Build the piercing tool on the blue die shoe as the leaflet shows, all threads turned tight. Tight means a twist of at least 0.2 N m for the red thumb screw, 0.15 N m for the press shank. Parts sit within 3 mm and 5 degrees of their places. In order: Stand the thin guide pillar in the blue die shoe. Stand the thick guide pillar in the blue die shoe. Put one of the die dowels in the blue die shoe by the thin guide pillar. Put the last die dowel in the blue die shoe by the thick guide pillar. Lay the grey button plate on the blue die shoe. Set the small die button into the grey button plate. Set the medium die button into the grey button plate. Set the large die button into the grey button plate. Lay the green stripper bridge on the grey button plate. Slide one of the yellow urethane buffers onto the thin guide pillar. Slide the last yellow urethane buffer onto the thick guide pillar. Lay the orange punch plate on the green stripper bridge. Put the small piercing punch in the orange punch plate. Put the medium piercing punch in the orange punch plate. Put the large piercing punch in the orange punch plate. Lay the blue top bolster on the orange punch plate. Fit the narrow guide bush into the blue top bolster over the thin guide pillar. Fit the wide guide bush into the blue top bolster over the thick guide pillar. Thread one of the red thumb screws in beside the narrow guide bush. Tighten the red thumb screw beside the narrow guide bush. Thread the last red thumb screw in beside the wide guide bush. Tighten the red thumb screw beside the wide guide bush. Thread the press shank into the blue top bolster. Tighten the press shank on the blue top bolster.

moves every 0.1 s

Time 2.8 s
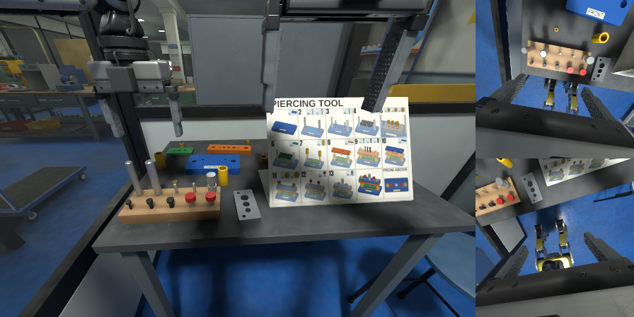C529 R523512300500600500600500502110e582475263 L454531332500600500600500502110e410489276 E499529

hold
R500498500 L500498500
R500494500e500494500 L500494500e500494500
R500488500e500487500 L500488500e500487500
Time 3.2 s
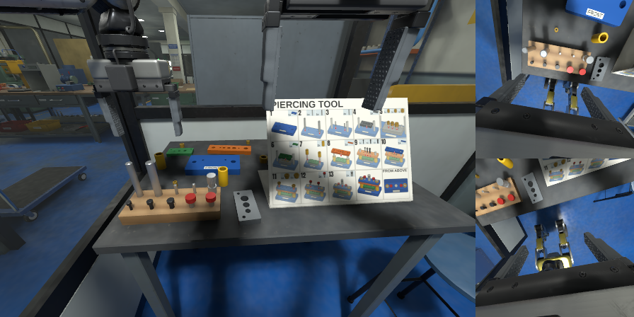C529 R523511300500600500600500502110e582476263 L454531332500600500600500502110e410490276 E499529

R500482500e500481500 L500482500e500481500
R500478500e500479500 L500478500e500479500
R500473500e499478500 L500473500e501477500
R500474500e499478500 L500474500e502477500
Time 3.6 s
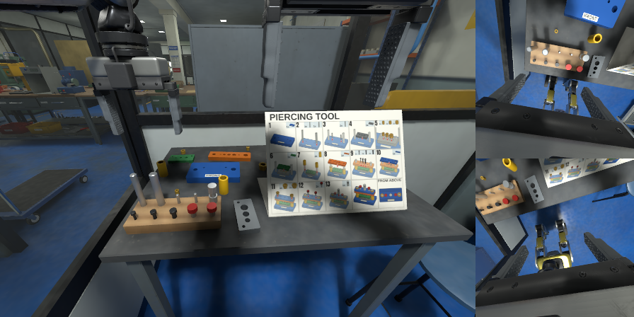C529 R523510300500600500600500502110e582476263 L454530332500600500600500502110e411490276 E499529

R500477500e499479500 L500477500e501478500
R500481500e500479500 L500481500e500480500
R500480500e500479500 L500480500e500480500
R500479500e500479500 L500479500e500480500
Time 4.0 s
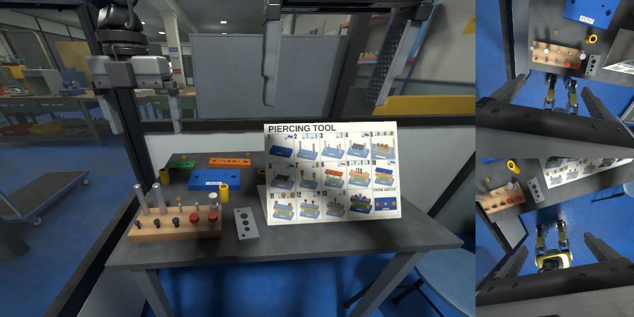C529 R523510300500600500600500502110e582476263 L454530332500600500600500502110e411490276 E499529

R500480500e500479500 L500480500e500480500
R500480500e500479500 L500480500e500480500
R500480500e500480500 L500480500e500479500
R500479500e500480500 L500479500e500479500
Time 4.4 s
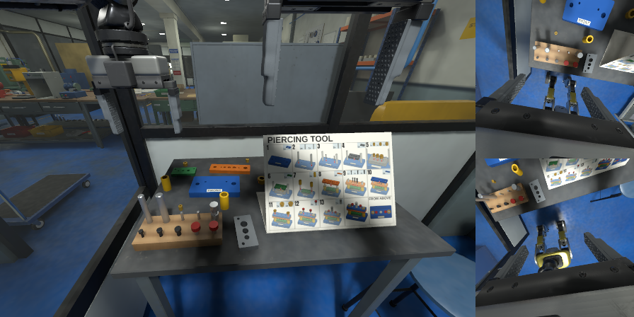C529 R523510300500600500600500502110e582476263 L454530332500600500600500502110e411490276 E499529

R500480500e500480500 L500480500e500480500
R500481500e501480500 L500481500e499480500
R500481500e501479500 L500481500e499480500
R500479500e500479500 L500479500e500479500
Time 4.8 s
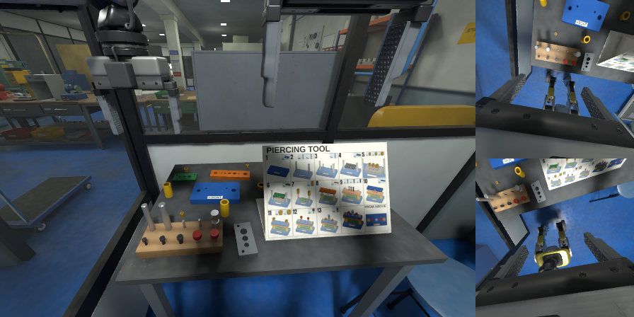C529 R523510300500600500600500502110e582476263 L454530332500600500600500502110e411490276 E499529

R500479500e500479500 L500479500e500479500
R500483500e501480500 L500483500e499480500
R500490500e502485501 L500490500e498485500
Re501493501
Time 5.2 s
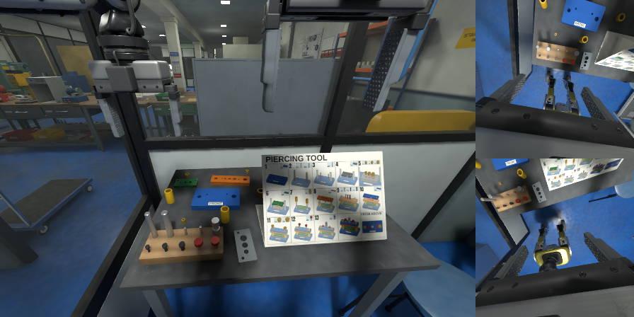C529 R523512300500600500600500502110e582476263 L454532332500600500600500502110e410489276 E499529

hold
hold
hold
hold
B500500499
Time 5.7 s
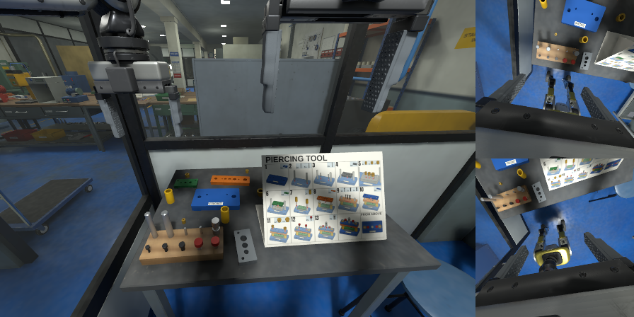C529 R523512300500600500600500502110e582475263 L454532332500600500600500502110e410489276 E499529

B500500493
B500500481
L501500500 B500500468
B500500456
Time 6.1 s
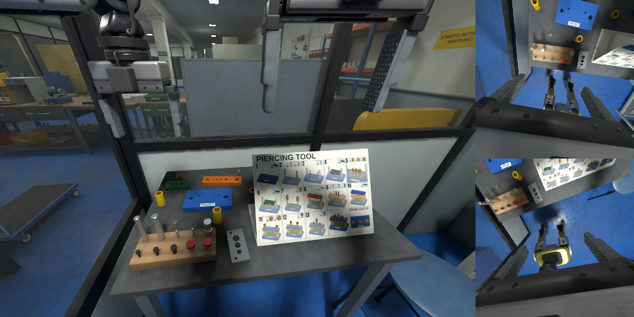C529 R523512300500600500600500502110e582475265 L454532332500600500600500502110e409489274 E499529

R501500500 L502500500 B500500446
R501500500 B500500437
L501499500 B500500430
B500500425
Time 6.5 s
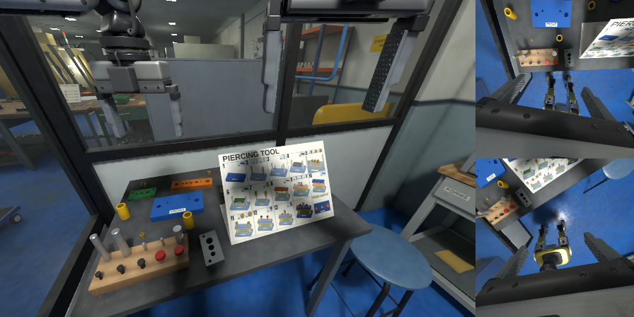C529 R523512300500600500600500502110e581475266 L455531332500600500600500502110e409489273 E499529

B500500422
B500500422
L500500500 B500500424
B500500427
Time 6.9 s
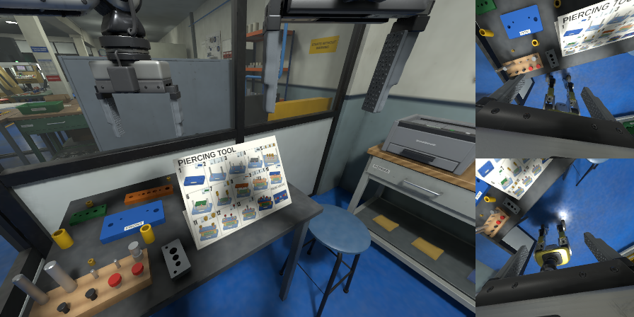C529 R523512300500600500600500502110e581475265 L455531332500600500600500502110e409489273 E499529

B500500433
B500500441
B500500451
B500500461
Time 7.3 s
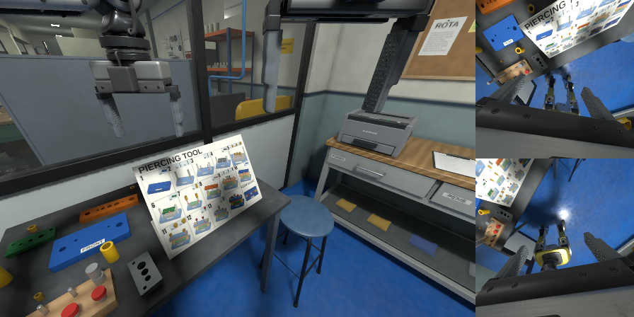C529 R523512300500600500600500502110e582475264 L455531332500600500600500502110e410489275 E499529

L499500500 B500500473
B500500486
R499500500 L498500499 B504500497
B514500501
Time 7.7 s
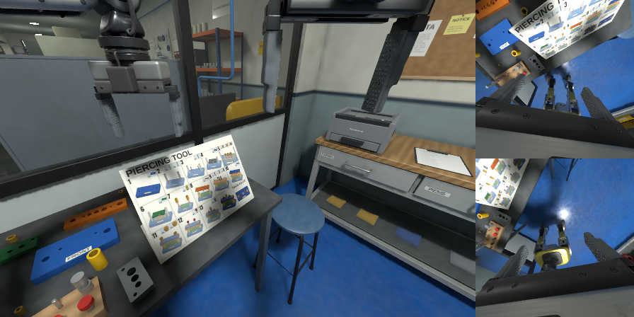C528 R523512300500600500600500502110e583475263 L454531332500600500600500502110e410489276 E499529

B528500501
B542500500
R500501504 B552500500
B559500501
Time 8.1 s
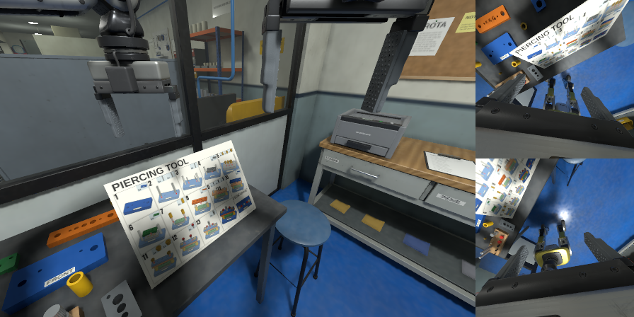C529 R523512300500600500600500502110e583475260 L454531331500600500600500502110e410489272 E499529

B562500501
B561500501
B557500500
B550500500
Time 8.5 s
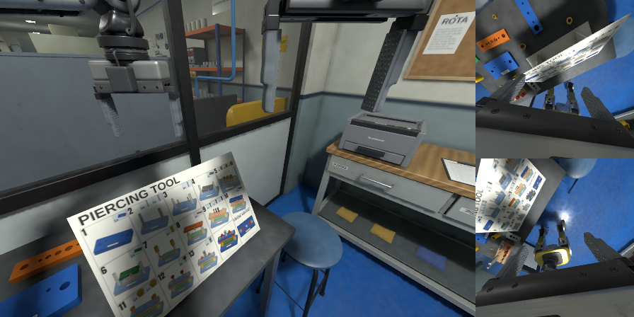C529 R523512300500600500600500502110e582475260 L454532331500600500600500502110e410489272 E499529

B539500500
B526500501
B512500501
B502500503
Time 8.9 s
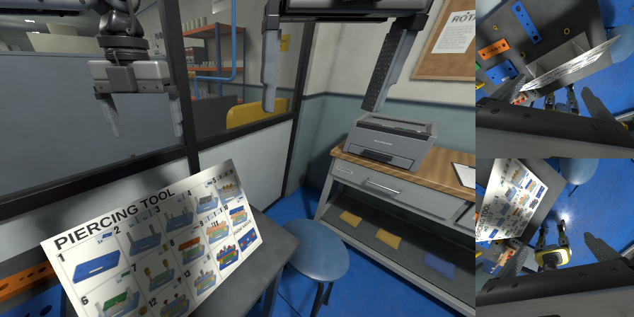C529 R523512300500600500600500502110e582475263 L454532331500600500600500502110e410489275 E499529

B499500510
B501500520
B503500530
B505500539
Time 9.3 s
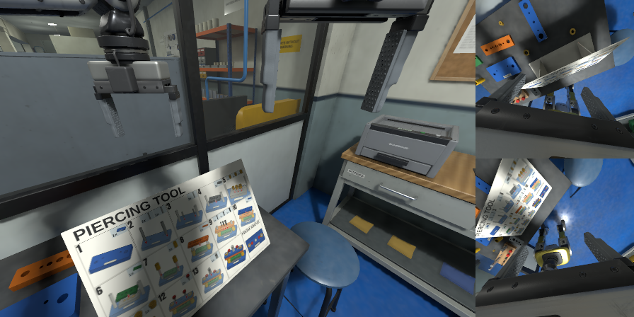C529 R523512300500600500600500502110e583475262 L454531331500600500600500502110e411489277 E499529

R499500500 L499500500 B505500547
B506500555
L499500500 B506501562
L499500500 B506501568
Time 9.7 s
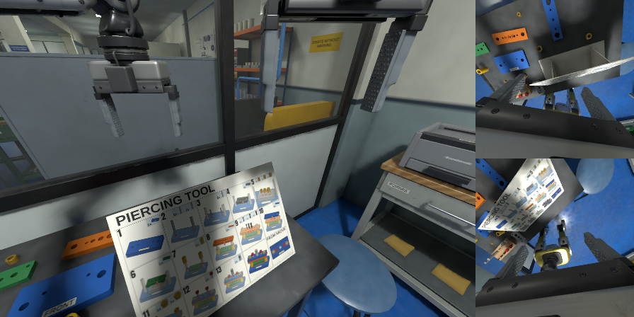C529 R523512300500600500600500502110e583475261 L454531331500600500600500502110e412489277 E499529

B507500572
L499500499 B507500576
B507500580
B507501582
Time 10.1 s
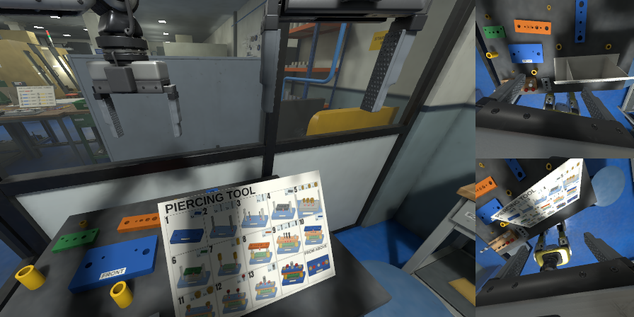C529 R523512300500600500600500502110e583475260 L454531331500600500600500502110e411489278 E499529

B508501583
R499500500 B508501583
B508500582
B507500579
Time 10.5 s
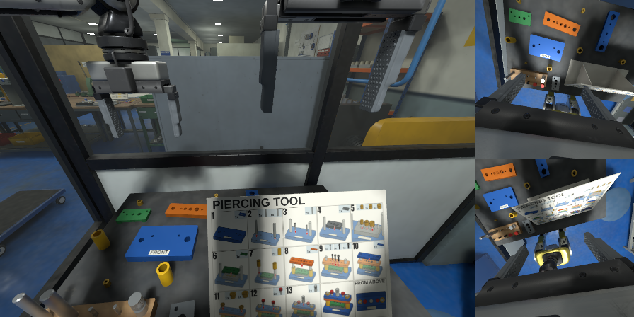C529 R523512300500600500600500502110e583475261 L454532331500600500600500502110e412489278 E499529

B507500575
B507501571
B506501566
B505501560
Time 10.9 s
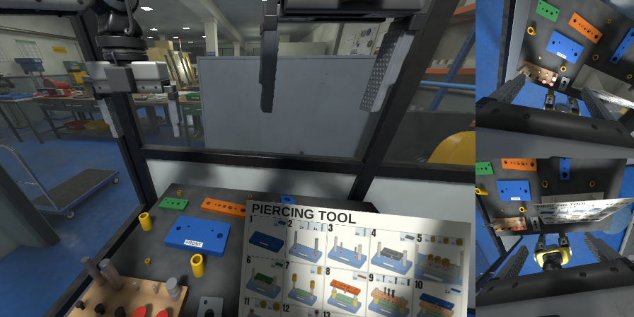C529 R523512300500600500600500502110e583475261 L454532331500600500600500502110e411489277 E499529

R501500499 B505500553
B504500545
B503500536
L501500500 B503500527
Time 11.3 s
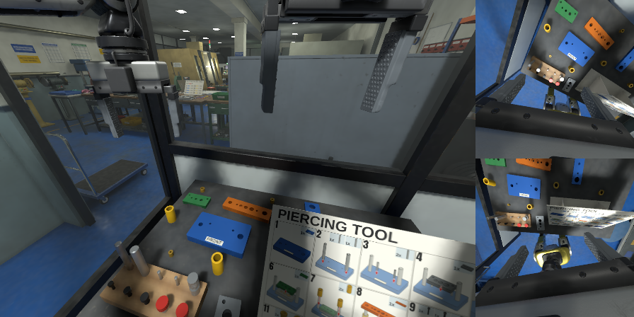C529 R523512300500600500600500502110e583475262 L454532331500600500600500502110e410489276 E499529

B502500519
B501500509
R501500500 L502500501
hold
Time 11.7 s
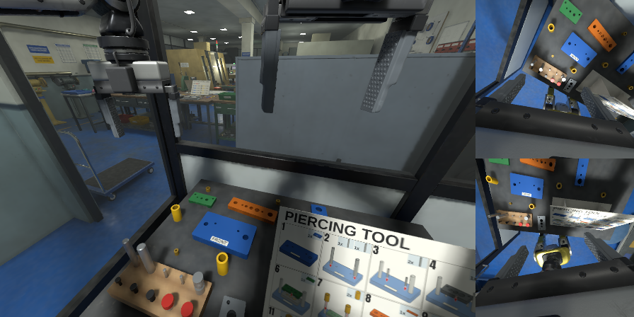C529 R523512300500600500600500502110e582475264 L454531332500600500600500502110e410489276 E499529

R501500500
L499500500
hold
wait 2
E502504
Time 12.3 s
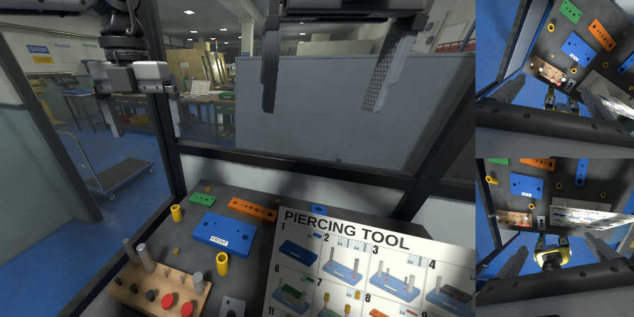C529 R523512300500600500600500502110e582475263 L454531332500600500600500502110e410489276 E499529

E513524
E530554
E545582
E551594
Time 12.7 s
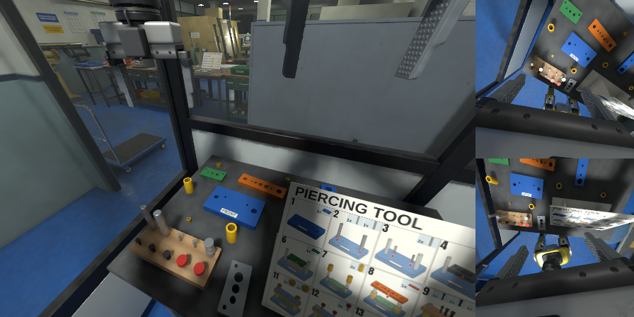C539 R530508299500600500600500493110e585472257 L464528337500600500600500493110e415486285 E504539

E545582
E529553
hold
hold
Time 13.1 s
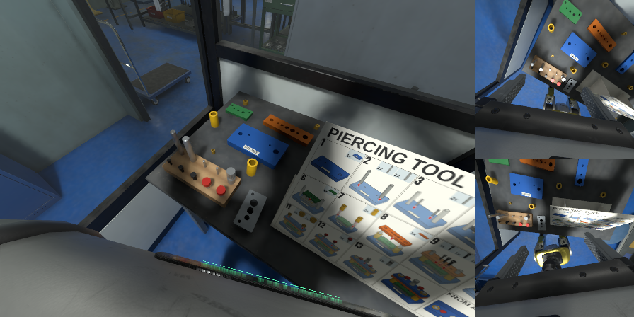C555 R540503297500600500598500478110e589466247 L481522344500600500598500478110e425480301 E513555

hold
hold
hold
hold
R507506508500503500500 L494512498500499500460
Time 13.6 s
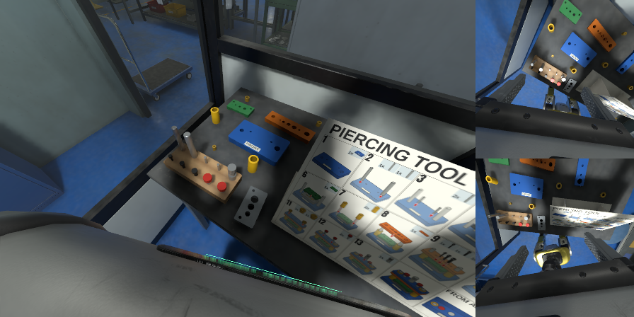C555 R541503297500600500597500477110e589466246 L481523344500600500597500478110e425480301 E513556

R516513517500507500500 L486525497500498500460
R525520526500512500500 L479538496500496500460
R531523530500515500500e509509509 L475545494500495500500e471515497
R535525530500519500500e509510507 L474548493500494500500e470516495
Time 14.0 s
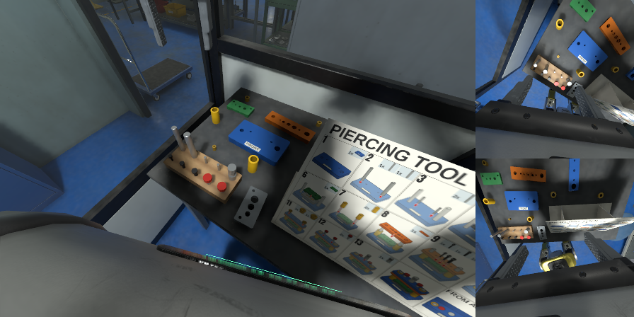C555 R552511308500600499591500459110e592470250 L472540342500600500599500483071e415485300 E513556

R537526528500522500500e510510507 L473548493500493500460
R540526525500525500500e512512506 L473549493499493500470e471529499
R542526522501527499500e517517507 L473549493500493500500
R543526518501528499500e520520505 L474548494500494500500e473532497
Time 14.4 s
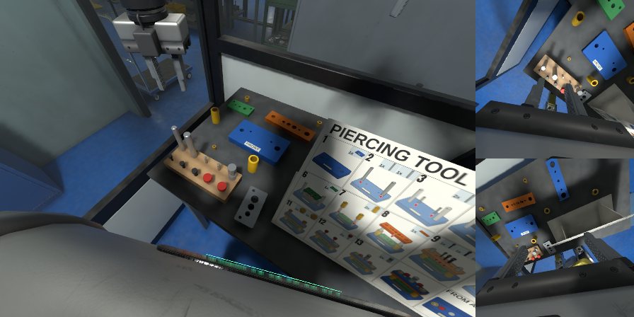C555 R569522318500600500570500428110e598475253 L461560339500600500600500494040e403496299 E513556

R544525514500529500500e521522503 L475544494500496500500e476532496
R546525510500527500500e521521500 L480536495e482526495
R547526506500525500500e523523497 L486526496e487518496
R547526502501522499500e522522494 L493513498e494510498
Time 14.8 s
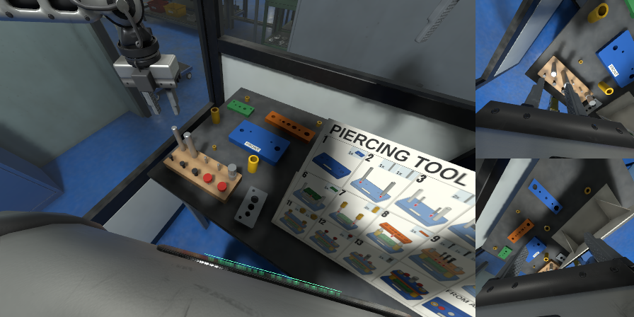C555 R589534322499600500537500407110e607485253 L453575337500600500600500496040e394507297 E513556

R547526498500519499500e521523492 L498504499
R545525495500516500500e520523490
R543523493500513500500 L500500500
R533518494
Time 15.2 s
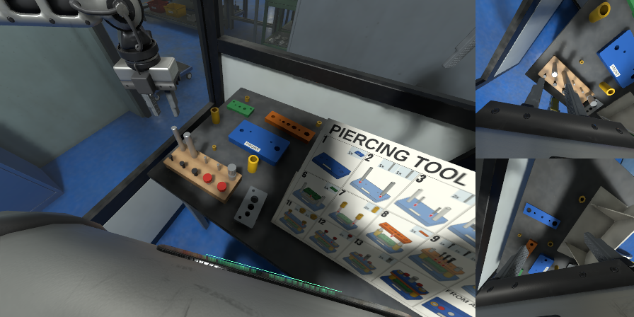C555 R607544320500600500516500401110e615494249 L453575337500600500600500496040e394508297 E513556

R522512495
R511507497e506510496
R505503499e505510498
hold
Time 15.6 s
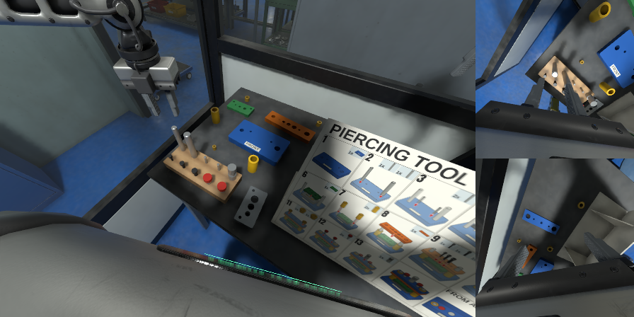C555 R612546319500600500516500401110e618498247 L453575337500600500600500496040e394508297 E513556

R500500500500501500500
hold
hold
hold
L500511500
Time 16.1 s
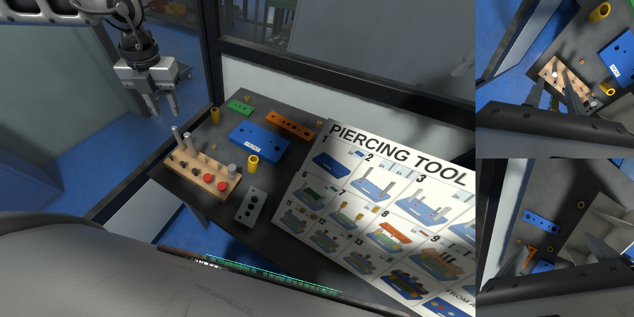C555 R612546319500600500515500401110e618499247 L453575337500600500600500496040e394508297 E513556

L499522501
L499527500
L500526500e500515505
L500523500
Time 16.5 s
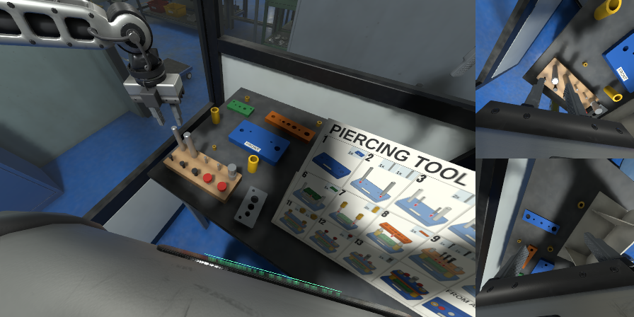C555 R612546319500600500515500401110e618499247 L453585337500600500600500496040e394512299 E513556

L500521501
L500519501
L500517500
L500510500
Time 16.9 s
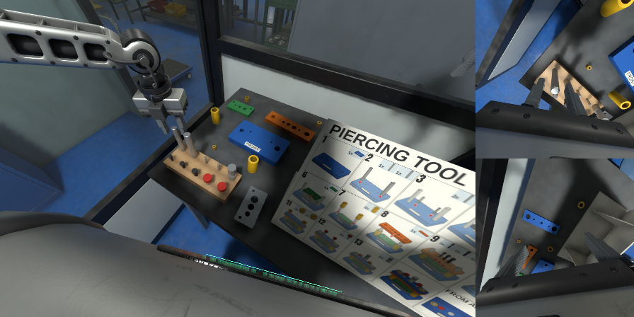C555 R612547319500600500515500401110e618499247 L453593337500600500600500496040e395516301 E513556

hold
hold
L500500499500500500460
hold
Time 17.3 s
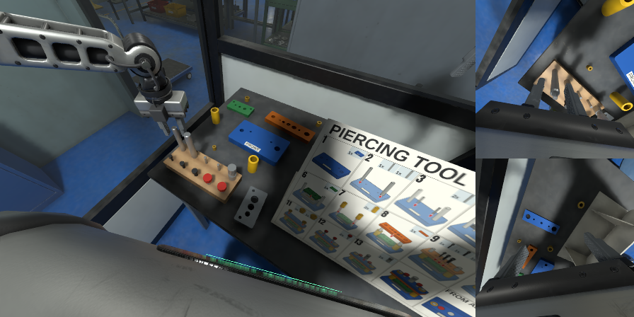C555 R612547319500600500515500401110e618499247 L453594337500600500600500496026e395516301 E513556

L500500500
hold
L500498500
L500488500
L503476501
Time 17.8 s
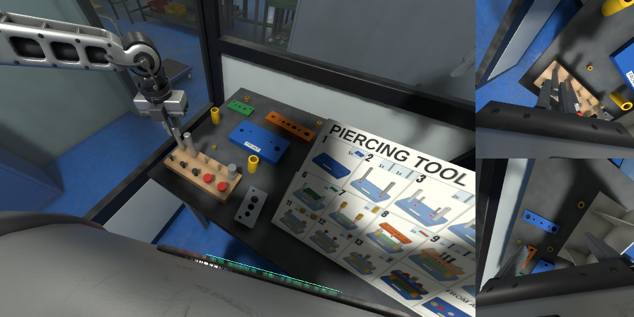C555 R612547319500600500515500401110e618499247 L453592337500600500600500496015e395516300 E513556

L512469505
L523470511
L535482518500501500500
L543496521500502500500e542491528
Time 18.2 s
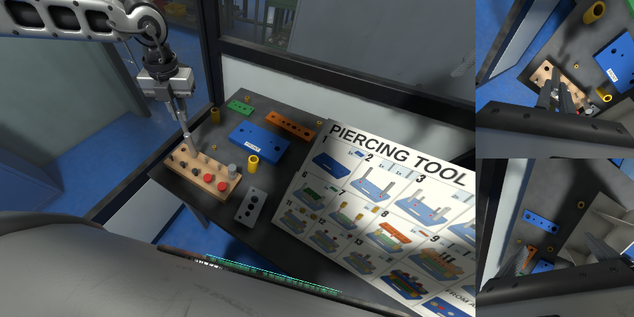C555 R612547319500600500515500401110e618499247 L462582342500600500600500496015e401511305 E513556

L547503522500502500500e547495528
L548503523501502500500e546499524
L548503523501502500500e547503521
L547503523500502499500e549504518
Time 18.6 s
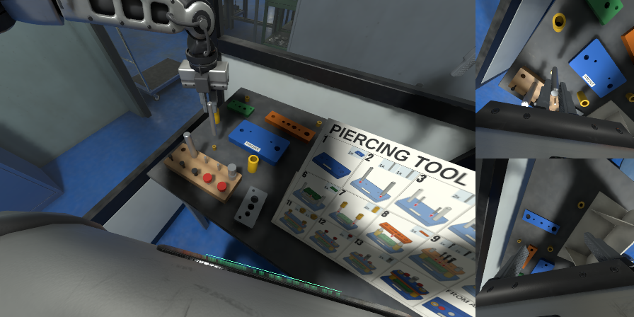C555 R612546319500600500515500401110e618499247 L482583351499600500600501493015e422510316 E513556

L547503522500502499500e549509515
L544503521e547510511
L533503516
L522501512
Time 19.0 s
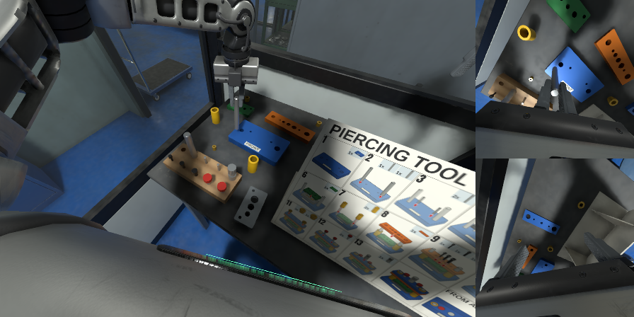C555 R612547319500600500515500401110e618499247 L500585359500600499600500491015e441514321 E513556

L511501507
L505500503
hold
hold
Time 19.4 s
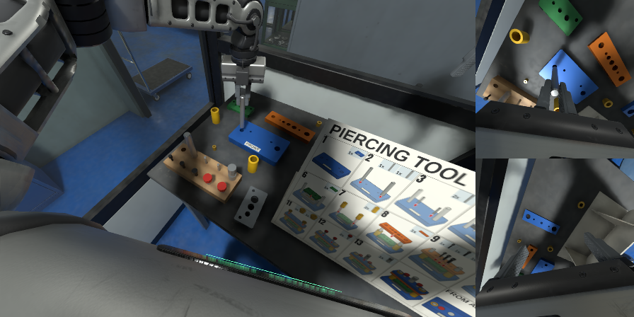C555 R612547319500600500515500401110e618499247 L503585361500600500600500491015e445515321 E513556

hold
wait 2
L500505500
L500510500
L500512500
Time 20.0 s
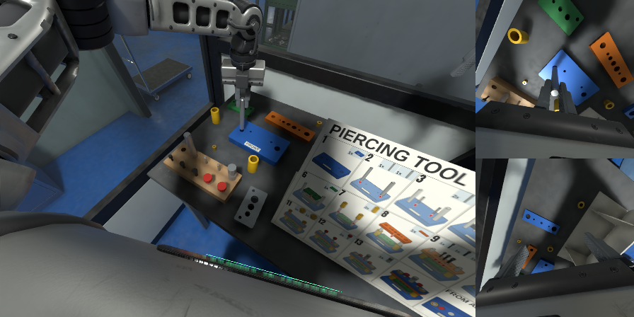C555 R612547319500600500515500401110e618499247 L503588361500600500600500491015e445516321 E513556

L500510500
L500510500
L500511500
L500511500
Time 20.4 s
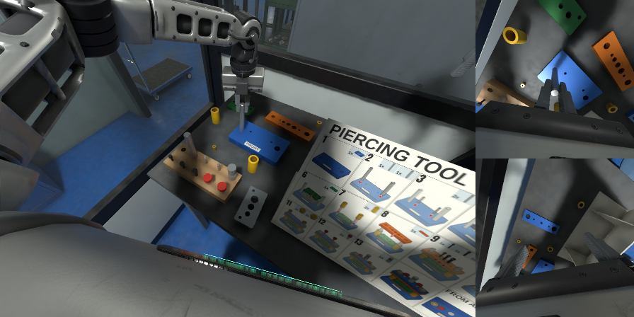C555 R612547319500600500515500401110e618499247 L503593361500600500600500491015e445519322 E513556

L500509500
L500505500
L500502500501500500500
hold
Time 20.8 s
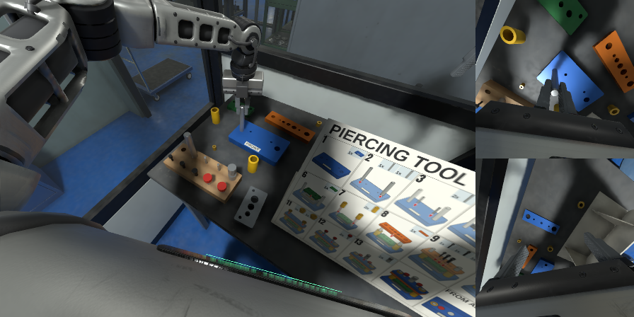C555 R612547319500600500515500401110e618499248 L503594361500600500600500491015e446520322 E513556

hold
L499501500500501500529
hold
L500501500500500500500
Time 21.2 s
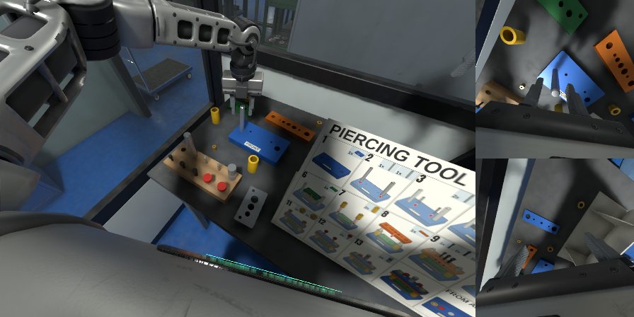C555 R612547319500600500515500401110e618499247 L503595361500600500600500490044e445520322 E513556

hold
L500498500
L500489500
L499477499
L494467495500501500500
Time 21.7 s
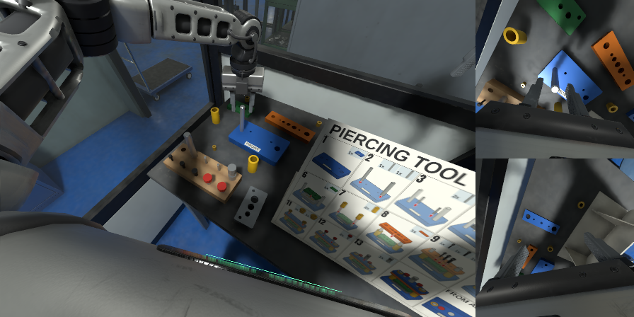C555 R612547319500600500515500401110e618499247 L503590361500600500600500490044e445518322 E513556

L486464489500502500500
L475473481500504500500e467478492
L466485474500506500500e460482490
L461492470499507500500
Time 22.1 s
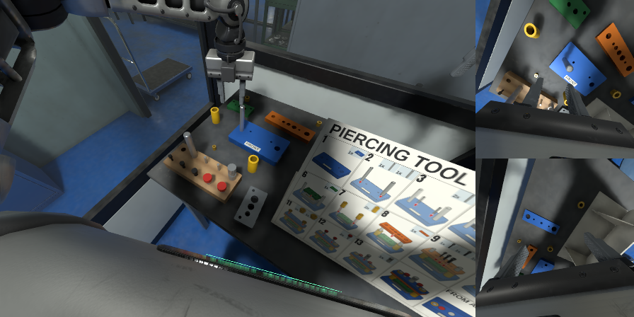C555 R612546319500600500515500401110e618499247 L493578354500600501599500485044e431509318 E513556

L460494470499508501500
L460495470499508501500
L461496470499507500500
L461496471500505500500
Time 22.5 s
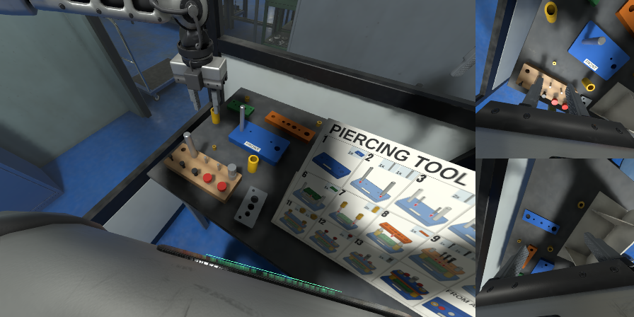C555 R612546319500600500515500401110e618499247 L476576341500600500597500474044e412507311 E513556

L464496472500503501500
L472497478499502501500
L480498485
L489499492
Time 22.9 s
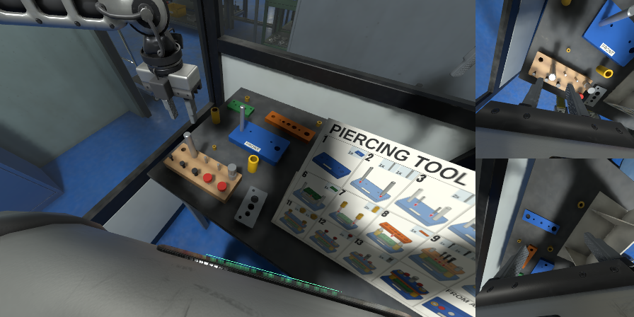C555 R612546319500600500515500401110e618499248 L464574331500600500596500471044e399509303 E513556

Le497498497
hold
hold
hold
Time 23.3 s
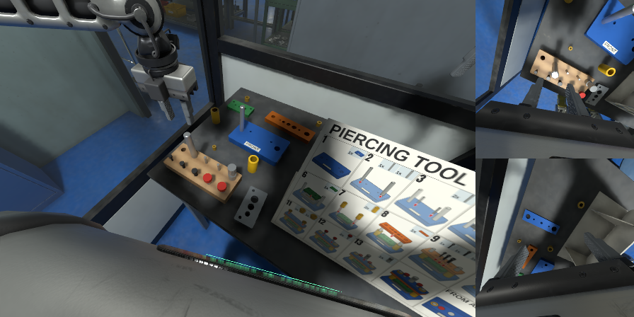C555 R612547319500600500515500401110e618499247 L463574331500600500596500471044e398508302 E513556

hold
L500511500
L501523500
L501528500
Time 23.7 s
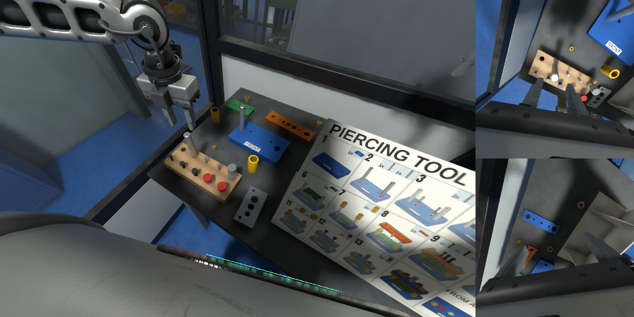C555 R612546319500600500515500401110e618499247 L463581331499600500596500471044e399510303 E513556

L500526501
L500523500
L500521500e502504503
L500520500
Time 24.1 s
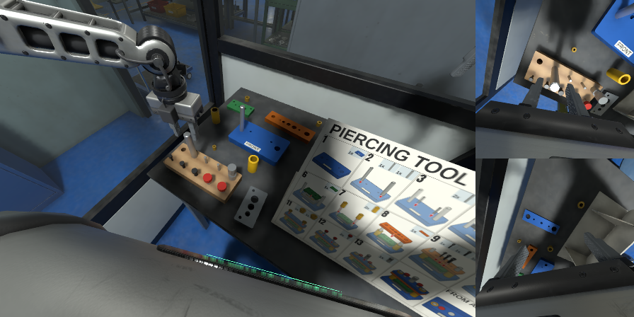C555 R612546319500600500515500401110e618499247 L463590331499600500596500471044e400513305 E513556

L500516501
L500510500
hold
hold
hold
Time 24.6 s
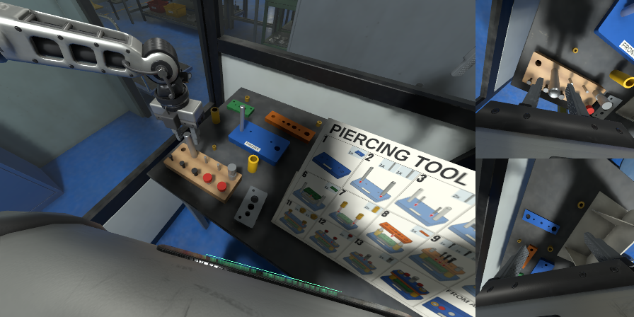C555 R612546319500600500515500401110e618499247 L464594331500600500596500471044e401515306 E513556

L500500500500500500460
L500500500500500500460
L500500500500500500463
hold
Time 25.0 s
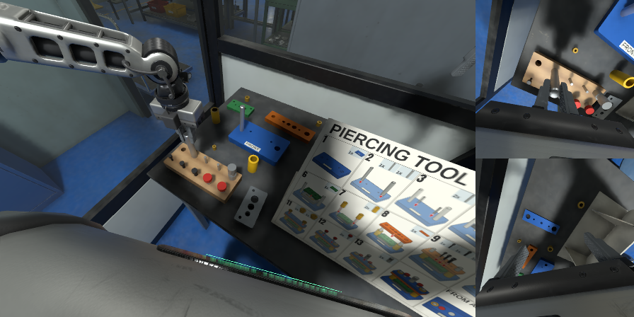C555 R612546319500600500515500401110e618499247 L464594331500600500596500471019e401515306 E513556

L500493500
L500480500
L507467501
L517459502
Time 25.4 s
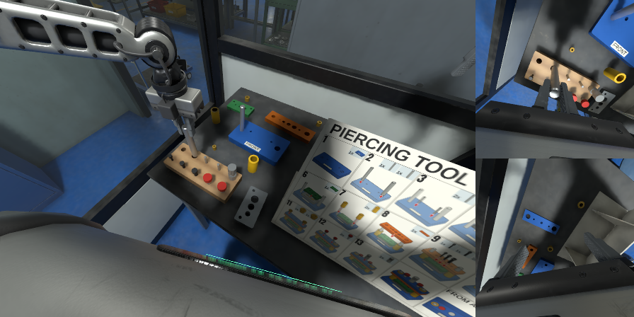C555 R612546319500600500515500401110e618499247 L465584331500600500596500471019e400512305 E513556

L531463504500501500500e523480511
R501500500 L545476506e538482519
L553491507500501500500e547488523
L556501507500502500500e551496523
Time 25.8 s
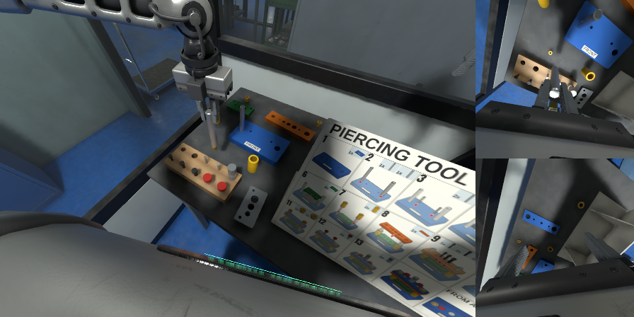C555 R612546319500600500515500401110e618499247 L484576333499600499595501469019e415506312 E513556

L556507506e552501520
L556509506501502499500e553505516
L556509507501502499500e554507512
L556509507500502500500e555510508
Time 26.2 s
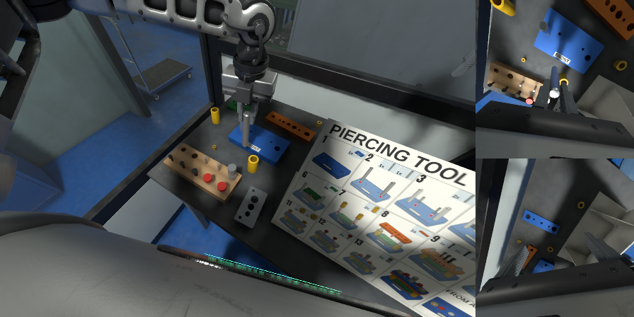C555 R612546319500600500515500401110e618499247 L508580336499600500594500467019e438507319 E513556

L555509507500502500500e555512504
L554509507e554515500
L546508506e546514497
L534506505e534510495
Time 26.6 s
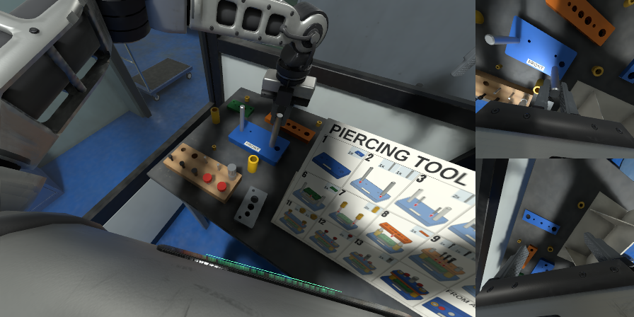C555 R612546319500600500515500401110e618499247 L529584339499600499594501465019e460513319 E513556

L520503504
L509501503
L503500501
hold
hold
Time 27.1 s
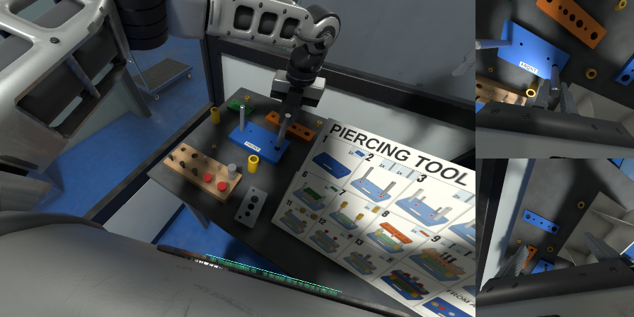C555 R612546319500600500515500401110e618499247 L533585339499600500594500465019e466515318 E513556

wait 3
L500504501
L500510501
L500512500
L500510500
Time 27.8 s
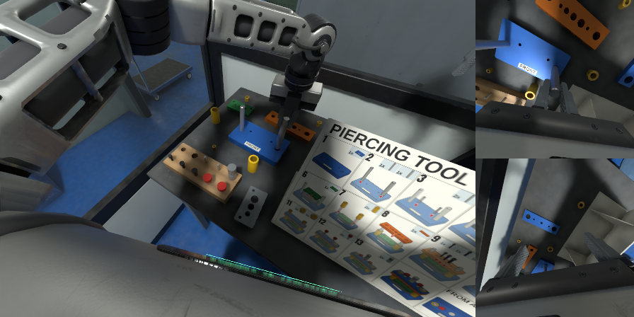C555 R612546319500600500515500401110e618499247 L533588340499600500594500465019e467517319 E513556

L500509500
L500510500
L500511500
L500509500
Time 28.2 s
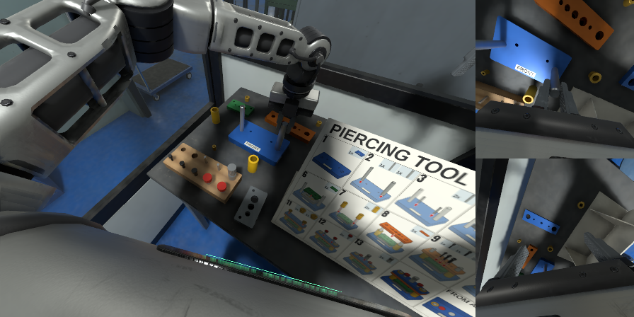C555 R612546319500600500515500401110e618499247 L533593340500600499594500465019e467519319 E513556

L500505500
hold
hold
L499502500500500500512
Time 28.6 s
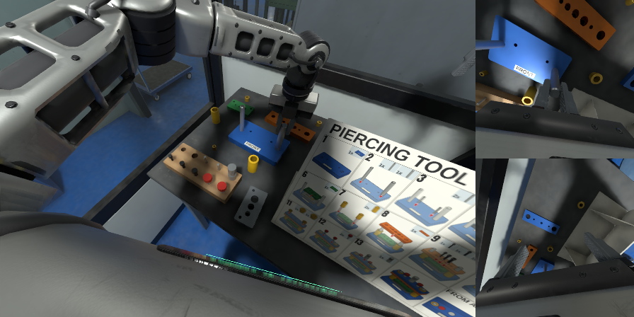C555 R612546319500600500515500401110e618499247 L534594340499600500594500465022e468520319 E513556

hold
L500501500
hold
L500498500
L500488500
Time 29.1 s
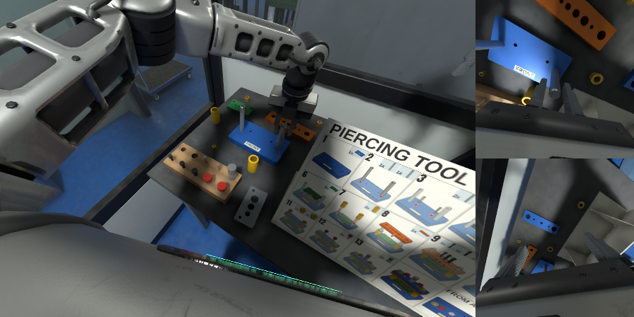C555 R612546319500600500515500401110e618499247 L533594340499600500594500465031e467520319 E513556

L498476499500499500500
L489468497501492501500
L478468495501483502500
L467482492502474503500e473476501
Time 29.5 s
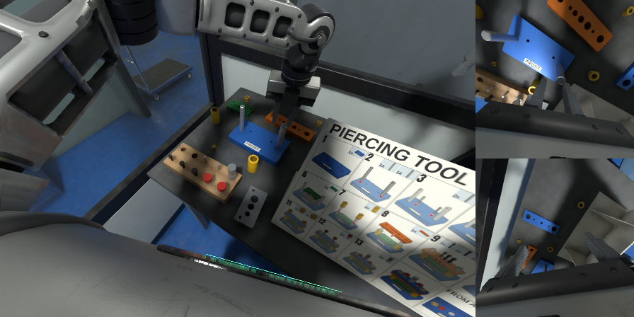C555 R612546319500600500515500401110e618499247 L529583339498600501597502477031e462512319 E513556

L460498490503468505500e471480500
L460506490503465505500e475484499
L464507491504464505500
L467507491505464504500
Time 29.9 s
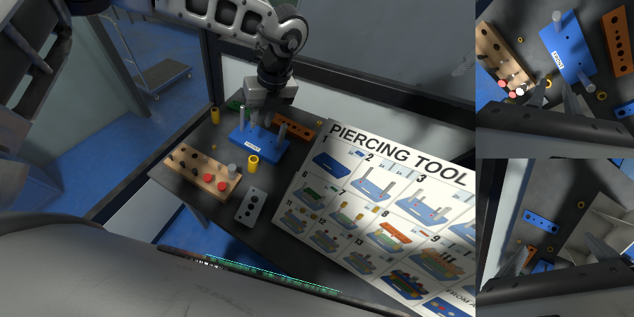C555 R612546319500600500515500401110e618499247 L513583334490599503596508526031e451505319 E513556

L469507492506465504500
L468507492506465504500
L467507492507465504500
L463508491508465504500
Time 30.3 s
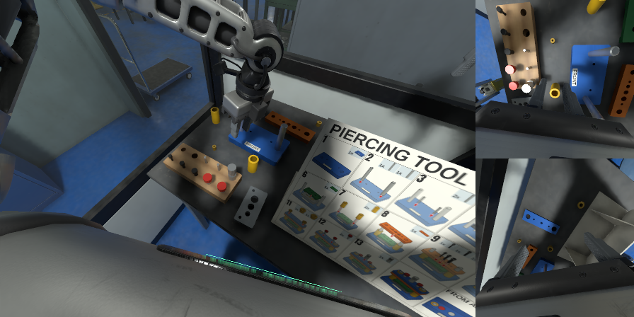C555 R612546319500600500515500401110e618499247 L499586331483598506570508571031e444501317 E513556

L459510489508466503500
L456510488507470502500e471498496
L457510488506476502500e465508498
L465508491504486502500e467513499
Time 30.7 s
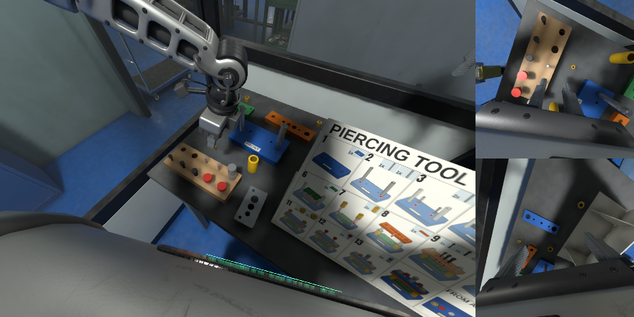C555 R612546319500600500515500401110e618499247 L481591326476597507533501594031e432500316 E513556

L475506494e475510498
L487503496
hold
L500500500
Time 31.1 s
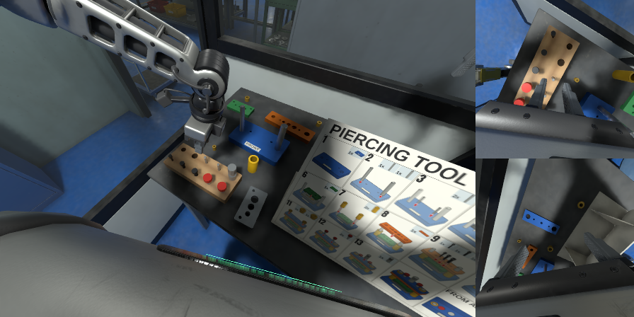C555 R612546319500600500515500401110e618499247 L474592324475597508529500596031e425503315 E513556

hold
hold
L500512500e499512504
L500524500e499522507
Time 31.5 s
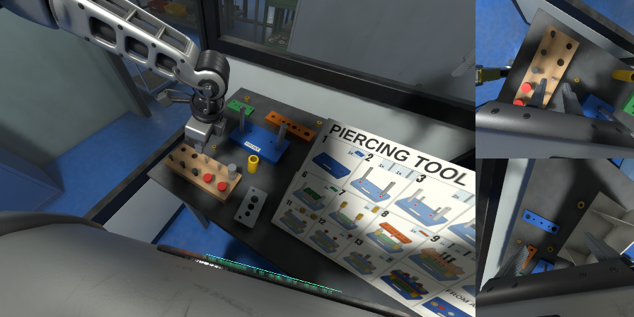C555 R612546319500600500515500401110e618499248 L474594324475597508529500596031e425505316 E513556

L499529500e500523507
L500526501e503519506
L500523500e502519505
L500519500e497519503
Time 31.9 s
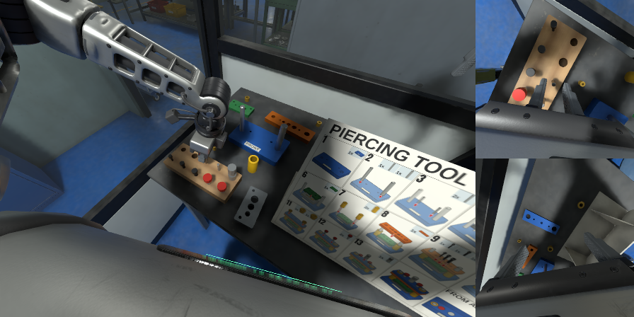C555 R612546319500600500515500401110e618499247 L474605324475597507529500596031e426514319 E513556

L500511500e498514502
Le499506501
hold
hold
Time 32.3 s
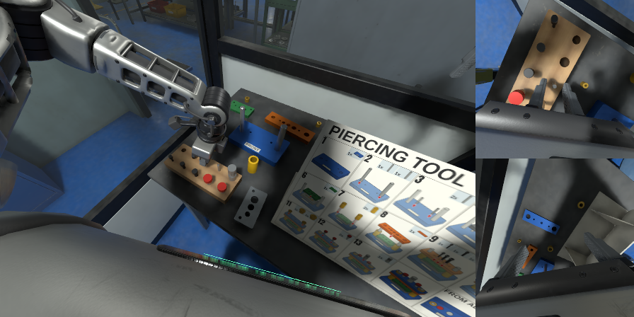C555 R612547319500600500515500401110e618499247 L474609324475597507529500596031e426519319 E513556

L500500500500500500468
hold
hold
hold
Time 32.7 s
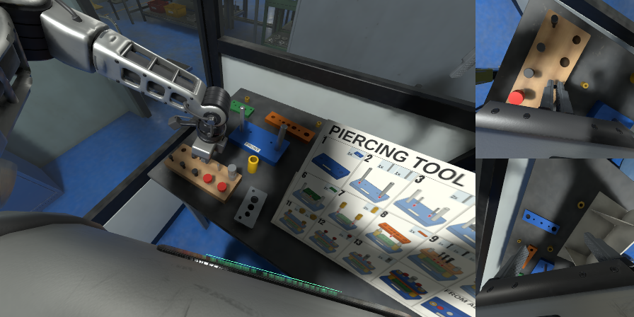C555 R612547319500600500515500401110e618499247 L474609324475597507529500596007e426518319 E513556

L500497500
L501486500
L503474500
L511464501
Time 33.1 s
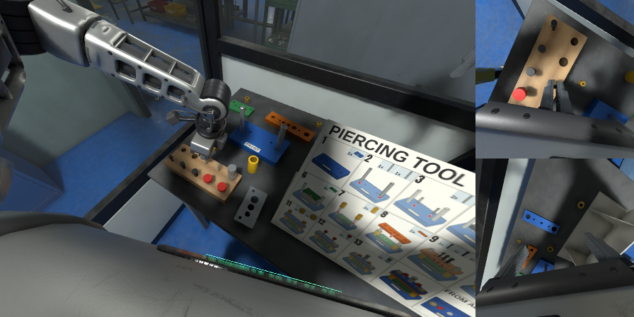C555 R612547319500600500515500401110e618499247 L474603324475597507529500596007e425516318 E513556

L523461502500501500500
L537472506500502500500
L548487511
L551501519500502500500e549505507
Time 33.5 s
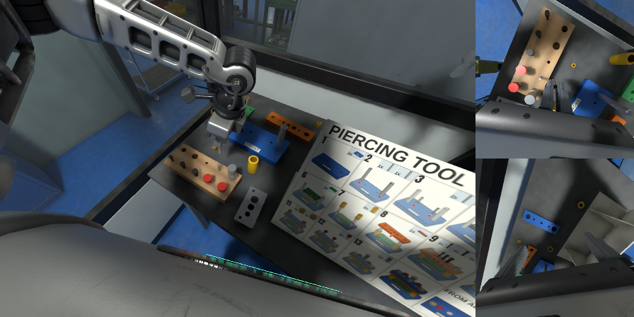C555 R612547319500600500515500401110e618499247 L489592327475597508531500595007e436511320 E513556

L547508527500502500500e548509504
L540511536500502500500
L533511543501502499500
L524512549501502499500
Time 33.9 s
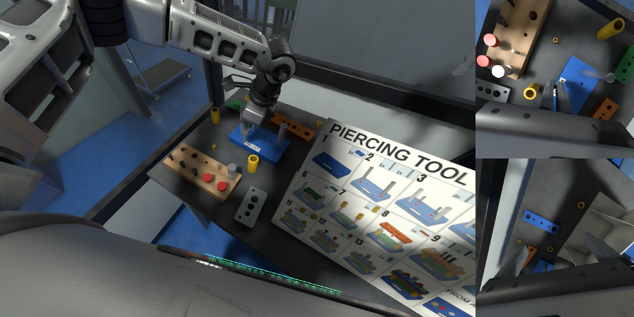C555 R612546319500600500515500401110e618498247 L506594341475596508533501594007e454516321 E513556

L516511550
L508509541501501500500
L503506529
L500504517
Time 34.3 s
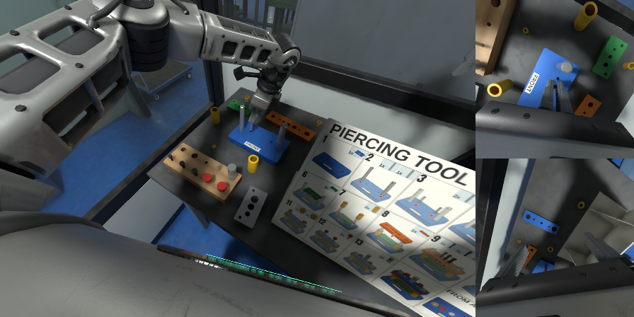C555 R612546319500600500515500401110e618499247 L511598358475597508535501594007e464524320 E513556

L499502508
hold
hold
L500500500
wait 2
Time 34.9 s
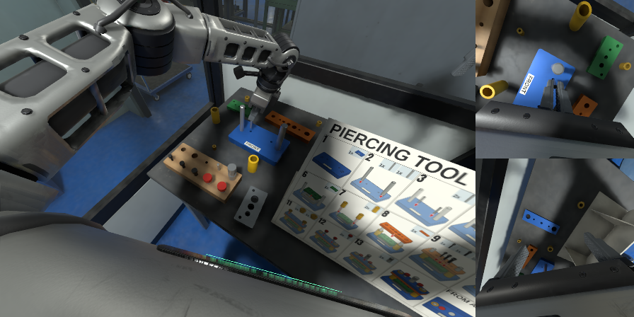C555 R612546319500600500515500401110e618499247 L511599360475596509535500594007e465524320 E513556

hold
L500506500
L501512501500500499500
L501513501
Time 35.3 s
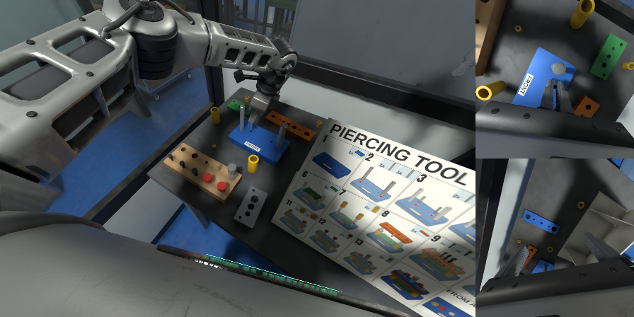C555 R612546319500600500515500401110e618499247 L511602360476597509535500594007e465526320 E513556

L500510501
L500506500
hold
hold
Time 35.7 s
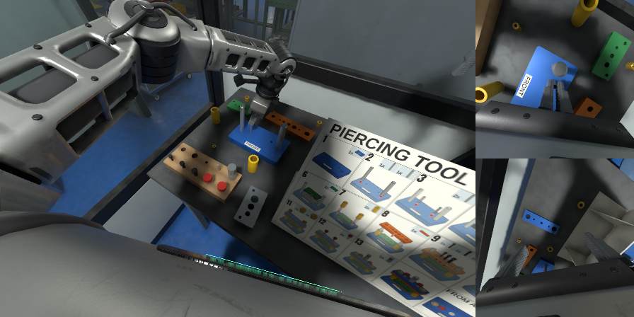C555 R612546319500600500515500401110e618499247 L511604360476597509535500594007e466528320 E513556

hold
L500506500
L500511500
L500511500
L500508500
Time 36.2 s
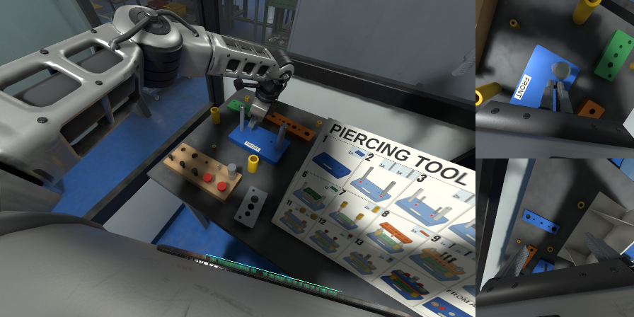C555 R612546319500600500515500401110e618499247 L511607360476597509535500594007e466530320 E513556

hold
hold
hold
L500501501500500500525
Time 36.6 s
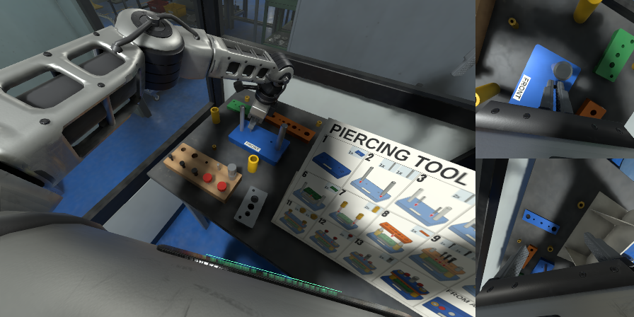C555 R612546319500600500515500401110e618499247 L511608360476597509535500594007e466530320 E513556

hold
hold
hold
L500493499
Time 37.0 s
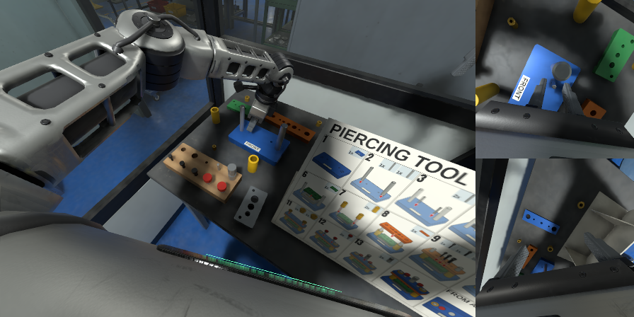C555 R612546319500600500515500401110e618499247 L511608360476597509535500594032e467531319 E513556

L500481499500501500500
L499468497498503498500
L497459494495505495500
L493456488493508493500
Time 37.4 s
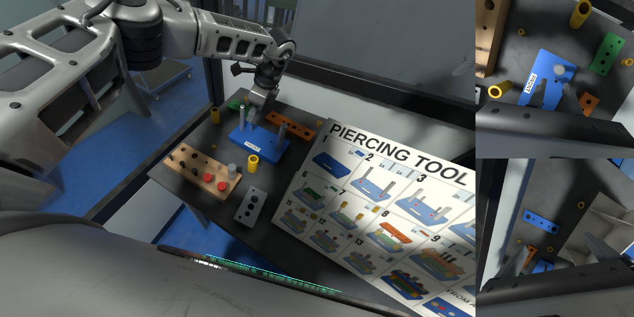C555 R612546319500600500515500401110e618499247 L510594358481598506540502592032e461523321 E513556

L489459481492510491500
L485469474491511490500
L482483470491511489500
L480496468491511489500e452497497
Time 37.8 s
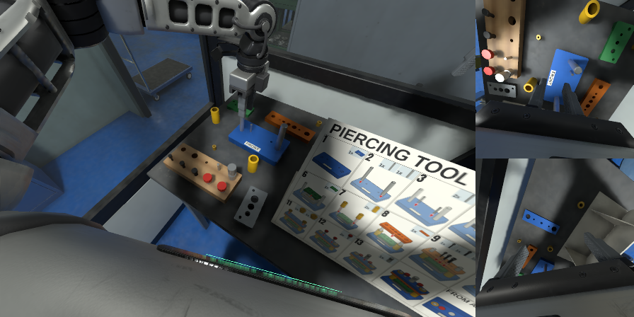C555 R612546319500600500515500401110e618499247 L504583347496600496555505583032e443516321 E513556

L479505466491512489500
L478511464492512488500
L476514462493511488500
L474514461494509490500
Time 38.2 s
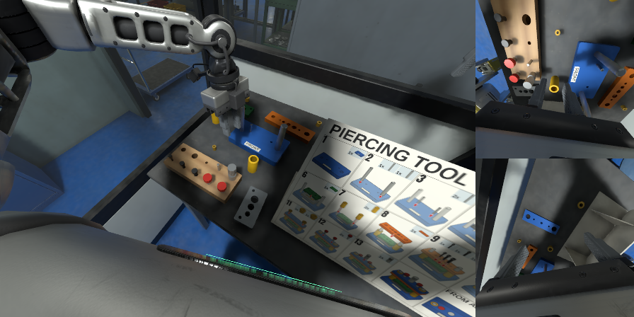C555 R612546319500600500515500401110e618499247 L494588331512598486569502573032e423519318 E513556

L474514461495508492500
L477512466497505494500
L482510474498502497500
L488506484
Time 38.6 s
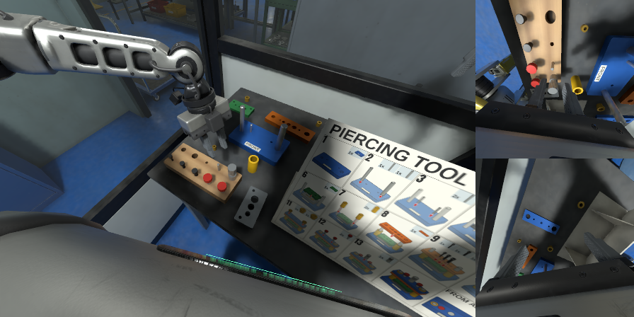C555 R612546319500600500515500401110e618499247 L485592318518597481573499568032e408524312 E513556

hold
hold
hold
hold
hold
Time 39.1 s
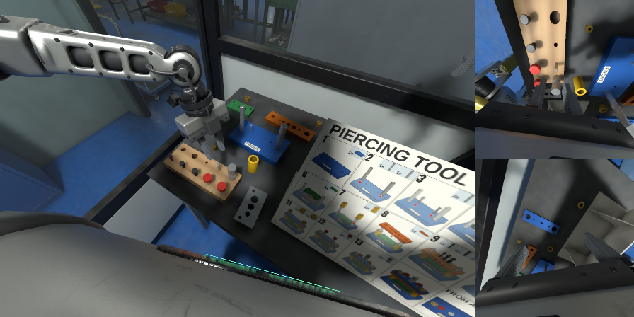C555 R612546319500600500515500401110e618499247 L485592318518596481573500568032e406524311 E513556

L500512500e504501502
L500523500
L500527500
L500525500
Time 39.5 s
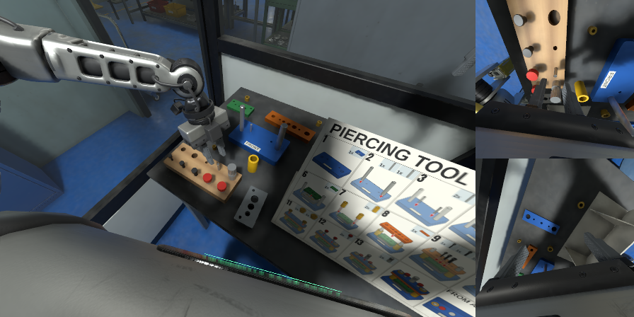C555 R612546319500600500515500401110e618498247 L485600317518596481573500568032e408526312 E513556

L500522500
L500518500
L500511500
L500504500
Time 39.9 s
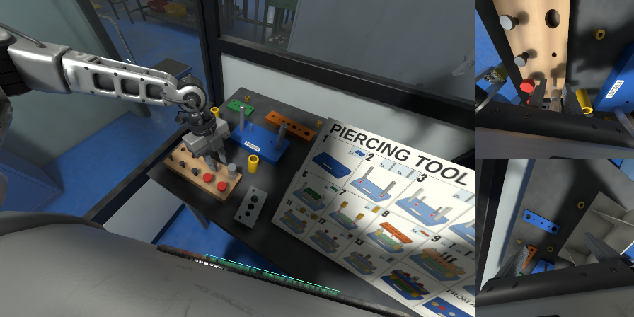C555 R612546319500600500515500401110e618498247 L485607317518596481573500568032e409530312 E513556

hold
hold
L500500500500500500468
hold
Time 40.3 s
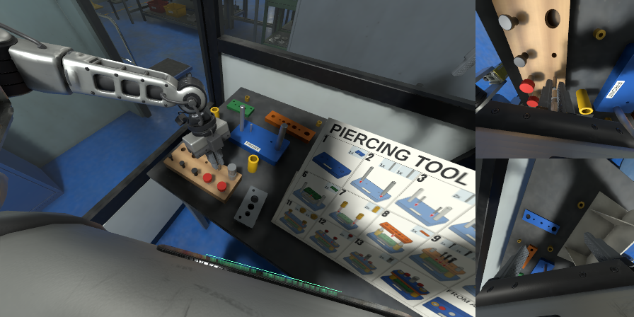C555 R612546319500600500515500401110e618498247 L485608317518596481573500568007e409530312 E513556

hold
hold
L500493500
L500481500
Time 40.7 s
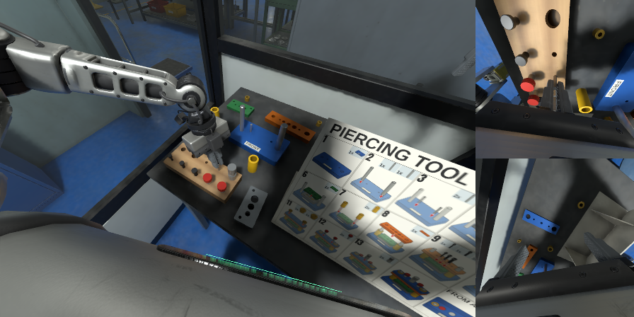C555 R612546319500600500515500401110e618498247 L485605317518596481573500568007e409529312 E513556

L506470504
L515464510500498500500
L527467518500496500500
L537476524500495500500e533486515
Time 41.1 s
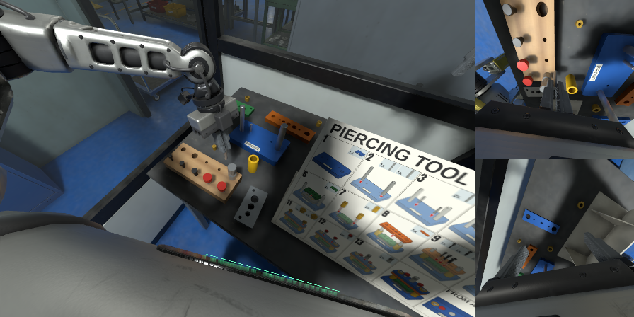C555 R612546319500600500515500401110e618499247 L493592323519596481570500571007e412524314 E513556

L543483528500494500500e543491517
L545486529500492500500e542495514
L544487529500492500500
L544487530501493500500
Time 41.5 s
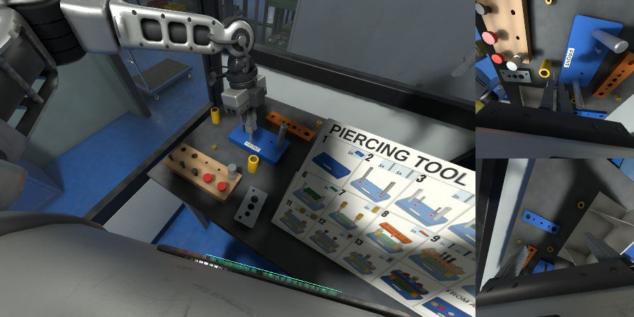C555 R612546319500600500515500401110e618499247 L511586335520596483563501578007e431521321 E513556

L545488529501495499500
L545492529501496499500
L536507524500497500500
L521530515
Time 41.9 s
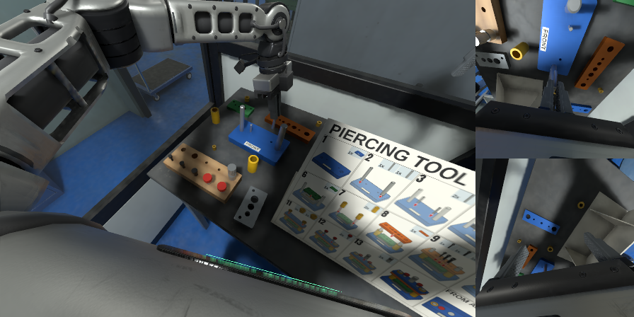C555 R612546319500600500515500401110e618499247 L528586346521596484558501581007e451523322 E513556

L508540507
L501534502
L499521501
L500511500
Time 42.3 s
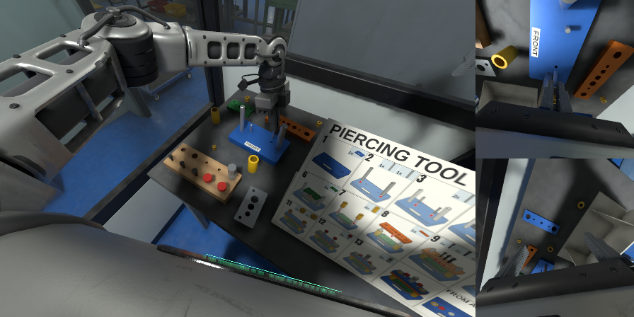C555 R612546319500600500515500401110e618499247 L529598347521596484558501581007e456531322 E513556

hold
hold
L499500500
hold
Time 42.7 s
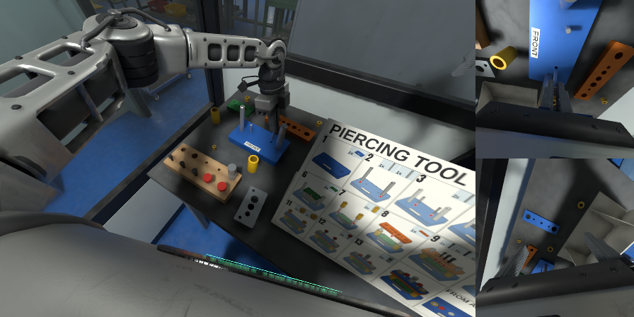C555 R612546319500600500515500401110e618499247 L529599347521597484558501581007e456531322 E513556

hold
hold
L500506500501500499500
L500512500502500499500
L499513500
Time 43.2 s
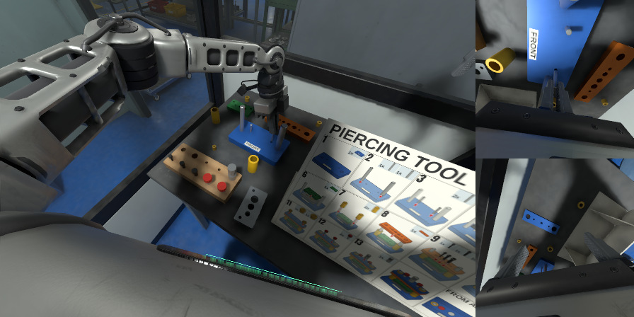C555 R612546319500600500515500401110e618499247 L529602347522597486558499581007e455532322 E513556

L499510500
L500507500
L500503500
hold
hold
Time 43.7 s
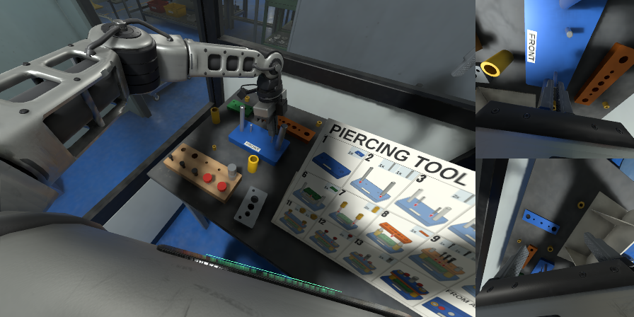C555 R612546319500600500515500401110e618499247 L529604347522597486558499581007e455534322 E513556

L500505500
L500510500
L500512500
L500508500
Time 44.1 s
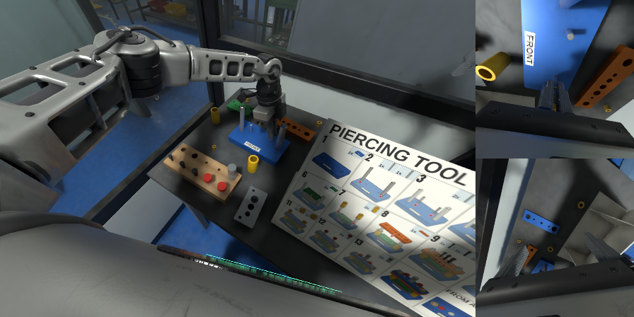C555 R612546319500600500515500401110e618499247 L529608347522597486558499581007e456536321 E513556

L500504500
L500502500
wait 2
L500502500500500500540
L500502500500500500540
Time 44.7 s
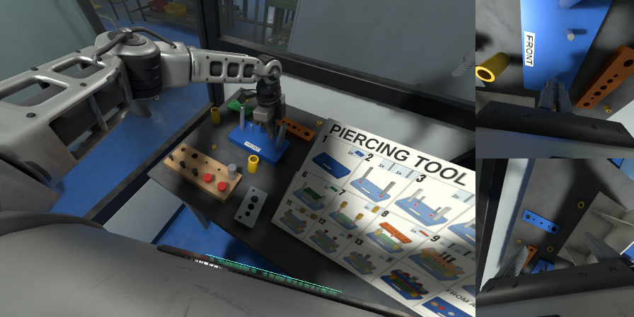C555 R612546319500600500515500401110e618499247 L529608347522597486558499581018e456536321 E513556

L500501500500500500540
L500500500500500500534
hold
hold
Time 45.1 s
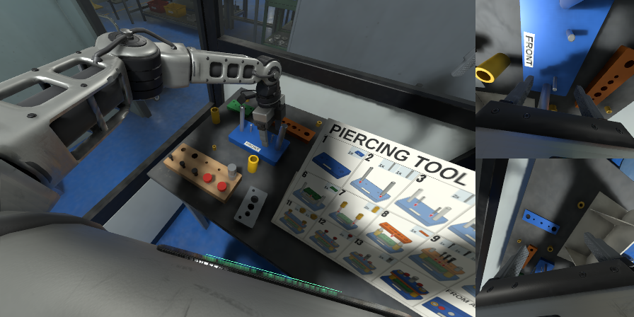C555 R612546319500600500515500401110e618499247 L529609347522597486558499581080e456537321 E513556

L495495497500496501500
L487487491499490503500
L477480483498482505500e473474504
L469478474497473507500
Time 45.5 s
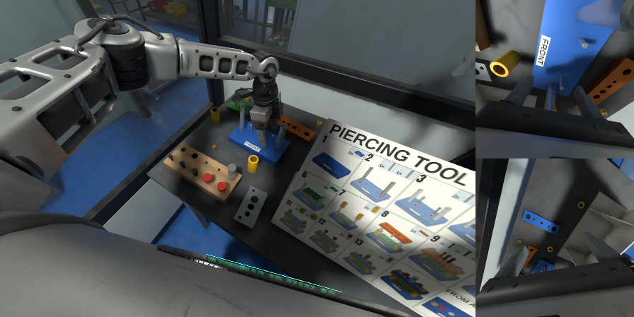C555 R612546319500600500515500401110e618499247 L524604343520597488546502589080e449531322 E513556

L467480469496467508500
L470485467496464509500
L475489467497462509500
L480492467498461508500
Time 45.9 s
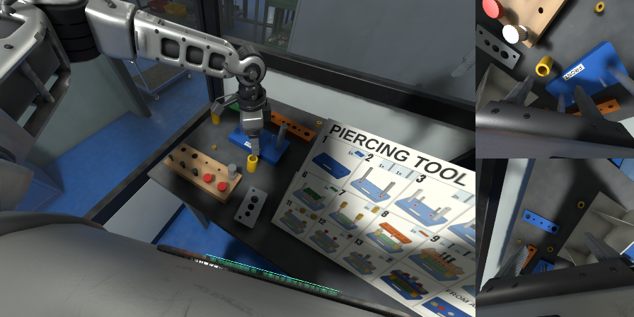C555 R612547319500600500515500401110e618499247 L511597330514599492496509600080e437519321 E513556

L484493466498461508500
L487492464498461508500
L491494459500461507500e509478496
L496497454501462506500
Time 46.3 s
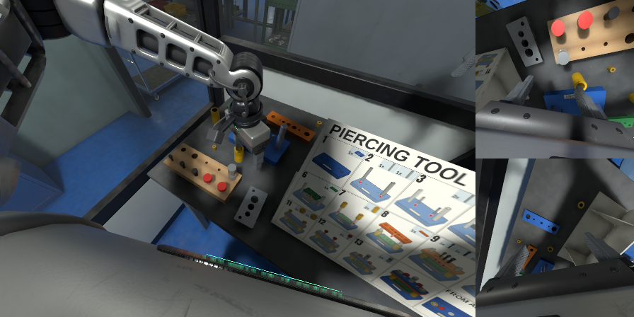C555 R612546319500600500515500401110e618499247 L506594314506600497442506581080e436511320 E513556

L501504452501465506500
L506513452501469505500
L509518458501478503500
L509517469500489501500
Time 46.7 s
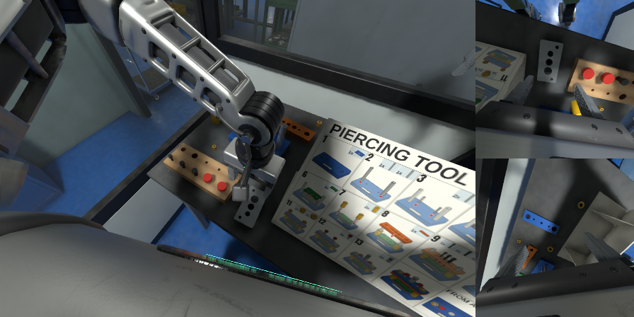C555 R612546319500600500515500401110e618499247 L508598294500600501413500549080e450508320 E513556

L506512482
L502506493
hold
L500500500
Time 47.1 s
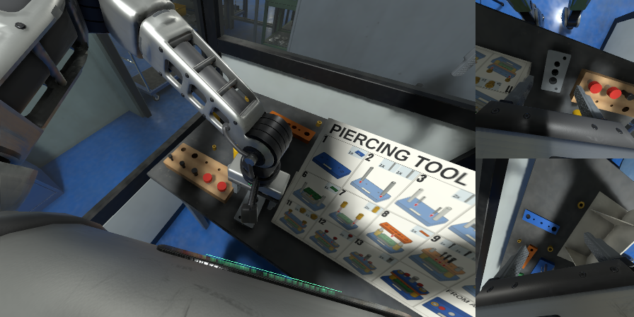C555 R612546319500600500515500401110e618499247 L509601290500600500411500546080e454510320 E513556

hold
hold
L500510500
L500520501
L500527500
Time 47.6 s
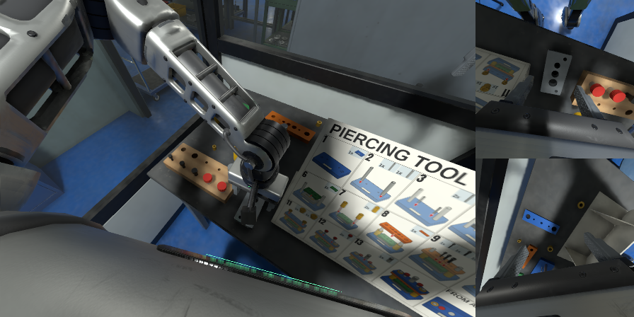C555 R612546319500600500515500401110e618499247 L509606290500600500411500547080e456513320 E513556

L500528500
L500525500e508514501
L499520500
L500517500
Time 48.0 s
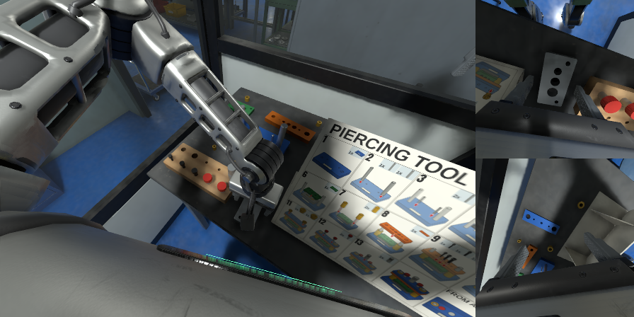C555 R612546319500600500515500401110e618499247 L509616290500600500412500547080e459520321 E513556

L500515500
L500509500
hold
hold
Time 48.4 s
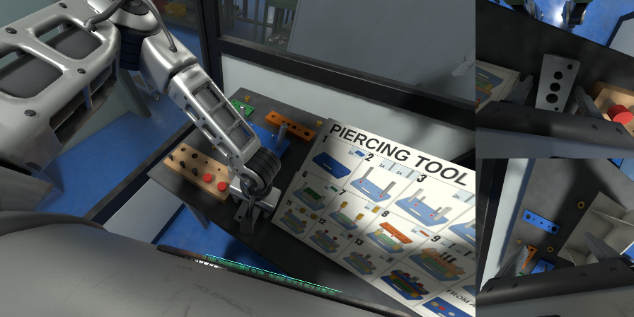C555 R612546319500600500515500401110e618499247 L509620290500600500411500546080e460523321 E513556

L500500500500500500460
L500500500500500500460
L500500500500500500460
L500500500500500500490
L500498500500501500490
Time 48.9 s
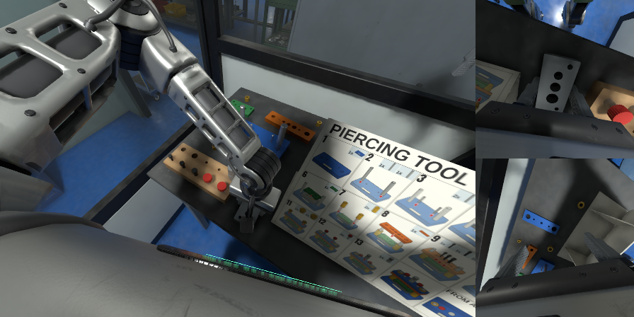C555 R612546319500600500515500401110e618499247 L509620290500600500411500546056e460523321 E513556

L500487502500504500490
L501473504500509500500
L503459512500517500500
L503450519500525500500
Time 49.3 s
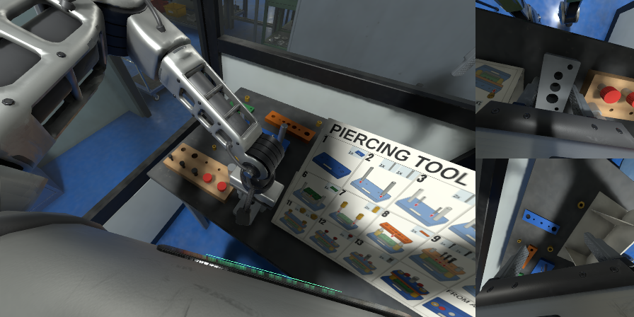C555 R612546319500600500515500401110e618499247 L509611292500600500419500558056e457516321 E513556

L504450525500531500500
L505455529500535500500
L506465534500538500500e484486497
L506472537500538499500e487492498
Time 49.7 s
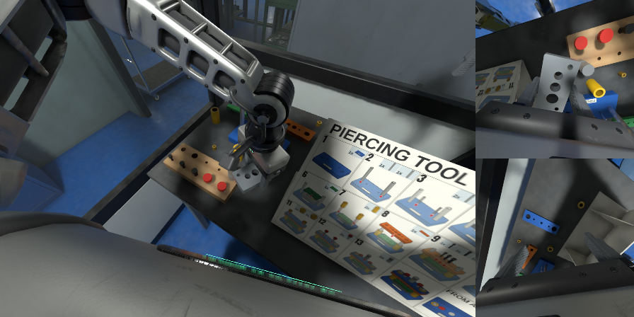C555 R612546319500600500515500401110e618499247 L511593304500600500457500590056e448506319 E513556

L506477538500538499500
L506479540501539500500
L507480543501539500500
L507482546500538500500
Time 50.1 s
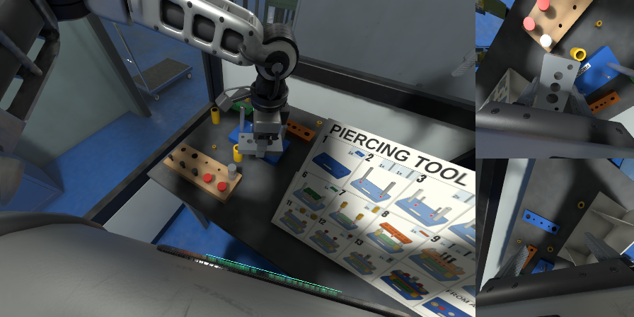C555 R612546319500600500515500401110e618499247 L514584321500600500512500599056e445507319 E513556

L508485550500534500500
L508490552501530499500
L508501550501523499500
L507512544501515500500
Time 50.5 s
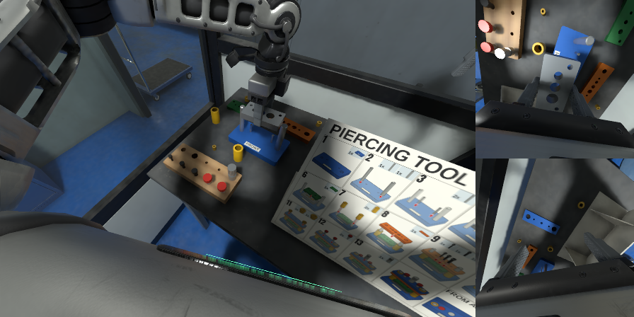C555 R612546319500600500515500401110e618499247 L517581343500600499553500585056e449513321 E513556

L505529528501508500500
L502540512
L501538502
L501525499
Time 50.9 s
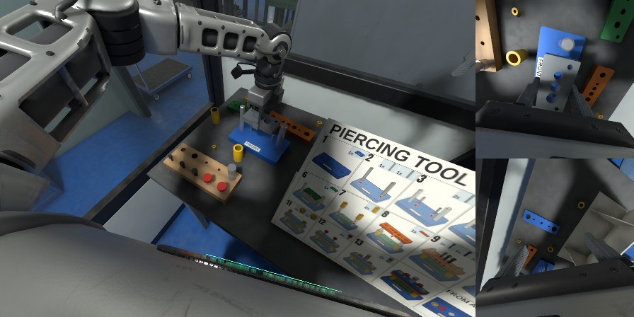C555 R612546319500600500515500401110e618499247 L518596350500600500558500581056e454523322 E513556

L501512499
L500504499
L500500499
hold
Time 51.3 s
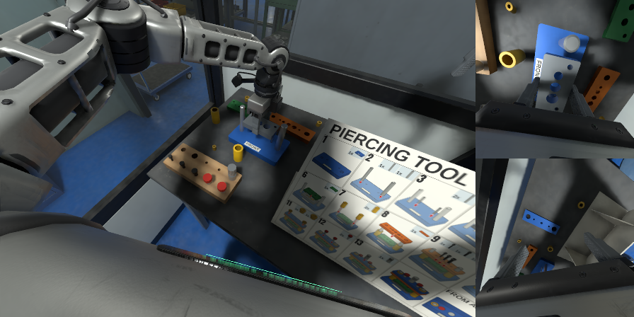C555 R612546319500600500515500401110e618499247 L518600350500600500558500581056e455525322 E513556

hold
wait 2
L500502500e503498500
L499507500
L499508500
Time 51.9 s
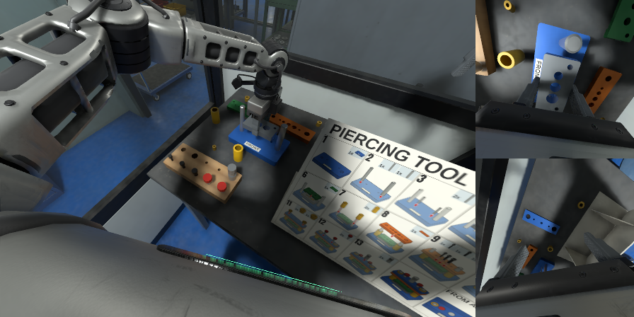C555 R612546319500600500515500401110e618499247 L518602350500600500558500581056e455525322 E513556

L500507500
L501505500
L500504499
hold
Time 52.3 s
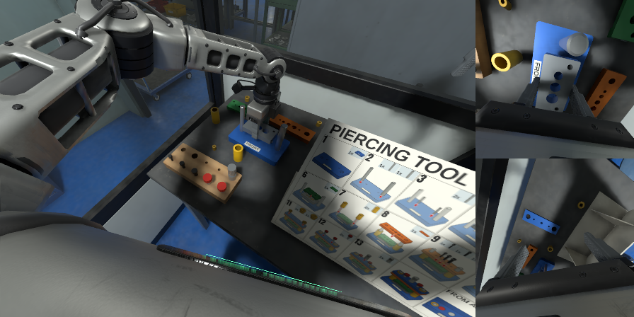C555 R612546319500600500515500401110e618499247 L518606350500600500558500581056e456527322 E513556

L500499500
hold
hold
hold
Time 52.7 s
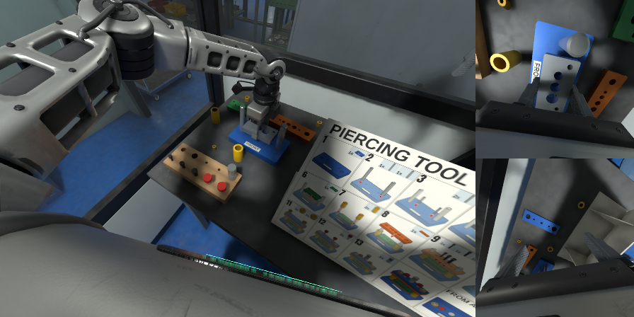C555 R612546319500600500515500401110e618499247 L518606350500600500558500581056e456527322 E513556

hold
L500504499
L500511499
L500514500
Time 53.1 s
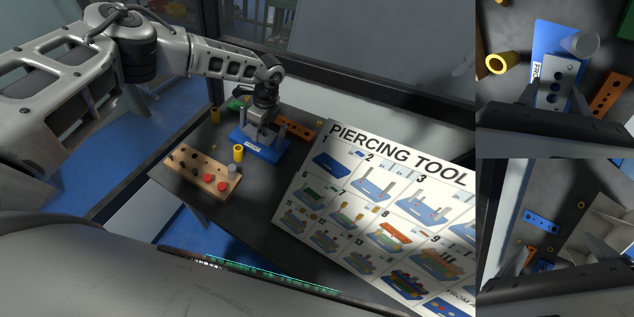C555 R612546319500600500515500401110e618499247 L518610350500600500558500581056e456529322 E513556

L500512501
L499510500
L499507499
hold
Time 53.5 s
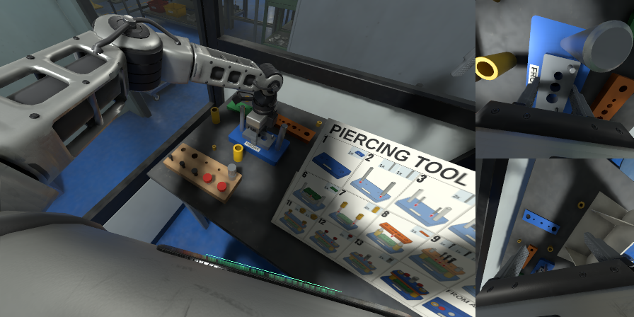C555 R612546319500600500515500401110e618499247 L518614350500600500558500581056e457532321 E513556

L500499500
hold
hold
L500501500500500500512
hold
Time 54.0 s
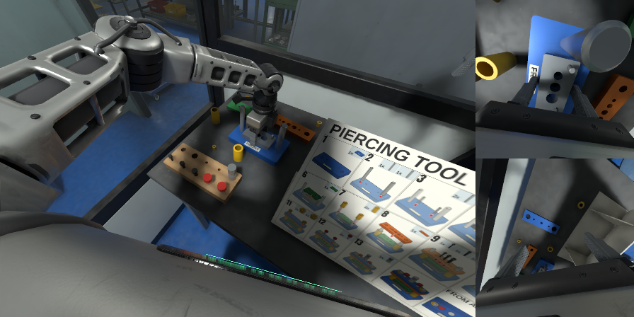C555 R612546319500600500515500401110e618499247 L518614351500600500558500581068e458532321 E513556

hold
hold
L500493500
L499481499500499500500
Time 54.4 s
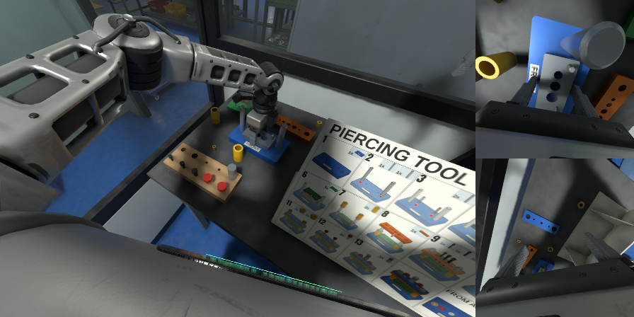C555 R612546319500600500515500401110e618499247 L518612350500600500558500581068e457532321 E513556

L494472492500491500500
L485470480500478500500
L478476473500468500500
L474487473500464500500
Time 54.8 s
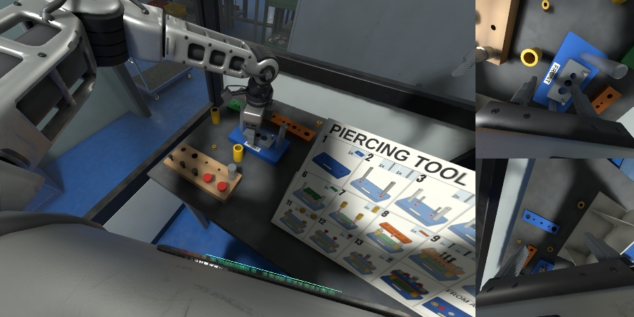C555 R612546319500600500515500401110e618499247 L511601342501600501527499596068e448522322 E513556

L472496477499462501500e473485498
L470500482499462501500e474487497
L467501489499462500500e472491496
L463503496500462500500
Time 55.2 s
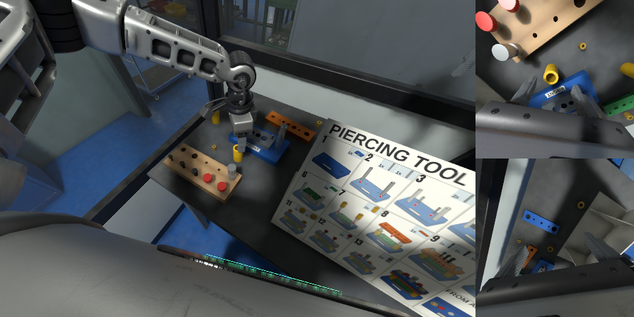C555 R612546319500600500515500401110e618499247 L498601336500600500472500596068e436517321 E513556

L459504505500464500500
L456506514499468500500
L461506519499477500500
L470505517500489500500
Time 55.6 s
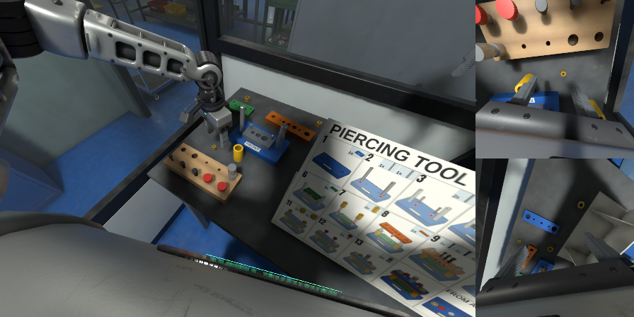C555 R612546319500600500515500401110e618499247 L481603341501600500437501577068e422517317 E513556

L482503512
L493501506500500501500
hold
L501500500
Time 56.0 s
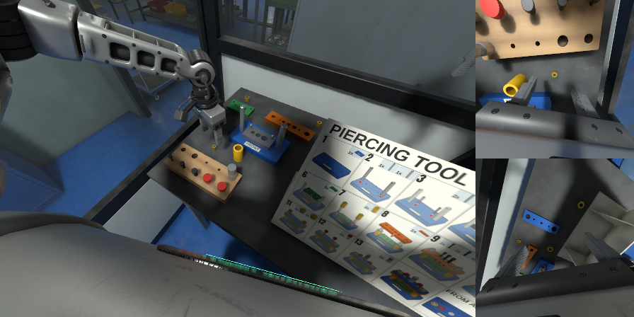C555 R612546319500600500515500401110e618499247 L478604343500600500436500577068e419518317 E513556

hold
hold
L500510500500500500470
L501519500
L501524499e508509504
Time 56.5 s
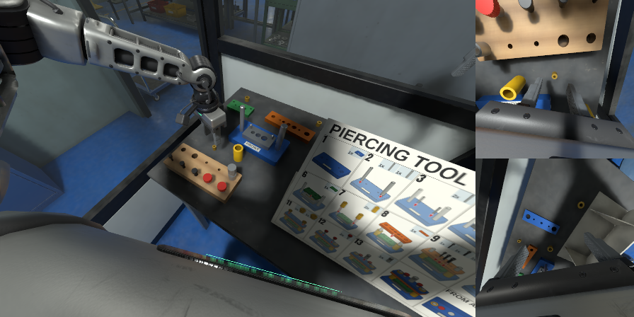C555 R612546319500600500515500401110e618499247 L478608343500600500436500577038e420520317 E513556

L501524500
R500500500 L500522500
L500518500
L500510500
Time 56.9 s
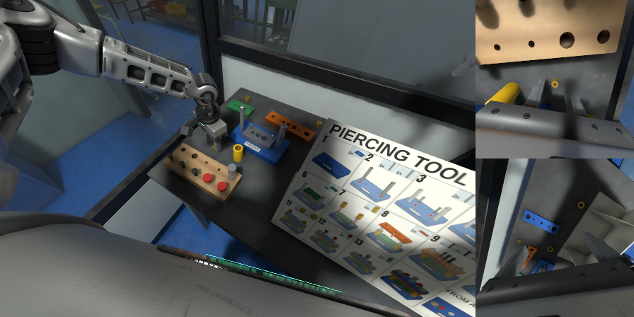C555 R612546319500600500515500401110e618499247 L478617343500600500436500577038e423524319 E513556

hold
hold
L500500500500500500462
hold
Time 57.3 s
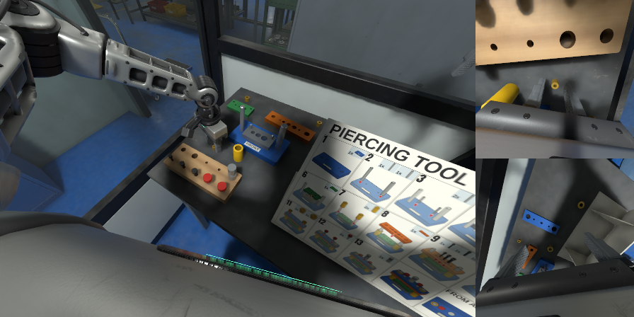C555 R612546319500600500515500401110e618499247 L478618343500600500436500577021e423525319 E513556

hold
hold
L500498499
L501487499500498500500
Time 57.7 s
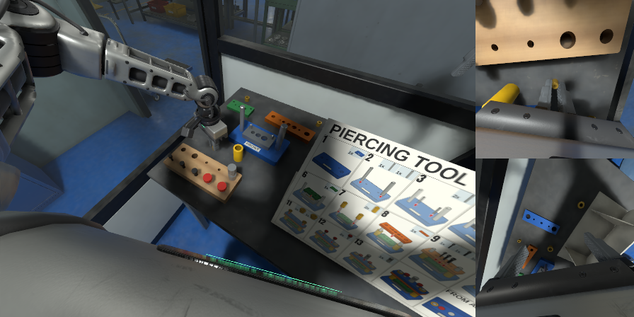C555 R612546319500600500515500401110e618499247 L478617343500600500436500577013e423524319 E513556

L505476497500493500500
L516471491500482500500
L526473485500472500500
L532479486500466500500
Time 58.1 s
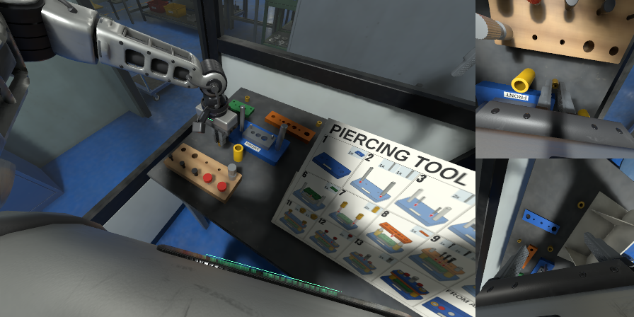C555 R612546319500600500515500401110e618499247 L486606339500600500416500554013e424519319 E513556

L533486490500463500500e526489505
L533490496499462500500e529492505
L532490503500462500500
L532490512500463500500
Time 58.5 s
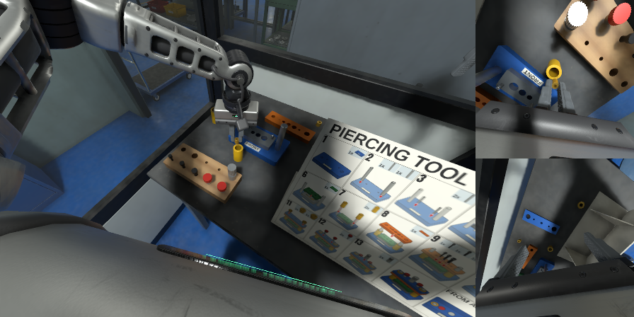C555 R612546319500600500515500401110e618499247 L500601338500600500400500502013e436515321 E513556

L531490521500464500500
L528491530500468500500
L525494536500475499500
L516504528500486499500
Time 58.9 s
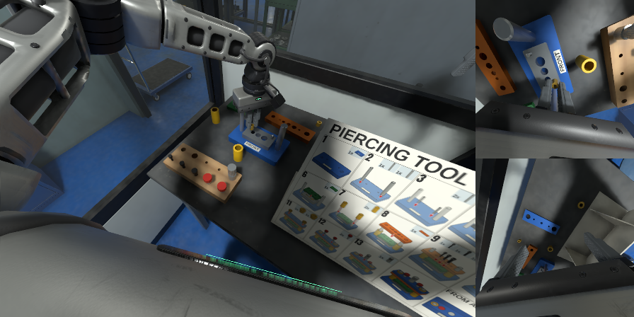C555 R612546319500600500515500401110e618499247 L512598351500600499408500460013e449517322 E513556

L508512516501495500500
L502511507
L500505503
L500502501
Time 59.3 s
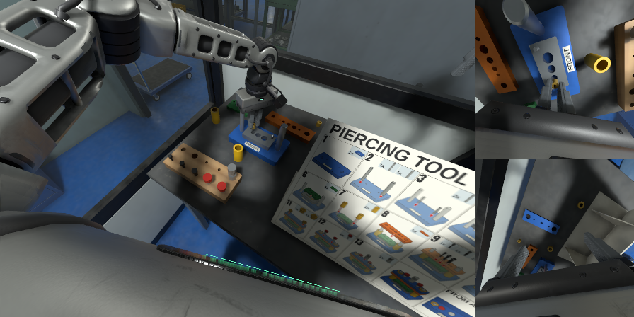C555 R612546319500600500515500401110e618499247 L513602354500600500409500459013e453521322 E513556

hold
hold
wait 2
L500505501
L500510501
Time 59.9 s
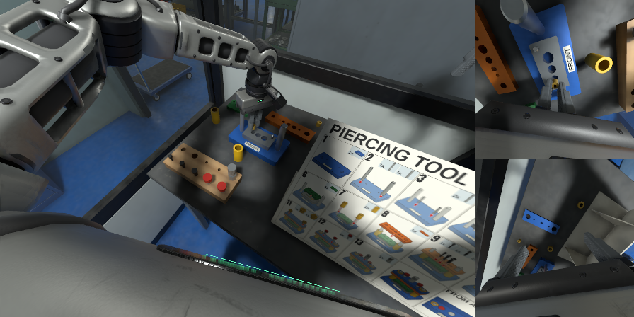C555 R612546319500600500515500401110e618499248 L513603354500600500409500459013e454522322 E513556

L500511501
L500510500
L500509500
L500508500
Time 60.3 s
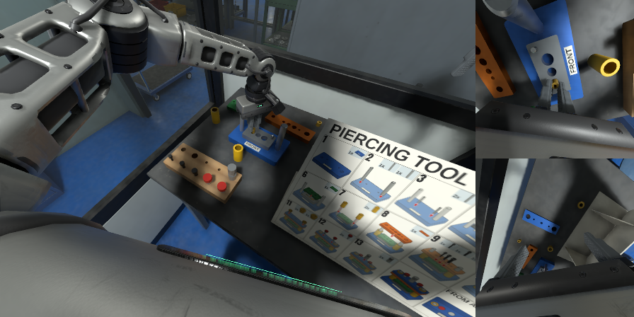C555 R612546319500600500515500401110e618499247 L513607355500600500409500459013e454524322 E513556

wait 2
L500500500
hold
L500501500
L500504500
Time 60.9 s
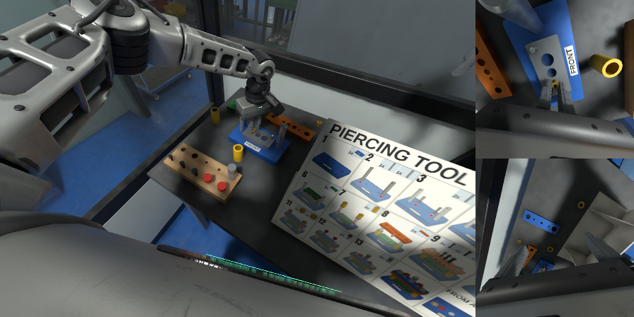C555 R612546319500600500515500401110e618499247 L513608355500600500409500459013e455525322 E513556

L500507500
hold
hold
hold
L500500500500500500513
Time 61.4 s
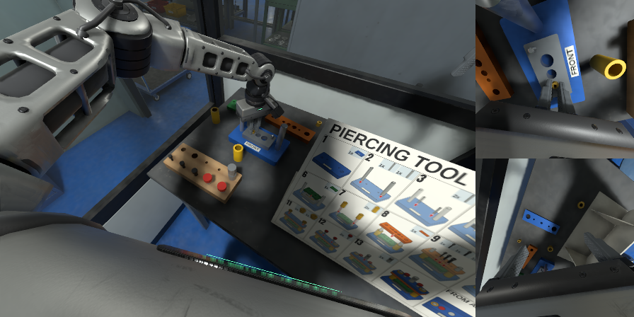C555 R612546319500600500515500401110e618499247 L513610355500600500409500459013e455526322 E513556

hold
hold
hold
L500498500
L500489499
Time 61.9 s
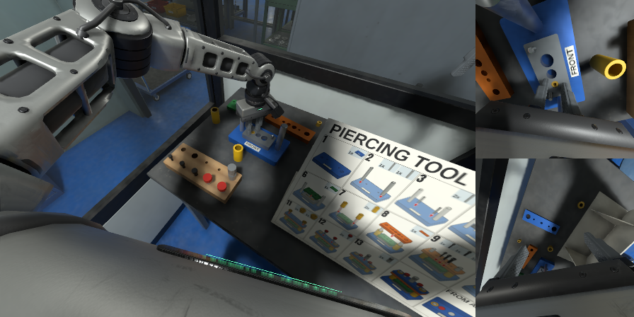C555 R612546319500600500515500401110e618499247 L513610354500600500409500459026e455526322 E513556

L499476499
L497464496
L493457491
L489455485e480466496
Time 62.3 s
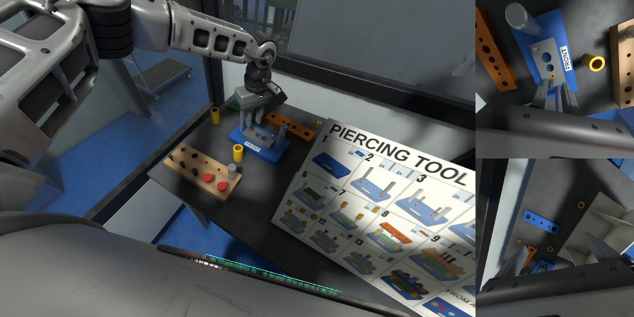C555 R612546319500600500515500401110e618499247 L511596352500600500409500459026e450518322 E513556

L486457480
L485458478
L484458478
L484458477
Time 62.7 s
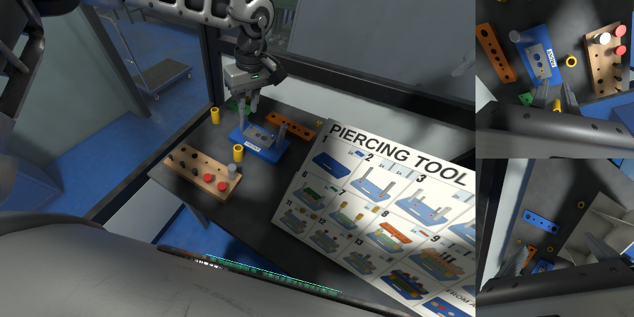C555 R612546319500600500515500401110e618499247 L505578344500600500409500459026e440504318 E513556

L484458477
L484458477
L484458478
L485460478
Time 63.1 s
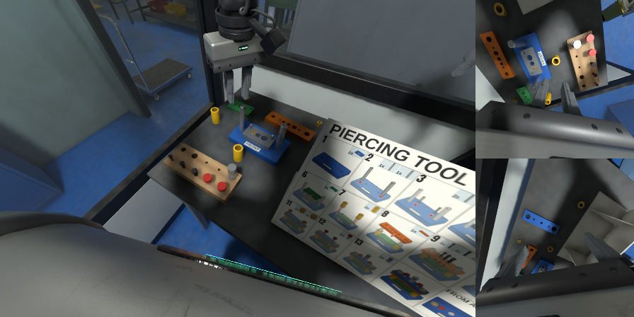C555 R612546319500600500515500401110e618499247 L498560334500600500409500459026e430495313 E513556

L486462480
L489470484
L492479489
L496489494
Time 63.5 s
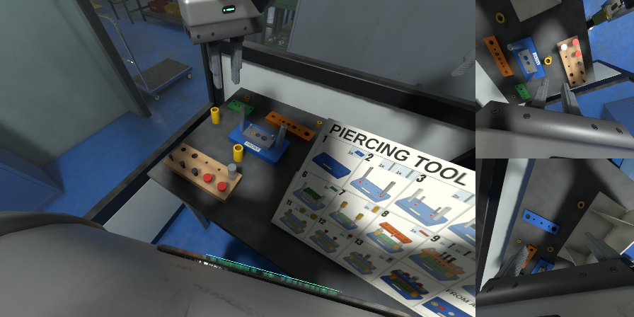C555 R612546319500600500515500401110e618499248 L494547327500600500409500459026e424489308 E513556

hold
hold
hold
B500500497
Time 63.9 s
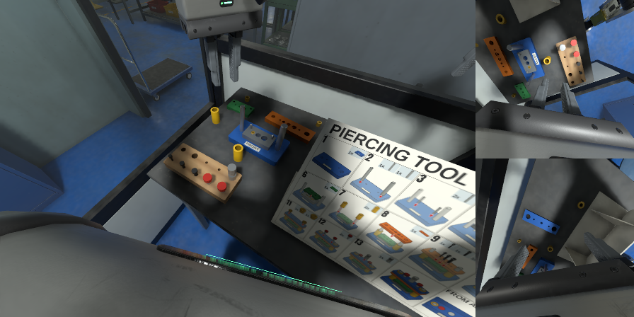C555 R612546319500600500515500401110e618499248 L493546327500600500409500459026e424489308 E513556

B500500489
B500500476
R501500499 B500500464
B500500452
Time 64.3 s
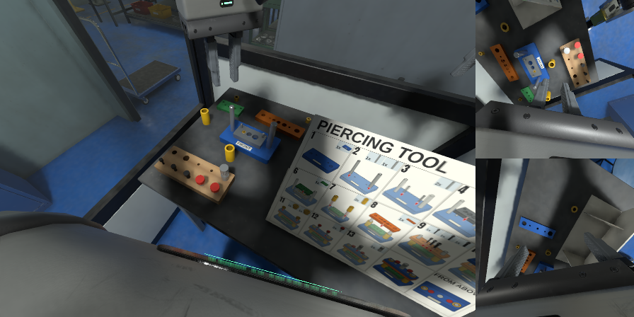C555 R612546319500600500515500401110e618499249 L493546327500600500409500459026e422489306 E513556

R501500499 L501500500 B500500443
B500500435
R501500499 L501500500 B500500429
B500500424
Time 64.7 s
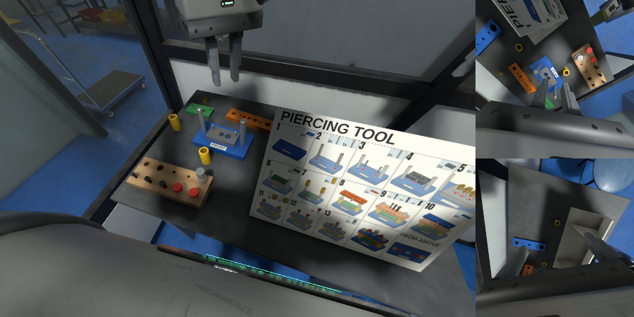C555 R612546318500600500515500401110e618499250 L494546327500600500409500459026e422489306 E513556

B500500422
B500500422
B500500424
B500500429
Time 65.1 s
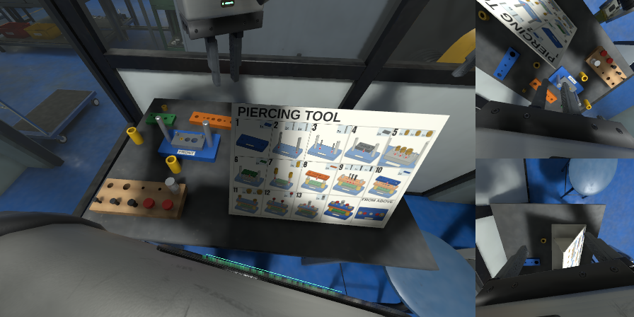C555 R612546318500600500515500401110e618499250 L494546327500600500409500459026e422489306 E513556

B500500435
B500500443
B500500453
R499500501 B500500465
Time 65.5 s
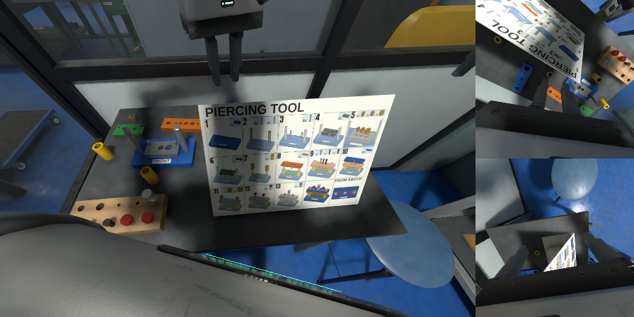C555 R612546319500600500515500401110e618499249 L493546327500600500409500459026e423489307 E513556

L499500500 B500500477
B500500489
R499500501 L498500500
R499500501
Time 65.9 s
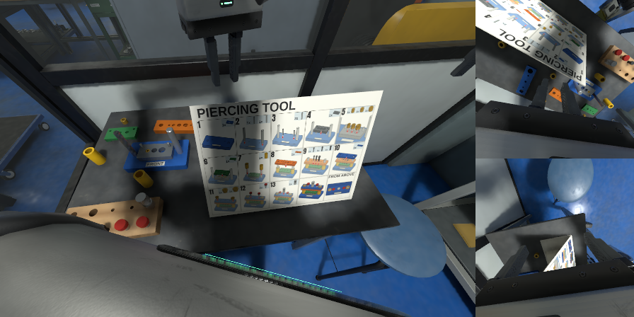C555 R612546319500600500515500401110e618499247 L493546327500600500409500459026e424489308 E513556

hold
hold
hold
E506498
E526489
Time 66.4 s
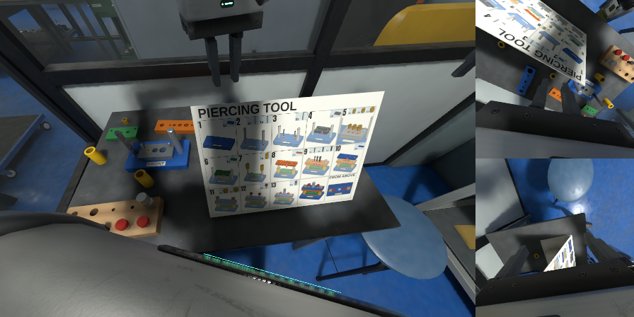C555 R613546318500600500514500401110e618499246 L494546327500600500408500460026e424489308 E514555

E557476
E585463
E596458
E585463
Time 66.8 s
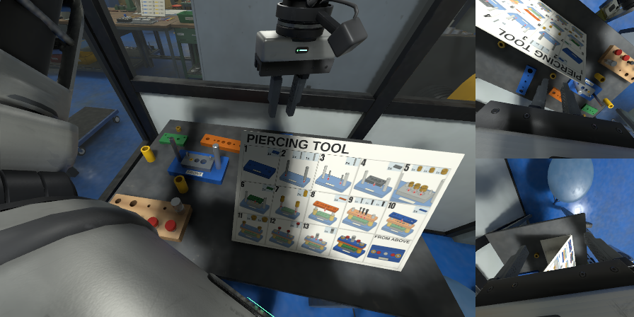C547 R634549274500600500480500402110e616501204 L525549321500600500400500492026e453492327 E533547

E556476
hold
hold
hold
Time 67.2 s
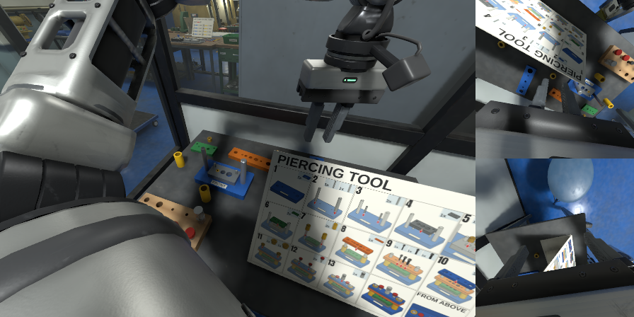C543 R639550253500600500467500406110e611503187 L538550316500600500400500506026e468493332 E541544

hold
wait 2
L501508510501501500516
L501517521501502500500
L502526532501503499500
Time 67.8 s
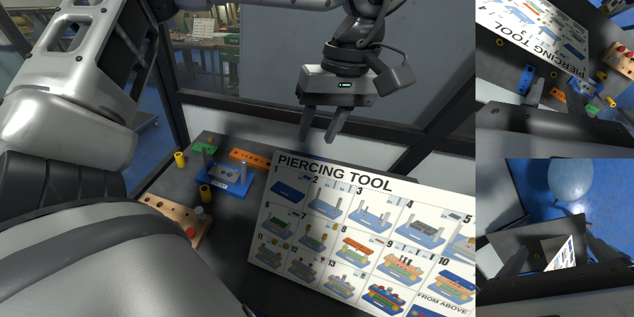C543 R639550253500600500467500406110e611503187 L538553320500600501400500508042e468495333 E541543

L503531539502504498500
L502533542504505499500
L503533543504506499500
L503534543505507498500
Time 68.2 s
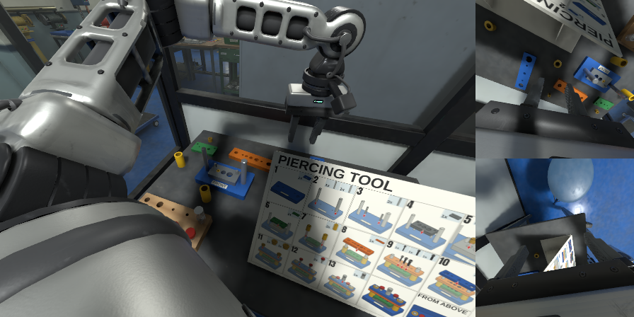C543 R639550253500600500467500406110e611503187 L540567337502600505401501515042e467504337 E541543

L503534543505508498500
L503534543506509498500
L503534543506508499500
L503533543505507499500
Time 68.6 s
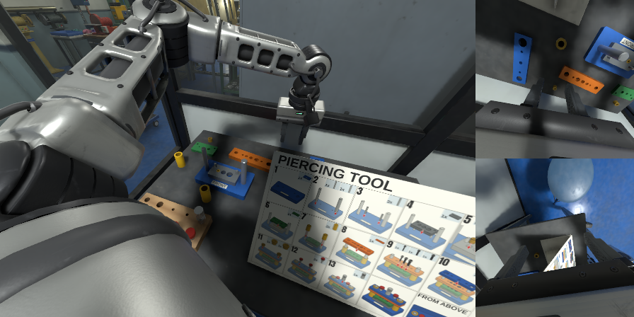C543 R639550253500600500467500406110e611503187 L541582356504599512404501527042e468512340 E541543

L504533542505507499500e510518503
L504534542505507499500e511519502
L504533542504506499500e513521501
L503532542503504499500
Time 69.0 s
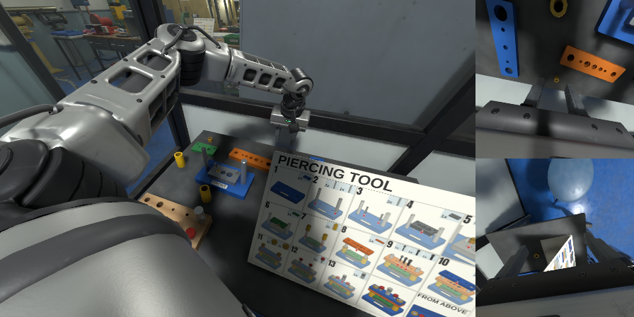C543 R639550253500600500467500406110e611503187 L542596374507598517407500536042e473521341 E541543

L503531539503503499500
L503525531502502499500
L503517521
L502508511
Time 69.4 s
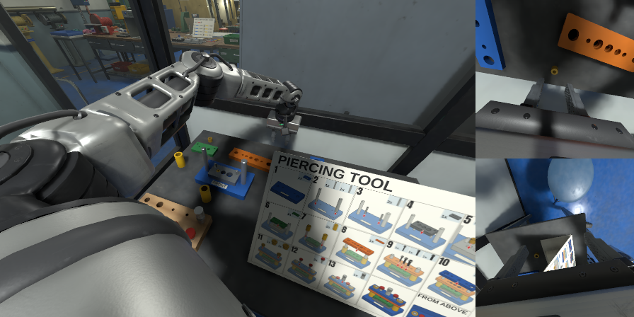C543 R639550253500600500467500406110e611503187 L542607387508598519408500539042e480531340 E541543

hold
hold
hold
hold
L502510499
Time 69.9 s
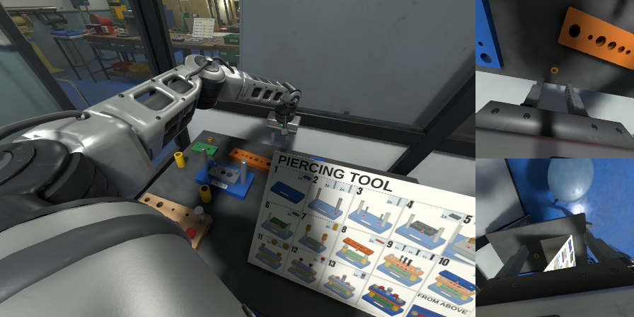C543 R639550253500600500467500406110e611503187 L543607388508598519408500539042e480532340 E541543

L503520498
L503525498
L502524500
L501521500
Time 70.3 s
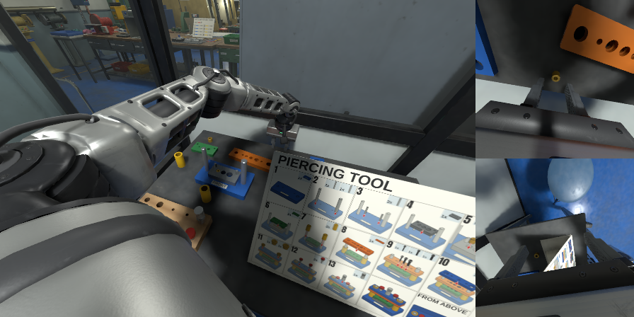C543 R639550253500600500467500406110e611503187 L544617388508598519408500539042e483537339 E541543

L500517500
L500510499
hold
hold
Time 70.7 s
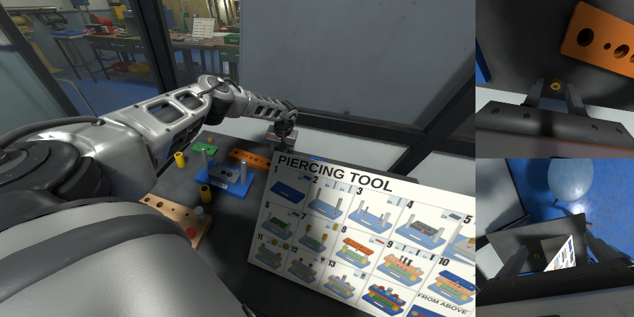C543 R639550253500600500467500406110e611503187 L544621387508598519408500539042e485540338 E541543

hold
L500499501500500500460
L500500500500500500460
L500500500500500500466
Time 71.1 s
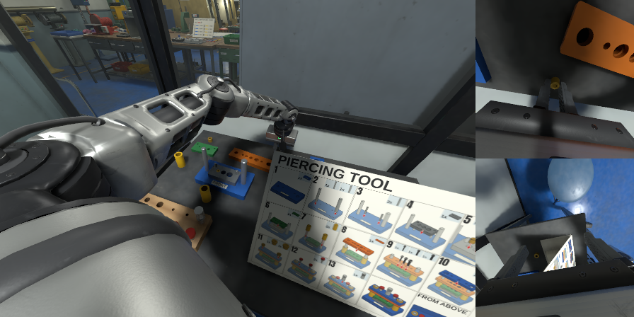C543 R639550253500600500467500406110e611503187 L544621387508598519408500539017e485540338 E541543

L500500500
L500498500
L497488498
L491476495
L479471488
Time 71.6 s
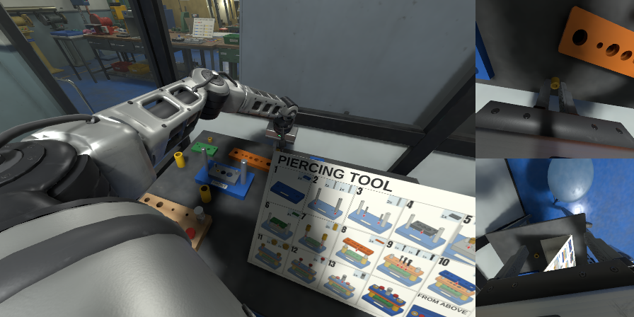C543 R639550253500600500467500406110e611503187 L542616387508598519408500539017e481536340 E541543

L467473480
L459477475
L456480473
L456481473e448479497
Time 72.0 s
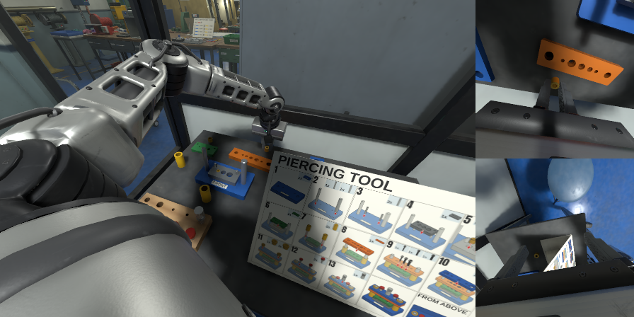C543 R639550253500600500467500406110e611503187 L526606377509598520408500539017e459525343 E541543

L456481473e448490494
L456481473e444499490
L456482473
L456484473
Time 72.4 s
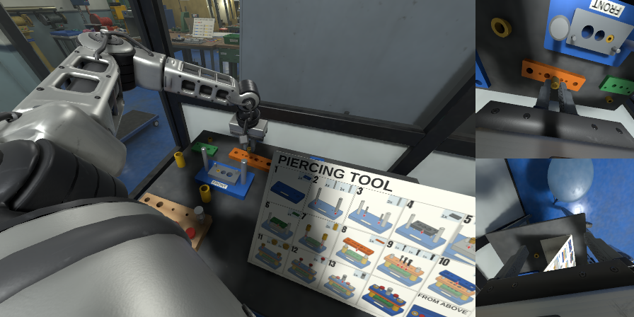C543 R639550253500600500467500406110e611503187 L508598365509598520408500539017e436522339 E541543

L456490473
L459507476
L465522479
L474525485
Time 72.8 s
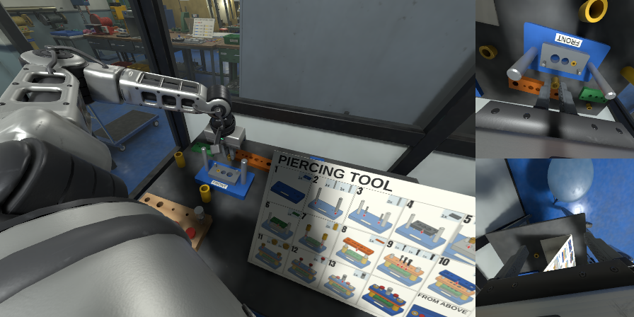C543 R639550253500600500467500406110e611503187 L491600355508598519408500539017e418528331 E541543

L484519491
L492512495
L496506498
L499501500500501500500
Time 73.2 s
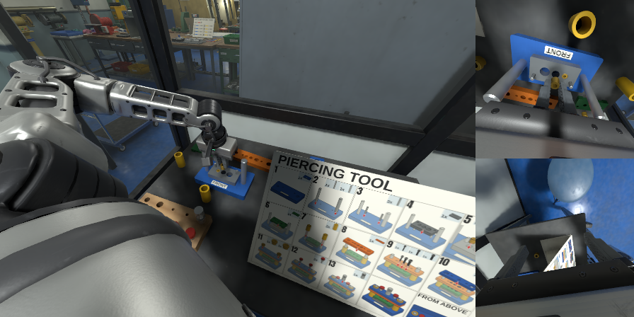C543 R639550253500600500467500406110e611502187 L486605352508598519408500539017e414530328 E541543

L500500500
hold
hold
hold
L500505500
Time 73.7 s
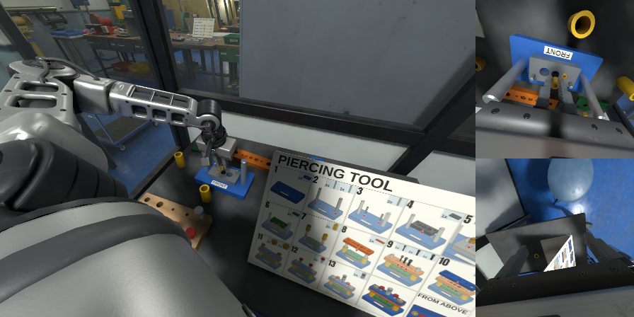C543 R639550253500600500467500406110e611502187 L486605352508598519408500540017e414530328 E541543

L500510499
L500511499501500500500
L500509500
L501508500
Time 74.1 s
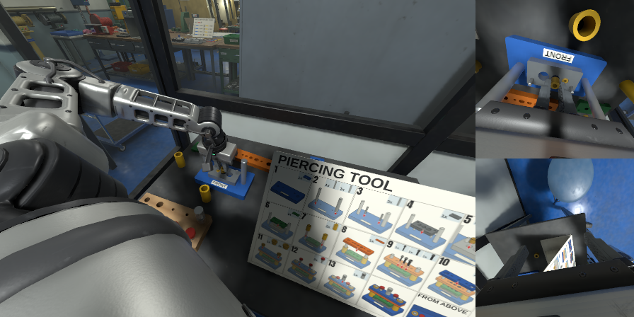C543 R639550253500600500467500406110e611502187 L486610352508598520408500540017e415531329 E541543

L500508500e501504502
L500505500e500504501
Le500502501
hold
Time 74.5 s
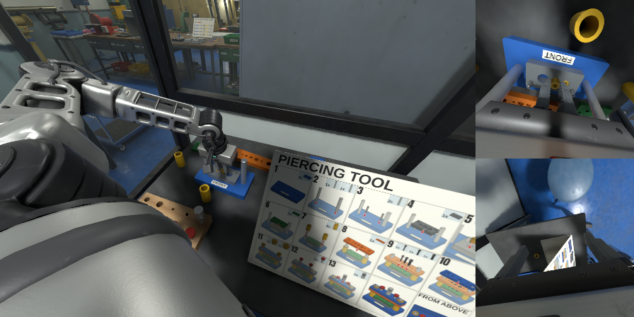C543 R639550253500600500467500406110e611502187 L486611352508598520408500540017e416531329 E541543

hold
L500504500
L500506500
L500505500
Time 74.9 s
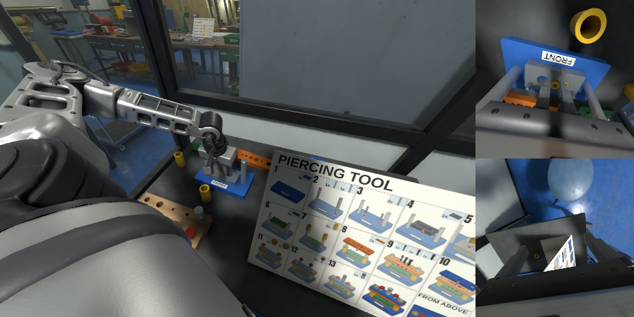C543 R639550253500600500467500406110e611502187 L486613352508598520408500540017e416532329 E541543

hold
hold
hold
L500500500500500500526
hold
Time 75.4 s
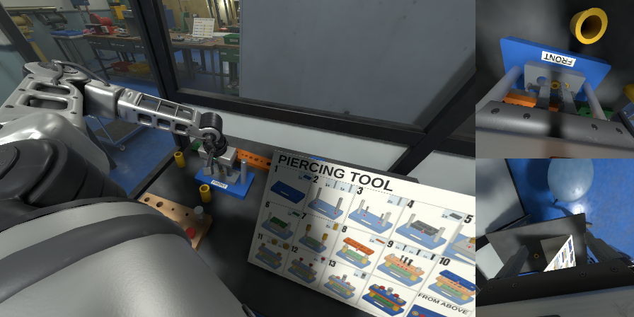C543 R639550253500600500467500406110e611502187 L486613352508598520408500540031e416532330 E541543

hold
hold
L500493500
L500482502
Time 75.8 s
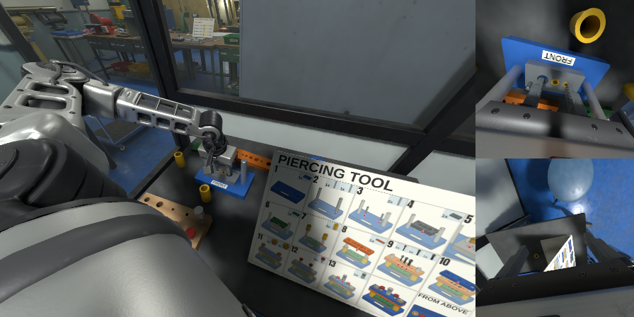C543 R639550253500600500467500406110e611502187 L486611352508598520408500540043e416532329 E541543

L503475511
L507477527
L508485541
L507495548
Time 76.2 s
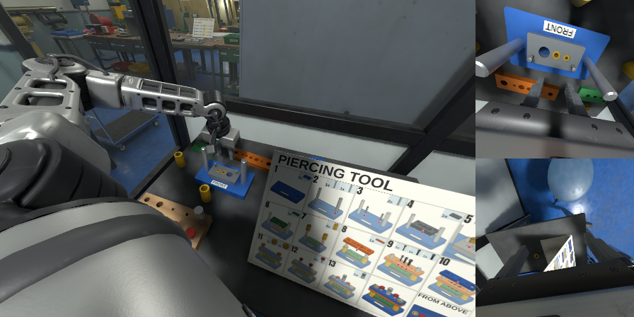C543 R639550253500600500467500406110e611502187 L489603365508598520408500540043e418530331 E541543

L503501551
L497503552500499500500
L491503551
L484504549500500500500
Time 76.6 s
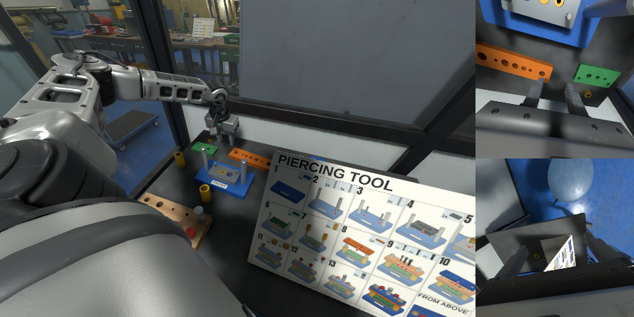C543 R639550253500600500467500406110e611502187 L487604387508598519408500539043e426529335 E541543

L478504547
L472504544
L467504540
L465504536
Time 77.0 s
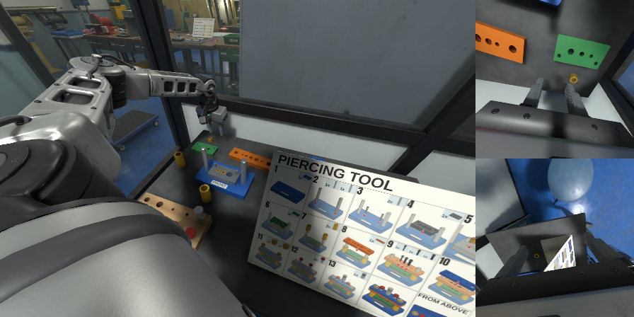C543 R639550253500600500467500406110e611502187 L475606405508598519408500539043e430531337 E541543

L467503529
L474502521
L484502512
L493501505
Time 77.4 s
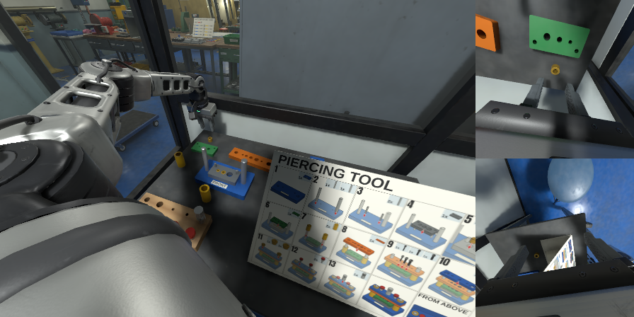C543 R639550253500600500467500406110e611502187 L465607412508598519408500540043e433533338 E541543

hold
hold
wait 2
L501510500500500500503e505501503
L502520500
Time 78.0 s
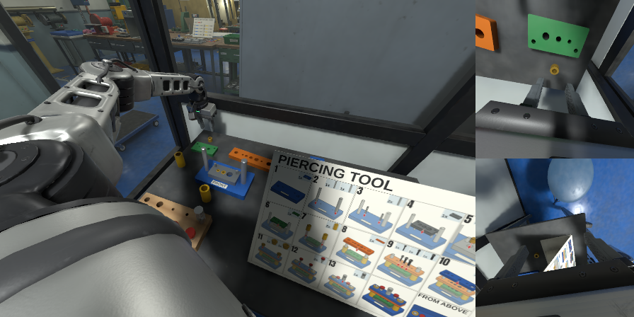C543 R639550253500600500467500406110e611502187 L465608413508598519408500539044e433534339 E541543

L503525500
L502525500
L500521500
L500517500
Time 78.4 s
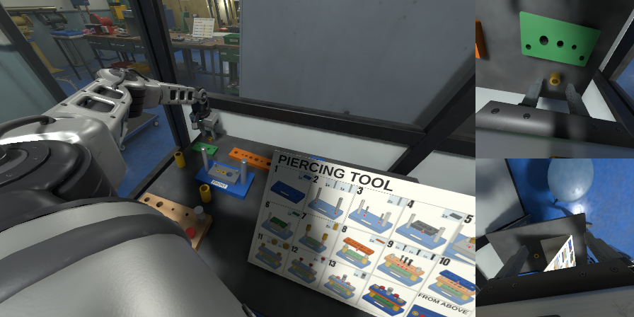C543 R639550253500600500467500406110e611502187 L466619412508598519408500539046e437538340 E541543

L500509500
L500503500
hold
hold
L500500500500500500460
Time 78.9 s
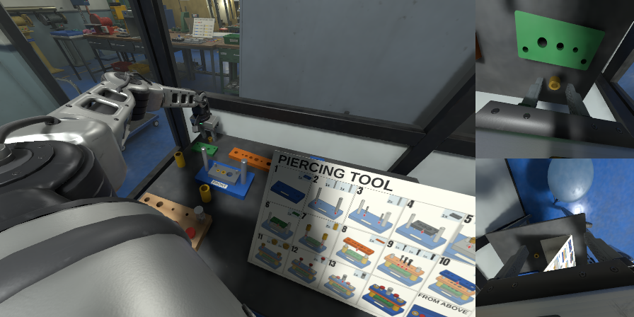C543 R639550253500600500467500406110e611502187 L466621413508598519408500540046e438539340 E541543

L500500500500500500460
L500500500500500500472
hold
L501494498
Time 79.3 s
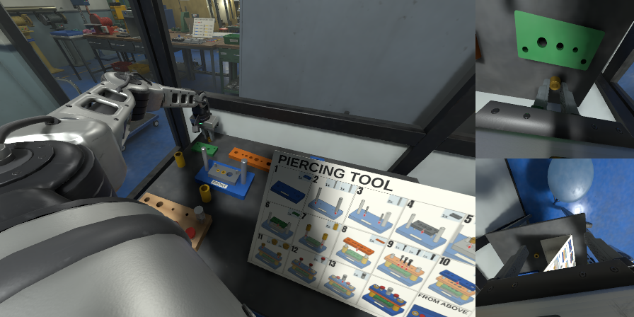C543 R639550253500600500467500406110e611502187 L466621413508598519408500540021e438539340 E541543

L503482495500501500500
L506475485500504500500
L512475471500507500500
L516479460499510501500
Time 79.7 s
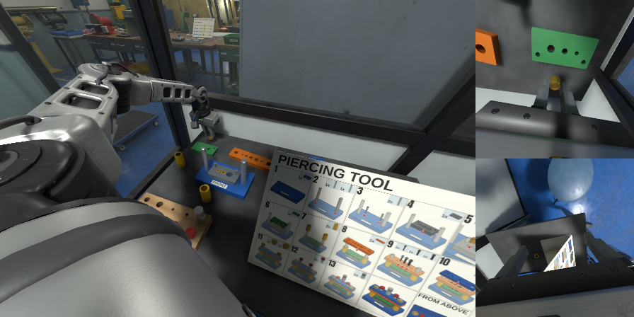C543 R639550253500600500467500406110e611502187 L469612406509598519410500544021e429533337 E541543

L519482455499512500500
L520486452499513500500
L520487452499515500500
L520487452499516500500
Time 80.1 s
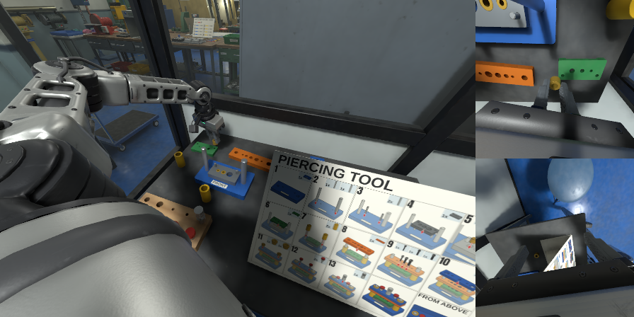C543 R639550253500600500467500406110e611502187 L477605386512598517421499561021e419531331 E541543

L520488452499516500500
L520490451499514500500
L521490451500512499500
L520493452500510499500
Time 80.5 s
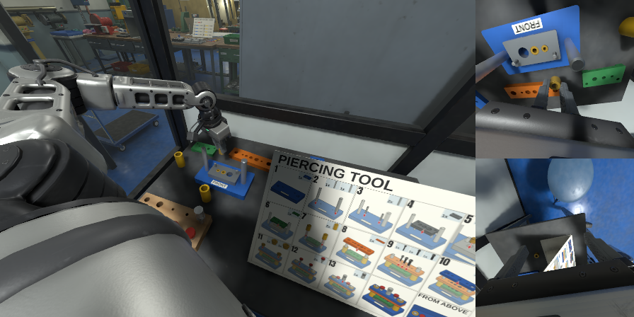C543 R639550253500600500467500406110e611502187 L485601366516598514435500576021e413531327 E541543

L519498454499508500500e501498501
L515505464499505500500e505498504
L510513478e505499504
L504514490e503501503
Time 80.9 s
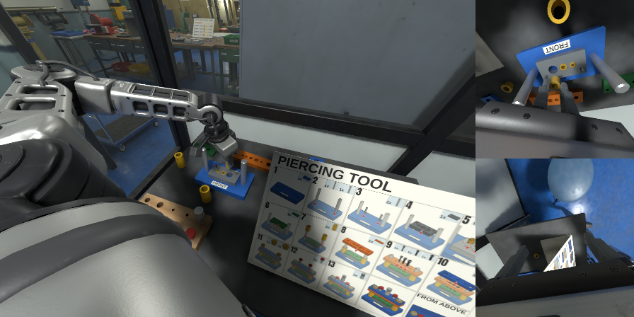C543 R639551253500600500467500406110e611503187 L492603351517598512441500581021e414532328 E541543

L501509496e501501502
Le500501501
hold
L500500500
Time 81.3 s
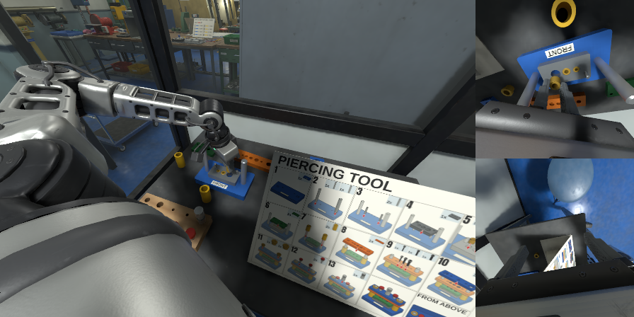C543 R639551253500600500467500406110e611503187 L492605350517598512441500581021e415532329 E541543

hold
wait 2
L500505500
L500510500501500500500
L500511500
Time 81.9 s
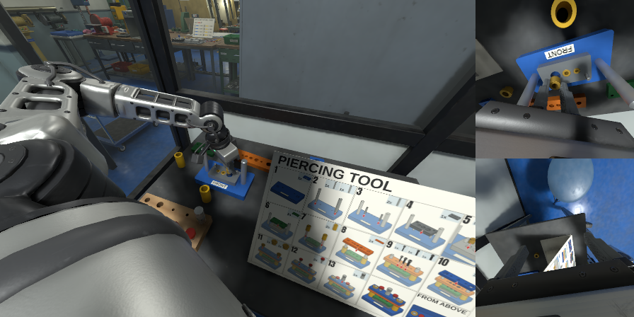C543 R639550253500600500467500406110e611503187 L492607350517598513441500581021e415532329 E541543

L500510500
L500509500
L500508500
hold
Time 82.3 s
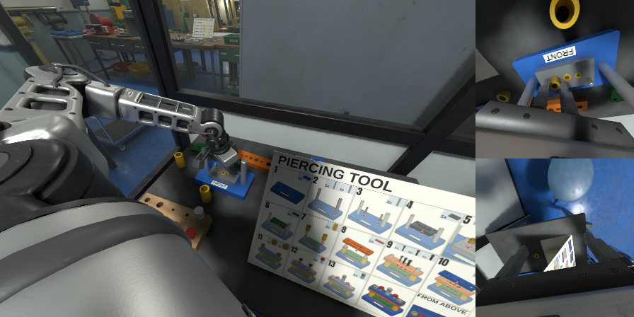C543 R639551253500600500467500406110e611503187 L492611350517598513441500581021e416533330 E541543

L500501500
hold
hold
L500504500
L500507500
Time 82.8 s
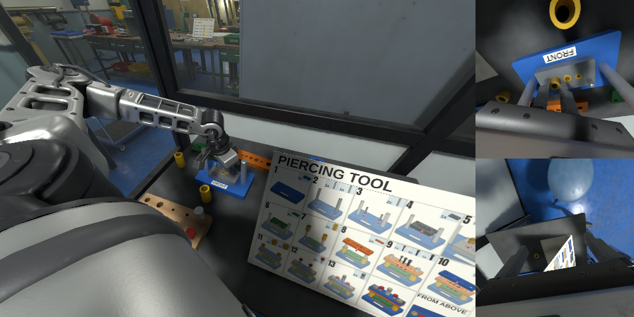C543 R639550253500600500467500406110e611503187 L492612350517598513441500581021e416533330 E541543

L500506500
hold
hold
hold
L500500500500500500540
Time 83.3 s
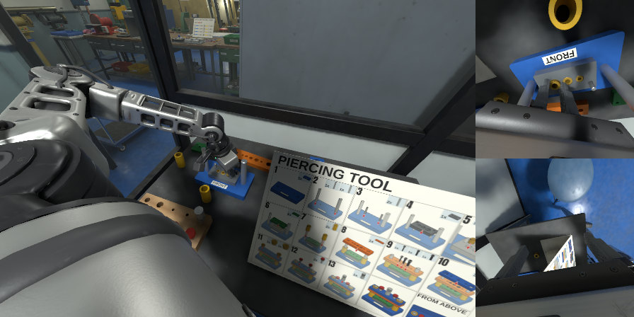C543 R639551253500600500467500406110e611503187 L492614350517598513441499581021e417533330 E541543

L500500500500500500540
L500500500500500500540
L500500500500500500523
hold
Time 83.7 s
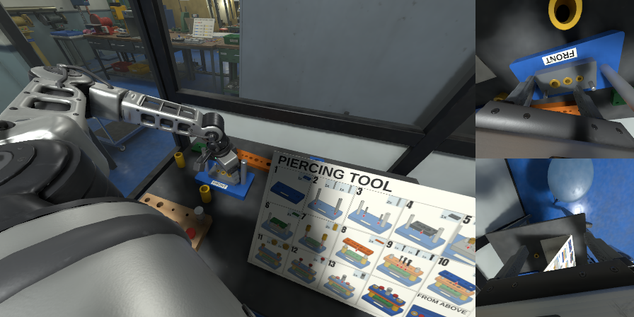C543 R639551253500600500467500406110e611503187 L492614350517598513441499581079e417533330 E541543

hold
L500493500
L500481500
L500467500
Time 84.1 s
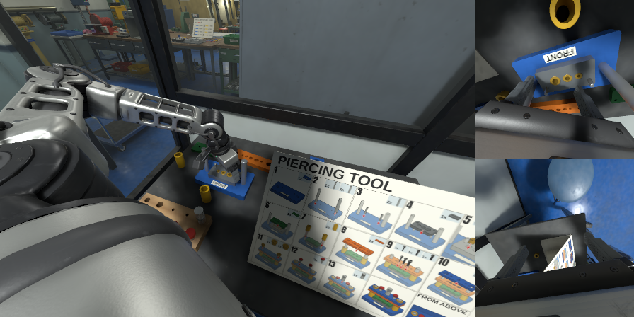C543 R639551253500600500467500406110e611503187 L492610350517598513441499581079e416533329 E541543

L500456500
L498451502500502501500
L495451507500505502500
L488462517500510503500
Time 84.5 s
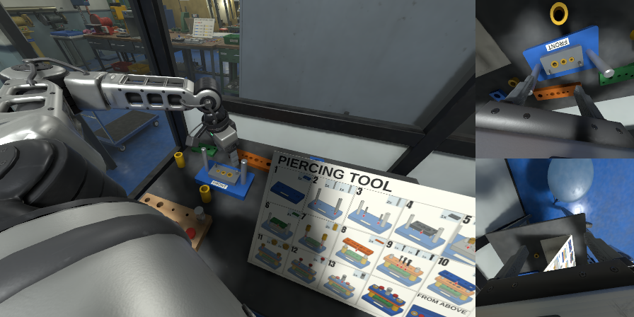C543 R639551253500600500467500406110e611503187 L491590351516598513444499583079e412531327 E541543

L479479531500516505500
L473494541500522506500
L471500544499527507500
L470504544499531508500
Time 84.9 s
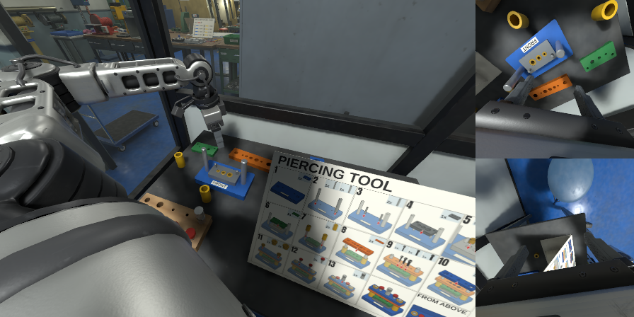C543 R639550253500600500467500406110e611503187 L481585366512599508471496596079e412530326 E541543

Re500501500 L471507543499533508500e511494509
L472516540499532508500
L475525537499529506500
L477534532499525505500
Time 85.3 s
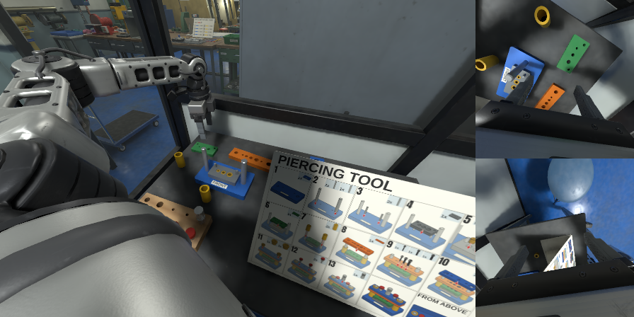C543 R639550253500600500467500406110e611503187 L469591383504600502516498599079e417529330 E541543

L480536530499519504500
L483533525499513503500
L488526519
L492516512
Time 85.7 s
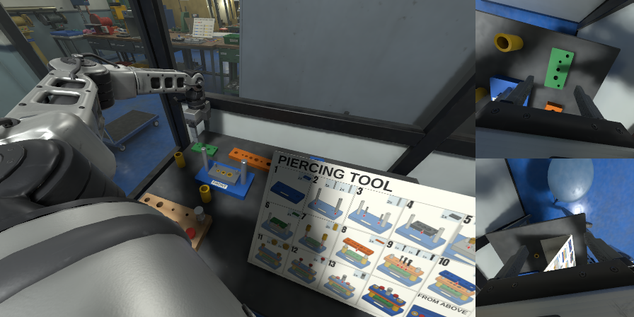C543 R639550253500600500467500406110e611503187 L462604394500600499536501593079e425531335 E541543

L496507505
L500502501501500500500
hold
L500500500
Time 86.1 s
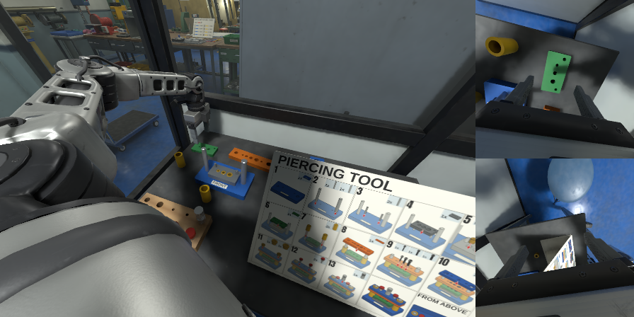C543 R639550253500600500467500406110e611503187 L461606395500600500536500593079e426532335 E541543

hold
hold
L501513500
L502526500
L502533500
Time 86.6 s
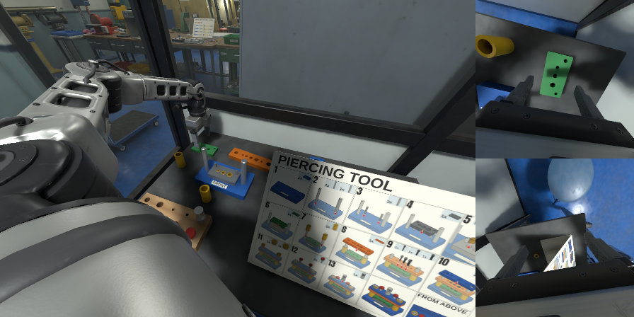C543 R639550253500600500467500406110e611503187 L461613395500600500536500593079e427533336 E541543

L502531500500501500500
L501526499
L500520500e508504503
L500512500
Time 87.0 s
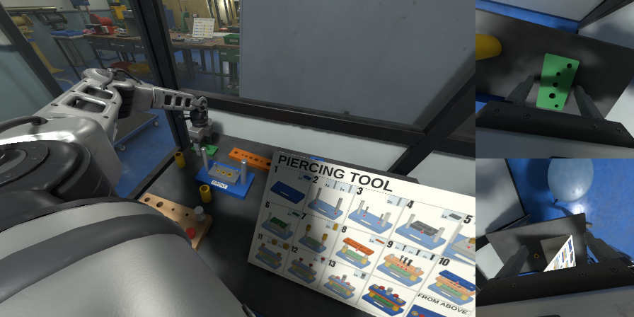C543 R639550253500600500467500406110e611503187 L462623395500600500537500593079e431537338 E541543

hold
hold
hold
L500500500500500500460
L500500500500500500460
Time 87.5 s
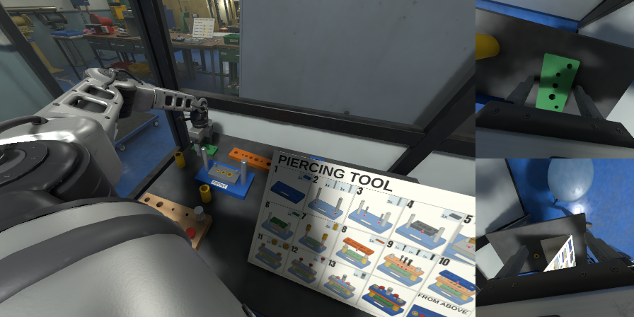C543 R639550253500600500467500406110e611503187 L462624395500600500537500593065e432537338 E541543

L500500500500500500460
L500500500500500500490
L500498500500500500490
L501488499500500500490
L502474496
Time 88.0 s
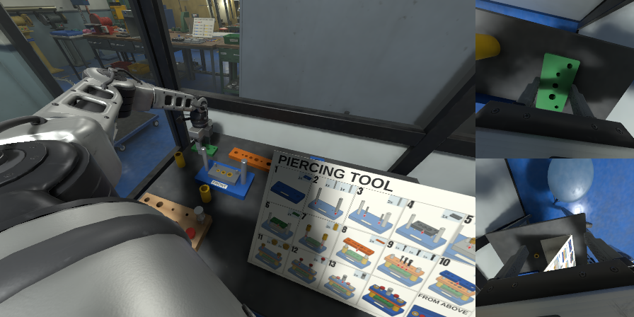C543 R639550253500600500467500406110e611503187 L462622395500600500537501593056e431536337 E541543

L507461489
L511454481
L515453476500501500500
L516454474
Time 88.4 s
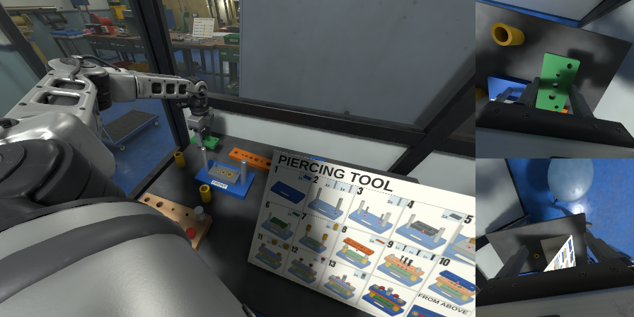C543 R639550253500600500467500406110e611503187 L466605388500600500537500593056e423530333 E541543

L517456472500501500500
L518458471500502500500
L520464467
L523471462499501500500
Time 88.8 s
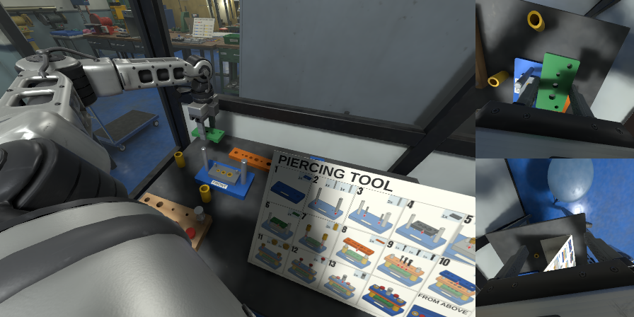C543 R639550253500600500467500406110e611503187 L473588375499600501539500592056e417528330 E541543

L526481457499501500500
L527491455
L525504458e504496502
L522516464
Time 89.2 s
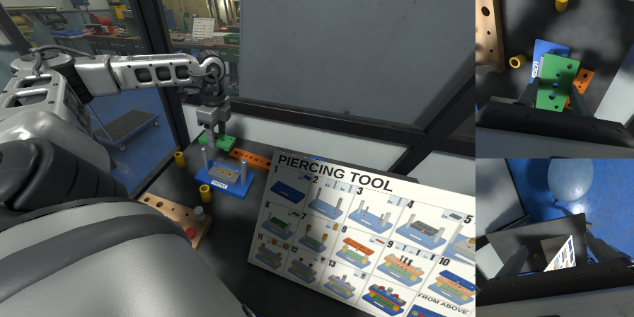C543 R639550253500600500467500406110e611503187 L484585358499600500540500592056e417527330 E541543

L514530477
L505540490
L501536498
L500525500
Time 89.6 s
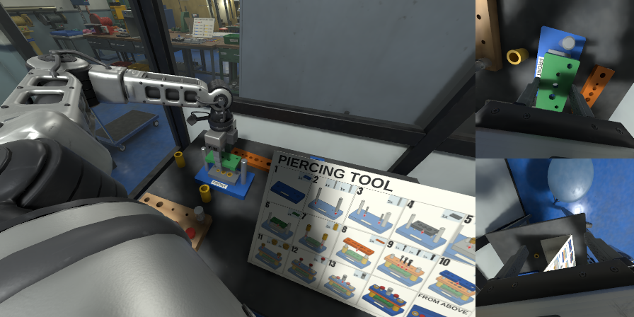C543 R639550253500600500467500406110e611503187 L487600351499600500540501592056e420529332 E541543

L500512500
L500504500
L500500500
hold
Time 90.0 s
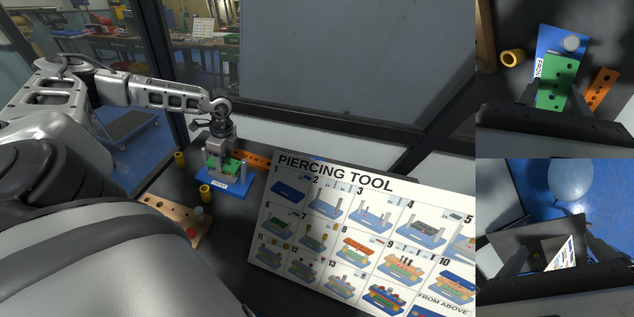C543 R639550253500600500467500406110e611503187 L487603352500600500540500592056e421530332 E541543

hold
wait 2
L500503500500501500500
L499508499
L499509499
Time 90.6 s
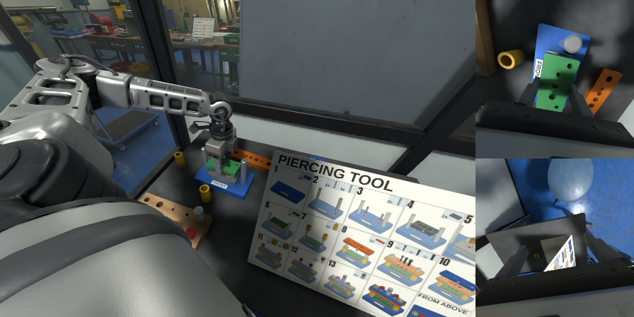C543 R639550253500600500467500406110e611503187 L487606351499600500540501591056e421530332 E541543

L500507500
L500506500
L500505499
L500503499
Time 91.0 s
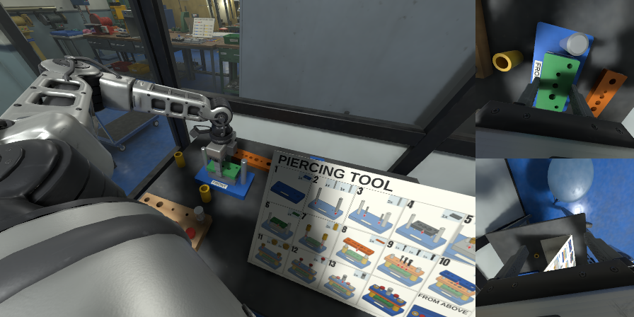C543 R639550253500600500467500406110e611503187 L487609351500600500541501591056e422531333 E541543

hold
hold
hold
L501502500
L501507500
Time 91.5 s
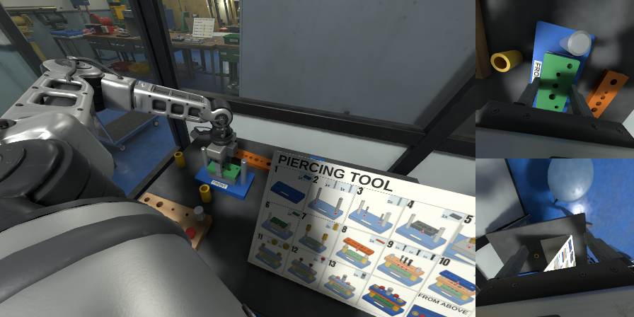C543 R639550253500600500467500406110e611503187 L487611351499600500541501591056e422531333 E541543

L500508500
L500506500
hold
hold
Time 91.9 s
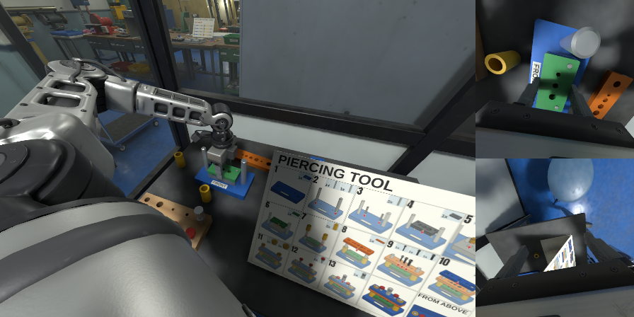C543 R639550253500600500467500406110e611503187 L487613352500600500541500591056e423532334 E541543

hold
L500501500500500500512
hold
hold
hold
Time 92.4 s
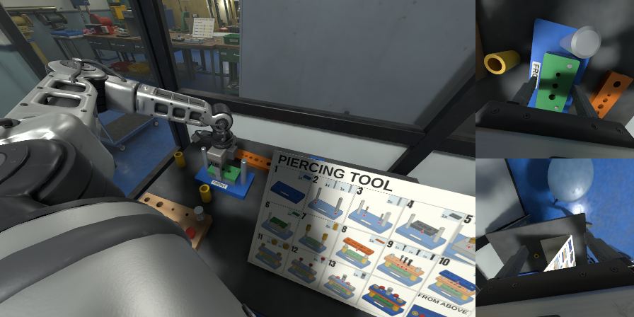C543 R639550253500600500467500406110e611503187 L487613352500600500541500591068e423532334 E541543

L500498500
L499487500
L497474501
L489463505
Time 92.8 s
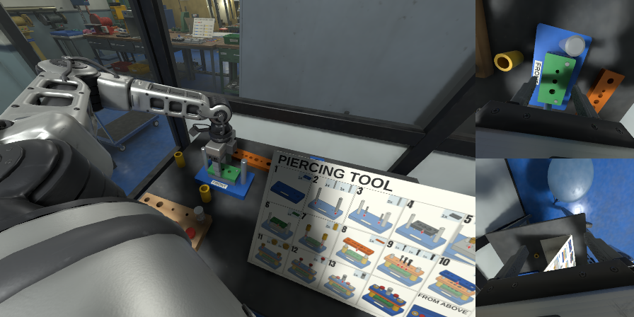C543 R639550253500600500467500406110e611503187 L486606352500600500541500591068e421531333 E541543

L481458508
L472458512
L466463514
L459476517500499500500
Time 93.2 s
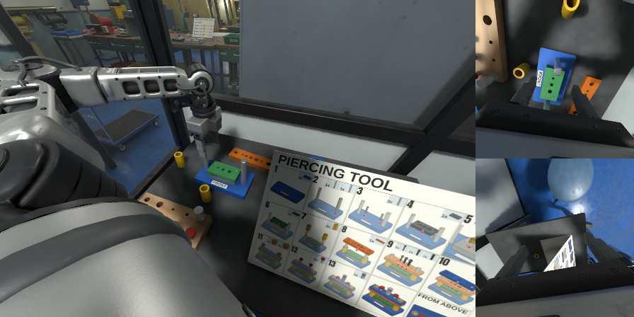C543 R639550253500600500467500406110e611503187 L474589357500600500541500591068e411531325 E541543

L454490520
L452505521
L453514521
L454518520e488508484
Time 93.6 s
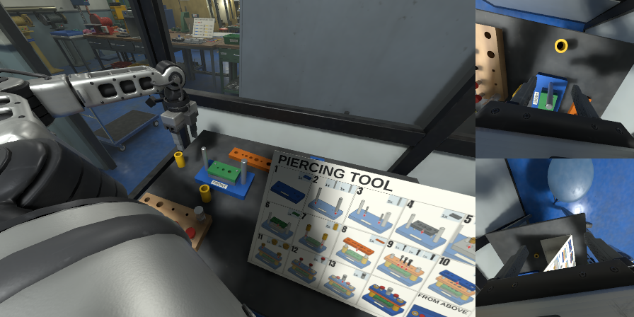C543 R639550253500600500467500406110e611503187 L454591366500600500540500592068e402533317 E541543

L457517519e491508487
L465514515
L476510511
L487506505
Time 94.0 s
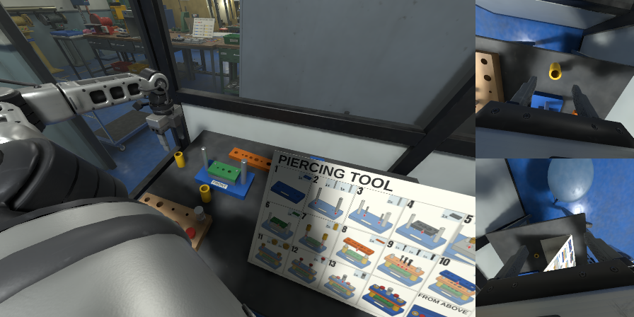C543 R639550253500600500467500406110e611503187 L441597372500600500540500592068e399536313 E541543

hold
hold
hold
hold
L501510500500499500488
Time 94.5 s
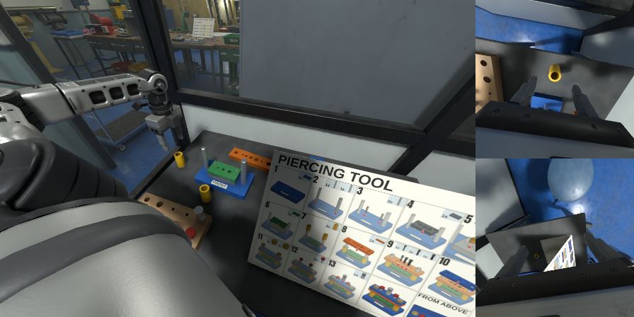C543 R639550253500600500467500406110e611503187 L440597372500600500540500592068e399536313 E541543

L502519500
L501524500
L501524500
L500523500
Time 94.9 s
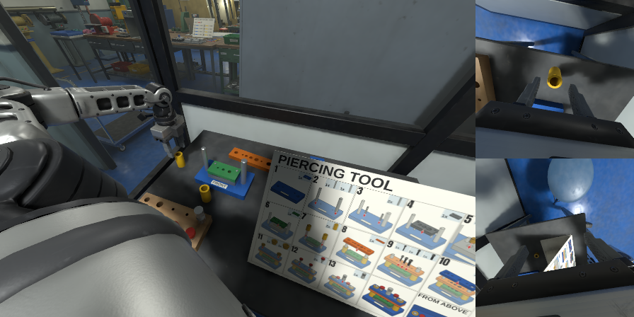C543 R639550253500600500467500406110e611503187 L441607372500600500539500592056e400535314 E541543

L500520500
L500517501
L500514500
L500508500
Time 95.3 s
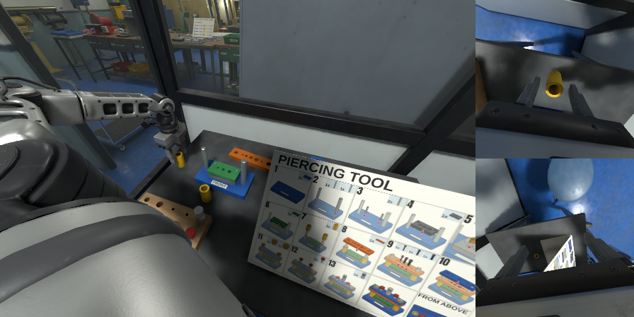C543 R639550253500600500467500406110e611503187 L441614372500600500539500592056e402535316 E541543

hold
hold
hold
L500500500500500500460
L500500500500500500460
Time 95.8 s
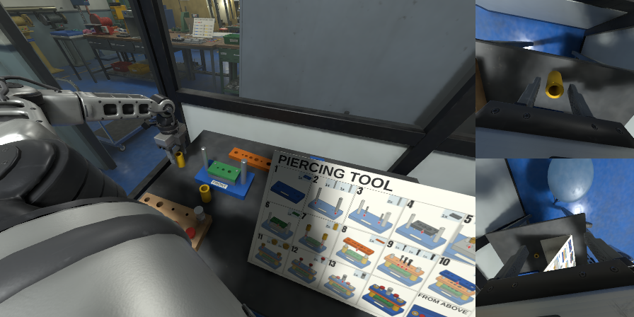C543 R639550253500600500467500406110e611503187 L441615372500600500539500592039e402535316 E541543

L500500500500500500461
hold
L501493500
L502482499
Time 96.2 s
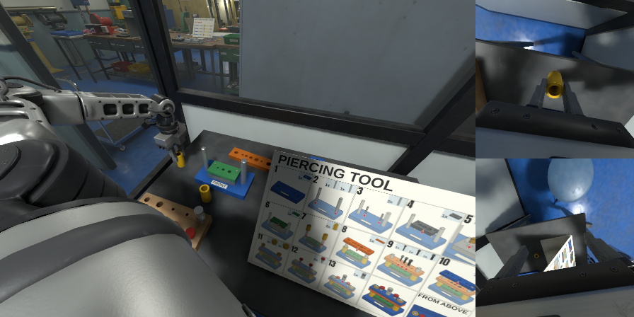C543 R639550253500600500467500406110e611503187 L441614372500600500539500592031e402535316 E541543

L507470497
L514461494
L520456492
L524455490499501500500
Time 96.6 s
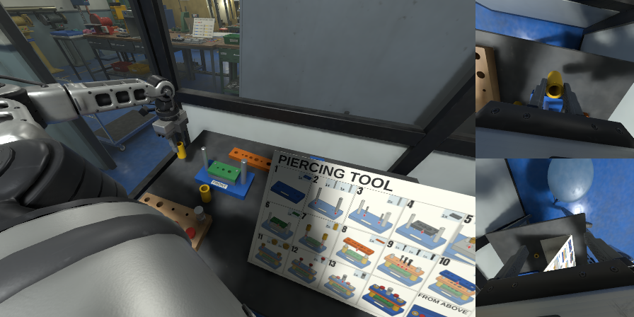C543 R639550253500600500467500406110e611503187 L446598370500600501539499592031e400534314 E541543

L526456489
L527457488500501500500
L530463487
L535474485
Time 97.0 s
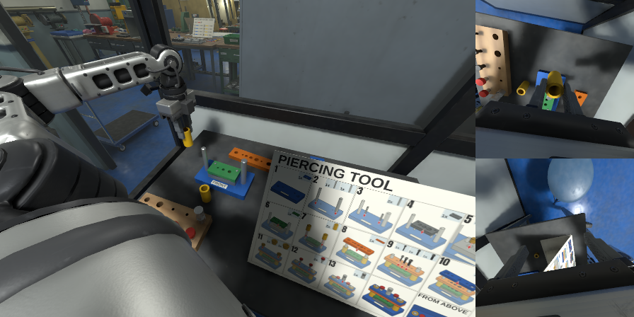C543 R639550253500600500467500406110e611503187 L458580365500600501540499592031e403533318 E541543

L534485485
L527494488
L517499492
L508500497
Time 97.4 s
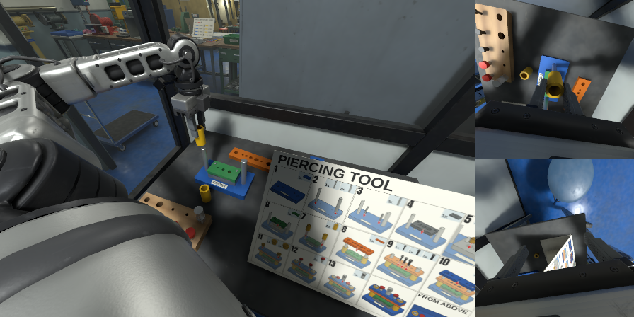C543 R639550253500600500467500406110e611503187 L469576359500600500540500592031e408531323 E541543

L503500499
hold
hold
hold
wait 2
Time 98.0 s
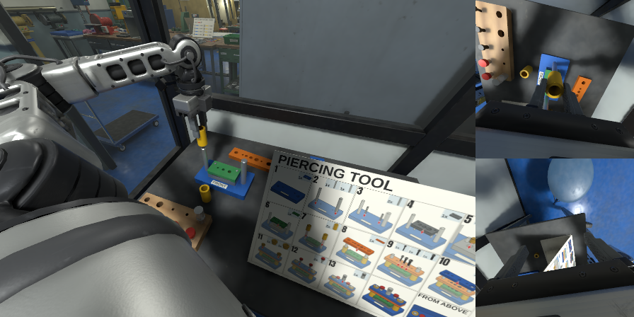C543 R639550253500600500467500406110e611503187 L470576359500600500540500592031e408530323 E541543

L500506500
L500512500
L500513500
L500511500
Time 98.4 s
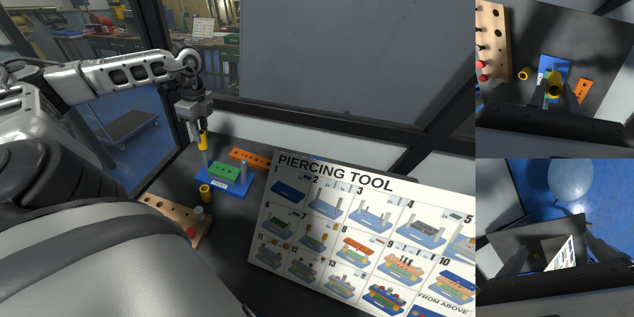C543 R639550253500600500467500406110e611503187 L470581359500600500540500592031e408531323 E541543

L500512500
L499515500
L499519501
L500523500
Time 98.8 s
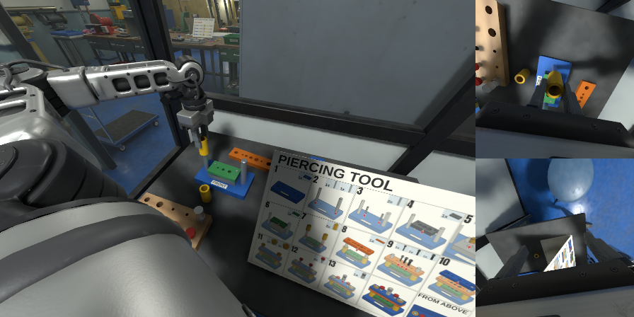C543 R639550253500600500467500406110e611503187 L470588359500600500540500592031e408531323 E541543

L500526500
L500526500
L500525500
L500525500
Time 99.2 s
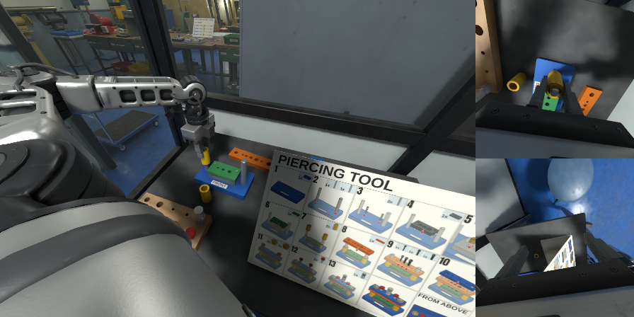C543 R639550253500600500467500406110e611503187 L470599359500600500540500592031e408532323 E541543

L500525500
L500523500
L500517500
L500511500
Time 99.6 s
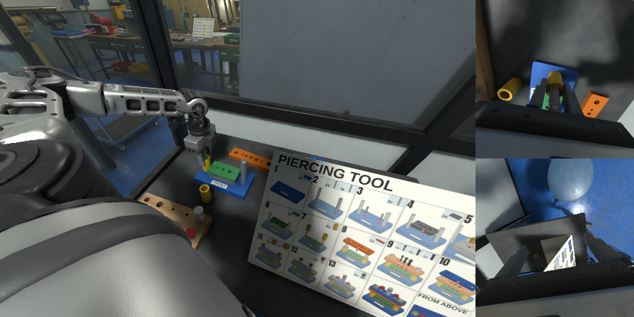C543 R639550253500600500467500406110e611503187 L470608359500600500540500592031e410533324 E541543

L500506500
L500502500
hold
hold
L500501500500500500525
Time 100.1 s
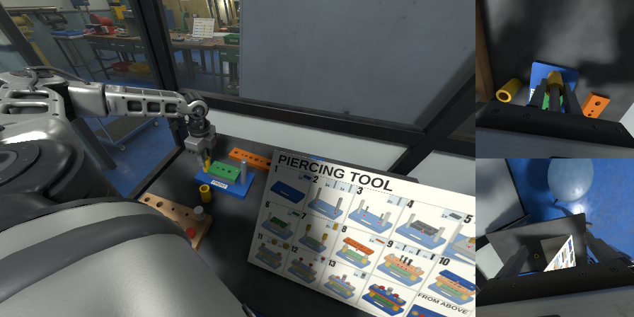C543 R639550253500600500467500406110e611503187 L470608359500600500540500592033e410533325 E541543

hold
L500501500
hold
L500493500
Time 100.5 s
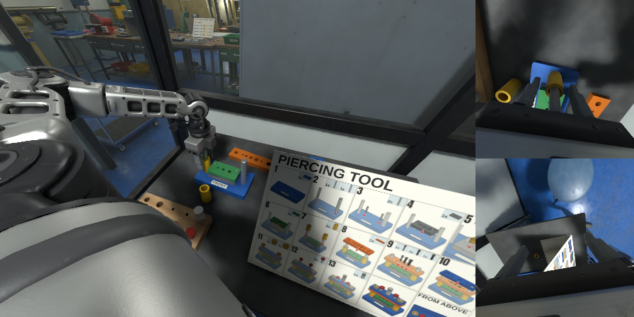C543 R639550253500600500467500406110e611503187 L470609359500600500540500592056e410533325 E541543

L500480500
L502467497499508500500
L504458491496521500500
L506459484493531500500
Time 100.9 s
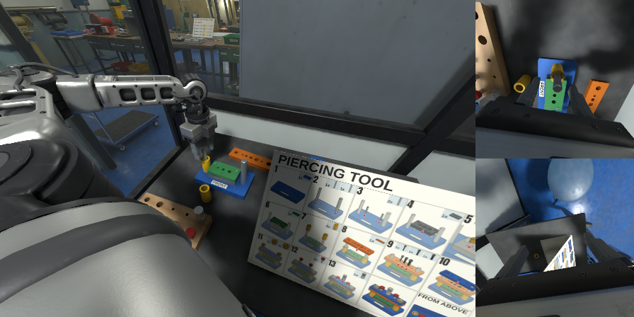C543 R639550253500600500467500406110e611503187 L471594357500600497557503582056e409532323 E541543

L509469478492536500500
L512482473492537498500
L513494471492537497500
L513503469491537496500
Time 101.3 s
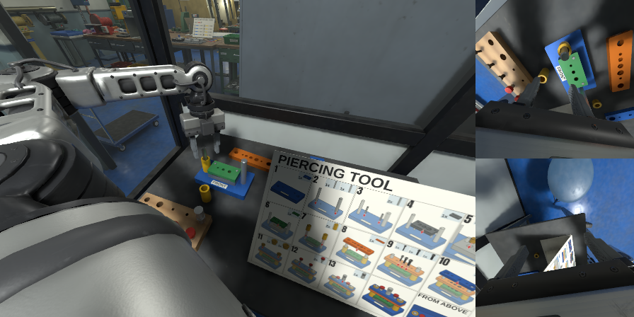C543 R639550253500600500467500406110e611503187 L476588345498599486592507539056e410531325 E541543

L514509468491537495500
Re500500500 L516514465492535495500e510498508
L518517460492531494500
L518515462494523495500
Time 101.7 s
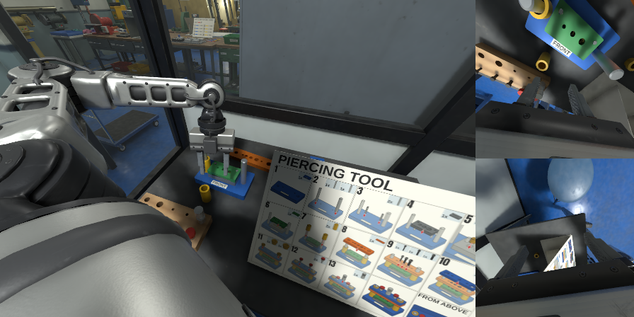C543 R639550253500600500467500406110e611503187 L483594330496597475600501491056e414531328 E541543

L513513470
L508508482
L504503492
L501501498
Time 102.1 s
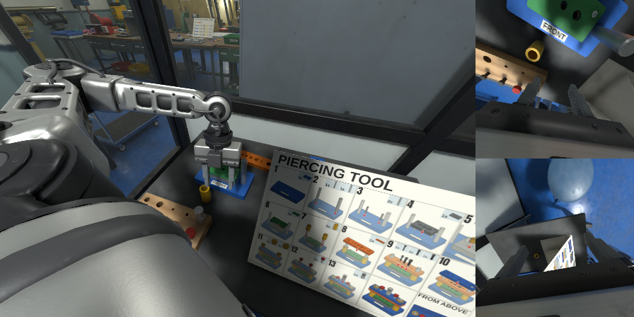C543 R639550253500600500467500406110e611503187 L486596323496597475599500486056e417532330 E541543

hold
hold
hold
L491500505
L482500509
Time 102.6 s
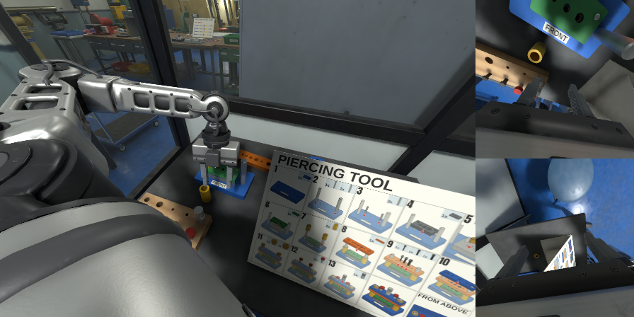C543 R639550253500600500467500406110e611503187 L484596324496597474599500486056e416532330 E541543

L474500513
L471500515500501500500
L475500513
L482500509
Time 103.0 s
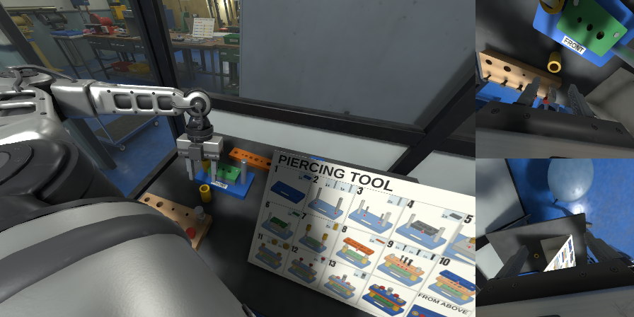C543 R639550253500600500467500406110e611503187 L473596330496597474599500486056e408533323 E541543

L491500505500500500500
hold
hold
L500500500
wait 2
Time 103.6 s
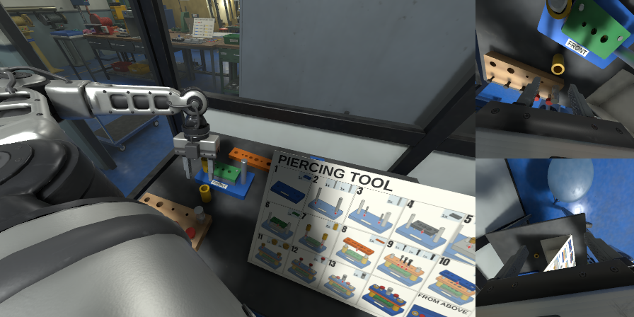C543 R639550253500600500467500406110e611503187 L471596330496597474599500486056e406533321 E541543

L501509501
L503519502
L503524502
L502524501
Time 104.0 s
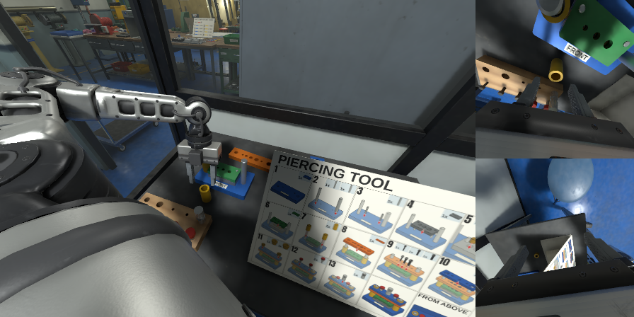C543 R639550253500600500467500406110e611503187 L472604331496596474599500486056e408533323 E541543

L500523500
L500520500
L500517500
L500514500
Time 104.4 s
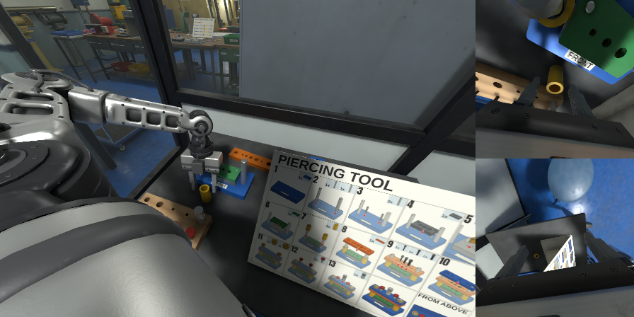C543 R639550253500600500467500406110e611503187 L472612331496596474599500486056e410534325 E541543

L500508500
L500503500
hold
hold
L500500500500500500460
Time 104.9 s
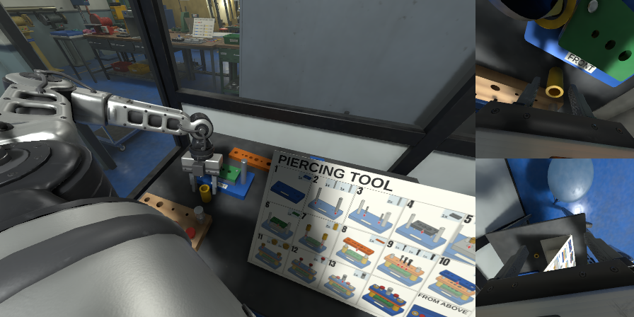C543 R639550253500600500467500406110e611503187 L472614331496597474599500486056e410534325 E541543

L500500500500500500460
L500500500500500500464
hold
L501498500
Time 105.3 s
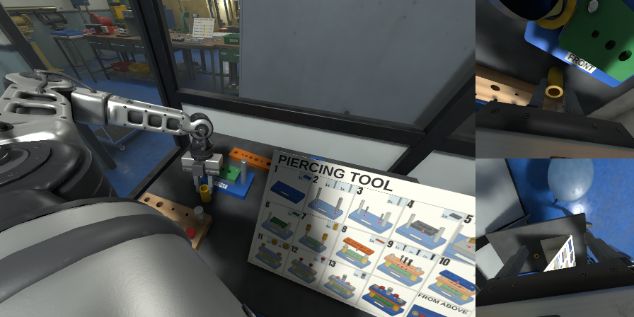C543 R639550253500600500467500406110e611503187 L472614331496597474599500486030e410534325 E541543

L502487501
L505474502
L512464505
L520458507
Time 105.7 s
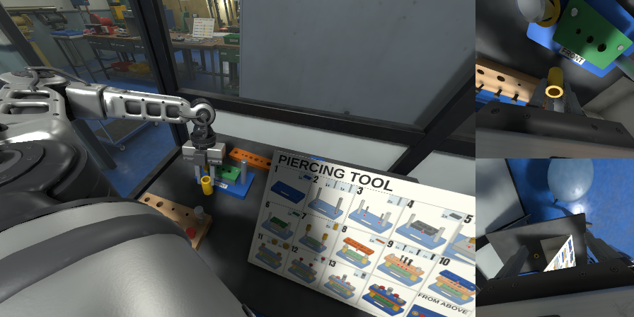C543 R639550253500600500467500406110e611503187 L476602333496597474599500486030e410533325 E541543

Re500500500 L525456510e518491514
L528456512
L530457512500501500500
L531460512
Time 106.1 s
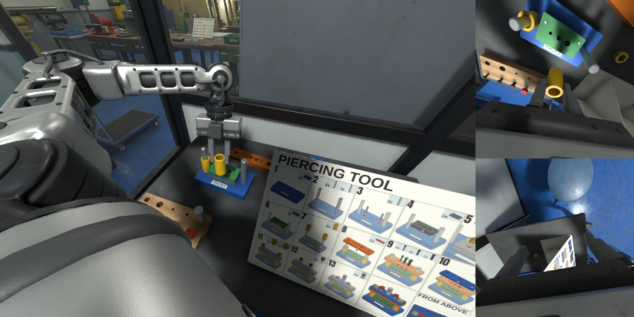C543 R639550253500600500467500406110e611503187 L488583337496597474599500485030e419529331 E541543

L535469514
L538479515
L532490513
L523497510
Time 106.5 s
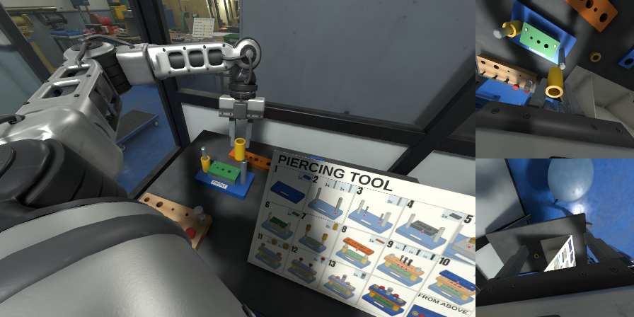C543 R639550253500600500467500406110e611502187 L502576343496596474599500485030e433525338 E541543

L512500505
L506500502
Le501497500
hold
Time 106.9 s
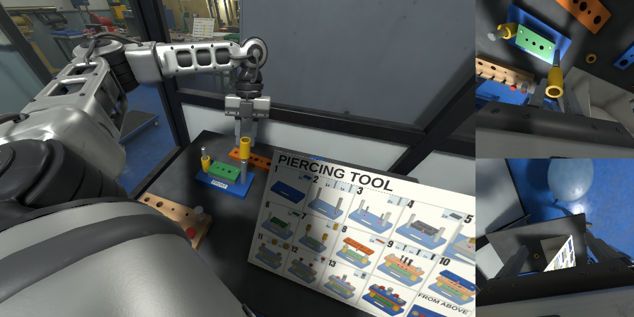C543 R639550253500600500467500406110e611502187 L505576344496597474599500485030e437524340 E541543

hold
hold
hold
L499506500
L499512500
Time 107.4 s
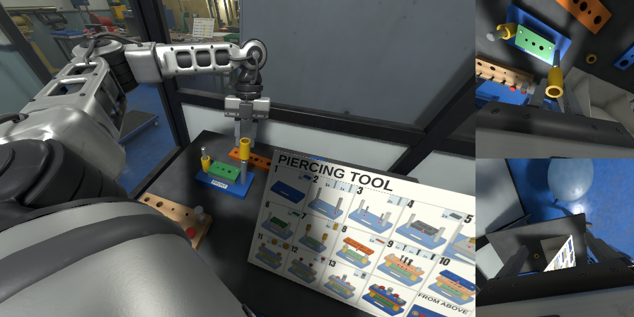C543 R639550253500600500467500406110e611503187 L504577344496597474599500485030e437524340 E541543

L499513500
L500511500
L500512500
L500515500
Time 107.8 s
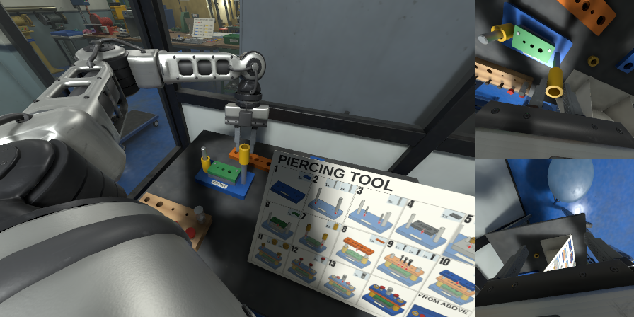C543 R639550253500600500467500406110e611503187 L504583344496597474599500485030e437526340 E541543

L500520500
L500524500
L500525500
L500525500
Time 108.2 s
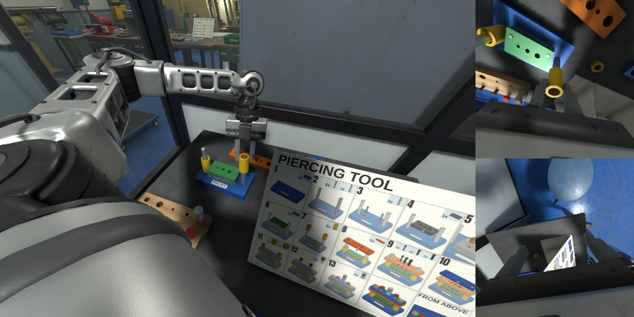C543 R639550253500600500467500406110e611503187 L504593344496597474599500485030e437529340 E541543

L500526500e504505501
L501526500
L501524500
L500523500
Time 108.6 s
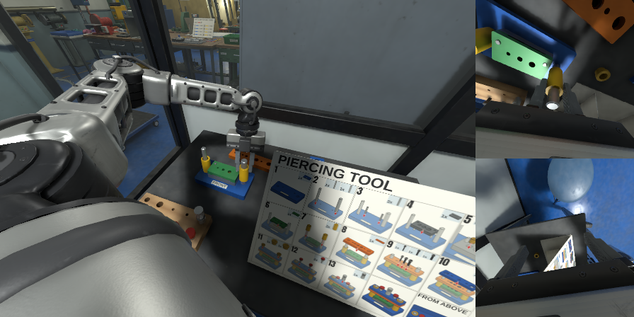C543 R639550253500600500467500406110e611503187 L505604344496597474599500485030e439532340 E541543

L500518500
L500512500
L500506500
hold
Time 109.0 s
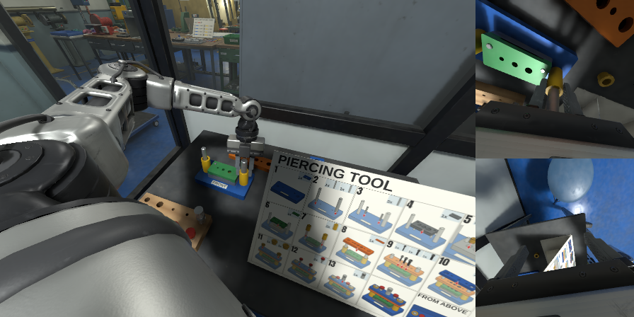C543 R639550253500600500467500406110e611503187 L505608344496597474599500485030e440534341 E541543

hold
hold
L500501500500500500540
L500501500500500500540
L500501500500500500540
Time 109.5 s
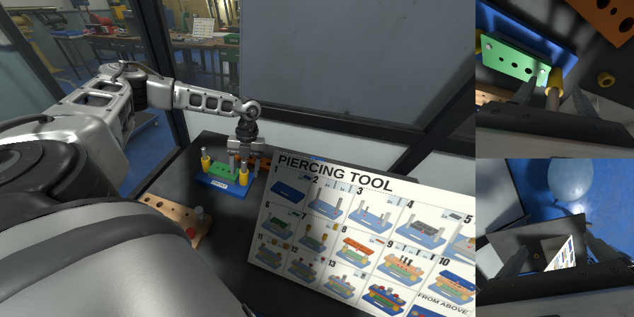C543 R639550253500600500467500406110e611503187 L505608344496597474599500485070e440534341 E541543

L500500500500500500511
hold
hold
L500494501501497500500
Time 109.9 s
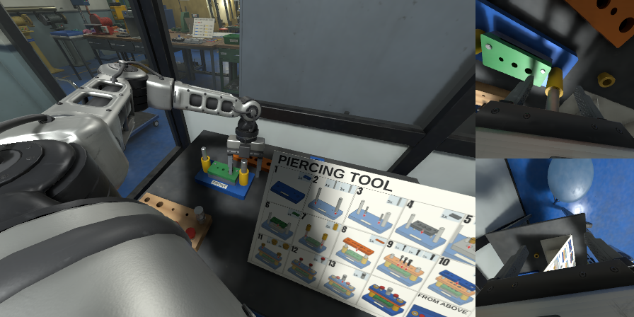C543 R639550253500600500467500406110e611503187 L505608344496597474599500485080e440534341 E541543

L501483503502492502500
L502473508504484503500
L504467515506475505500
L505467520507470505500
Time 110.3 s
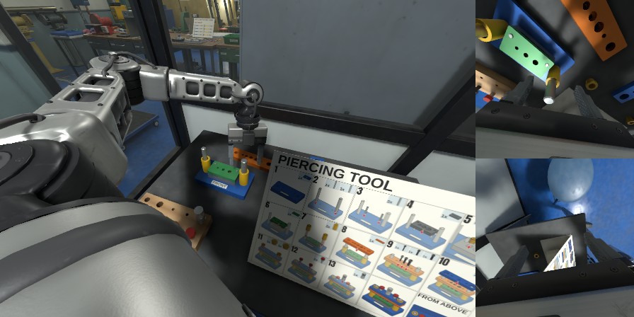C543 R639550253500600500467500406110e611503187 L506596349497598480599505513080e439531340 E541543

L507471522508468505500e505487501
L507481524508467504500e506488501
L508492528507467503500
L508506531507466503500
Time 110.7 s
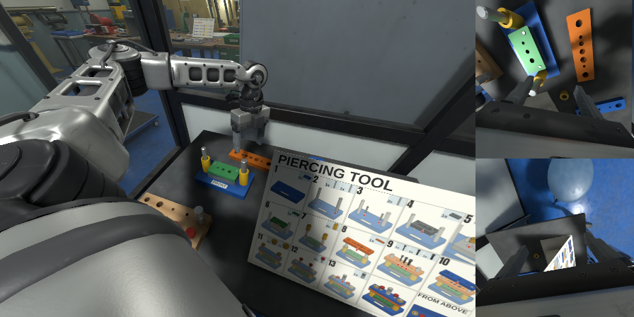C543 R639550253500600500467500406110e611503187 L509590360499600490581507559080e441526341 E541543

L509518532508466502500
L509526532507470501500
L509529532506475500500
L508527528504483500500
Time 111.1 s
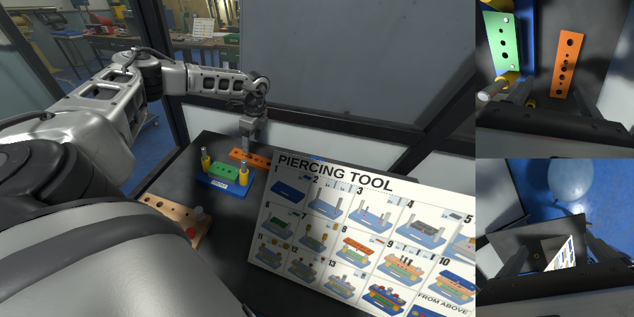C543 R639550253500600500467500406110e611503187 L513600373499600499550501587080e449530343 E541543

L506522521
L504514513501499499500
hold
hold
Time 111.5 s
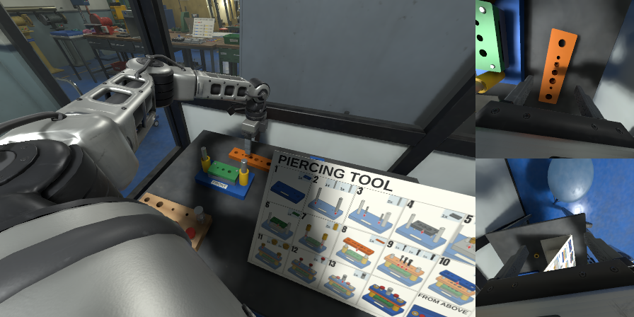C543 R639550253500600500467500406110e611503187 L514605378500600500547500588080e453533343 E541543

L500500500
hold
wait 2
L500509500
L500519500
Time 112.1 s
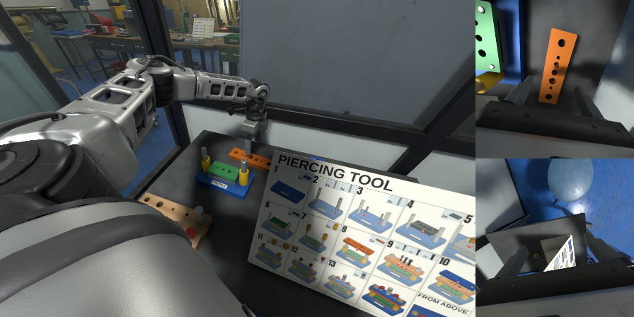C543 R639550253500600500467500406110e611503187 L514606378500600500547500588080e453533343 E541543

L500527500
L501529499
L501526499
L500521500
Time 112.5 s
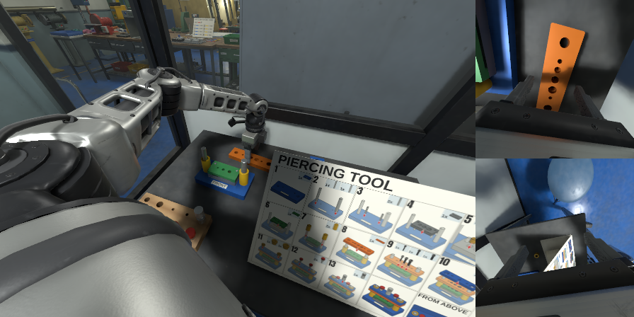C543 R639550253500600500467500406110e611503187 L514618378500600500547500588080e456538343 E541543

L500517500
L500514500
L500509500
Le502497500
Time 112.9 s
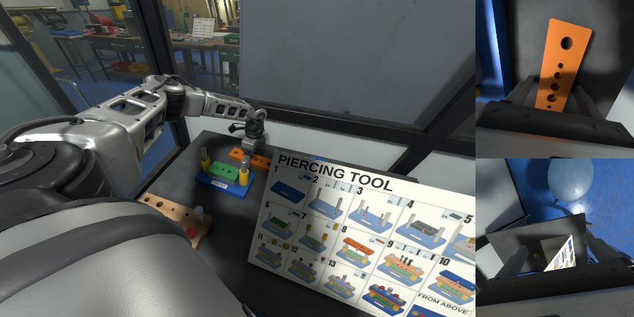C543 R639550253500600500467500406110e611503187 L514624378500600500547500588080e457541343 E541543

hold
hold
L500500500500500500460
L500500500500500500460
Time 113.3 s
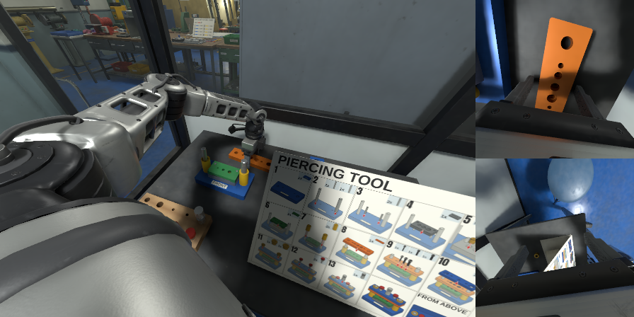C543 R639550253500600500467500406110e611503187 L514624378500600500547500588075e458540343 E541543

L500499500500500500460
L500499501500500500490
L500497500500500500490
L499486499500500500490
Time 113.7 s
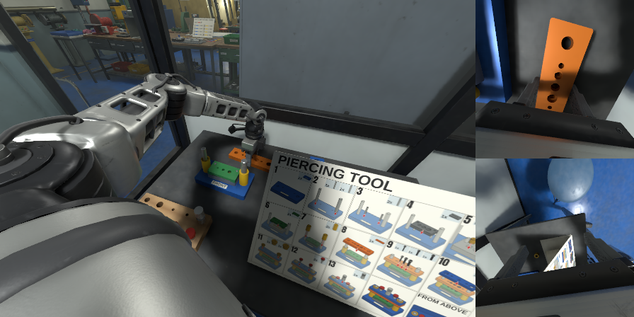C543 R639550253500600500467500406110e611503187 L514624377500600500547500588056e458540343 E541543

L496471497
L492453492501498500500
L487441485
L482441481500497499500
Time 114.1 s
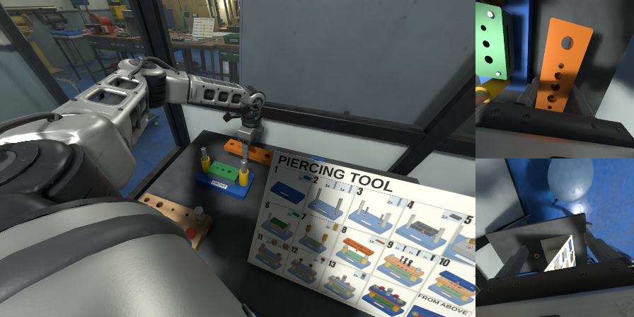C543 R639550253500600500467500406110e611503187 L509606373499600500545500589056e449533342 E541543

L479444479500497499500
L477449477500497500500
L475453474500498500500
L470467469500498500500
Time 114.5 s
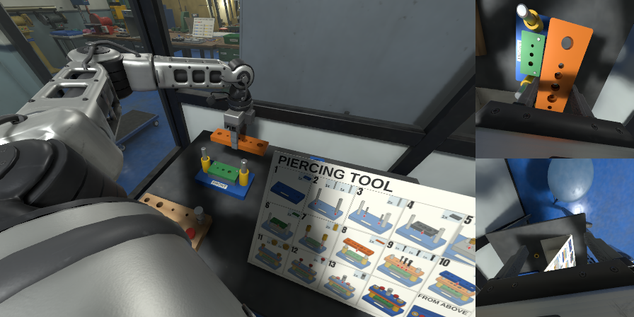C543 R639550253500600500467500406110e611503187 L499588363500600500542500591056e433527338 E541543

L466481466500498500500
L471491471
L480494480
L490495489
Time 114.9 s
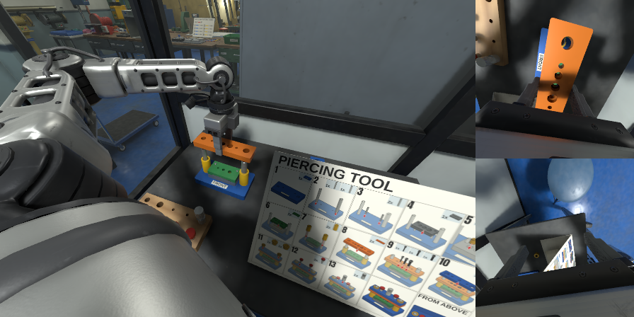C543 R639550253500600500467500406110e611503187 L488586352500600500540500592056e420528332 E541543

L496496495
hold
L500496499
L500495499
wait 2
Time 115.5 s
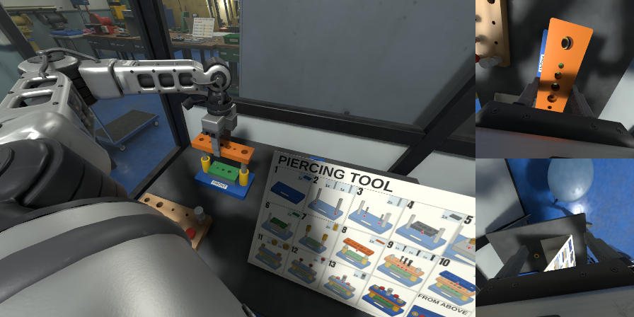C543 R639550253500600500467500406110e611503187 L487586351500600500540500592056e418529331 E541543

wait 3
L500495499
hold
hold
L500501499
L500507499
L500509499
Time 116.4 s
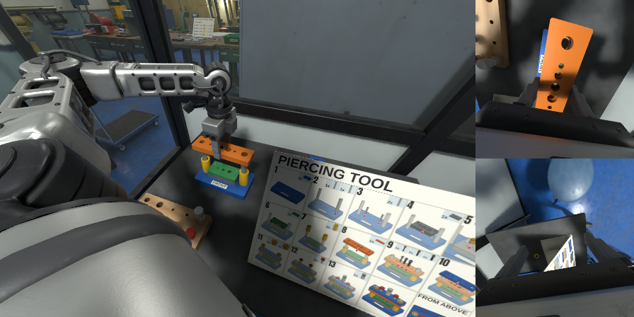C543 R639550253500600500467500406110e611503187 L487589351500600500540500592056e418529331 E541543

L500506499
L500501499
hold
hold
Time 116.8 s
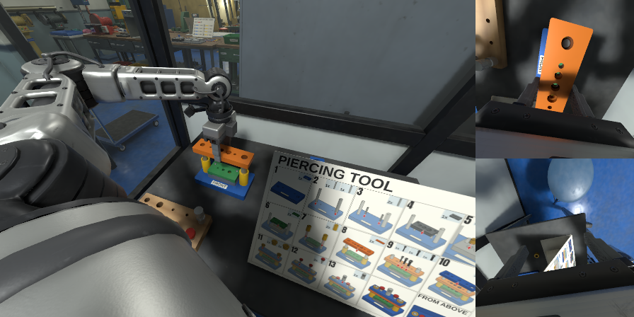C543 R639550253500600500467500406110e611503187 L487591351500600500540500592056e418530331 E541543

L500504499
L500513499
L500518499
L501517500
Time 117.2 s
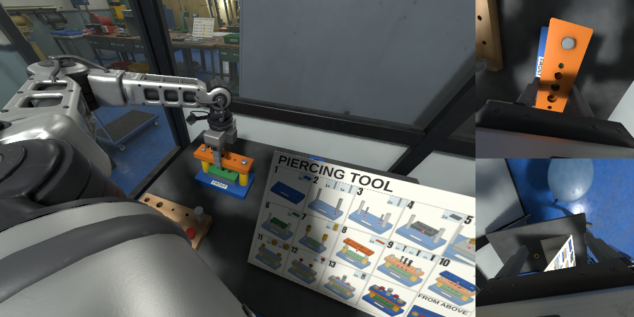C543 R639550253500600500467500406110e611503187 L487599351500600500540500592056e419531331 E541543

L500513499
L500508499
L500502499
hold
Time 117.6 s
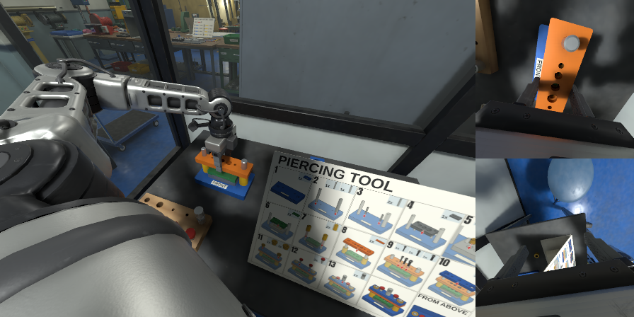C543 R639550253500600500467500406110e611503187 L487603351500600500540500592056e420532332 E541543

hold
L500500499500500500512
hold
hold
hold
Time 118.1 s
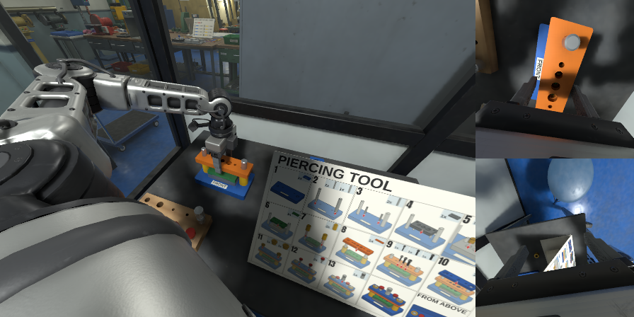C543 R639550253500600500467500406110e611503187 L487603352500600500540500592068e420532332 E541543

L499494500
Re500501500 L500482499e498493499
L502468498
L504457496
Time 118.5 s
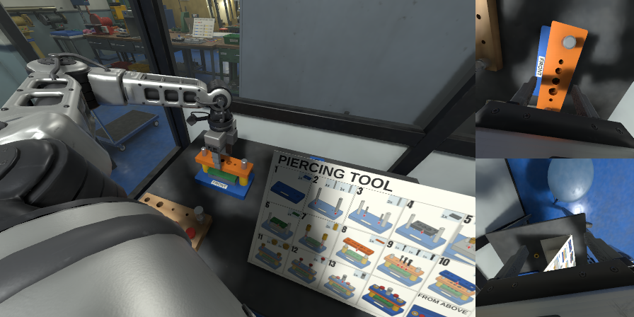C543 R639550253500600500467500406110e611503187 L488595351500600500540500592068e419530331 E541543

L507452494
L510450491
L513450489
L513450489
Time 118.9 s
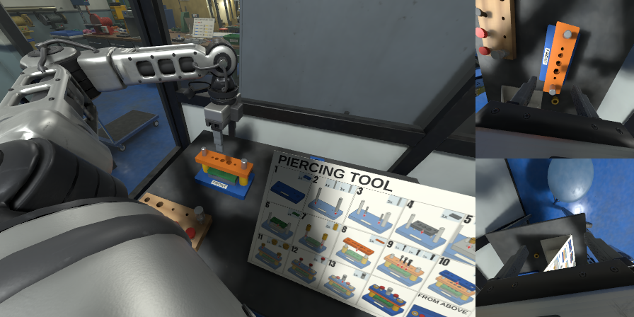C543 R639550253500600500467500406110e611503187 L492574348500600500540500592068e421525332 E541543

L512451489e514481505
L512452489
L511458491
L508469493
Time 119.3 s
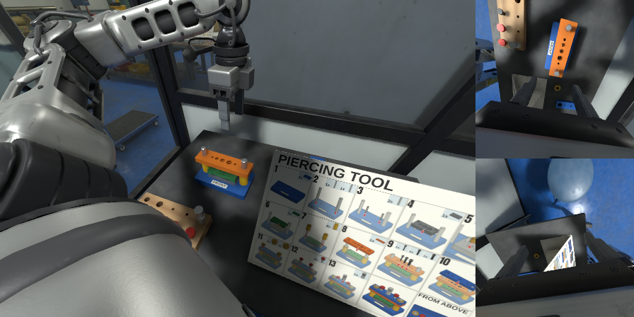C543 R639550253500600500467500406110e611503187 L497554343500600501540500592068e427517335 E541543

L505482496
L502492498
hold
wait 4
L500501501
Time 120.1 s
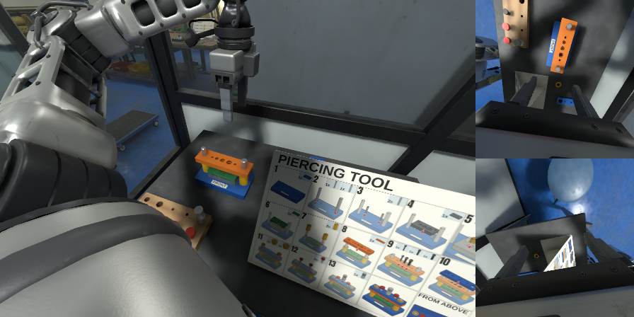C543 R639550253500600500467500406110e611503187 L498549342500600500540500592068e429515335 E541543

hold
hold
L500500501
hold
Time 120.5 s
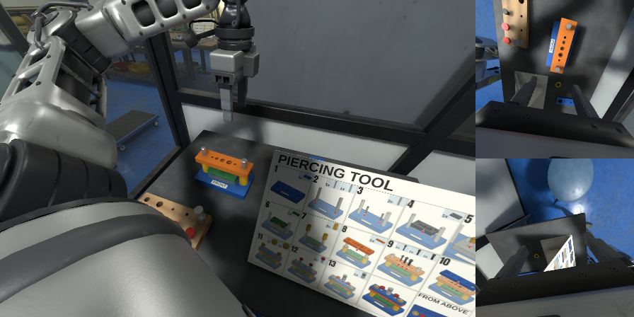C543 R639550253500600500467500406110e611503187 L498549342500600500540500592068e429515335 E541543

B500500501
B500500507
B500500517
B500500530
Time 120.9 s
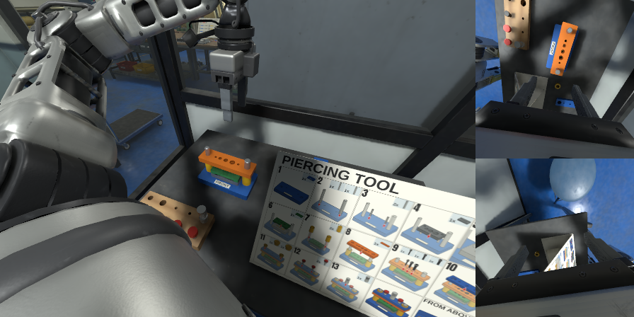C543 R639550253500600500467500406110e611503186 L498549342500600500540500592068e430516336 E541543

R499500501 L499500500 B500500542
R499500502 B500500552
L499500500 B500500561
L499500500 B500500569
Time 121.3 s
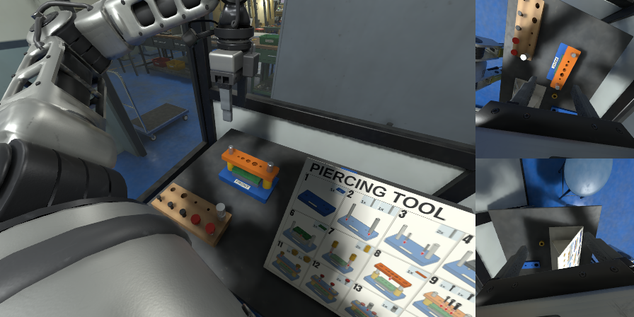C543 R639550253500600500467500406110e610503184 L498549342500600500540500592068e432516337 E541543

B500500575
R500499501 B500500578
B500500578
B500500577
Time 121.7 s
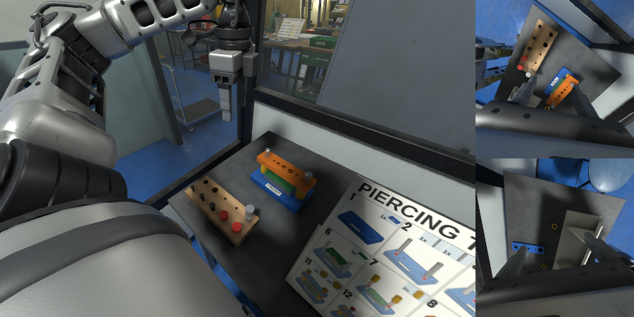C543 R639550254500600500467500406110e610502184 L498549342500600500540500592068e432516337 E541543

B500500575
B500500570
B500500562
R500500499 B500500553
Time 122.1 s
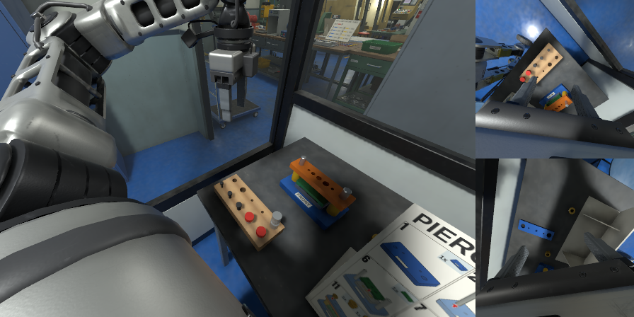C543 R639550254500600500467500406110e610502185 L498549342500600500540500592068e431516336 E541543

B500500544
B500500532
R500500499 L501500500 B500500520
hold
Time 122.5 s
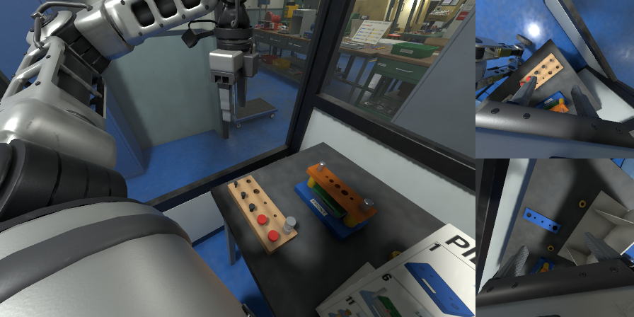C543 R639550253500600500467500406110e611502187 L498549342500600500540500592068e430516335 E541543

R501501498
L501500500
hold
hold
hold
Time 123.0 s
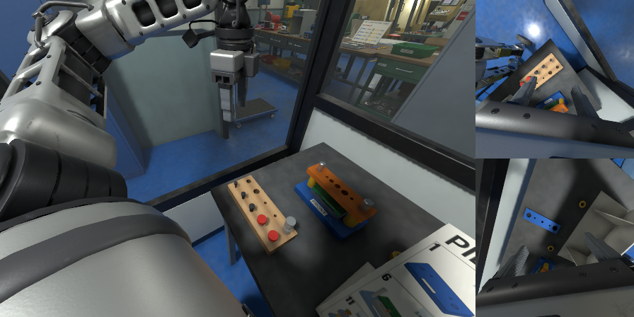C543 R639550253500600500467500406110e611503187 L498549342500600500540500592068e429516335 E541543

E491501
E468503
E434507
E401511
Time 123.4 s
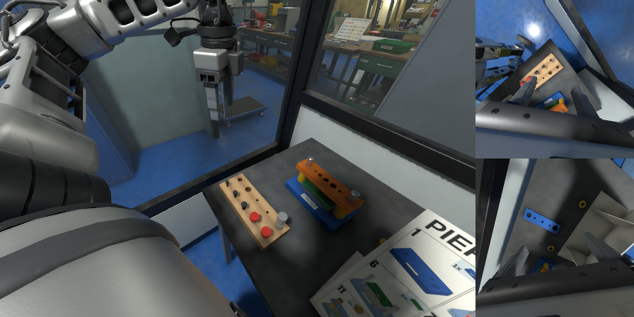C544 R636550268500600500477500403110e615502200 L486549342500600500530500595068e418515327 E535544

E375515
E362516
E364516
E380514
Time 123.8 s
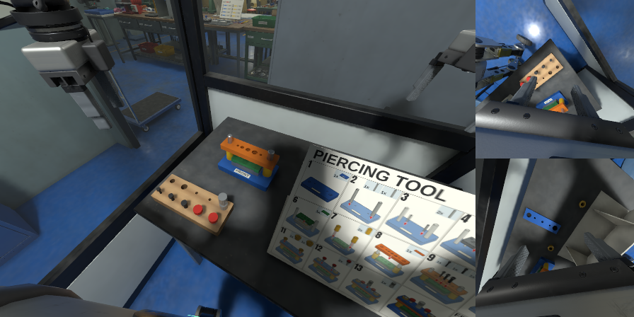C548 R596548335500600500531500405110e614501265 L430548319500600500476500597068e380514271 E504548

E410510
E446506
hold
hold
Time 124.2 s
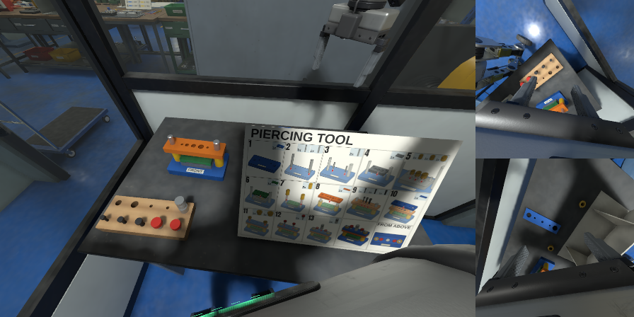C550 R560548360500600500559500419110e598501299 L406547294500600500447500585068e373513233 E486550

hold
hold
hold
hold
L501514499500501500468
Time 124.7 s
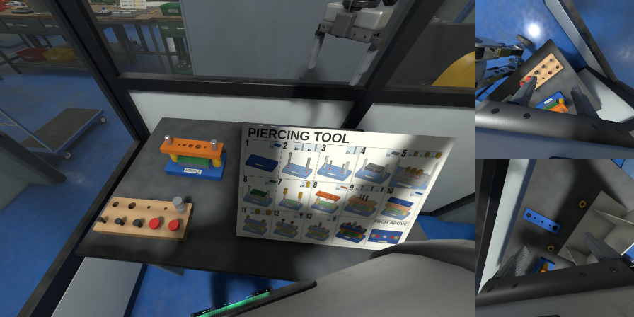C550 R558548360500600500560500420110e598501300 L406548293500600500446500584066e373513232 E485550

L502529498500502500500
L503543498500503500500
L504551497500505500500
L505556497500506500500
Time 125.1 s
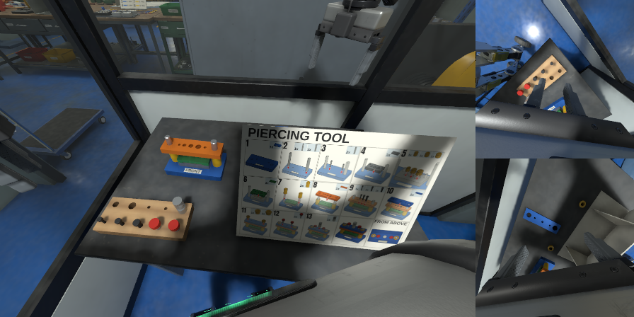C550 R558548360500600500560500420110e598501300 L407567292500600500452500587036e372519230 E485550

L504556497500506499500
L504555497500505499500e499511499
L504552497501504500500
L503542497
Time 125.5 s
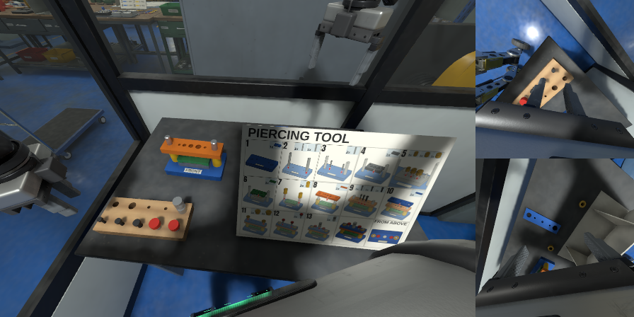C550 R558548360500600500560500420110e598501300 L409590290500600500458500591036e371525229 E485550

L502530498
L501515499
L501505500
hold
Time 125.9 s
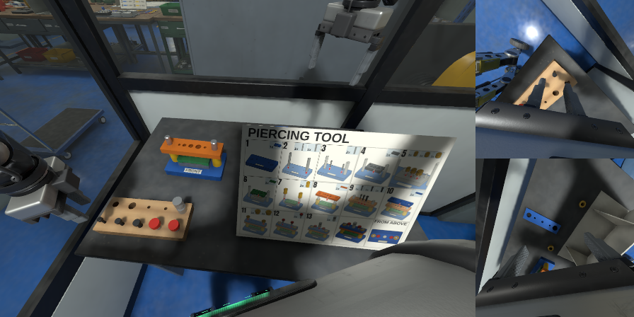C550 R558548360500600500560500420110e598501300 L409596290500600500458500591036e371527230 E485550

L500500500
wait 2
L500510500
L500520500
L500525500
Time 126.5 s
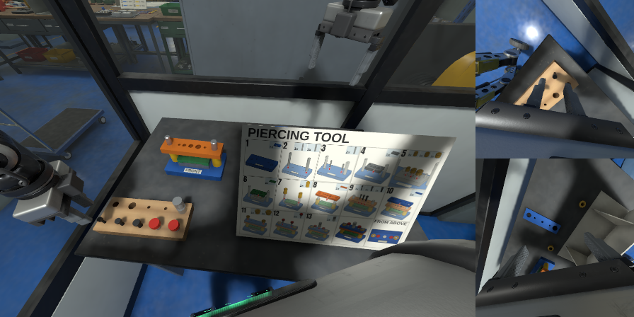C550 R558548360500600500560500420110e598501300 L409600290500600500457500591036e371528231 E485550

L500524500
L501522500
L500517500
L500509500
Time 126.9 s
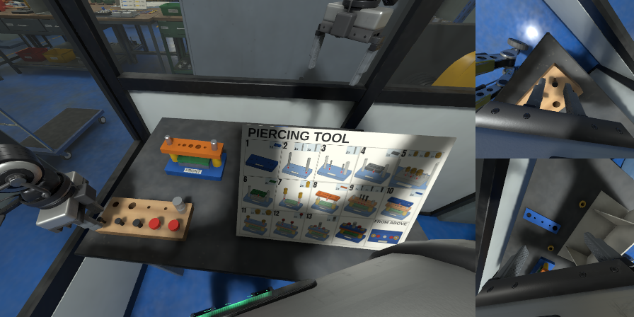C550 R558548360500600500560500420110e598501300 L409609290500600500458500591036e372531233 E485550

hold
hold
L500500500
L500500500499500500464
hold
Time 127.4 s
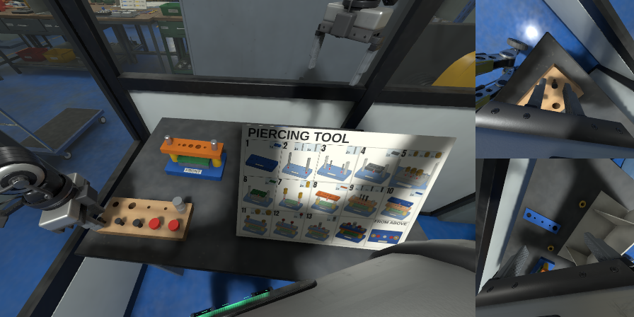C550 R558548360500600500560500420110e598501300 L409610290500600500458500591019e372531233 E485550

L500500500500500500500
hold
L500498500
L500486500
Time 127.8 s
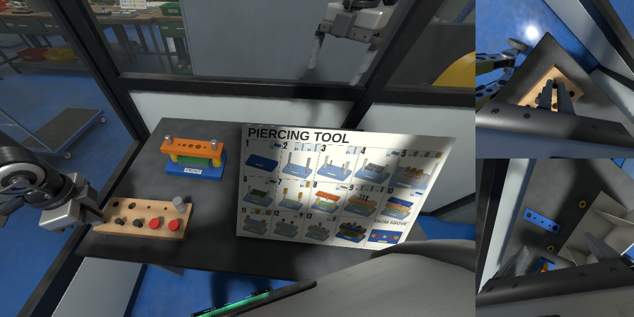C550 R558548360500600500560500420110e598501300 L409610290500600500458500591011e372531233 E485550

L502474503
L511472513
L521476525500501500500e507489530
L529478535e512487543
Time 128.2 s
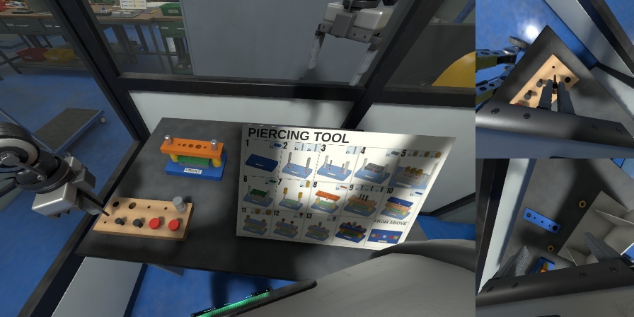C550 R558548360500600500560500420110e598501300 L414599295500600500458500591011e373528238 E485550

L534480540500501500500e518487549
L536481541501502500500e522489548
L535480541501502500500e524492544
L534479541500502500500e528492543
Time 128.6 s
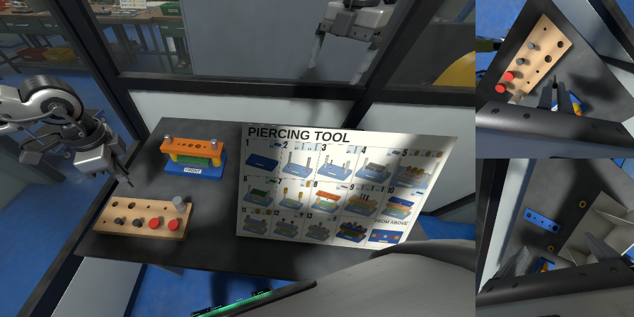C550 R558547360500600500560500420110e597500300 L428590312500600500460500592011e382523259 E485550

L535481541500502500500e532493542
L536482542501502500500e535493539
L535484541e538494536
L535489542501501500500
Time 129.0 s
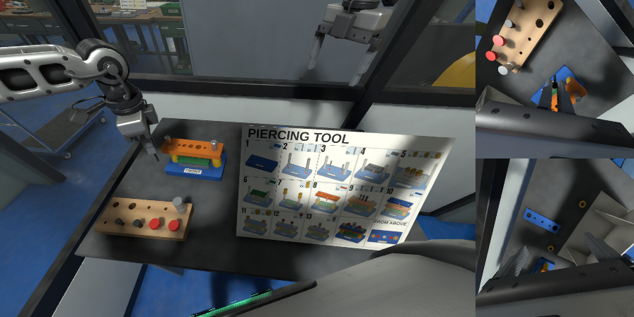C550 R558548360500600500560500420110e598501300 L443583330500600500462500593011e397520276 E485550

L534495540
L527499532501501500500
L518499522
L509499512
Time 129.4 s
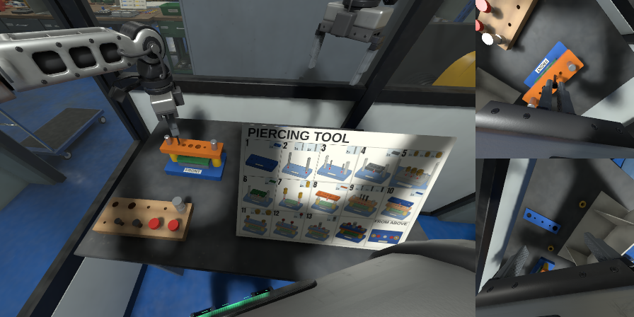C550 R558548360500600500560500420110e597500300 L455581344500600500463500593011e412521286 E485550

L504500505
hold
hold
hold
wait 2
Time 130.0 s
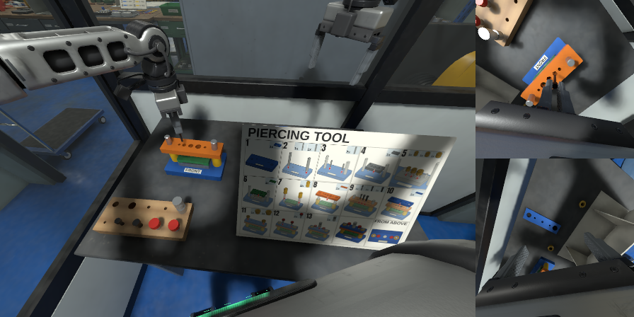C550 R558548360500600500560500420110e597500300 L456581345500600501463499593011e414521287 E485550

L500505501500500498500
L500510501500500497500
L499512501501500497500
L500511500
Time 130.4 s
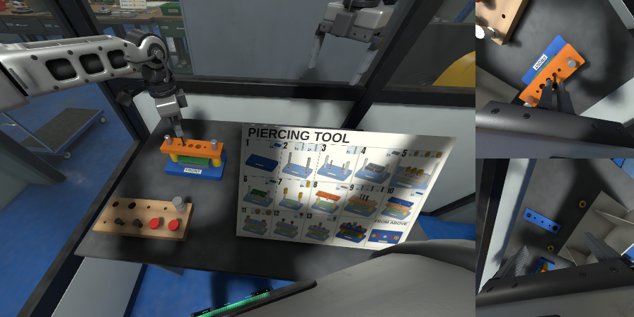C550 R558548360500600500560500420110e598500300 L456585346503600501463500593011e413523286 E485550

L500512500500500500500
L500514500
L500518500
L500521500
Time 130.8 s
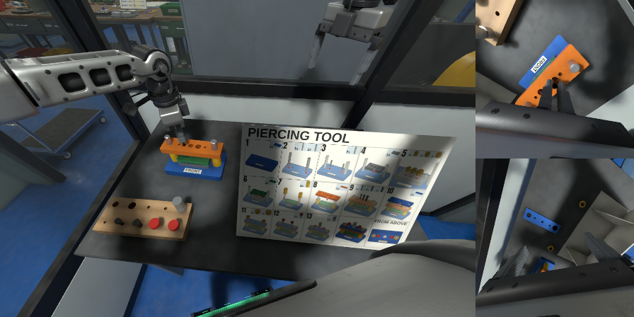C550 R558548360500600500560500420110e597500300 L456592345503600501463500593011e413526287 E485550

L500518500
L500513500
L500507500
L500502500
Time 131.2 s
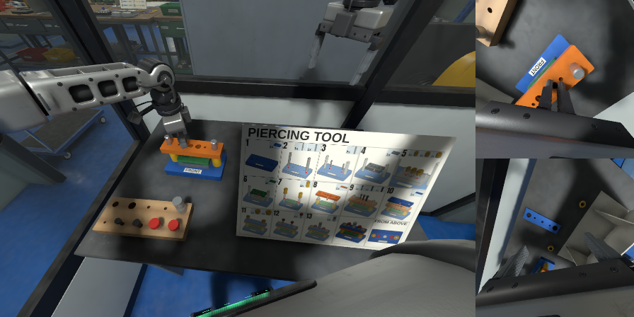C550 R558548360500600500560500420110e598500300 L456596346503600501463500593011e413529287 E485550

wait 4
L501499500
hold
hold
hold
L500500500500500500528
hold
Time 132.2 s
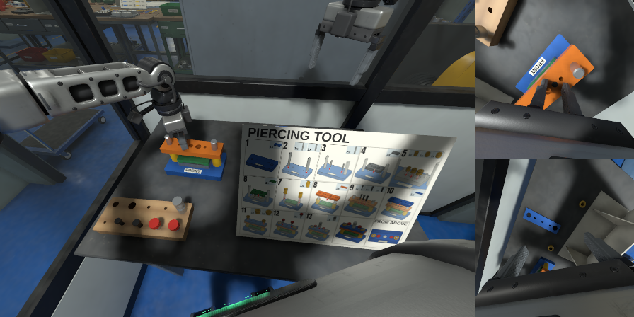C550 R558548360500600500560500420110e597500300 L456596346503600501463500593038e413529287 E485550

hold
hold
L499494499
L498483497
L493475489
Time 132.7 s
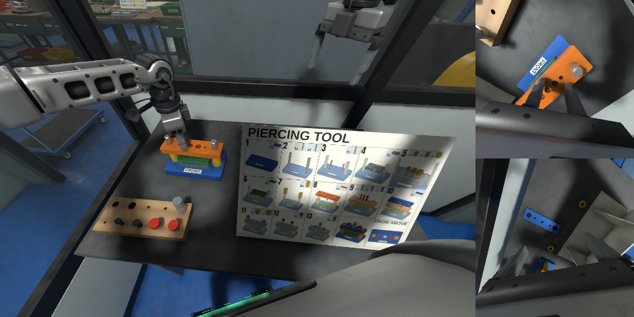C550 R558548360500600500560500420110e597500300 L456593345503600501463500593039e412528287 E485550

L486473477500499500500
L479479467
L476489461499499501500
L474500458499498501500e465493471
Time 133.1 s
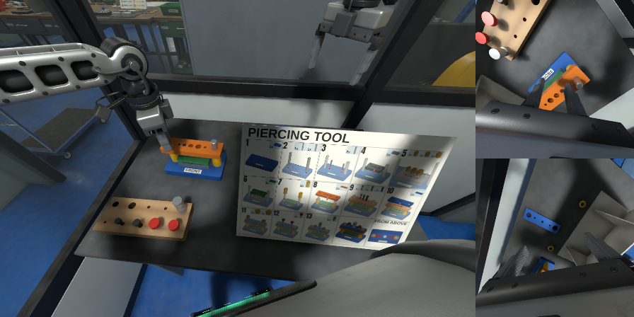C550 R558548360500600500560500420110e598501300 L448584333502600501462500593039e399522278 E485550

L474507457499498501500
L474511457499498501500
L474513457
L474513458499498501500
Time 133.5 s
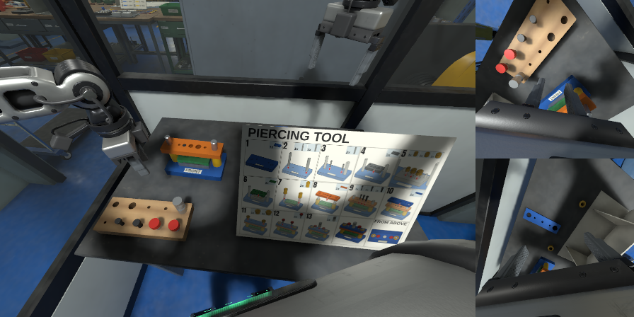C550 R558548360500600500560500420110e598501300 L437588314501600501460499592039e386522264 E485550

L475512458
L475512459
L476512460499499500500
L479510466
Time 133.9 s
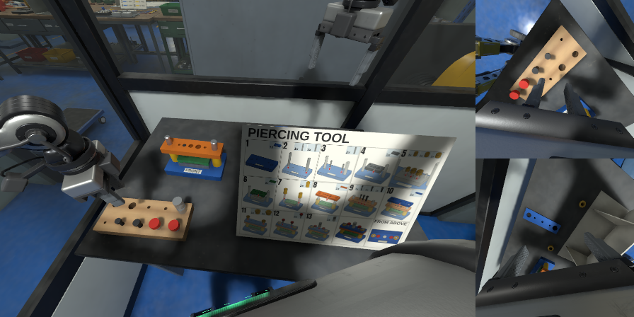C550 R558548360500600500560500420110e598501300 L427593297501600501458499591039e376525246 E485550

L485507474
L491505484
L496502493
hold
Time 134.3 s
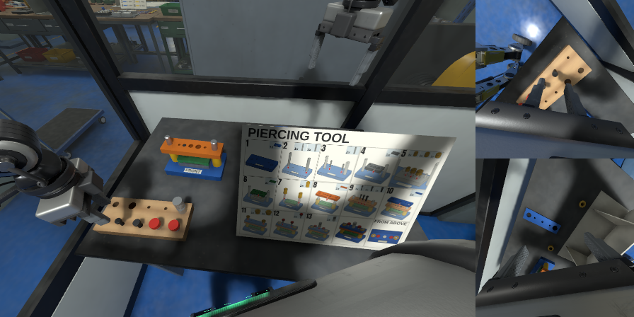C550 R558548360500600500560500420110e598501300 L422596289501600500458500591039e373527238 E485550

hold
hold
hold
L499510500
L499521500
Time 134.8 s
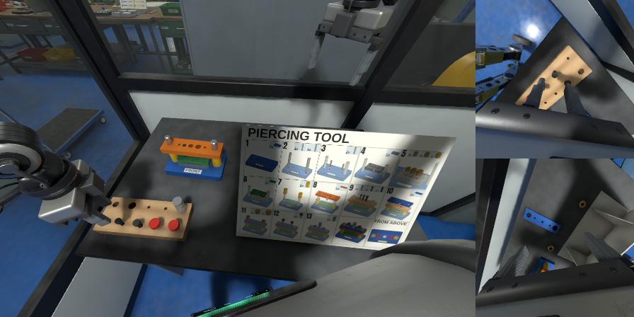C550 R558548360500600500560500420110e597501300 L422598289500600500458500591039e373527238 E485550

L500526500499500500500e502505507
L500525500
L500521500
L500517499
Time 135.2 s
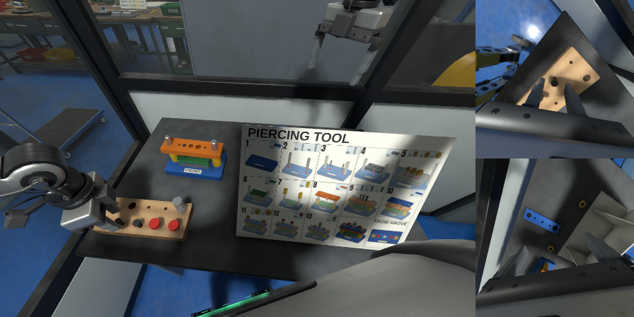C550 R558548360500600500560500420110e598501300 L422608289500600499458501591039e374530240 E485550

L500509500
hold
L500500500
hold
L500500500500500500461
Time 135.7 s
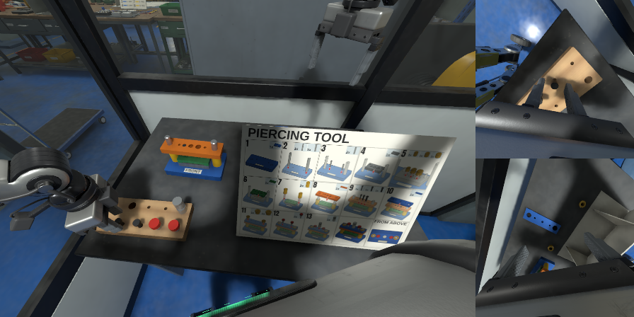C550 R558548360500600500560500420110e598501300 L422610289500600499458501591039e374531241 E485550

hold
L500500500
hold
L500498500
L500487500
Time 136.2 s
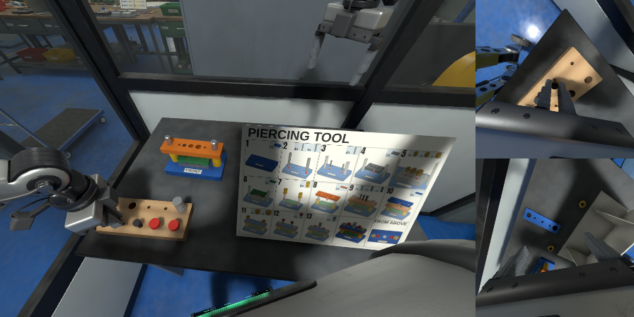C550 R558548360500600500560500420110e598501300 L422610289500600499458501591014e374531241 E485550

L501474502
L507465510
L514464520500501500500
L522471531
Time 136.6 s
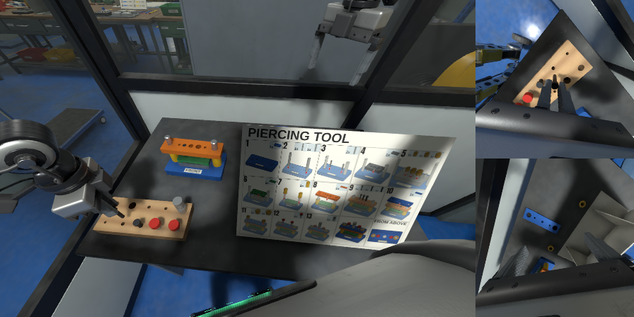C550 R558548360500600500560500420110e598501300 L425597293500600500458501591014e375527244 E485550

L528479539500501500500e521485545
L531483543500502500500e526488548
L532484544500502500500e529491545
L532485543500502500500
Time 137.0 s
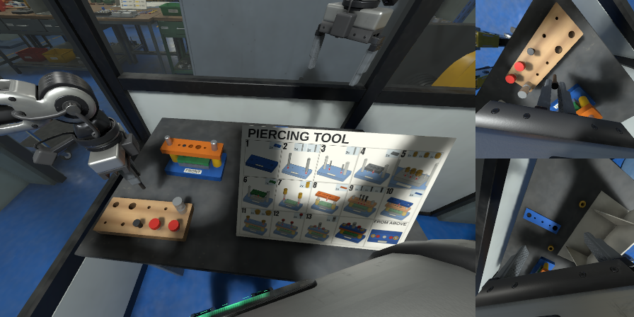C550 R558548360500600500560500420110e598501300 L437589311500600499460501592014e385522263 E485550

L531484544501502500500
L531484544
L531487544501501500500
L531491543500501500500
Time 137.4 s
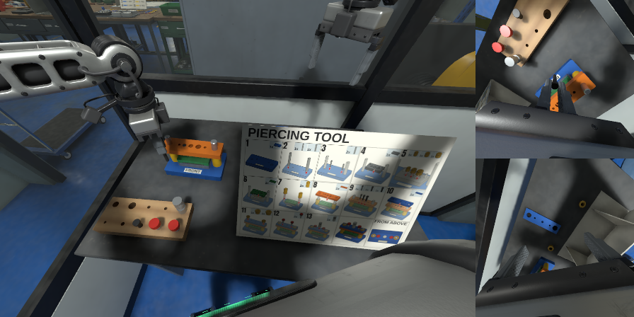C550 R558548360500600500560500420110e598501300 L450582329500600499462501592014e400520279 E485550

L530496541
L524499533501501500500
L516501523
L507501512
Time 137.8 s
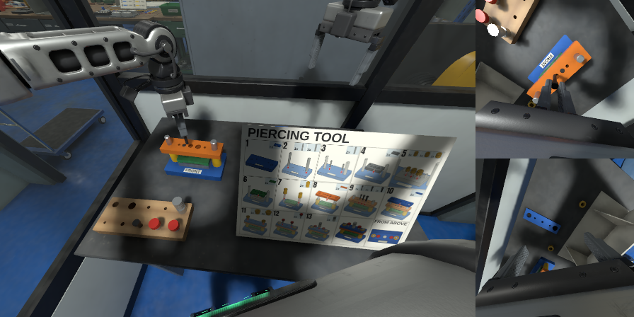C550 R558548360500600500560500420110e597500300 L461581344500600499463501593014e416521288 E485550

L503501505
L501500502
hold
hold
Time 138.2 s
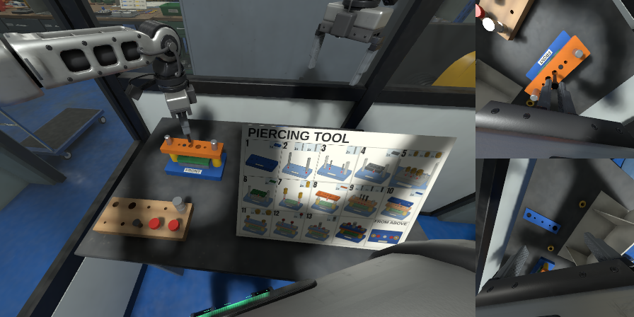C550 R558548360500600500560500420110e598501300 L462581345500600499463501593014e418521289 E485550

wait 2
L499506500
L499511500501500500500
L500513500
L500511500
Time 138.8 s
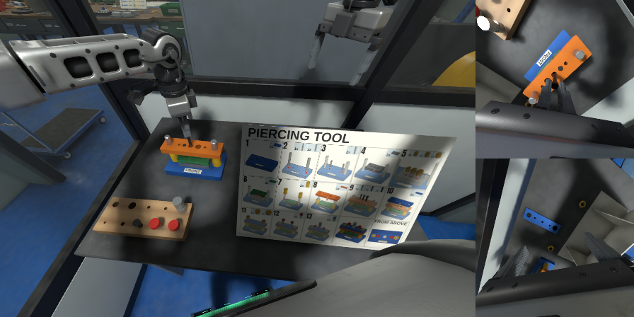C550 R558548360500600500560500420110e598501300 L462585345500600500463500593014e417523288 E485550

L500512499
L500514500
L500518500
L500521500
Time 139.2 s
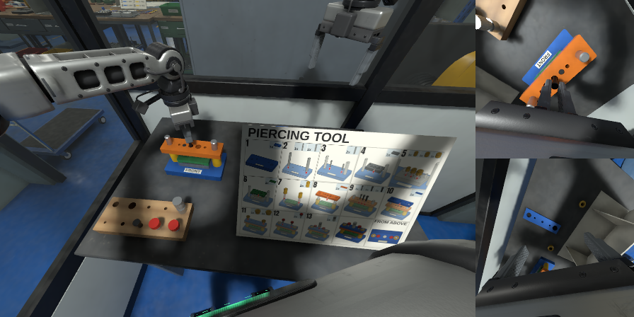C550 R558548360500600500560500420110e598501300 L461591345500600500463500593014e417526289 E485550

L500518500
L500512500
L500506500
hold
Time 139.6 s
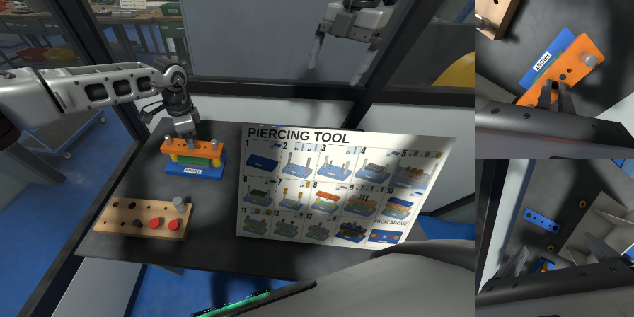C550 R558548360500600500560500420110e598501300 L461596345500600500463500593014e417529289 E485550

hold
hold
L500500500500500500528
hold
hold
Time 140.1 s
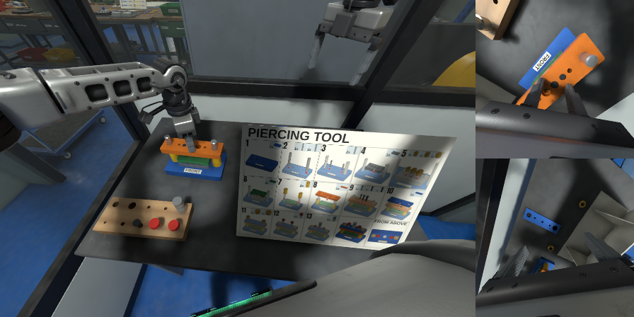C550 R558548360500600500560500420110e598501300 L461597345500600500463500593042e417529289 E485550

hold
L499494498
L497483493
L491481482500499500500
L484489467
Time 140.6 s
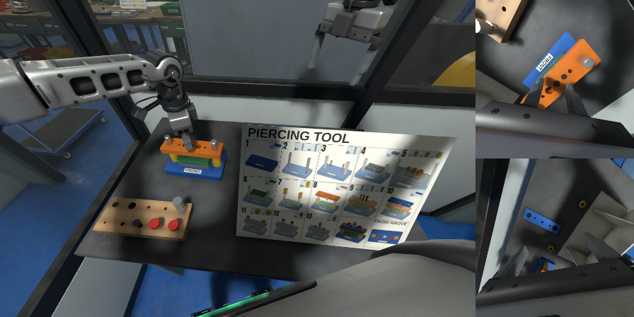C550 R558548360500600500560500420110e597501300 L460591341500600500463500593042e413526287 E485550

L478498456500499500500e461489477
L476503452499498500500
L477505452
L477506452499498500500
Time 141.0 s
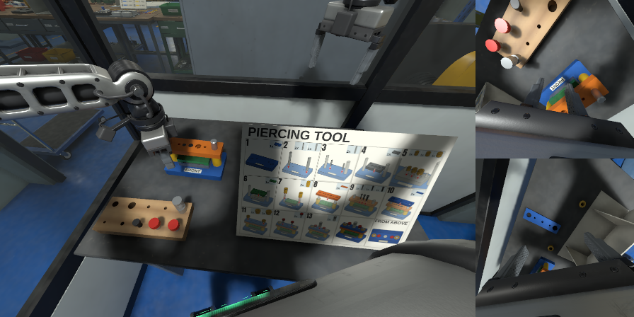C550 R558547360500600500560500420110e597500300 L451591322500600500461500592042e397522276 E485550

L477506452499498500500
L477506452499498500500
L477506453
L477506454500499500500
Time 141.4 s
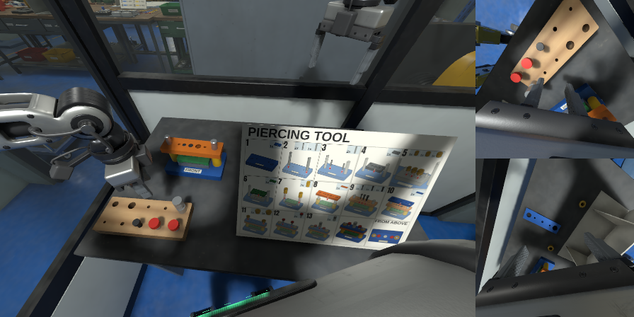C550 R558547360500600500560500420110e597500300 L441593302500600500459500591042e383523261 E485550

L480506459499499500500
L486504469
L491503481
L496501492
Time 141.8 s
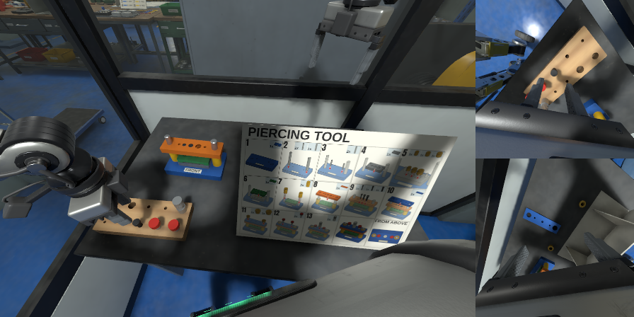C550 R558547360500600500560500420110e597500300 L434595288500600500458500591042e376525248 E485550

hold
hold
hold
hold
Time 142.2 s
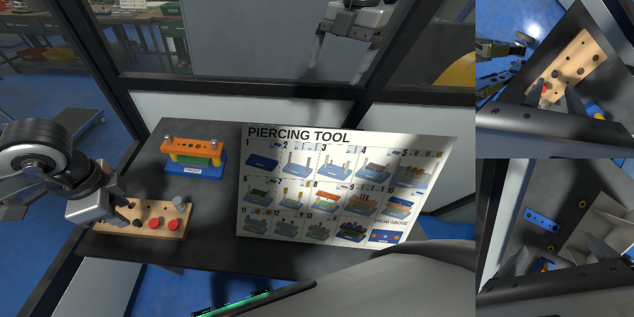C550 R558547360500600500560500420110e597500300 L434595288500600499458501591042e376525248 E485550

L500510500
L500521501e502505505
L500526500
L500524500501500500500
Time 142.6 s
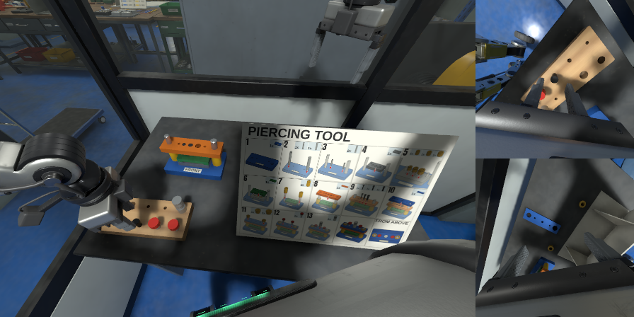C550 R558547360500600500560500420110e597500300 L434603288500600499458501591042e377526249 E485550

L500521500
L500516500
L500509500
L500503500
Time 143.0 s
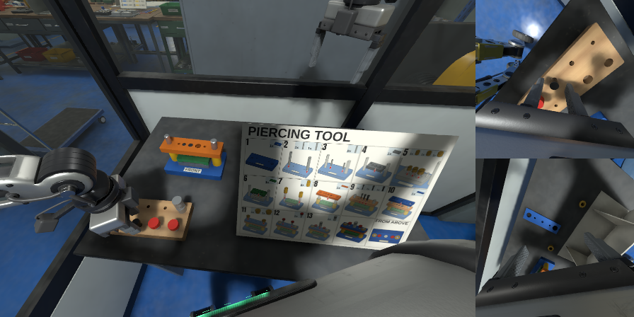C550 R558547360500600500560500420110e597500300 L434609288500600500458500591042e377530251 E485550

hold
hold
L500500500500500500460
L500500500500500500460
L500500500500500500473
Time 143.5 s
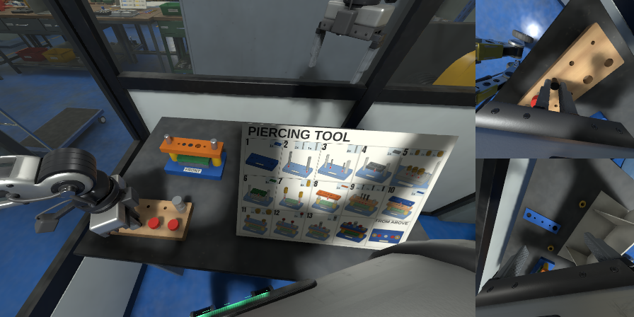C550 R558547360500600500560500420110e597500300 L434609288500600500458500591017e377530251 E485550

hold
L501493500
L501481501
L503470505
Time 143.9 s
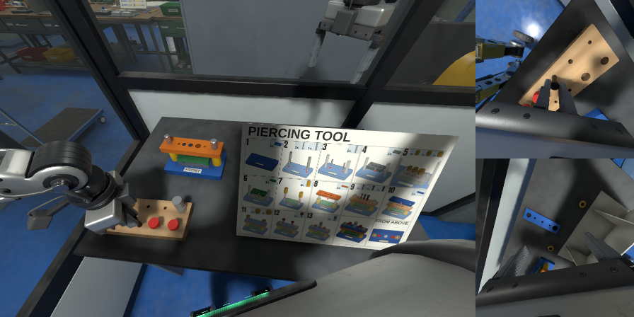C550 R558547360500600500560500420110e597500300 L434604288500600500458500591017e377528250 E485550

L508464513
L515466525500501500500
L521474536e520484534
L525481542500501500500
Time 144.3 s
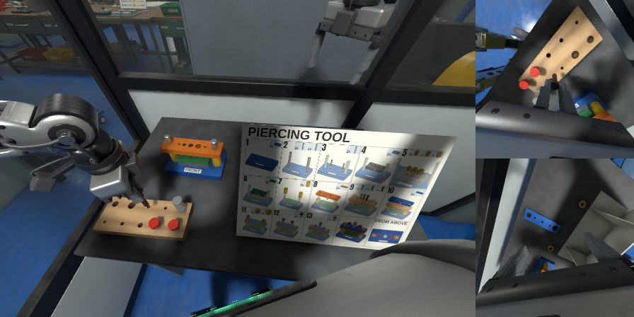C550 R558547360500600500560500420110e597501300 L441592300500600500459500591017e382523258 E485550

L527484544500502500500
L527485543500502500500
L526484544501502500500
L526484544
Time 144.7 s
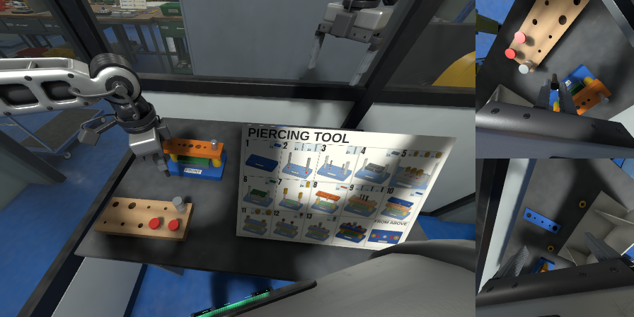C550 R558548360500600500560500420110e598501300 L453585319500600499461501592017e395520274 E485550

L526485544501502500500
L527488544
L526493544
L523498538
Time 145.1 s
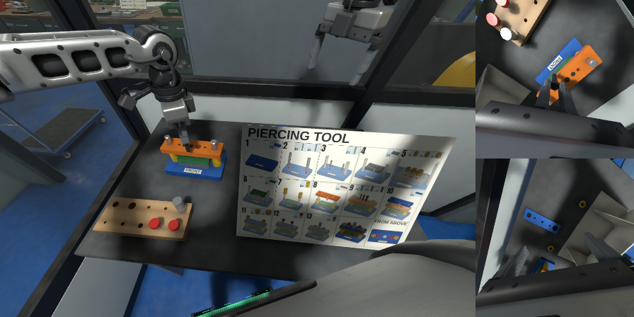C550 R558548360500600500560500420110e597501300 L464581338500600499463501593017e411520285 E485550

L516500527
L509501517
L504501509
hold
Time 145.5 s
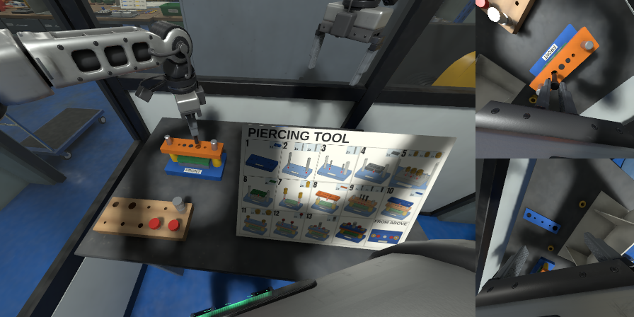C550 R558548360500600500560500420110e598501300 L468581344500600500463500593017e420521290 E485550

hold
hold
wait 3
L500505500501501499500
L500510500502501498500
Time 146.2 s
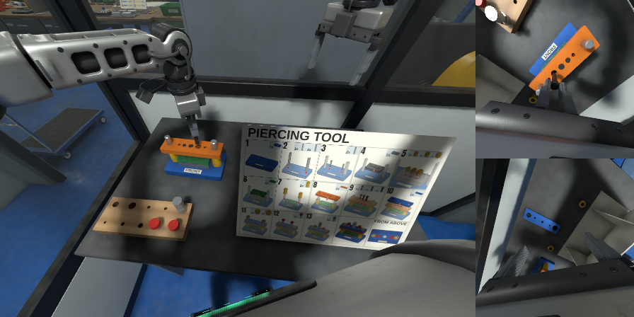C550 R558548360500600500560500420110e597501300 L468583344501600501463499593017e420521289 E485550

L500512500502500499500
L500510500
L500512500
L500514500
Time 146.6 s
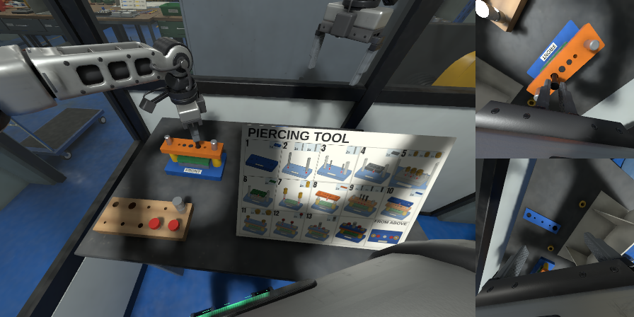C550 R558548360500600500560500420110e597501300 L468588344501600502463498593017e419524289 E485550

L500518500
L500520500
L500518500
L500513500
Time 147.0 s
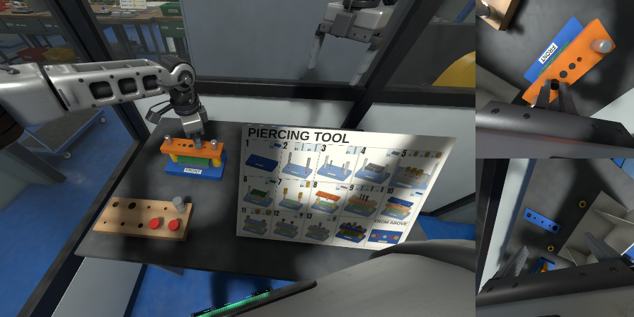C550 R558548360500600500560500420110e598501300 L468595344501600502463498593017e419528290 E485550

hold
L500502500
hold
hold
R500500500500500500470 L500500500500500500513
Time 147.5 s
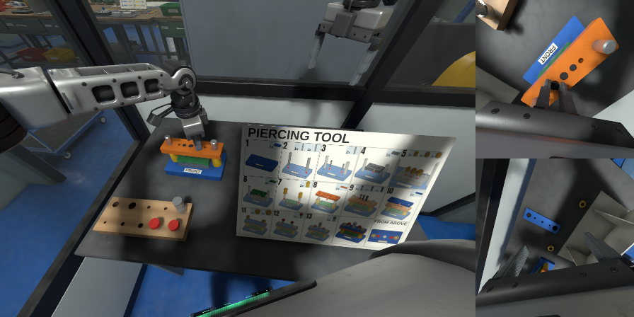C550 R558548360500600500560500420110e598501300 L468596344501600503463498593017e419529290 E485550

hold
hold
hold
R499505501500505500500 L499493498
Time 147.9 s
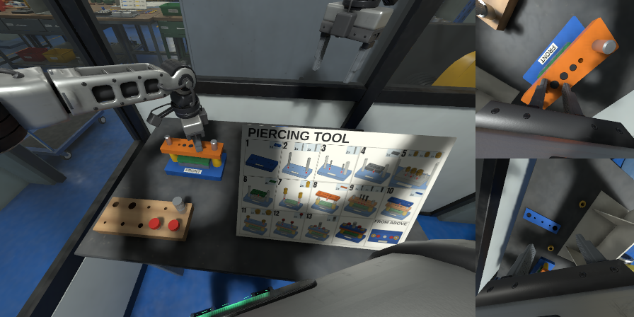C550 R558548360500600500559500419080e598501300 L468596344501600502463498593030e419529290 E485550

R497515503500513500500 L496481494
R494525505500522500500 L489475485e481480491
R493530506500530500500 L480477470
R493530507500534500500e497513509 L473482459499500500500
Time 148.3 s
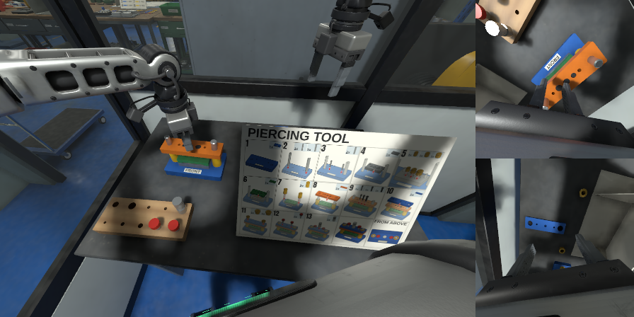C550 R556559362500600499527499404080e596503302 L462587335501600503463498593030e411522286 E485550

R493527506500536500500 L470485455
R494524505500537500500 L470488454
R495522505501537500500 L470488454499500501500
R495521505501537500500e497510506 L470488454498500501500
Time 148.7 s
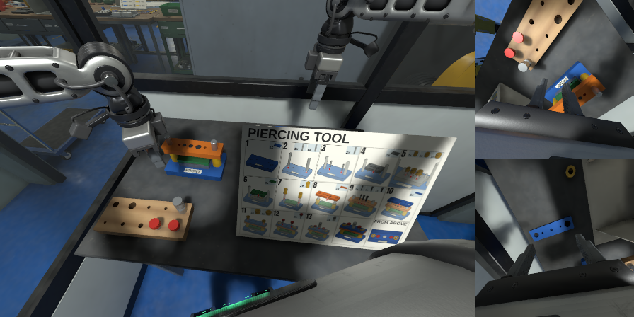C550 R554569365500600500473500404080e595507305 L449581315501600503463498593030e394518272 E485550

R495521504500537500500 L470488454
R495521505500537500500 L470489454
R496520505500537500500 L469489453
R495521505500537500500 L469488453498500500500
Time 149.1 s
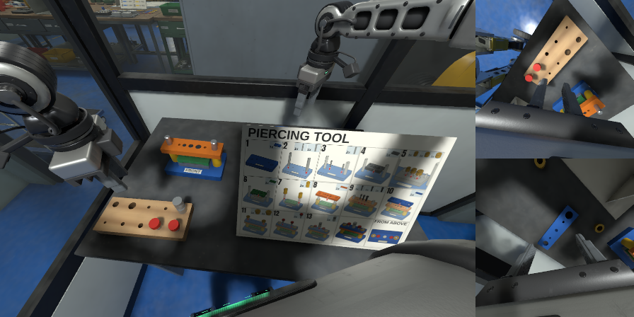C550 R552578367500600499427500432080e592510308 L436576296501600502463499593030e380517254 E485550

R495522504500537500500 L470488454
R494525505501537500500e494511507 L470488455
R494528506501537500500e493514508 L471489455499500501500
R493532507500535500500 L474490461
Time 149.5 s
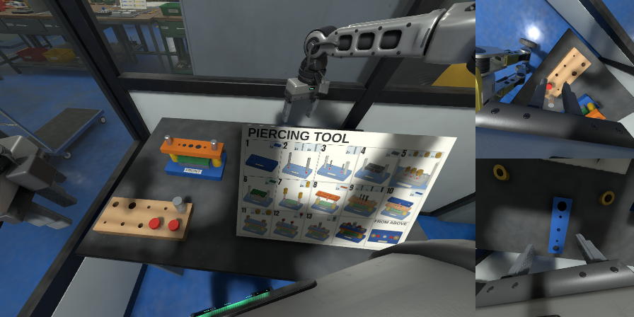C550 R549589369500600500402500479080e589515311 L424571277500600501463499593030e372520230 E485550

R492535508500533500500 L480493470
R492535508500524500500 L487496482
R494529506500511500500 L495498492
R496519504501503500500
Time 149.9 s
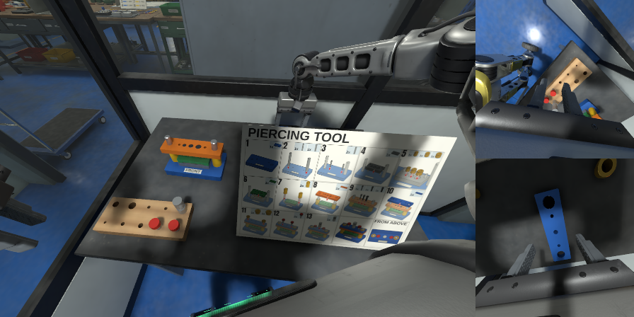C550 R546602372500600499400500507080e583521316 L420570270500600500463500593030e371523217 E485550

R498508502
hold
hold
hold
hold
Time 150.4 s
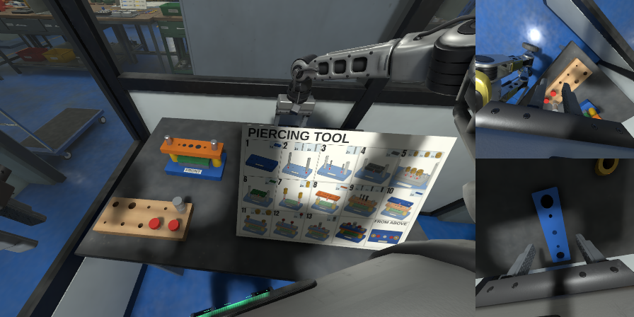C550 R546603372500600500400500508080e583522316 L420570270500600500463500593030e371523218 E485550

R500514500
R500527501
R500533500
R499531500
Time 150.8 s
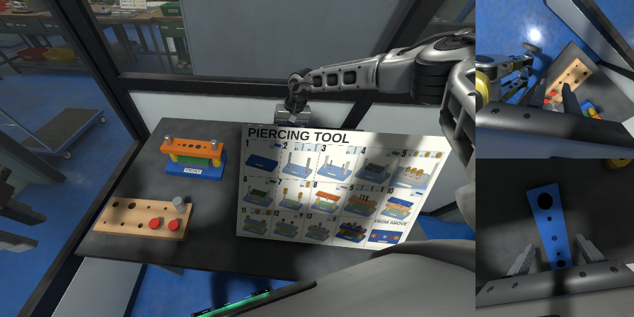C550 R546614372500600500400500507080e581527317 L420570270500600500463500593030e371523218 E485550

R500527500500500500500
R500521500
R500512500
hold
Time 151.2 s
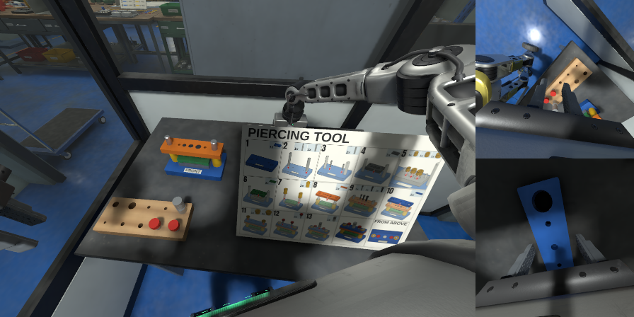C550 R546622372500600500400500507080e579532318 L420570270500600500463500593030e371523218 E485550

R500500500
hold
R500500500500500500460
R500500500500500500460
R500500500500500500460
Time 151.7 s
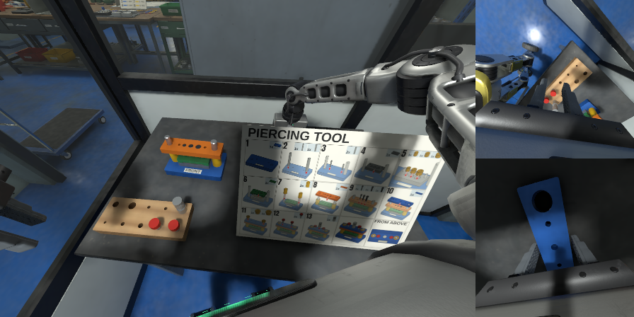C550 R546622372500600500400500507055e579532318 L420570270500600500463500593030e371523218 E485550

R500500500500500500460
R499498500500499500490
R496487500500497500490
R490475500500493500490
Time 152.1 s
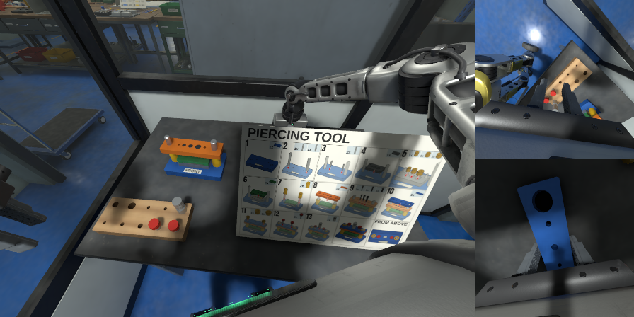C550 R545620371500600499400500504056e579532317 L420570270500600500463500593030e371523217 E485550

R476464502501489500500
R462458501501484500500
R454462499500480500500
R452467496500478501500e474483507
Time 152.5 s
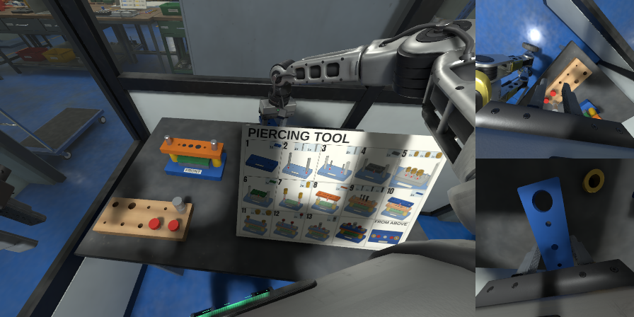C550 R529606372500600499402500479056e574525319 L420570270500600500463500593030e371523217 E485550

R452471492500475501500
R452470491501472500500
R453470487501469500500
R454471484500468500500
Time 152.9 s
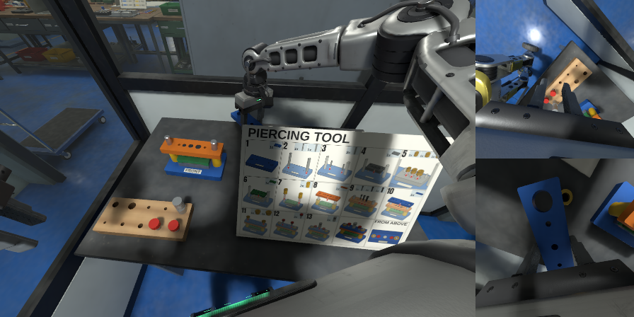C550 R509595367500600500420500440056e563520321 L420570270500600500463500593030e371523217 E485550

R456471481500468500500
R456471478500469501500
R458474474500471501500
R459479470500474500500
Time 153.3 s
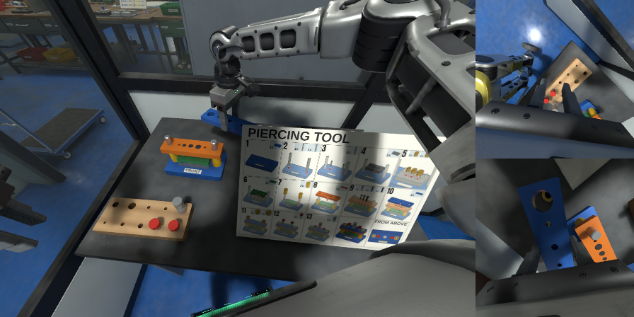C550 R491585357500600500455500411056e553516321 L420570270500600500463500593030e371523217 E485550

R460486467500477500500
R460492463500480500500
R463495461500483501500
R467496462500486501500e479494496
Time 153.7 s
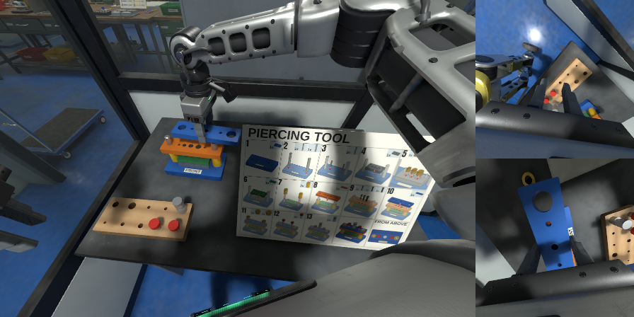C550 R475583341500600500482500402056e543514320 L420570270500600500463500593030e371523217 E485550

R477497470e483496497
R485497479500498500500e488496497
R492497488e494497498
Re497498499
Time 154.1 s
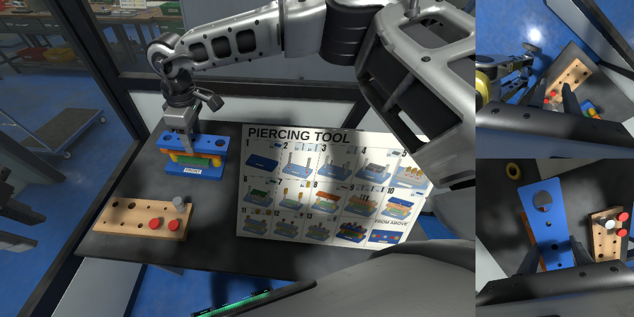C550 R469583333500600500486500401056e538513319 L420570270500600500463500593030e371523217 E485550

R499496498
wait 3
L500500499
hold
hold
R494496511
R488496523
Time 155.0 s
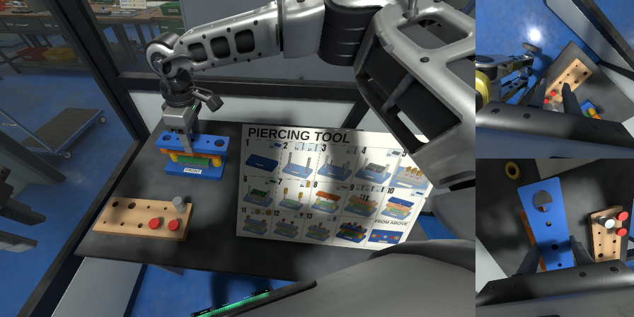C550 R468583335500600500486500401056e536513319 L420569270500600500463500593030e371523217 E485550

R486496526
R488496520
R493495512
R497495505
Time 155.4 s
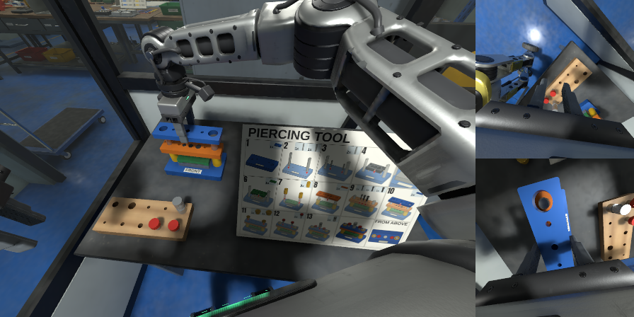C550 R463583344500600499486499401056e529517317 L420570270500600500463500593030e371523217 E485550

hold
hold
hold
R500496500
hold
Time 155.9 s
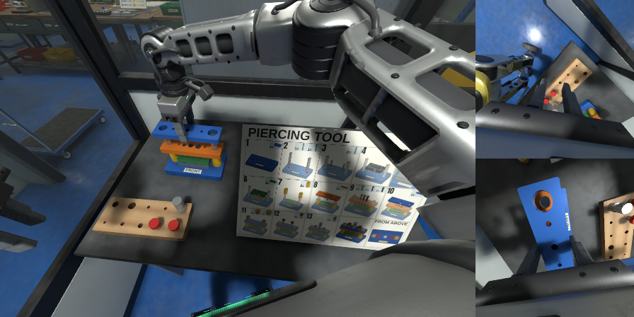C550 R463583344500600500486500401056e529517317 L420570270500600500463500593030e371523217 E485550

hold
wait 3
R501495499
hold
hold
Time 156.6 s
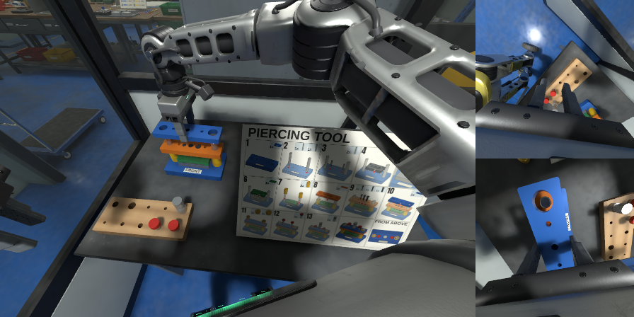C550 R463583344500600500486500401056e529517317 L420570270500600500463500593030e371523217 E485550

hold
R499501499
R499506499
R500508499
R500506500
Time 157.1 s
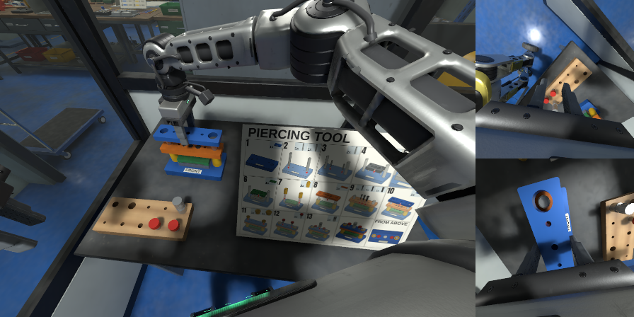C550 R462586344500600500486500401056e529519318 L420570270500600500463500593030e371523217 E485550

R500505500
R500506499
R500509499
R500512499
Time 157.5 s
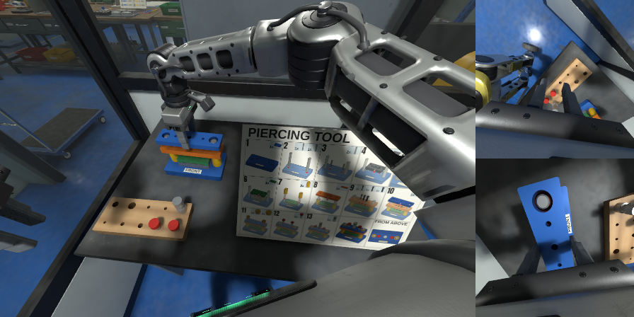C550 R462591344500600500486500401056e528521318 L420570270500600500463500593030e371523217 E485550

R501511500
R501507500
hold
R500497499
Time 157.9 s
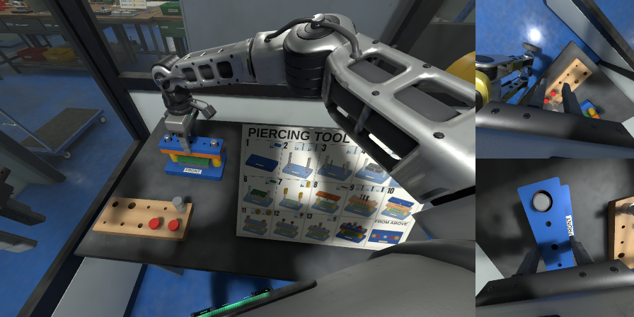C550 R463596344500600500486500401056e528524318 L420570270500600500463500593030e371523217 E485550

hold
hold
R500501499500500500512
hold
hold
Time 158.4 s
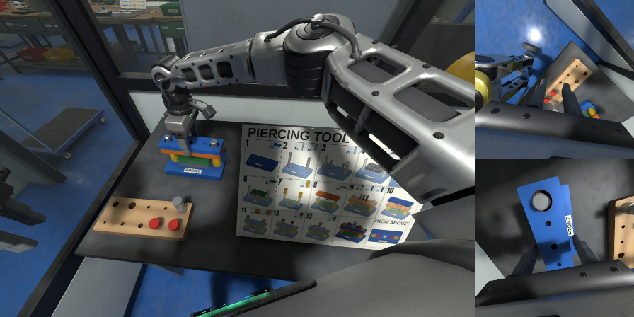C550 R462596344500600500486500401068e528524318 L420570270500600500463500593030e371523218 E485550

hold
R501494500
R502480500500501500500
R511469499500503500500
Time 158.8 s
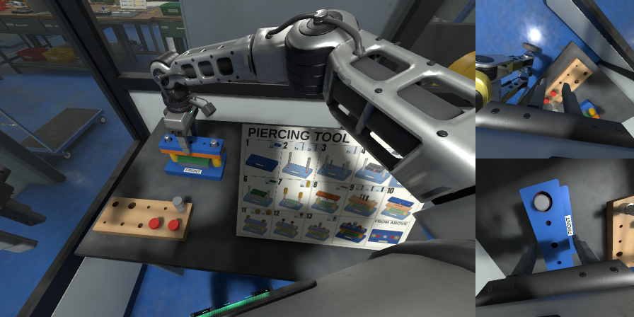C550 R463592344500600500485500401068e528522318 L420570270500600500463500593030e371523218 E485550

R526466498499506499500
R539469497498508499500e541473504
R548474496498509499500
R552479496498511499500
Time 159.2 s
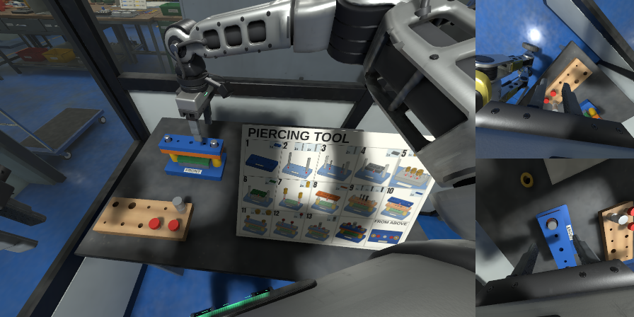C550 R477579343501600499475499403068e544511320 L420570270500600500463500593030e371523217 E485550

R554483496497512499500
R555487496497513498500
R556492496497514497500
R556497496497515497500
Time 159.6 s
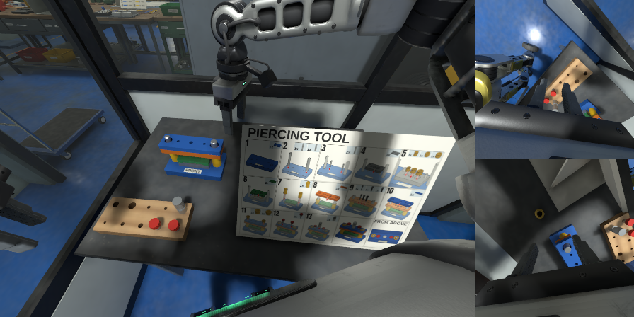C550 R500573342502600495457496410068e566507318 L420570270500600500463500593030e371523217 E485550

R556500496497517498500e546497486
R557502495497517497500e543498484
R557502495497517497500
R556502496497517496500
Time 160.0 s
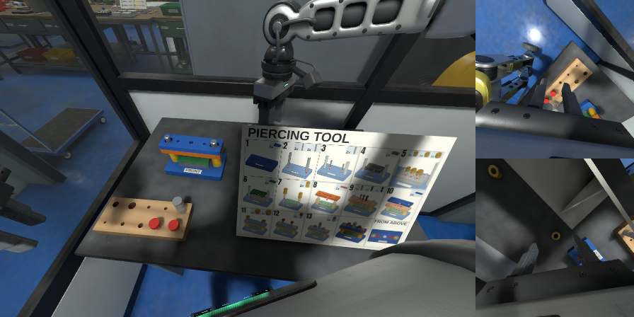C550 R525574340503599491436495423068e585507311 L420570270500600500463500593030e371523218 E485550

R556503496497517496500
R555506496497517496500
R554512496497516497500
R551521496498514497500e528513479
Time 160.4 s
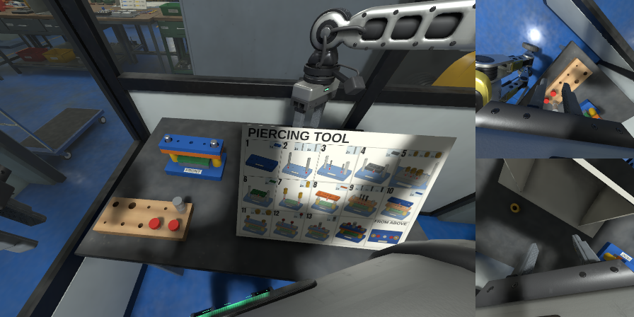C550 R548577338505599485419495442068e601512302 L420570270500600500463500593030e371523218 E485550

R547528496498512496500e524517481
R545532497499511496500e521523483
R545534497499510497500
R544534497499509498500e518522481
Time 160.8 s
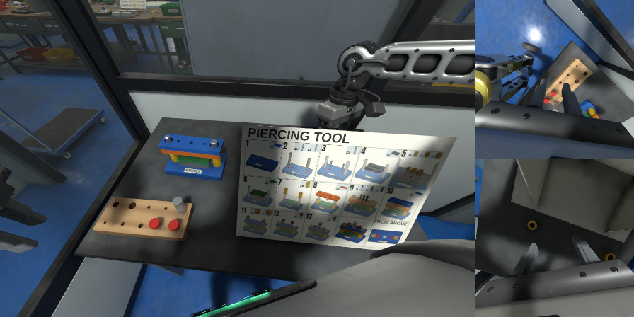C550 R568590337507598482410498456068e611520294 L420570270500600500463500593030e371523217 E485550

R542533497499508498500
R537528498499506498500
R528522498
R518514498
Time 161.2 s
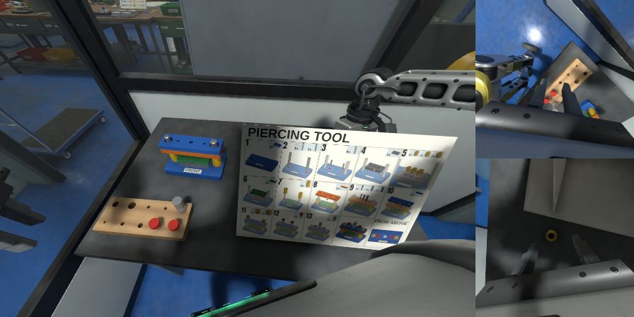C550 R583602336507598480407499464068e616526288 L420569270500600500463500593030e371523218 E485550

hold
R501501500
hold
hold
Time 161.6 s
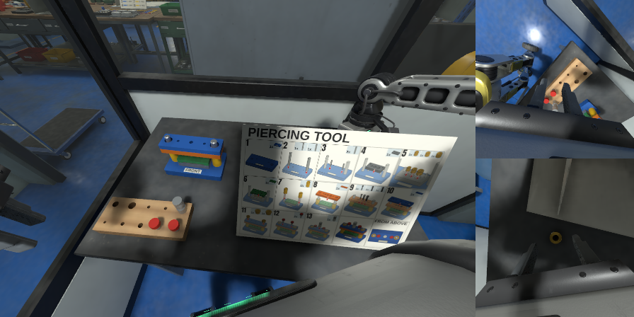C550 R585603335507598480407500464068e616526287 L420569270500600500463500593030e371523218 E485550

hold
hold
hold
R500500501
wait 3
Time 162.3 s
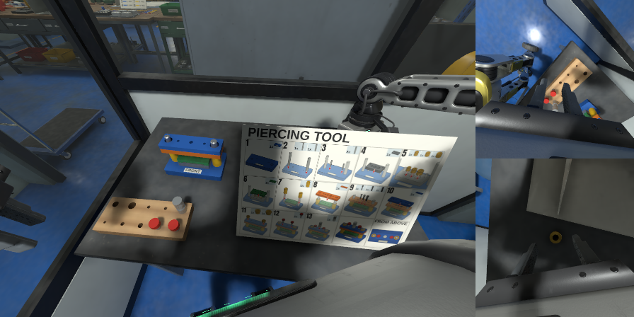C550 R585603336507598480407500464068e616526287 L420569270500600500463500593030e371523218 E485550

R500510501500500500487
R500521501
R500526501
R500525501
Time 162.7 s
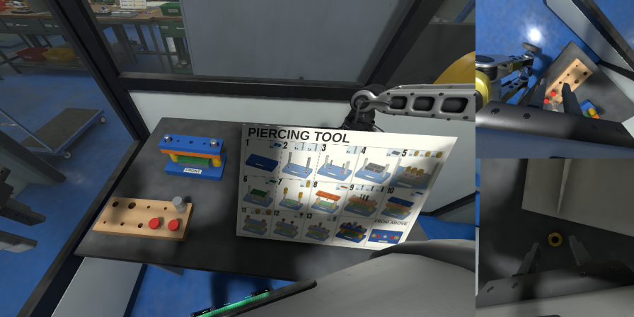C550 R585611336507598480407500464055e615528290 L420569270500600500463500593030e371523218 E485550

R500522500501500500500
R500517500
R500509500
R500503500
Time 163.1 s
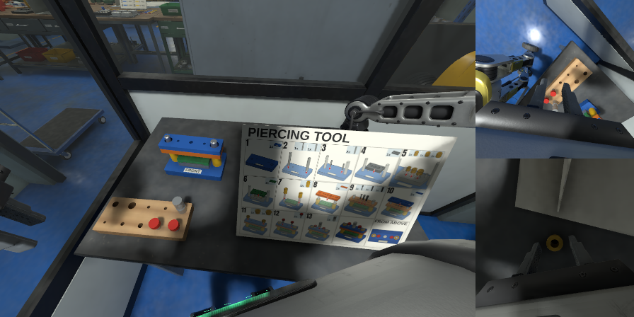C550 R585617336507598481407500464055e613529292 L420569270500600500463500593030e371523218 E485550

hold
hold
R500500500500500500460
R500500500500500500460
R500500500500500500460
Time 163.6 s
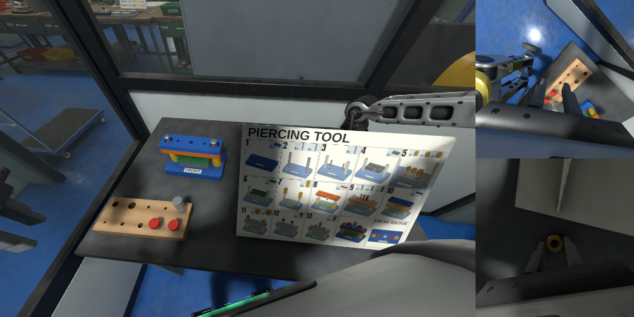C550 R585618336507598481407500464028e613529292 L420569270500600500463500593030e371523218 E485550

R500500500500500500490
R499498500500499500490
R496488502500496501490
R490477505500492502500
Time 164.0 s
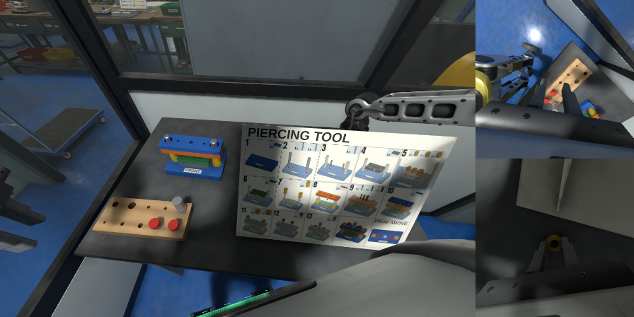C550 R584614337507598481408499460028e613529291 L420569270500600500463500593030e371523217 E485550

R476473510501486503500
R462476515501481504500
R453480517501477505500
R451483518501474505500
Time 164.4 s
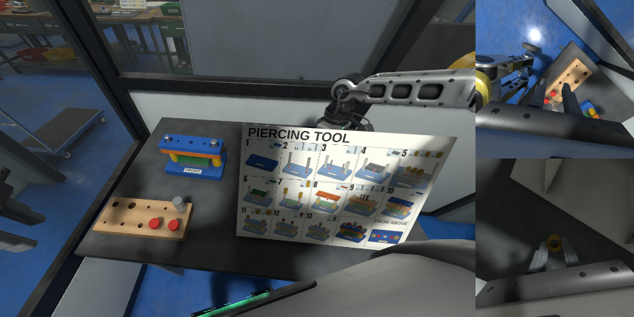C550 R568605343506599485424495435028e609526297 L420569270500600500463500593030e371523218 E485550

R450485516502471506500
R450485515503469506500
R450485514503466506500
R450485513503464505500
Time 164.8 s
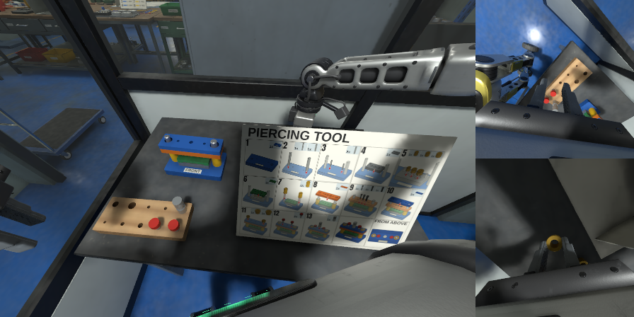C550 R546598349504599491463493407028e598524307 L420569270500600500463500593030e371523218 E485550

R452486511503463505500
R455487509504463505500
R457487508504462504500
R457487507504462503500
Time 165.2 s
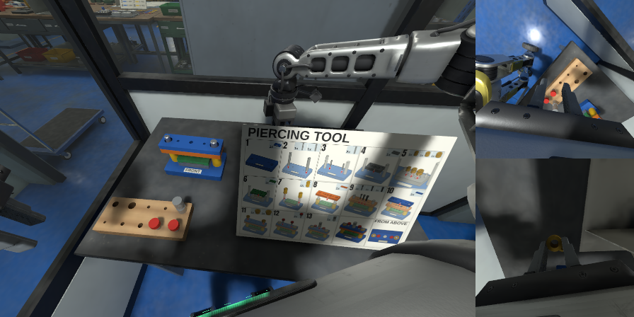C550 R527593353501600498519497402028e587522314 L420569270500600500463500593030e371523218 E485550

R457488505504463502500e472493512
R458488504505463502500
R457487504505462501500
R456487503505462501500
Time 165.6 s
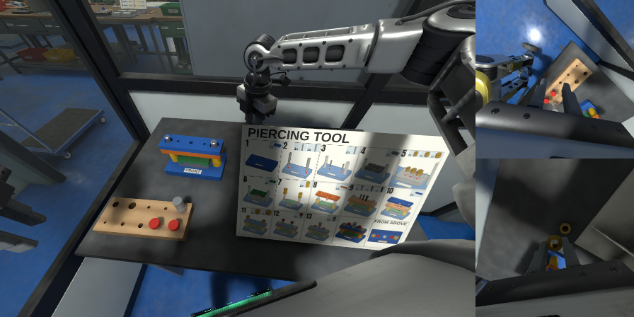C550 R509588354499600504568504426028e574520319 L420570270500600500463500593030e371523218 E485550

R454487502506463500500
R453488501506463499500
R450489499506463498500
R447491497506464498500
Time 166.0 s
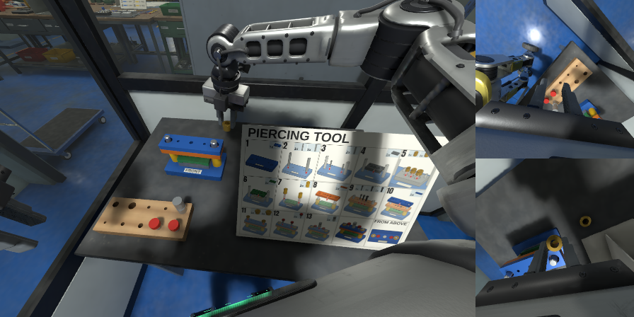C550 R488583354496599511596507473028e559519322 L420570270500600500463500593030e371523218 E485550

R446493496506467498500
R446494495505470498500
R446494493505473498500
R447494491505476498500
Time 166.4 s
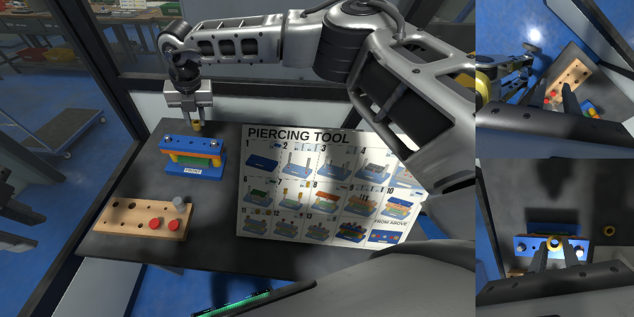C550 R465580352494599516599504516028e539520321 L420570270500600500463500593030e371523218 E485550

R448496490505479498500
R451497490504482498500
R462499491503489499500
R474500493501496500500
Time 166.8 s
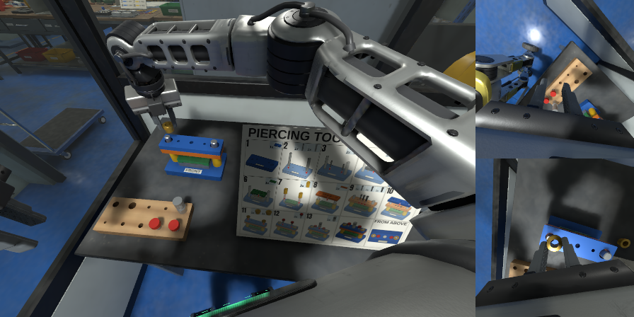C550 R447579348492598519593500537028e520521315 L420570270500600500463500593030e371523218 E485550

R487500497
R494500499
hold
hold
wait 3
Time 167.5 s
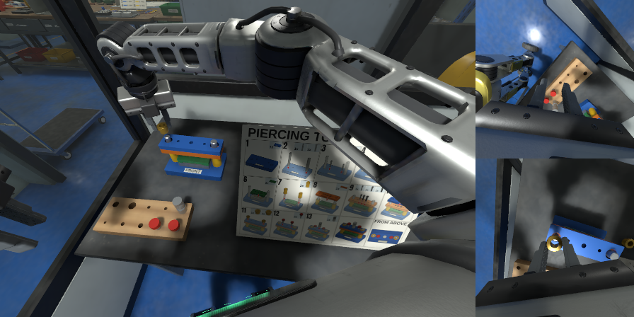C550 R444579347492598519593500537028e516522313 L420570270500600500463500593030e371523218 E485550

R501505499
R501510499
R501512500
R500510500
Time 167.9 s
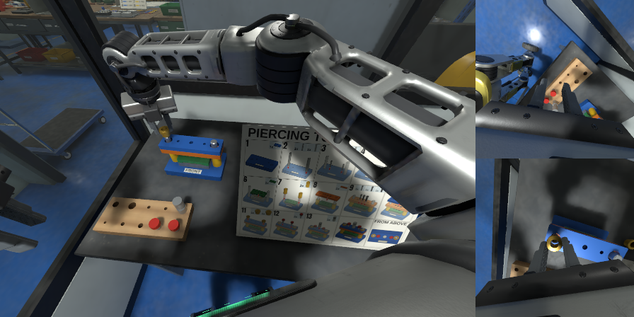C550 R444583347492598519593500537028e516523313 L420570270500600500463500593030e371523217 E485550

R500510500
R500510499
R500513500
R500515500
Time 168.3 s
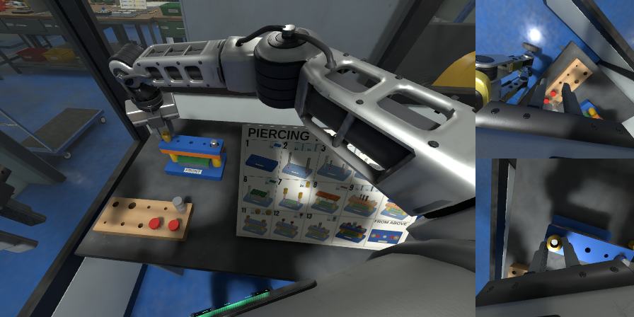C550 R444588347492598519593500537028e516526313 L420570270500600500463500593030e371523218 E485550

R500514500
R500510500
R500505500
hold
hold
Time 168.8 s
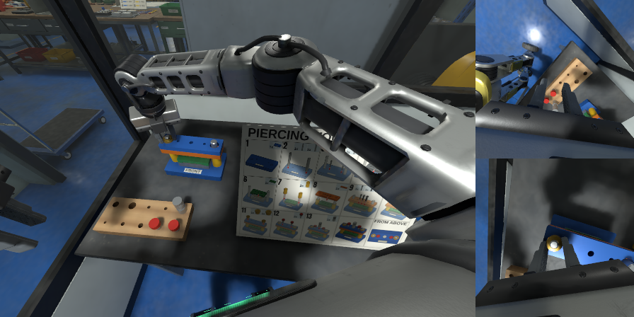C550 R444592347492598519593500537028e516528313 L420570270500600500463500593030e371523218 E485550

R500501500500500500531
hold
hold
hold
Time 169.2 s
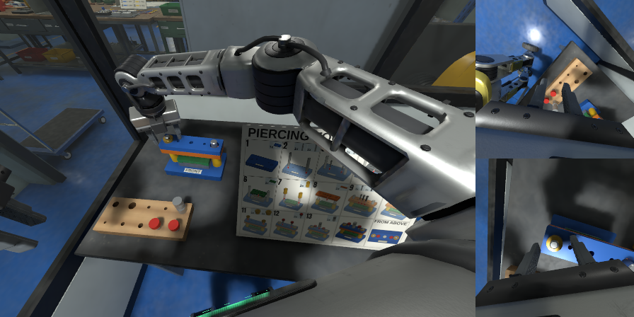C550 R444592347492598519593500537059e516528313 L420570270500600500463500593030e371523218 E485550

R501493501500501500500
R504481502499504500500
R515476509498509501500
R531482518497515502500
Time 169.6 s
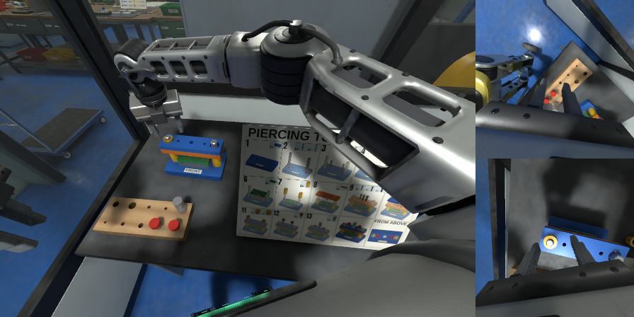C550 R449585350493598518596502528059e518525314 L420570270500600500463500593030e371523218 E485550

R545492524495521502500e536489514
R551500522494527503500e539494515
R553504517493531502500
R554506511493535502500
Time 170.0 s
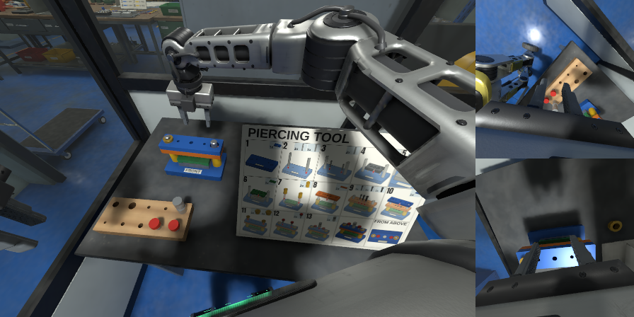C550 R470585358496599512599506487059e535522320 L420570270500600500463500593030e371523218 E485550

R555509504493537502500
R555513498494536501500
R553519492494533500500
R549524487495530499500
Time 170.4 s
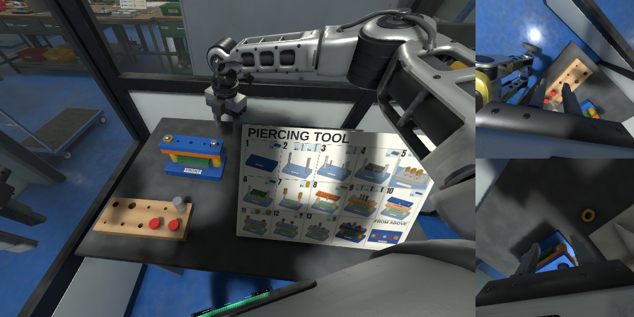C550 R493591356498600505579504439059e555523322 L420570270500600500463500593030e371523217 E485550

R546526483495526499500
R543527479496521499500
R537523480498514499500
R528518483499506499500e526502493
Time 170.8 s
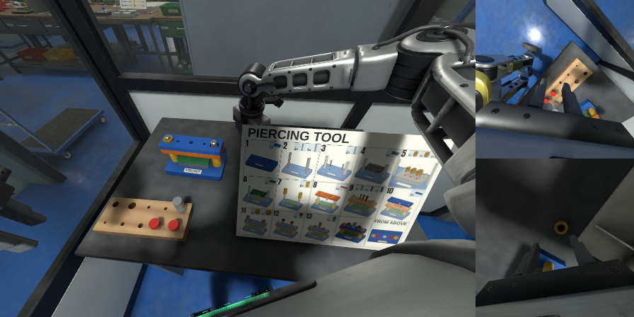C550 R510602348500600501561501420059e572527320 L420570270500600500463500593030e371523217 E485550

R516511489e516500495
Re506500498
R501501500
R500500500
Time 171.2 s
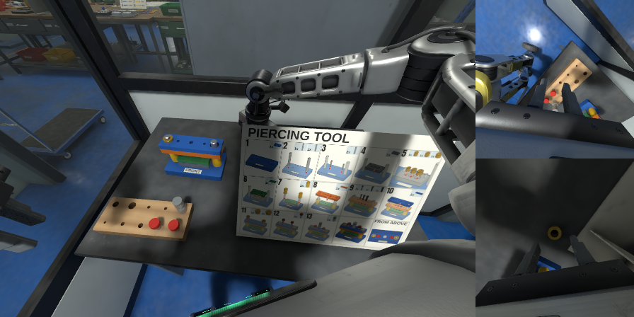C550 R513604347500600500561500420059e576527319 L420570270500600500463500593030e371523218 E485550

hold
hold
hold
R500510501
R500521501
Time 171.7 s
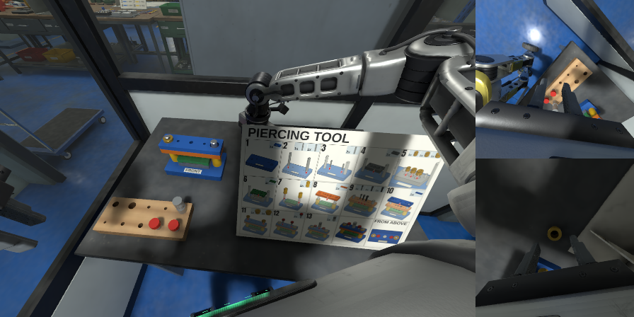C550 R513606347500600500561500420059e576528319 L420570270500600500463500593030e371523218 E485550

R500527500
R500525500
R500521500
R500517500
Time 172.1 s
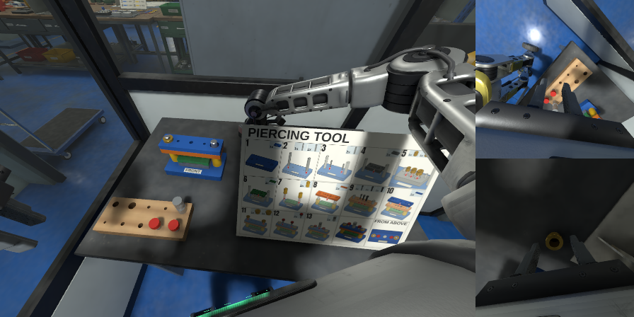C550 R513616347500600500561500420059e574533320 L420570270500600500463500593030e371523218 E485550

R500510500
hold
hold
hold
R500500500500500500460
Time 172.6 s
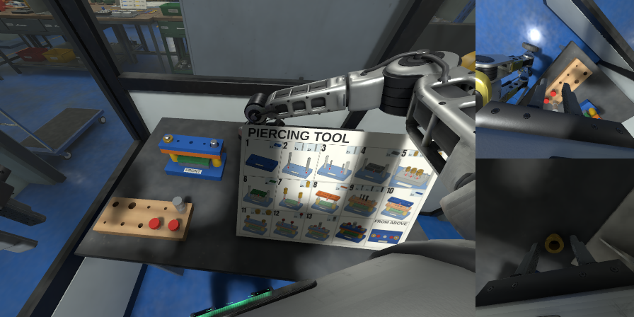C550 R513618347500600500561500421059e573534320 L420570270500600500463500593030e371523218 E485550

R500500500500500500460
R500500500500500500460
R500500500500500500466
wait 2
R500492500
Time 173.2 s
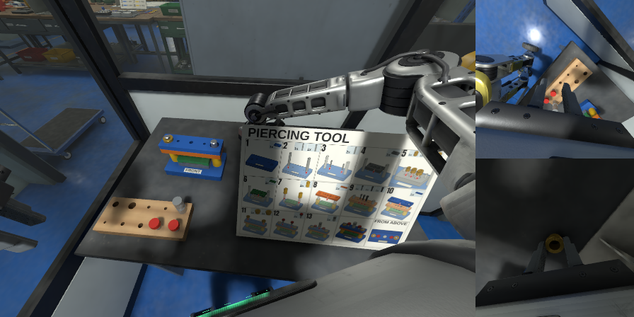C550 R513618347500600500561500421034e573534320 L420570270500600500463500593030e371523218 E485550

R499479500
R496465500
R491454498e500477500
R486448498500501500500e494473501
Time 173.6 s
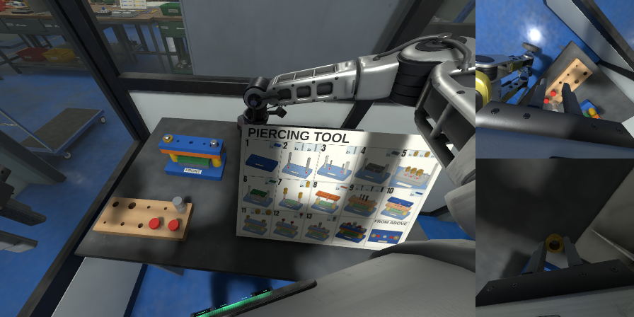C550 R511605346500600500561500420034e574528319 L420570270500600500463500593030e371523218 E485550

R482446497
R478450497
R471455496
R462469495
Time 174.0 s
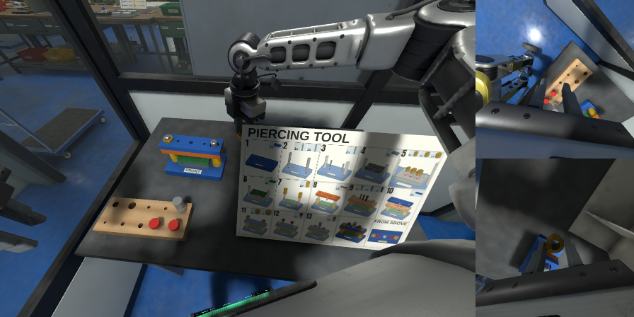C550 R501584345500600501560500420034e568518320 L420570270500600500463500593030e371523218 E485550

R453485493
R455496493
R466500495
R479501497
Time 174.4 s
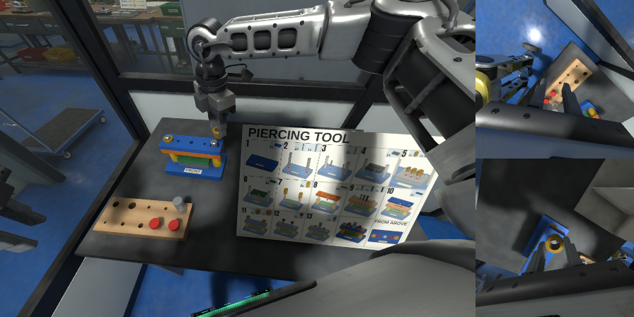C550 R484580342501600500560500420034e553517322 L420570270500600500463500593030e371523218 E485550

R490501499
R496500500
hold
hold
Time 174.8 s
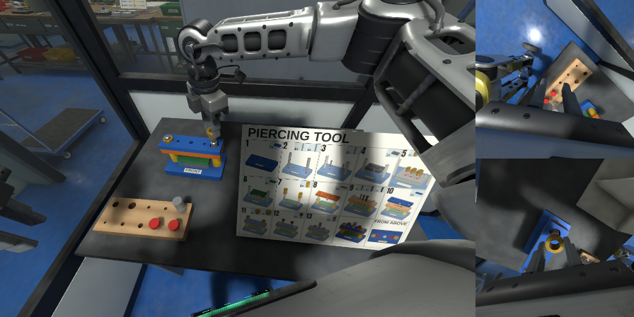C550 R481580342500600500560500420034e550517322 L420570270500600500463500593030e371523218 E485550

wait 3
R500505500
R499510499
R499512499
R500510500
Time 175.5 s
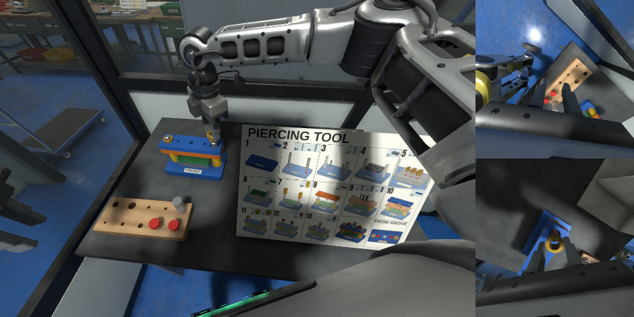C550 R481583342500600500560500420034e550519322 L420570270500600500463500593030e371523217 E485550

R500509500
R500510500
R500513500e499502500
R500516500
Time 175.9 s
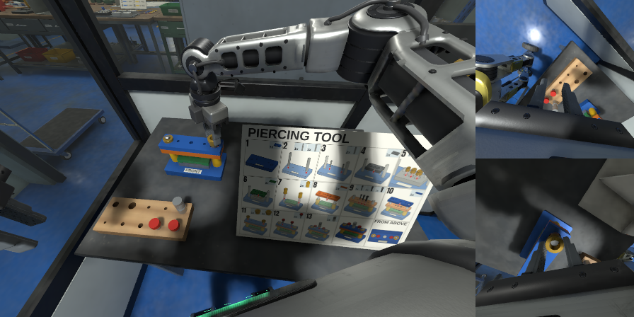C550 R481588342500600500560500420034e549521322 L420570270500600500463500593030e371523218 E485550

R500513500
R500510500
R500505500
hold
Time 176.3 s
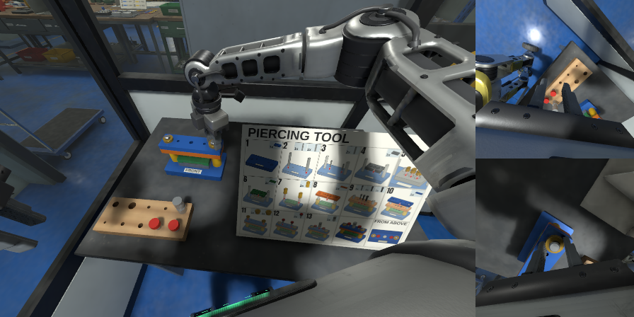C550 R481592342500600500560500420034e549522322 L420570270500600500463500593030e371523218 E485550

hold
R500501500500500500513 L500500500500500500513
hold
hold
hold
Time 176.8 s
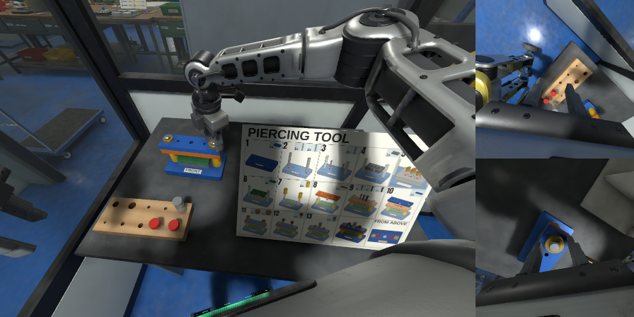C550 R481592342500600500560500420047e549522322 L420570270500600500463500593043e371523218 E485550

R501493500 L500503506500496500500
R501480499 L501509516500490500500
R504466498 L504515526500482500500
R510456495 L508520533500473500500e503492535
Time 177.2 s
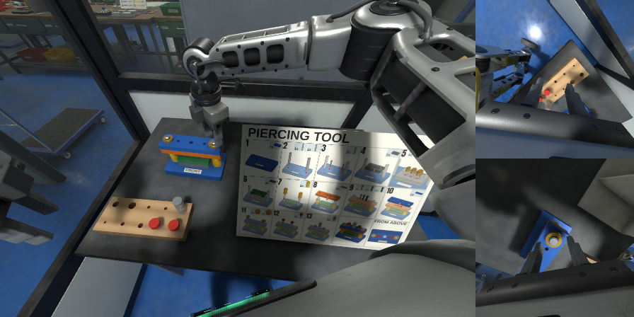C550 R482585341500600501560500420047e550519322 L420573276500600500450500587043e371523224 E485550

R516450492 L512521533500466500500e506492539
R520450489 L517519528500463500500e506495536
R522451488 L522519521500463500500e509497536
R524452487 L528520515501463500500
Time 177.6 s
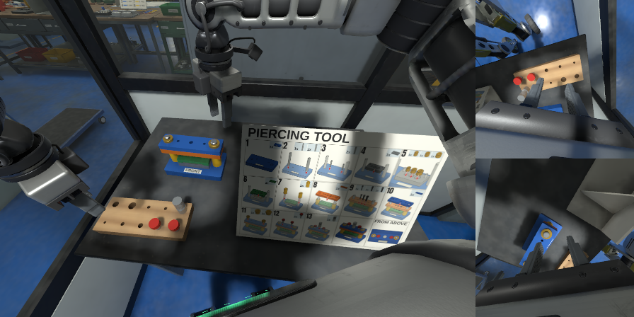C550 R490563337500600501560501420047e560508319 L427582288500600499414501551043e374520240 E485550

R530459484 L534522507501466500500
R538471479 L539523499501470500500
R544484476 L537521493500479500500
R548492474 L529516492500490500500
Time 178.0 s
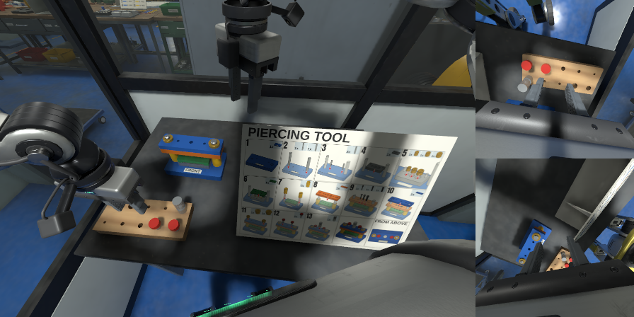C550 R505550329500600501560501420047e575503314 L442591289500600499401500511043e380521255 E485550

R549496473e548502479 L517510494
R549497473e547504476
R548498473e545509474
R548498473e543513471
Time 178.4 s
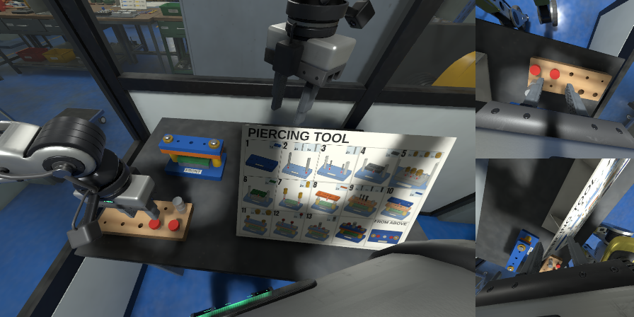C550 R525549318500600501560501420047e596505304 L447594287500600500400500508043e382523259 E485550

R549498474e542516467 L500500500
R548497474
R542498477
R532499483
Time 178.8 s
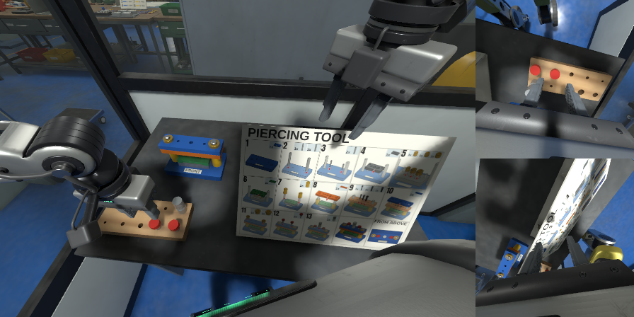C550 R545548307500600501560501420047e612513290 L447594287500600500400500508043e382523259 E485550

R519499489
R508499495
hold
R500501501499501500500
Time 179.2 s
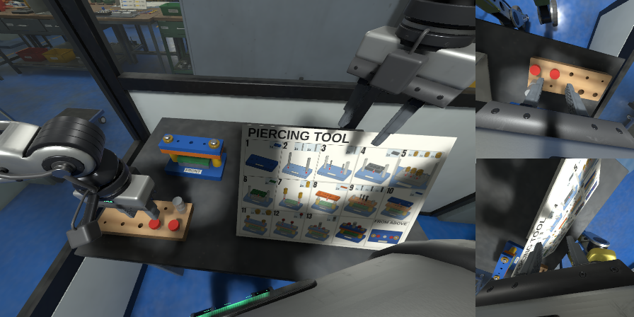C550 R550547304500600501560501420047e616516285 L447594287500600500400500508043e382523259 E485550

hold
hold
hold
L500512500
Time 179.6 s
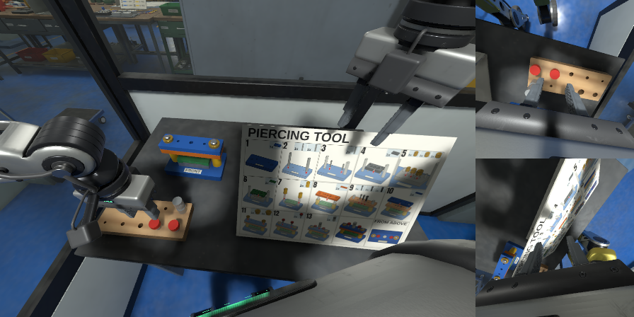C550 R550547304500600500559500420047e616516285 L447594287500600500400500508043e382523259 E485550

L500524500
L500528500
L500526500
L500523500
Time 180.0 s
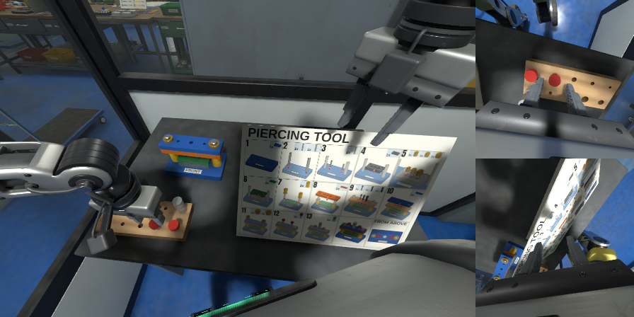C550 R550547304500600500559500420047e616516285 L447604287500600499400500508043e383528261 E485550

L500518500
L500510499
L500503500
hold
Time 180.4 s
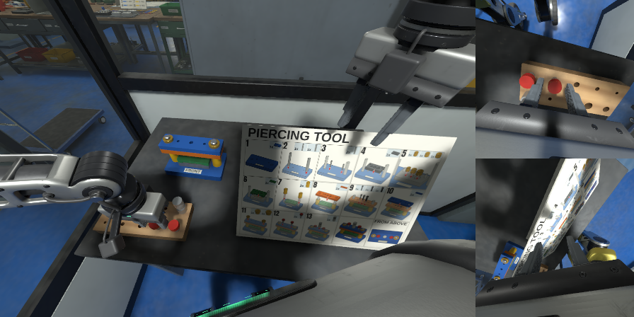C550 R550547304500600500559500420047e616516285 L447609287500600500400500508043e383531261 E485550

hold
L500500500500500500460
L500500500500500500460
L500500500500500500465
hold
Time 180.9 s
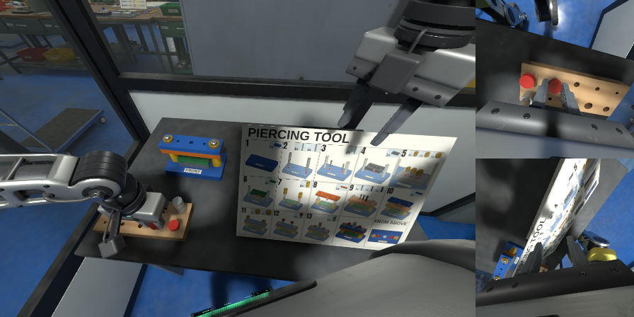C550 R550547304500600500559500420047e616516285 L447609287500600500400500508025e383531261 E485550

L500494500
Re500500500 L500482501e498487498
L500470507500494500500e498480498
L501463516500483500500
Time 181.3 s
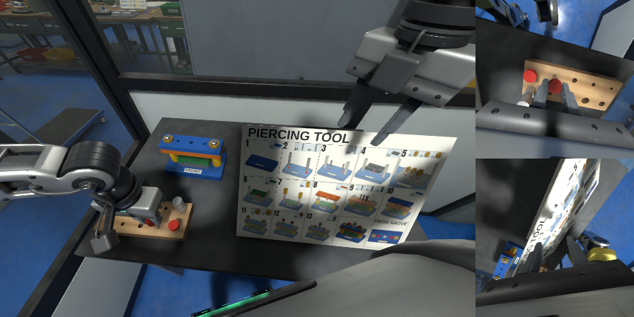C550 R550547304500600500559500420047e616516285 L447603288500600500400500505025e383527261 E485550

L503465526500473500500
R500500500 L504472534500467500500
L504480537500464500500
L503484536500463500500
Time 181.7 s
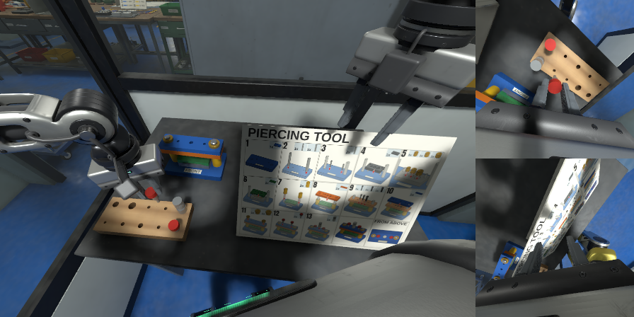C550 R550547304500600500559500420047e616516285 L448590301500600500408500461025e387522265 E485550

L503485533500463500500
L503486531501463500500e515489514
L503487530500463500500e515491514
L503486531500463500500e515494514
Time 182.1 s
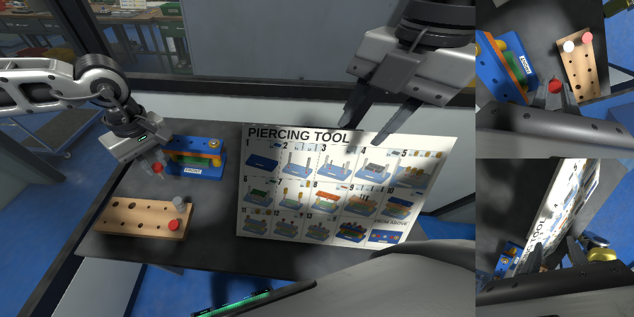C550 R550547304500600500559500420047e616516285 L449584315500600500442500418025e392518271 E485550

L503485534500463500500e517495515
L503485539501463501500e522492517
L504487544500466500500
L505491547500470500500
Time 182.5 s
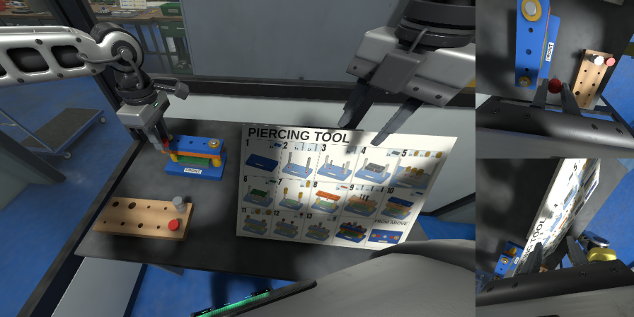C550 R550547304500600500559500420047e616516285 L451578331500600499492499400025e402516279 E485550

L504496542501479500500
L503499532
L502501520501498500500
L501501510
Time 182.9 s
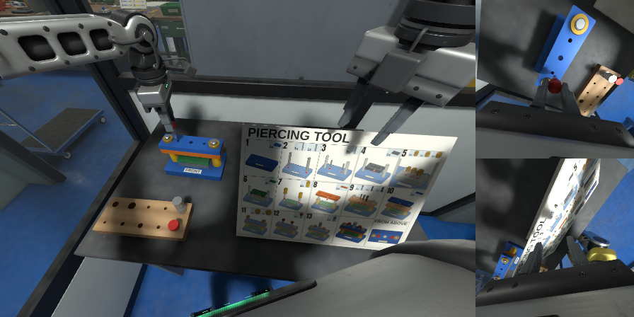C550 R550547304500600500559500420047e616516285 L452577345500600500512500401025e412517285 E485550

hold
hold
hold
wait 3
L500505500
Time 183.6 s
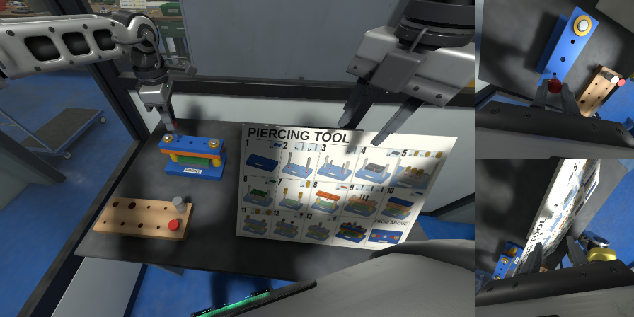C550 R550547304500600500559500420047e616516285 L452577346500600500511500401025e413517286 E485550

L500510501
L500512501
L500510500
L500510500
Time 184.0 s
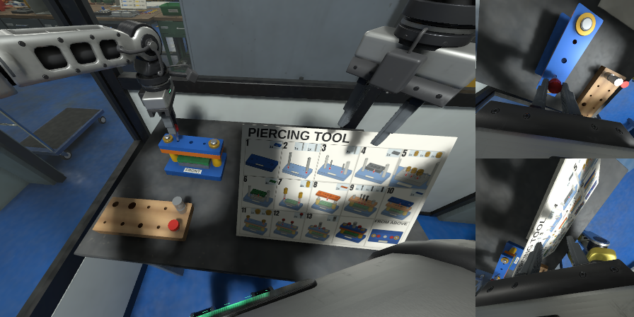C550 R550547304500600500559500420047e616516285 L452582346500600500511500401025e413520286 E485550

L499510500
L500510500
L500509500
hold
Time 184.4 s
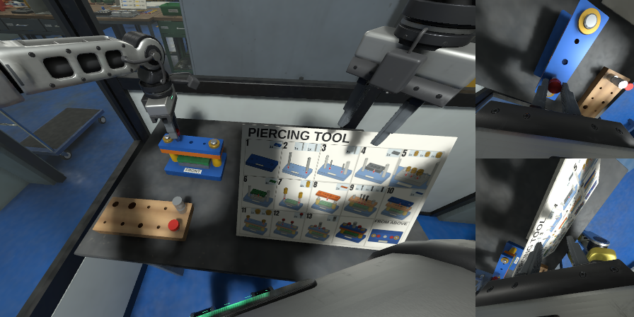C550 R550547304500600500559500420047e616516285 L452586346500600500511500401025e413522286 E485550

L501502500500500500500
hold
hold
L501502500500524500500
L501502500500549500500
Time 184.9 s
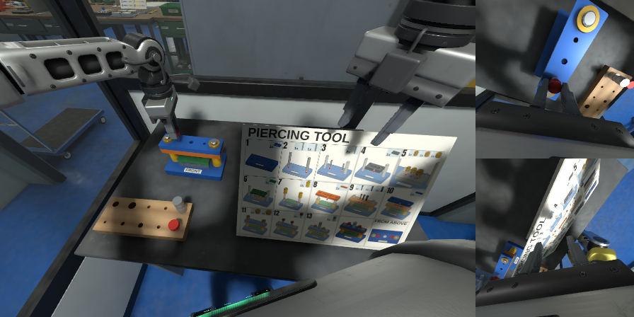C550 R550547304500600500559500420047e616516286 L452586346500600500499500400025e412522286 E485550

L501502500500559500500
L501502500500560500500
L501502500500561500500
L501502500500561500500
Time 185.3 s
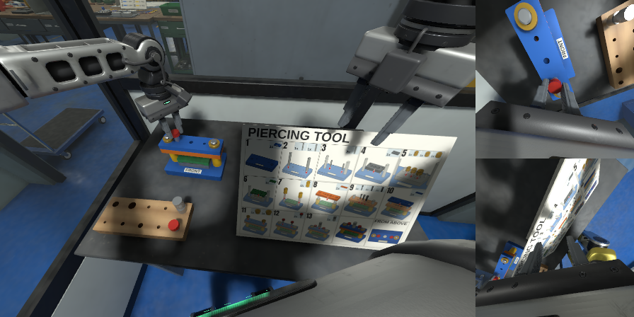C550 R550547304500600500559500420047e616516285 L452586346500600500423500436025e412523286 E485550

L501502500500560500500
L501502500500560500500
L501502500500560500500
L501502500500560500500
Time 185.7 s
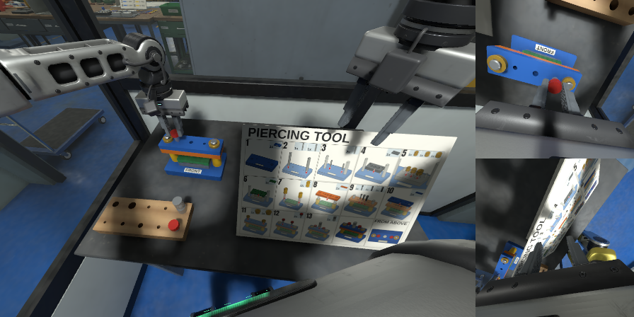C550 R550547304500600500559500420047e616516285 L452586346500600500402500518025e412525287 E485550

L501502500500561500500
L501502500500561500500
L501502500500560500500e500500500
L501502500500560500500
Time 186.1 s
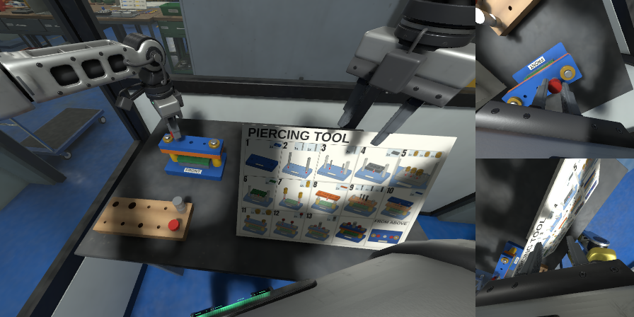C550 R550548304500600500559500420047e616516285 L452586346500600500451500587025e412526287 E485550

L500502500500561500500
L500502500500560500500
L500502500500560500500
L501502500500560499500
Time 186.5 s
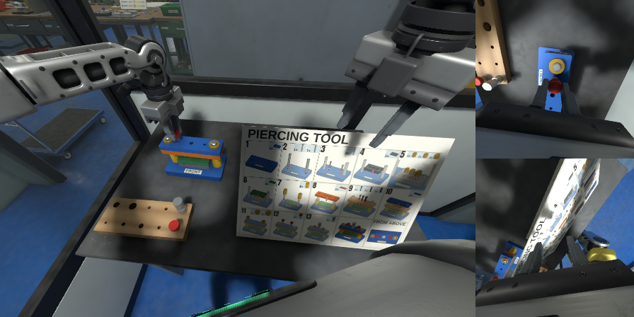C550 R550548304500600500559500420047e616516285 L452587346500600500536500593025e412527287 E485550

L501502500500560499500
L501502500500560500500
L501502500500560500500
L501502501500560500500
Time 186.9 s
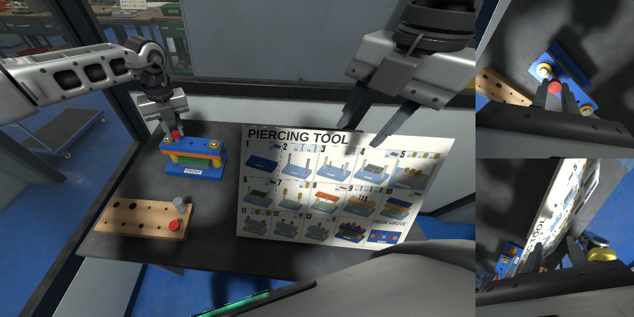C550 R550548304500600500559500420047e616516285 L452587346500600500595500533025e412528287 E485550

L501502501500560500500
L501502500500556500500
L501502500500535500500
L501502500500513500500
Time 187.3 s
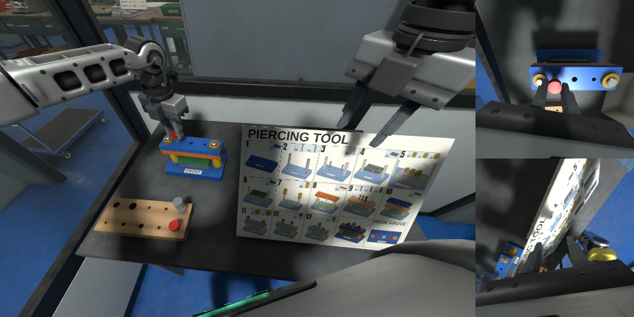C550 R550548304500600500559500420047e616516285 L452587346500600500592500461025e412528286 E485550

hold
hold
L501502501499500500513
hold
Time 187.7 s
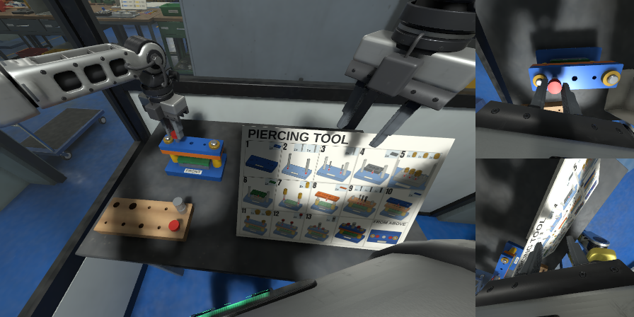C550 R550548304500600500559500420047e616516285 L452587346500600500591500459038e412529287 E485550

L500501500500500500500
hold
L499500500500496500500
L500500500500475500500
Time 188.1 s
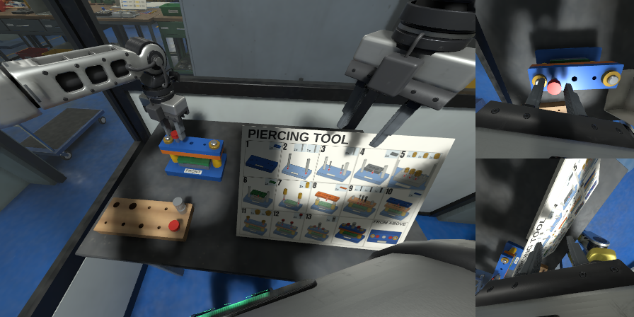C550 R550548304500600500559500420047e616516285 L452588346500600500592500461038e412529287 E485550

L500500500500453500500
L500499500500442500500
L499499500500440500500e501495501
L500500500500440500500
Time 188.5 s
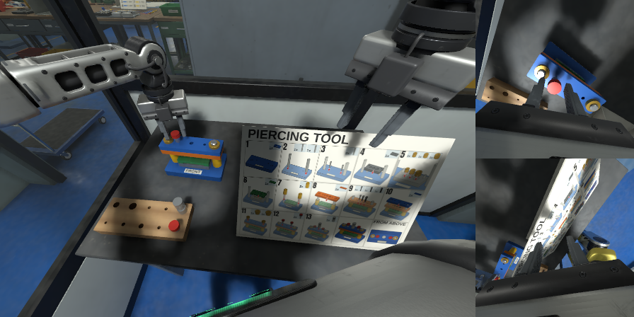C550 R550548304500600500559500420047e616516285 L452587346500600499593500536038e412528287 E485550

L500500500500440500500
L500500500500440500500
L499500500500440500500
L500500500500440500500
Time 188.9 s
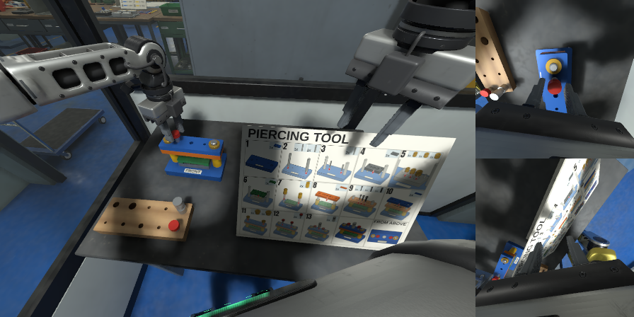C550 R550548304500600500559500420047e616516285 L452587346500600500532500595038e412527286 E485550

L500500500500440500500
L500499500500440501500
L500499500500440501500
L500500500500440500500
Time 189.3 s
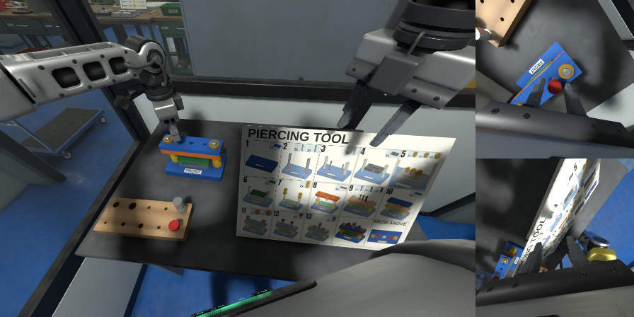C550 R550548304500600500559500420047e616516285 L452587346500600500447500585038e412526287 E485550

L500500500500440500500
L500500500500440500500e501494500
L500500500500440500500
L500500500500440500500
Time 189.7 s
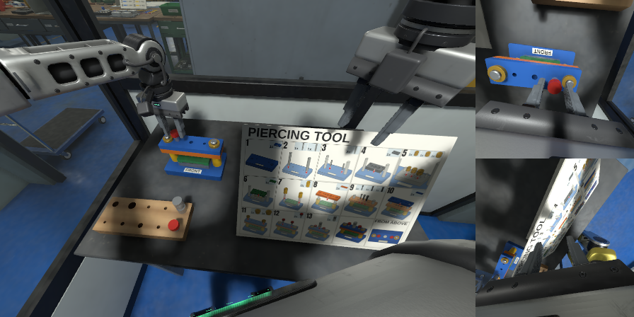C550 R550547304500600500559500420047e616516285 L452586346500600500401500513038e412524286 E485550

L500499500500440500500
L500500500500440501500
L500500500500440501500
L500500500500440500500
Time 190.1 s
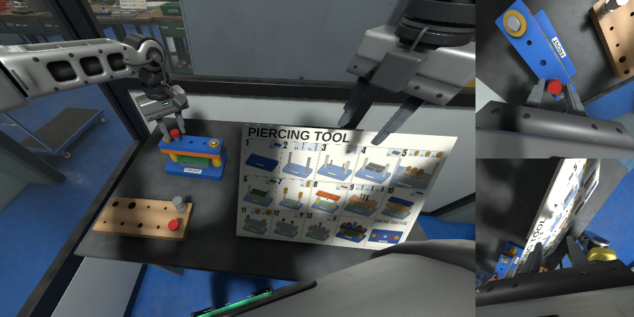C550 R550547304500600500559500420047e616516285 L452586346500600500427500432038e412523286 E485550

L500500500500440500500
L500500500500440500500
L501499500500444500500
L500500500500465500500
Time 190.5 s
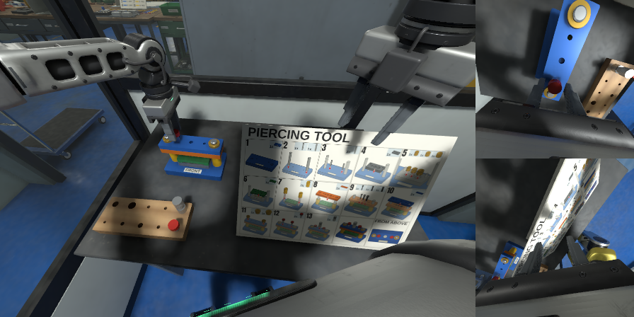C550 R550547304500600500559500420047e616516285 L452586346500600500504500400038e413522286 E485550

L500500500500487500500
hold
hold
L500500500500500500462
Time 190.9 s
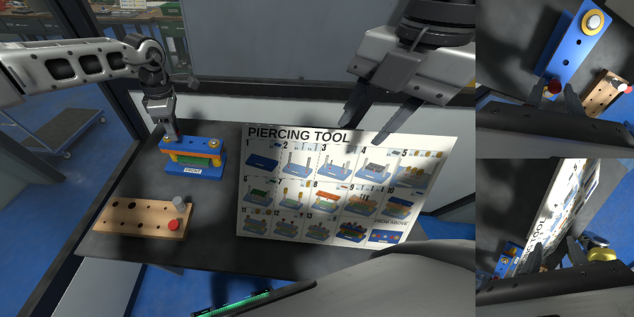C550 R550547304500600500559500420047e616516285 L452586346500600500515500401038e413522286 E485550

hold
hold
hold
L500500500500504500500
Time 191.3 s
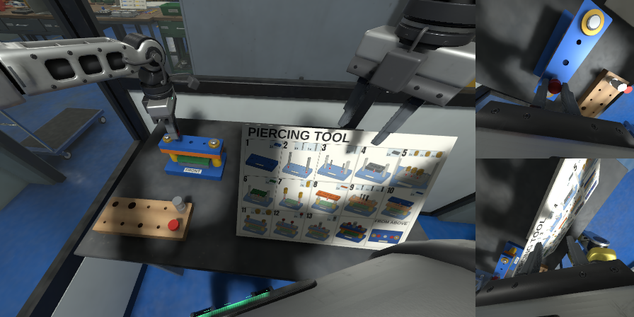C550 R550547304500600500559500420047e616516285 L452586346500600500515500401025e413522286 E485550

L500500500500525500500
L500500500500547500500
L500500500500558500500
L500500500500560500500
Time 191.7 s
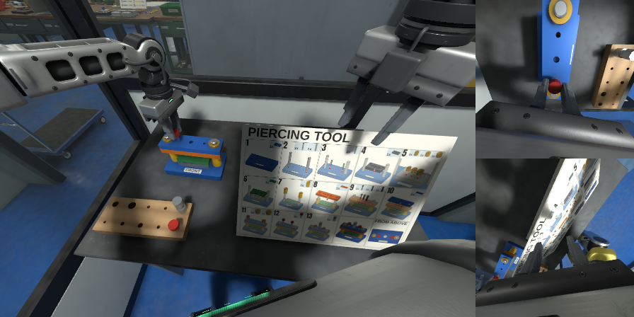C550 R550547304500600500559500420047e616516285 L452586346500600500460500408025e412523286 E485550

L500500500500560500500
L500500500500560500500
L500500500500560500500
L500500500500560500500
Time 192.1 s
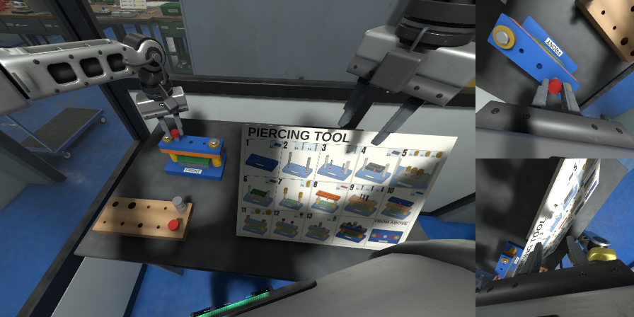C550 R550547304500600500559500420047e616516285 L452586346500600500404500473025e412524286 E485550

L500500500500560500500e500499500
L500500500500560500500
L500500500500560500500
L500500500500560500500
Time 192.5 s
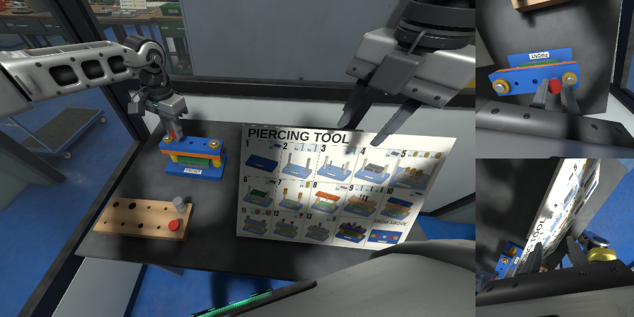C550 R550548304500600500559500420047e616516285 L452587346500600500418500557025e412525286 E485550

L500500500500560500500
L500500500500560500500
L501500500500560500500
L501500500500560500500
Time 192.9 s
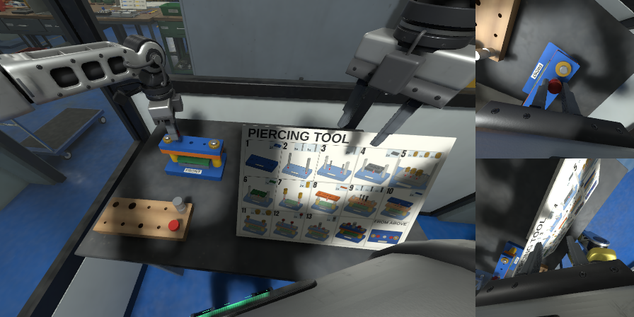C550 R550548304500600500559500420047e616516285 L452587346500600500491500600025e412526286 E485550

L501500500500561500500
L500500500500561500500
L500500500500560500500
L500500500500560500500
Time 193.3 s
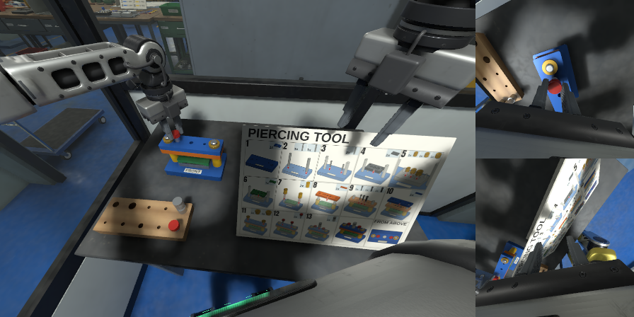C550 R550548304500600500559500420047e616516285 L452587346500600500571500570025e412527286 E485550

L500500500500560500500
L500500500500560500500
L500500500500560500500
L500500500500556500500
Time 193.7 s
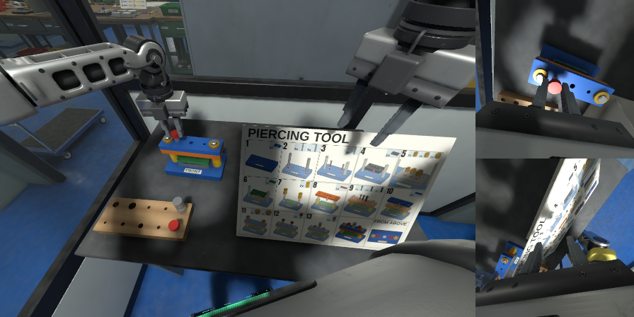C550 R550548304500600500559500420047e616516285 L452587346500600500599500490025e412528286 E485550

L500500500500536500500
hold
L500500500500502500500
hold
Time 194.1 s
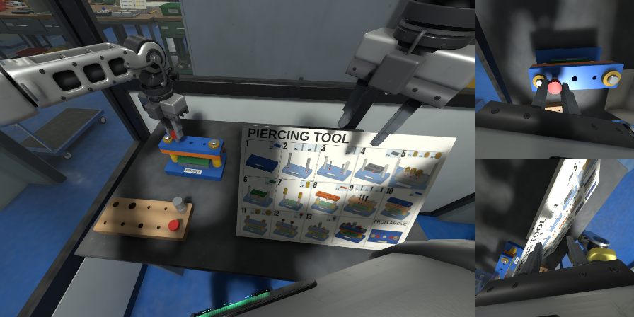C550 R550548304500600500559500420047e616516285 L452587346500600500591500459025e412528286 E485550

L500500500500500500513
hold
hold
hold
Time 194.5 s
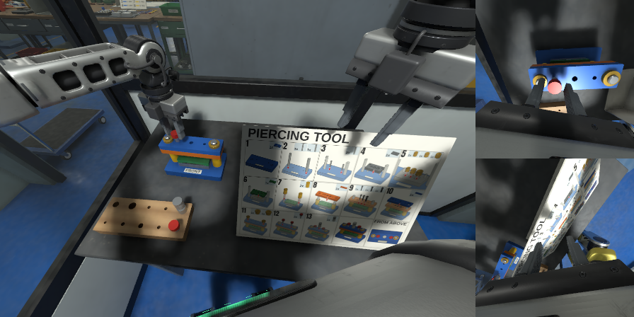C550 R550548304500600500559500420047e616516285 L452587346500600500591500459038e412528286 E485550

L500500500500496500500
L500500500500476500500
Re500500500 L500500500500453500500e501496500
L500500500500442500500
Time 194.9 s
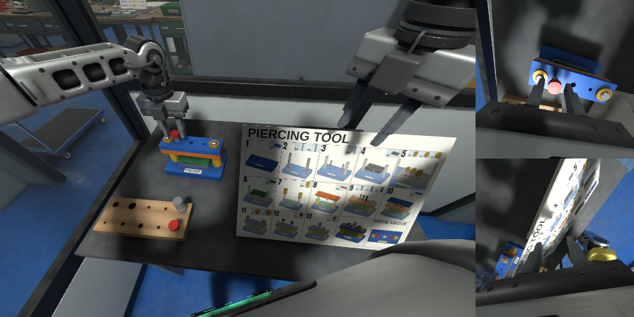C550 R550548304500600500559500420047e616516285 L452587346500600500600500503038e412528286 E485550

L500500500500440500500
L500500500500440500500
L500500500500440500500
L500500500500440500500
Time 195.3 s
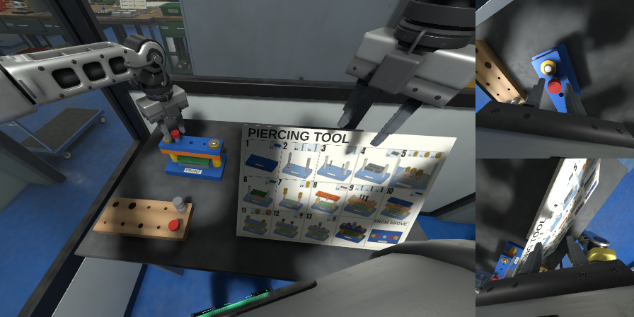C550 R550547304500600500559500420047e616516285 L452587346500600500561500579038e412527286 E485550

L500500500500440500500
L500500500500440500500
L500500500500440500500
L500500500500440500500e500494499
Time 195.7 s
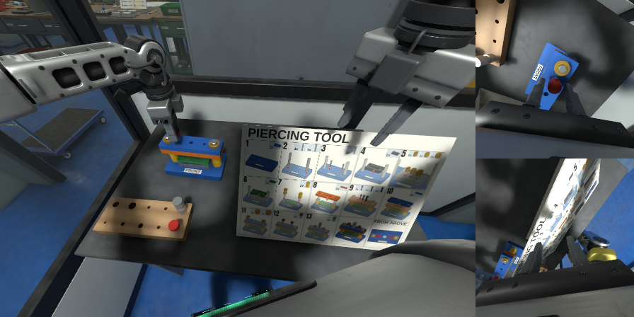C550 R550547304500600500559500420047e616516285 L452587346500600500478500598038e412527287 E485550

L500500500500440500500
L500500500500440500500
L500500500500439500500
L500500500500439500500
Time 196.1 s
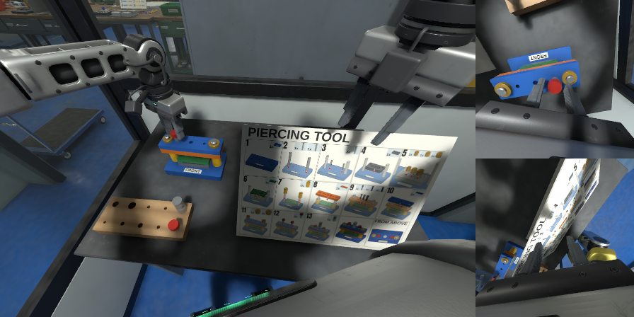C550 R550547304500600500559500420047e616516285 L452586346500600500410500544038e412525286 E485550

L500500500500440500500
L500500500500440500500
L500500500500440501500
L500500500500440501500
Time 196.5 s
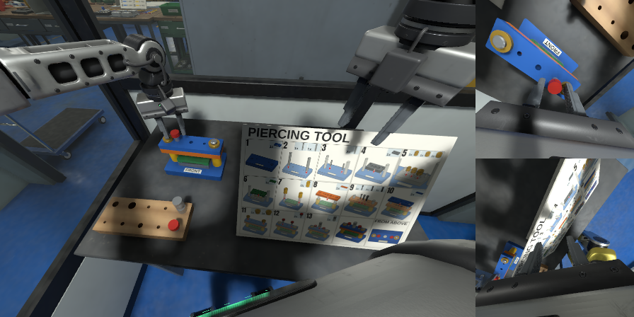C550 R550547304500600500559500420047e616516285 L452586346500600500409500459038e412524286 E485550

L500499500500440500500
L500500500500440500500
L500500500500440500500
L500500500500440500500
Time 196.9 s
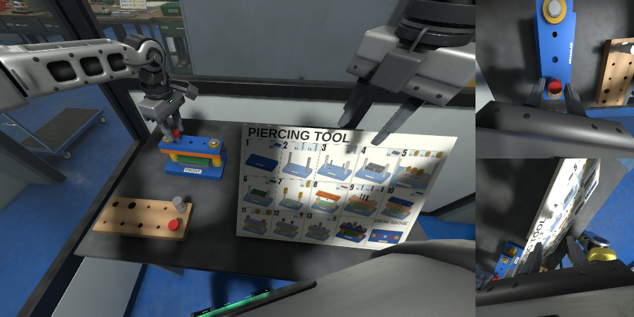C550 R550547304500600500559500420047e616516285 L452586346500600500473500404038e412523286 E485550

L500500500500444500500
L500500500500464500500
hold
L500500500500498500500
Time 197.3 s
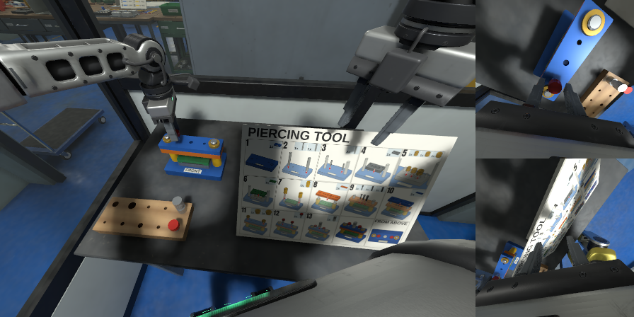C550 R550547304500600500559500420047e616516285 L452586346500600500516500401038e412522286 E485550

hold
L500500500500500500462
hold
hold
hold
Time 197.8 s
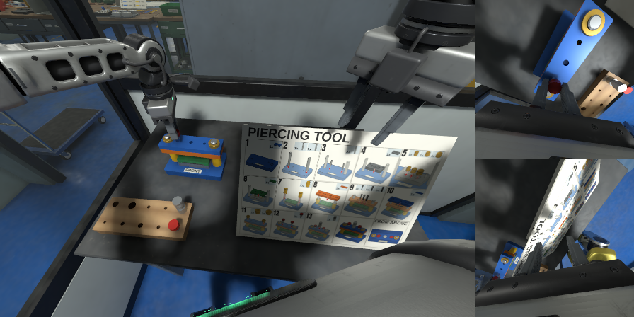C550 R550547304500600500559500420047e616516285 L452586346500600500516500401025e412522286 E485550

L500500500500504500500
L500500500500525500500
L500500500500547500500
L500500500500558500500
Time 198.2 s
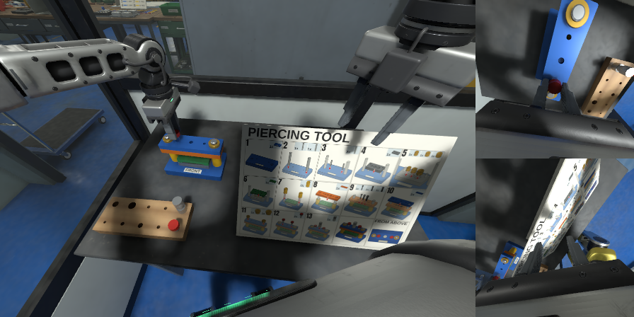C550 R550547304500600500559500420047e616516285 L452586346500600500481500402025e412523286 E485550

L500500500500560500500
L500500500500560500500
L500500500500560500500
L500500500500560500500e500500500
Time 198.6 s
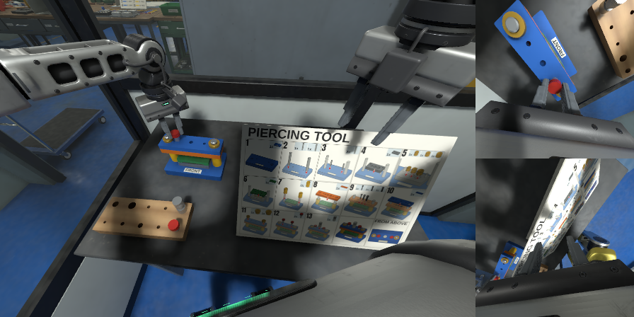C550 R550547304500600500559500420047e616516285 L452586346500600500412500452025e412524286 E485550

L500500500500560500500
L500500500500560500500
R500500500 L500500500500560500500
L500500500500560500500
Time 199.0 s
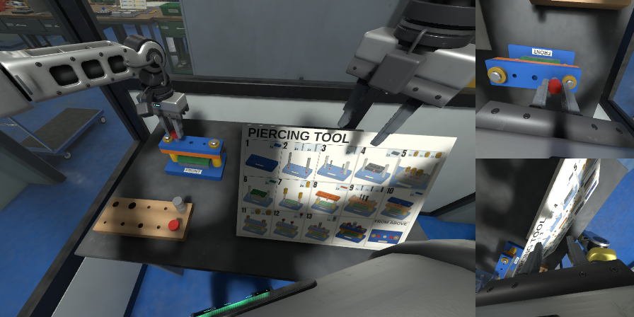C550 R550547304500600500559500420047e616516285 L452587346500600500407500537025e412525286 E485550

L500500500500560500500
L500500500500560500500
L500500500500560500500
L500500500500561500500
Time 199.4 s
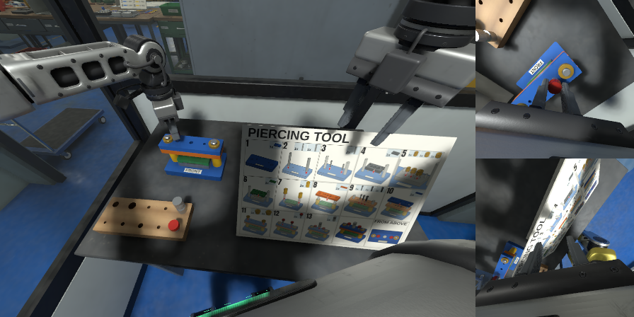C550 R550547304500600500559500420047e616516285 L452587346500600500469500595025e412526286 E485550

L500500500500561500500
L500500500500560500500
L500500500500560500500
L500500500500560500500
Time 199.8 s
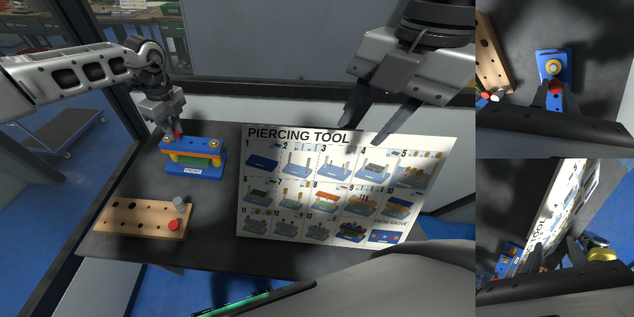C550 R550547304500600500559500420047e616516285 L452587346500600500554500584025e412527286 E485550

L500500500500560500500
L500500500500560500500
L500500500500560500500
L500500500500560500500
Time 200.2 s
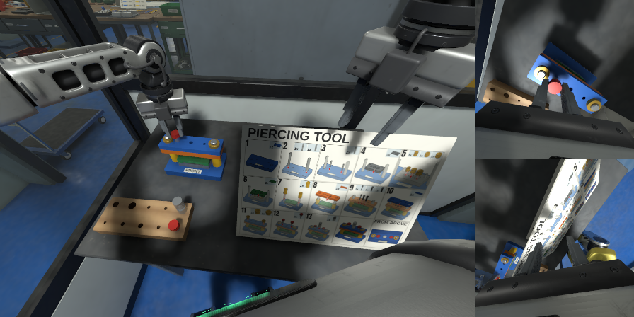C550 R550547304500600500559500420047e616516285 L452587346500600500599500512025e412528286 E485550

L500500500499556500500e502498501
L500500500499536500500
L500500500500514500500
hold
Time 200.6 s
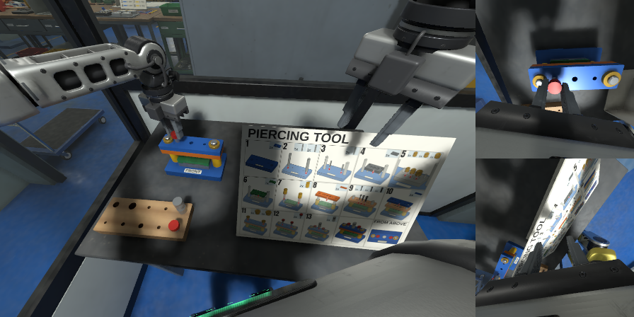C550 R550548304500600500559500420047e616516285 L452587346500600500591500459025e412528286 E485550

hold
L500500500500500500514
hold
hold
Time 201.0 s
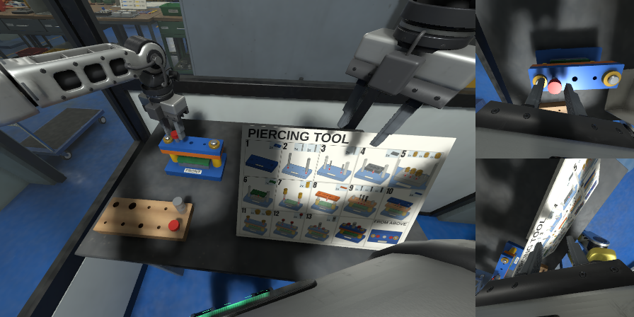C550 R550548304500600500559500420047e616516285 L452587346500600500591500459039e412528286 E485550

hold
L500500500500496500500
L500500500500475500500
L500500500500453500500
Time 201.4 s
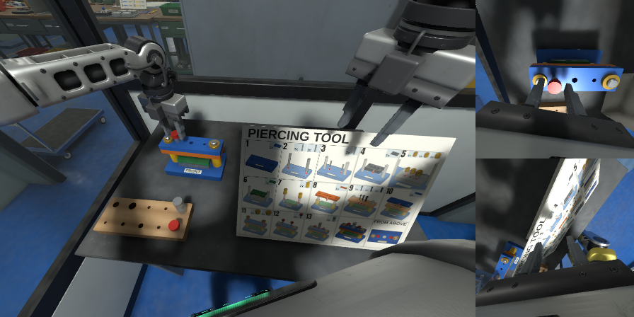C550 R550548304500600500559500420047e616516285 L452587346500600500596500473039e412528286 E485550

L500500500500442500500
L500500500500440500500
L500500500500440500500
L500500500500440500500
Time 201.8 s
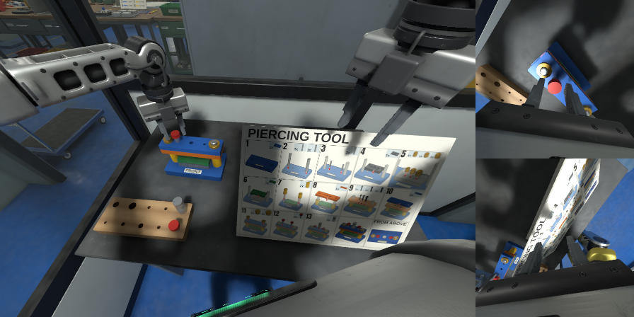C550 R550548304500600500559500420047e616516285 L452587346500600500583500555039e412528286 E485550

L500500500500440500500
L500500500500440500500e500494499
L500500500500439500500
L500500500500439500500
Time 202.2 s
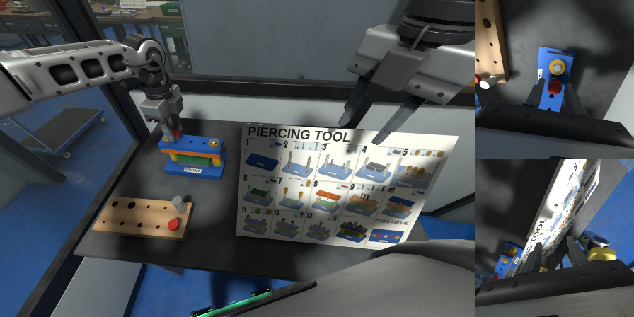C550 R550546304500600500559500420047e616515285 L452586346500600500510500600039e412525286 E485550

L500500500500440500500
L500500500500440500500
L500500500500440500500
L500500500500440500500
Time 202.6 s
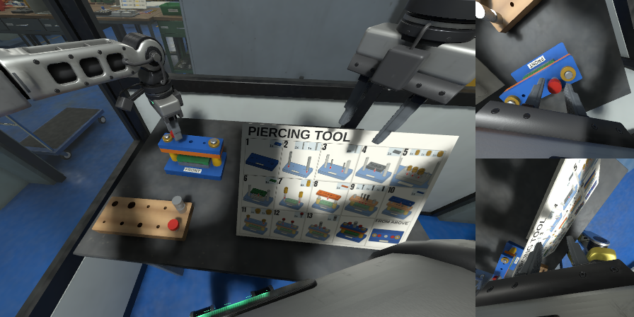C550 R550546304500600500559500420047e616515285 L452586346500600500429500571039e412524286 E485550

L500500500500440500500
L500500500500440500500
L500500500500440500500
L500500500500440500500
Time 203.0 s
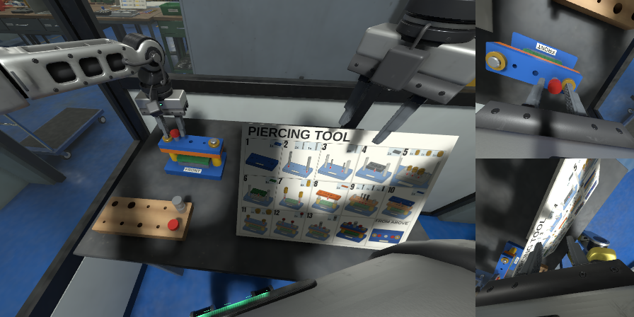C550 R550546304500600500559500420047e616515286 L452586346500600500400500491039e412524286 E485550

L500500500500439500500
L500500500499439500500
L500500500499440500500
L500500500500440501500
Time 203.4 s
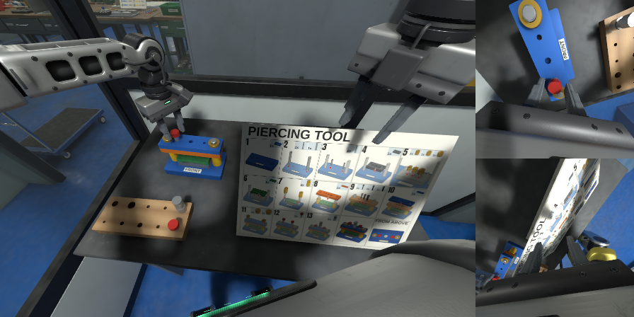C550 R550546304500600500559500420047e616515285 L452586346500600500445500417039e412523286 E485550

L500500500500440501500
L500500500500444500500
L500500500500464500500
hold
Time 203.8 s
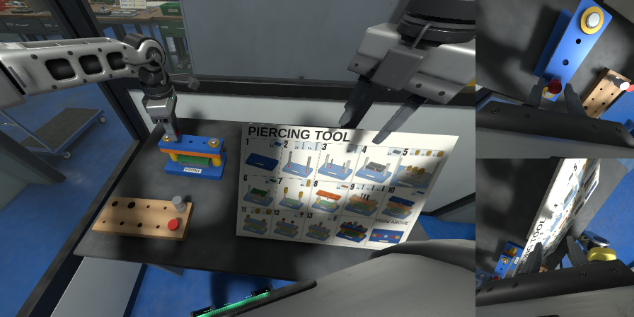C550 R550546304500600500559500420047e616515285 L452586346500600500516500401039e413522286 E485550

L500500500500498500500
hold
L500500500
L500500500500501500461
hold
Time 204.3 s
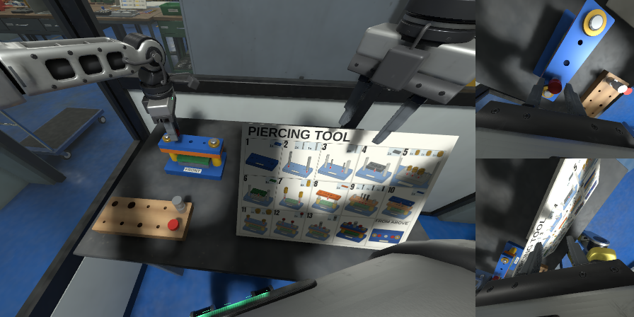C550 R550546304500600500559500420047e616515285 L452586346500600500517500401031e413522286 E485550

L500500500500500500500
hold
L500500500500504500500
L500500500500524500500
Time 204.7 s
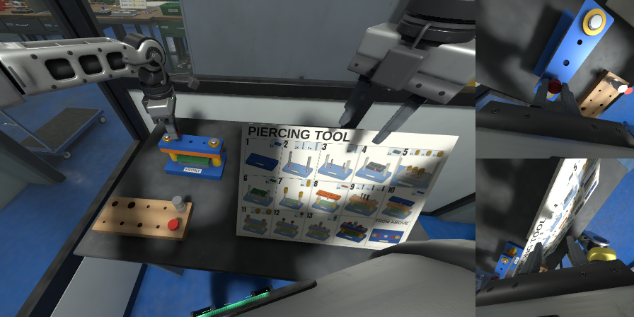C550 R550546304500600500559500420047e616515285 L452586346500600500515500401024e413522286 E485550

L500500500500547500500
L500500500500558500500
L500500500500560500500
L500500500500560500500
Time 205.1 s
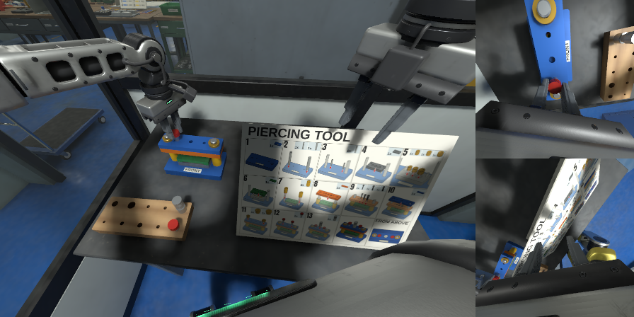C550 R550546304500600500559500420047e616515285 L452586346500600500442500418024e412523286 E485550

L500500500500560500500e500499500
L500500500500560500500
L500500500500561500500
L500500500500561500500
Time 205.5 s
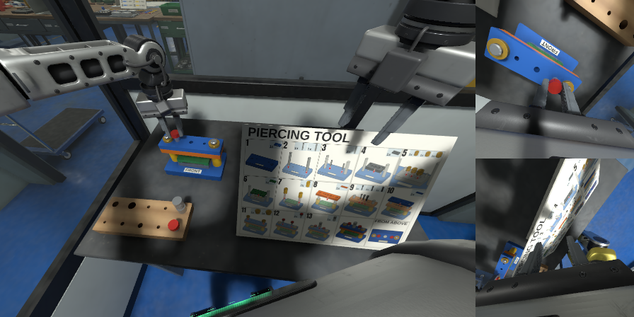C550 R550547304500600500559500420047e616516285 L452587346500600500400500493024e412524286 E485550

L500500500500560500500
L500500500500560500500
L500500500500560500500
L500500500500560500500
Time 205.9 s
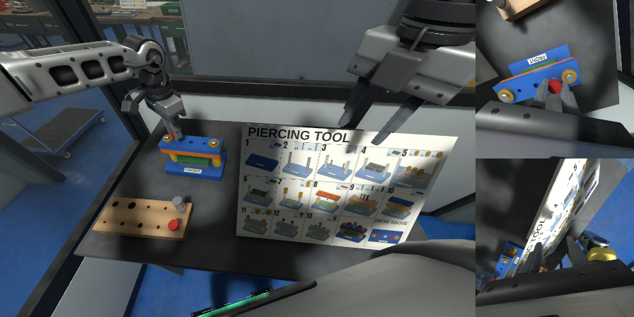C550 R550547304500600500559500420047e616516285 L452587346500600500431500573024e412526286 E485550

L500500500500560500500
L500500500500561500500
L500500500500561500500
L500500500500560500500
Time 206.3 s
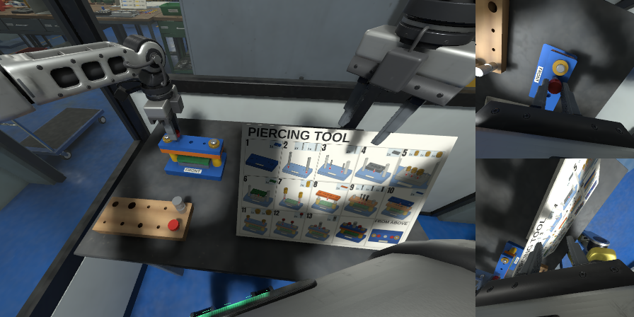C550 R550547304500600500559500420047e616516285 L452587346500600500513500599024e412527286 E485550

L500500500500560500500
L500500500500560500500
L500500500500561500500
L500500500500561500500
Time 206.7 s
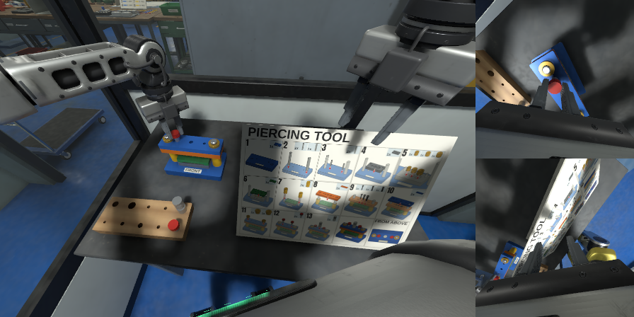C550 R550547304500600500559500420047e616516285 L452587346500600500585500553024e412528286 E485550

L500500500500560500500e500499500
L500500500500560500500
L500500500500556500500
L500500500500536500500
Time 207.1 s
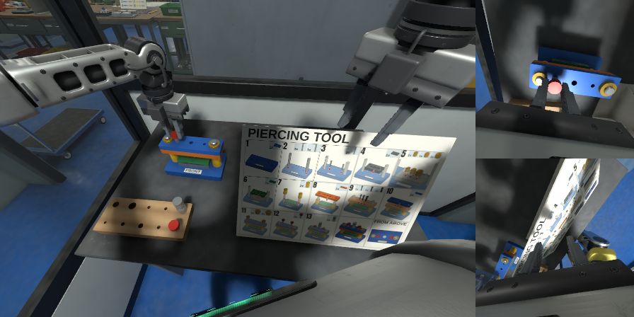C550 R550547304500600500559500420047e616516285 L452587346500600500595500470024e412528286 E485550

L500500500500514500500
hold
hold
L500500500500500500514
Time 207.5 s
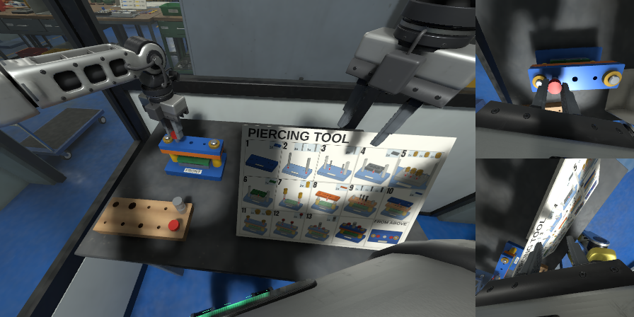C550 R550547304500600500559500420047e616516285 L452587346500600500591500459024e412528286 E485550

hold
hold
hold
L500500500500496500500
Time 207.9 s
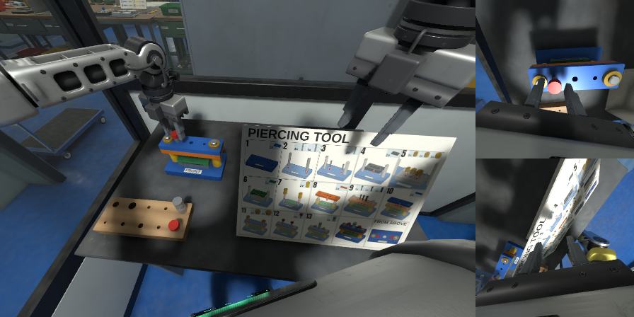C550 R550547304500600500559500420047e616516285 L452587346500600500591500459038e412528286 E485550

L500500500500475500500
L500500500500453500500
L500500500500442500500
L500499500500440500500
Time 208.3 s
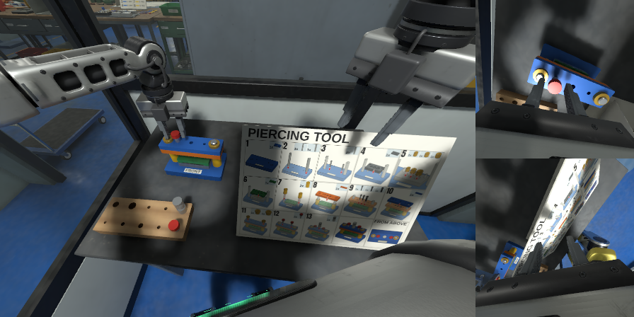C550 R550547304500600500559500420047e616516285 L452587346500600500599500514038e412528286 E485550

L500499500500440500500e501496501
L500500500500440500500
L500500500500439500500
L500501500500439500500
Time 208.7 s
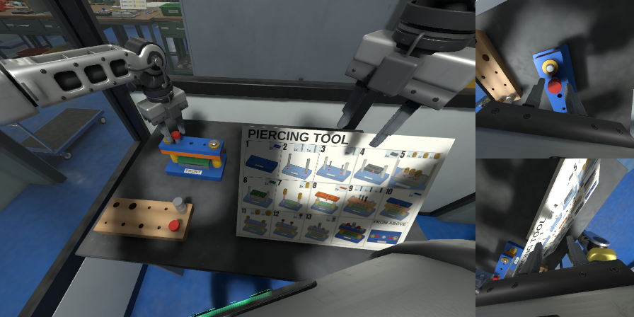C550 R550548304500600500559500420047e616516285 L452588346500600500552500586038e412528286 E485550

L500500500500440500500
L500500500500440500500
L500500500500440500500
L500500500500439500500e500494499
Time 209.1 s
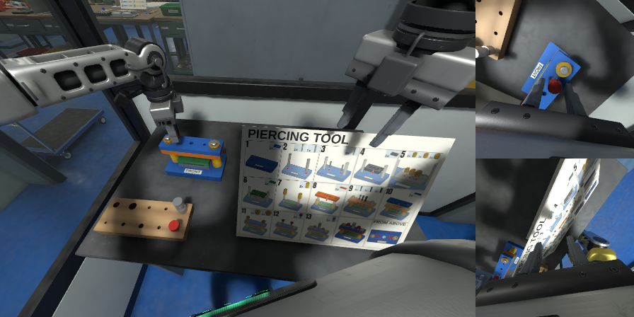C550 R550548304500600500559500420047e616516285 L452588346500600500467500594038e412528286 E485550

L500500500500439500500
L500499500500440500500
L500499500500440500500
L500500500500440500500
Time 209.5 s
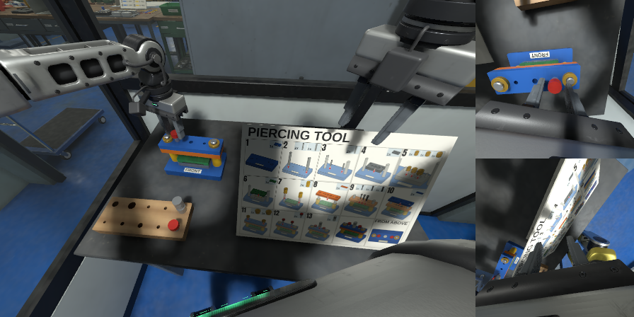C550 R550547304500600500559500420047e616516285 L452586346500600500406500534038e412525286 E485550

L500500500500440500500
L500500500500440500500
L500500500500439500500
L500500500500439500500
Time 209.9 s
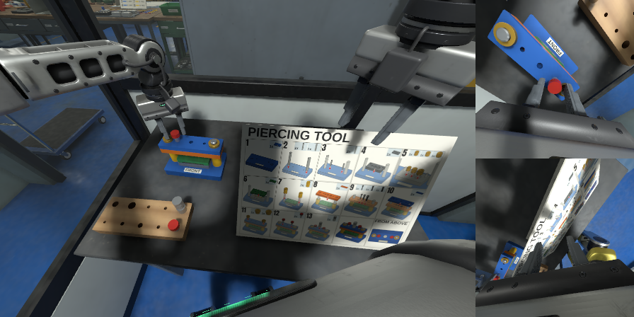C550 R550547304500600500559500420047e616516285 L452586346500600500414500448038e412524286 E485550

L500500500500440501500
L500500500499440500500
L500500500499440500500
L500500500500444500500
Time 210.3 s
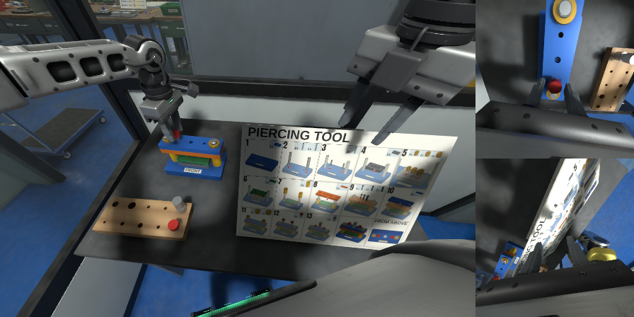C550 R550547304500600500559500420047e616516285 L452586346500600500486500401038e412523286 E485550

L500500500500464500500
L500500500500486500500
hold
hold
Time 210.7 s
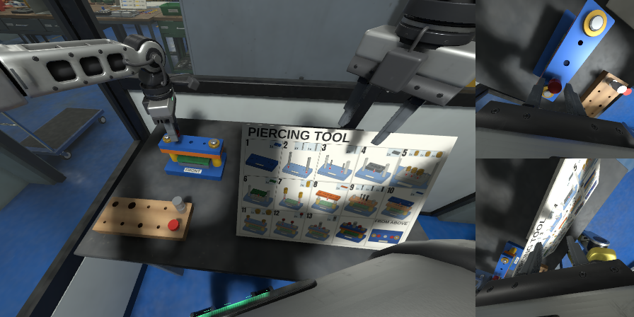C550 R550547304500600500559500420047e616516285 L452586346500600500518500402038e413523286 E485550

L500500500500501500461
hold
L500500500500500500500
hold
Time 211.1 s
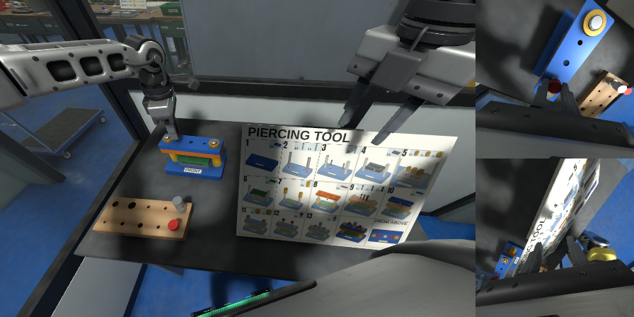C550 R550547304500600500559500420047e616516285 L452586346500600500518500402024e413523286 E485550

L500500500500504500500
L500500500500525500500
L500500500500547500500
L500500500500558500500
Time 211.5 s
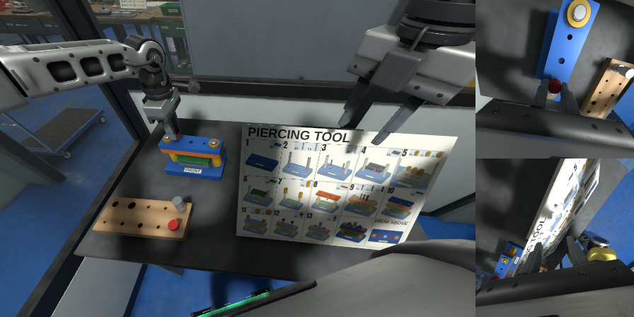C550 R550547304500600500559500420047e616516285 L452586346500600500483500402024e412523286 E485550

L500500500500560500500
L500500500500560500500
L500501500500561500500
L500501500500561500500
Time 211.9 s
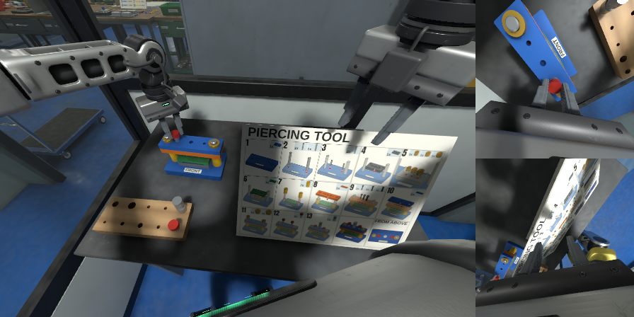C550 R550547304500600500559500420047e616516285 L452587346500600500413500451024e412525286 E485550

L500501500500561500500e500499500
L500501500500561500500
L500501500500561500500
L500502500500560500500
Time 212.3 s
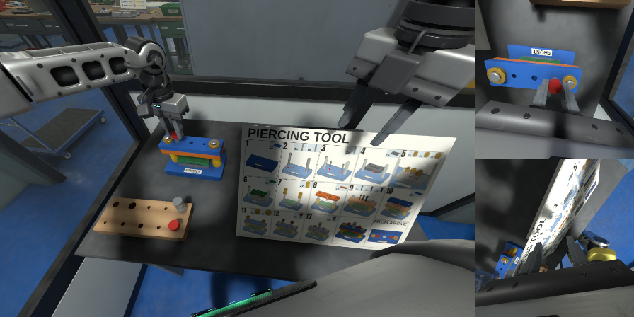C550 R550547304500600500559500420047e616516285 L452587346500600500407500537024e412525286 E485550

L500502500500560500500
L500502500500561500500
L500502500500561500500
L500502500500561500500
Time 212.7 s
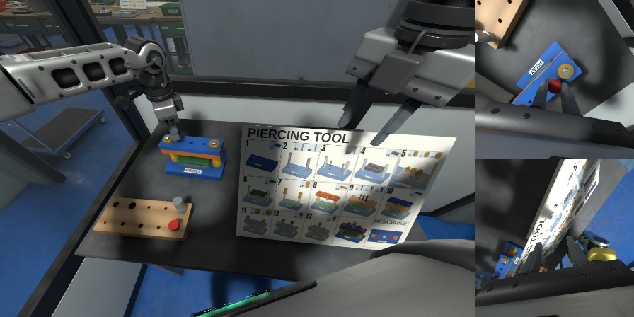C550 R550547304500600500559500420047e616516285 L452587346500600500470500595024e412527286 E485550

L500502500500559500500
L500502500500550500500
L500502500500541500500
L500503500500537500500
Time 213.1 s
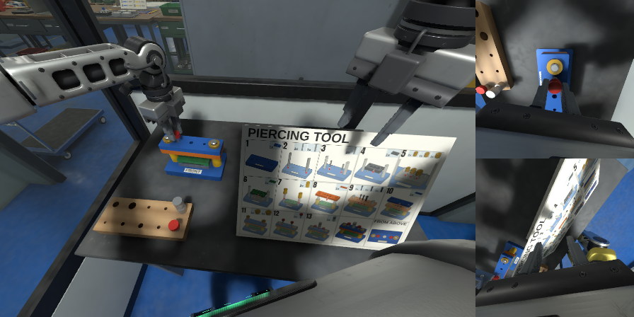C550 R550547304500600500559500420047e616516285 L452587346500600500543500590024e412527286 E485550

L500503500500536500500
L500503500500536500500
L500503500500536500500
L500503500500536500500
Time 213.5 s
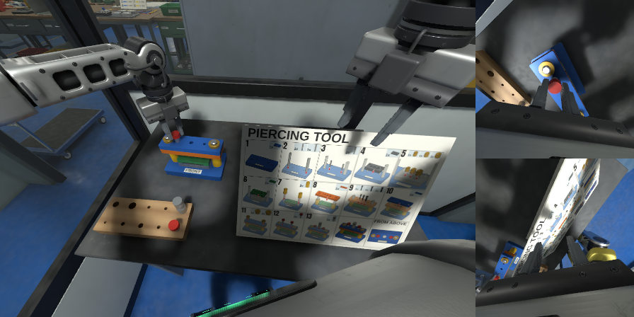C550 R550547304500600500559500420047e616516285 L452587346500600500582500557025e412528286 E485550

L500503500499536500500
L500503500499537500500
L500502500500534500500
L500502500500522500500
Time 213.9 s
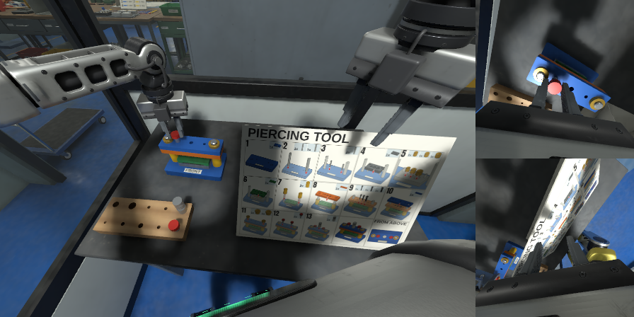C550 R550547304500600500559500420047e616516285 L452588346500600500600500510025e412528286 E485550

hold
hold
hold
R500500500500500500503 L500502500500501500513
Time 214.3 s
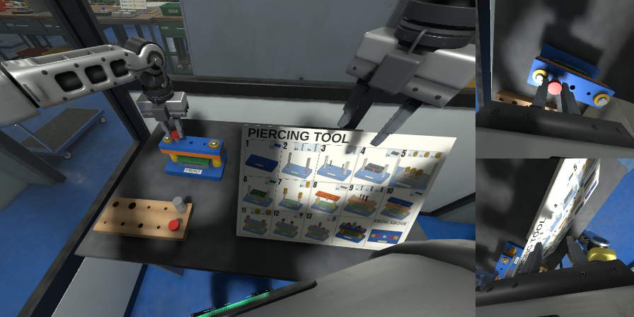C550 R550547304500600500559500420047e616516285 L452588346500600500600500503024e412529287 E485550

hold
L500501500
hold
R493502499 L499492499
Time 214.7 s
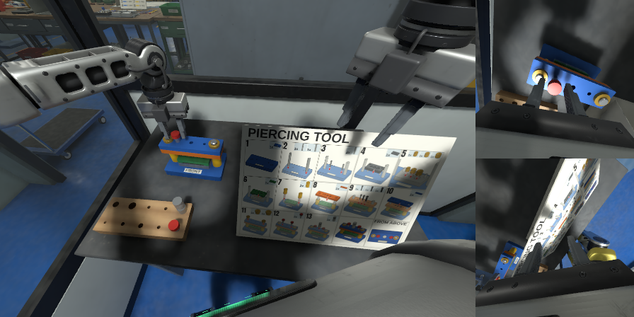C550 R550547304500600500559500419050e616516285 L452588346500600500600500502037e412529286 E485550

R481505497500499500500 L498480498500499500500
R468509494 L493472490500497500500
R457513491e472479529 L483474475500494500500
R452517490e464478532 L475481463500491500500
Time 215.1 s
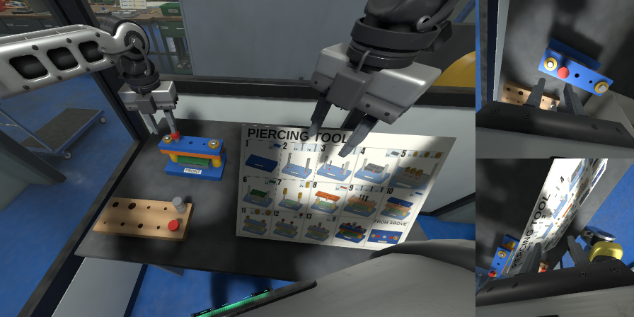C550 R535552301500600500560500420050e608510294 L447578339500600500600500508037e406524283 E485550

R451520490500499500500e458482534 L470489456500490500500e458490467
R452523490e454487533 L469495454500488500500
R452525490500499501500e450490531 L469497454499487500500
R452527490500499501500e447494528 L468497453499485500500
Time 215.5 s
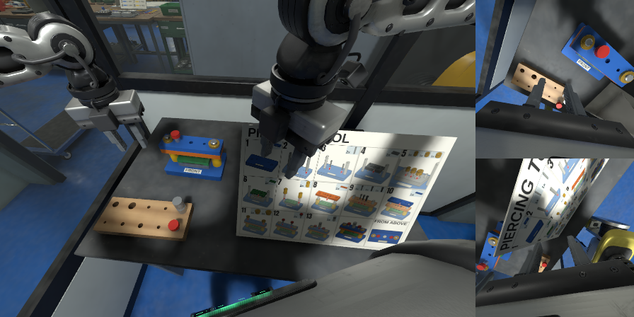C550 R515562297501600500561499421050e588504308 L434575320500600501597500526037e388521267 E485550

R452527491500498501500 L468496453499484500500
R453526491 L469497453499483500500
R453526491500499501500 L469497453499482500500
R453527491500499501500 L468497453499482500500
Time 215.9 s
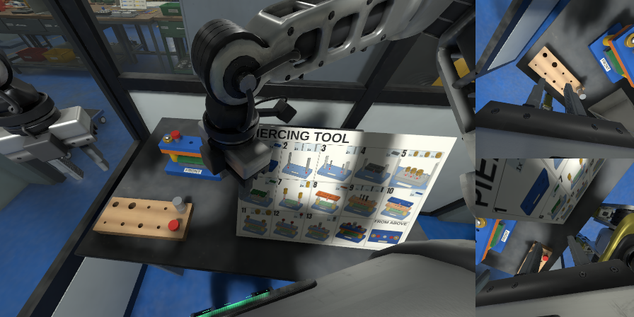C550 R495573293500600500563499422050e564504317 L421573300500600500587500549037e376522247 E485550

R453527491e442509506 L468497453499483500500
R453527492501499500500 L469497454499484500500
R453527492 L469497453499485500500
R453527492500499501500 L468496454500487500500
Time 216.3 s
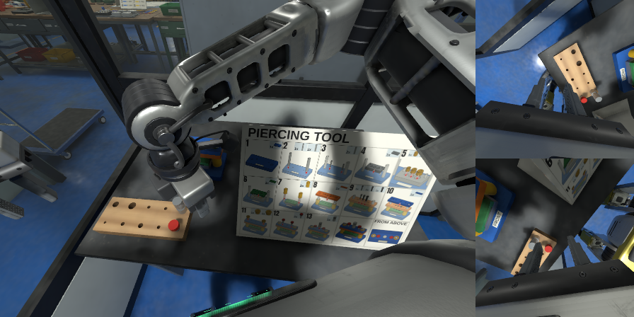C550 R475585289501600500564499423050e540509319 L407572280500600500574500567037e371525222 E485550

R454526492 L468496454500488500500
R460523493 L469497454499490500500
R470518495 L470497455499492500500
R481511497 L474497461499494500500
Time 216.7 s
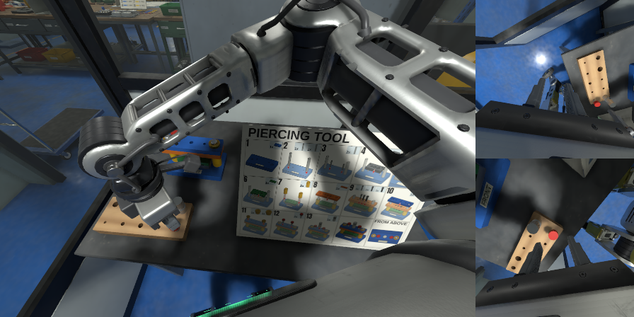C550 R460594286501600500564499424050e524517316 L395570261500600501564500577037e375531196 E485550

L480498470e514514466
R498501501 L488499481
L494499492
hold
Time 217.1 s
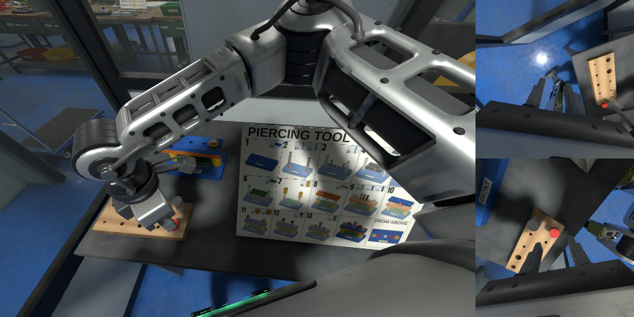C550 R459594286500600500564500424050e522517315 L390569254500600500563500578037e379534186 E485550

hold
hold
hold
R500512500
R501523500500499500500
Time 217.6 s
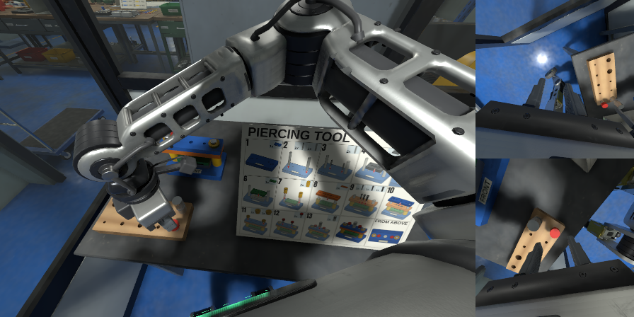C550 R459595286500600500564500423050e521518315 L390569254500600500563500578037e379534186 E485550

R501528500
R500526500
R500523500
R500518500
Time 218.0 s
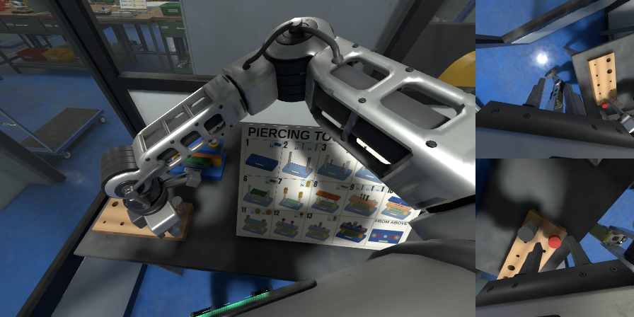C550 R459606286500600500565500424050e520525315 L390569254500600500563500578037e379534186 E485550

R500511500
hold
hold
hold
R500500500500500500460
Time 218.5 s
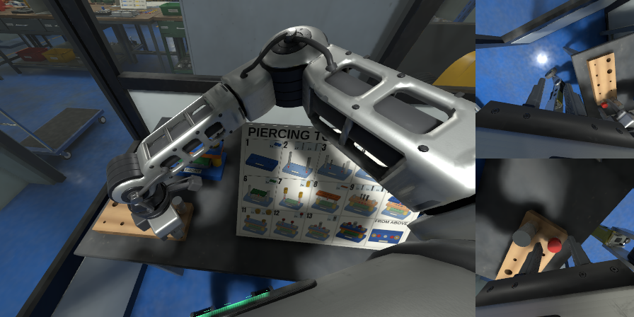C550 R459609286500600500565500424050e519526315 L390569254500600500563500578037e379534186 E485550

R500500500500500500460
R500500500500500500460
R500500500500500500476
hold
hold
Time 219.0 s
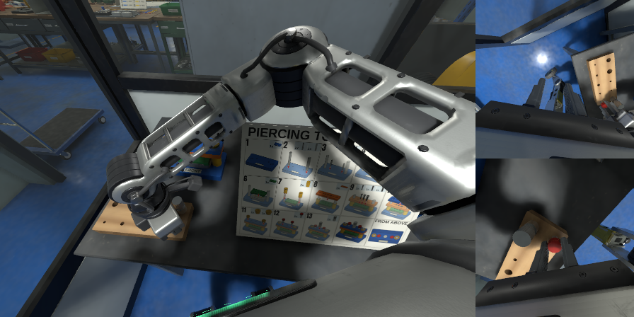C550 R459609286500600500565500424024e519526315 L390569254500600500563500578037e379534186 E485550

R500493500e501492500
R500482501
R498470504500496500500
R496461508500489500500
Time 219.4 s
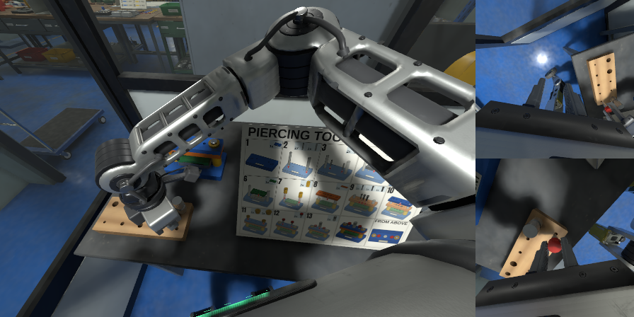C550 R459600287500600500568500427024e520522315 L390569254500600500563500578037e379534186 E485550

R493458517500481500500
R490460526500474500500
R489468535500470499500
R490477539500466500500
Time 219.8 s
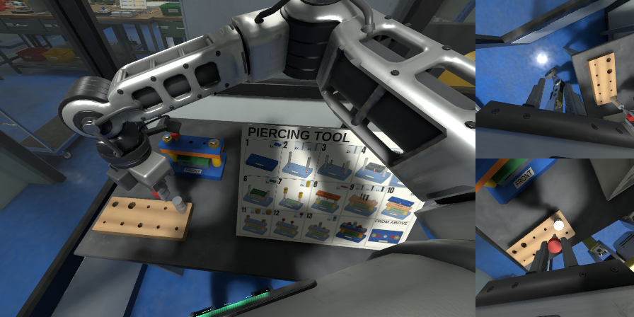C550 R455585299500600500591500458024e523516315 L390569254500600500563500578037e379534186 E485550

R494485541500464500500
R498489542501464500500
R503491542501464500500
R508491543500463500500
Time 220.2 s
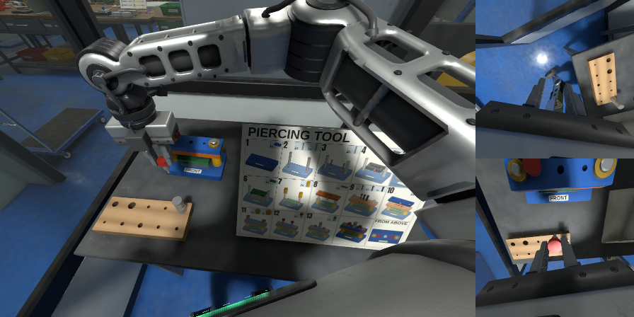C550 R455580317500600500599500510024e526517317 L390569254500600500563500578037e379534186 E485550

R515491544500464500500
R521492544500467500500
R527494542500472500500
R531497537500478500500
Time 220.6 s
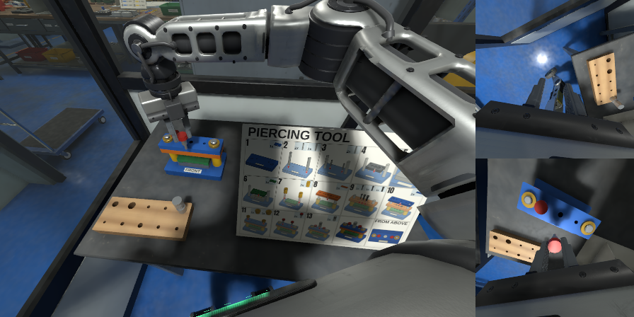C550 R464577335500600499585500552024e533519319 L390569254500600500563500578037e379534186 E485550

R529499530501485500500
R523501521
R514501512
R507500505
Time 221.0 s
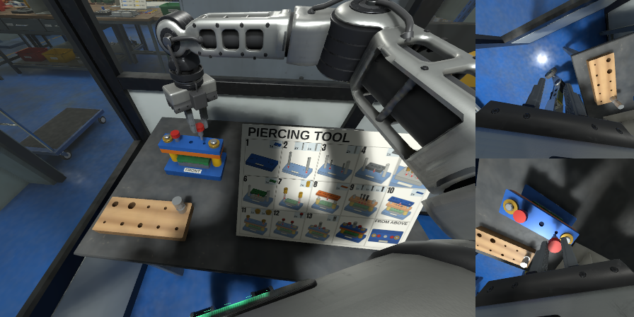C550 R472577343500600500580500560024e541520321 L390569254500600500563500578037e379534186 E485550

hold
hold
R500500500
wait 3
R500505500
R501510500
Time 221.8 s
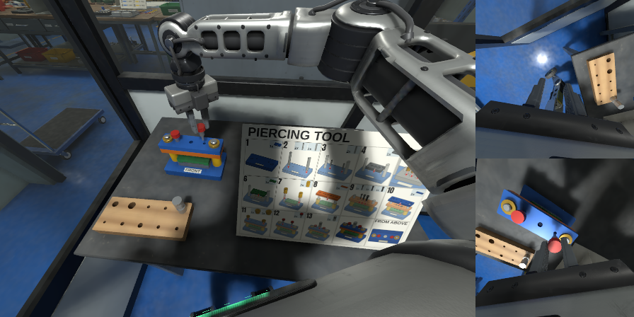C550 R473579343500600500580500560024e542520321 L390569254500600500563500578037e379534186 E485550

R501511500
R501510500e501500500
R500509500e500500500
R499509500
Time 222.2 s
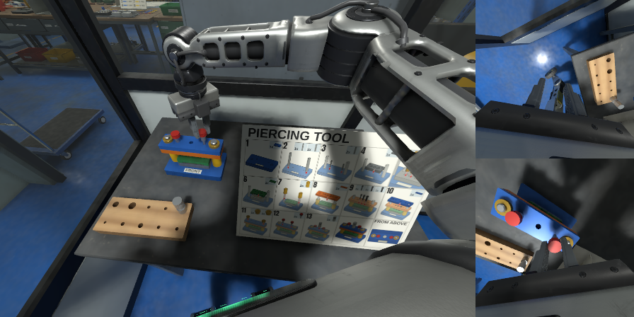C550 R473584343500600500580500560024e542522322 L390570254500600500563500578037e379534186 E485550

R500510500
R500509500
R500505500
hold
hold
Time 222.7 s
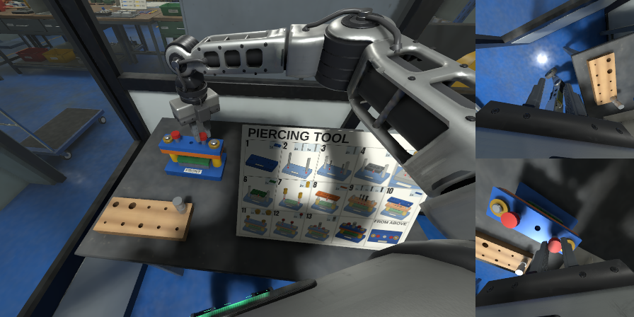C550 R473586343500600500580500560024e541523322 L390570254500600500563500578037e379534186 E485550

R501501500500524500500
R501501500500549500500
R501501500500560500500
R500501500500561500500
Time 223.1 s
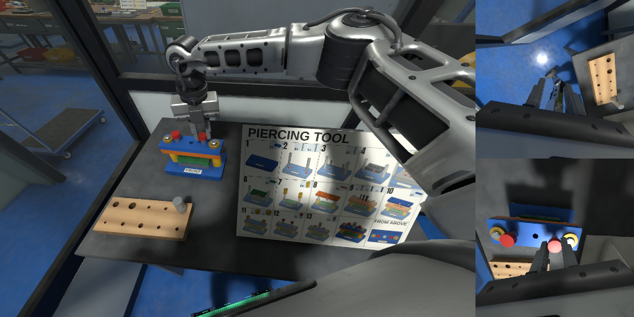C550 R473586343500600500600500508024e542523322 L390570254500600500563500578037e379534186 E485550

R500501500500561500500
R500501500500561500500
R500501500500561500500e499494499
R500501500500561500500
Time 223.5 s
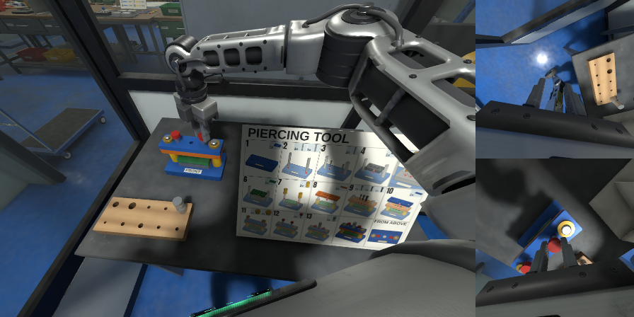C550 R473586343500600500568500427024e541521321 L390570254500600500563500578037e379534186 E485550

R500501500500561500500
R500501500500561500500
R500501500500561500500
R500501500500561500500
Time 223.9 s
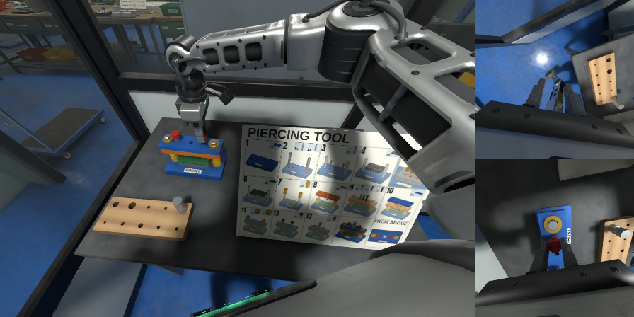C550 R473586343500600500486500401024e541519321 L390569254500600500563500578037e379534186 E485550

R500501500500561500500
R500501500500561500500e499491498
R501501500500561500500
R501501500500561500500
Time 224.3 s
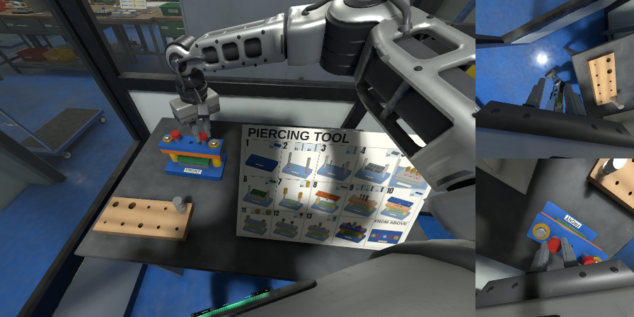C550 R473586343500600500414500449024e540516321 L390570254500600500563500578037e379534186 E485550

R501501500500561500500
R501501500500561500500
R501501500500561500500
R501501500500561500500
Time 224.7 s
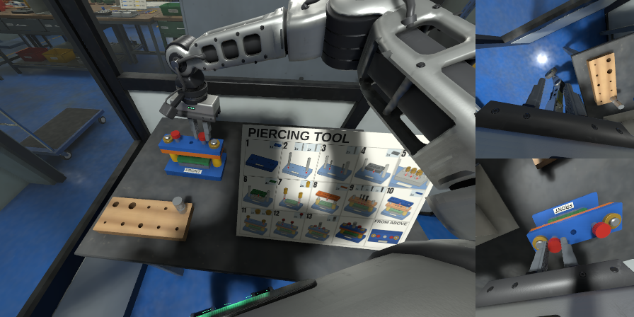C550 R473586343500600500406500535024e539514320 L390570254500600500563500578037e379534186 E485550

R501501500500561500500
R501501500500561500500
R501501500500561500500e495490497
R501501500500556500500
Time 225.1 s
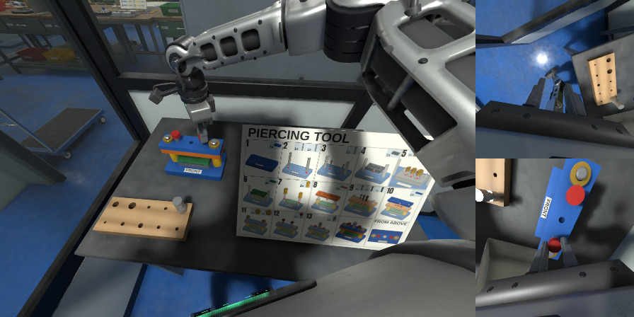C550 R473587343500600500469500595024e538511319 L390570254500600500563500578037e379534186 E485550

R501501500500536500500
hold
hold
R501501500500500500500
hold
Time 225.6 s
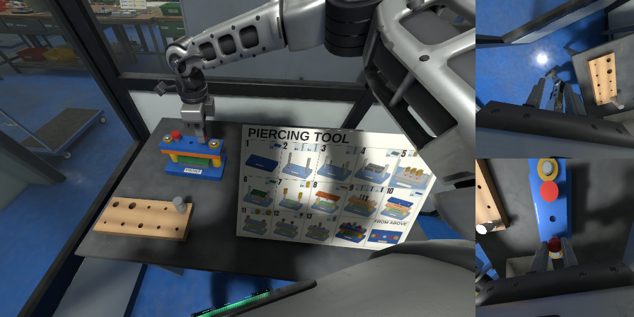C550 R473587343500600500501500600024e537509318 L390570254500600500563500578037e379534186 E485550

R501501500500500500514
hold
hold
hold
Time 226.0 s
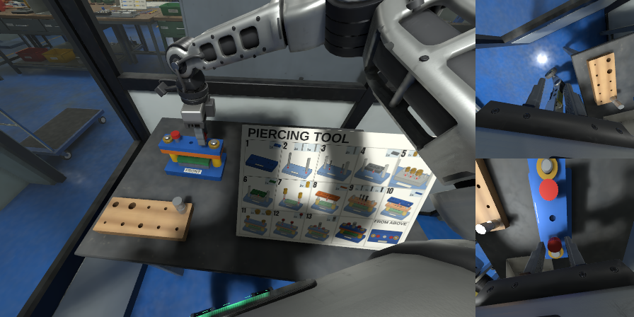C550 R473587343500600500501500600038e537509318 L390570254500600500563500578037e379534186 E485550

R499500500500495500500
R499500500500475500500
R500500500500454500500
R500500501500444500500
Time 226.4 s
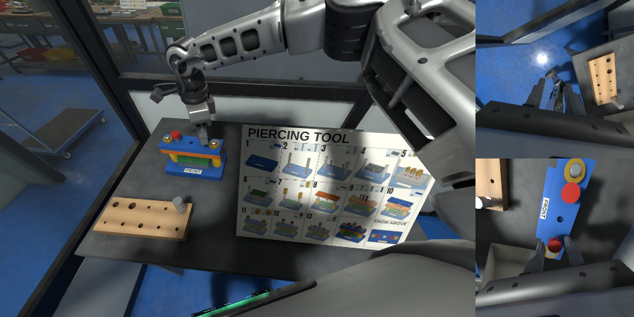C550 R473587343500600500457500590038e538511319 L390570254500600500563500578037e379534186 E485550

R500500500500441500500
R499500500500441500500
R500500500500441500500
R500500500500441500500
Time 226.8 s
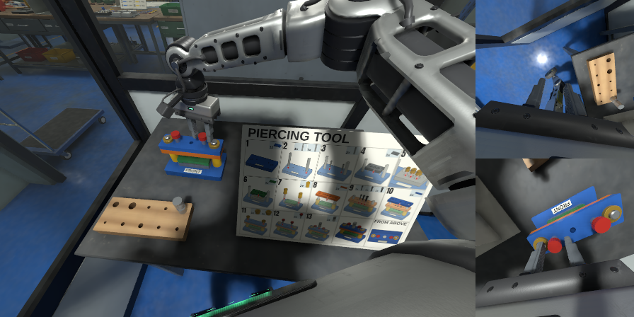C550 R473587343500600500403500526038e539515320 L390570254500600500563500578037e379534186 E485550

R500500500500441500500
R500500500500441500500
R500500500500441500500
R500500500500441500500
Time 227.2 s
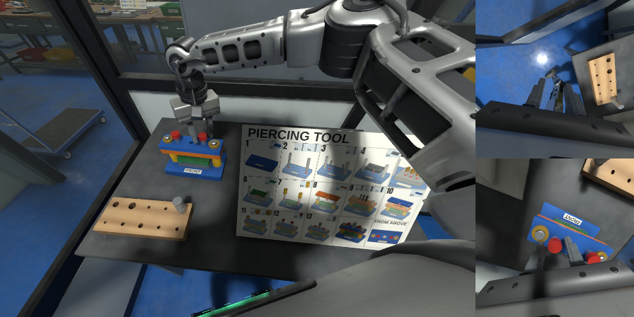C550 R473587343500600500418500443038e540518321 L390570254500600500563500578037e379534186 E485550

R500500500500441500500e501502500
R500500500500441500500
R500500500500441500500
R500500500500441500500
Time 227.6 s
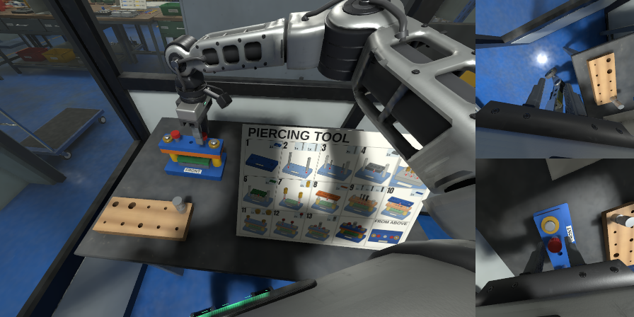C550 R473586343500600500490500400038e541519321 L390569254500600500563500578037e379534186 E485550

R500500500500441500500
R499500500500441500500
R500500500500441500500
R500500500499441500500
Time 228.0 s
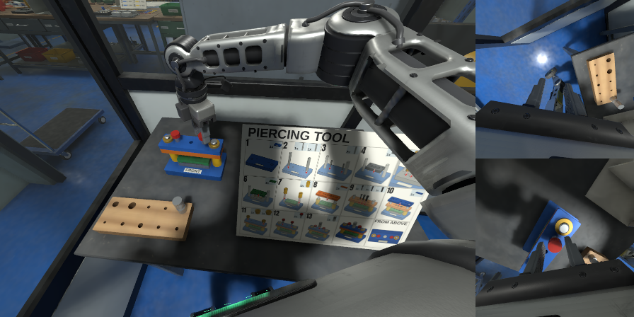C550 R473586343500600500570500428038e541521321 L390569254500600500563500578037e379534186 E485550

R500500500499441500500
R500500500500441500500e501500500
R501500500500441500500
R500500500500441500500
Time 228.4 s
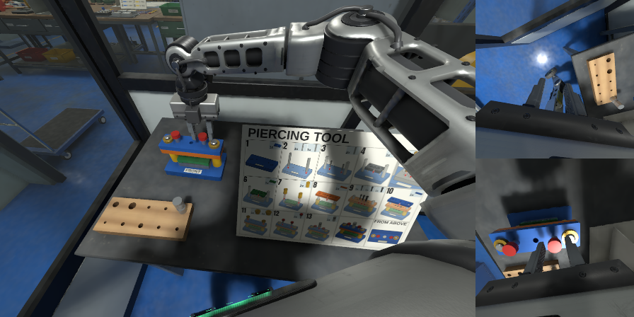C550 R473587343500600500600500507038e541523322 L390570254500600500563500578037e379534186 E485550

R500500500500445500500
R500500500500465500500
R500500500500487500500
R500500500500498500500
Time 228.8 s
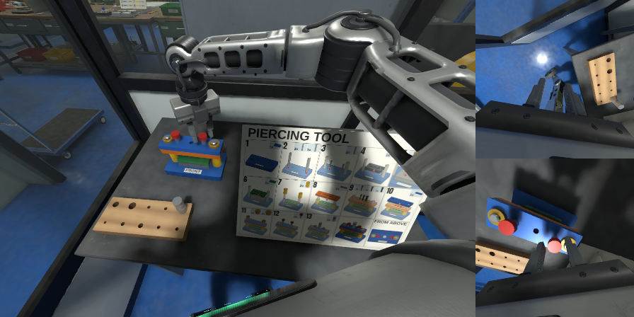C550 R473587343500600500588500547038e542524322 L390570254500600500563500578037e379534186 E485550

hold
R500500500500500500462
hold
hold
hold
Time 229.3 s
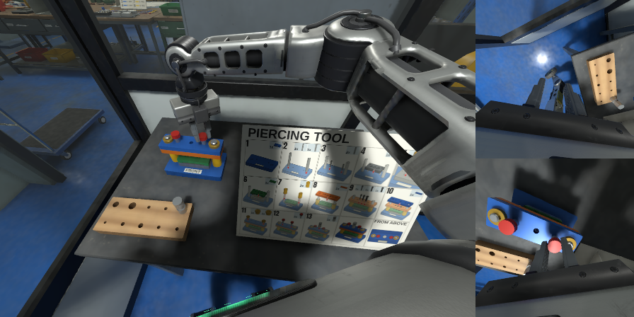C550 R473587343500600500588500547024e542524322 L390570254500600500563500578037e379534186 E485550

R500500500500504500500
R500500500500524500500
R500500500500546500500
R500500500500557500500
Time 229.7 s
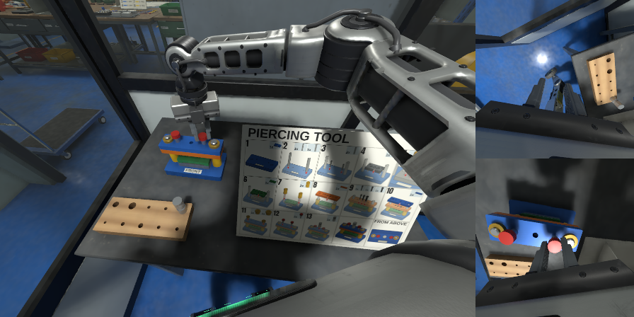C550 R473587343500600500599500515024e541523322 L390570254500600500563500578037e379534186 E485550

R500500500500559500500
R500500500500559500500e500494499
R500500500500559500500
R500500500500559500500
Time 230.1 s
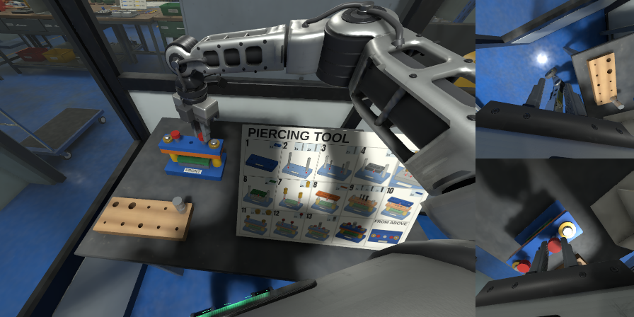C550 R473587343500600500575500434024e541521321 L390570254500600500563500578037e379534186 E485550

R500500500500559500500
R500500500500559500500
R500500500500559500500
R500500500500559500500
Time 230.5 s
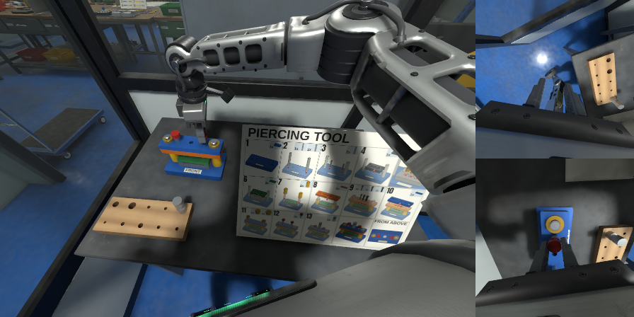C550 R473587343500600500499500400024e541520321 L390569254500600500563500578037e379534186 E485550

R500500500500560500500e498493499
R500500500500560500500
R500500500500559500500
R500500500500559500500
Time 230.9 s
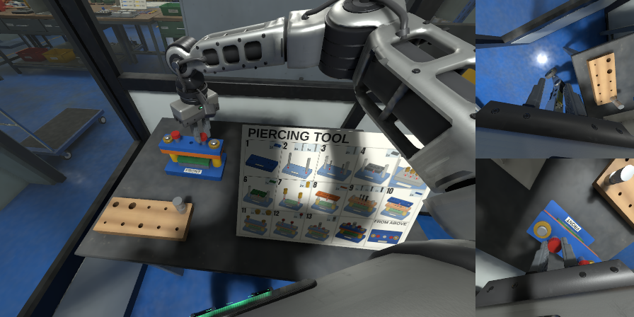C550 R473587343500600500423500436024e540518321 L390570254500600500563500578037e379534186 E485550

R500500500500559500500
R500500500500559500500e497492498
R500500500500559500500
R500500500500559500500
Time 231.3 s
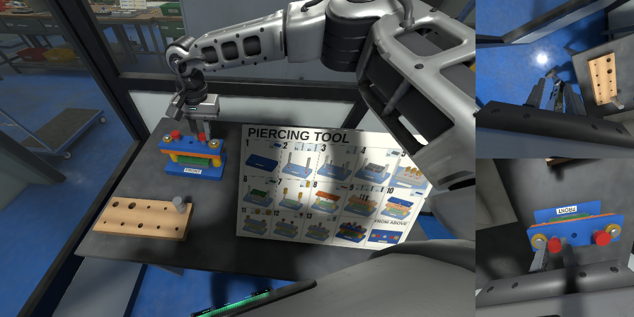C550 R473587343500600500402500518024e539515320 L390570254500600500563500578037e379534186 E485550

R500500500500559500500
R500500500500559500500
R500500500500559500500
R500500500500560500500
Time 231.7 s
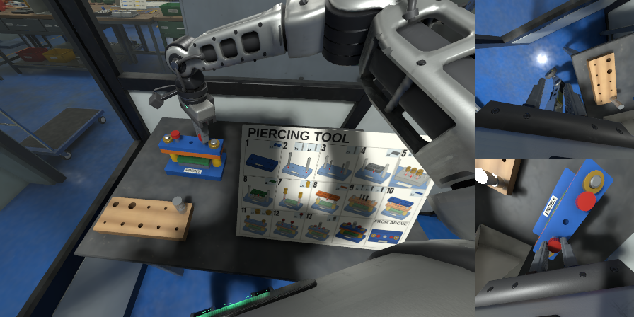C550 R473587343500600500450500586024e538512319 L390569254500600500563500578037e379534186 E485550

R500500500500556500500
R500500500500535500500
R500500500500513500500
hold
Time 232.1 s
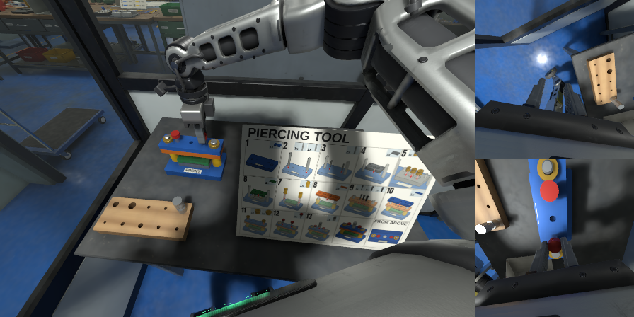C550 R473587343500600500501500600024e538510319 L390569254500600500563500578037e379534186 E485550

hold
R500500500500500500514
hold
hold
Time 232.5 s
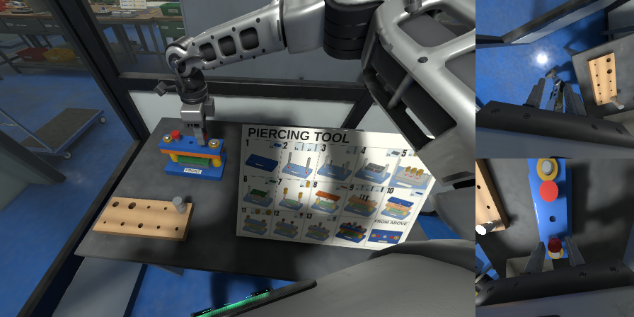C550 R473587343500600500501500600038e538510319 L390569254500600500563500578037e379534186 E485550

hold
R500500500500496500500
R500500500500476500500e500500500
R500500500500454500500
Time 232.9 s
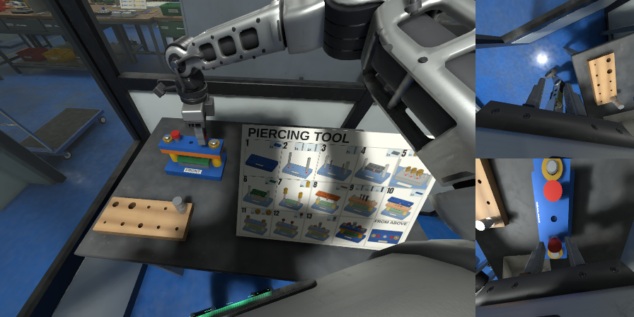C550 R473587343500600500487500599038e538510319 L390569254500600500563500578037e379534186 E485550

R500500500500443500500
R500500500500440500500
R500500500500440500500
R500500500500441500500
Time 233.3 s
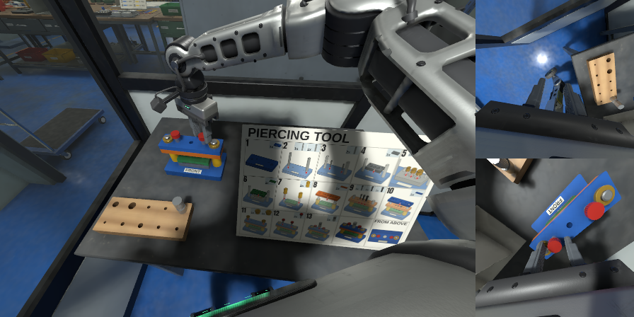C550 R473587343500600500416500555038e539514320 L390569254500600500563500578037e379534186 E485550

R500500500500441500500
R500500500500440500500
R500501500500440500500
R500500501500441500500
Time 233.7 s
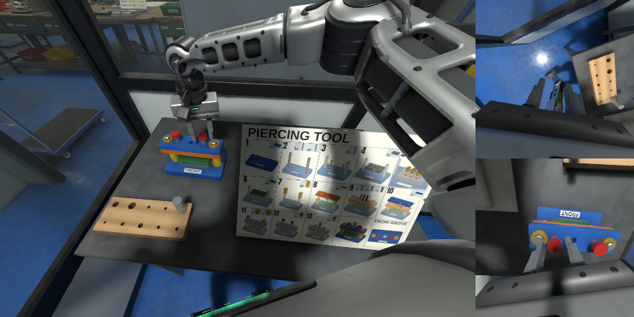C550 R473587343500600500404500471038e540517321 L390569254500600500563500578037e379534186 E485550

R500500500500441500500
R500500500500441500500e501501500
R500500500500440500500
R500500500500440500500
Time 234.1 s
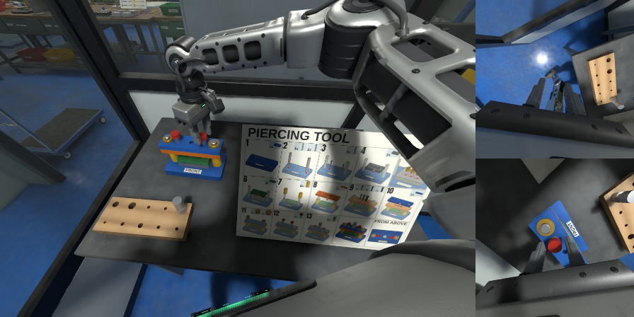C550 R473587343500600500460500408038e540518321 L390569254500600500563500578037e379534186 E485550

R500500500500441500500
R500500500500441500500
R500500500500440500500
R500500500500440500500
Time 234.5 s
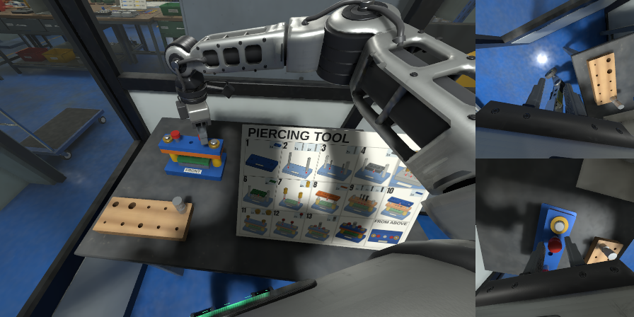C550 R473587343500600500545500411038e541521321 L390569254500600500563500578037e379534186 E485550

R500500500499441500500
R500501500500441500500
R500500500500441500500
R500500500500440500500
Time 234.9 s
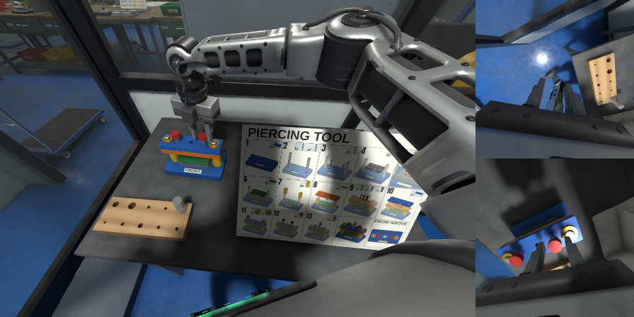C550 R473587343500600500597500477038e541523322 L390569254500600500563500578037e379534186 E485550

R500500500500440500500
R500500500500445500500e500500500
R500500500500465500500
hold
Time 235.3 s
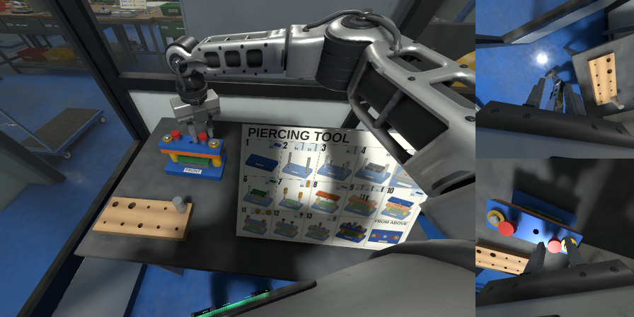C550 R473587343500600500588500548038e542523322 L390569254500600500563500578037e379534186 E485550

R500500500500498500500
hold
R500500500500500500462
hold
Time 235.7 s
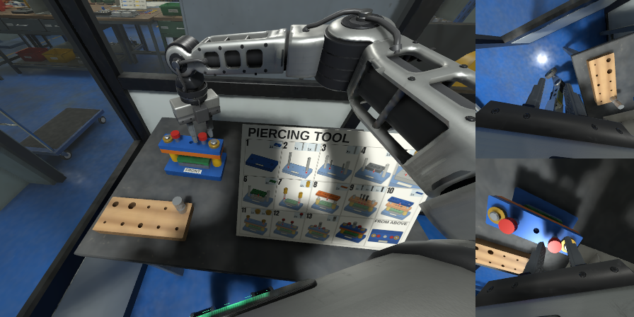C550 R473587343500600500587500550026e542523322 L390569254500600500563500578037e379534186 E485550

hold
hold
R500500500500504500500
R500500500500524500500
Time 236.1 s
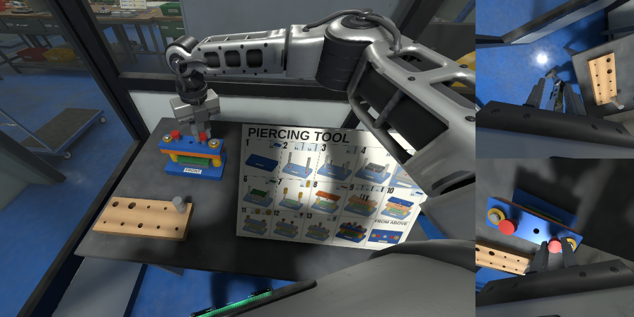C550 R473587343500600500590500544024e542523322 L390569254500600500563500578037e379534186 E485550

R500500500500546500500
R500500500500557500500
R500500500500560500500
R500500500500560500500
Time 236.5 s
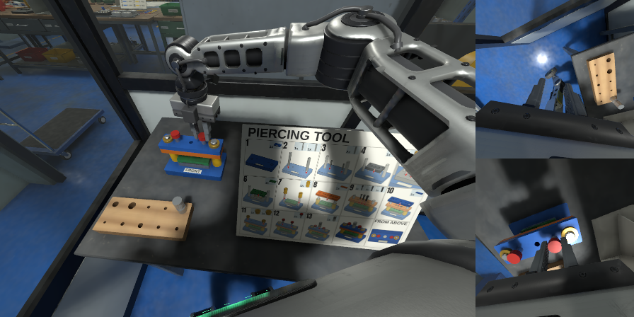C550 R473587343500600500593500464024e541523322 L390569254500600500563500578037e379534186 E485550

R500500500500559500500e500494499
R500500500500559500500
R500500500500560500500
R500500500500560500500
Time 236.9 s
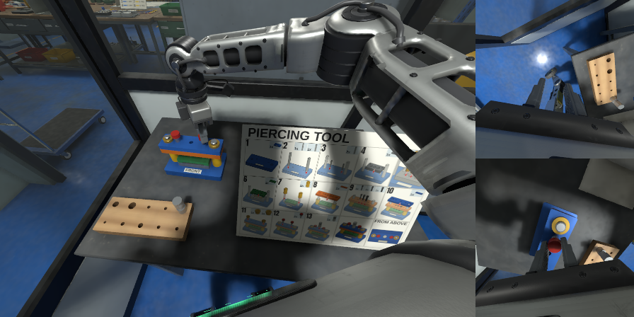C550 R473587343500600500532500405024e541521321 L390569254500600500563500578037e379534186 E485550

R500500500500559500500
R500500500500559500500
R500500500500560500500
R500500500500560500500e497493499
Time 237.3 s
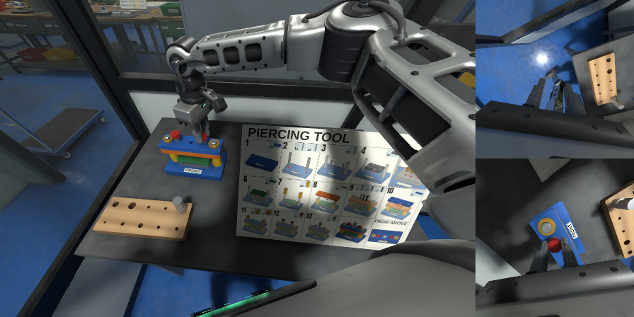C550 R473587343500600500448500414024e541520321 L390569254500600500563500578037e379534186 E485550

R500500500500560500500
R500500500500559500500
R500500500500559500500
R500500500500560500500
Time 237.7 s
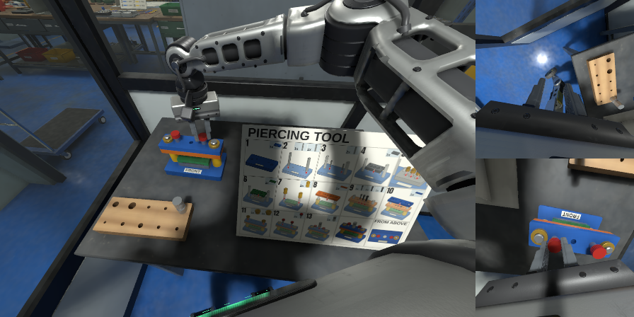C550 R473587343500600500401500484024e540517321 L390570254500600500563500578037e379534186 E485550

R500500500500560500500
R500500500500559500500e497491498
R500500500500559500500
R500500500500560500500
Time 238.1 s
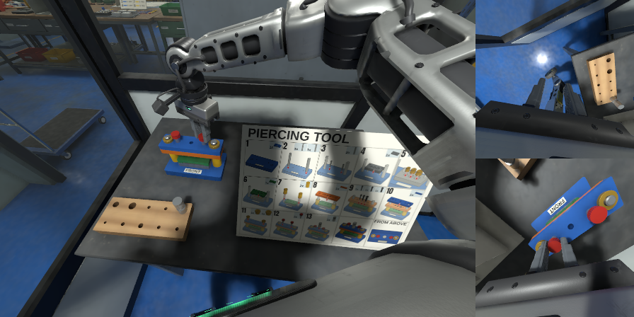C550 R473587343500600500425500566024e539514320 L390570254500600500563500578037e379534186 E485550

R500500500500560500500
R500500500500559500500
R500500500500555500500
R500500500500535500500
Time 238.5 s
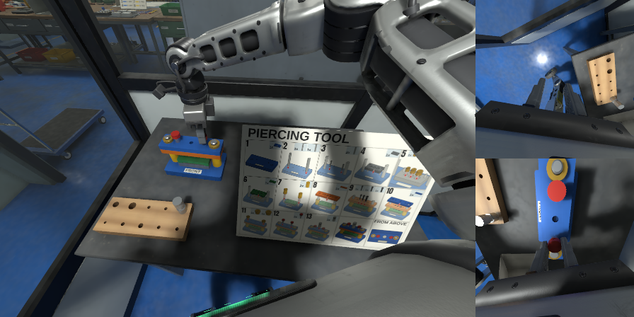C550 R473587343500600500496500600024e538511319 L390570254500600500563500578037e379534186 E485550

R500500500500514500500
hold
hold
R500500500500500500514
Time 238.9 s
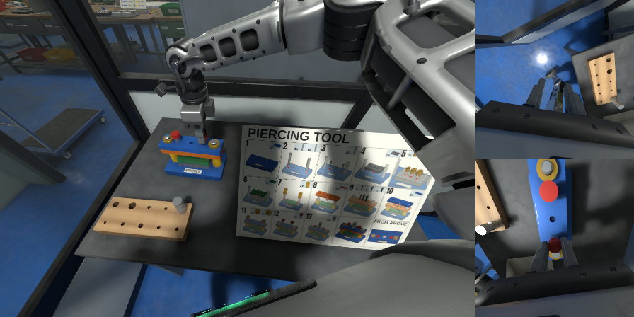C550 R473587343500600500501500600024e538511319 L390570254500600500563500578037e379534186 E485550

hold
hold
hold
R500500500500495500500
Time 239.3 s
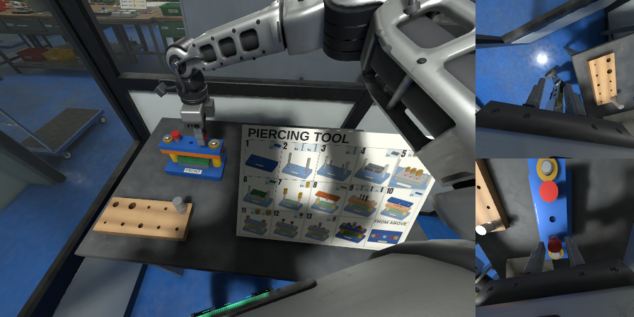C550 R473587343500600500500500600038e538511319 L390570254500600500563500578037e379534186 E485550

R500500500500475500500
R500500500500454500500
R501500500500443500500
R500500500500440500500
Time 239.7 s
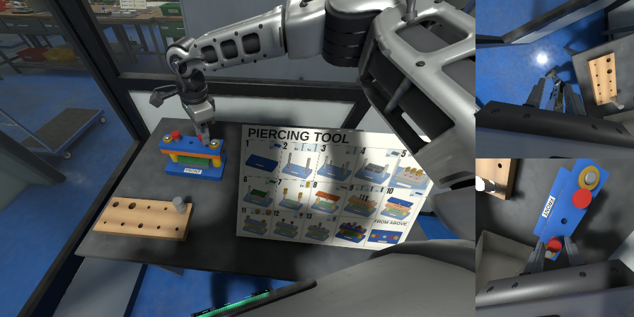C550 R473587343500600500438500579038e539513320 L390570254500600500563500578037e379534186 E485550

R500501500500440500500
R500500501500440500500
R500500500500440500500e500504501
R500500500500440500500
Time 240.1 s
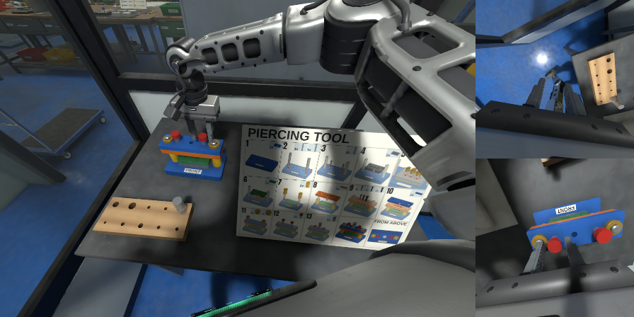C550 R473587343500600499400500503038e539516320 L390570254500600500563500578037e379534186 E485550

R499500500500440500500
R500500500500441500500
R500500500500441500500
R500500500500440501500
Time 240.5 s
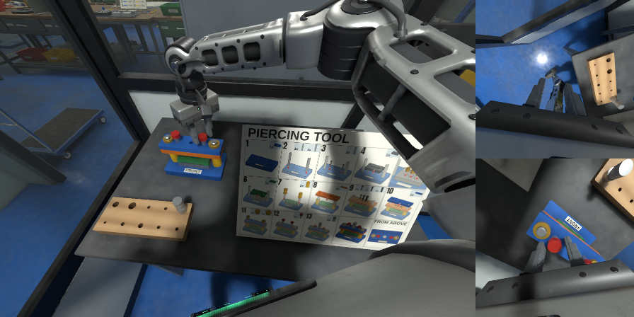C550 R473587343500600500434500425038e540519321 L390570254500600500563500578037e379534186 E485550

R500500500500440501500
R501501500500440500500
R500500500500440500500
R500500500500440500500
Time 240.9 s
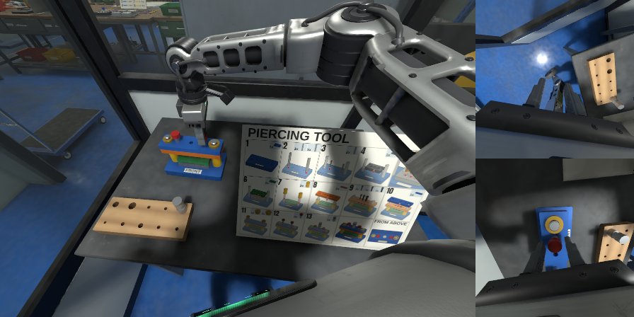C550 R473587343500600500516500401038e541521321 L390570254500600500563500578037e379534186 E485550

R500500500500440500500e500501500
R500500500500440500500
R500500500500440500500
R500500500500440500500
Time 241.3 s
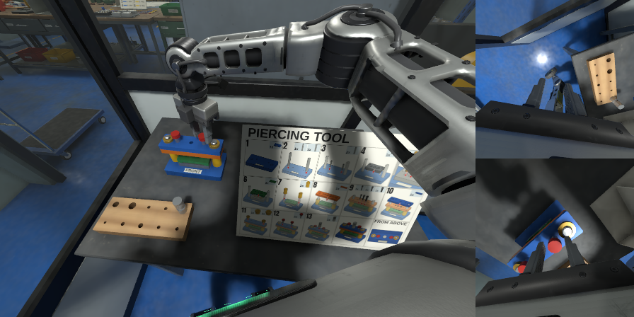C550 R473587343500600500586500449038e541522321 L390570254500600500563500578037e379534186 E485550

R500500500500440500500
R500500500500441500500
R500500500500441500500
R500500500500444500500
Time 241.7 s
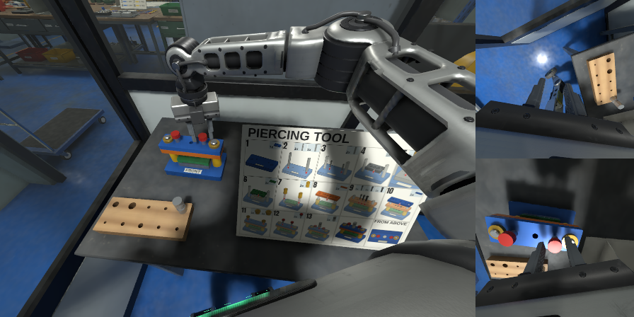C550 R473587343500600500594500533038e542524322 L390570254500600500563500578037e379534186 E485550

R500500500500464500500
hold
R500500500500498500500
hold
hold
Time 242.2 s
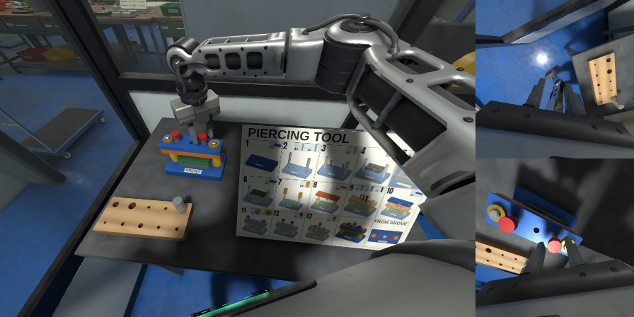C550 R473587343500600500585500553038e542525322 L390570254500600500563500578037e379534186 E485550

R500500500500501500462
hold
R500500500500500500500
hold
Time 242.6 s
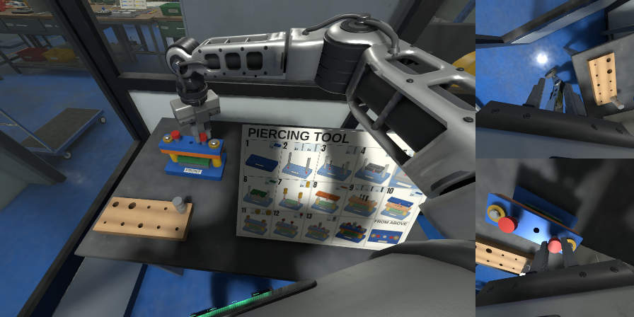C550 R473587343500600500585500552024e542525322 L390570254500600500563500578037e379534186 E485550

R500500500500504500500
R500500500500524500500
R500500500500546500500e497495500
R500500500500557500500
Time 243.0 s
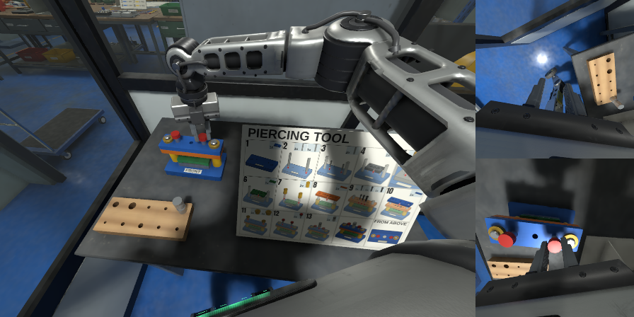C550 R473587343500600500599500510024e541524322 L390570254500600500563500578037e379534186 E485550

R500500500500560500500
R500500500500560500500
R500500500500560500500
R500500500500560500500
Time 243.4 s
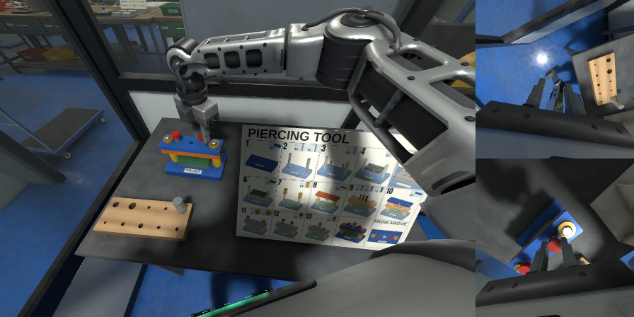C550 R473587343500600500571500430024e541523322 L390570254500600500563500578037e379534186 E485550

R500500500500560500500e499494499
R500500500500560500500
R500500500500560500500
R500500500500560500500
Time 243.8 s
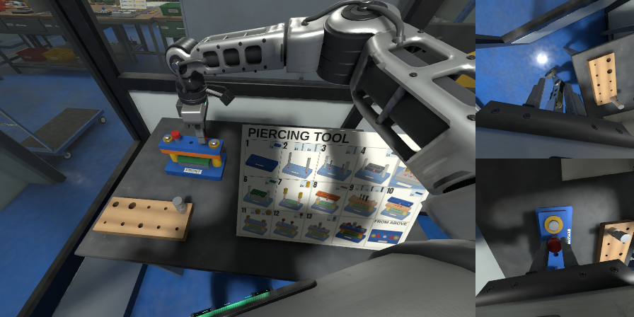C550 R473587343500600500491500400024e541521321 L390570254500600500563500578037e379534186 E485550

R500500500500560500500
R500500500500560500500
R500500500500560500500e497493499
R500500500500560500500
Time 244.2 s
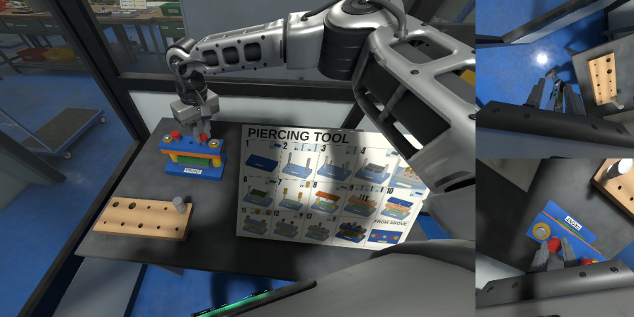C550 R473587343500600500418500443024e540519321 L390570254500600500563500578037e379534186 E485550

R500500500500560500500
R500500500500560500500
R500500500500560500500
R500500500500560500500
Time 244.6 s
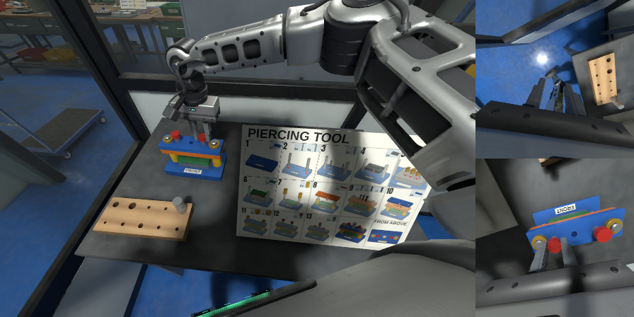C550 R473588343500600500404500527024e540517320 L390570254500600500563500578037e379534186 E485550

R500500500500560500500e498490497
R500500500500560500500
R500500500500559500500 L500500500
R500500500500559500500
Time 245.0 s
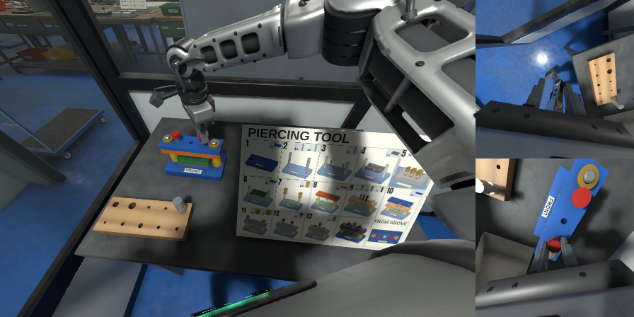C550 R473587343500600500459500591024e538513319 L390570254500600500563500578037e379534186 E485550

R500500500500556500500
R500500500500536500500
R500500500500514500500
hold
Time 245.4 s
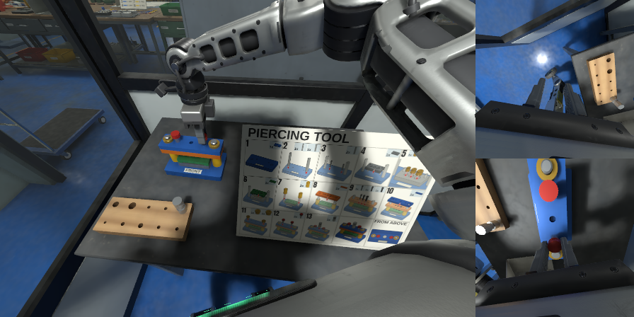C550 R473587343500600500501500600024e538511319 L390570254500600500563500578037e379534186 E485550

hold
R500500500500499500514
hold
R500500500500500500500
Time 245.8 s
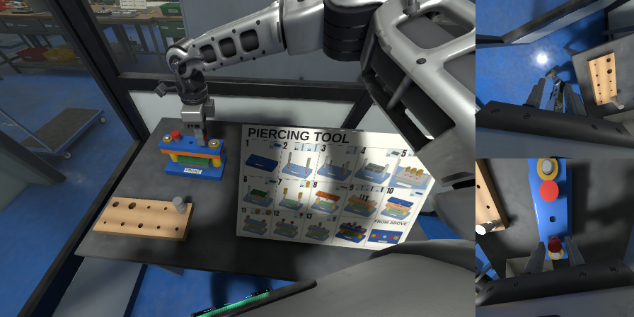C550 R473587343500600500501500600038e538511319 L390570254500600500563500578037e379534186 E485550

hold
R500500500500496500500
R500500500500475500500
R500500500500453500500
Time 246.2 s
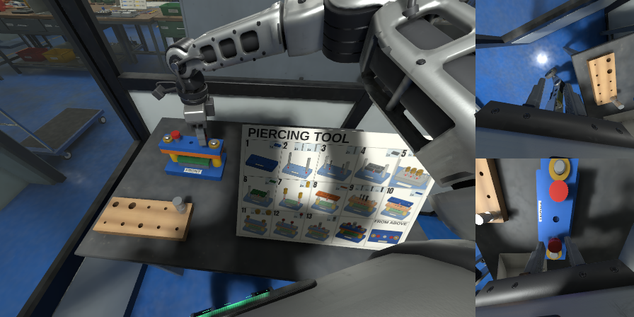C550 R473587343500600500477500597038e538512319 L390570254500600500563500578037e379534186 E485550

R500500500500442500500
R500500500500440500500
R500500500500440500500
R500500501500440500500
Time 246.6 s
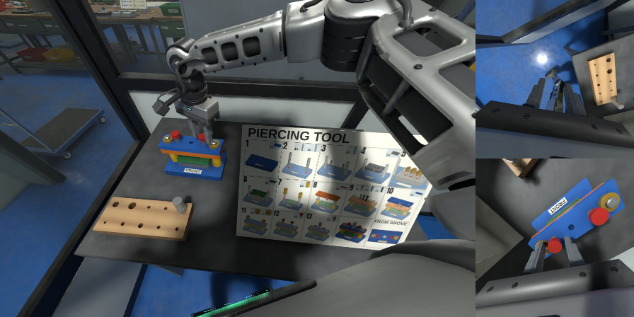C550 R473587343500600500410500544038e539515320 L390570254500600500563500578037e379534186 E485550

R500500500500439500500
R500500500500439500500
R500500500500440500500
R500500500500440500500e501501500
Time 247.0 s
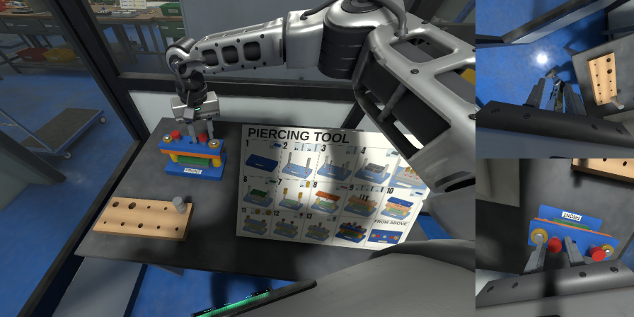C550 R473587343500600499409500459038e540518321 L390570254500600500563500578037e379534186 E485550

R500500500500439500500
R500499500500439501500
R500500500500440501500
R500500500500440500500
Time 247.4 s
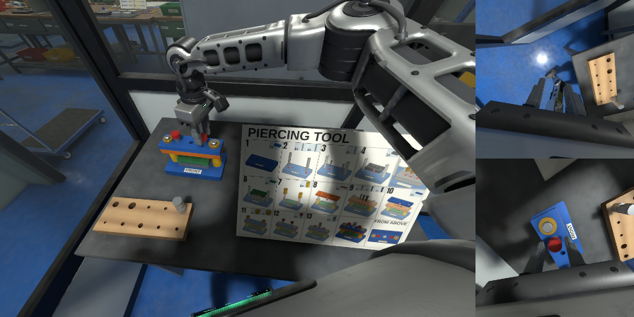C550 R473587343500600500475500403038e541519321 L390570254500600500563500578037e379534186 E485550

R500500500500439500500
R499500500500439500500
R500500500500440500500
R500500500500440500500
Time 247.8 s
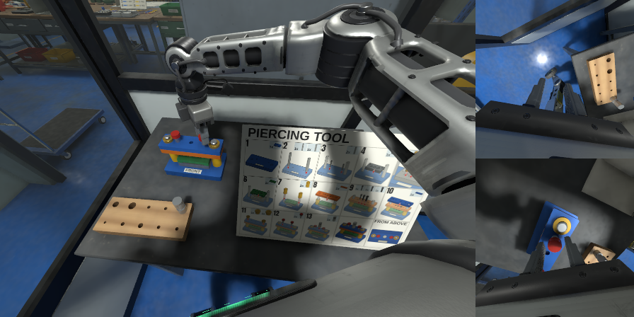C550 R473587343500600500559500419038e541522321 L390570254500600500563500578037e379534186 E485550

R500500500500440500500
R500500500500439500500
R500500500500439500500
R501500500500440500500
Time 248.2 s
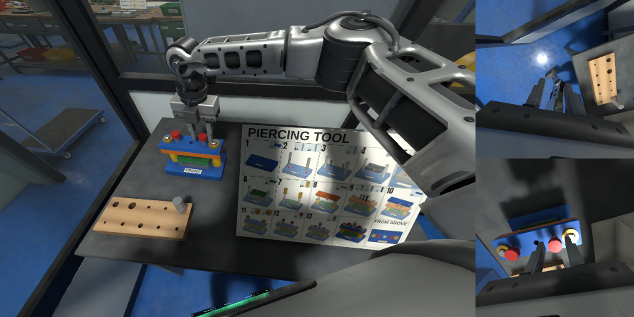C550 R473587343500600500600500495038e541524322 L390570254500600500563500578037e379534186 E485550

R500500500500440500500e501501500
R500500500500443500500
R500500500500464500500
R500500500500487500500
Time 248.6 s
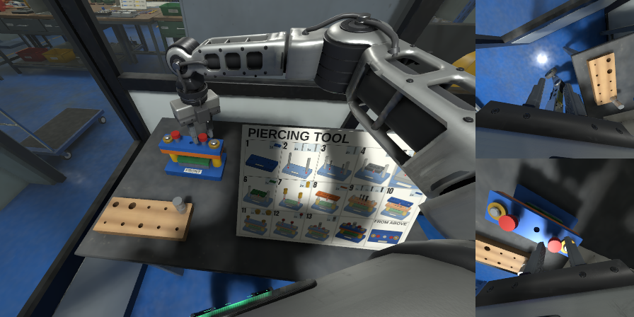C550 R473587343500600500582500557038e542525322 L390570254500600500563500578037e379534186 E485550

R500500500500498500500
hold
R500500500500500500462
hold
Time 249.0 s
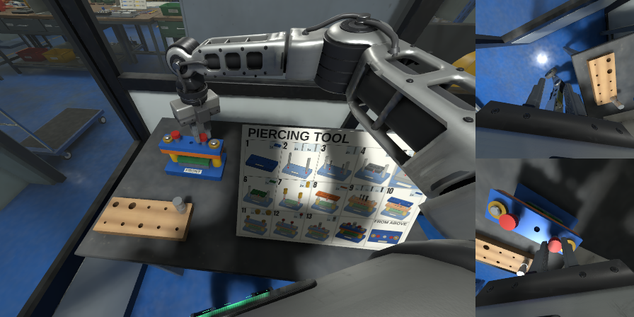C550 R473587343500600500582500557025e542525322 L390570254500600500563500578037e379534186 E485550

hold
hold
R500500500500504500500
R500500500500523500500
R500500500500543500500
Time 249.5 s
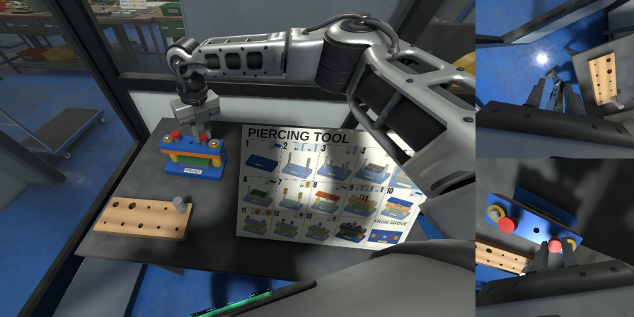C550 R473587343500600500589500545025e542525322 L390570254500600500563500578037e379534186 E485550

R500500500500552500500
R500501500500554500500e497495500
R500501500500555500500
R500501500500555500500
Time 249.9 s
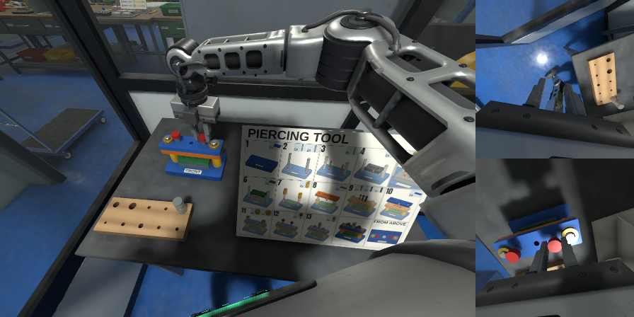C550 R473588343500600500595500469025e541523322 L390570254500600500563500578037e379534186 E485550

R500501500500555500500
R500501500500555500500
R500501500500555500500
R500501500500554500500
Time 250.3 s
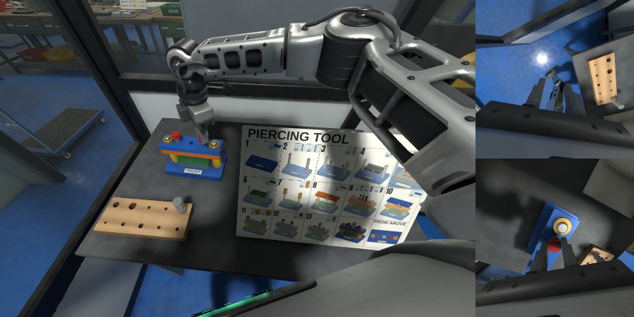C550 R473588343500600500544500410025e541522322 L390570254500600500563500578037e379534186 E485550

R500502500500554500500e498495499
R500502500500555500500
R500502500500555500500
R500502500500555500500
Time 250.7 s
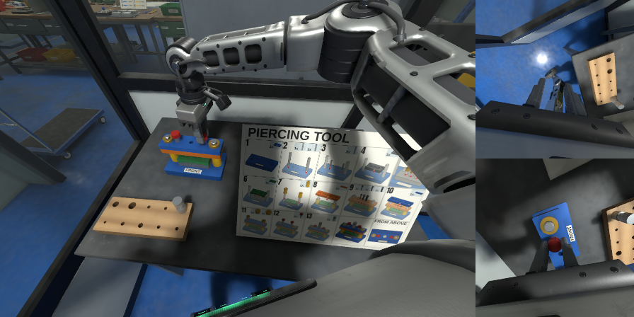C550 R473587343500600500466500406025e541520321 L390570254500600500563500578037e379534186 E485550

R500502500500555500500
R500502500500555500500
R500502500500554500500
R500503500500553500500e498495499
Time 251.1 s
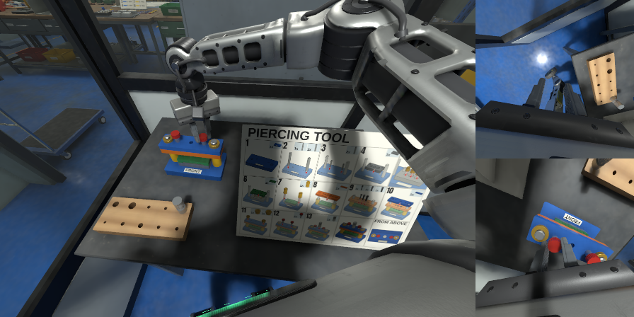C550 R473587343500600500409500459025e540518321 L390570254500600500563500578037e379534186 E485550

R500503500500547500500
R500503500500540500500
R500503500500536500500
R500503500500536500500
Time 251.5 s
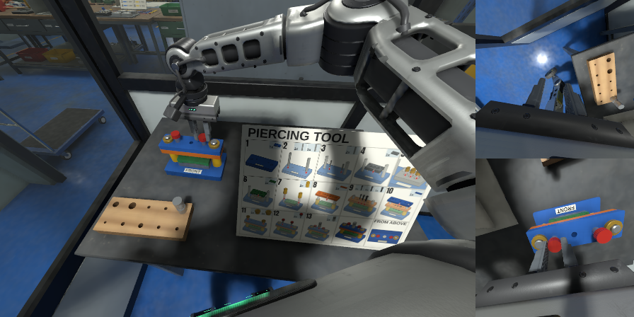C550 R473587343500600500402500520025e540517321 L390570254500600500563500578037e379534186 E485550

R500503500500536500500
R500503500500536500500
R500503500500535500500
R500503500500536500500e497494498
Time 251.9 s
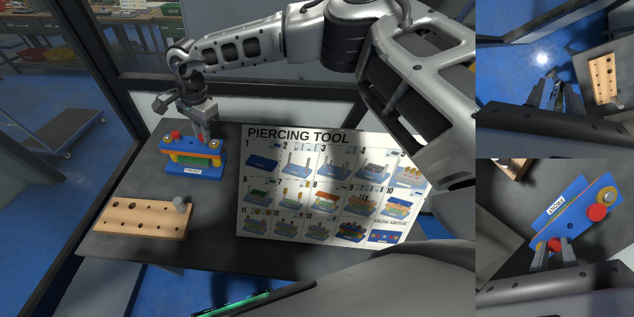C550 R473587343500600500425500566025e539515320 L390570254500600500563500578037e379534186 E485550

R500503500500537500500
R500502500500534500500
R500502500500522500500
hold
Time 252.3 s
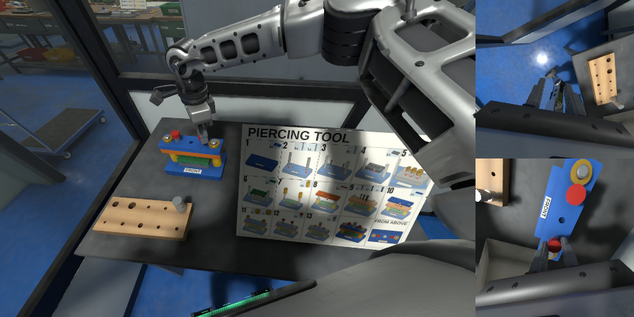C550 R473588343500600500461500592025e538513319 L390569254500600500563500578037e379534186 E485550

hold
hold
R500502500500513500500
R499502500500525500500
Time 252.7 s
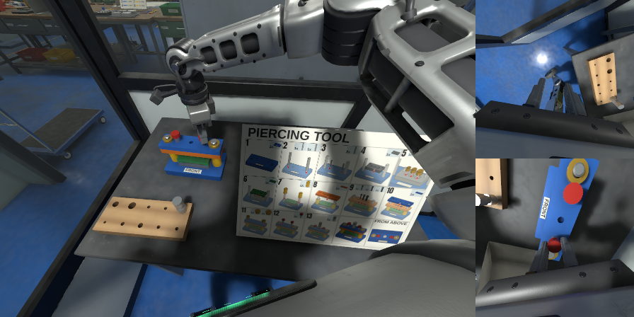C550 R473588343500600500468500595025e538512319 L390569254500600500563500578037e379534186 E485550

R499502500500520500500
R500502500
hold
R501502500499501500500
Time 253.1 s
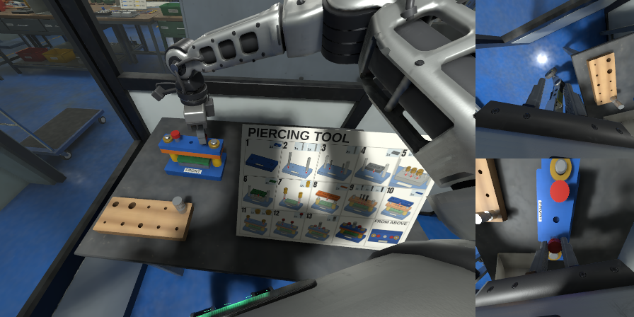C550 R473588343500600500485500599025e538512319 L390569254500600500563500578037e379534186 E485550

hold
hold
R500502500500500500513
hold
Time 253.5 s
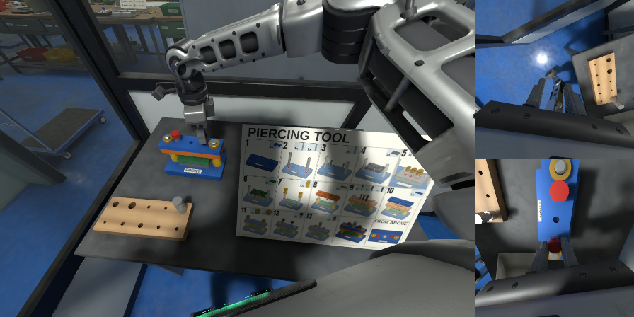C550 R473588343500600500485500599036e538512319 L390569254500600500563500578037e379534186 E485550

hold
hold
R500500500500497500500
R500500500500479500500
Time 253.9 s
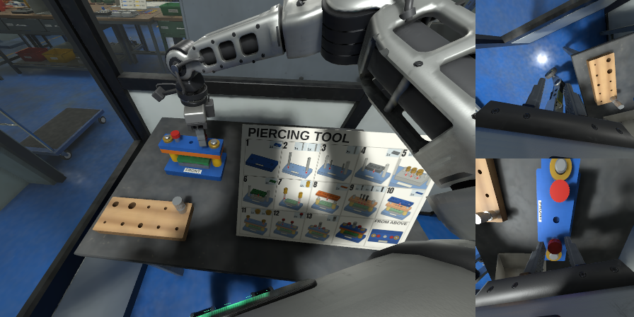C550 R473588343500600500484500599038e538512319 L390569254500600500563500578037e379534186 E485550

R501499500500459500500
R500499500500450500500
R500499500500448500500
R500499500500448500500
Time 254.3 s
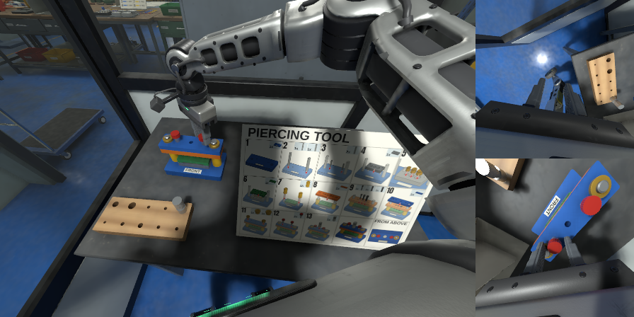C550 R473588343500600500426500568038e539515320 L390569254500600500563500578037e379534186 E485550

R500499500500448500500
R500499500500448500500
R500499501500451500500
R500500501500469500500
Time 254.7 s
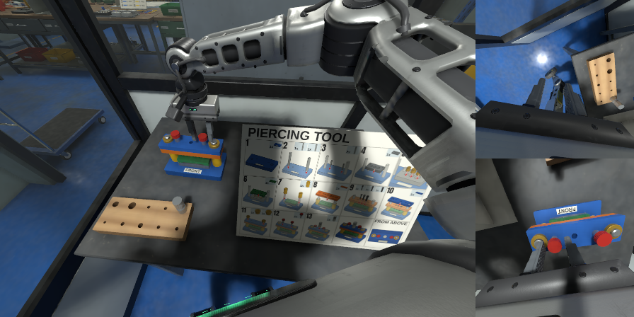C550 R473587343500600500400500499038e540517321 L390569254500600500563500578037e379534186 E485550

hold
R500500500500498500500
hold
hold
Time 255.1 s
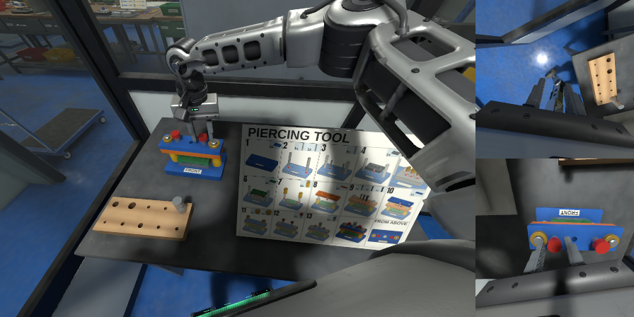C550 R473587343500600500401500489038e540518321 L390569254500600500563500578037e379534186 E485550

R500500500500501500462
hold
R500500500500500500500
hold
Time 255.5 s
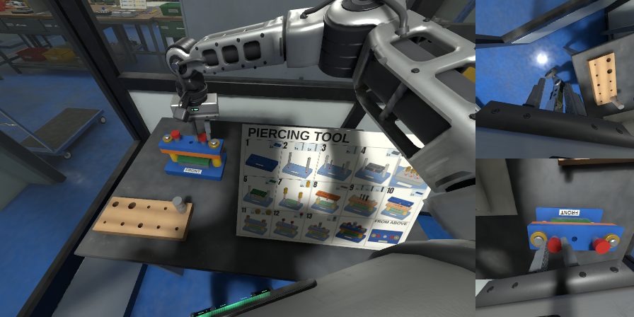C550 R473587343500600500401500489025e540518321 L390569254500600500563500578037e379534186 E485550

R500500499500502500500
R500501499500513500500
R500502500500524500500
R500503500500519500500
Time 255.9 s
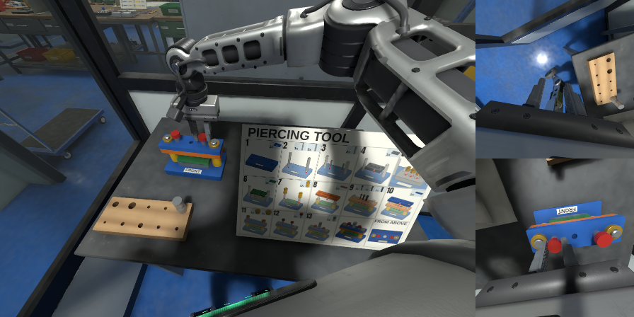C550 R473588343500600500401500510025e540517321 L390569254500600500563500578037e379534186 E485550

R500503500500508500500
hold
hold
R500502500500515500500e498495499
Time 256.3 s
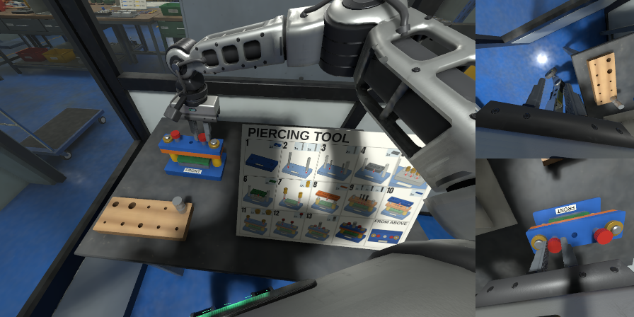C550 R473588343500600500401500515025e540517321 L390569254500600500563500578037e379534186 E485550

R500502500500530500500
R500502500500536500500
R500502500499534500500
R500502500499522500500
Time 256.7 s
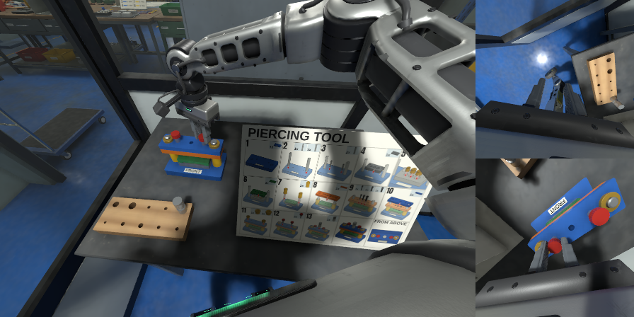C550 R473588343500600500419500558025e539515320 L390570254500600500563500578037e379534186 E485550

R500502501500509500500
hold
hold
R500501500500500500513 L500500501500500500511
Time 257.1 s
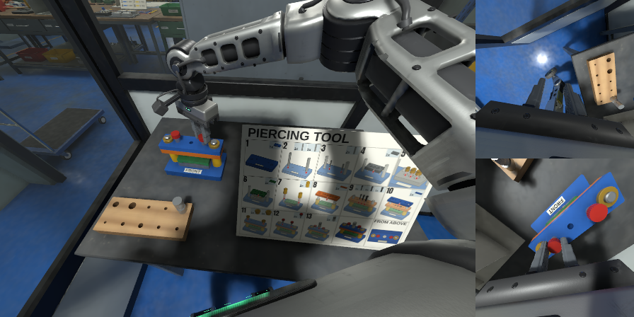C550 R473588343500600500421500561024e539515320 L390570254500600500563500578042e379534186 E485550

hold
hold
hold
R500498500 L502501501500499500500
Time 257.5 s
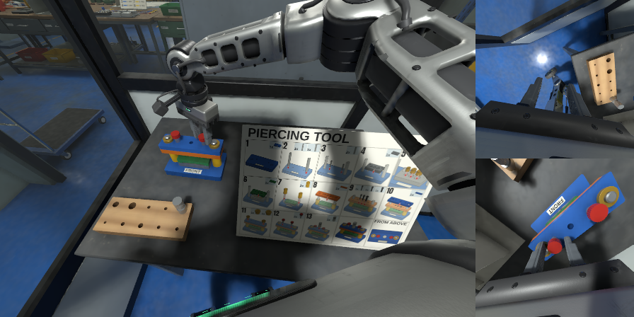C550 R473588343500600500421500561037e539515320 L390570254500600500563500578048e379534186 E485550

R500487500 L510503506500494500500
R502473499 L521505513500487500500
R510460495 L532508520500478500500
R519455491 L539510525500471500500
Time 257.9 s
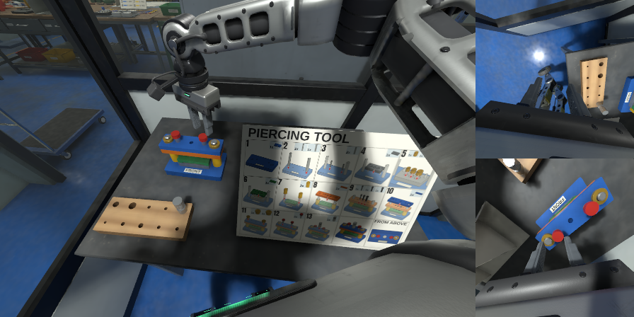C550 R476576342500600500421500561037e542510319 L400572261500600500542500591048e376532193 E485550

R526454487 L540510525500466500500
R532457485 L538510523500463500500
R534459483 L534509521501462500500
R536462482 L531508520501462500500
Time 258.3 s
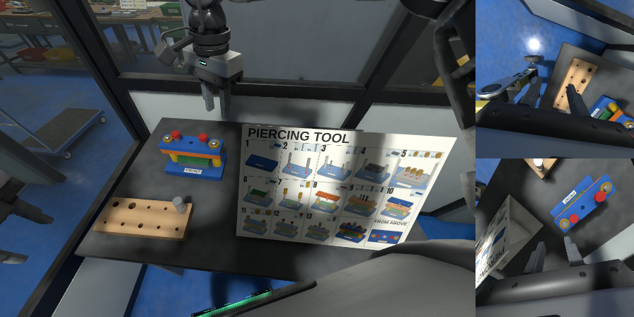C550 R489557335500600500421499561037e557499316 L416576271499600500490500600048e371528213 E485550

R541471479 L530507519501462499500e500491541
R546481477 L529507519501462499500
R549490475 L529507518500463500500
R550494475 L530508518500463500500
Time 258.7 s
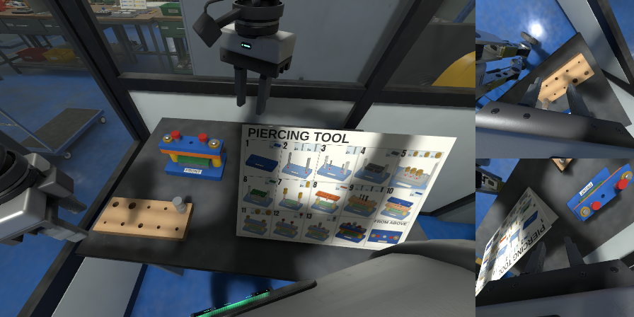C550 R508550325499600500421499561037e576495310 L428580278500600499440500580048e372525231 E485550

R551497475 L531508520500462500500
R551497475e549508474 L533508521501462500500e515495546
R551498475 L537509523501463500500e520495549
R551498474 L541510526500465500500e526497552
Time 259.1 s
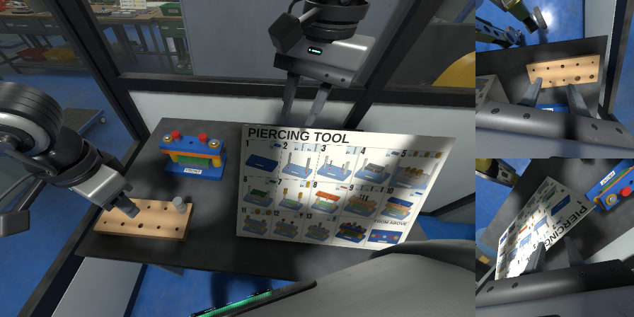C550 R530548315499600500421499561037e598499299 L443583288500600500407500537048e378523252 E485550

R550498475 L542511526500470500500
R547497477 L540510525501476500500
R538498481 L532508520501485499500
R527499486 L523506514
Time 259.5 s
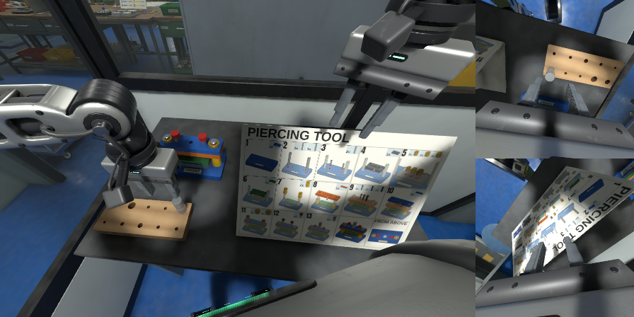C550 R548547306499600500421499561037e614509286 L458587298500600500400500508048e391523270 E485550

R514499492 L511503508
L503501503
hold
hold
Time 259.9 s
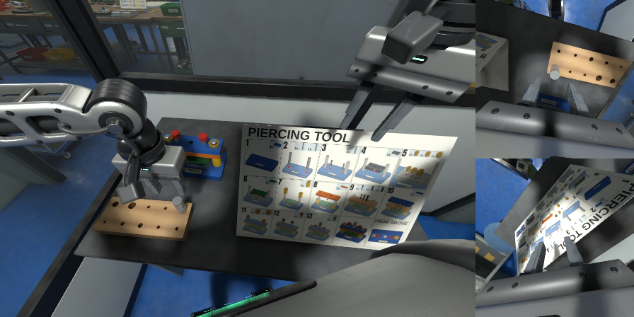C550 R550547304500600500421500561037e616512283 L460588299500600500400500509048e393524273 E485550

hold
hold
hold
L500509500
L500519500
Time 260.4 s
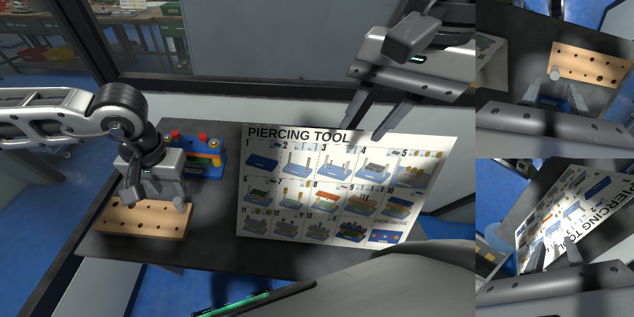C550 R550547304500600500421500561037e616512283 L460590299500600500400500509048e393525273 E485550

L500525500
L500525500
L500522500
L500519500
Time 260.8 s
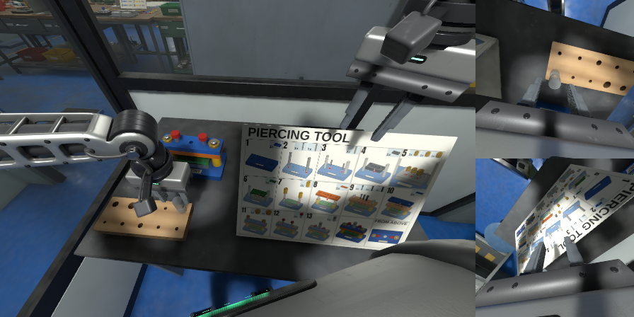C550 R550547304500600500421500561037e616512283 L460600299500600500400500509048e394530274 E485550

L500517500
L500515500
L500509500
hold
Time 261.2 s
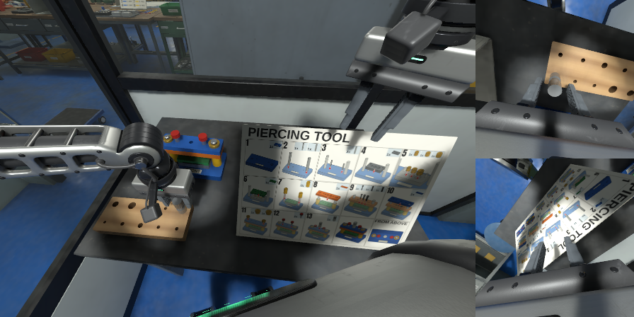C550 R550547304500600500421500561037e616512283 L460605299500600500400500509048e394534274 E485550

L500500500500500501500
hold
hold
L500500500500500500460
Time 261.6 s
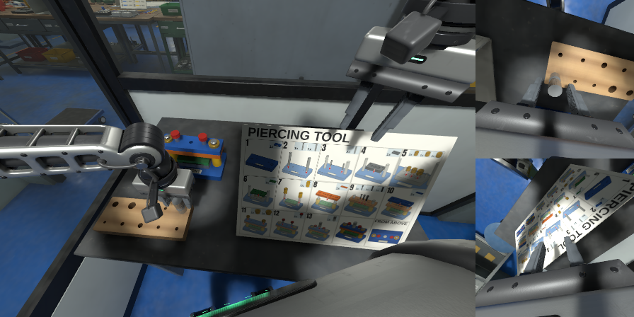C550 R550547304500600500421500561037e616512283 L460605299499600500400500509048e395534274 E485550

L500500500500500500460
L500500500500500500463
hold
L500498500
L500488501500497500500
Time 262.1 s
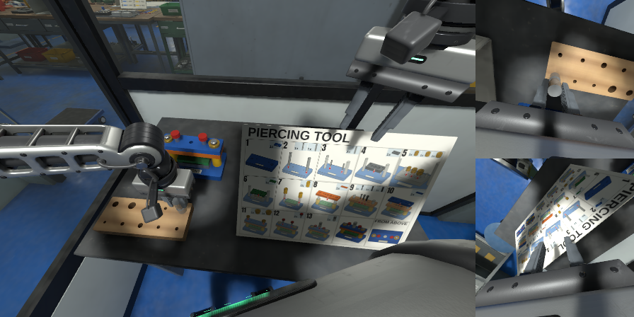C550 R550547304500600500421500561037e616512283 L460605299499600500400499508024e395534274 E485550

L500477505500492500500e499486500
Re500499500 L501469514500482500500e502481502
L502466523500473500500
L502470528500468500500
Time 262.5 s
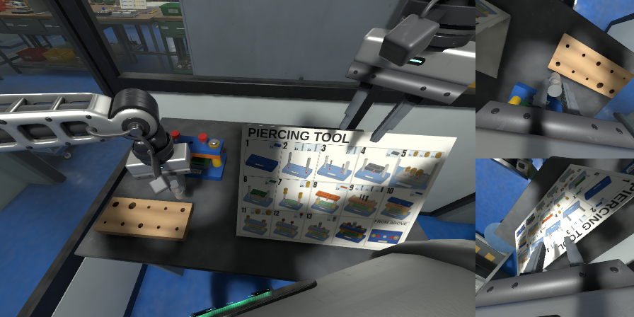C550 R550547304500600500421500561037e616512283 L461592306500600500402500478024e396527275 E485550

L502477529500466500500
R500500500 L502482528500465500500
L502483526501465500500
L501483526501465500500
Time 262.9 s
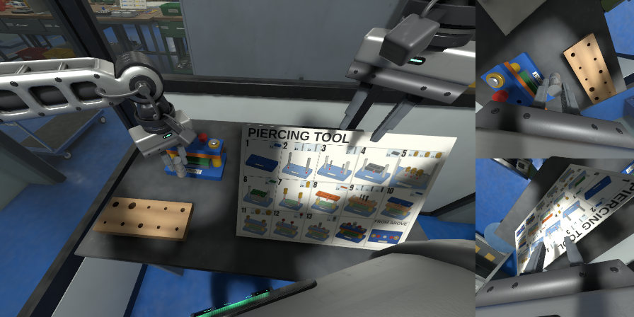C550 R550547304500600500421500561037e616512283 L461584317500600500426500433024e400524279 E485550

L501483527500465500500
L502483530500465500500
L502482534500466500500
L503484540501470500500
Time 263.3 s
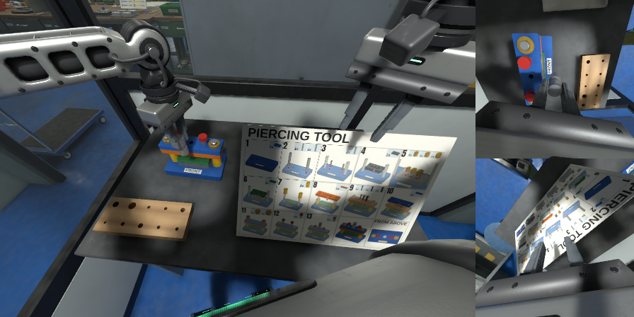C550 R550547304500600500421500561037e616512283 L462577331500600499468499405024e407521283 E485550

L502488541501476500500
L502492534501486500500
L501495523
L501497512
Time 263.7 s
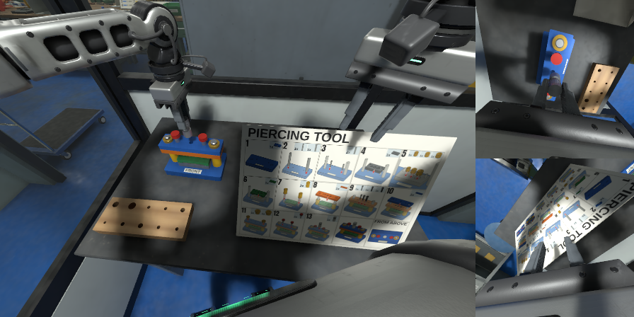C550 R550547304500600500421500561037e616512283 L463574344500600500485500401024e416520288 E485550

L500499506
hold
hold
hold
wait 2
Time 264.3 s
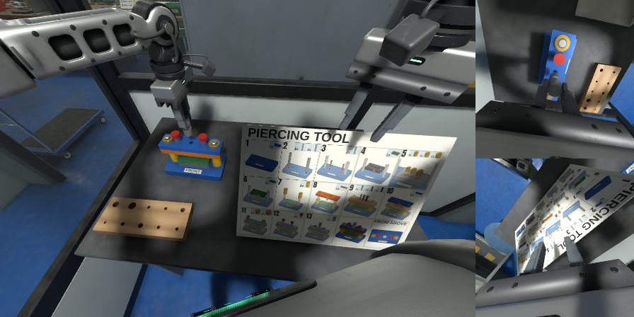C550 R550547304500600500421500561037e616512283 L463574345500600500485500401024e417520288 E485550

L500505499
L500511499
L500514499
L500513500499500500500
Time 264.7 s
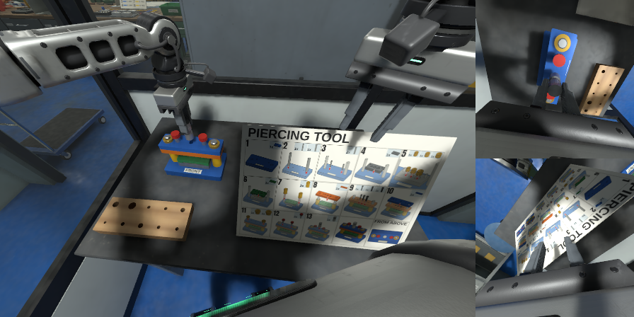C550 R550547304500600500421500561037e616512283 L463579344500600500485500401024e417522288 E485550

L500511500
L500509500
hold
hold
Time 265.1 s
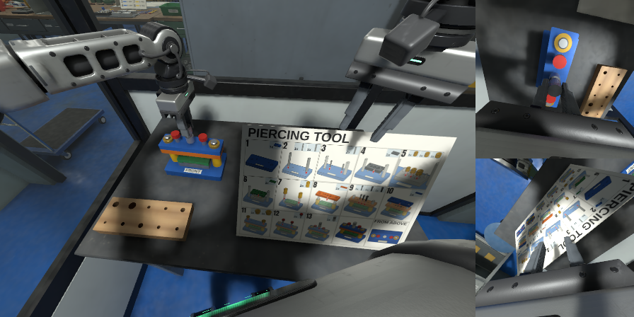C550 R550547304500600500421500561037e616512283 L463581345500600500485500401024e417524289 E485550

L500501500
hold
L500501500500504500500
L500501500500523500500
L500501500500545500500
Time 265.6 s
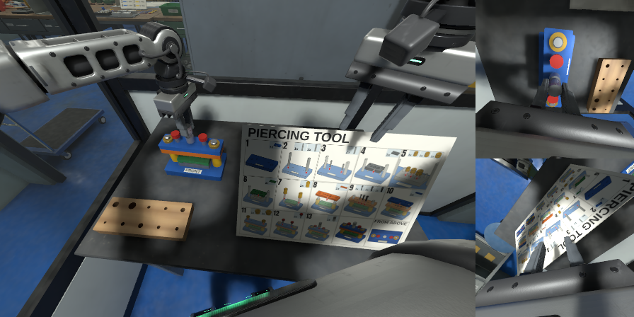C550 R550547304500600500421500561037e616512283 L463581345500600500463500407024e417524289 E485550

L500501500500555500500
L500501500500557500500
L500501500500558500500
L500501500500558500500
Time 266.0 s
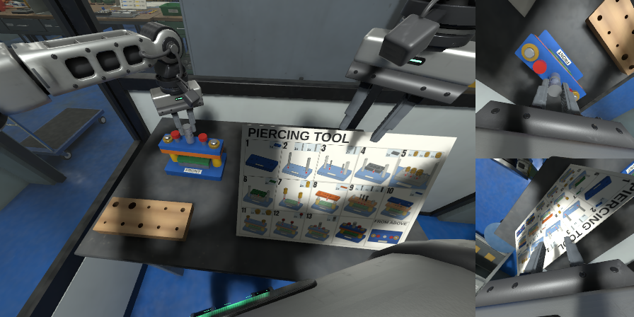C550 R550547304500600500421500561037e616512283 L463582345500600500406500466024e417525289 E485550

L500501500500558500500
L500501500500558500500
L500501500500558500500
L500501500500558500500
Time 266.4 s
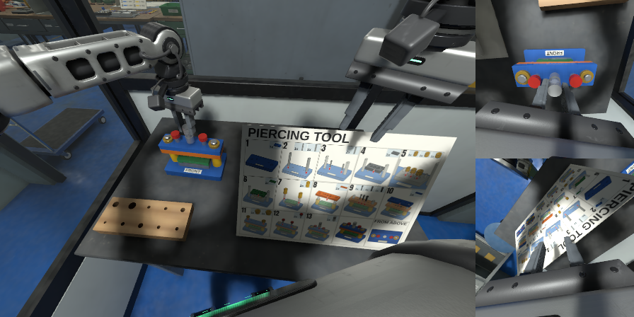C550 R550547304500600500421500561037e616512283 L463582345500600500412500548024e417526289 E485550

L500501500500557500500
L500501500500557500500
L500501500499558500500
L500501500499558500500
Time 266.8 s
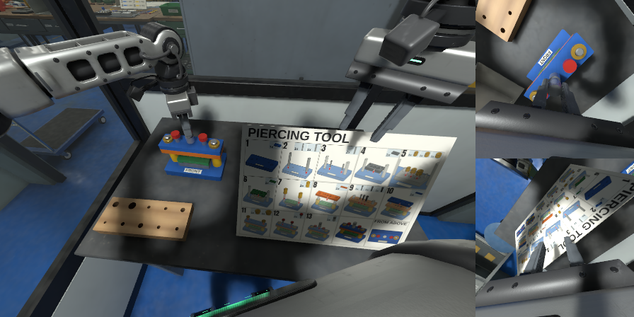C550 R550547304500600500421500561037e616512283 L463582345500600500477500597024e417526289 E485550

L500501500500558500500
L500501500500558500500
L500501500499558500500
L500501500499557500500
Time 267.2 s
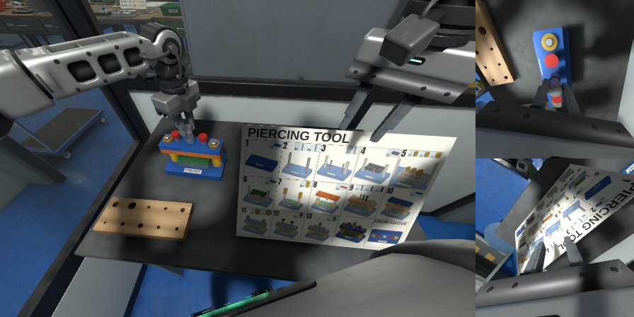C550 R550547304500600500421500561037e616512283 L463582345500600500558500581024e417527289 E485550

L500501500500557500500
L500501500500558500500
L500501500499558500500
L500501500499558500500
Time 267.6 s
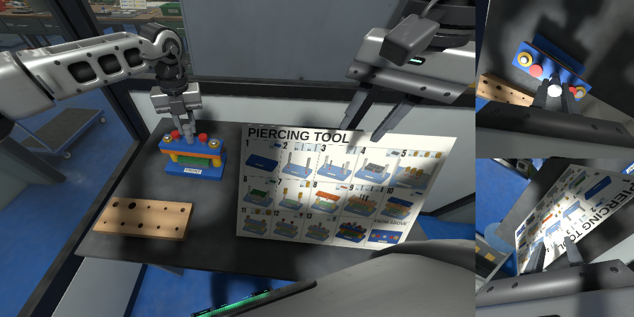C550 R550547304500600500421500561037e616512283 L463582345500600500599500511024e417527289 E485550

L500501500500558500500
L500501500500554500500
L500501500500534500500
L500501500500513500500
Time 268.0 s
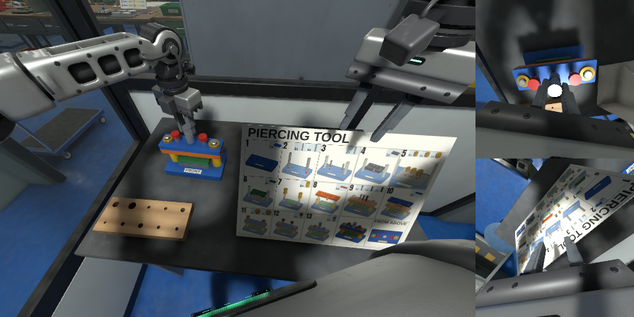C550 R550547304500600500421500561037e616512283 L463582345500600500587500451024e417528289 E485550

hold
hold
L500502500500499500514
hold
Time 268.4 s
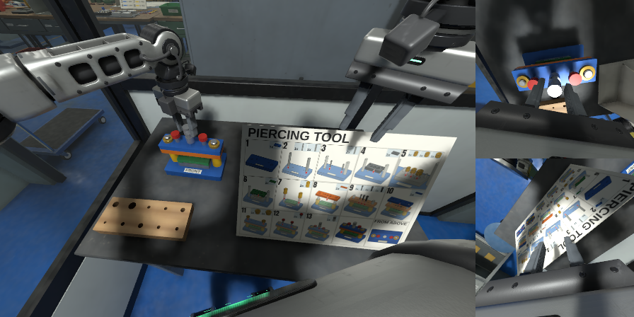C550 R550547304500600500421500561037e616512283 L463582344500600500587500450038e417528289 E485550

hold
L500499500
L500499500500496500500
L500499500500475501500
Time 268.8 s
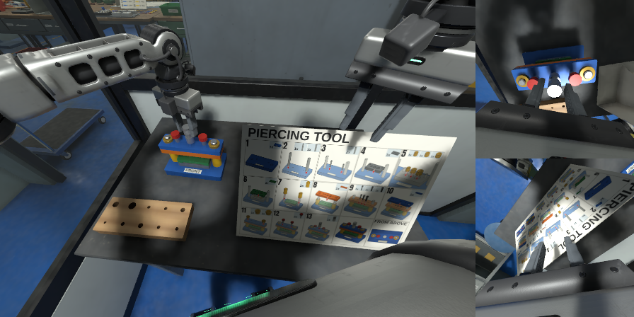C550 R550547304500600500421500561037e616512283 L463582344500600500590500456038e417528289 E485550

L500500500500453501500e501496500
L500500500500442500500
L500500500500440499500
L500500500500439500500
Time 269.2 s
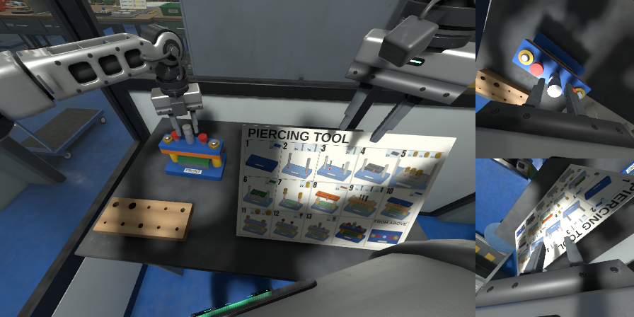C550 R550548304500600500421500561037e616512283 L463582345500600500593500537038e417527289 E485550

L500500500500439500500
L500500500500439500500
L500500500500440500500
L500500500500440500500
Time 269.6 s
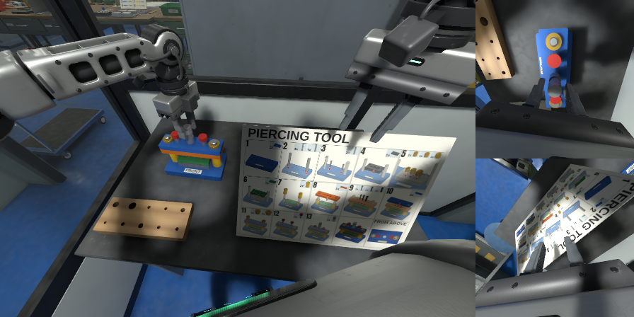C550 R550548304500600500421500561037e616512283 L463582345500600500529500596038e417527289 E485550

L500500500500439500500
L500500500500439500500
L500500500500439501500
L500500500500440501500e501496500
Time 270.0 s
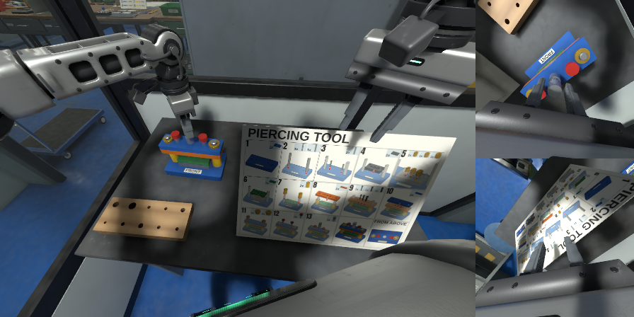C550 R550548304500600500421500561037e616512283 L463582344500600499444500583038e417527289 E485550

L500500500501440500500
L500499500501439500500
L500499500500439500500
L500500500500439500500
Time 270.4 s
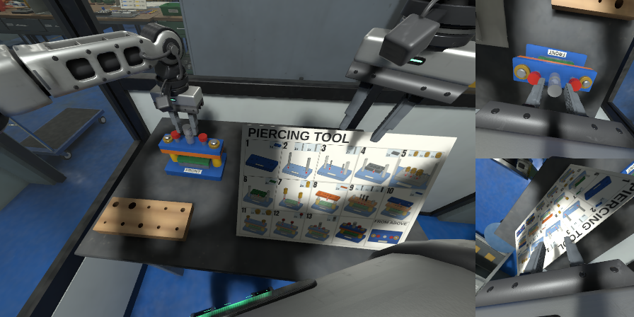C550 R550547304500600500421500561037e616512283 L463582345500600500400500509038e417525289 E485550

L500500500500440500500
L500500500500440500500
L500500500500439500500
L500500500500439500500
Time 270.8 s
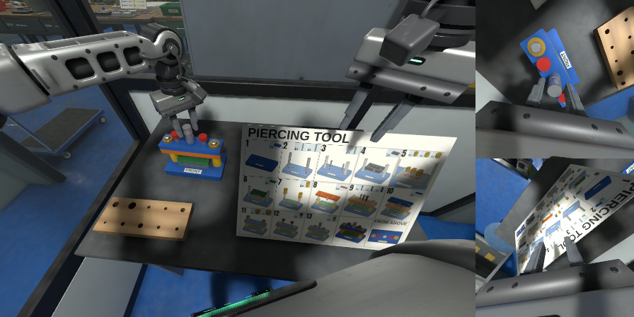C550 R550547304500600500421500561037e616512283 L463582345500600500431500428038e417525289 E485550

L500500500500439500500e501493500
L500500500500439500500
L500499500500444501500
L500500499500464500500
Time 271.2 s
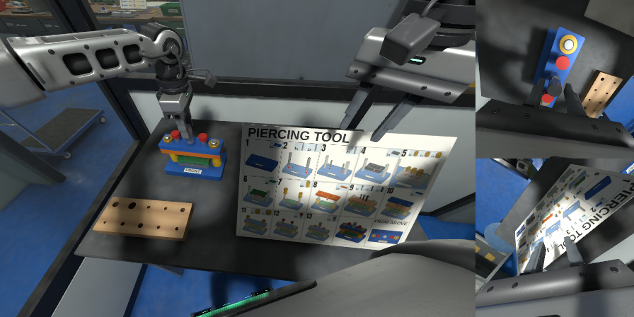C550 R550547304500600500421500561037e616512283 L463582345499600500506500400038e417522289 E485550

hold
L500500500500498500500
hold
L500500500499500500462
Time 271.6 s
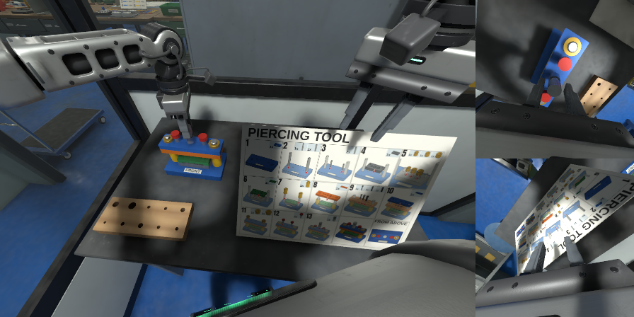C550 R550547304500600500421500561037e616512283 L463582344500600500511500401038e417522289 E485550

L500500500
hold
hold
L500500500500505500500
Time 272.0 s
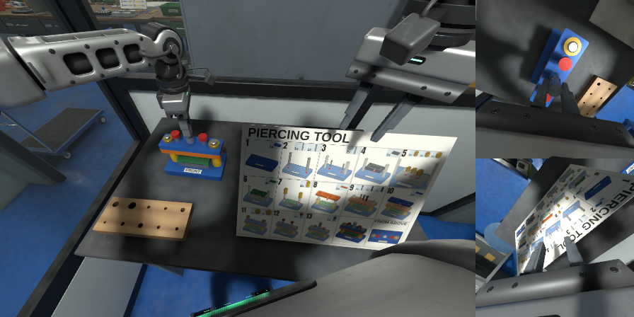C550 R550547304500600500421500561037e616512283 L463582345500600499511499401024e418522289 E485550

L500500500500525500500
L500500500500547500500
L500500500500558500500
L500500500500561500500
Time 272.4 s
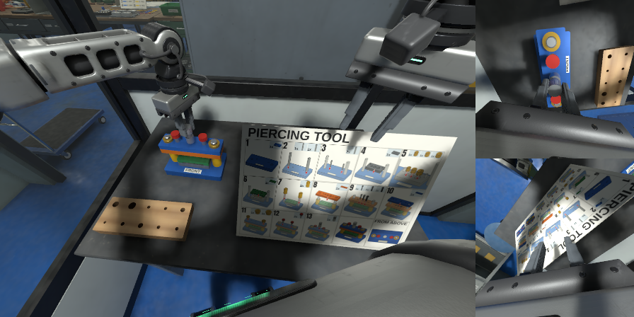C550 R550547304500600500421500561037e616512283 L463582345499600500446499416024e418523289 E485550

L500500500500561499500
L500501500500561499500
L500501500500561500500
L500501500500561500500
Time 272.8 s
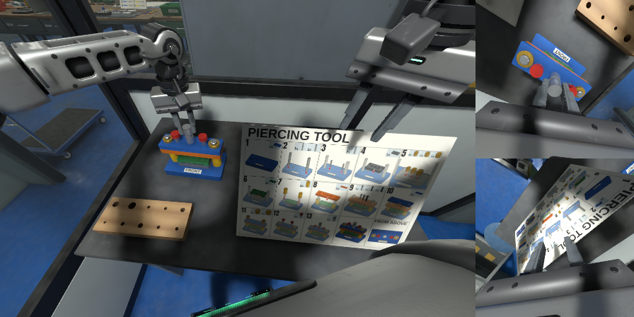C550 R550547304500600500421500561037e616512283 L463582345500600500401500490024e417524289 E485550

L500500500499560500500
L500500500499560500500
L500500499500561500500
L500500499500561500500
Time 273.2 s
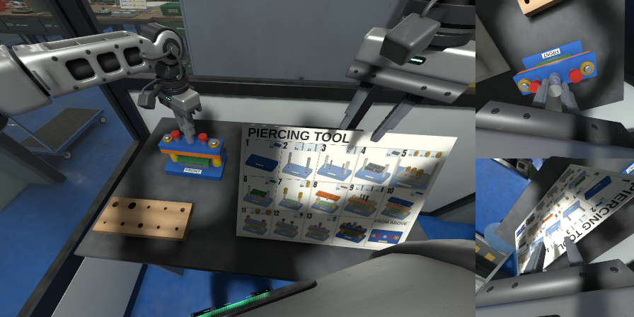C550 R550547304500600500421500561037e616512283 L463582344500600500429499571024e417525289 E485550

L500501500499561500500
L500501500499561500500
L500501500499561500500
L500501500499561500500
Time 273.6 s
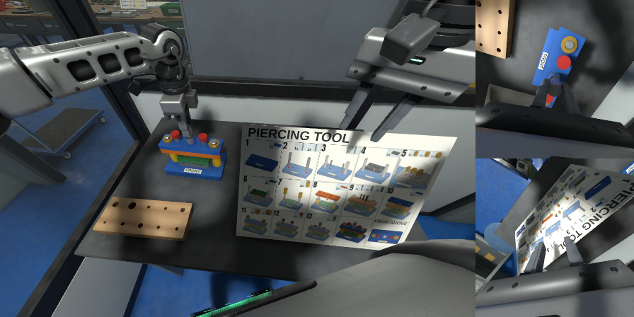C550 R550547304500600500421500561037e616512283 L463582345500600500510500599024e417526289 E485550

L500500500499561500500
L500500499499561500500
L500500500499561500500
L500500500499561500500
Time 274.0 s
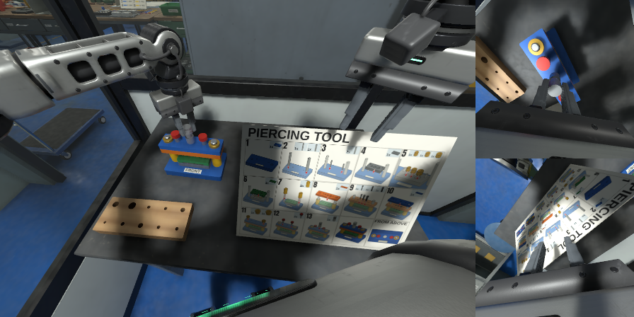C550 R550547304500600500421500561037e616512283 L463582345500600500584500554024e417527289 E485550

L500500500500560500500
L500501500500560500500
L500501500499561500500
L500501500500557500500
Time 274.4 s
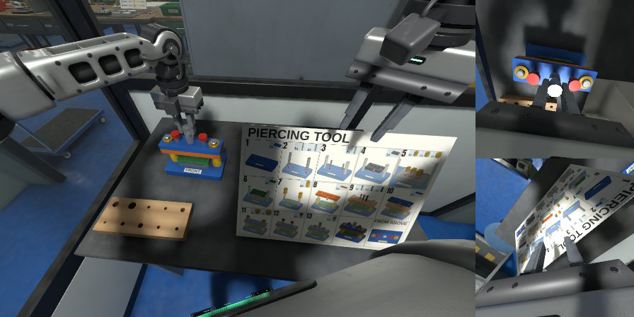C550 R550547304500600500421500561037e616512283 L463582345500600500595500469024e417527289 E485550

L500500500500536500500
L500500500500514500500
hold
hold
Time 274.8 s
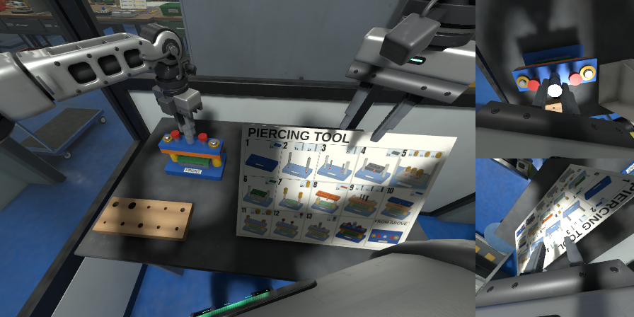C550 R550547304500600500421500561037e616512283 L463582345500600500586500449024e417528289 E485550

L500500500500500500514
hold
hold
hold
L500500500500496500500
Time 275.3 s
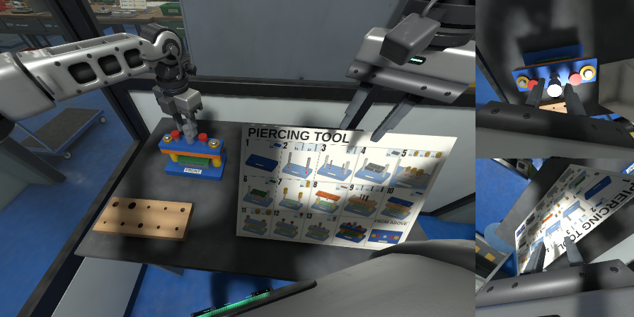C550 R550547304500600500421500561037e616512283 L463582345500600500586500449038e417528289 E485550

L500500500500475500500
L500500500500453500500
L500500500500442500500
L500500500500439500500
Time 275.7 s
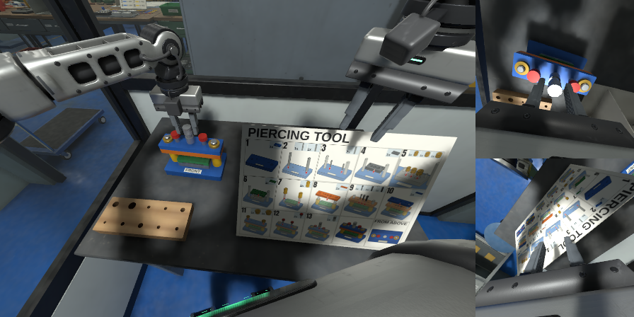C550 R550547304500600500421500561037e616512283 L463582345500600500600500504038e417528289 E485550

L500500500500439500500e500496500
L500500500500439500500
L500500500500439500500
L500501500500439500500
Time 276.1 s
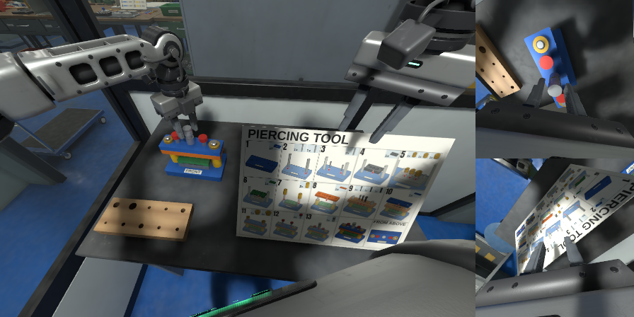C550 R550548305500600500421500561037e616513283 L463583345500600500559500580038e417527289 E485550

L500500500500440500500
L500500500500440500500
L500500500500439500500
L500500500500439500500
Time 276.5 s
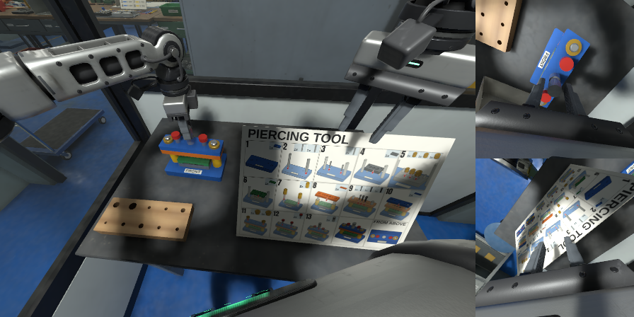C550 R550548304500600500421500561037e616513283 L463583345500600500475500597038e417527289 E485550

L500500500500440500500
L500500500500440500500
L500500500500439500500e501494500
L500500500500439501500
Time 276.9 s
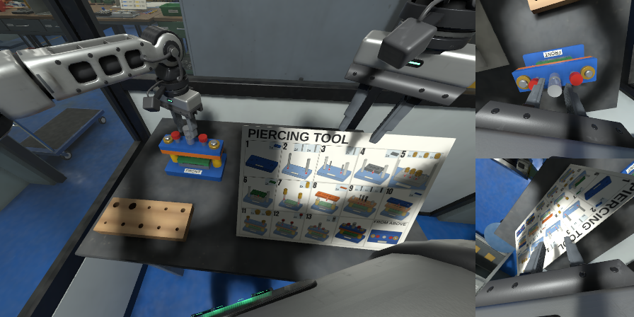C550 R550547304500600500421500561037e616512283 L463582345500600500409500542038e417525289 E485550

L500499500500439501500
L500499500500439500500
L500500500501440500500
L500500500500440500500
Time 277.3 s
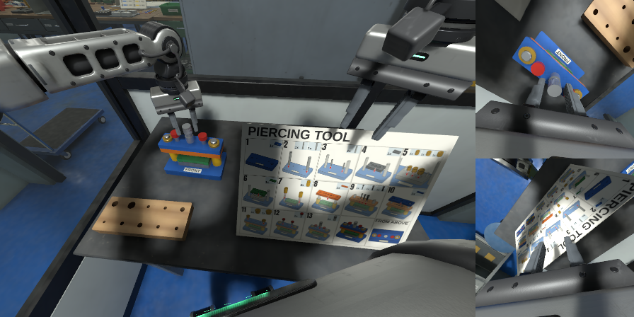C550 R550546304500600500421500561037e616512283 L463581345500600500410500456038e417523289 E485550

L500500500500439500500
L500500500500439500500
L501500500500439500500
L500500500500444500500
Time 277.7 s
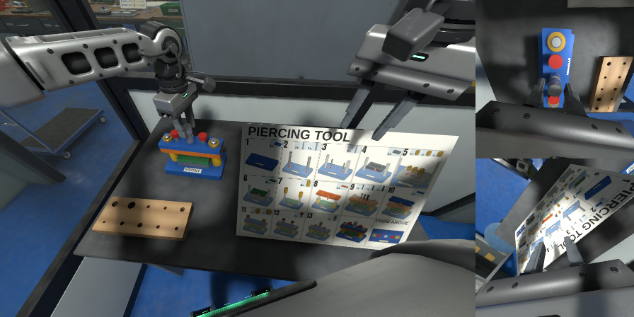C550 R550546304500600500421500561037e616512283 L463581345500600500478500402038e417522289 E485550

L500500500500464501500
hold
L500500500500498500500
hold
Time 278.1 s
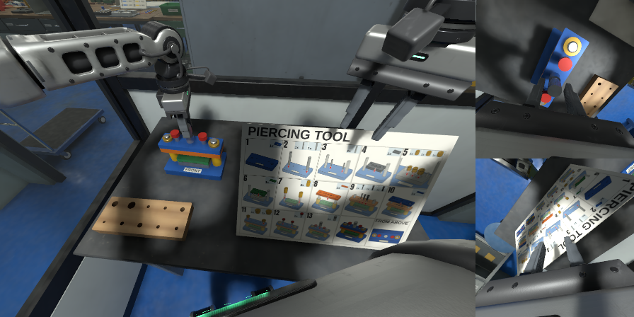C550 R550546304500600500421500561037e616512283 L463581345499600500510500401038e418522289 E485550

L500500500500500500462
hold
hold
hold
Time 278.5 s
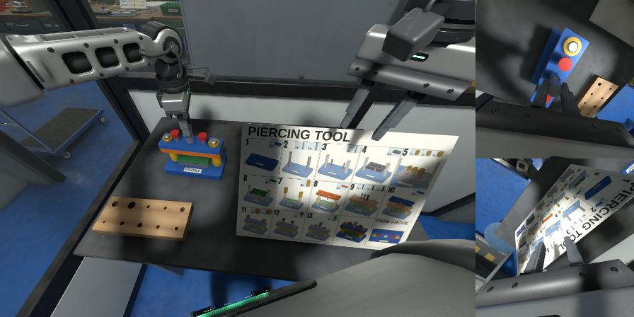C550 R550546304500600500421500561037e616512283 L463581345500600500510500401024e418522289 E485550

L500500500500504500500
L500500500500525500500
L500500500500547500500
L500500500500558500500
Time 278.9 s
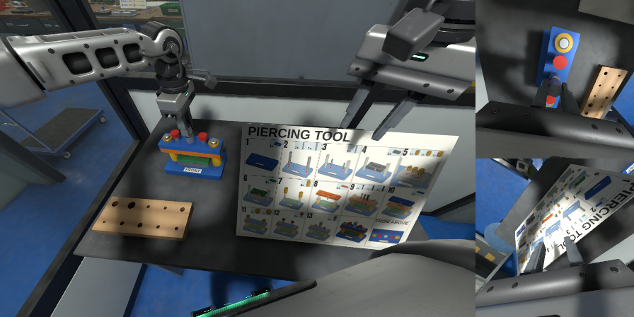C550 R550546304500600500421500561037e616512283 L463581345500600500476500403024e418522289 E485550

L500500500499560500500
L500500500499561500500
L500500500500561500500
L500500499500561500500
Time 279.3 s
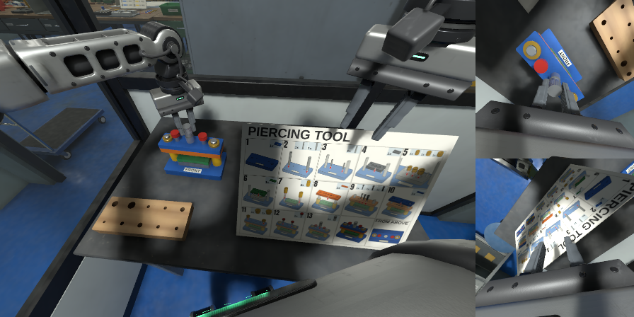C550 R550546304500600500421500561037e616512283 L463581345500600500409500458024e417524289 E485550

L500500500499561500500
L500500500499561500500
L500500500499560500500
L500500500500560500500
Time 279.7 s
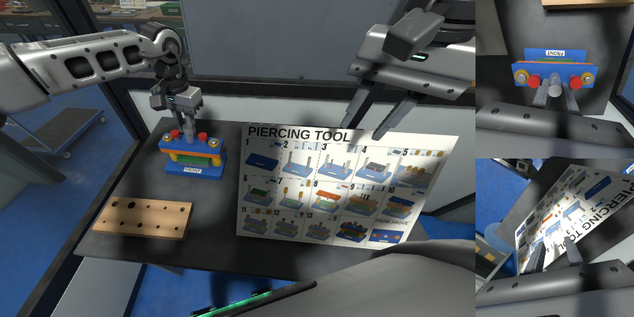C550 R550546304500600500421500561037e616512283 L463581345500600500410500544024e417525289 E485550

L500500500500561500500
L500500500499561500500
L500500500499561500500
L500500500500561500500
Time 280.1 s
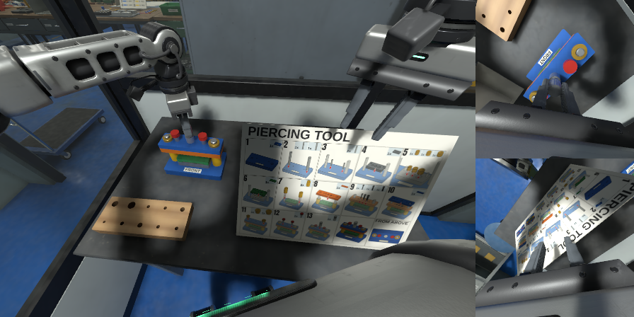C550 R550546304500600500421500561037e616512283 L463582345500600500477500597024e417526289 E485550

L500500499500561500500
L500500500500560500500
L500500500499560500500
L500500500500561500500
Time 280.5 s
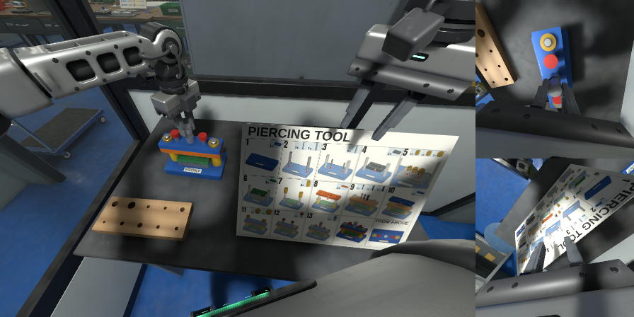C550 R550546304500600500421500561037e616512283 L463582345500600500561500579024e417526289 E485550

L500500499500561500500
L500500500500561500500e501498501
L500500500500561500500
L500500500500560500500
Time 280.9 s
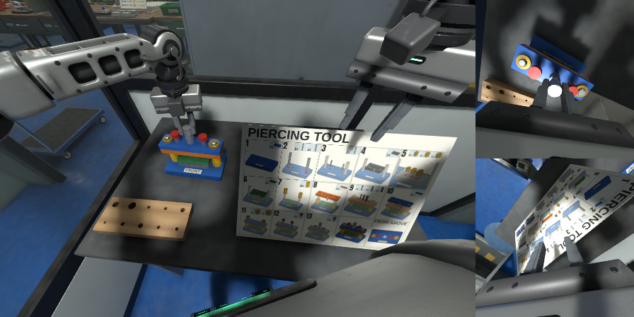C550 R550547305500600500421500561037e616512283 L463583345500600500600500502024e417527289 E485550

L500500500500556500500
L500500500500536500500
L500500499500514500500
hold
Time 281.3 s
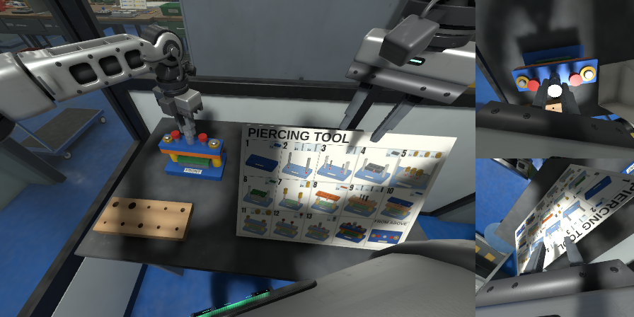C550 R550547304500600500421500561037e616512283 L463583345500600500587500450024e417528289 E485550

hold
L500500500500500500514
hold
hold
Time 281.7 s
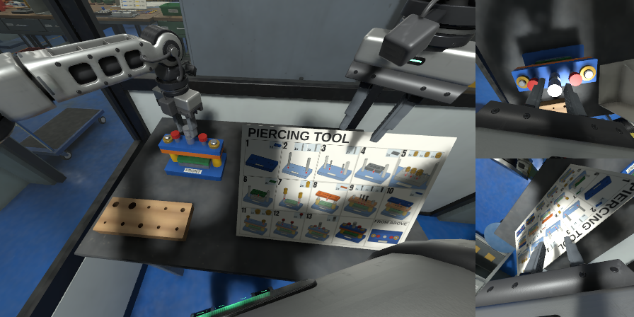C550 R550547304500600500421500561037e616512283 L463583345500600500587500450038e417528289 E485550

hold
L500500500500496500500
L500500500500475500500
L500500500500453500500
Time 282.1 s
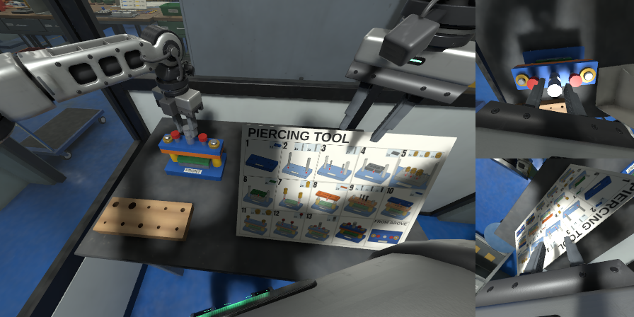C550 R550547304500600500421500561037e616512283 L463583344500600500593500463038e417528289 E485550

L500500500500442500500
L500500500500440500500
L500500500500439500500
L500500500500439500500
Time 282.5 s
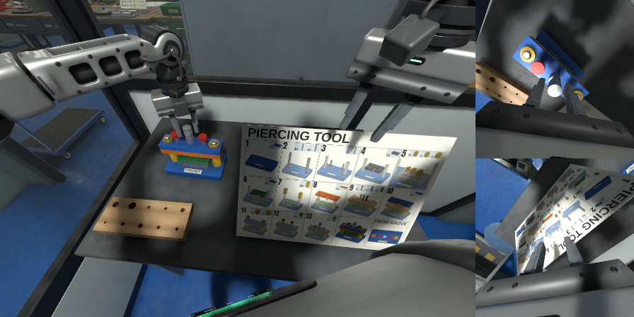C550 R550547304500600500421500561037e616512283 L463583345500600500588500547038e417527289 E485550

L500500500500439500500
L500500500500439500500
L500500500500440500500
L500500500500440500500e500497500
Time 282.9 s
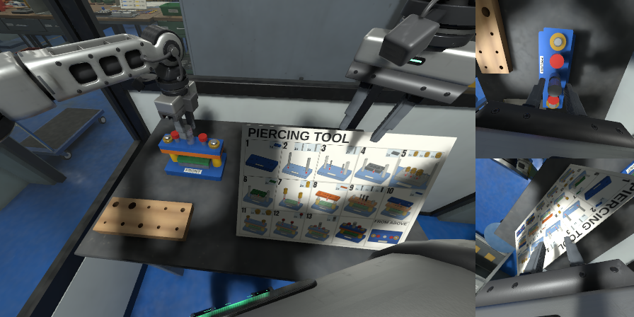C550 R550547304500600500421500561037e616512283 L463583345500600500519500598038e417527289 E485550

L500500500500439500500
L500500500500439500500
L500501500500440500500
L500500500500440500500
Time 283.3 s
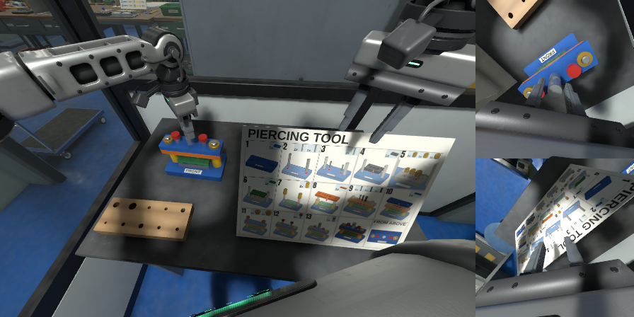C550 R550548304500600500421500561037e616512283 L463583344500600499436500577038e417527289 E485550

L500500500500439500500
L500500500500439501500
L500500500500439501500e501496500
L500500500500440500500
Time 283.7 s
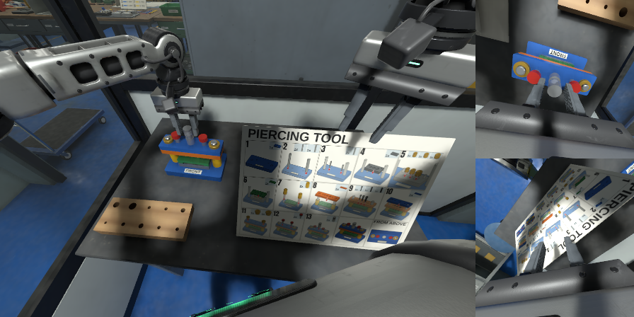C550 R550548304500600500421500561037e616512283 L463583345500600499400500498038e417526289 E485550

L500500500500440500500
L500499500500439500500
L500499500500439501500
L500500500500439501500
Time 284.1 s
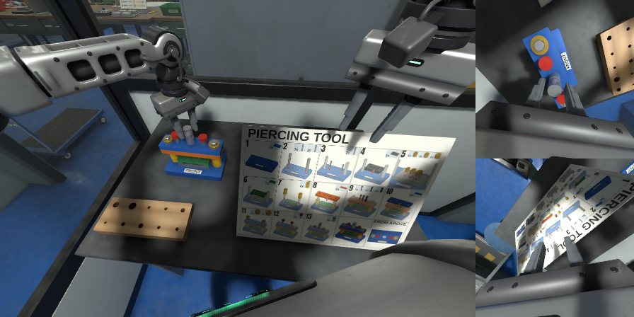C550 R550548304500600500421500561037e616512283 L463583345500600499439500421038e417525289 E485550

L500500500500440500500
L500500500500444500500
L500500500500464500500
L501500500500486500500
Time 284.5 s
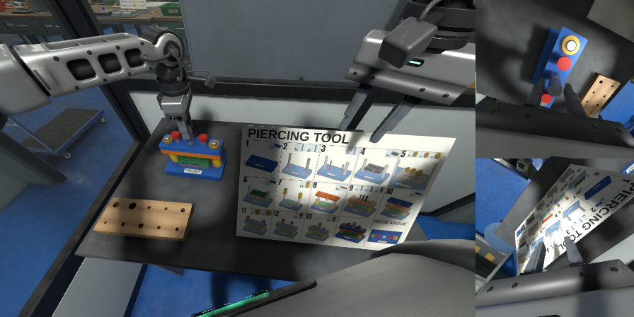C550 R550548304500600500421500561037e616512283 L463583345500600500508500400038e417525289 E485550

hold
hold
L500501500500501500462
hold
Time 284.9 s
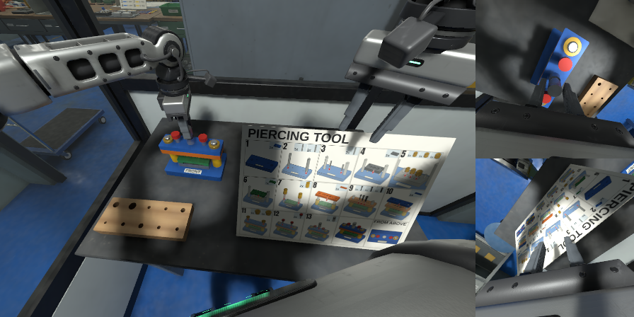C550 R550548304500600500421500561037e616512283 L463583345500600500510500401024e417525289 E485550

hold
hold
L500500500500504500500
L500501500500524500500
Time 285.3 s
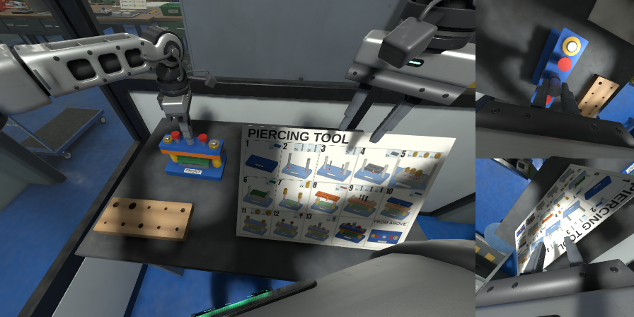C550 R550548304500600500421500561037e616512283 L463583345500600500504500400024e417525289 E485550

L500501500500547500500
L500501500500558500500
L500501500500560500500
L500501500500561500500
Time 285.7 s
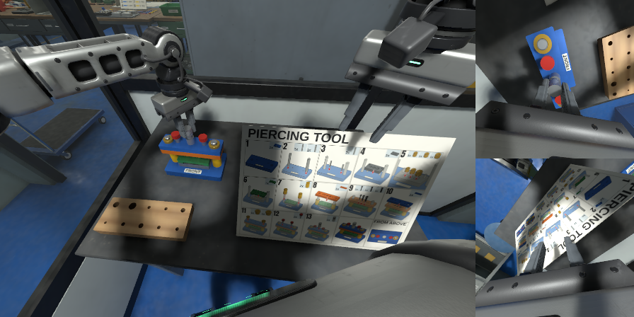C550 R550548304500600500421500561037e616512283 L463583345500600500429500430024e417526289 E485550

L500501500500561500500
L500501500500561500500
L500501500500561500500
L500501500500561500500
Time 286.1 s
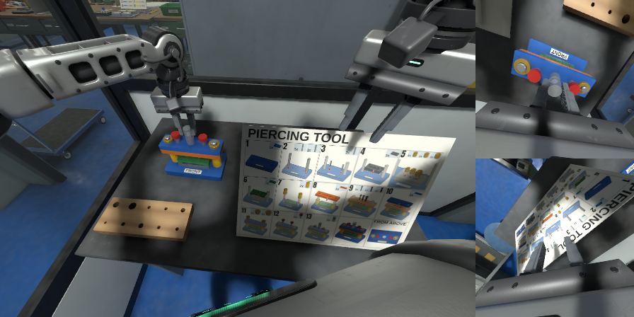C550 R550548304500600500421500561037e616512283 L463583345500600500401500512024e417526289 E485550

L500501500499561500500
L500501500499561500500
L500501500500560500500
L500501500500560500500
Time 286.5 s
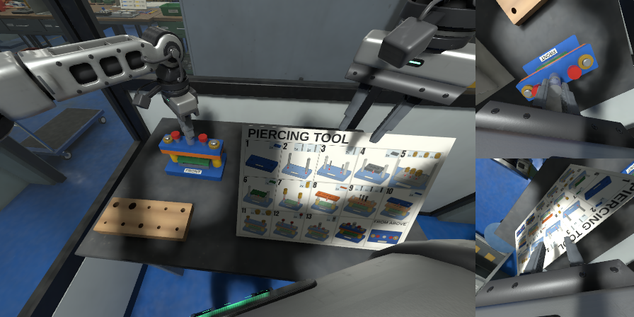C550 R550548304500600500421500561037e616512283 L463583345500600500447500585024e417527289 E485550

L500501500500561500500
L500501500499561500500
L500501500499561500500
L500501500499561500500
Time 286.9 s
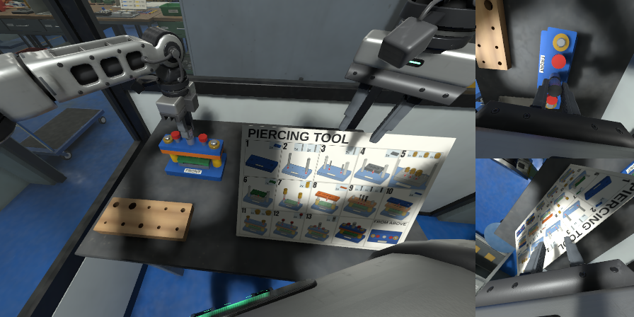C550 R550548304500600500421500561037e616512283 L463583345499600500532500595024e417528289 E485550

L500501500499561500500
L500501499499560500500
L500501499499560500500
L500501499499561500500
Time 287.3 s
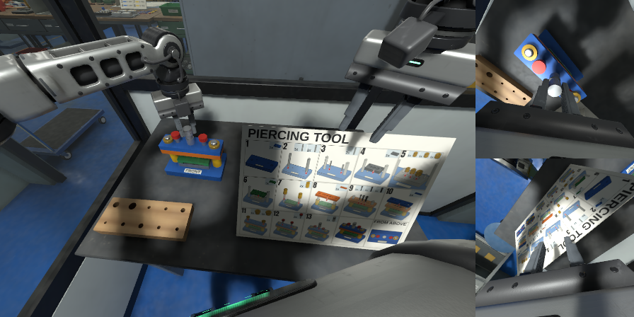C550 R550548304500600500421500561037e616512283 L463583345500600500594500535024e417528289 E485550

L500501499499561500500
L500501500499561500500
L500501500499557500500
L500501499499536500500
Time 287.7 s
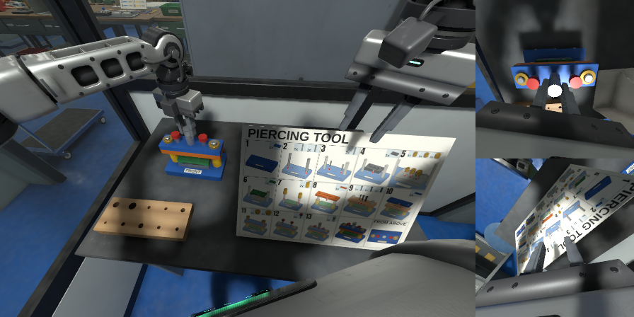C550 R550548304500600500421500561037e616512283 L463583345500600500589500454024e417528289 E485550

L500500499500514500500
hold
hold
L500500500500499500514
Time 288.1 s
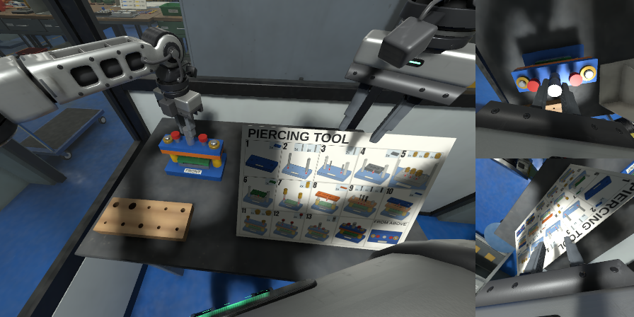C550 R550548304500600500421500561037e616512283 L463583344500600500586500449024e417528289 E485550

hold
hold
hold
L500500500500496500500
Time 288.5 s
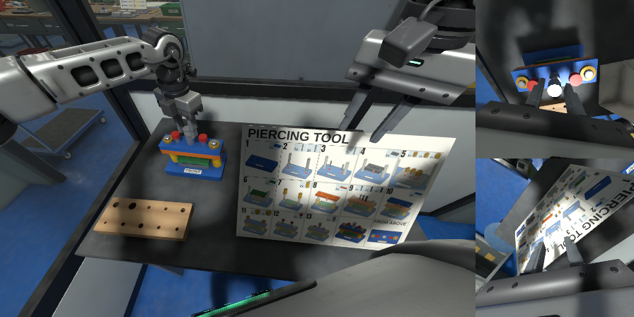C550 R550548304500600500421500561037e616512283 L463583344500600500587500450038e417528289 E485550

L500500500500475500500
L500500500500453500500
L500500500500442500500
L500500500500440500500
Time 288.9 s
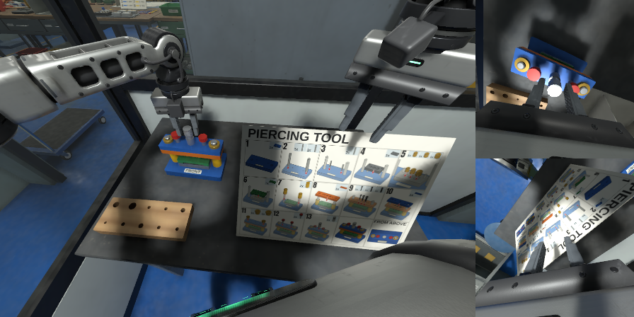C550 R550548304500600500421500561037e616512283 L463583344500600500599500515038e417528289 E485550

L500500500500439500500e500497500
L500500500500439500500
L500500500500439500500
L500500500500439500500
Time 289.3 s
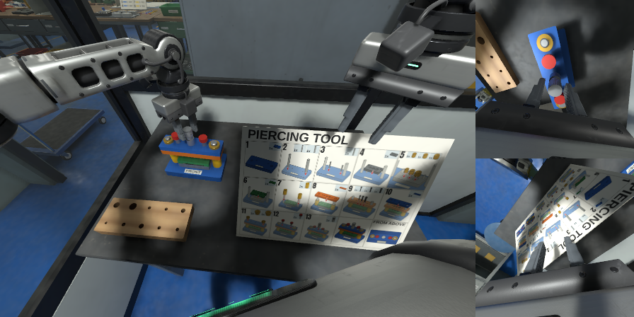C550 R550548304500600500421500561037e616513283 L463584344500600500550500587038e417528289 E485550

L500500500500439500500
L500499500500440500500
L500500500500440500500
L500500500500439500500e501494500
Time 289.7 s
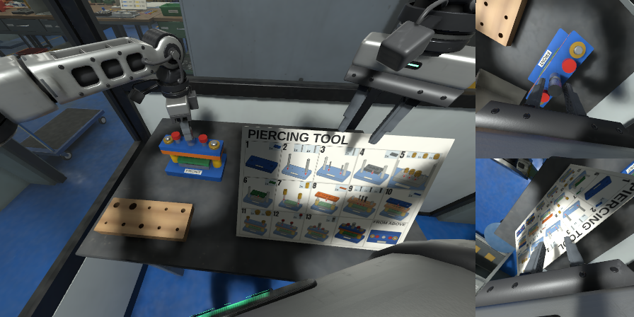C550 R550548304500600500421500561037e616512283 L463584344500600499465500593038e417528289 E485550

Re500501499 L500500500500439500500
L500499500500439501500e501497500
L500499500500439500500
L500501500500439500500
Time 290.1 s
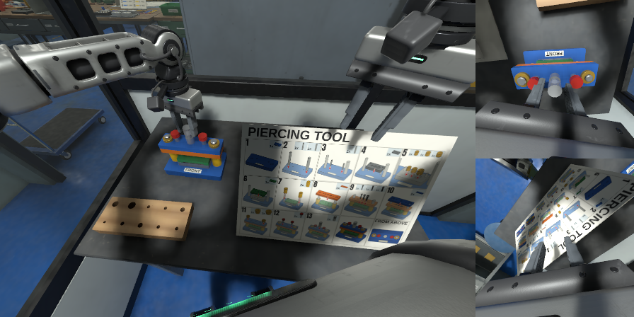C550 R550547304500600500421500561037e616512283 L463582344500600499405500531038e417525289 E485550

L500499500500440500500
L501500500500440501500
L500500500500439501500
L500500500500439500500
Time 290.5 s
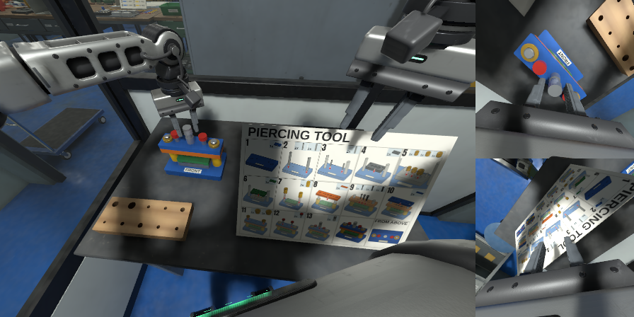C550 R550547304500600500421500561037e616512283 L463582344500600499416499445038e418524289 E485550

L500500500500439500500
L500500500500439500500
L500500500500440501500
L500500500500444501500
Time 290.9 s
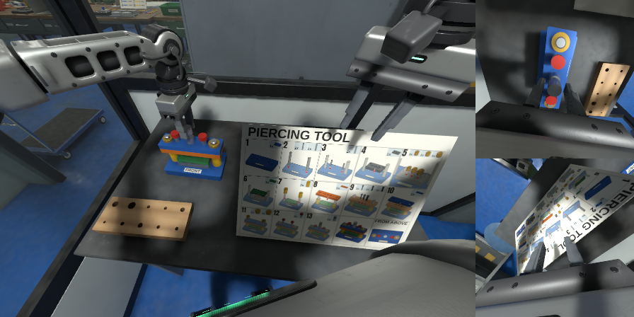C550 R550547304500600500421500561037e616512283 L463582344500600499489499401038e417523289 E485550

L500500500500464500500
L500500500500486500500
hold
hold
L500500500500500500462
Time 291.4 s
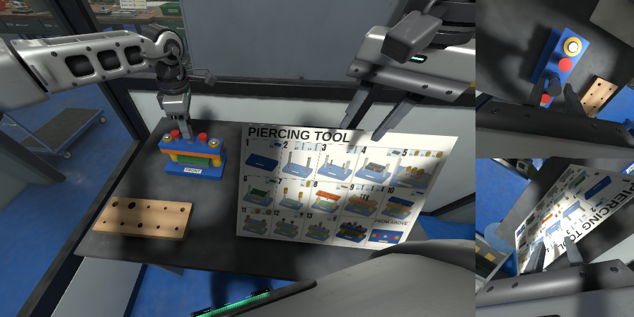C550 R550547304500600500421500561037e616512283 L463582344500600499511499401038e418523289 E485550

hold
hold
hold
L500500500500504500500
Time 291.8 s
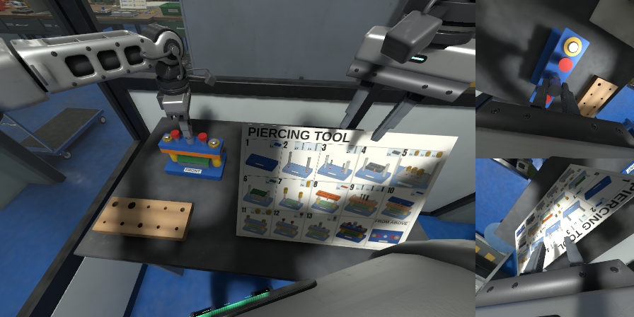C550 R550547304500600500421500561037e616512283 L463582345500600499511499401024e418523289 E485550

L500500500500523500500
L500500500500542500500
L500501500500552500500
L500501500500554499500
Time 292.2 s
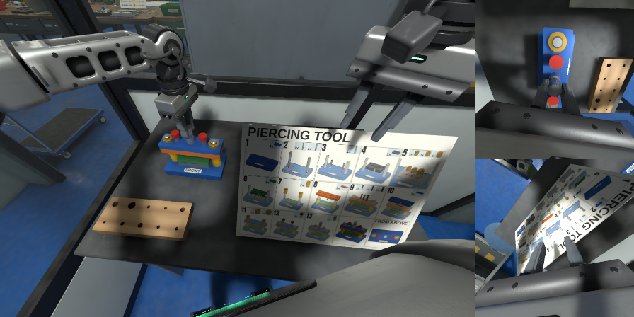C550 R550547304500600500421500561037e616512283 L463582345499600500461499408024e418524289 E485550

L500501500500554499500
L500501500500554500500
L500502500500555500500
L500502500500555500500
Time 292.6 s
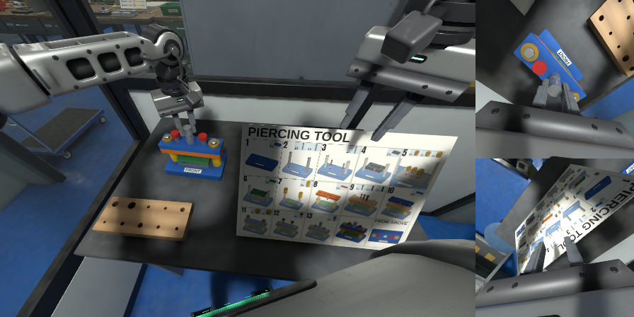C550 R550547304500600500421500561037e616512283 L463582345500600500407500464024e417525289 E485550

L500502500500554500500
L500502500499554500500
L500502500499554500500
L500503500499554500500
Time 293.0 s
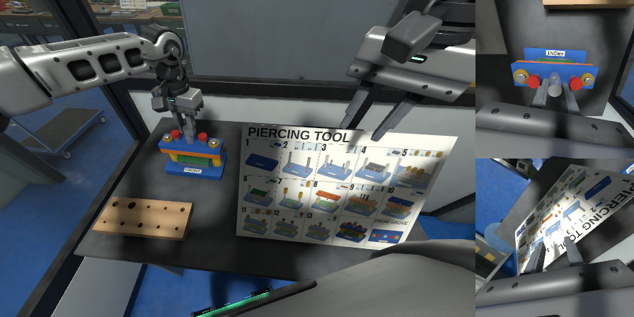C550 R550547304500600500421500561037e616512283 L463582345500600500409500541024e417526289 E485550

L500503500499554500500
L500503500499555500500
L500503500499555500500
L500504500499554500500
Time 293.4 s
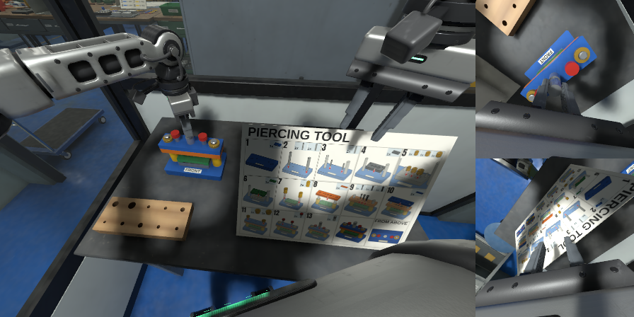C550 R550547304500600500421500561037e616512283 L463582345500600500466500594024e417526289 E485550

L500504500499554500500
L500504500499553500500
L500504500500547500500
L500504499500540500500
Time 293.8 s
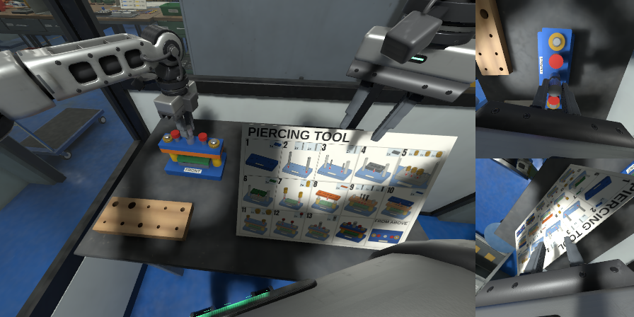C550 R550547304500600500421500561037e616512283 L463583345500600500539500592024e417527289 E485550

L500504500499536500500
L500504500499536500500
L500504500500536500500
L500504500500536500500
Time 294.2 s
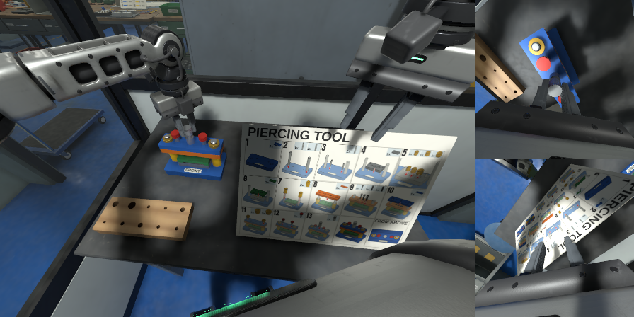C550 R550547304500600500421500561037e616512283 L463583345500600500580500560024e417527289 E485550

L500504500500537500500
L500504500500537500500
L500503499500537500500
L500503499499534500500
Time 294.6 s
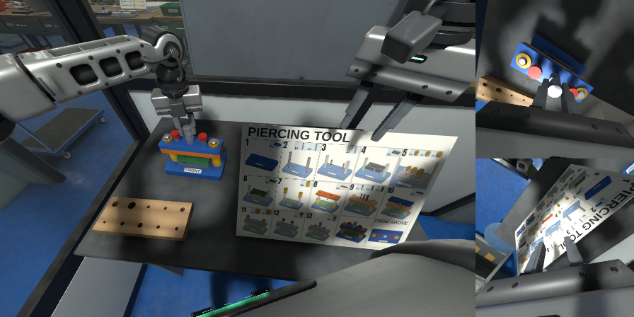C550 R550547304500600500421500561037e616512283 L463583345500600500599500512024e417528289 E485550

L500503500499521500500
L500502500500509500500
hold
hold
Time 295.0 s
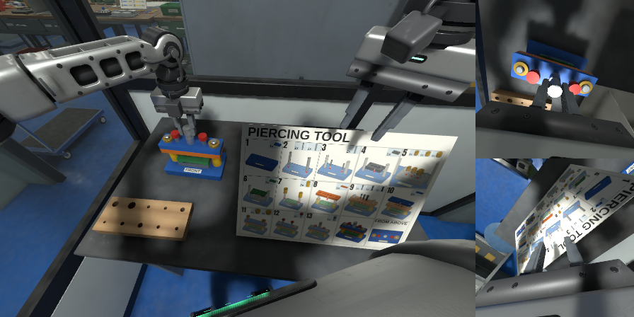C550 R550547304500600500421500561037e616512283 L463583345500600500600500493024e417528289 E485550

L500502500500500500513
hold
L500502500
hold
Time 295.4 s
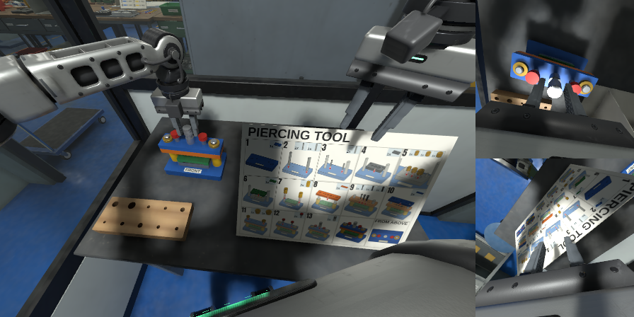C550 R550547304500600500421500561037e616512283 L463584344500600500600500493037e417528289 E485550

L500498500
L500488500
L499475499
L497464492
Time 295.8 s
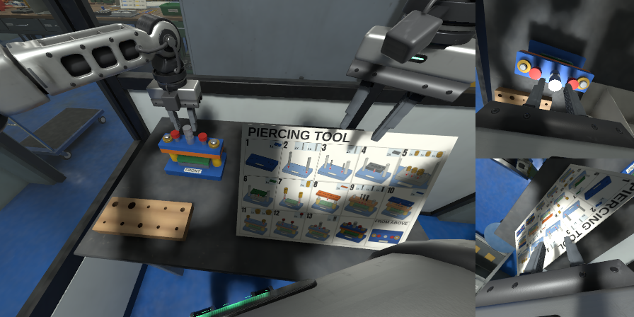C550 R550547304500600500421500561037e616512283 L462577344500600500600500493037e417526288 E485550

L494459484e488475493
L490461473
L486466465
L484471460
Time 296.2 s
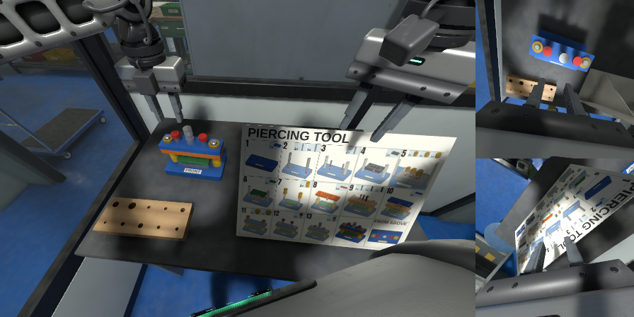C550 R550547304500600500421500561037e616512283 L458561332500600501600500493037e408517283 E485550

L485472459499500500500
L485472460
L486474463
L489480470e484486481
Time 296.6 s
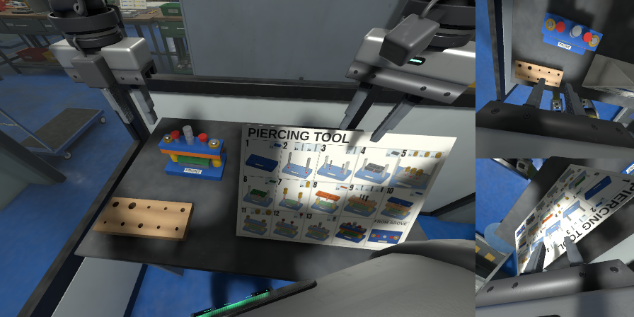C550 R550547304500600500421500561037e616512283 L452550316500600501600500493037e397512274 E485550

L492486479e490483484
L496492489e495490491
Le499496497
hold
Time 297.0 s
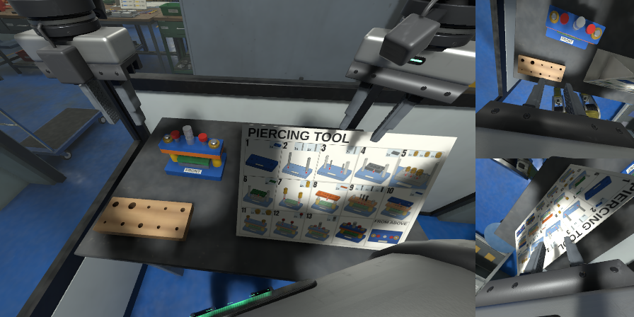C550 R550547304500600500421500561037e616512283 L450547311500600500600500493037e394508269 E485550

hold
hold
hold
hold
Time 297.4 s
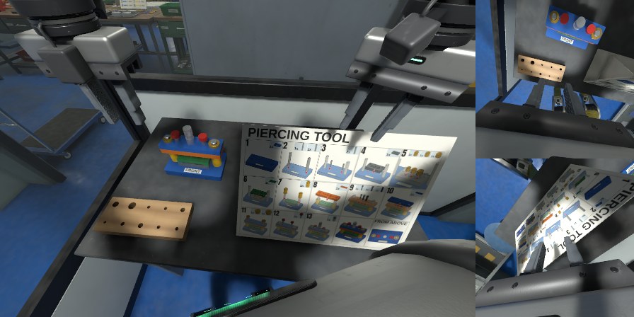C550 R550547304500600500421500561037e616512283 L450547311500600500600500493037e394507269 E485550

hold
hold
hold
hold
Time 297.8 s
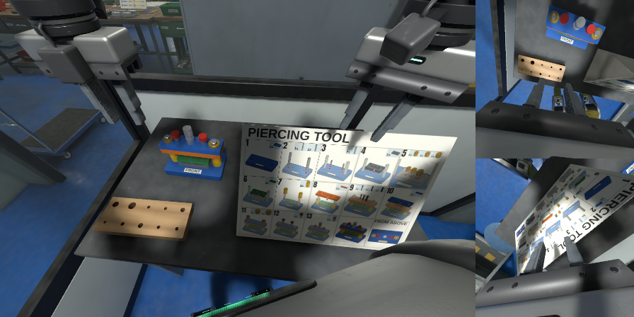C550 R550547304500600500421500561037e616512283 L450547312500600500600500493037e394507269 E485550

done
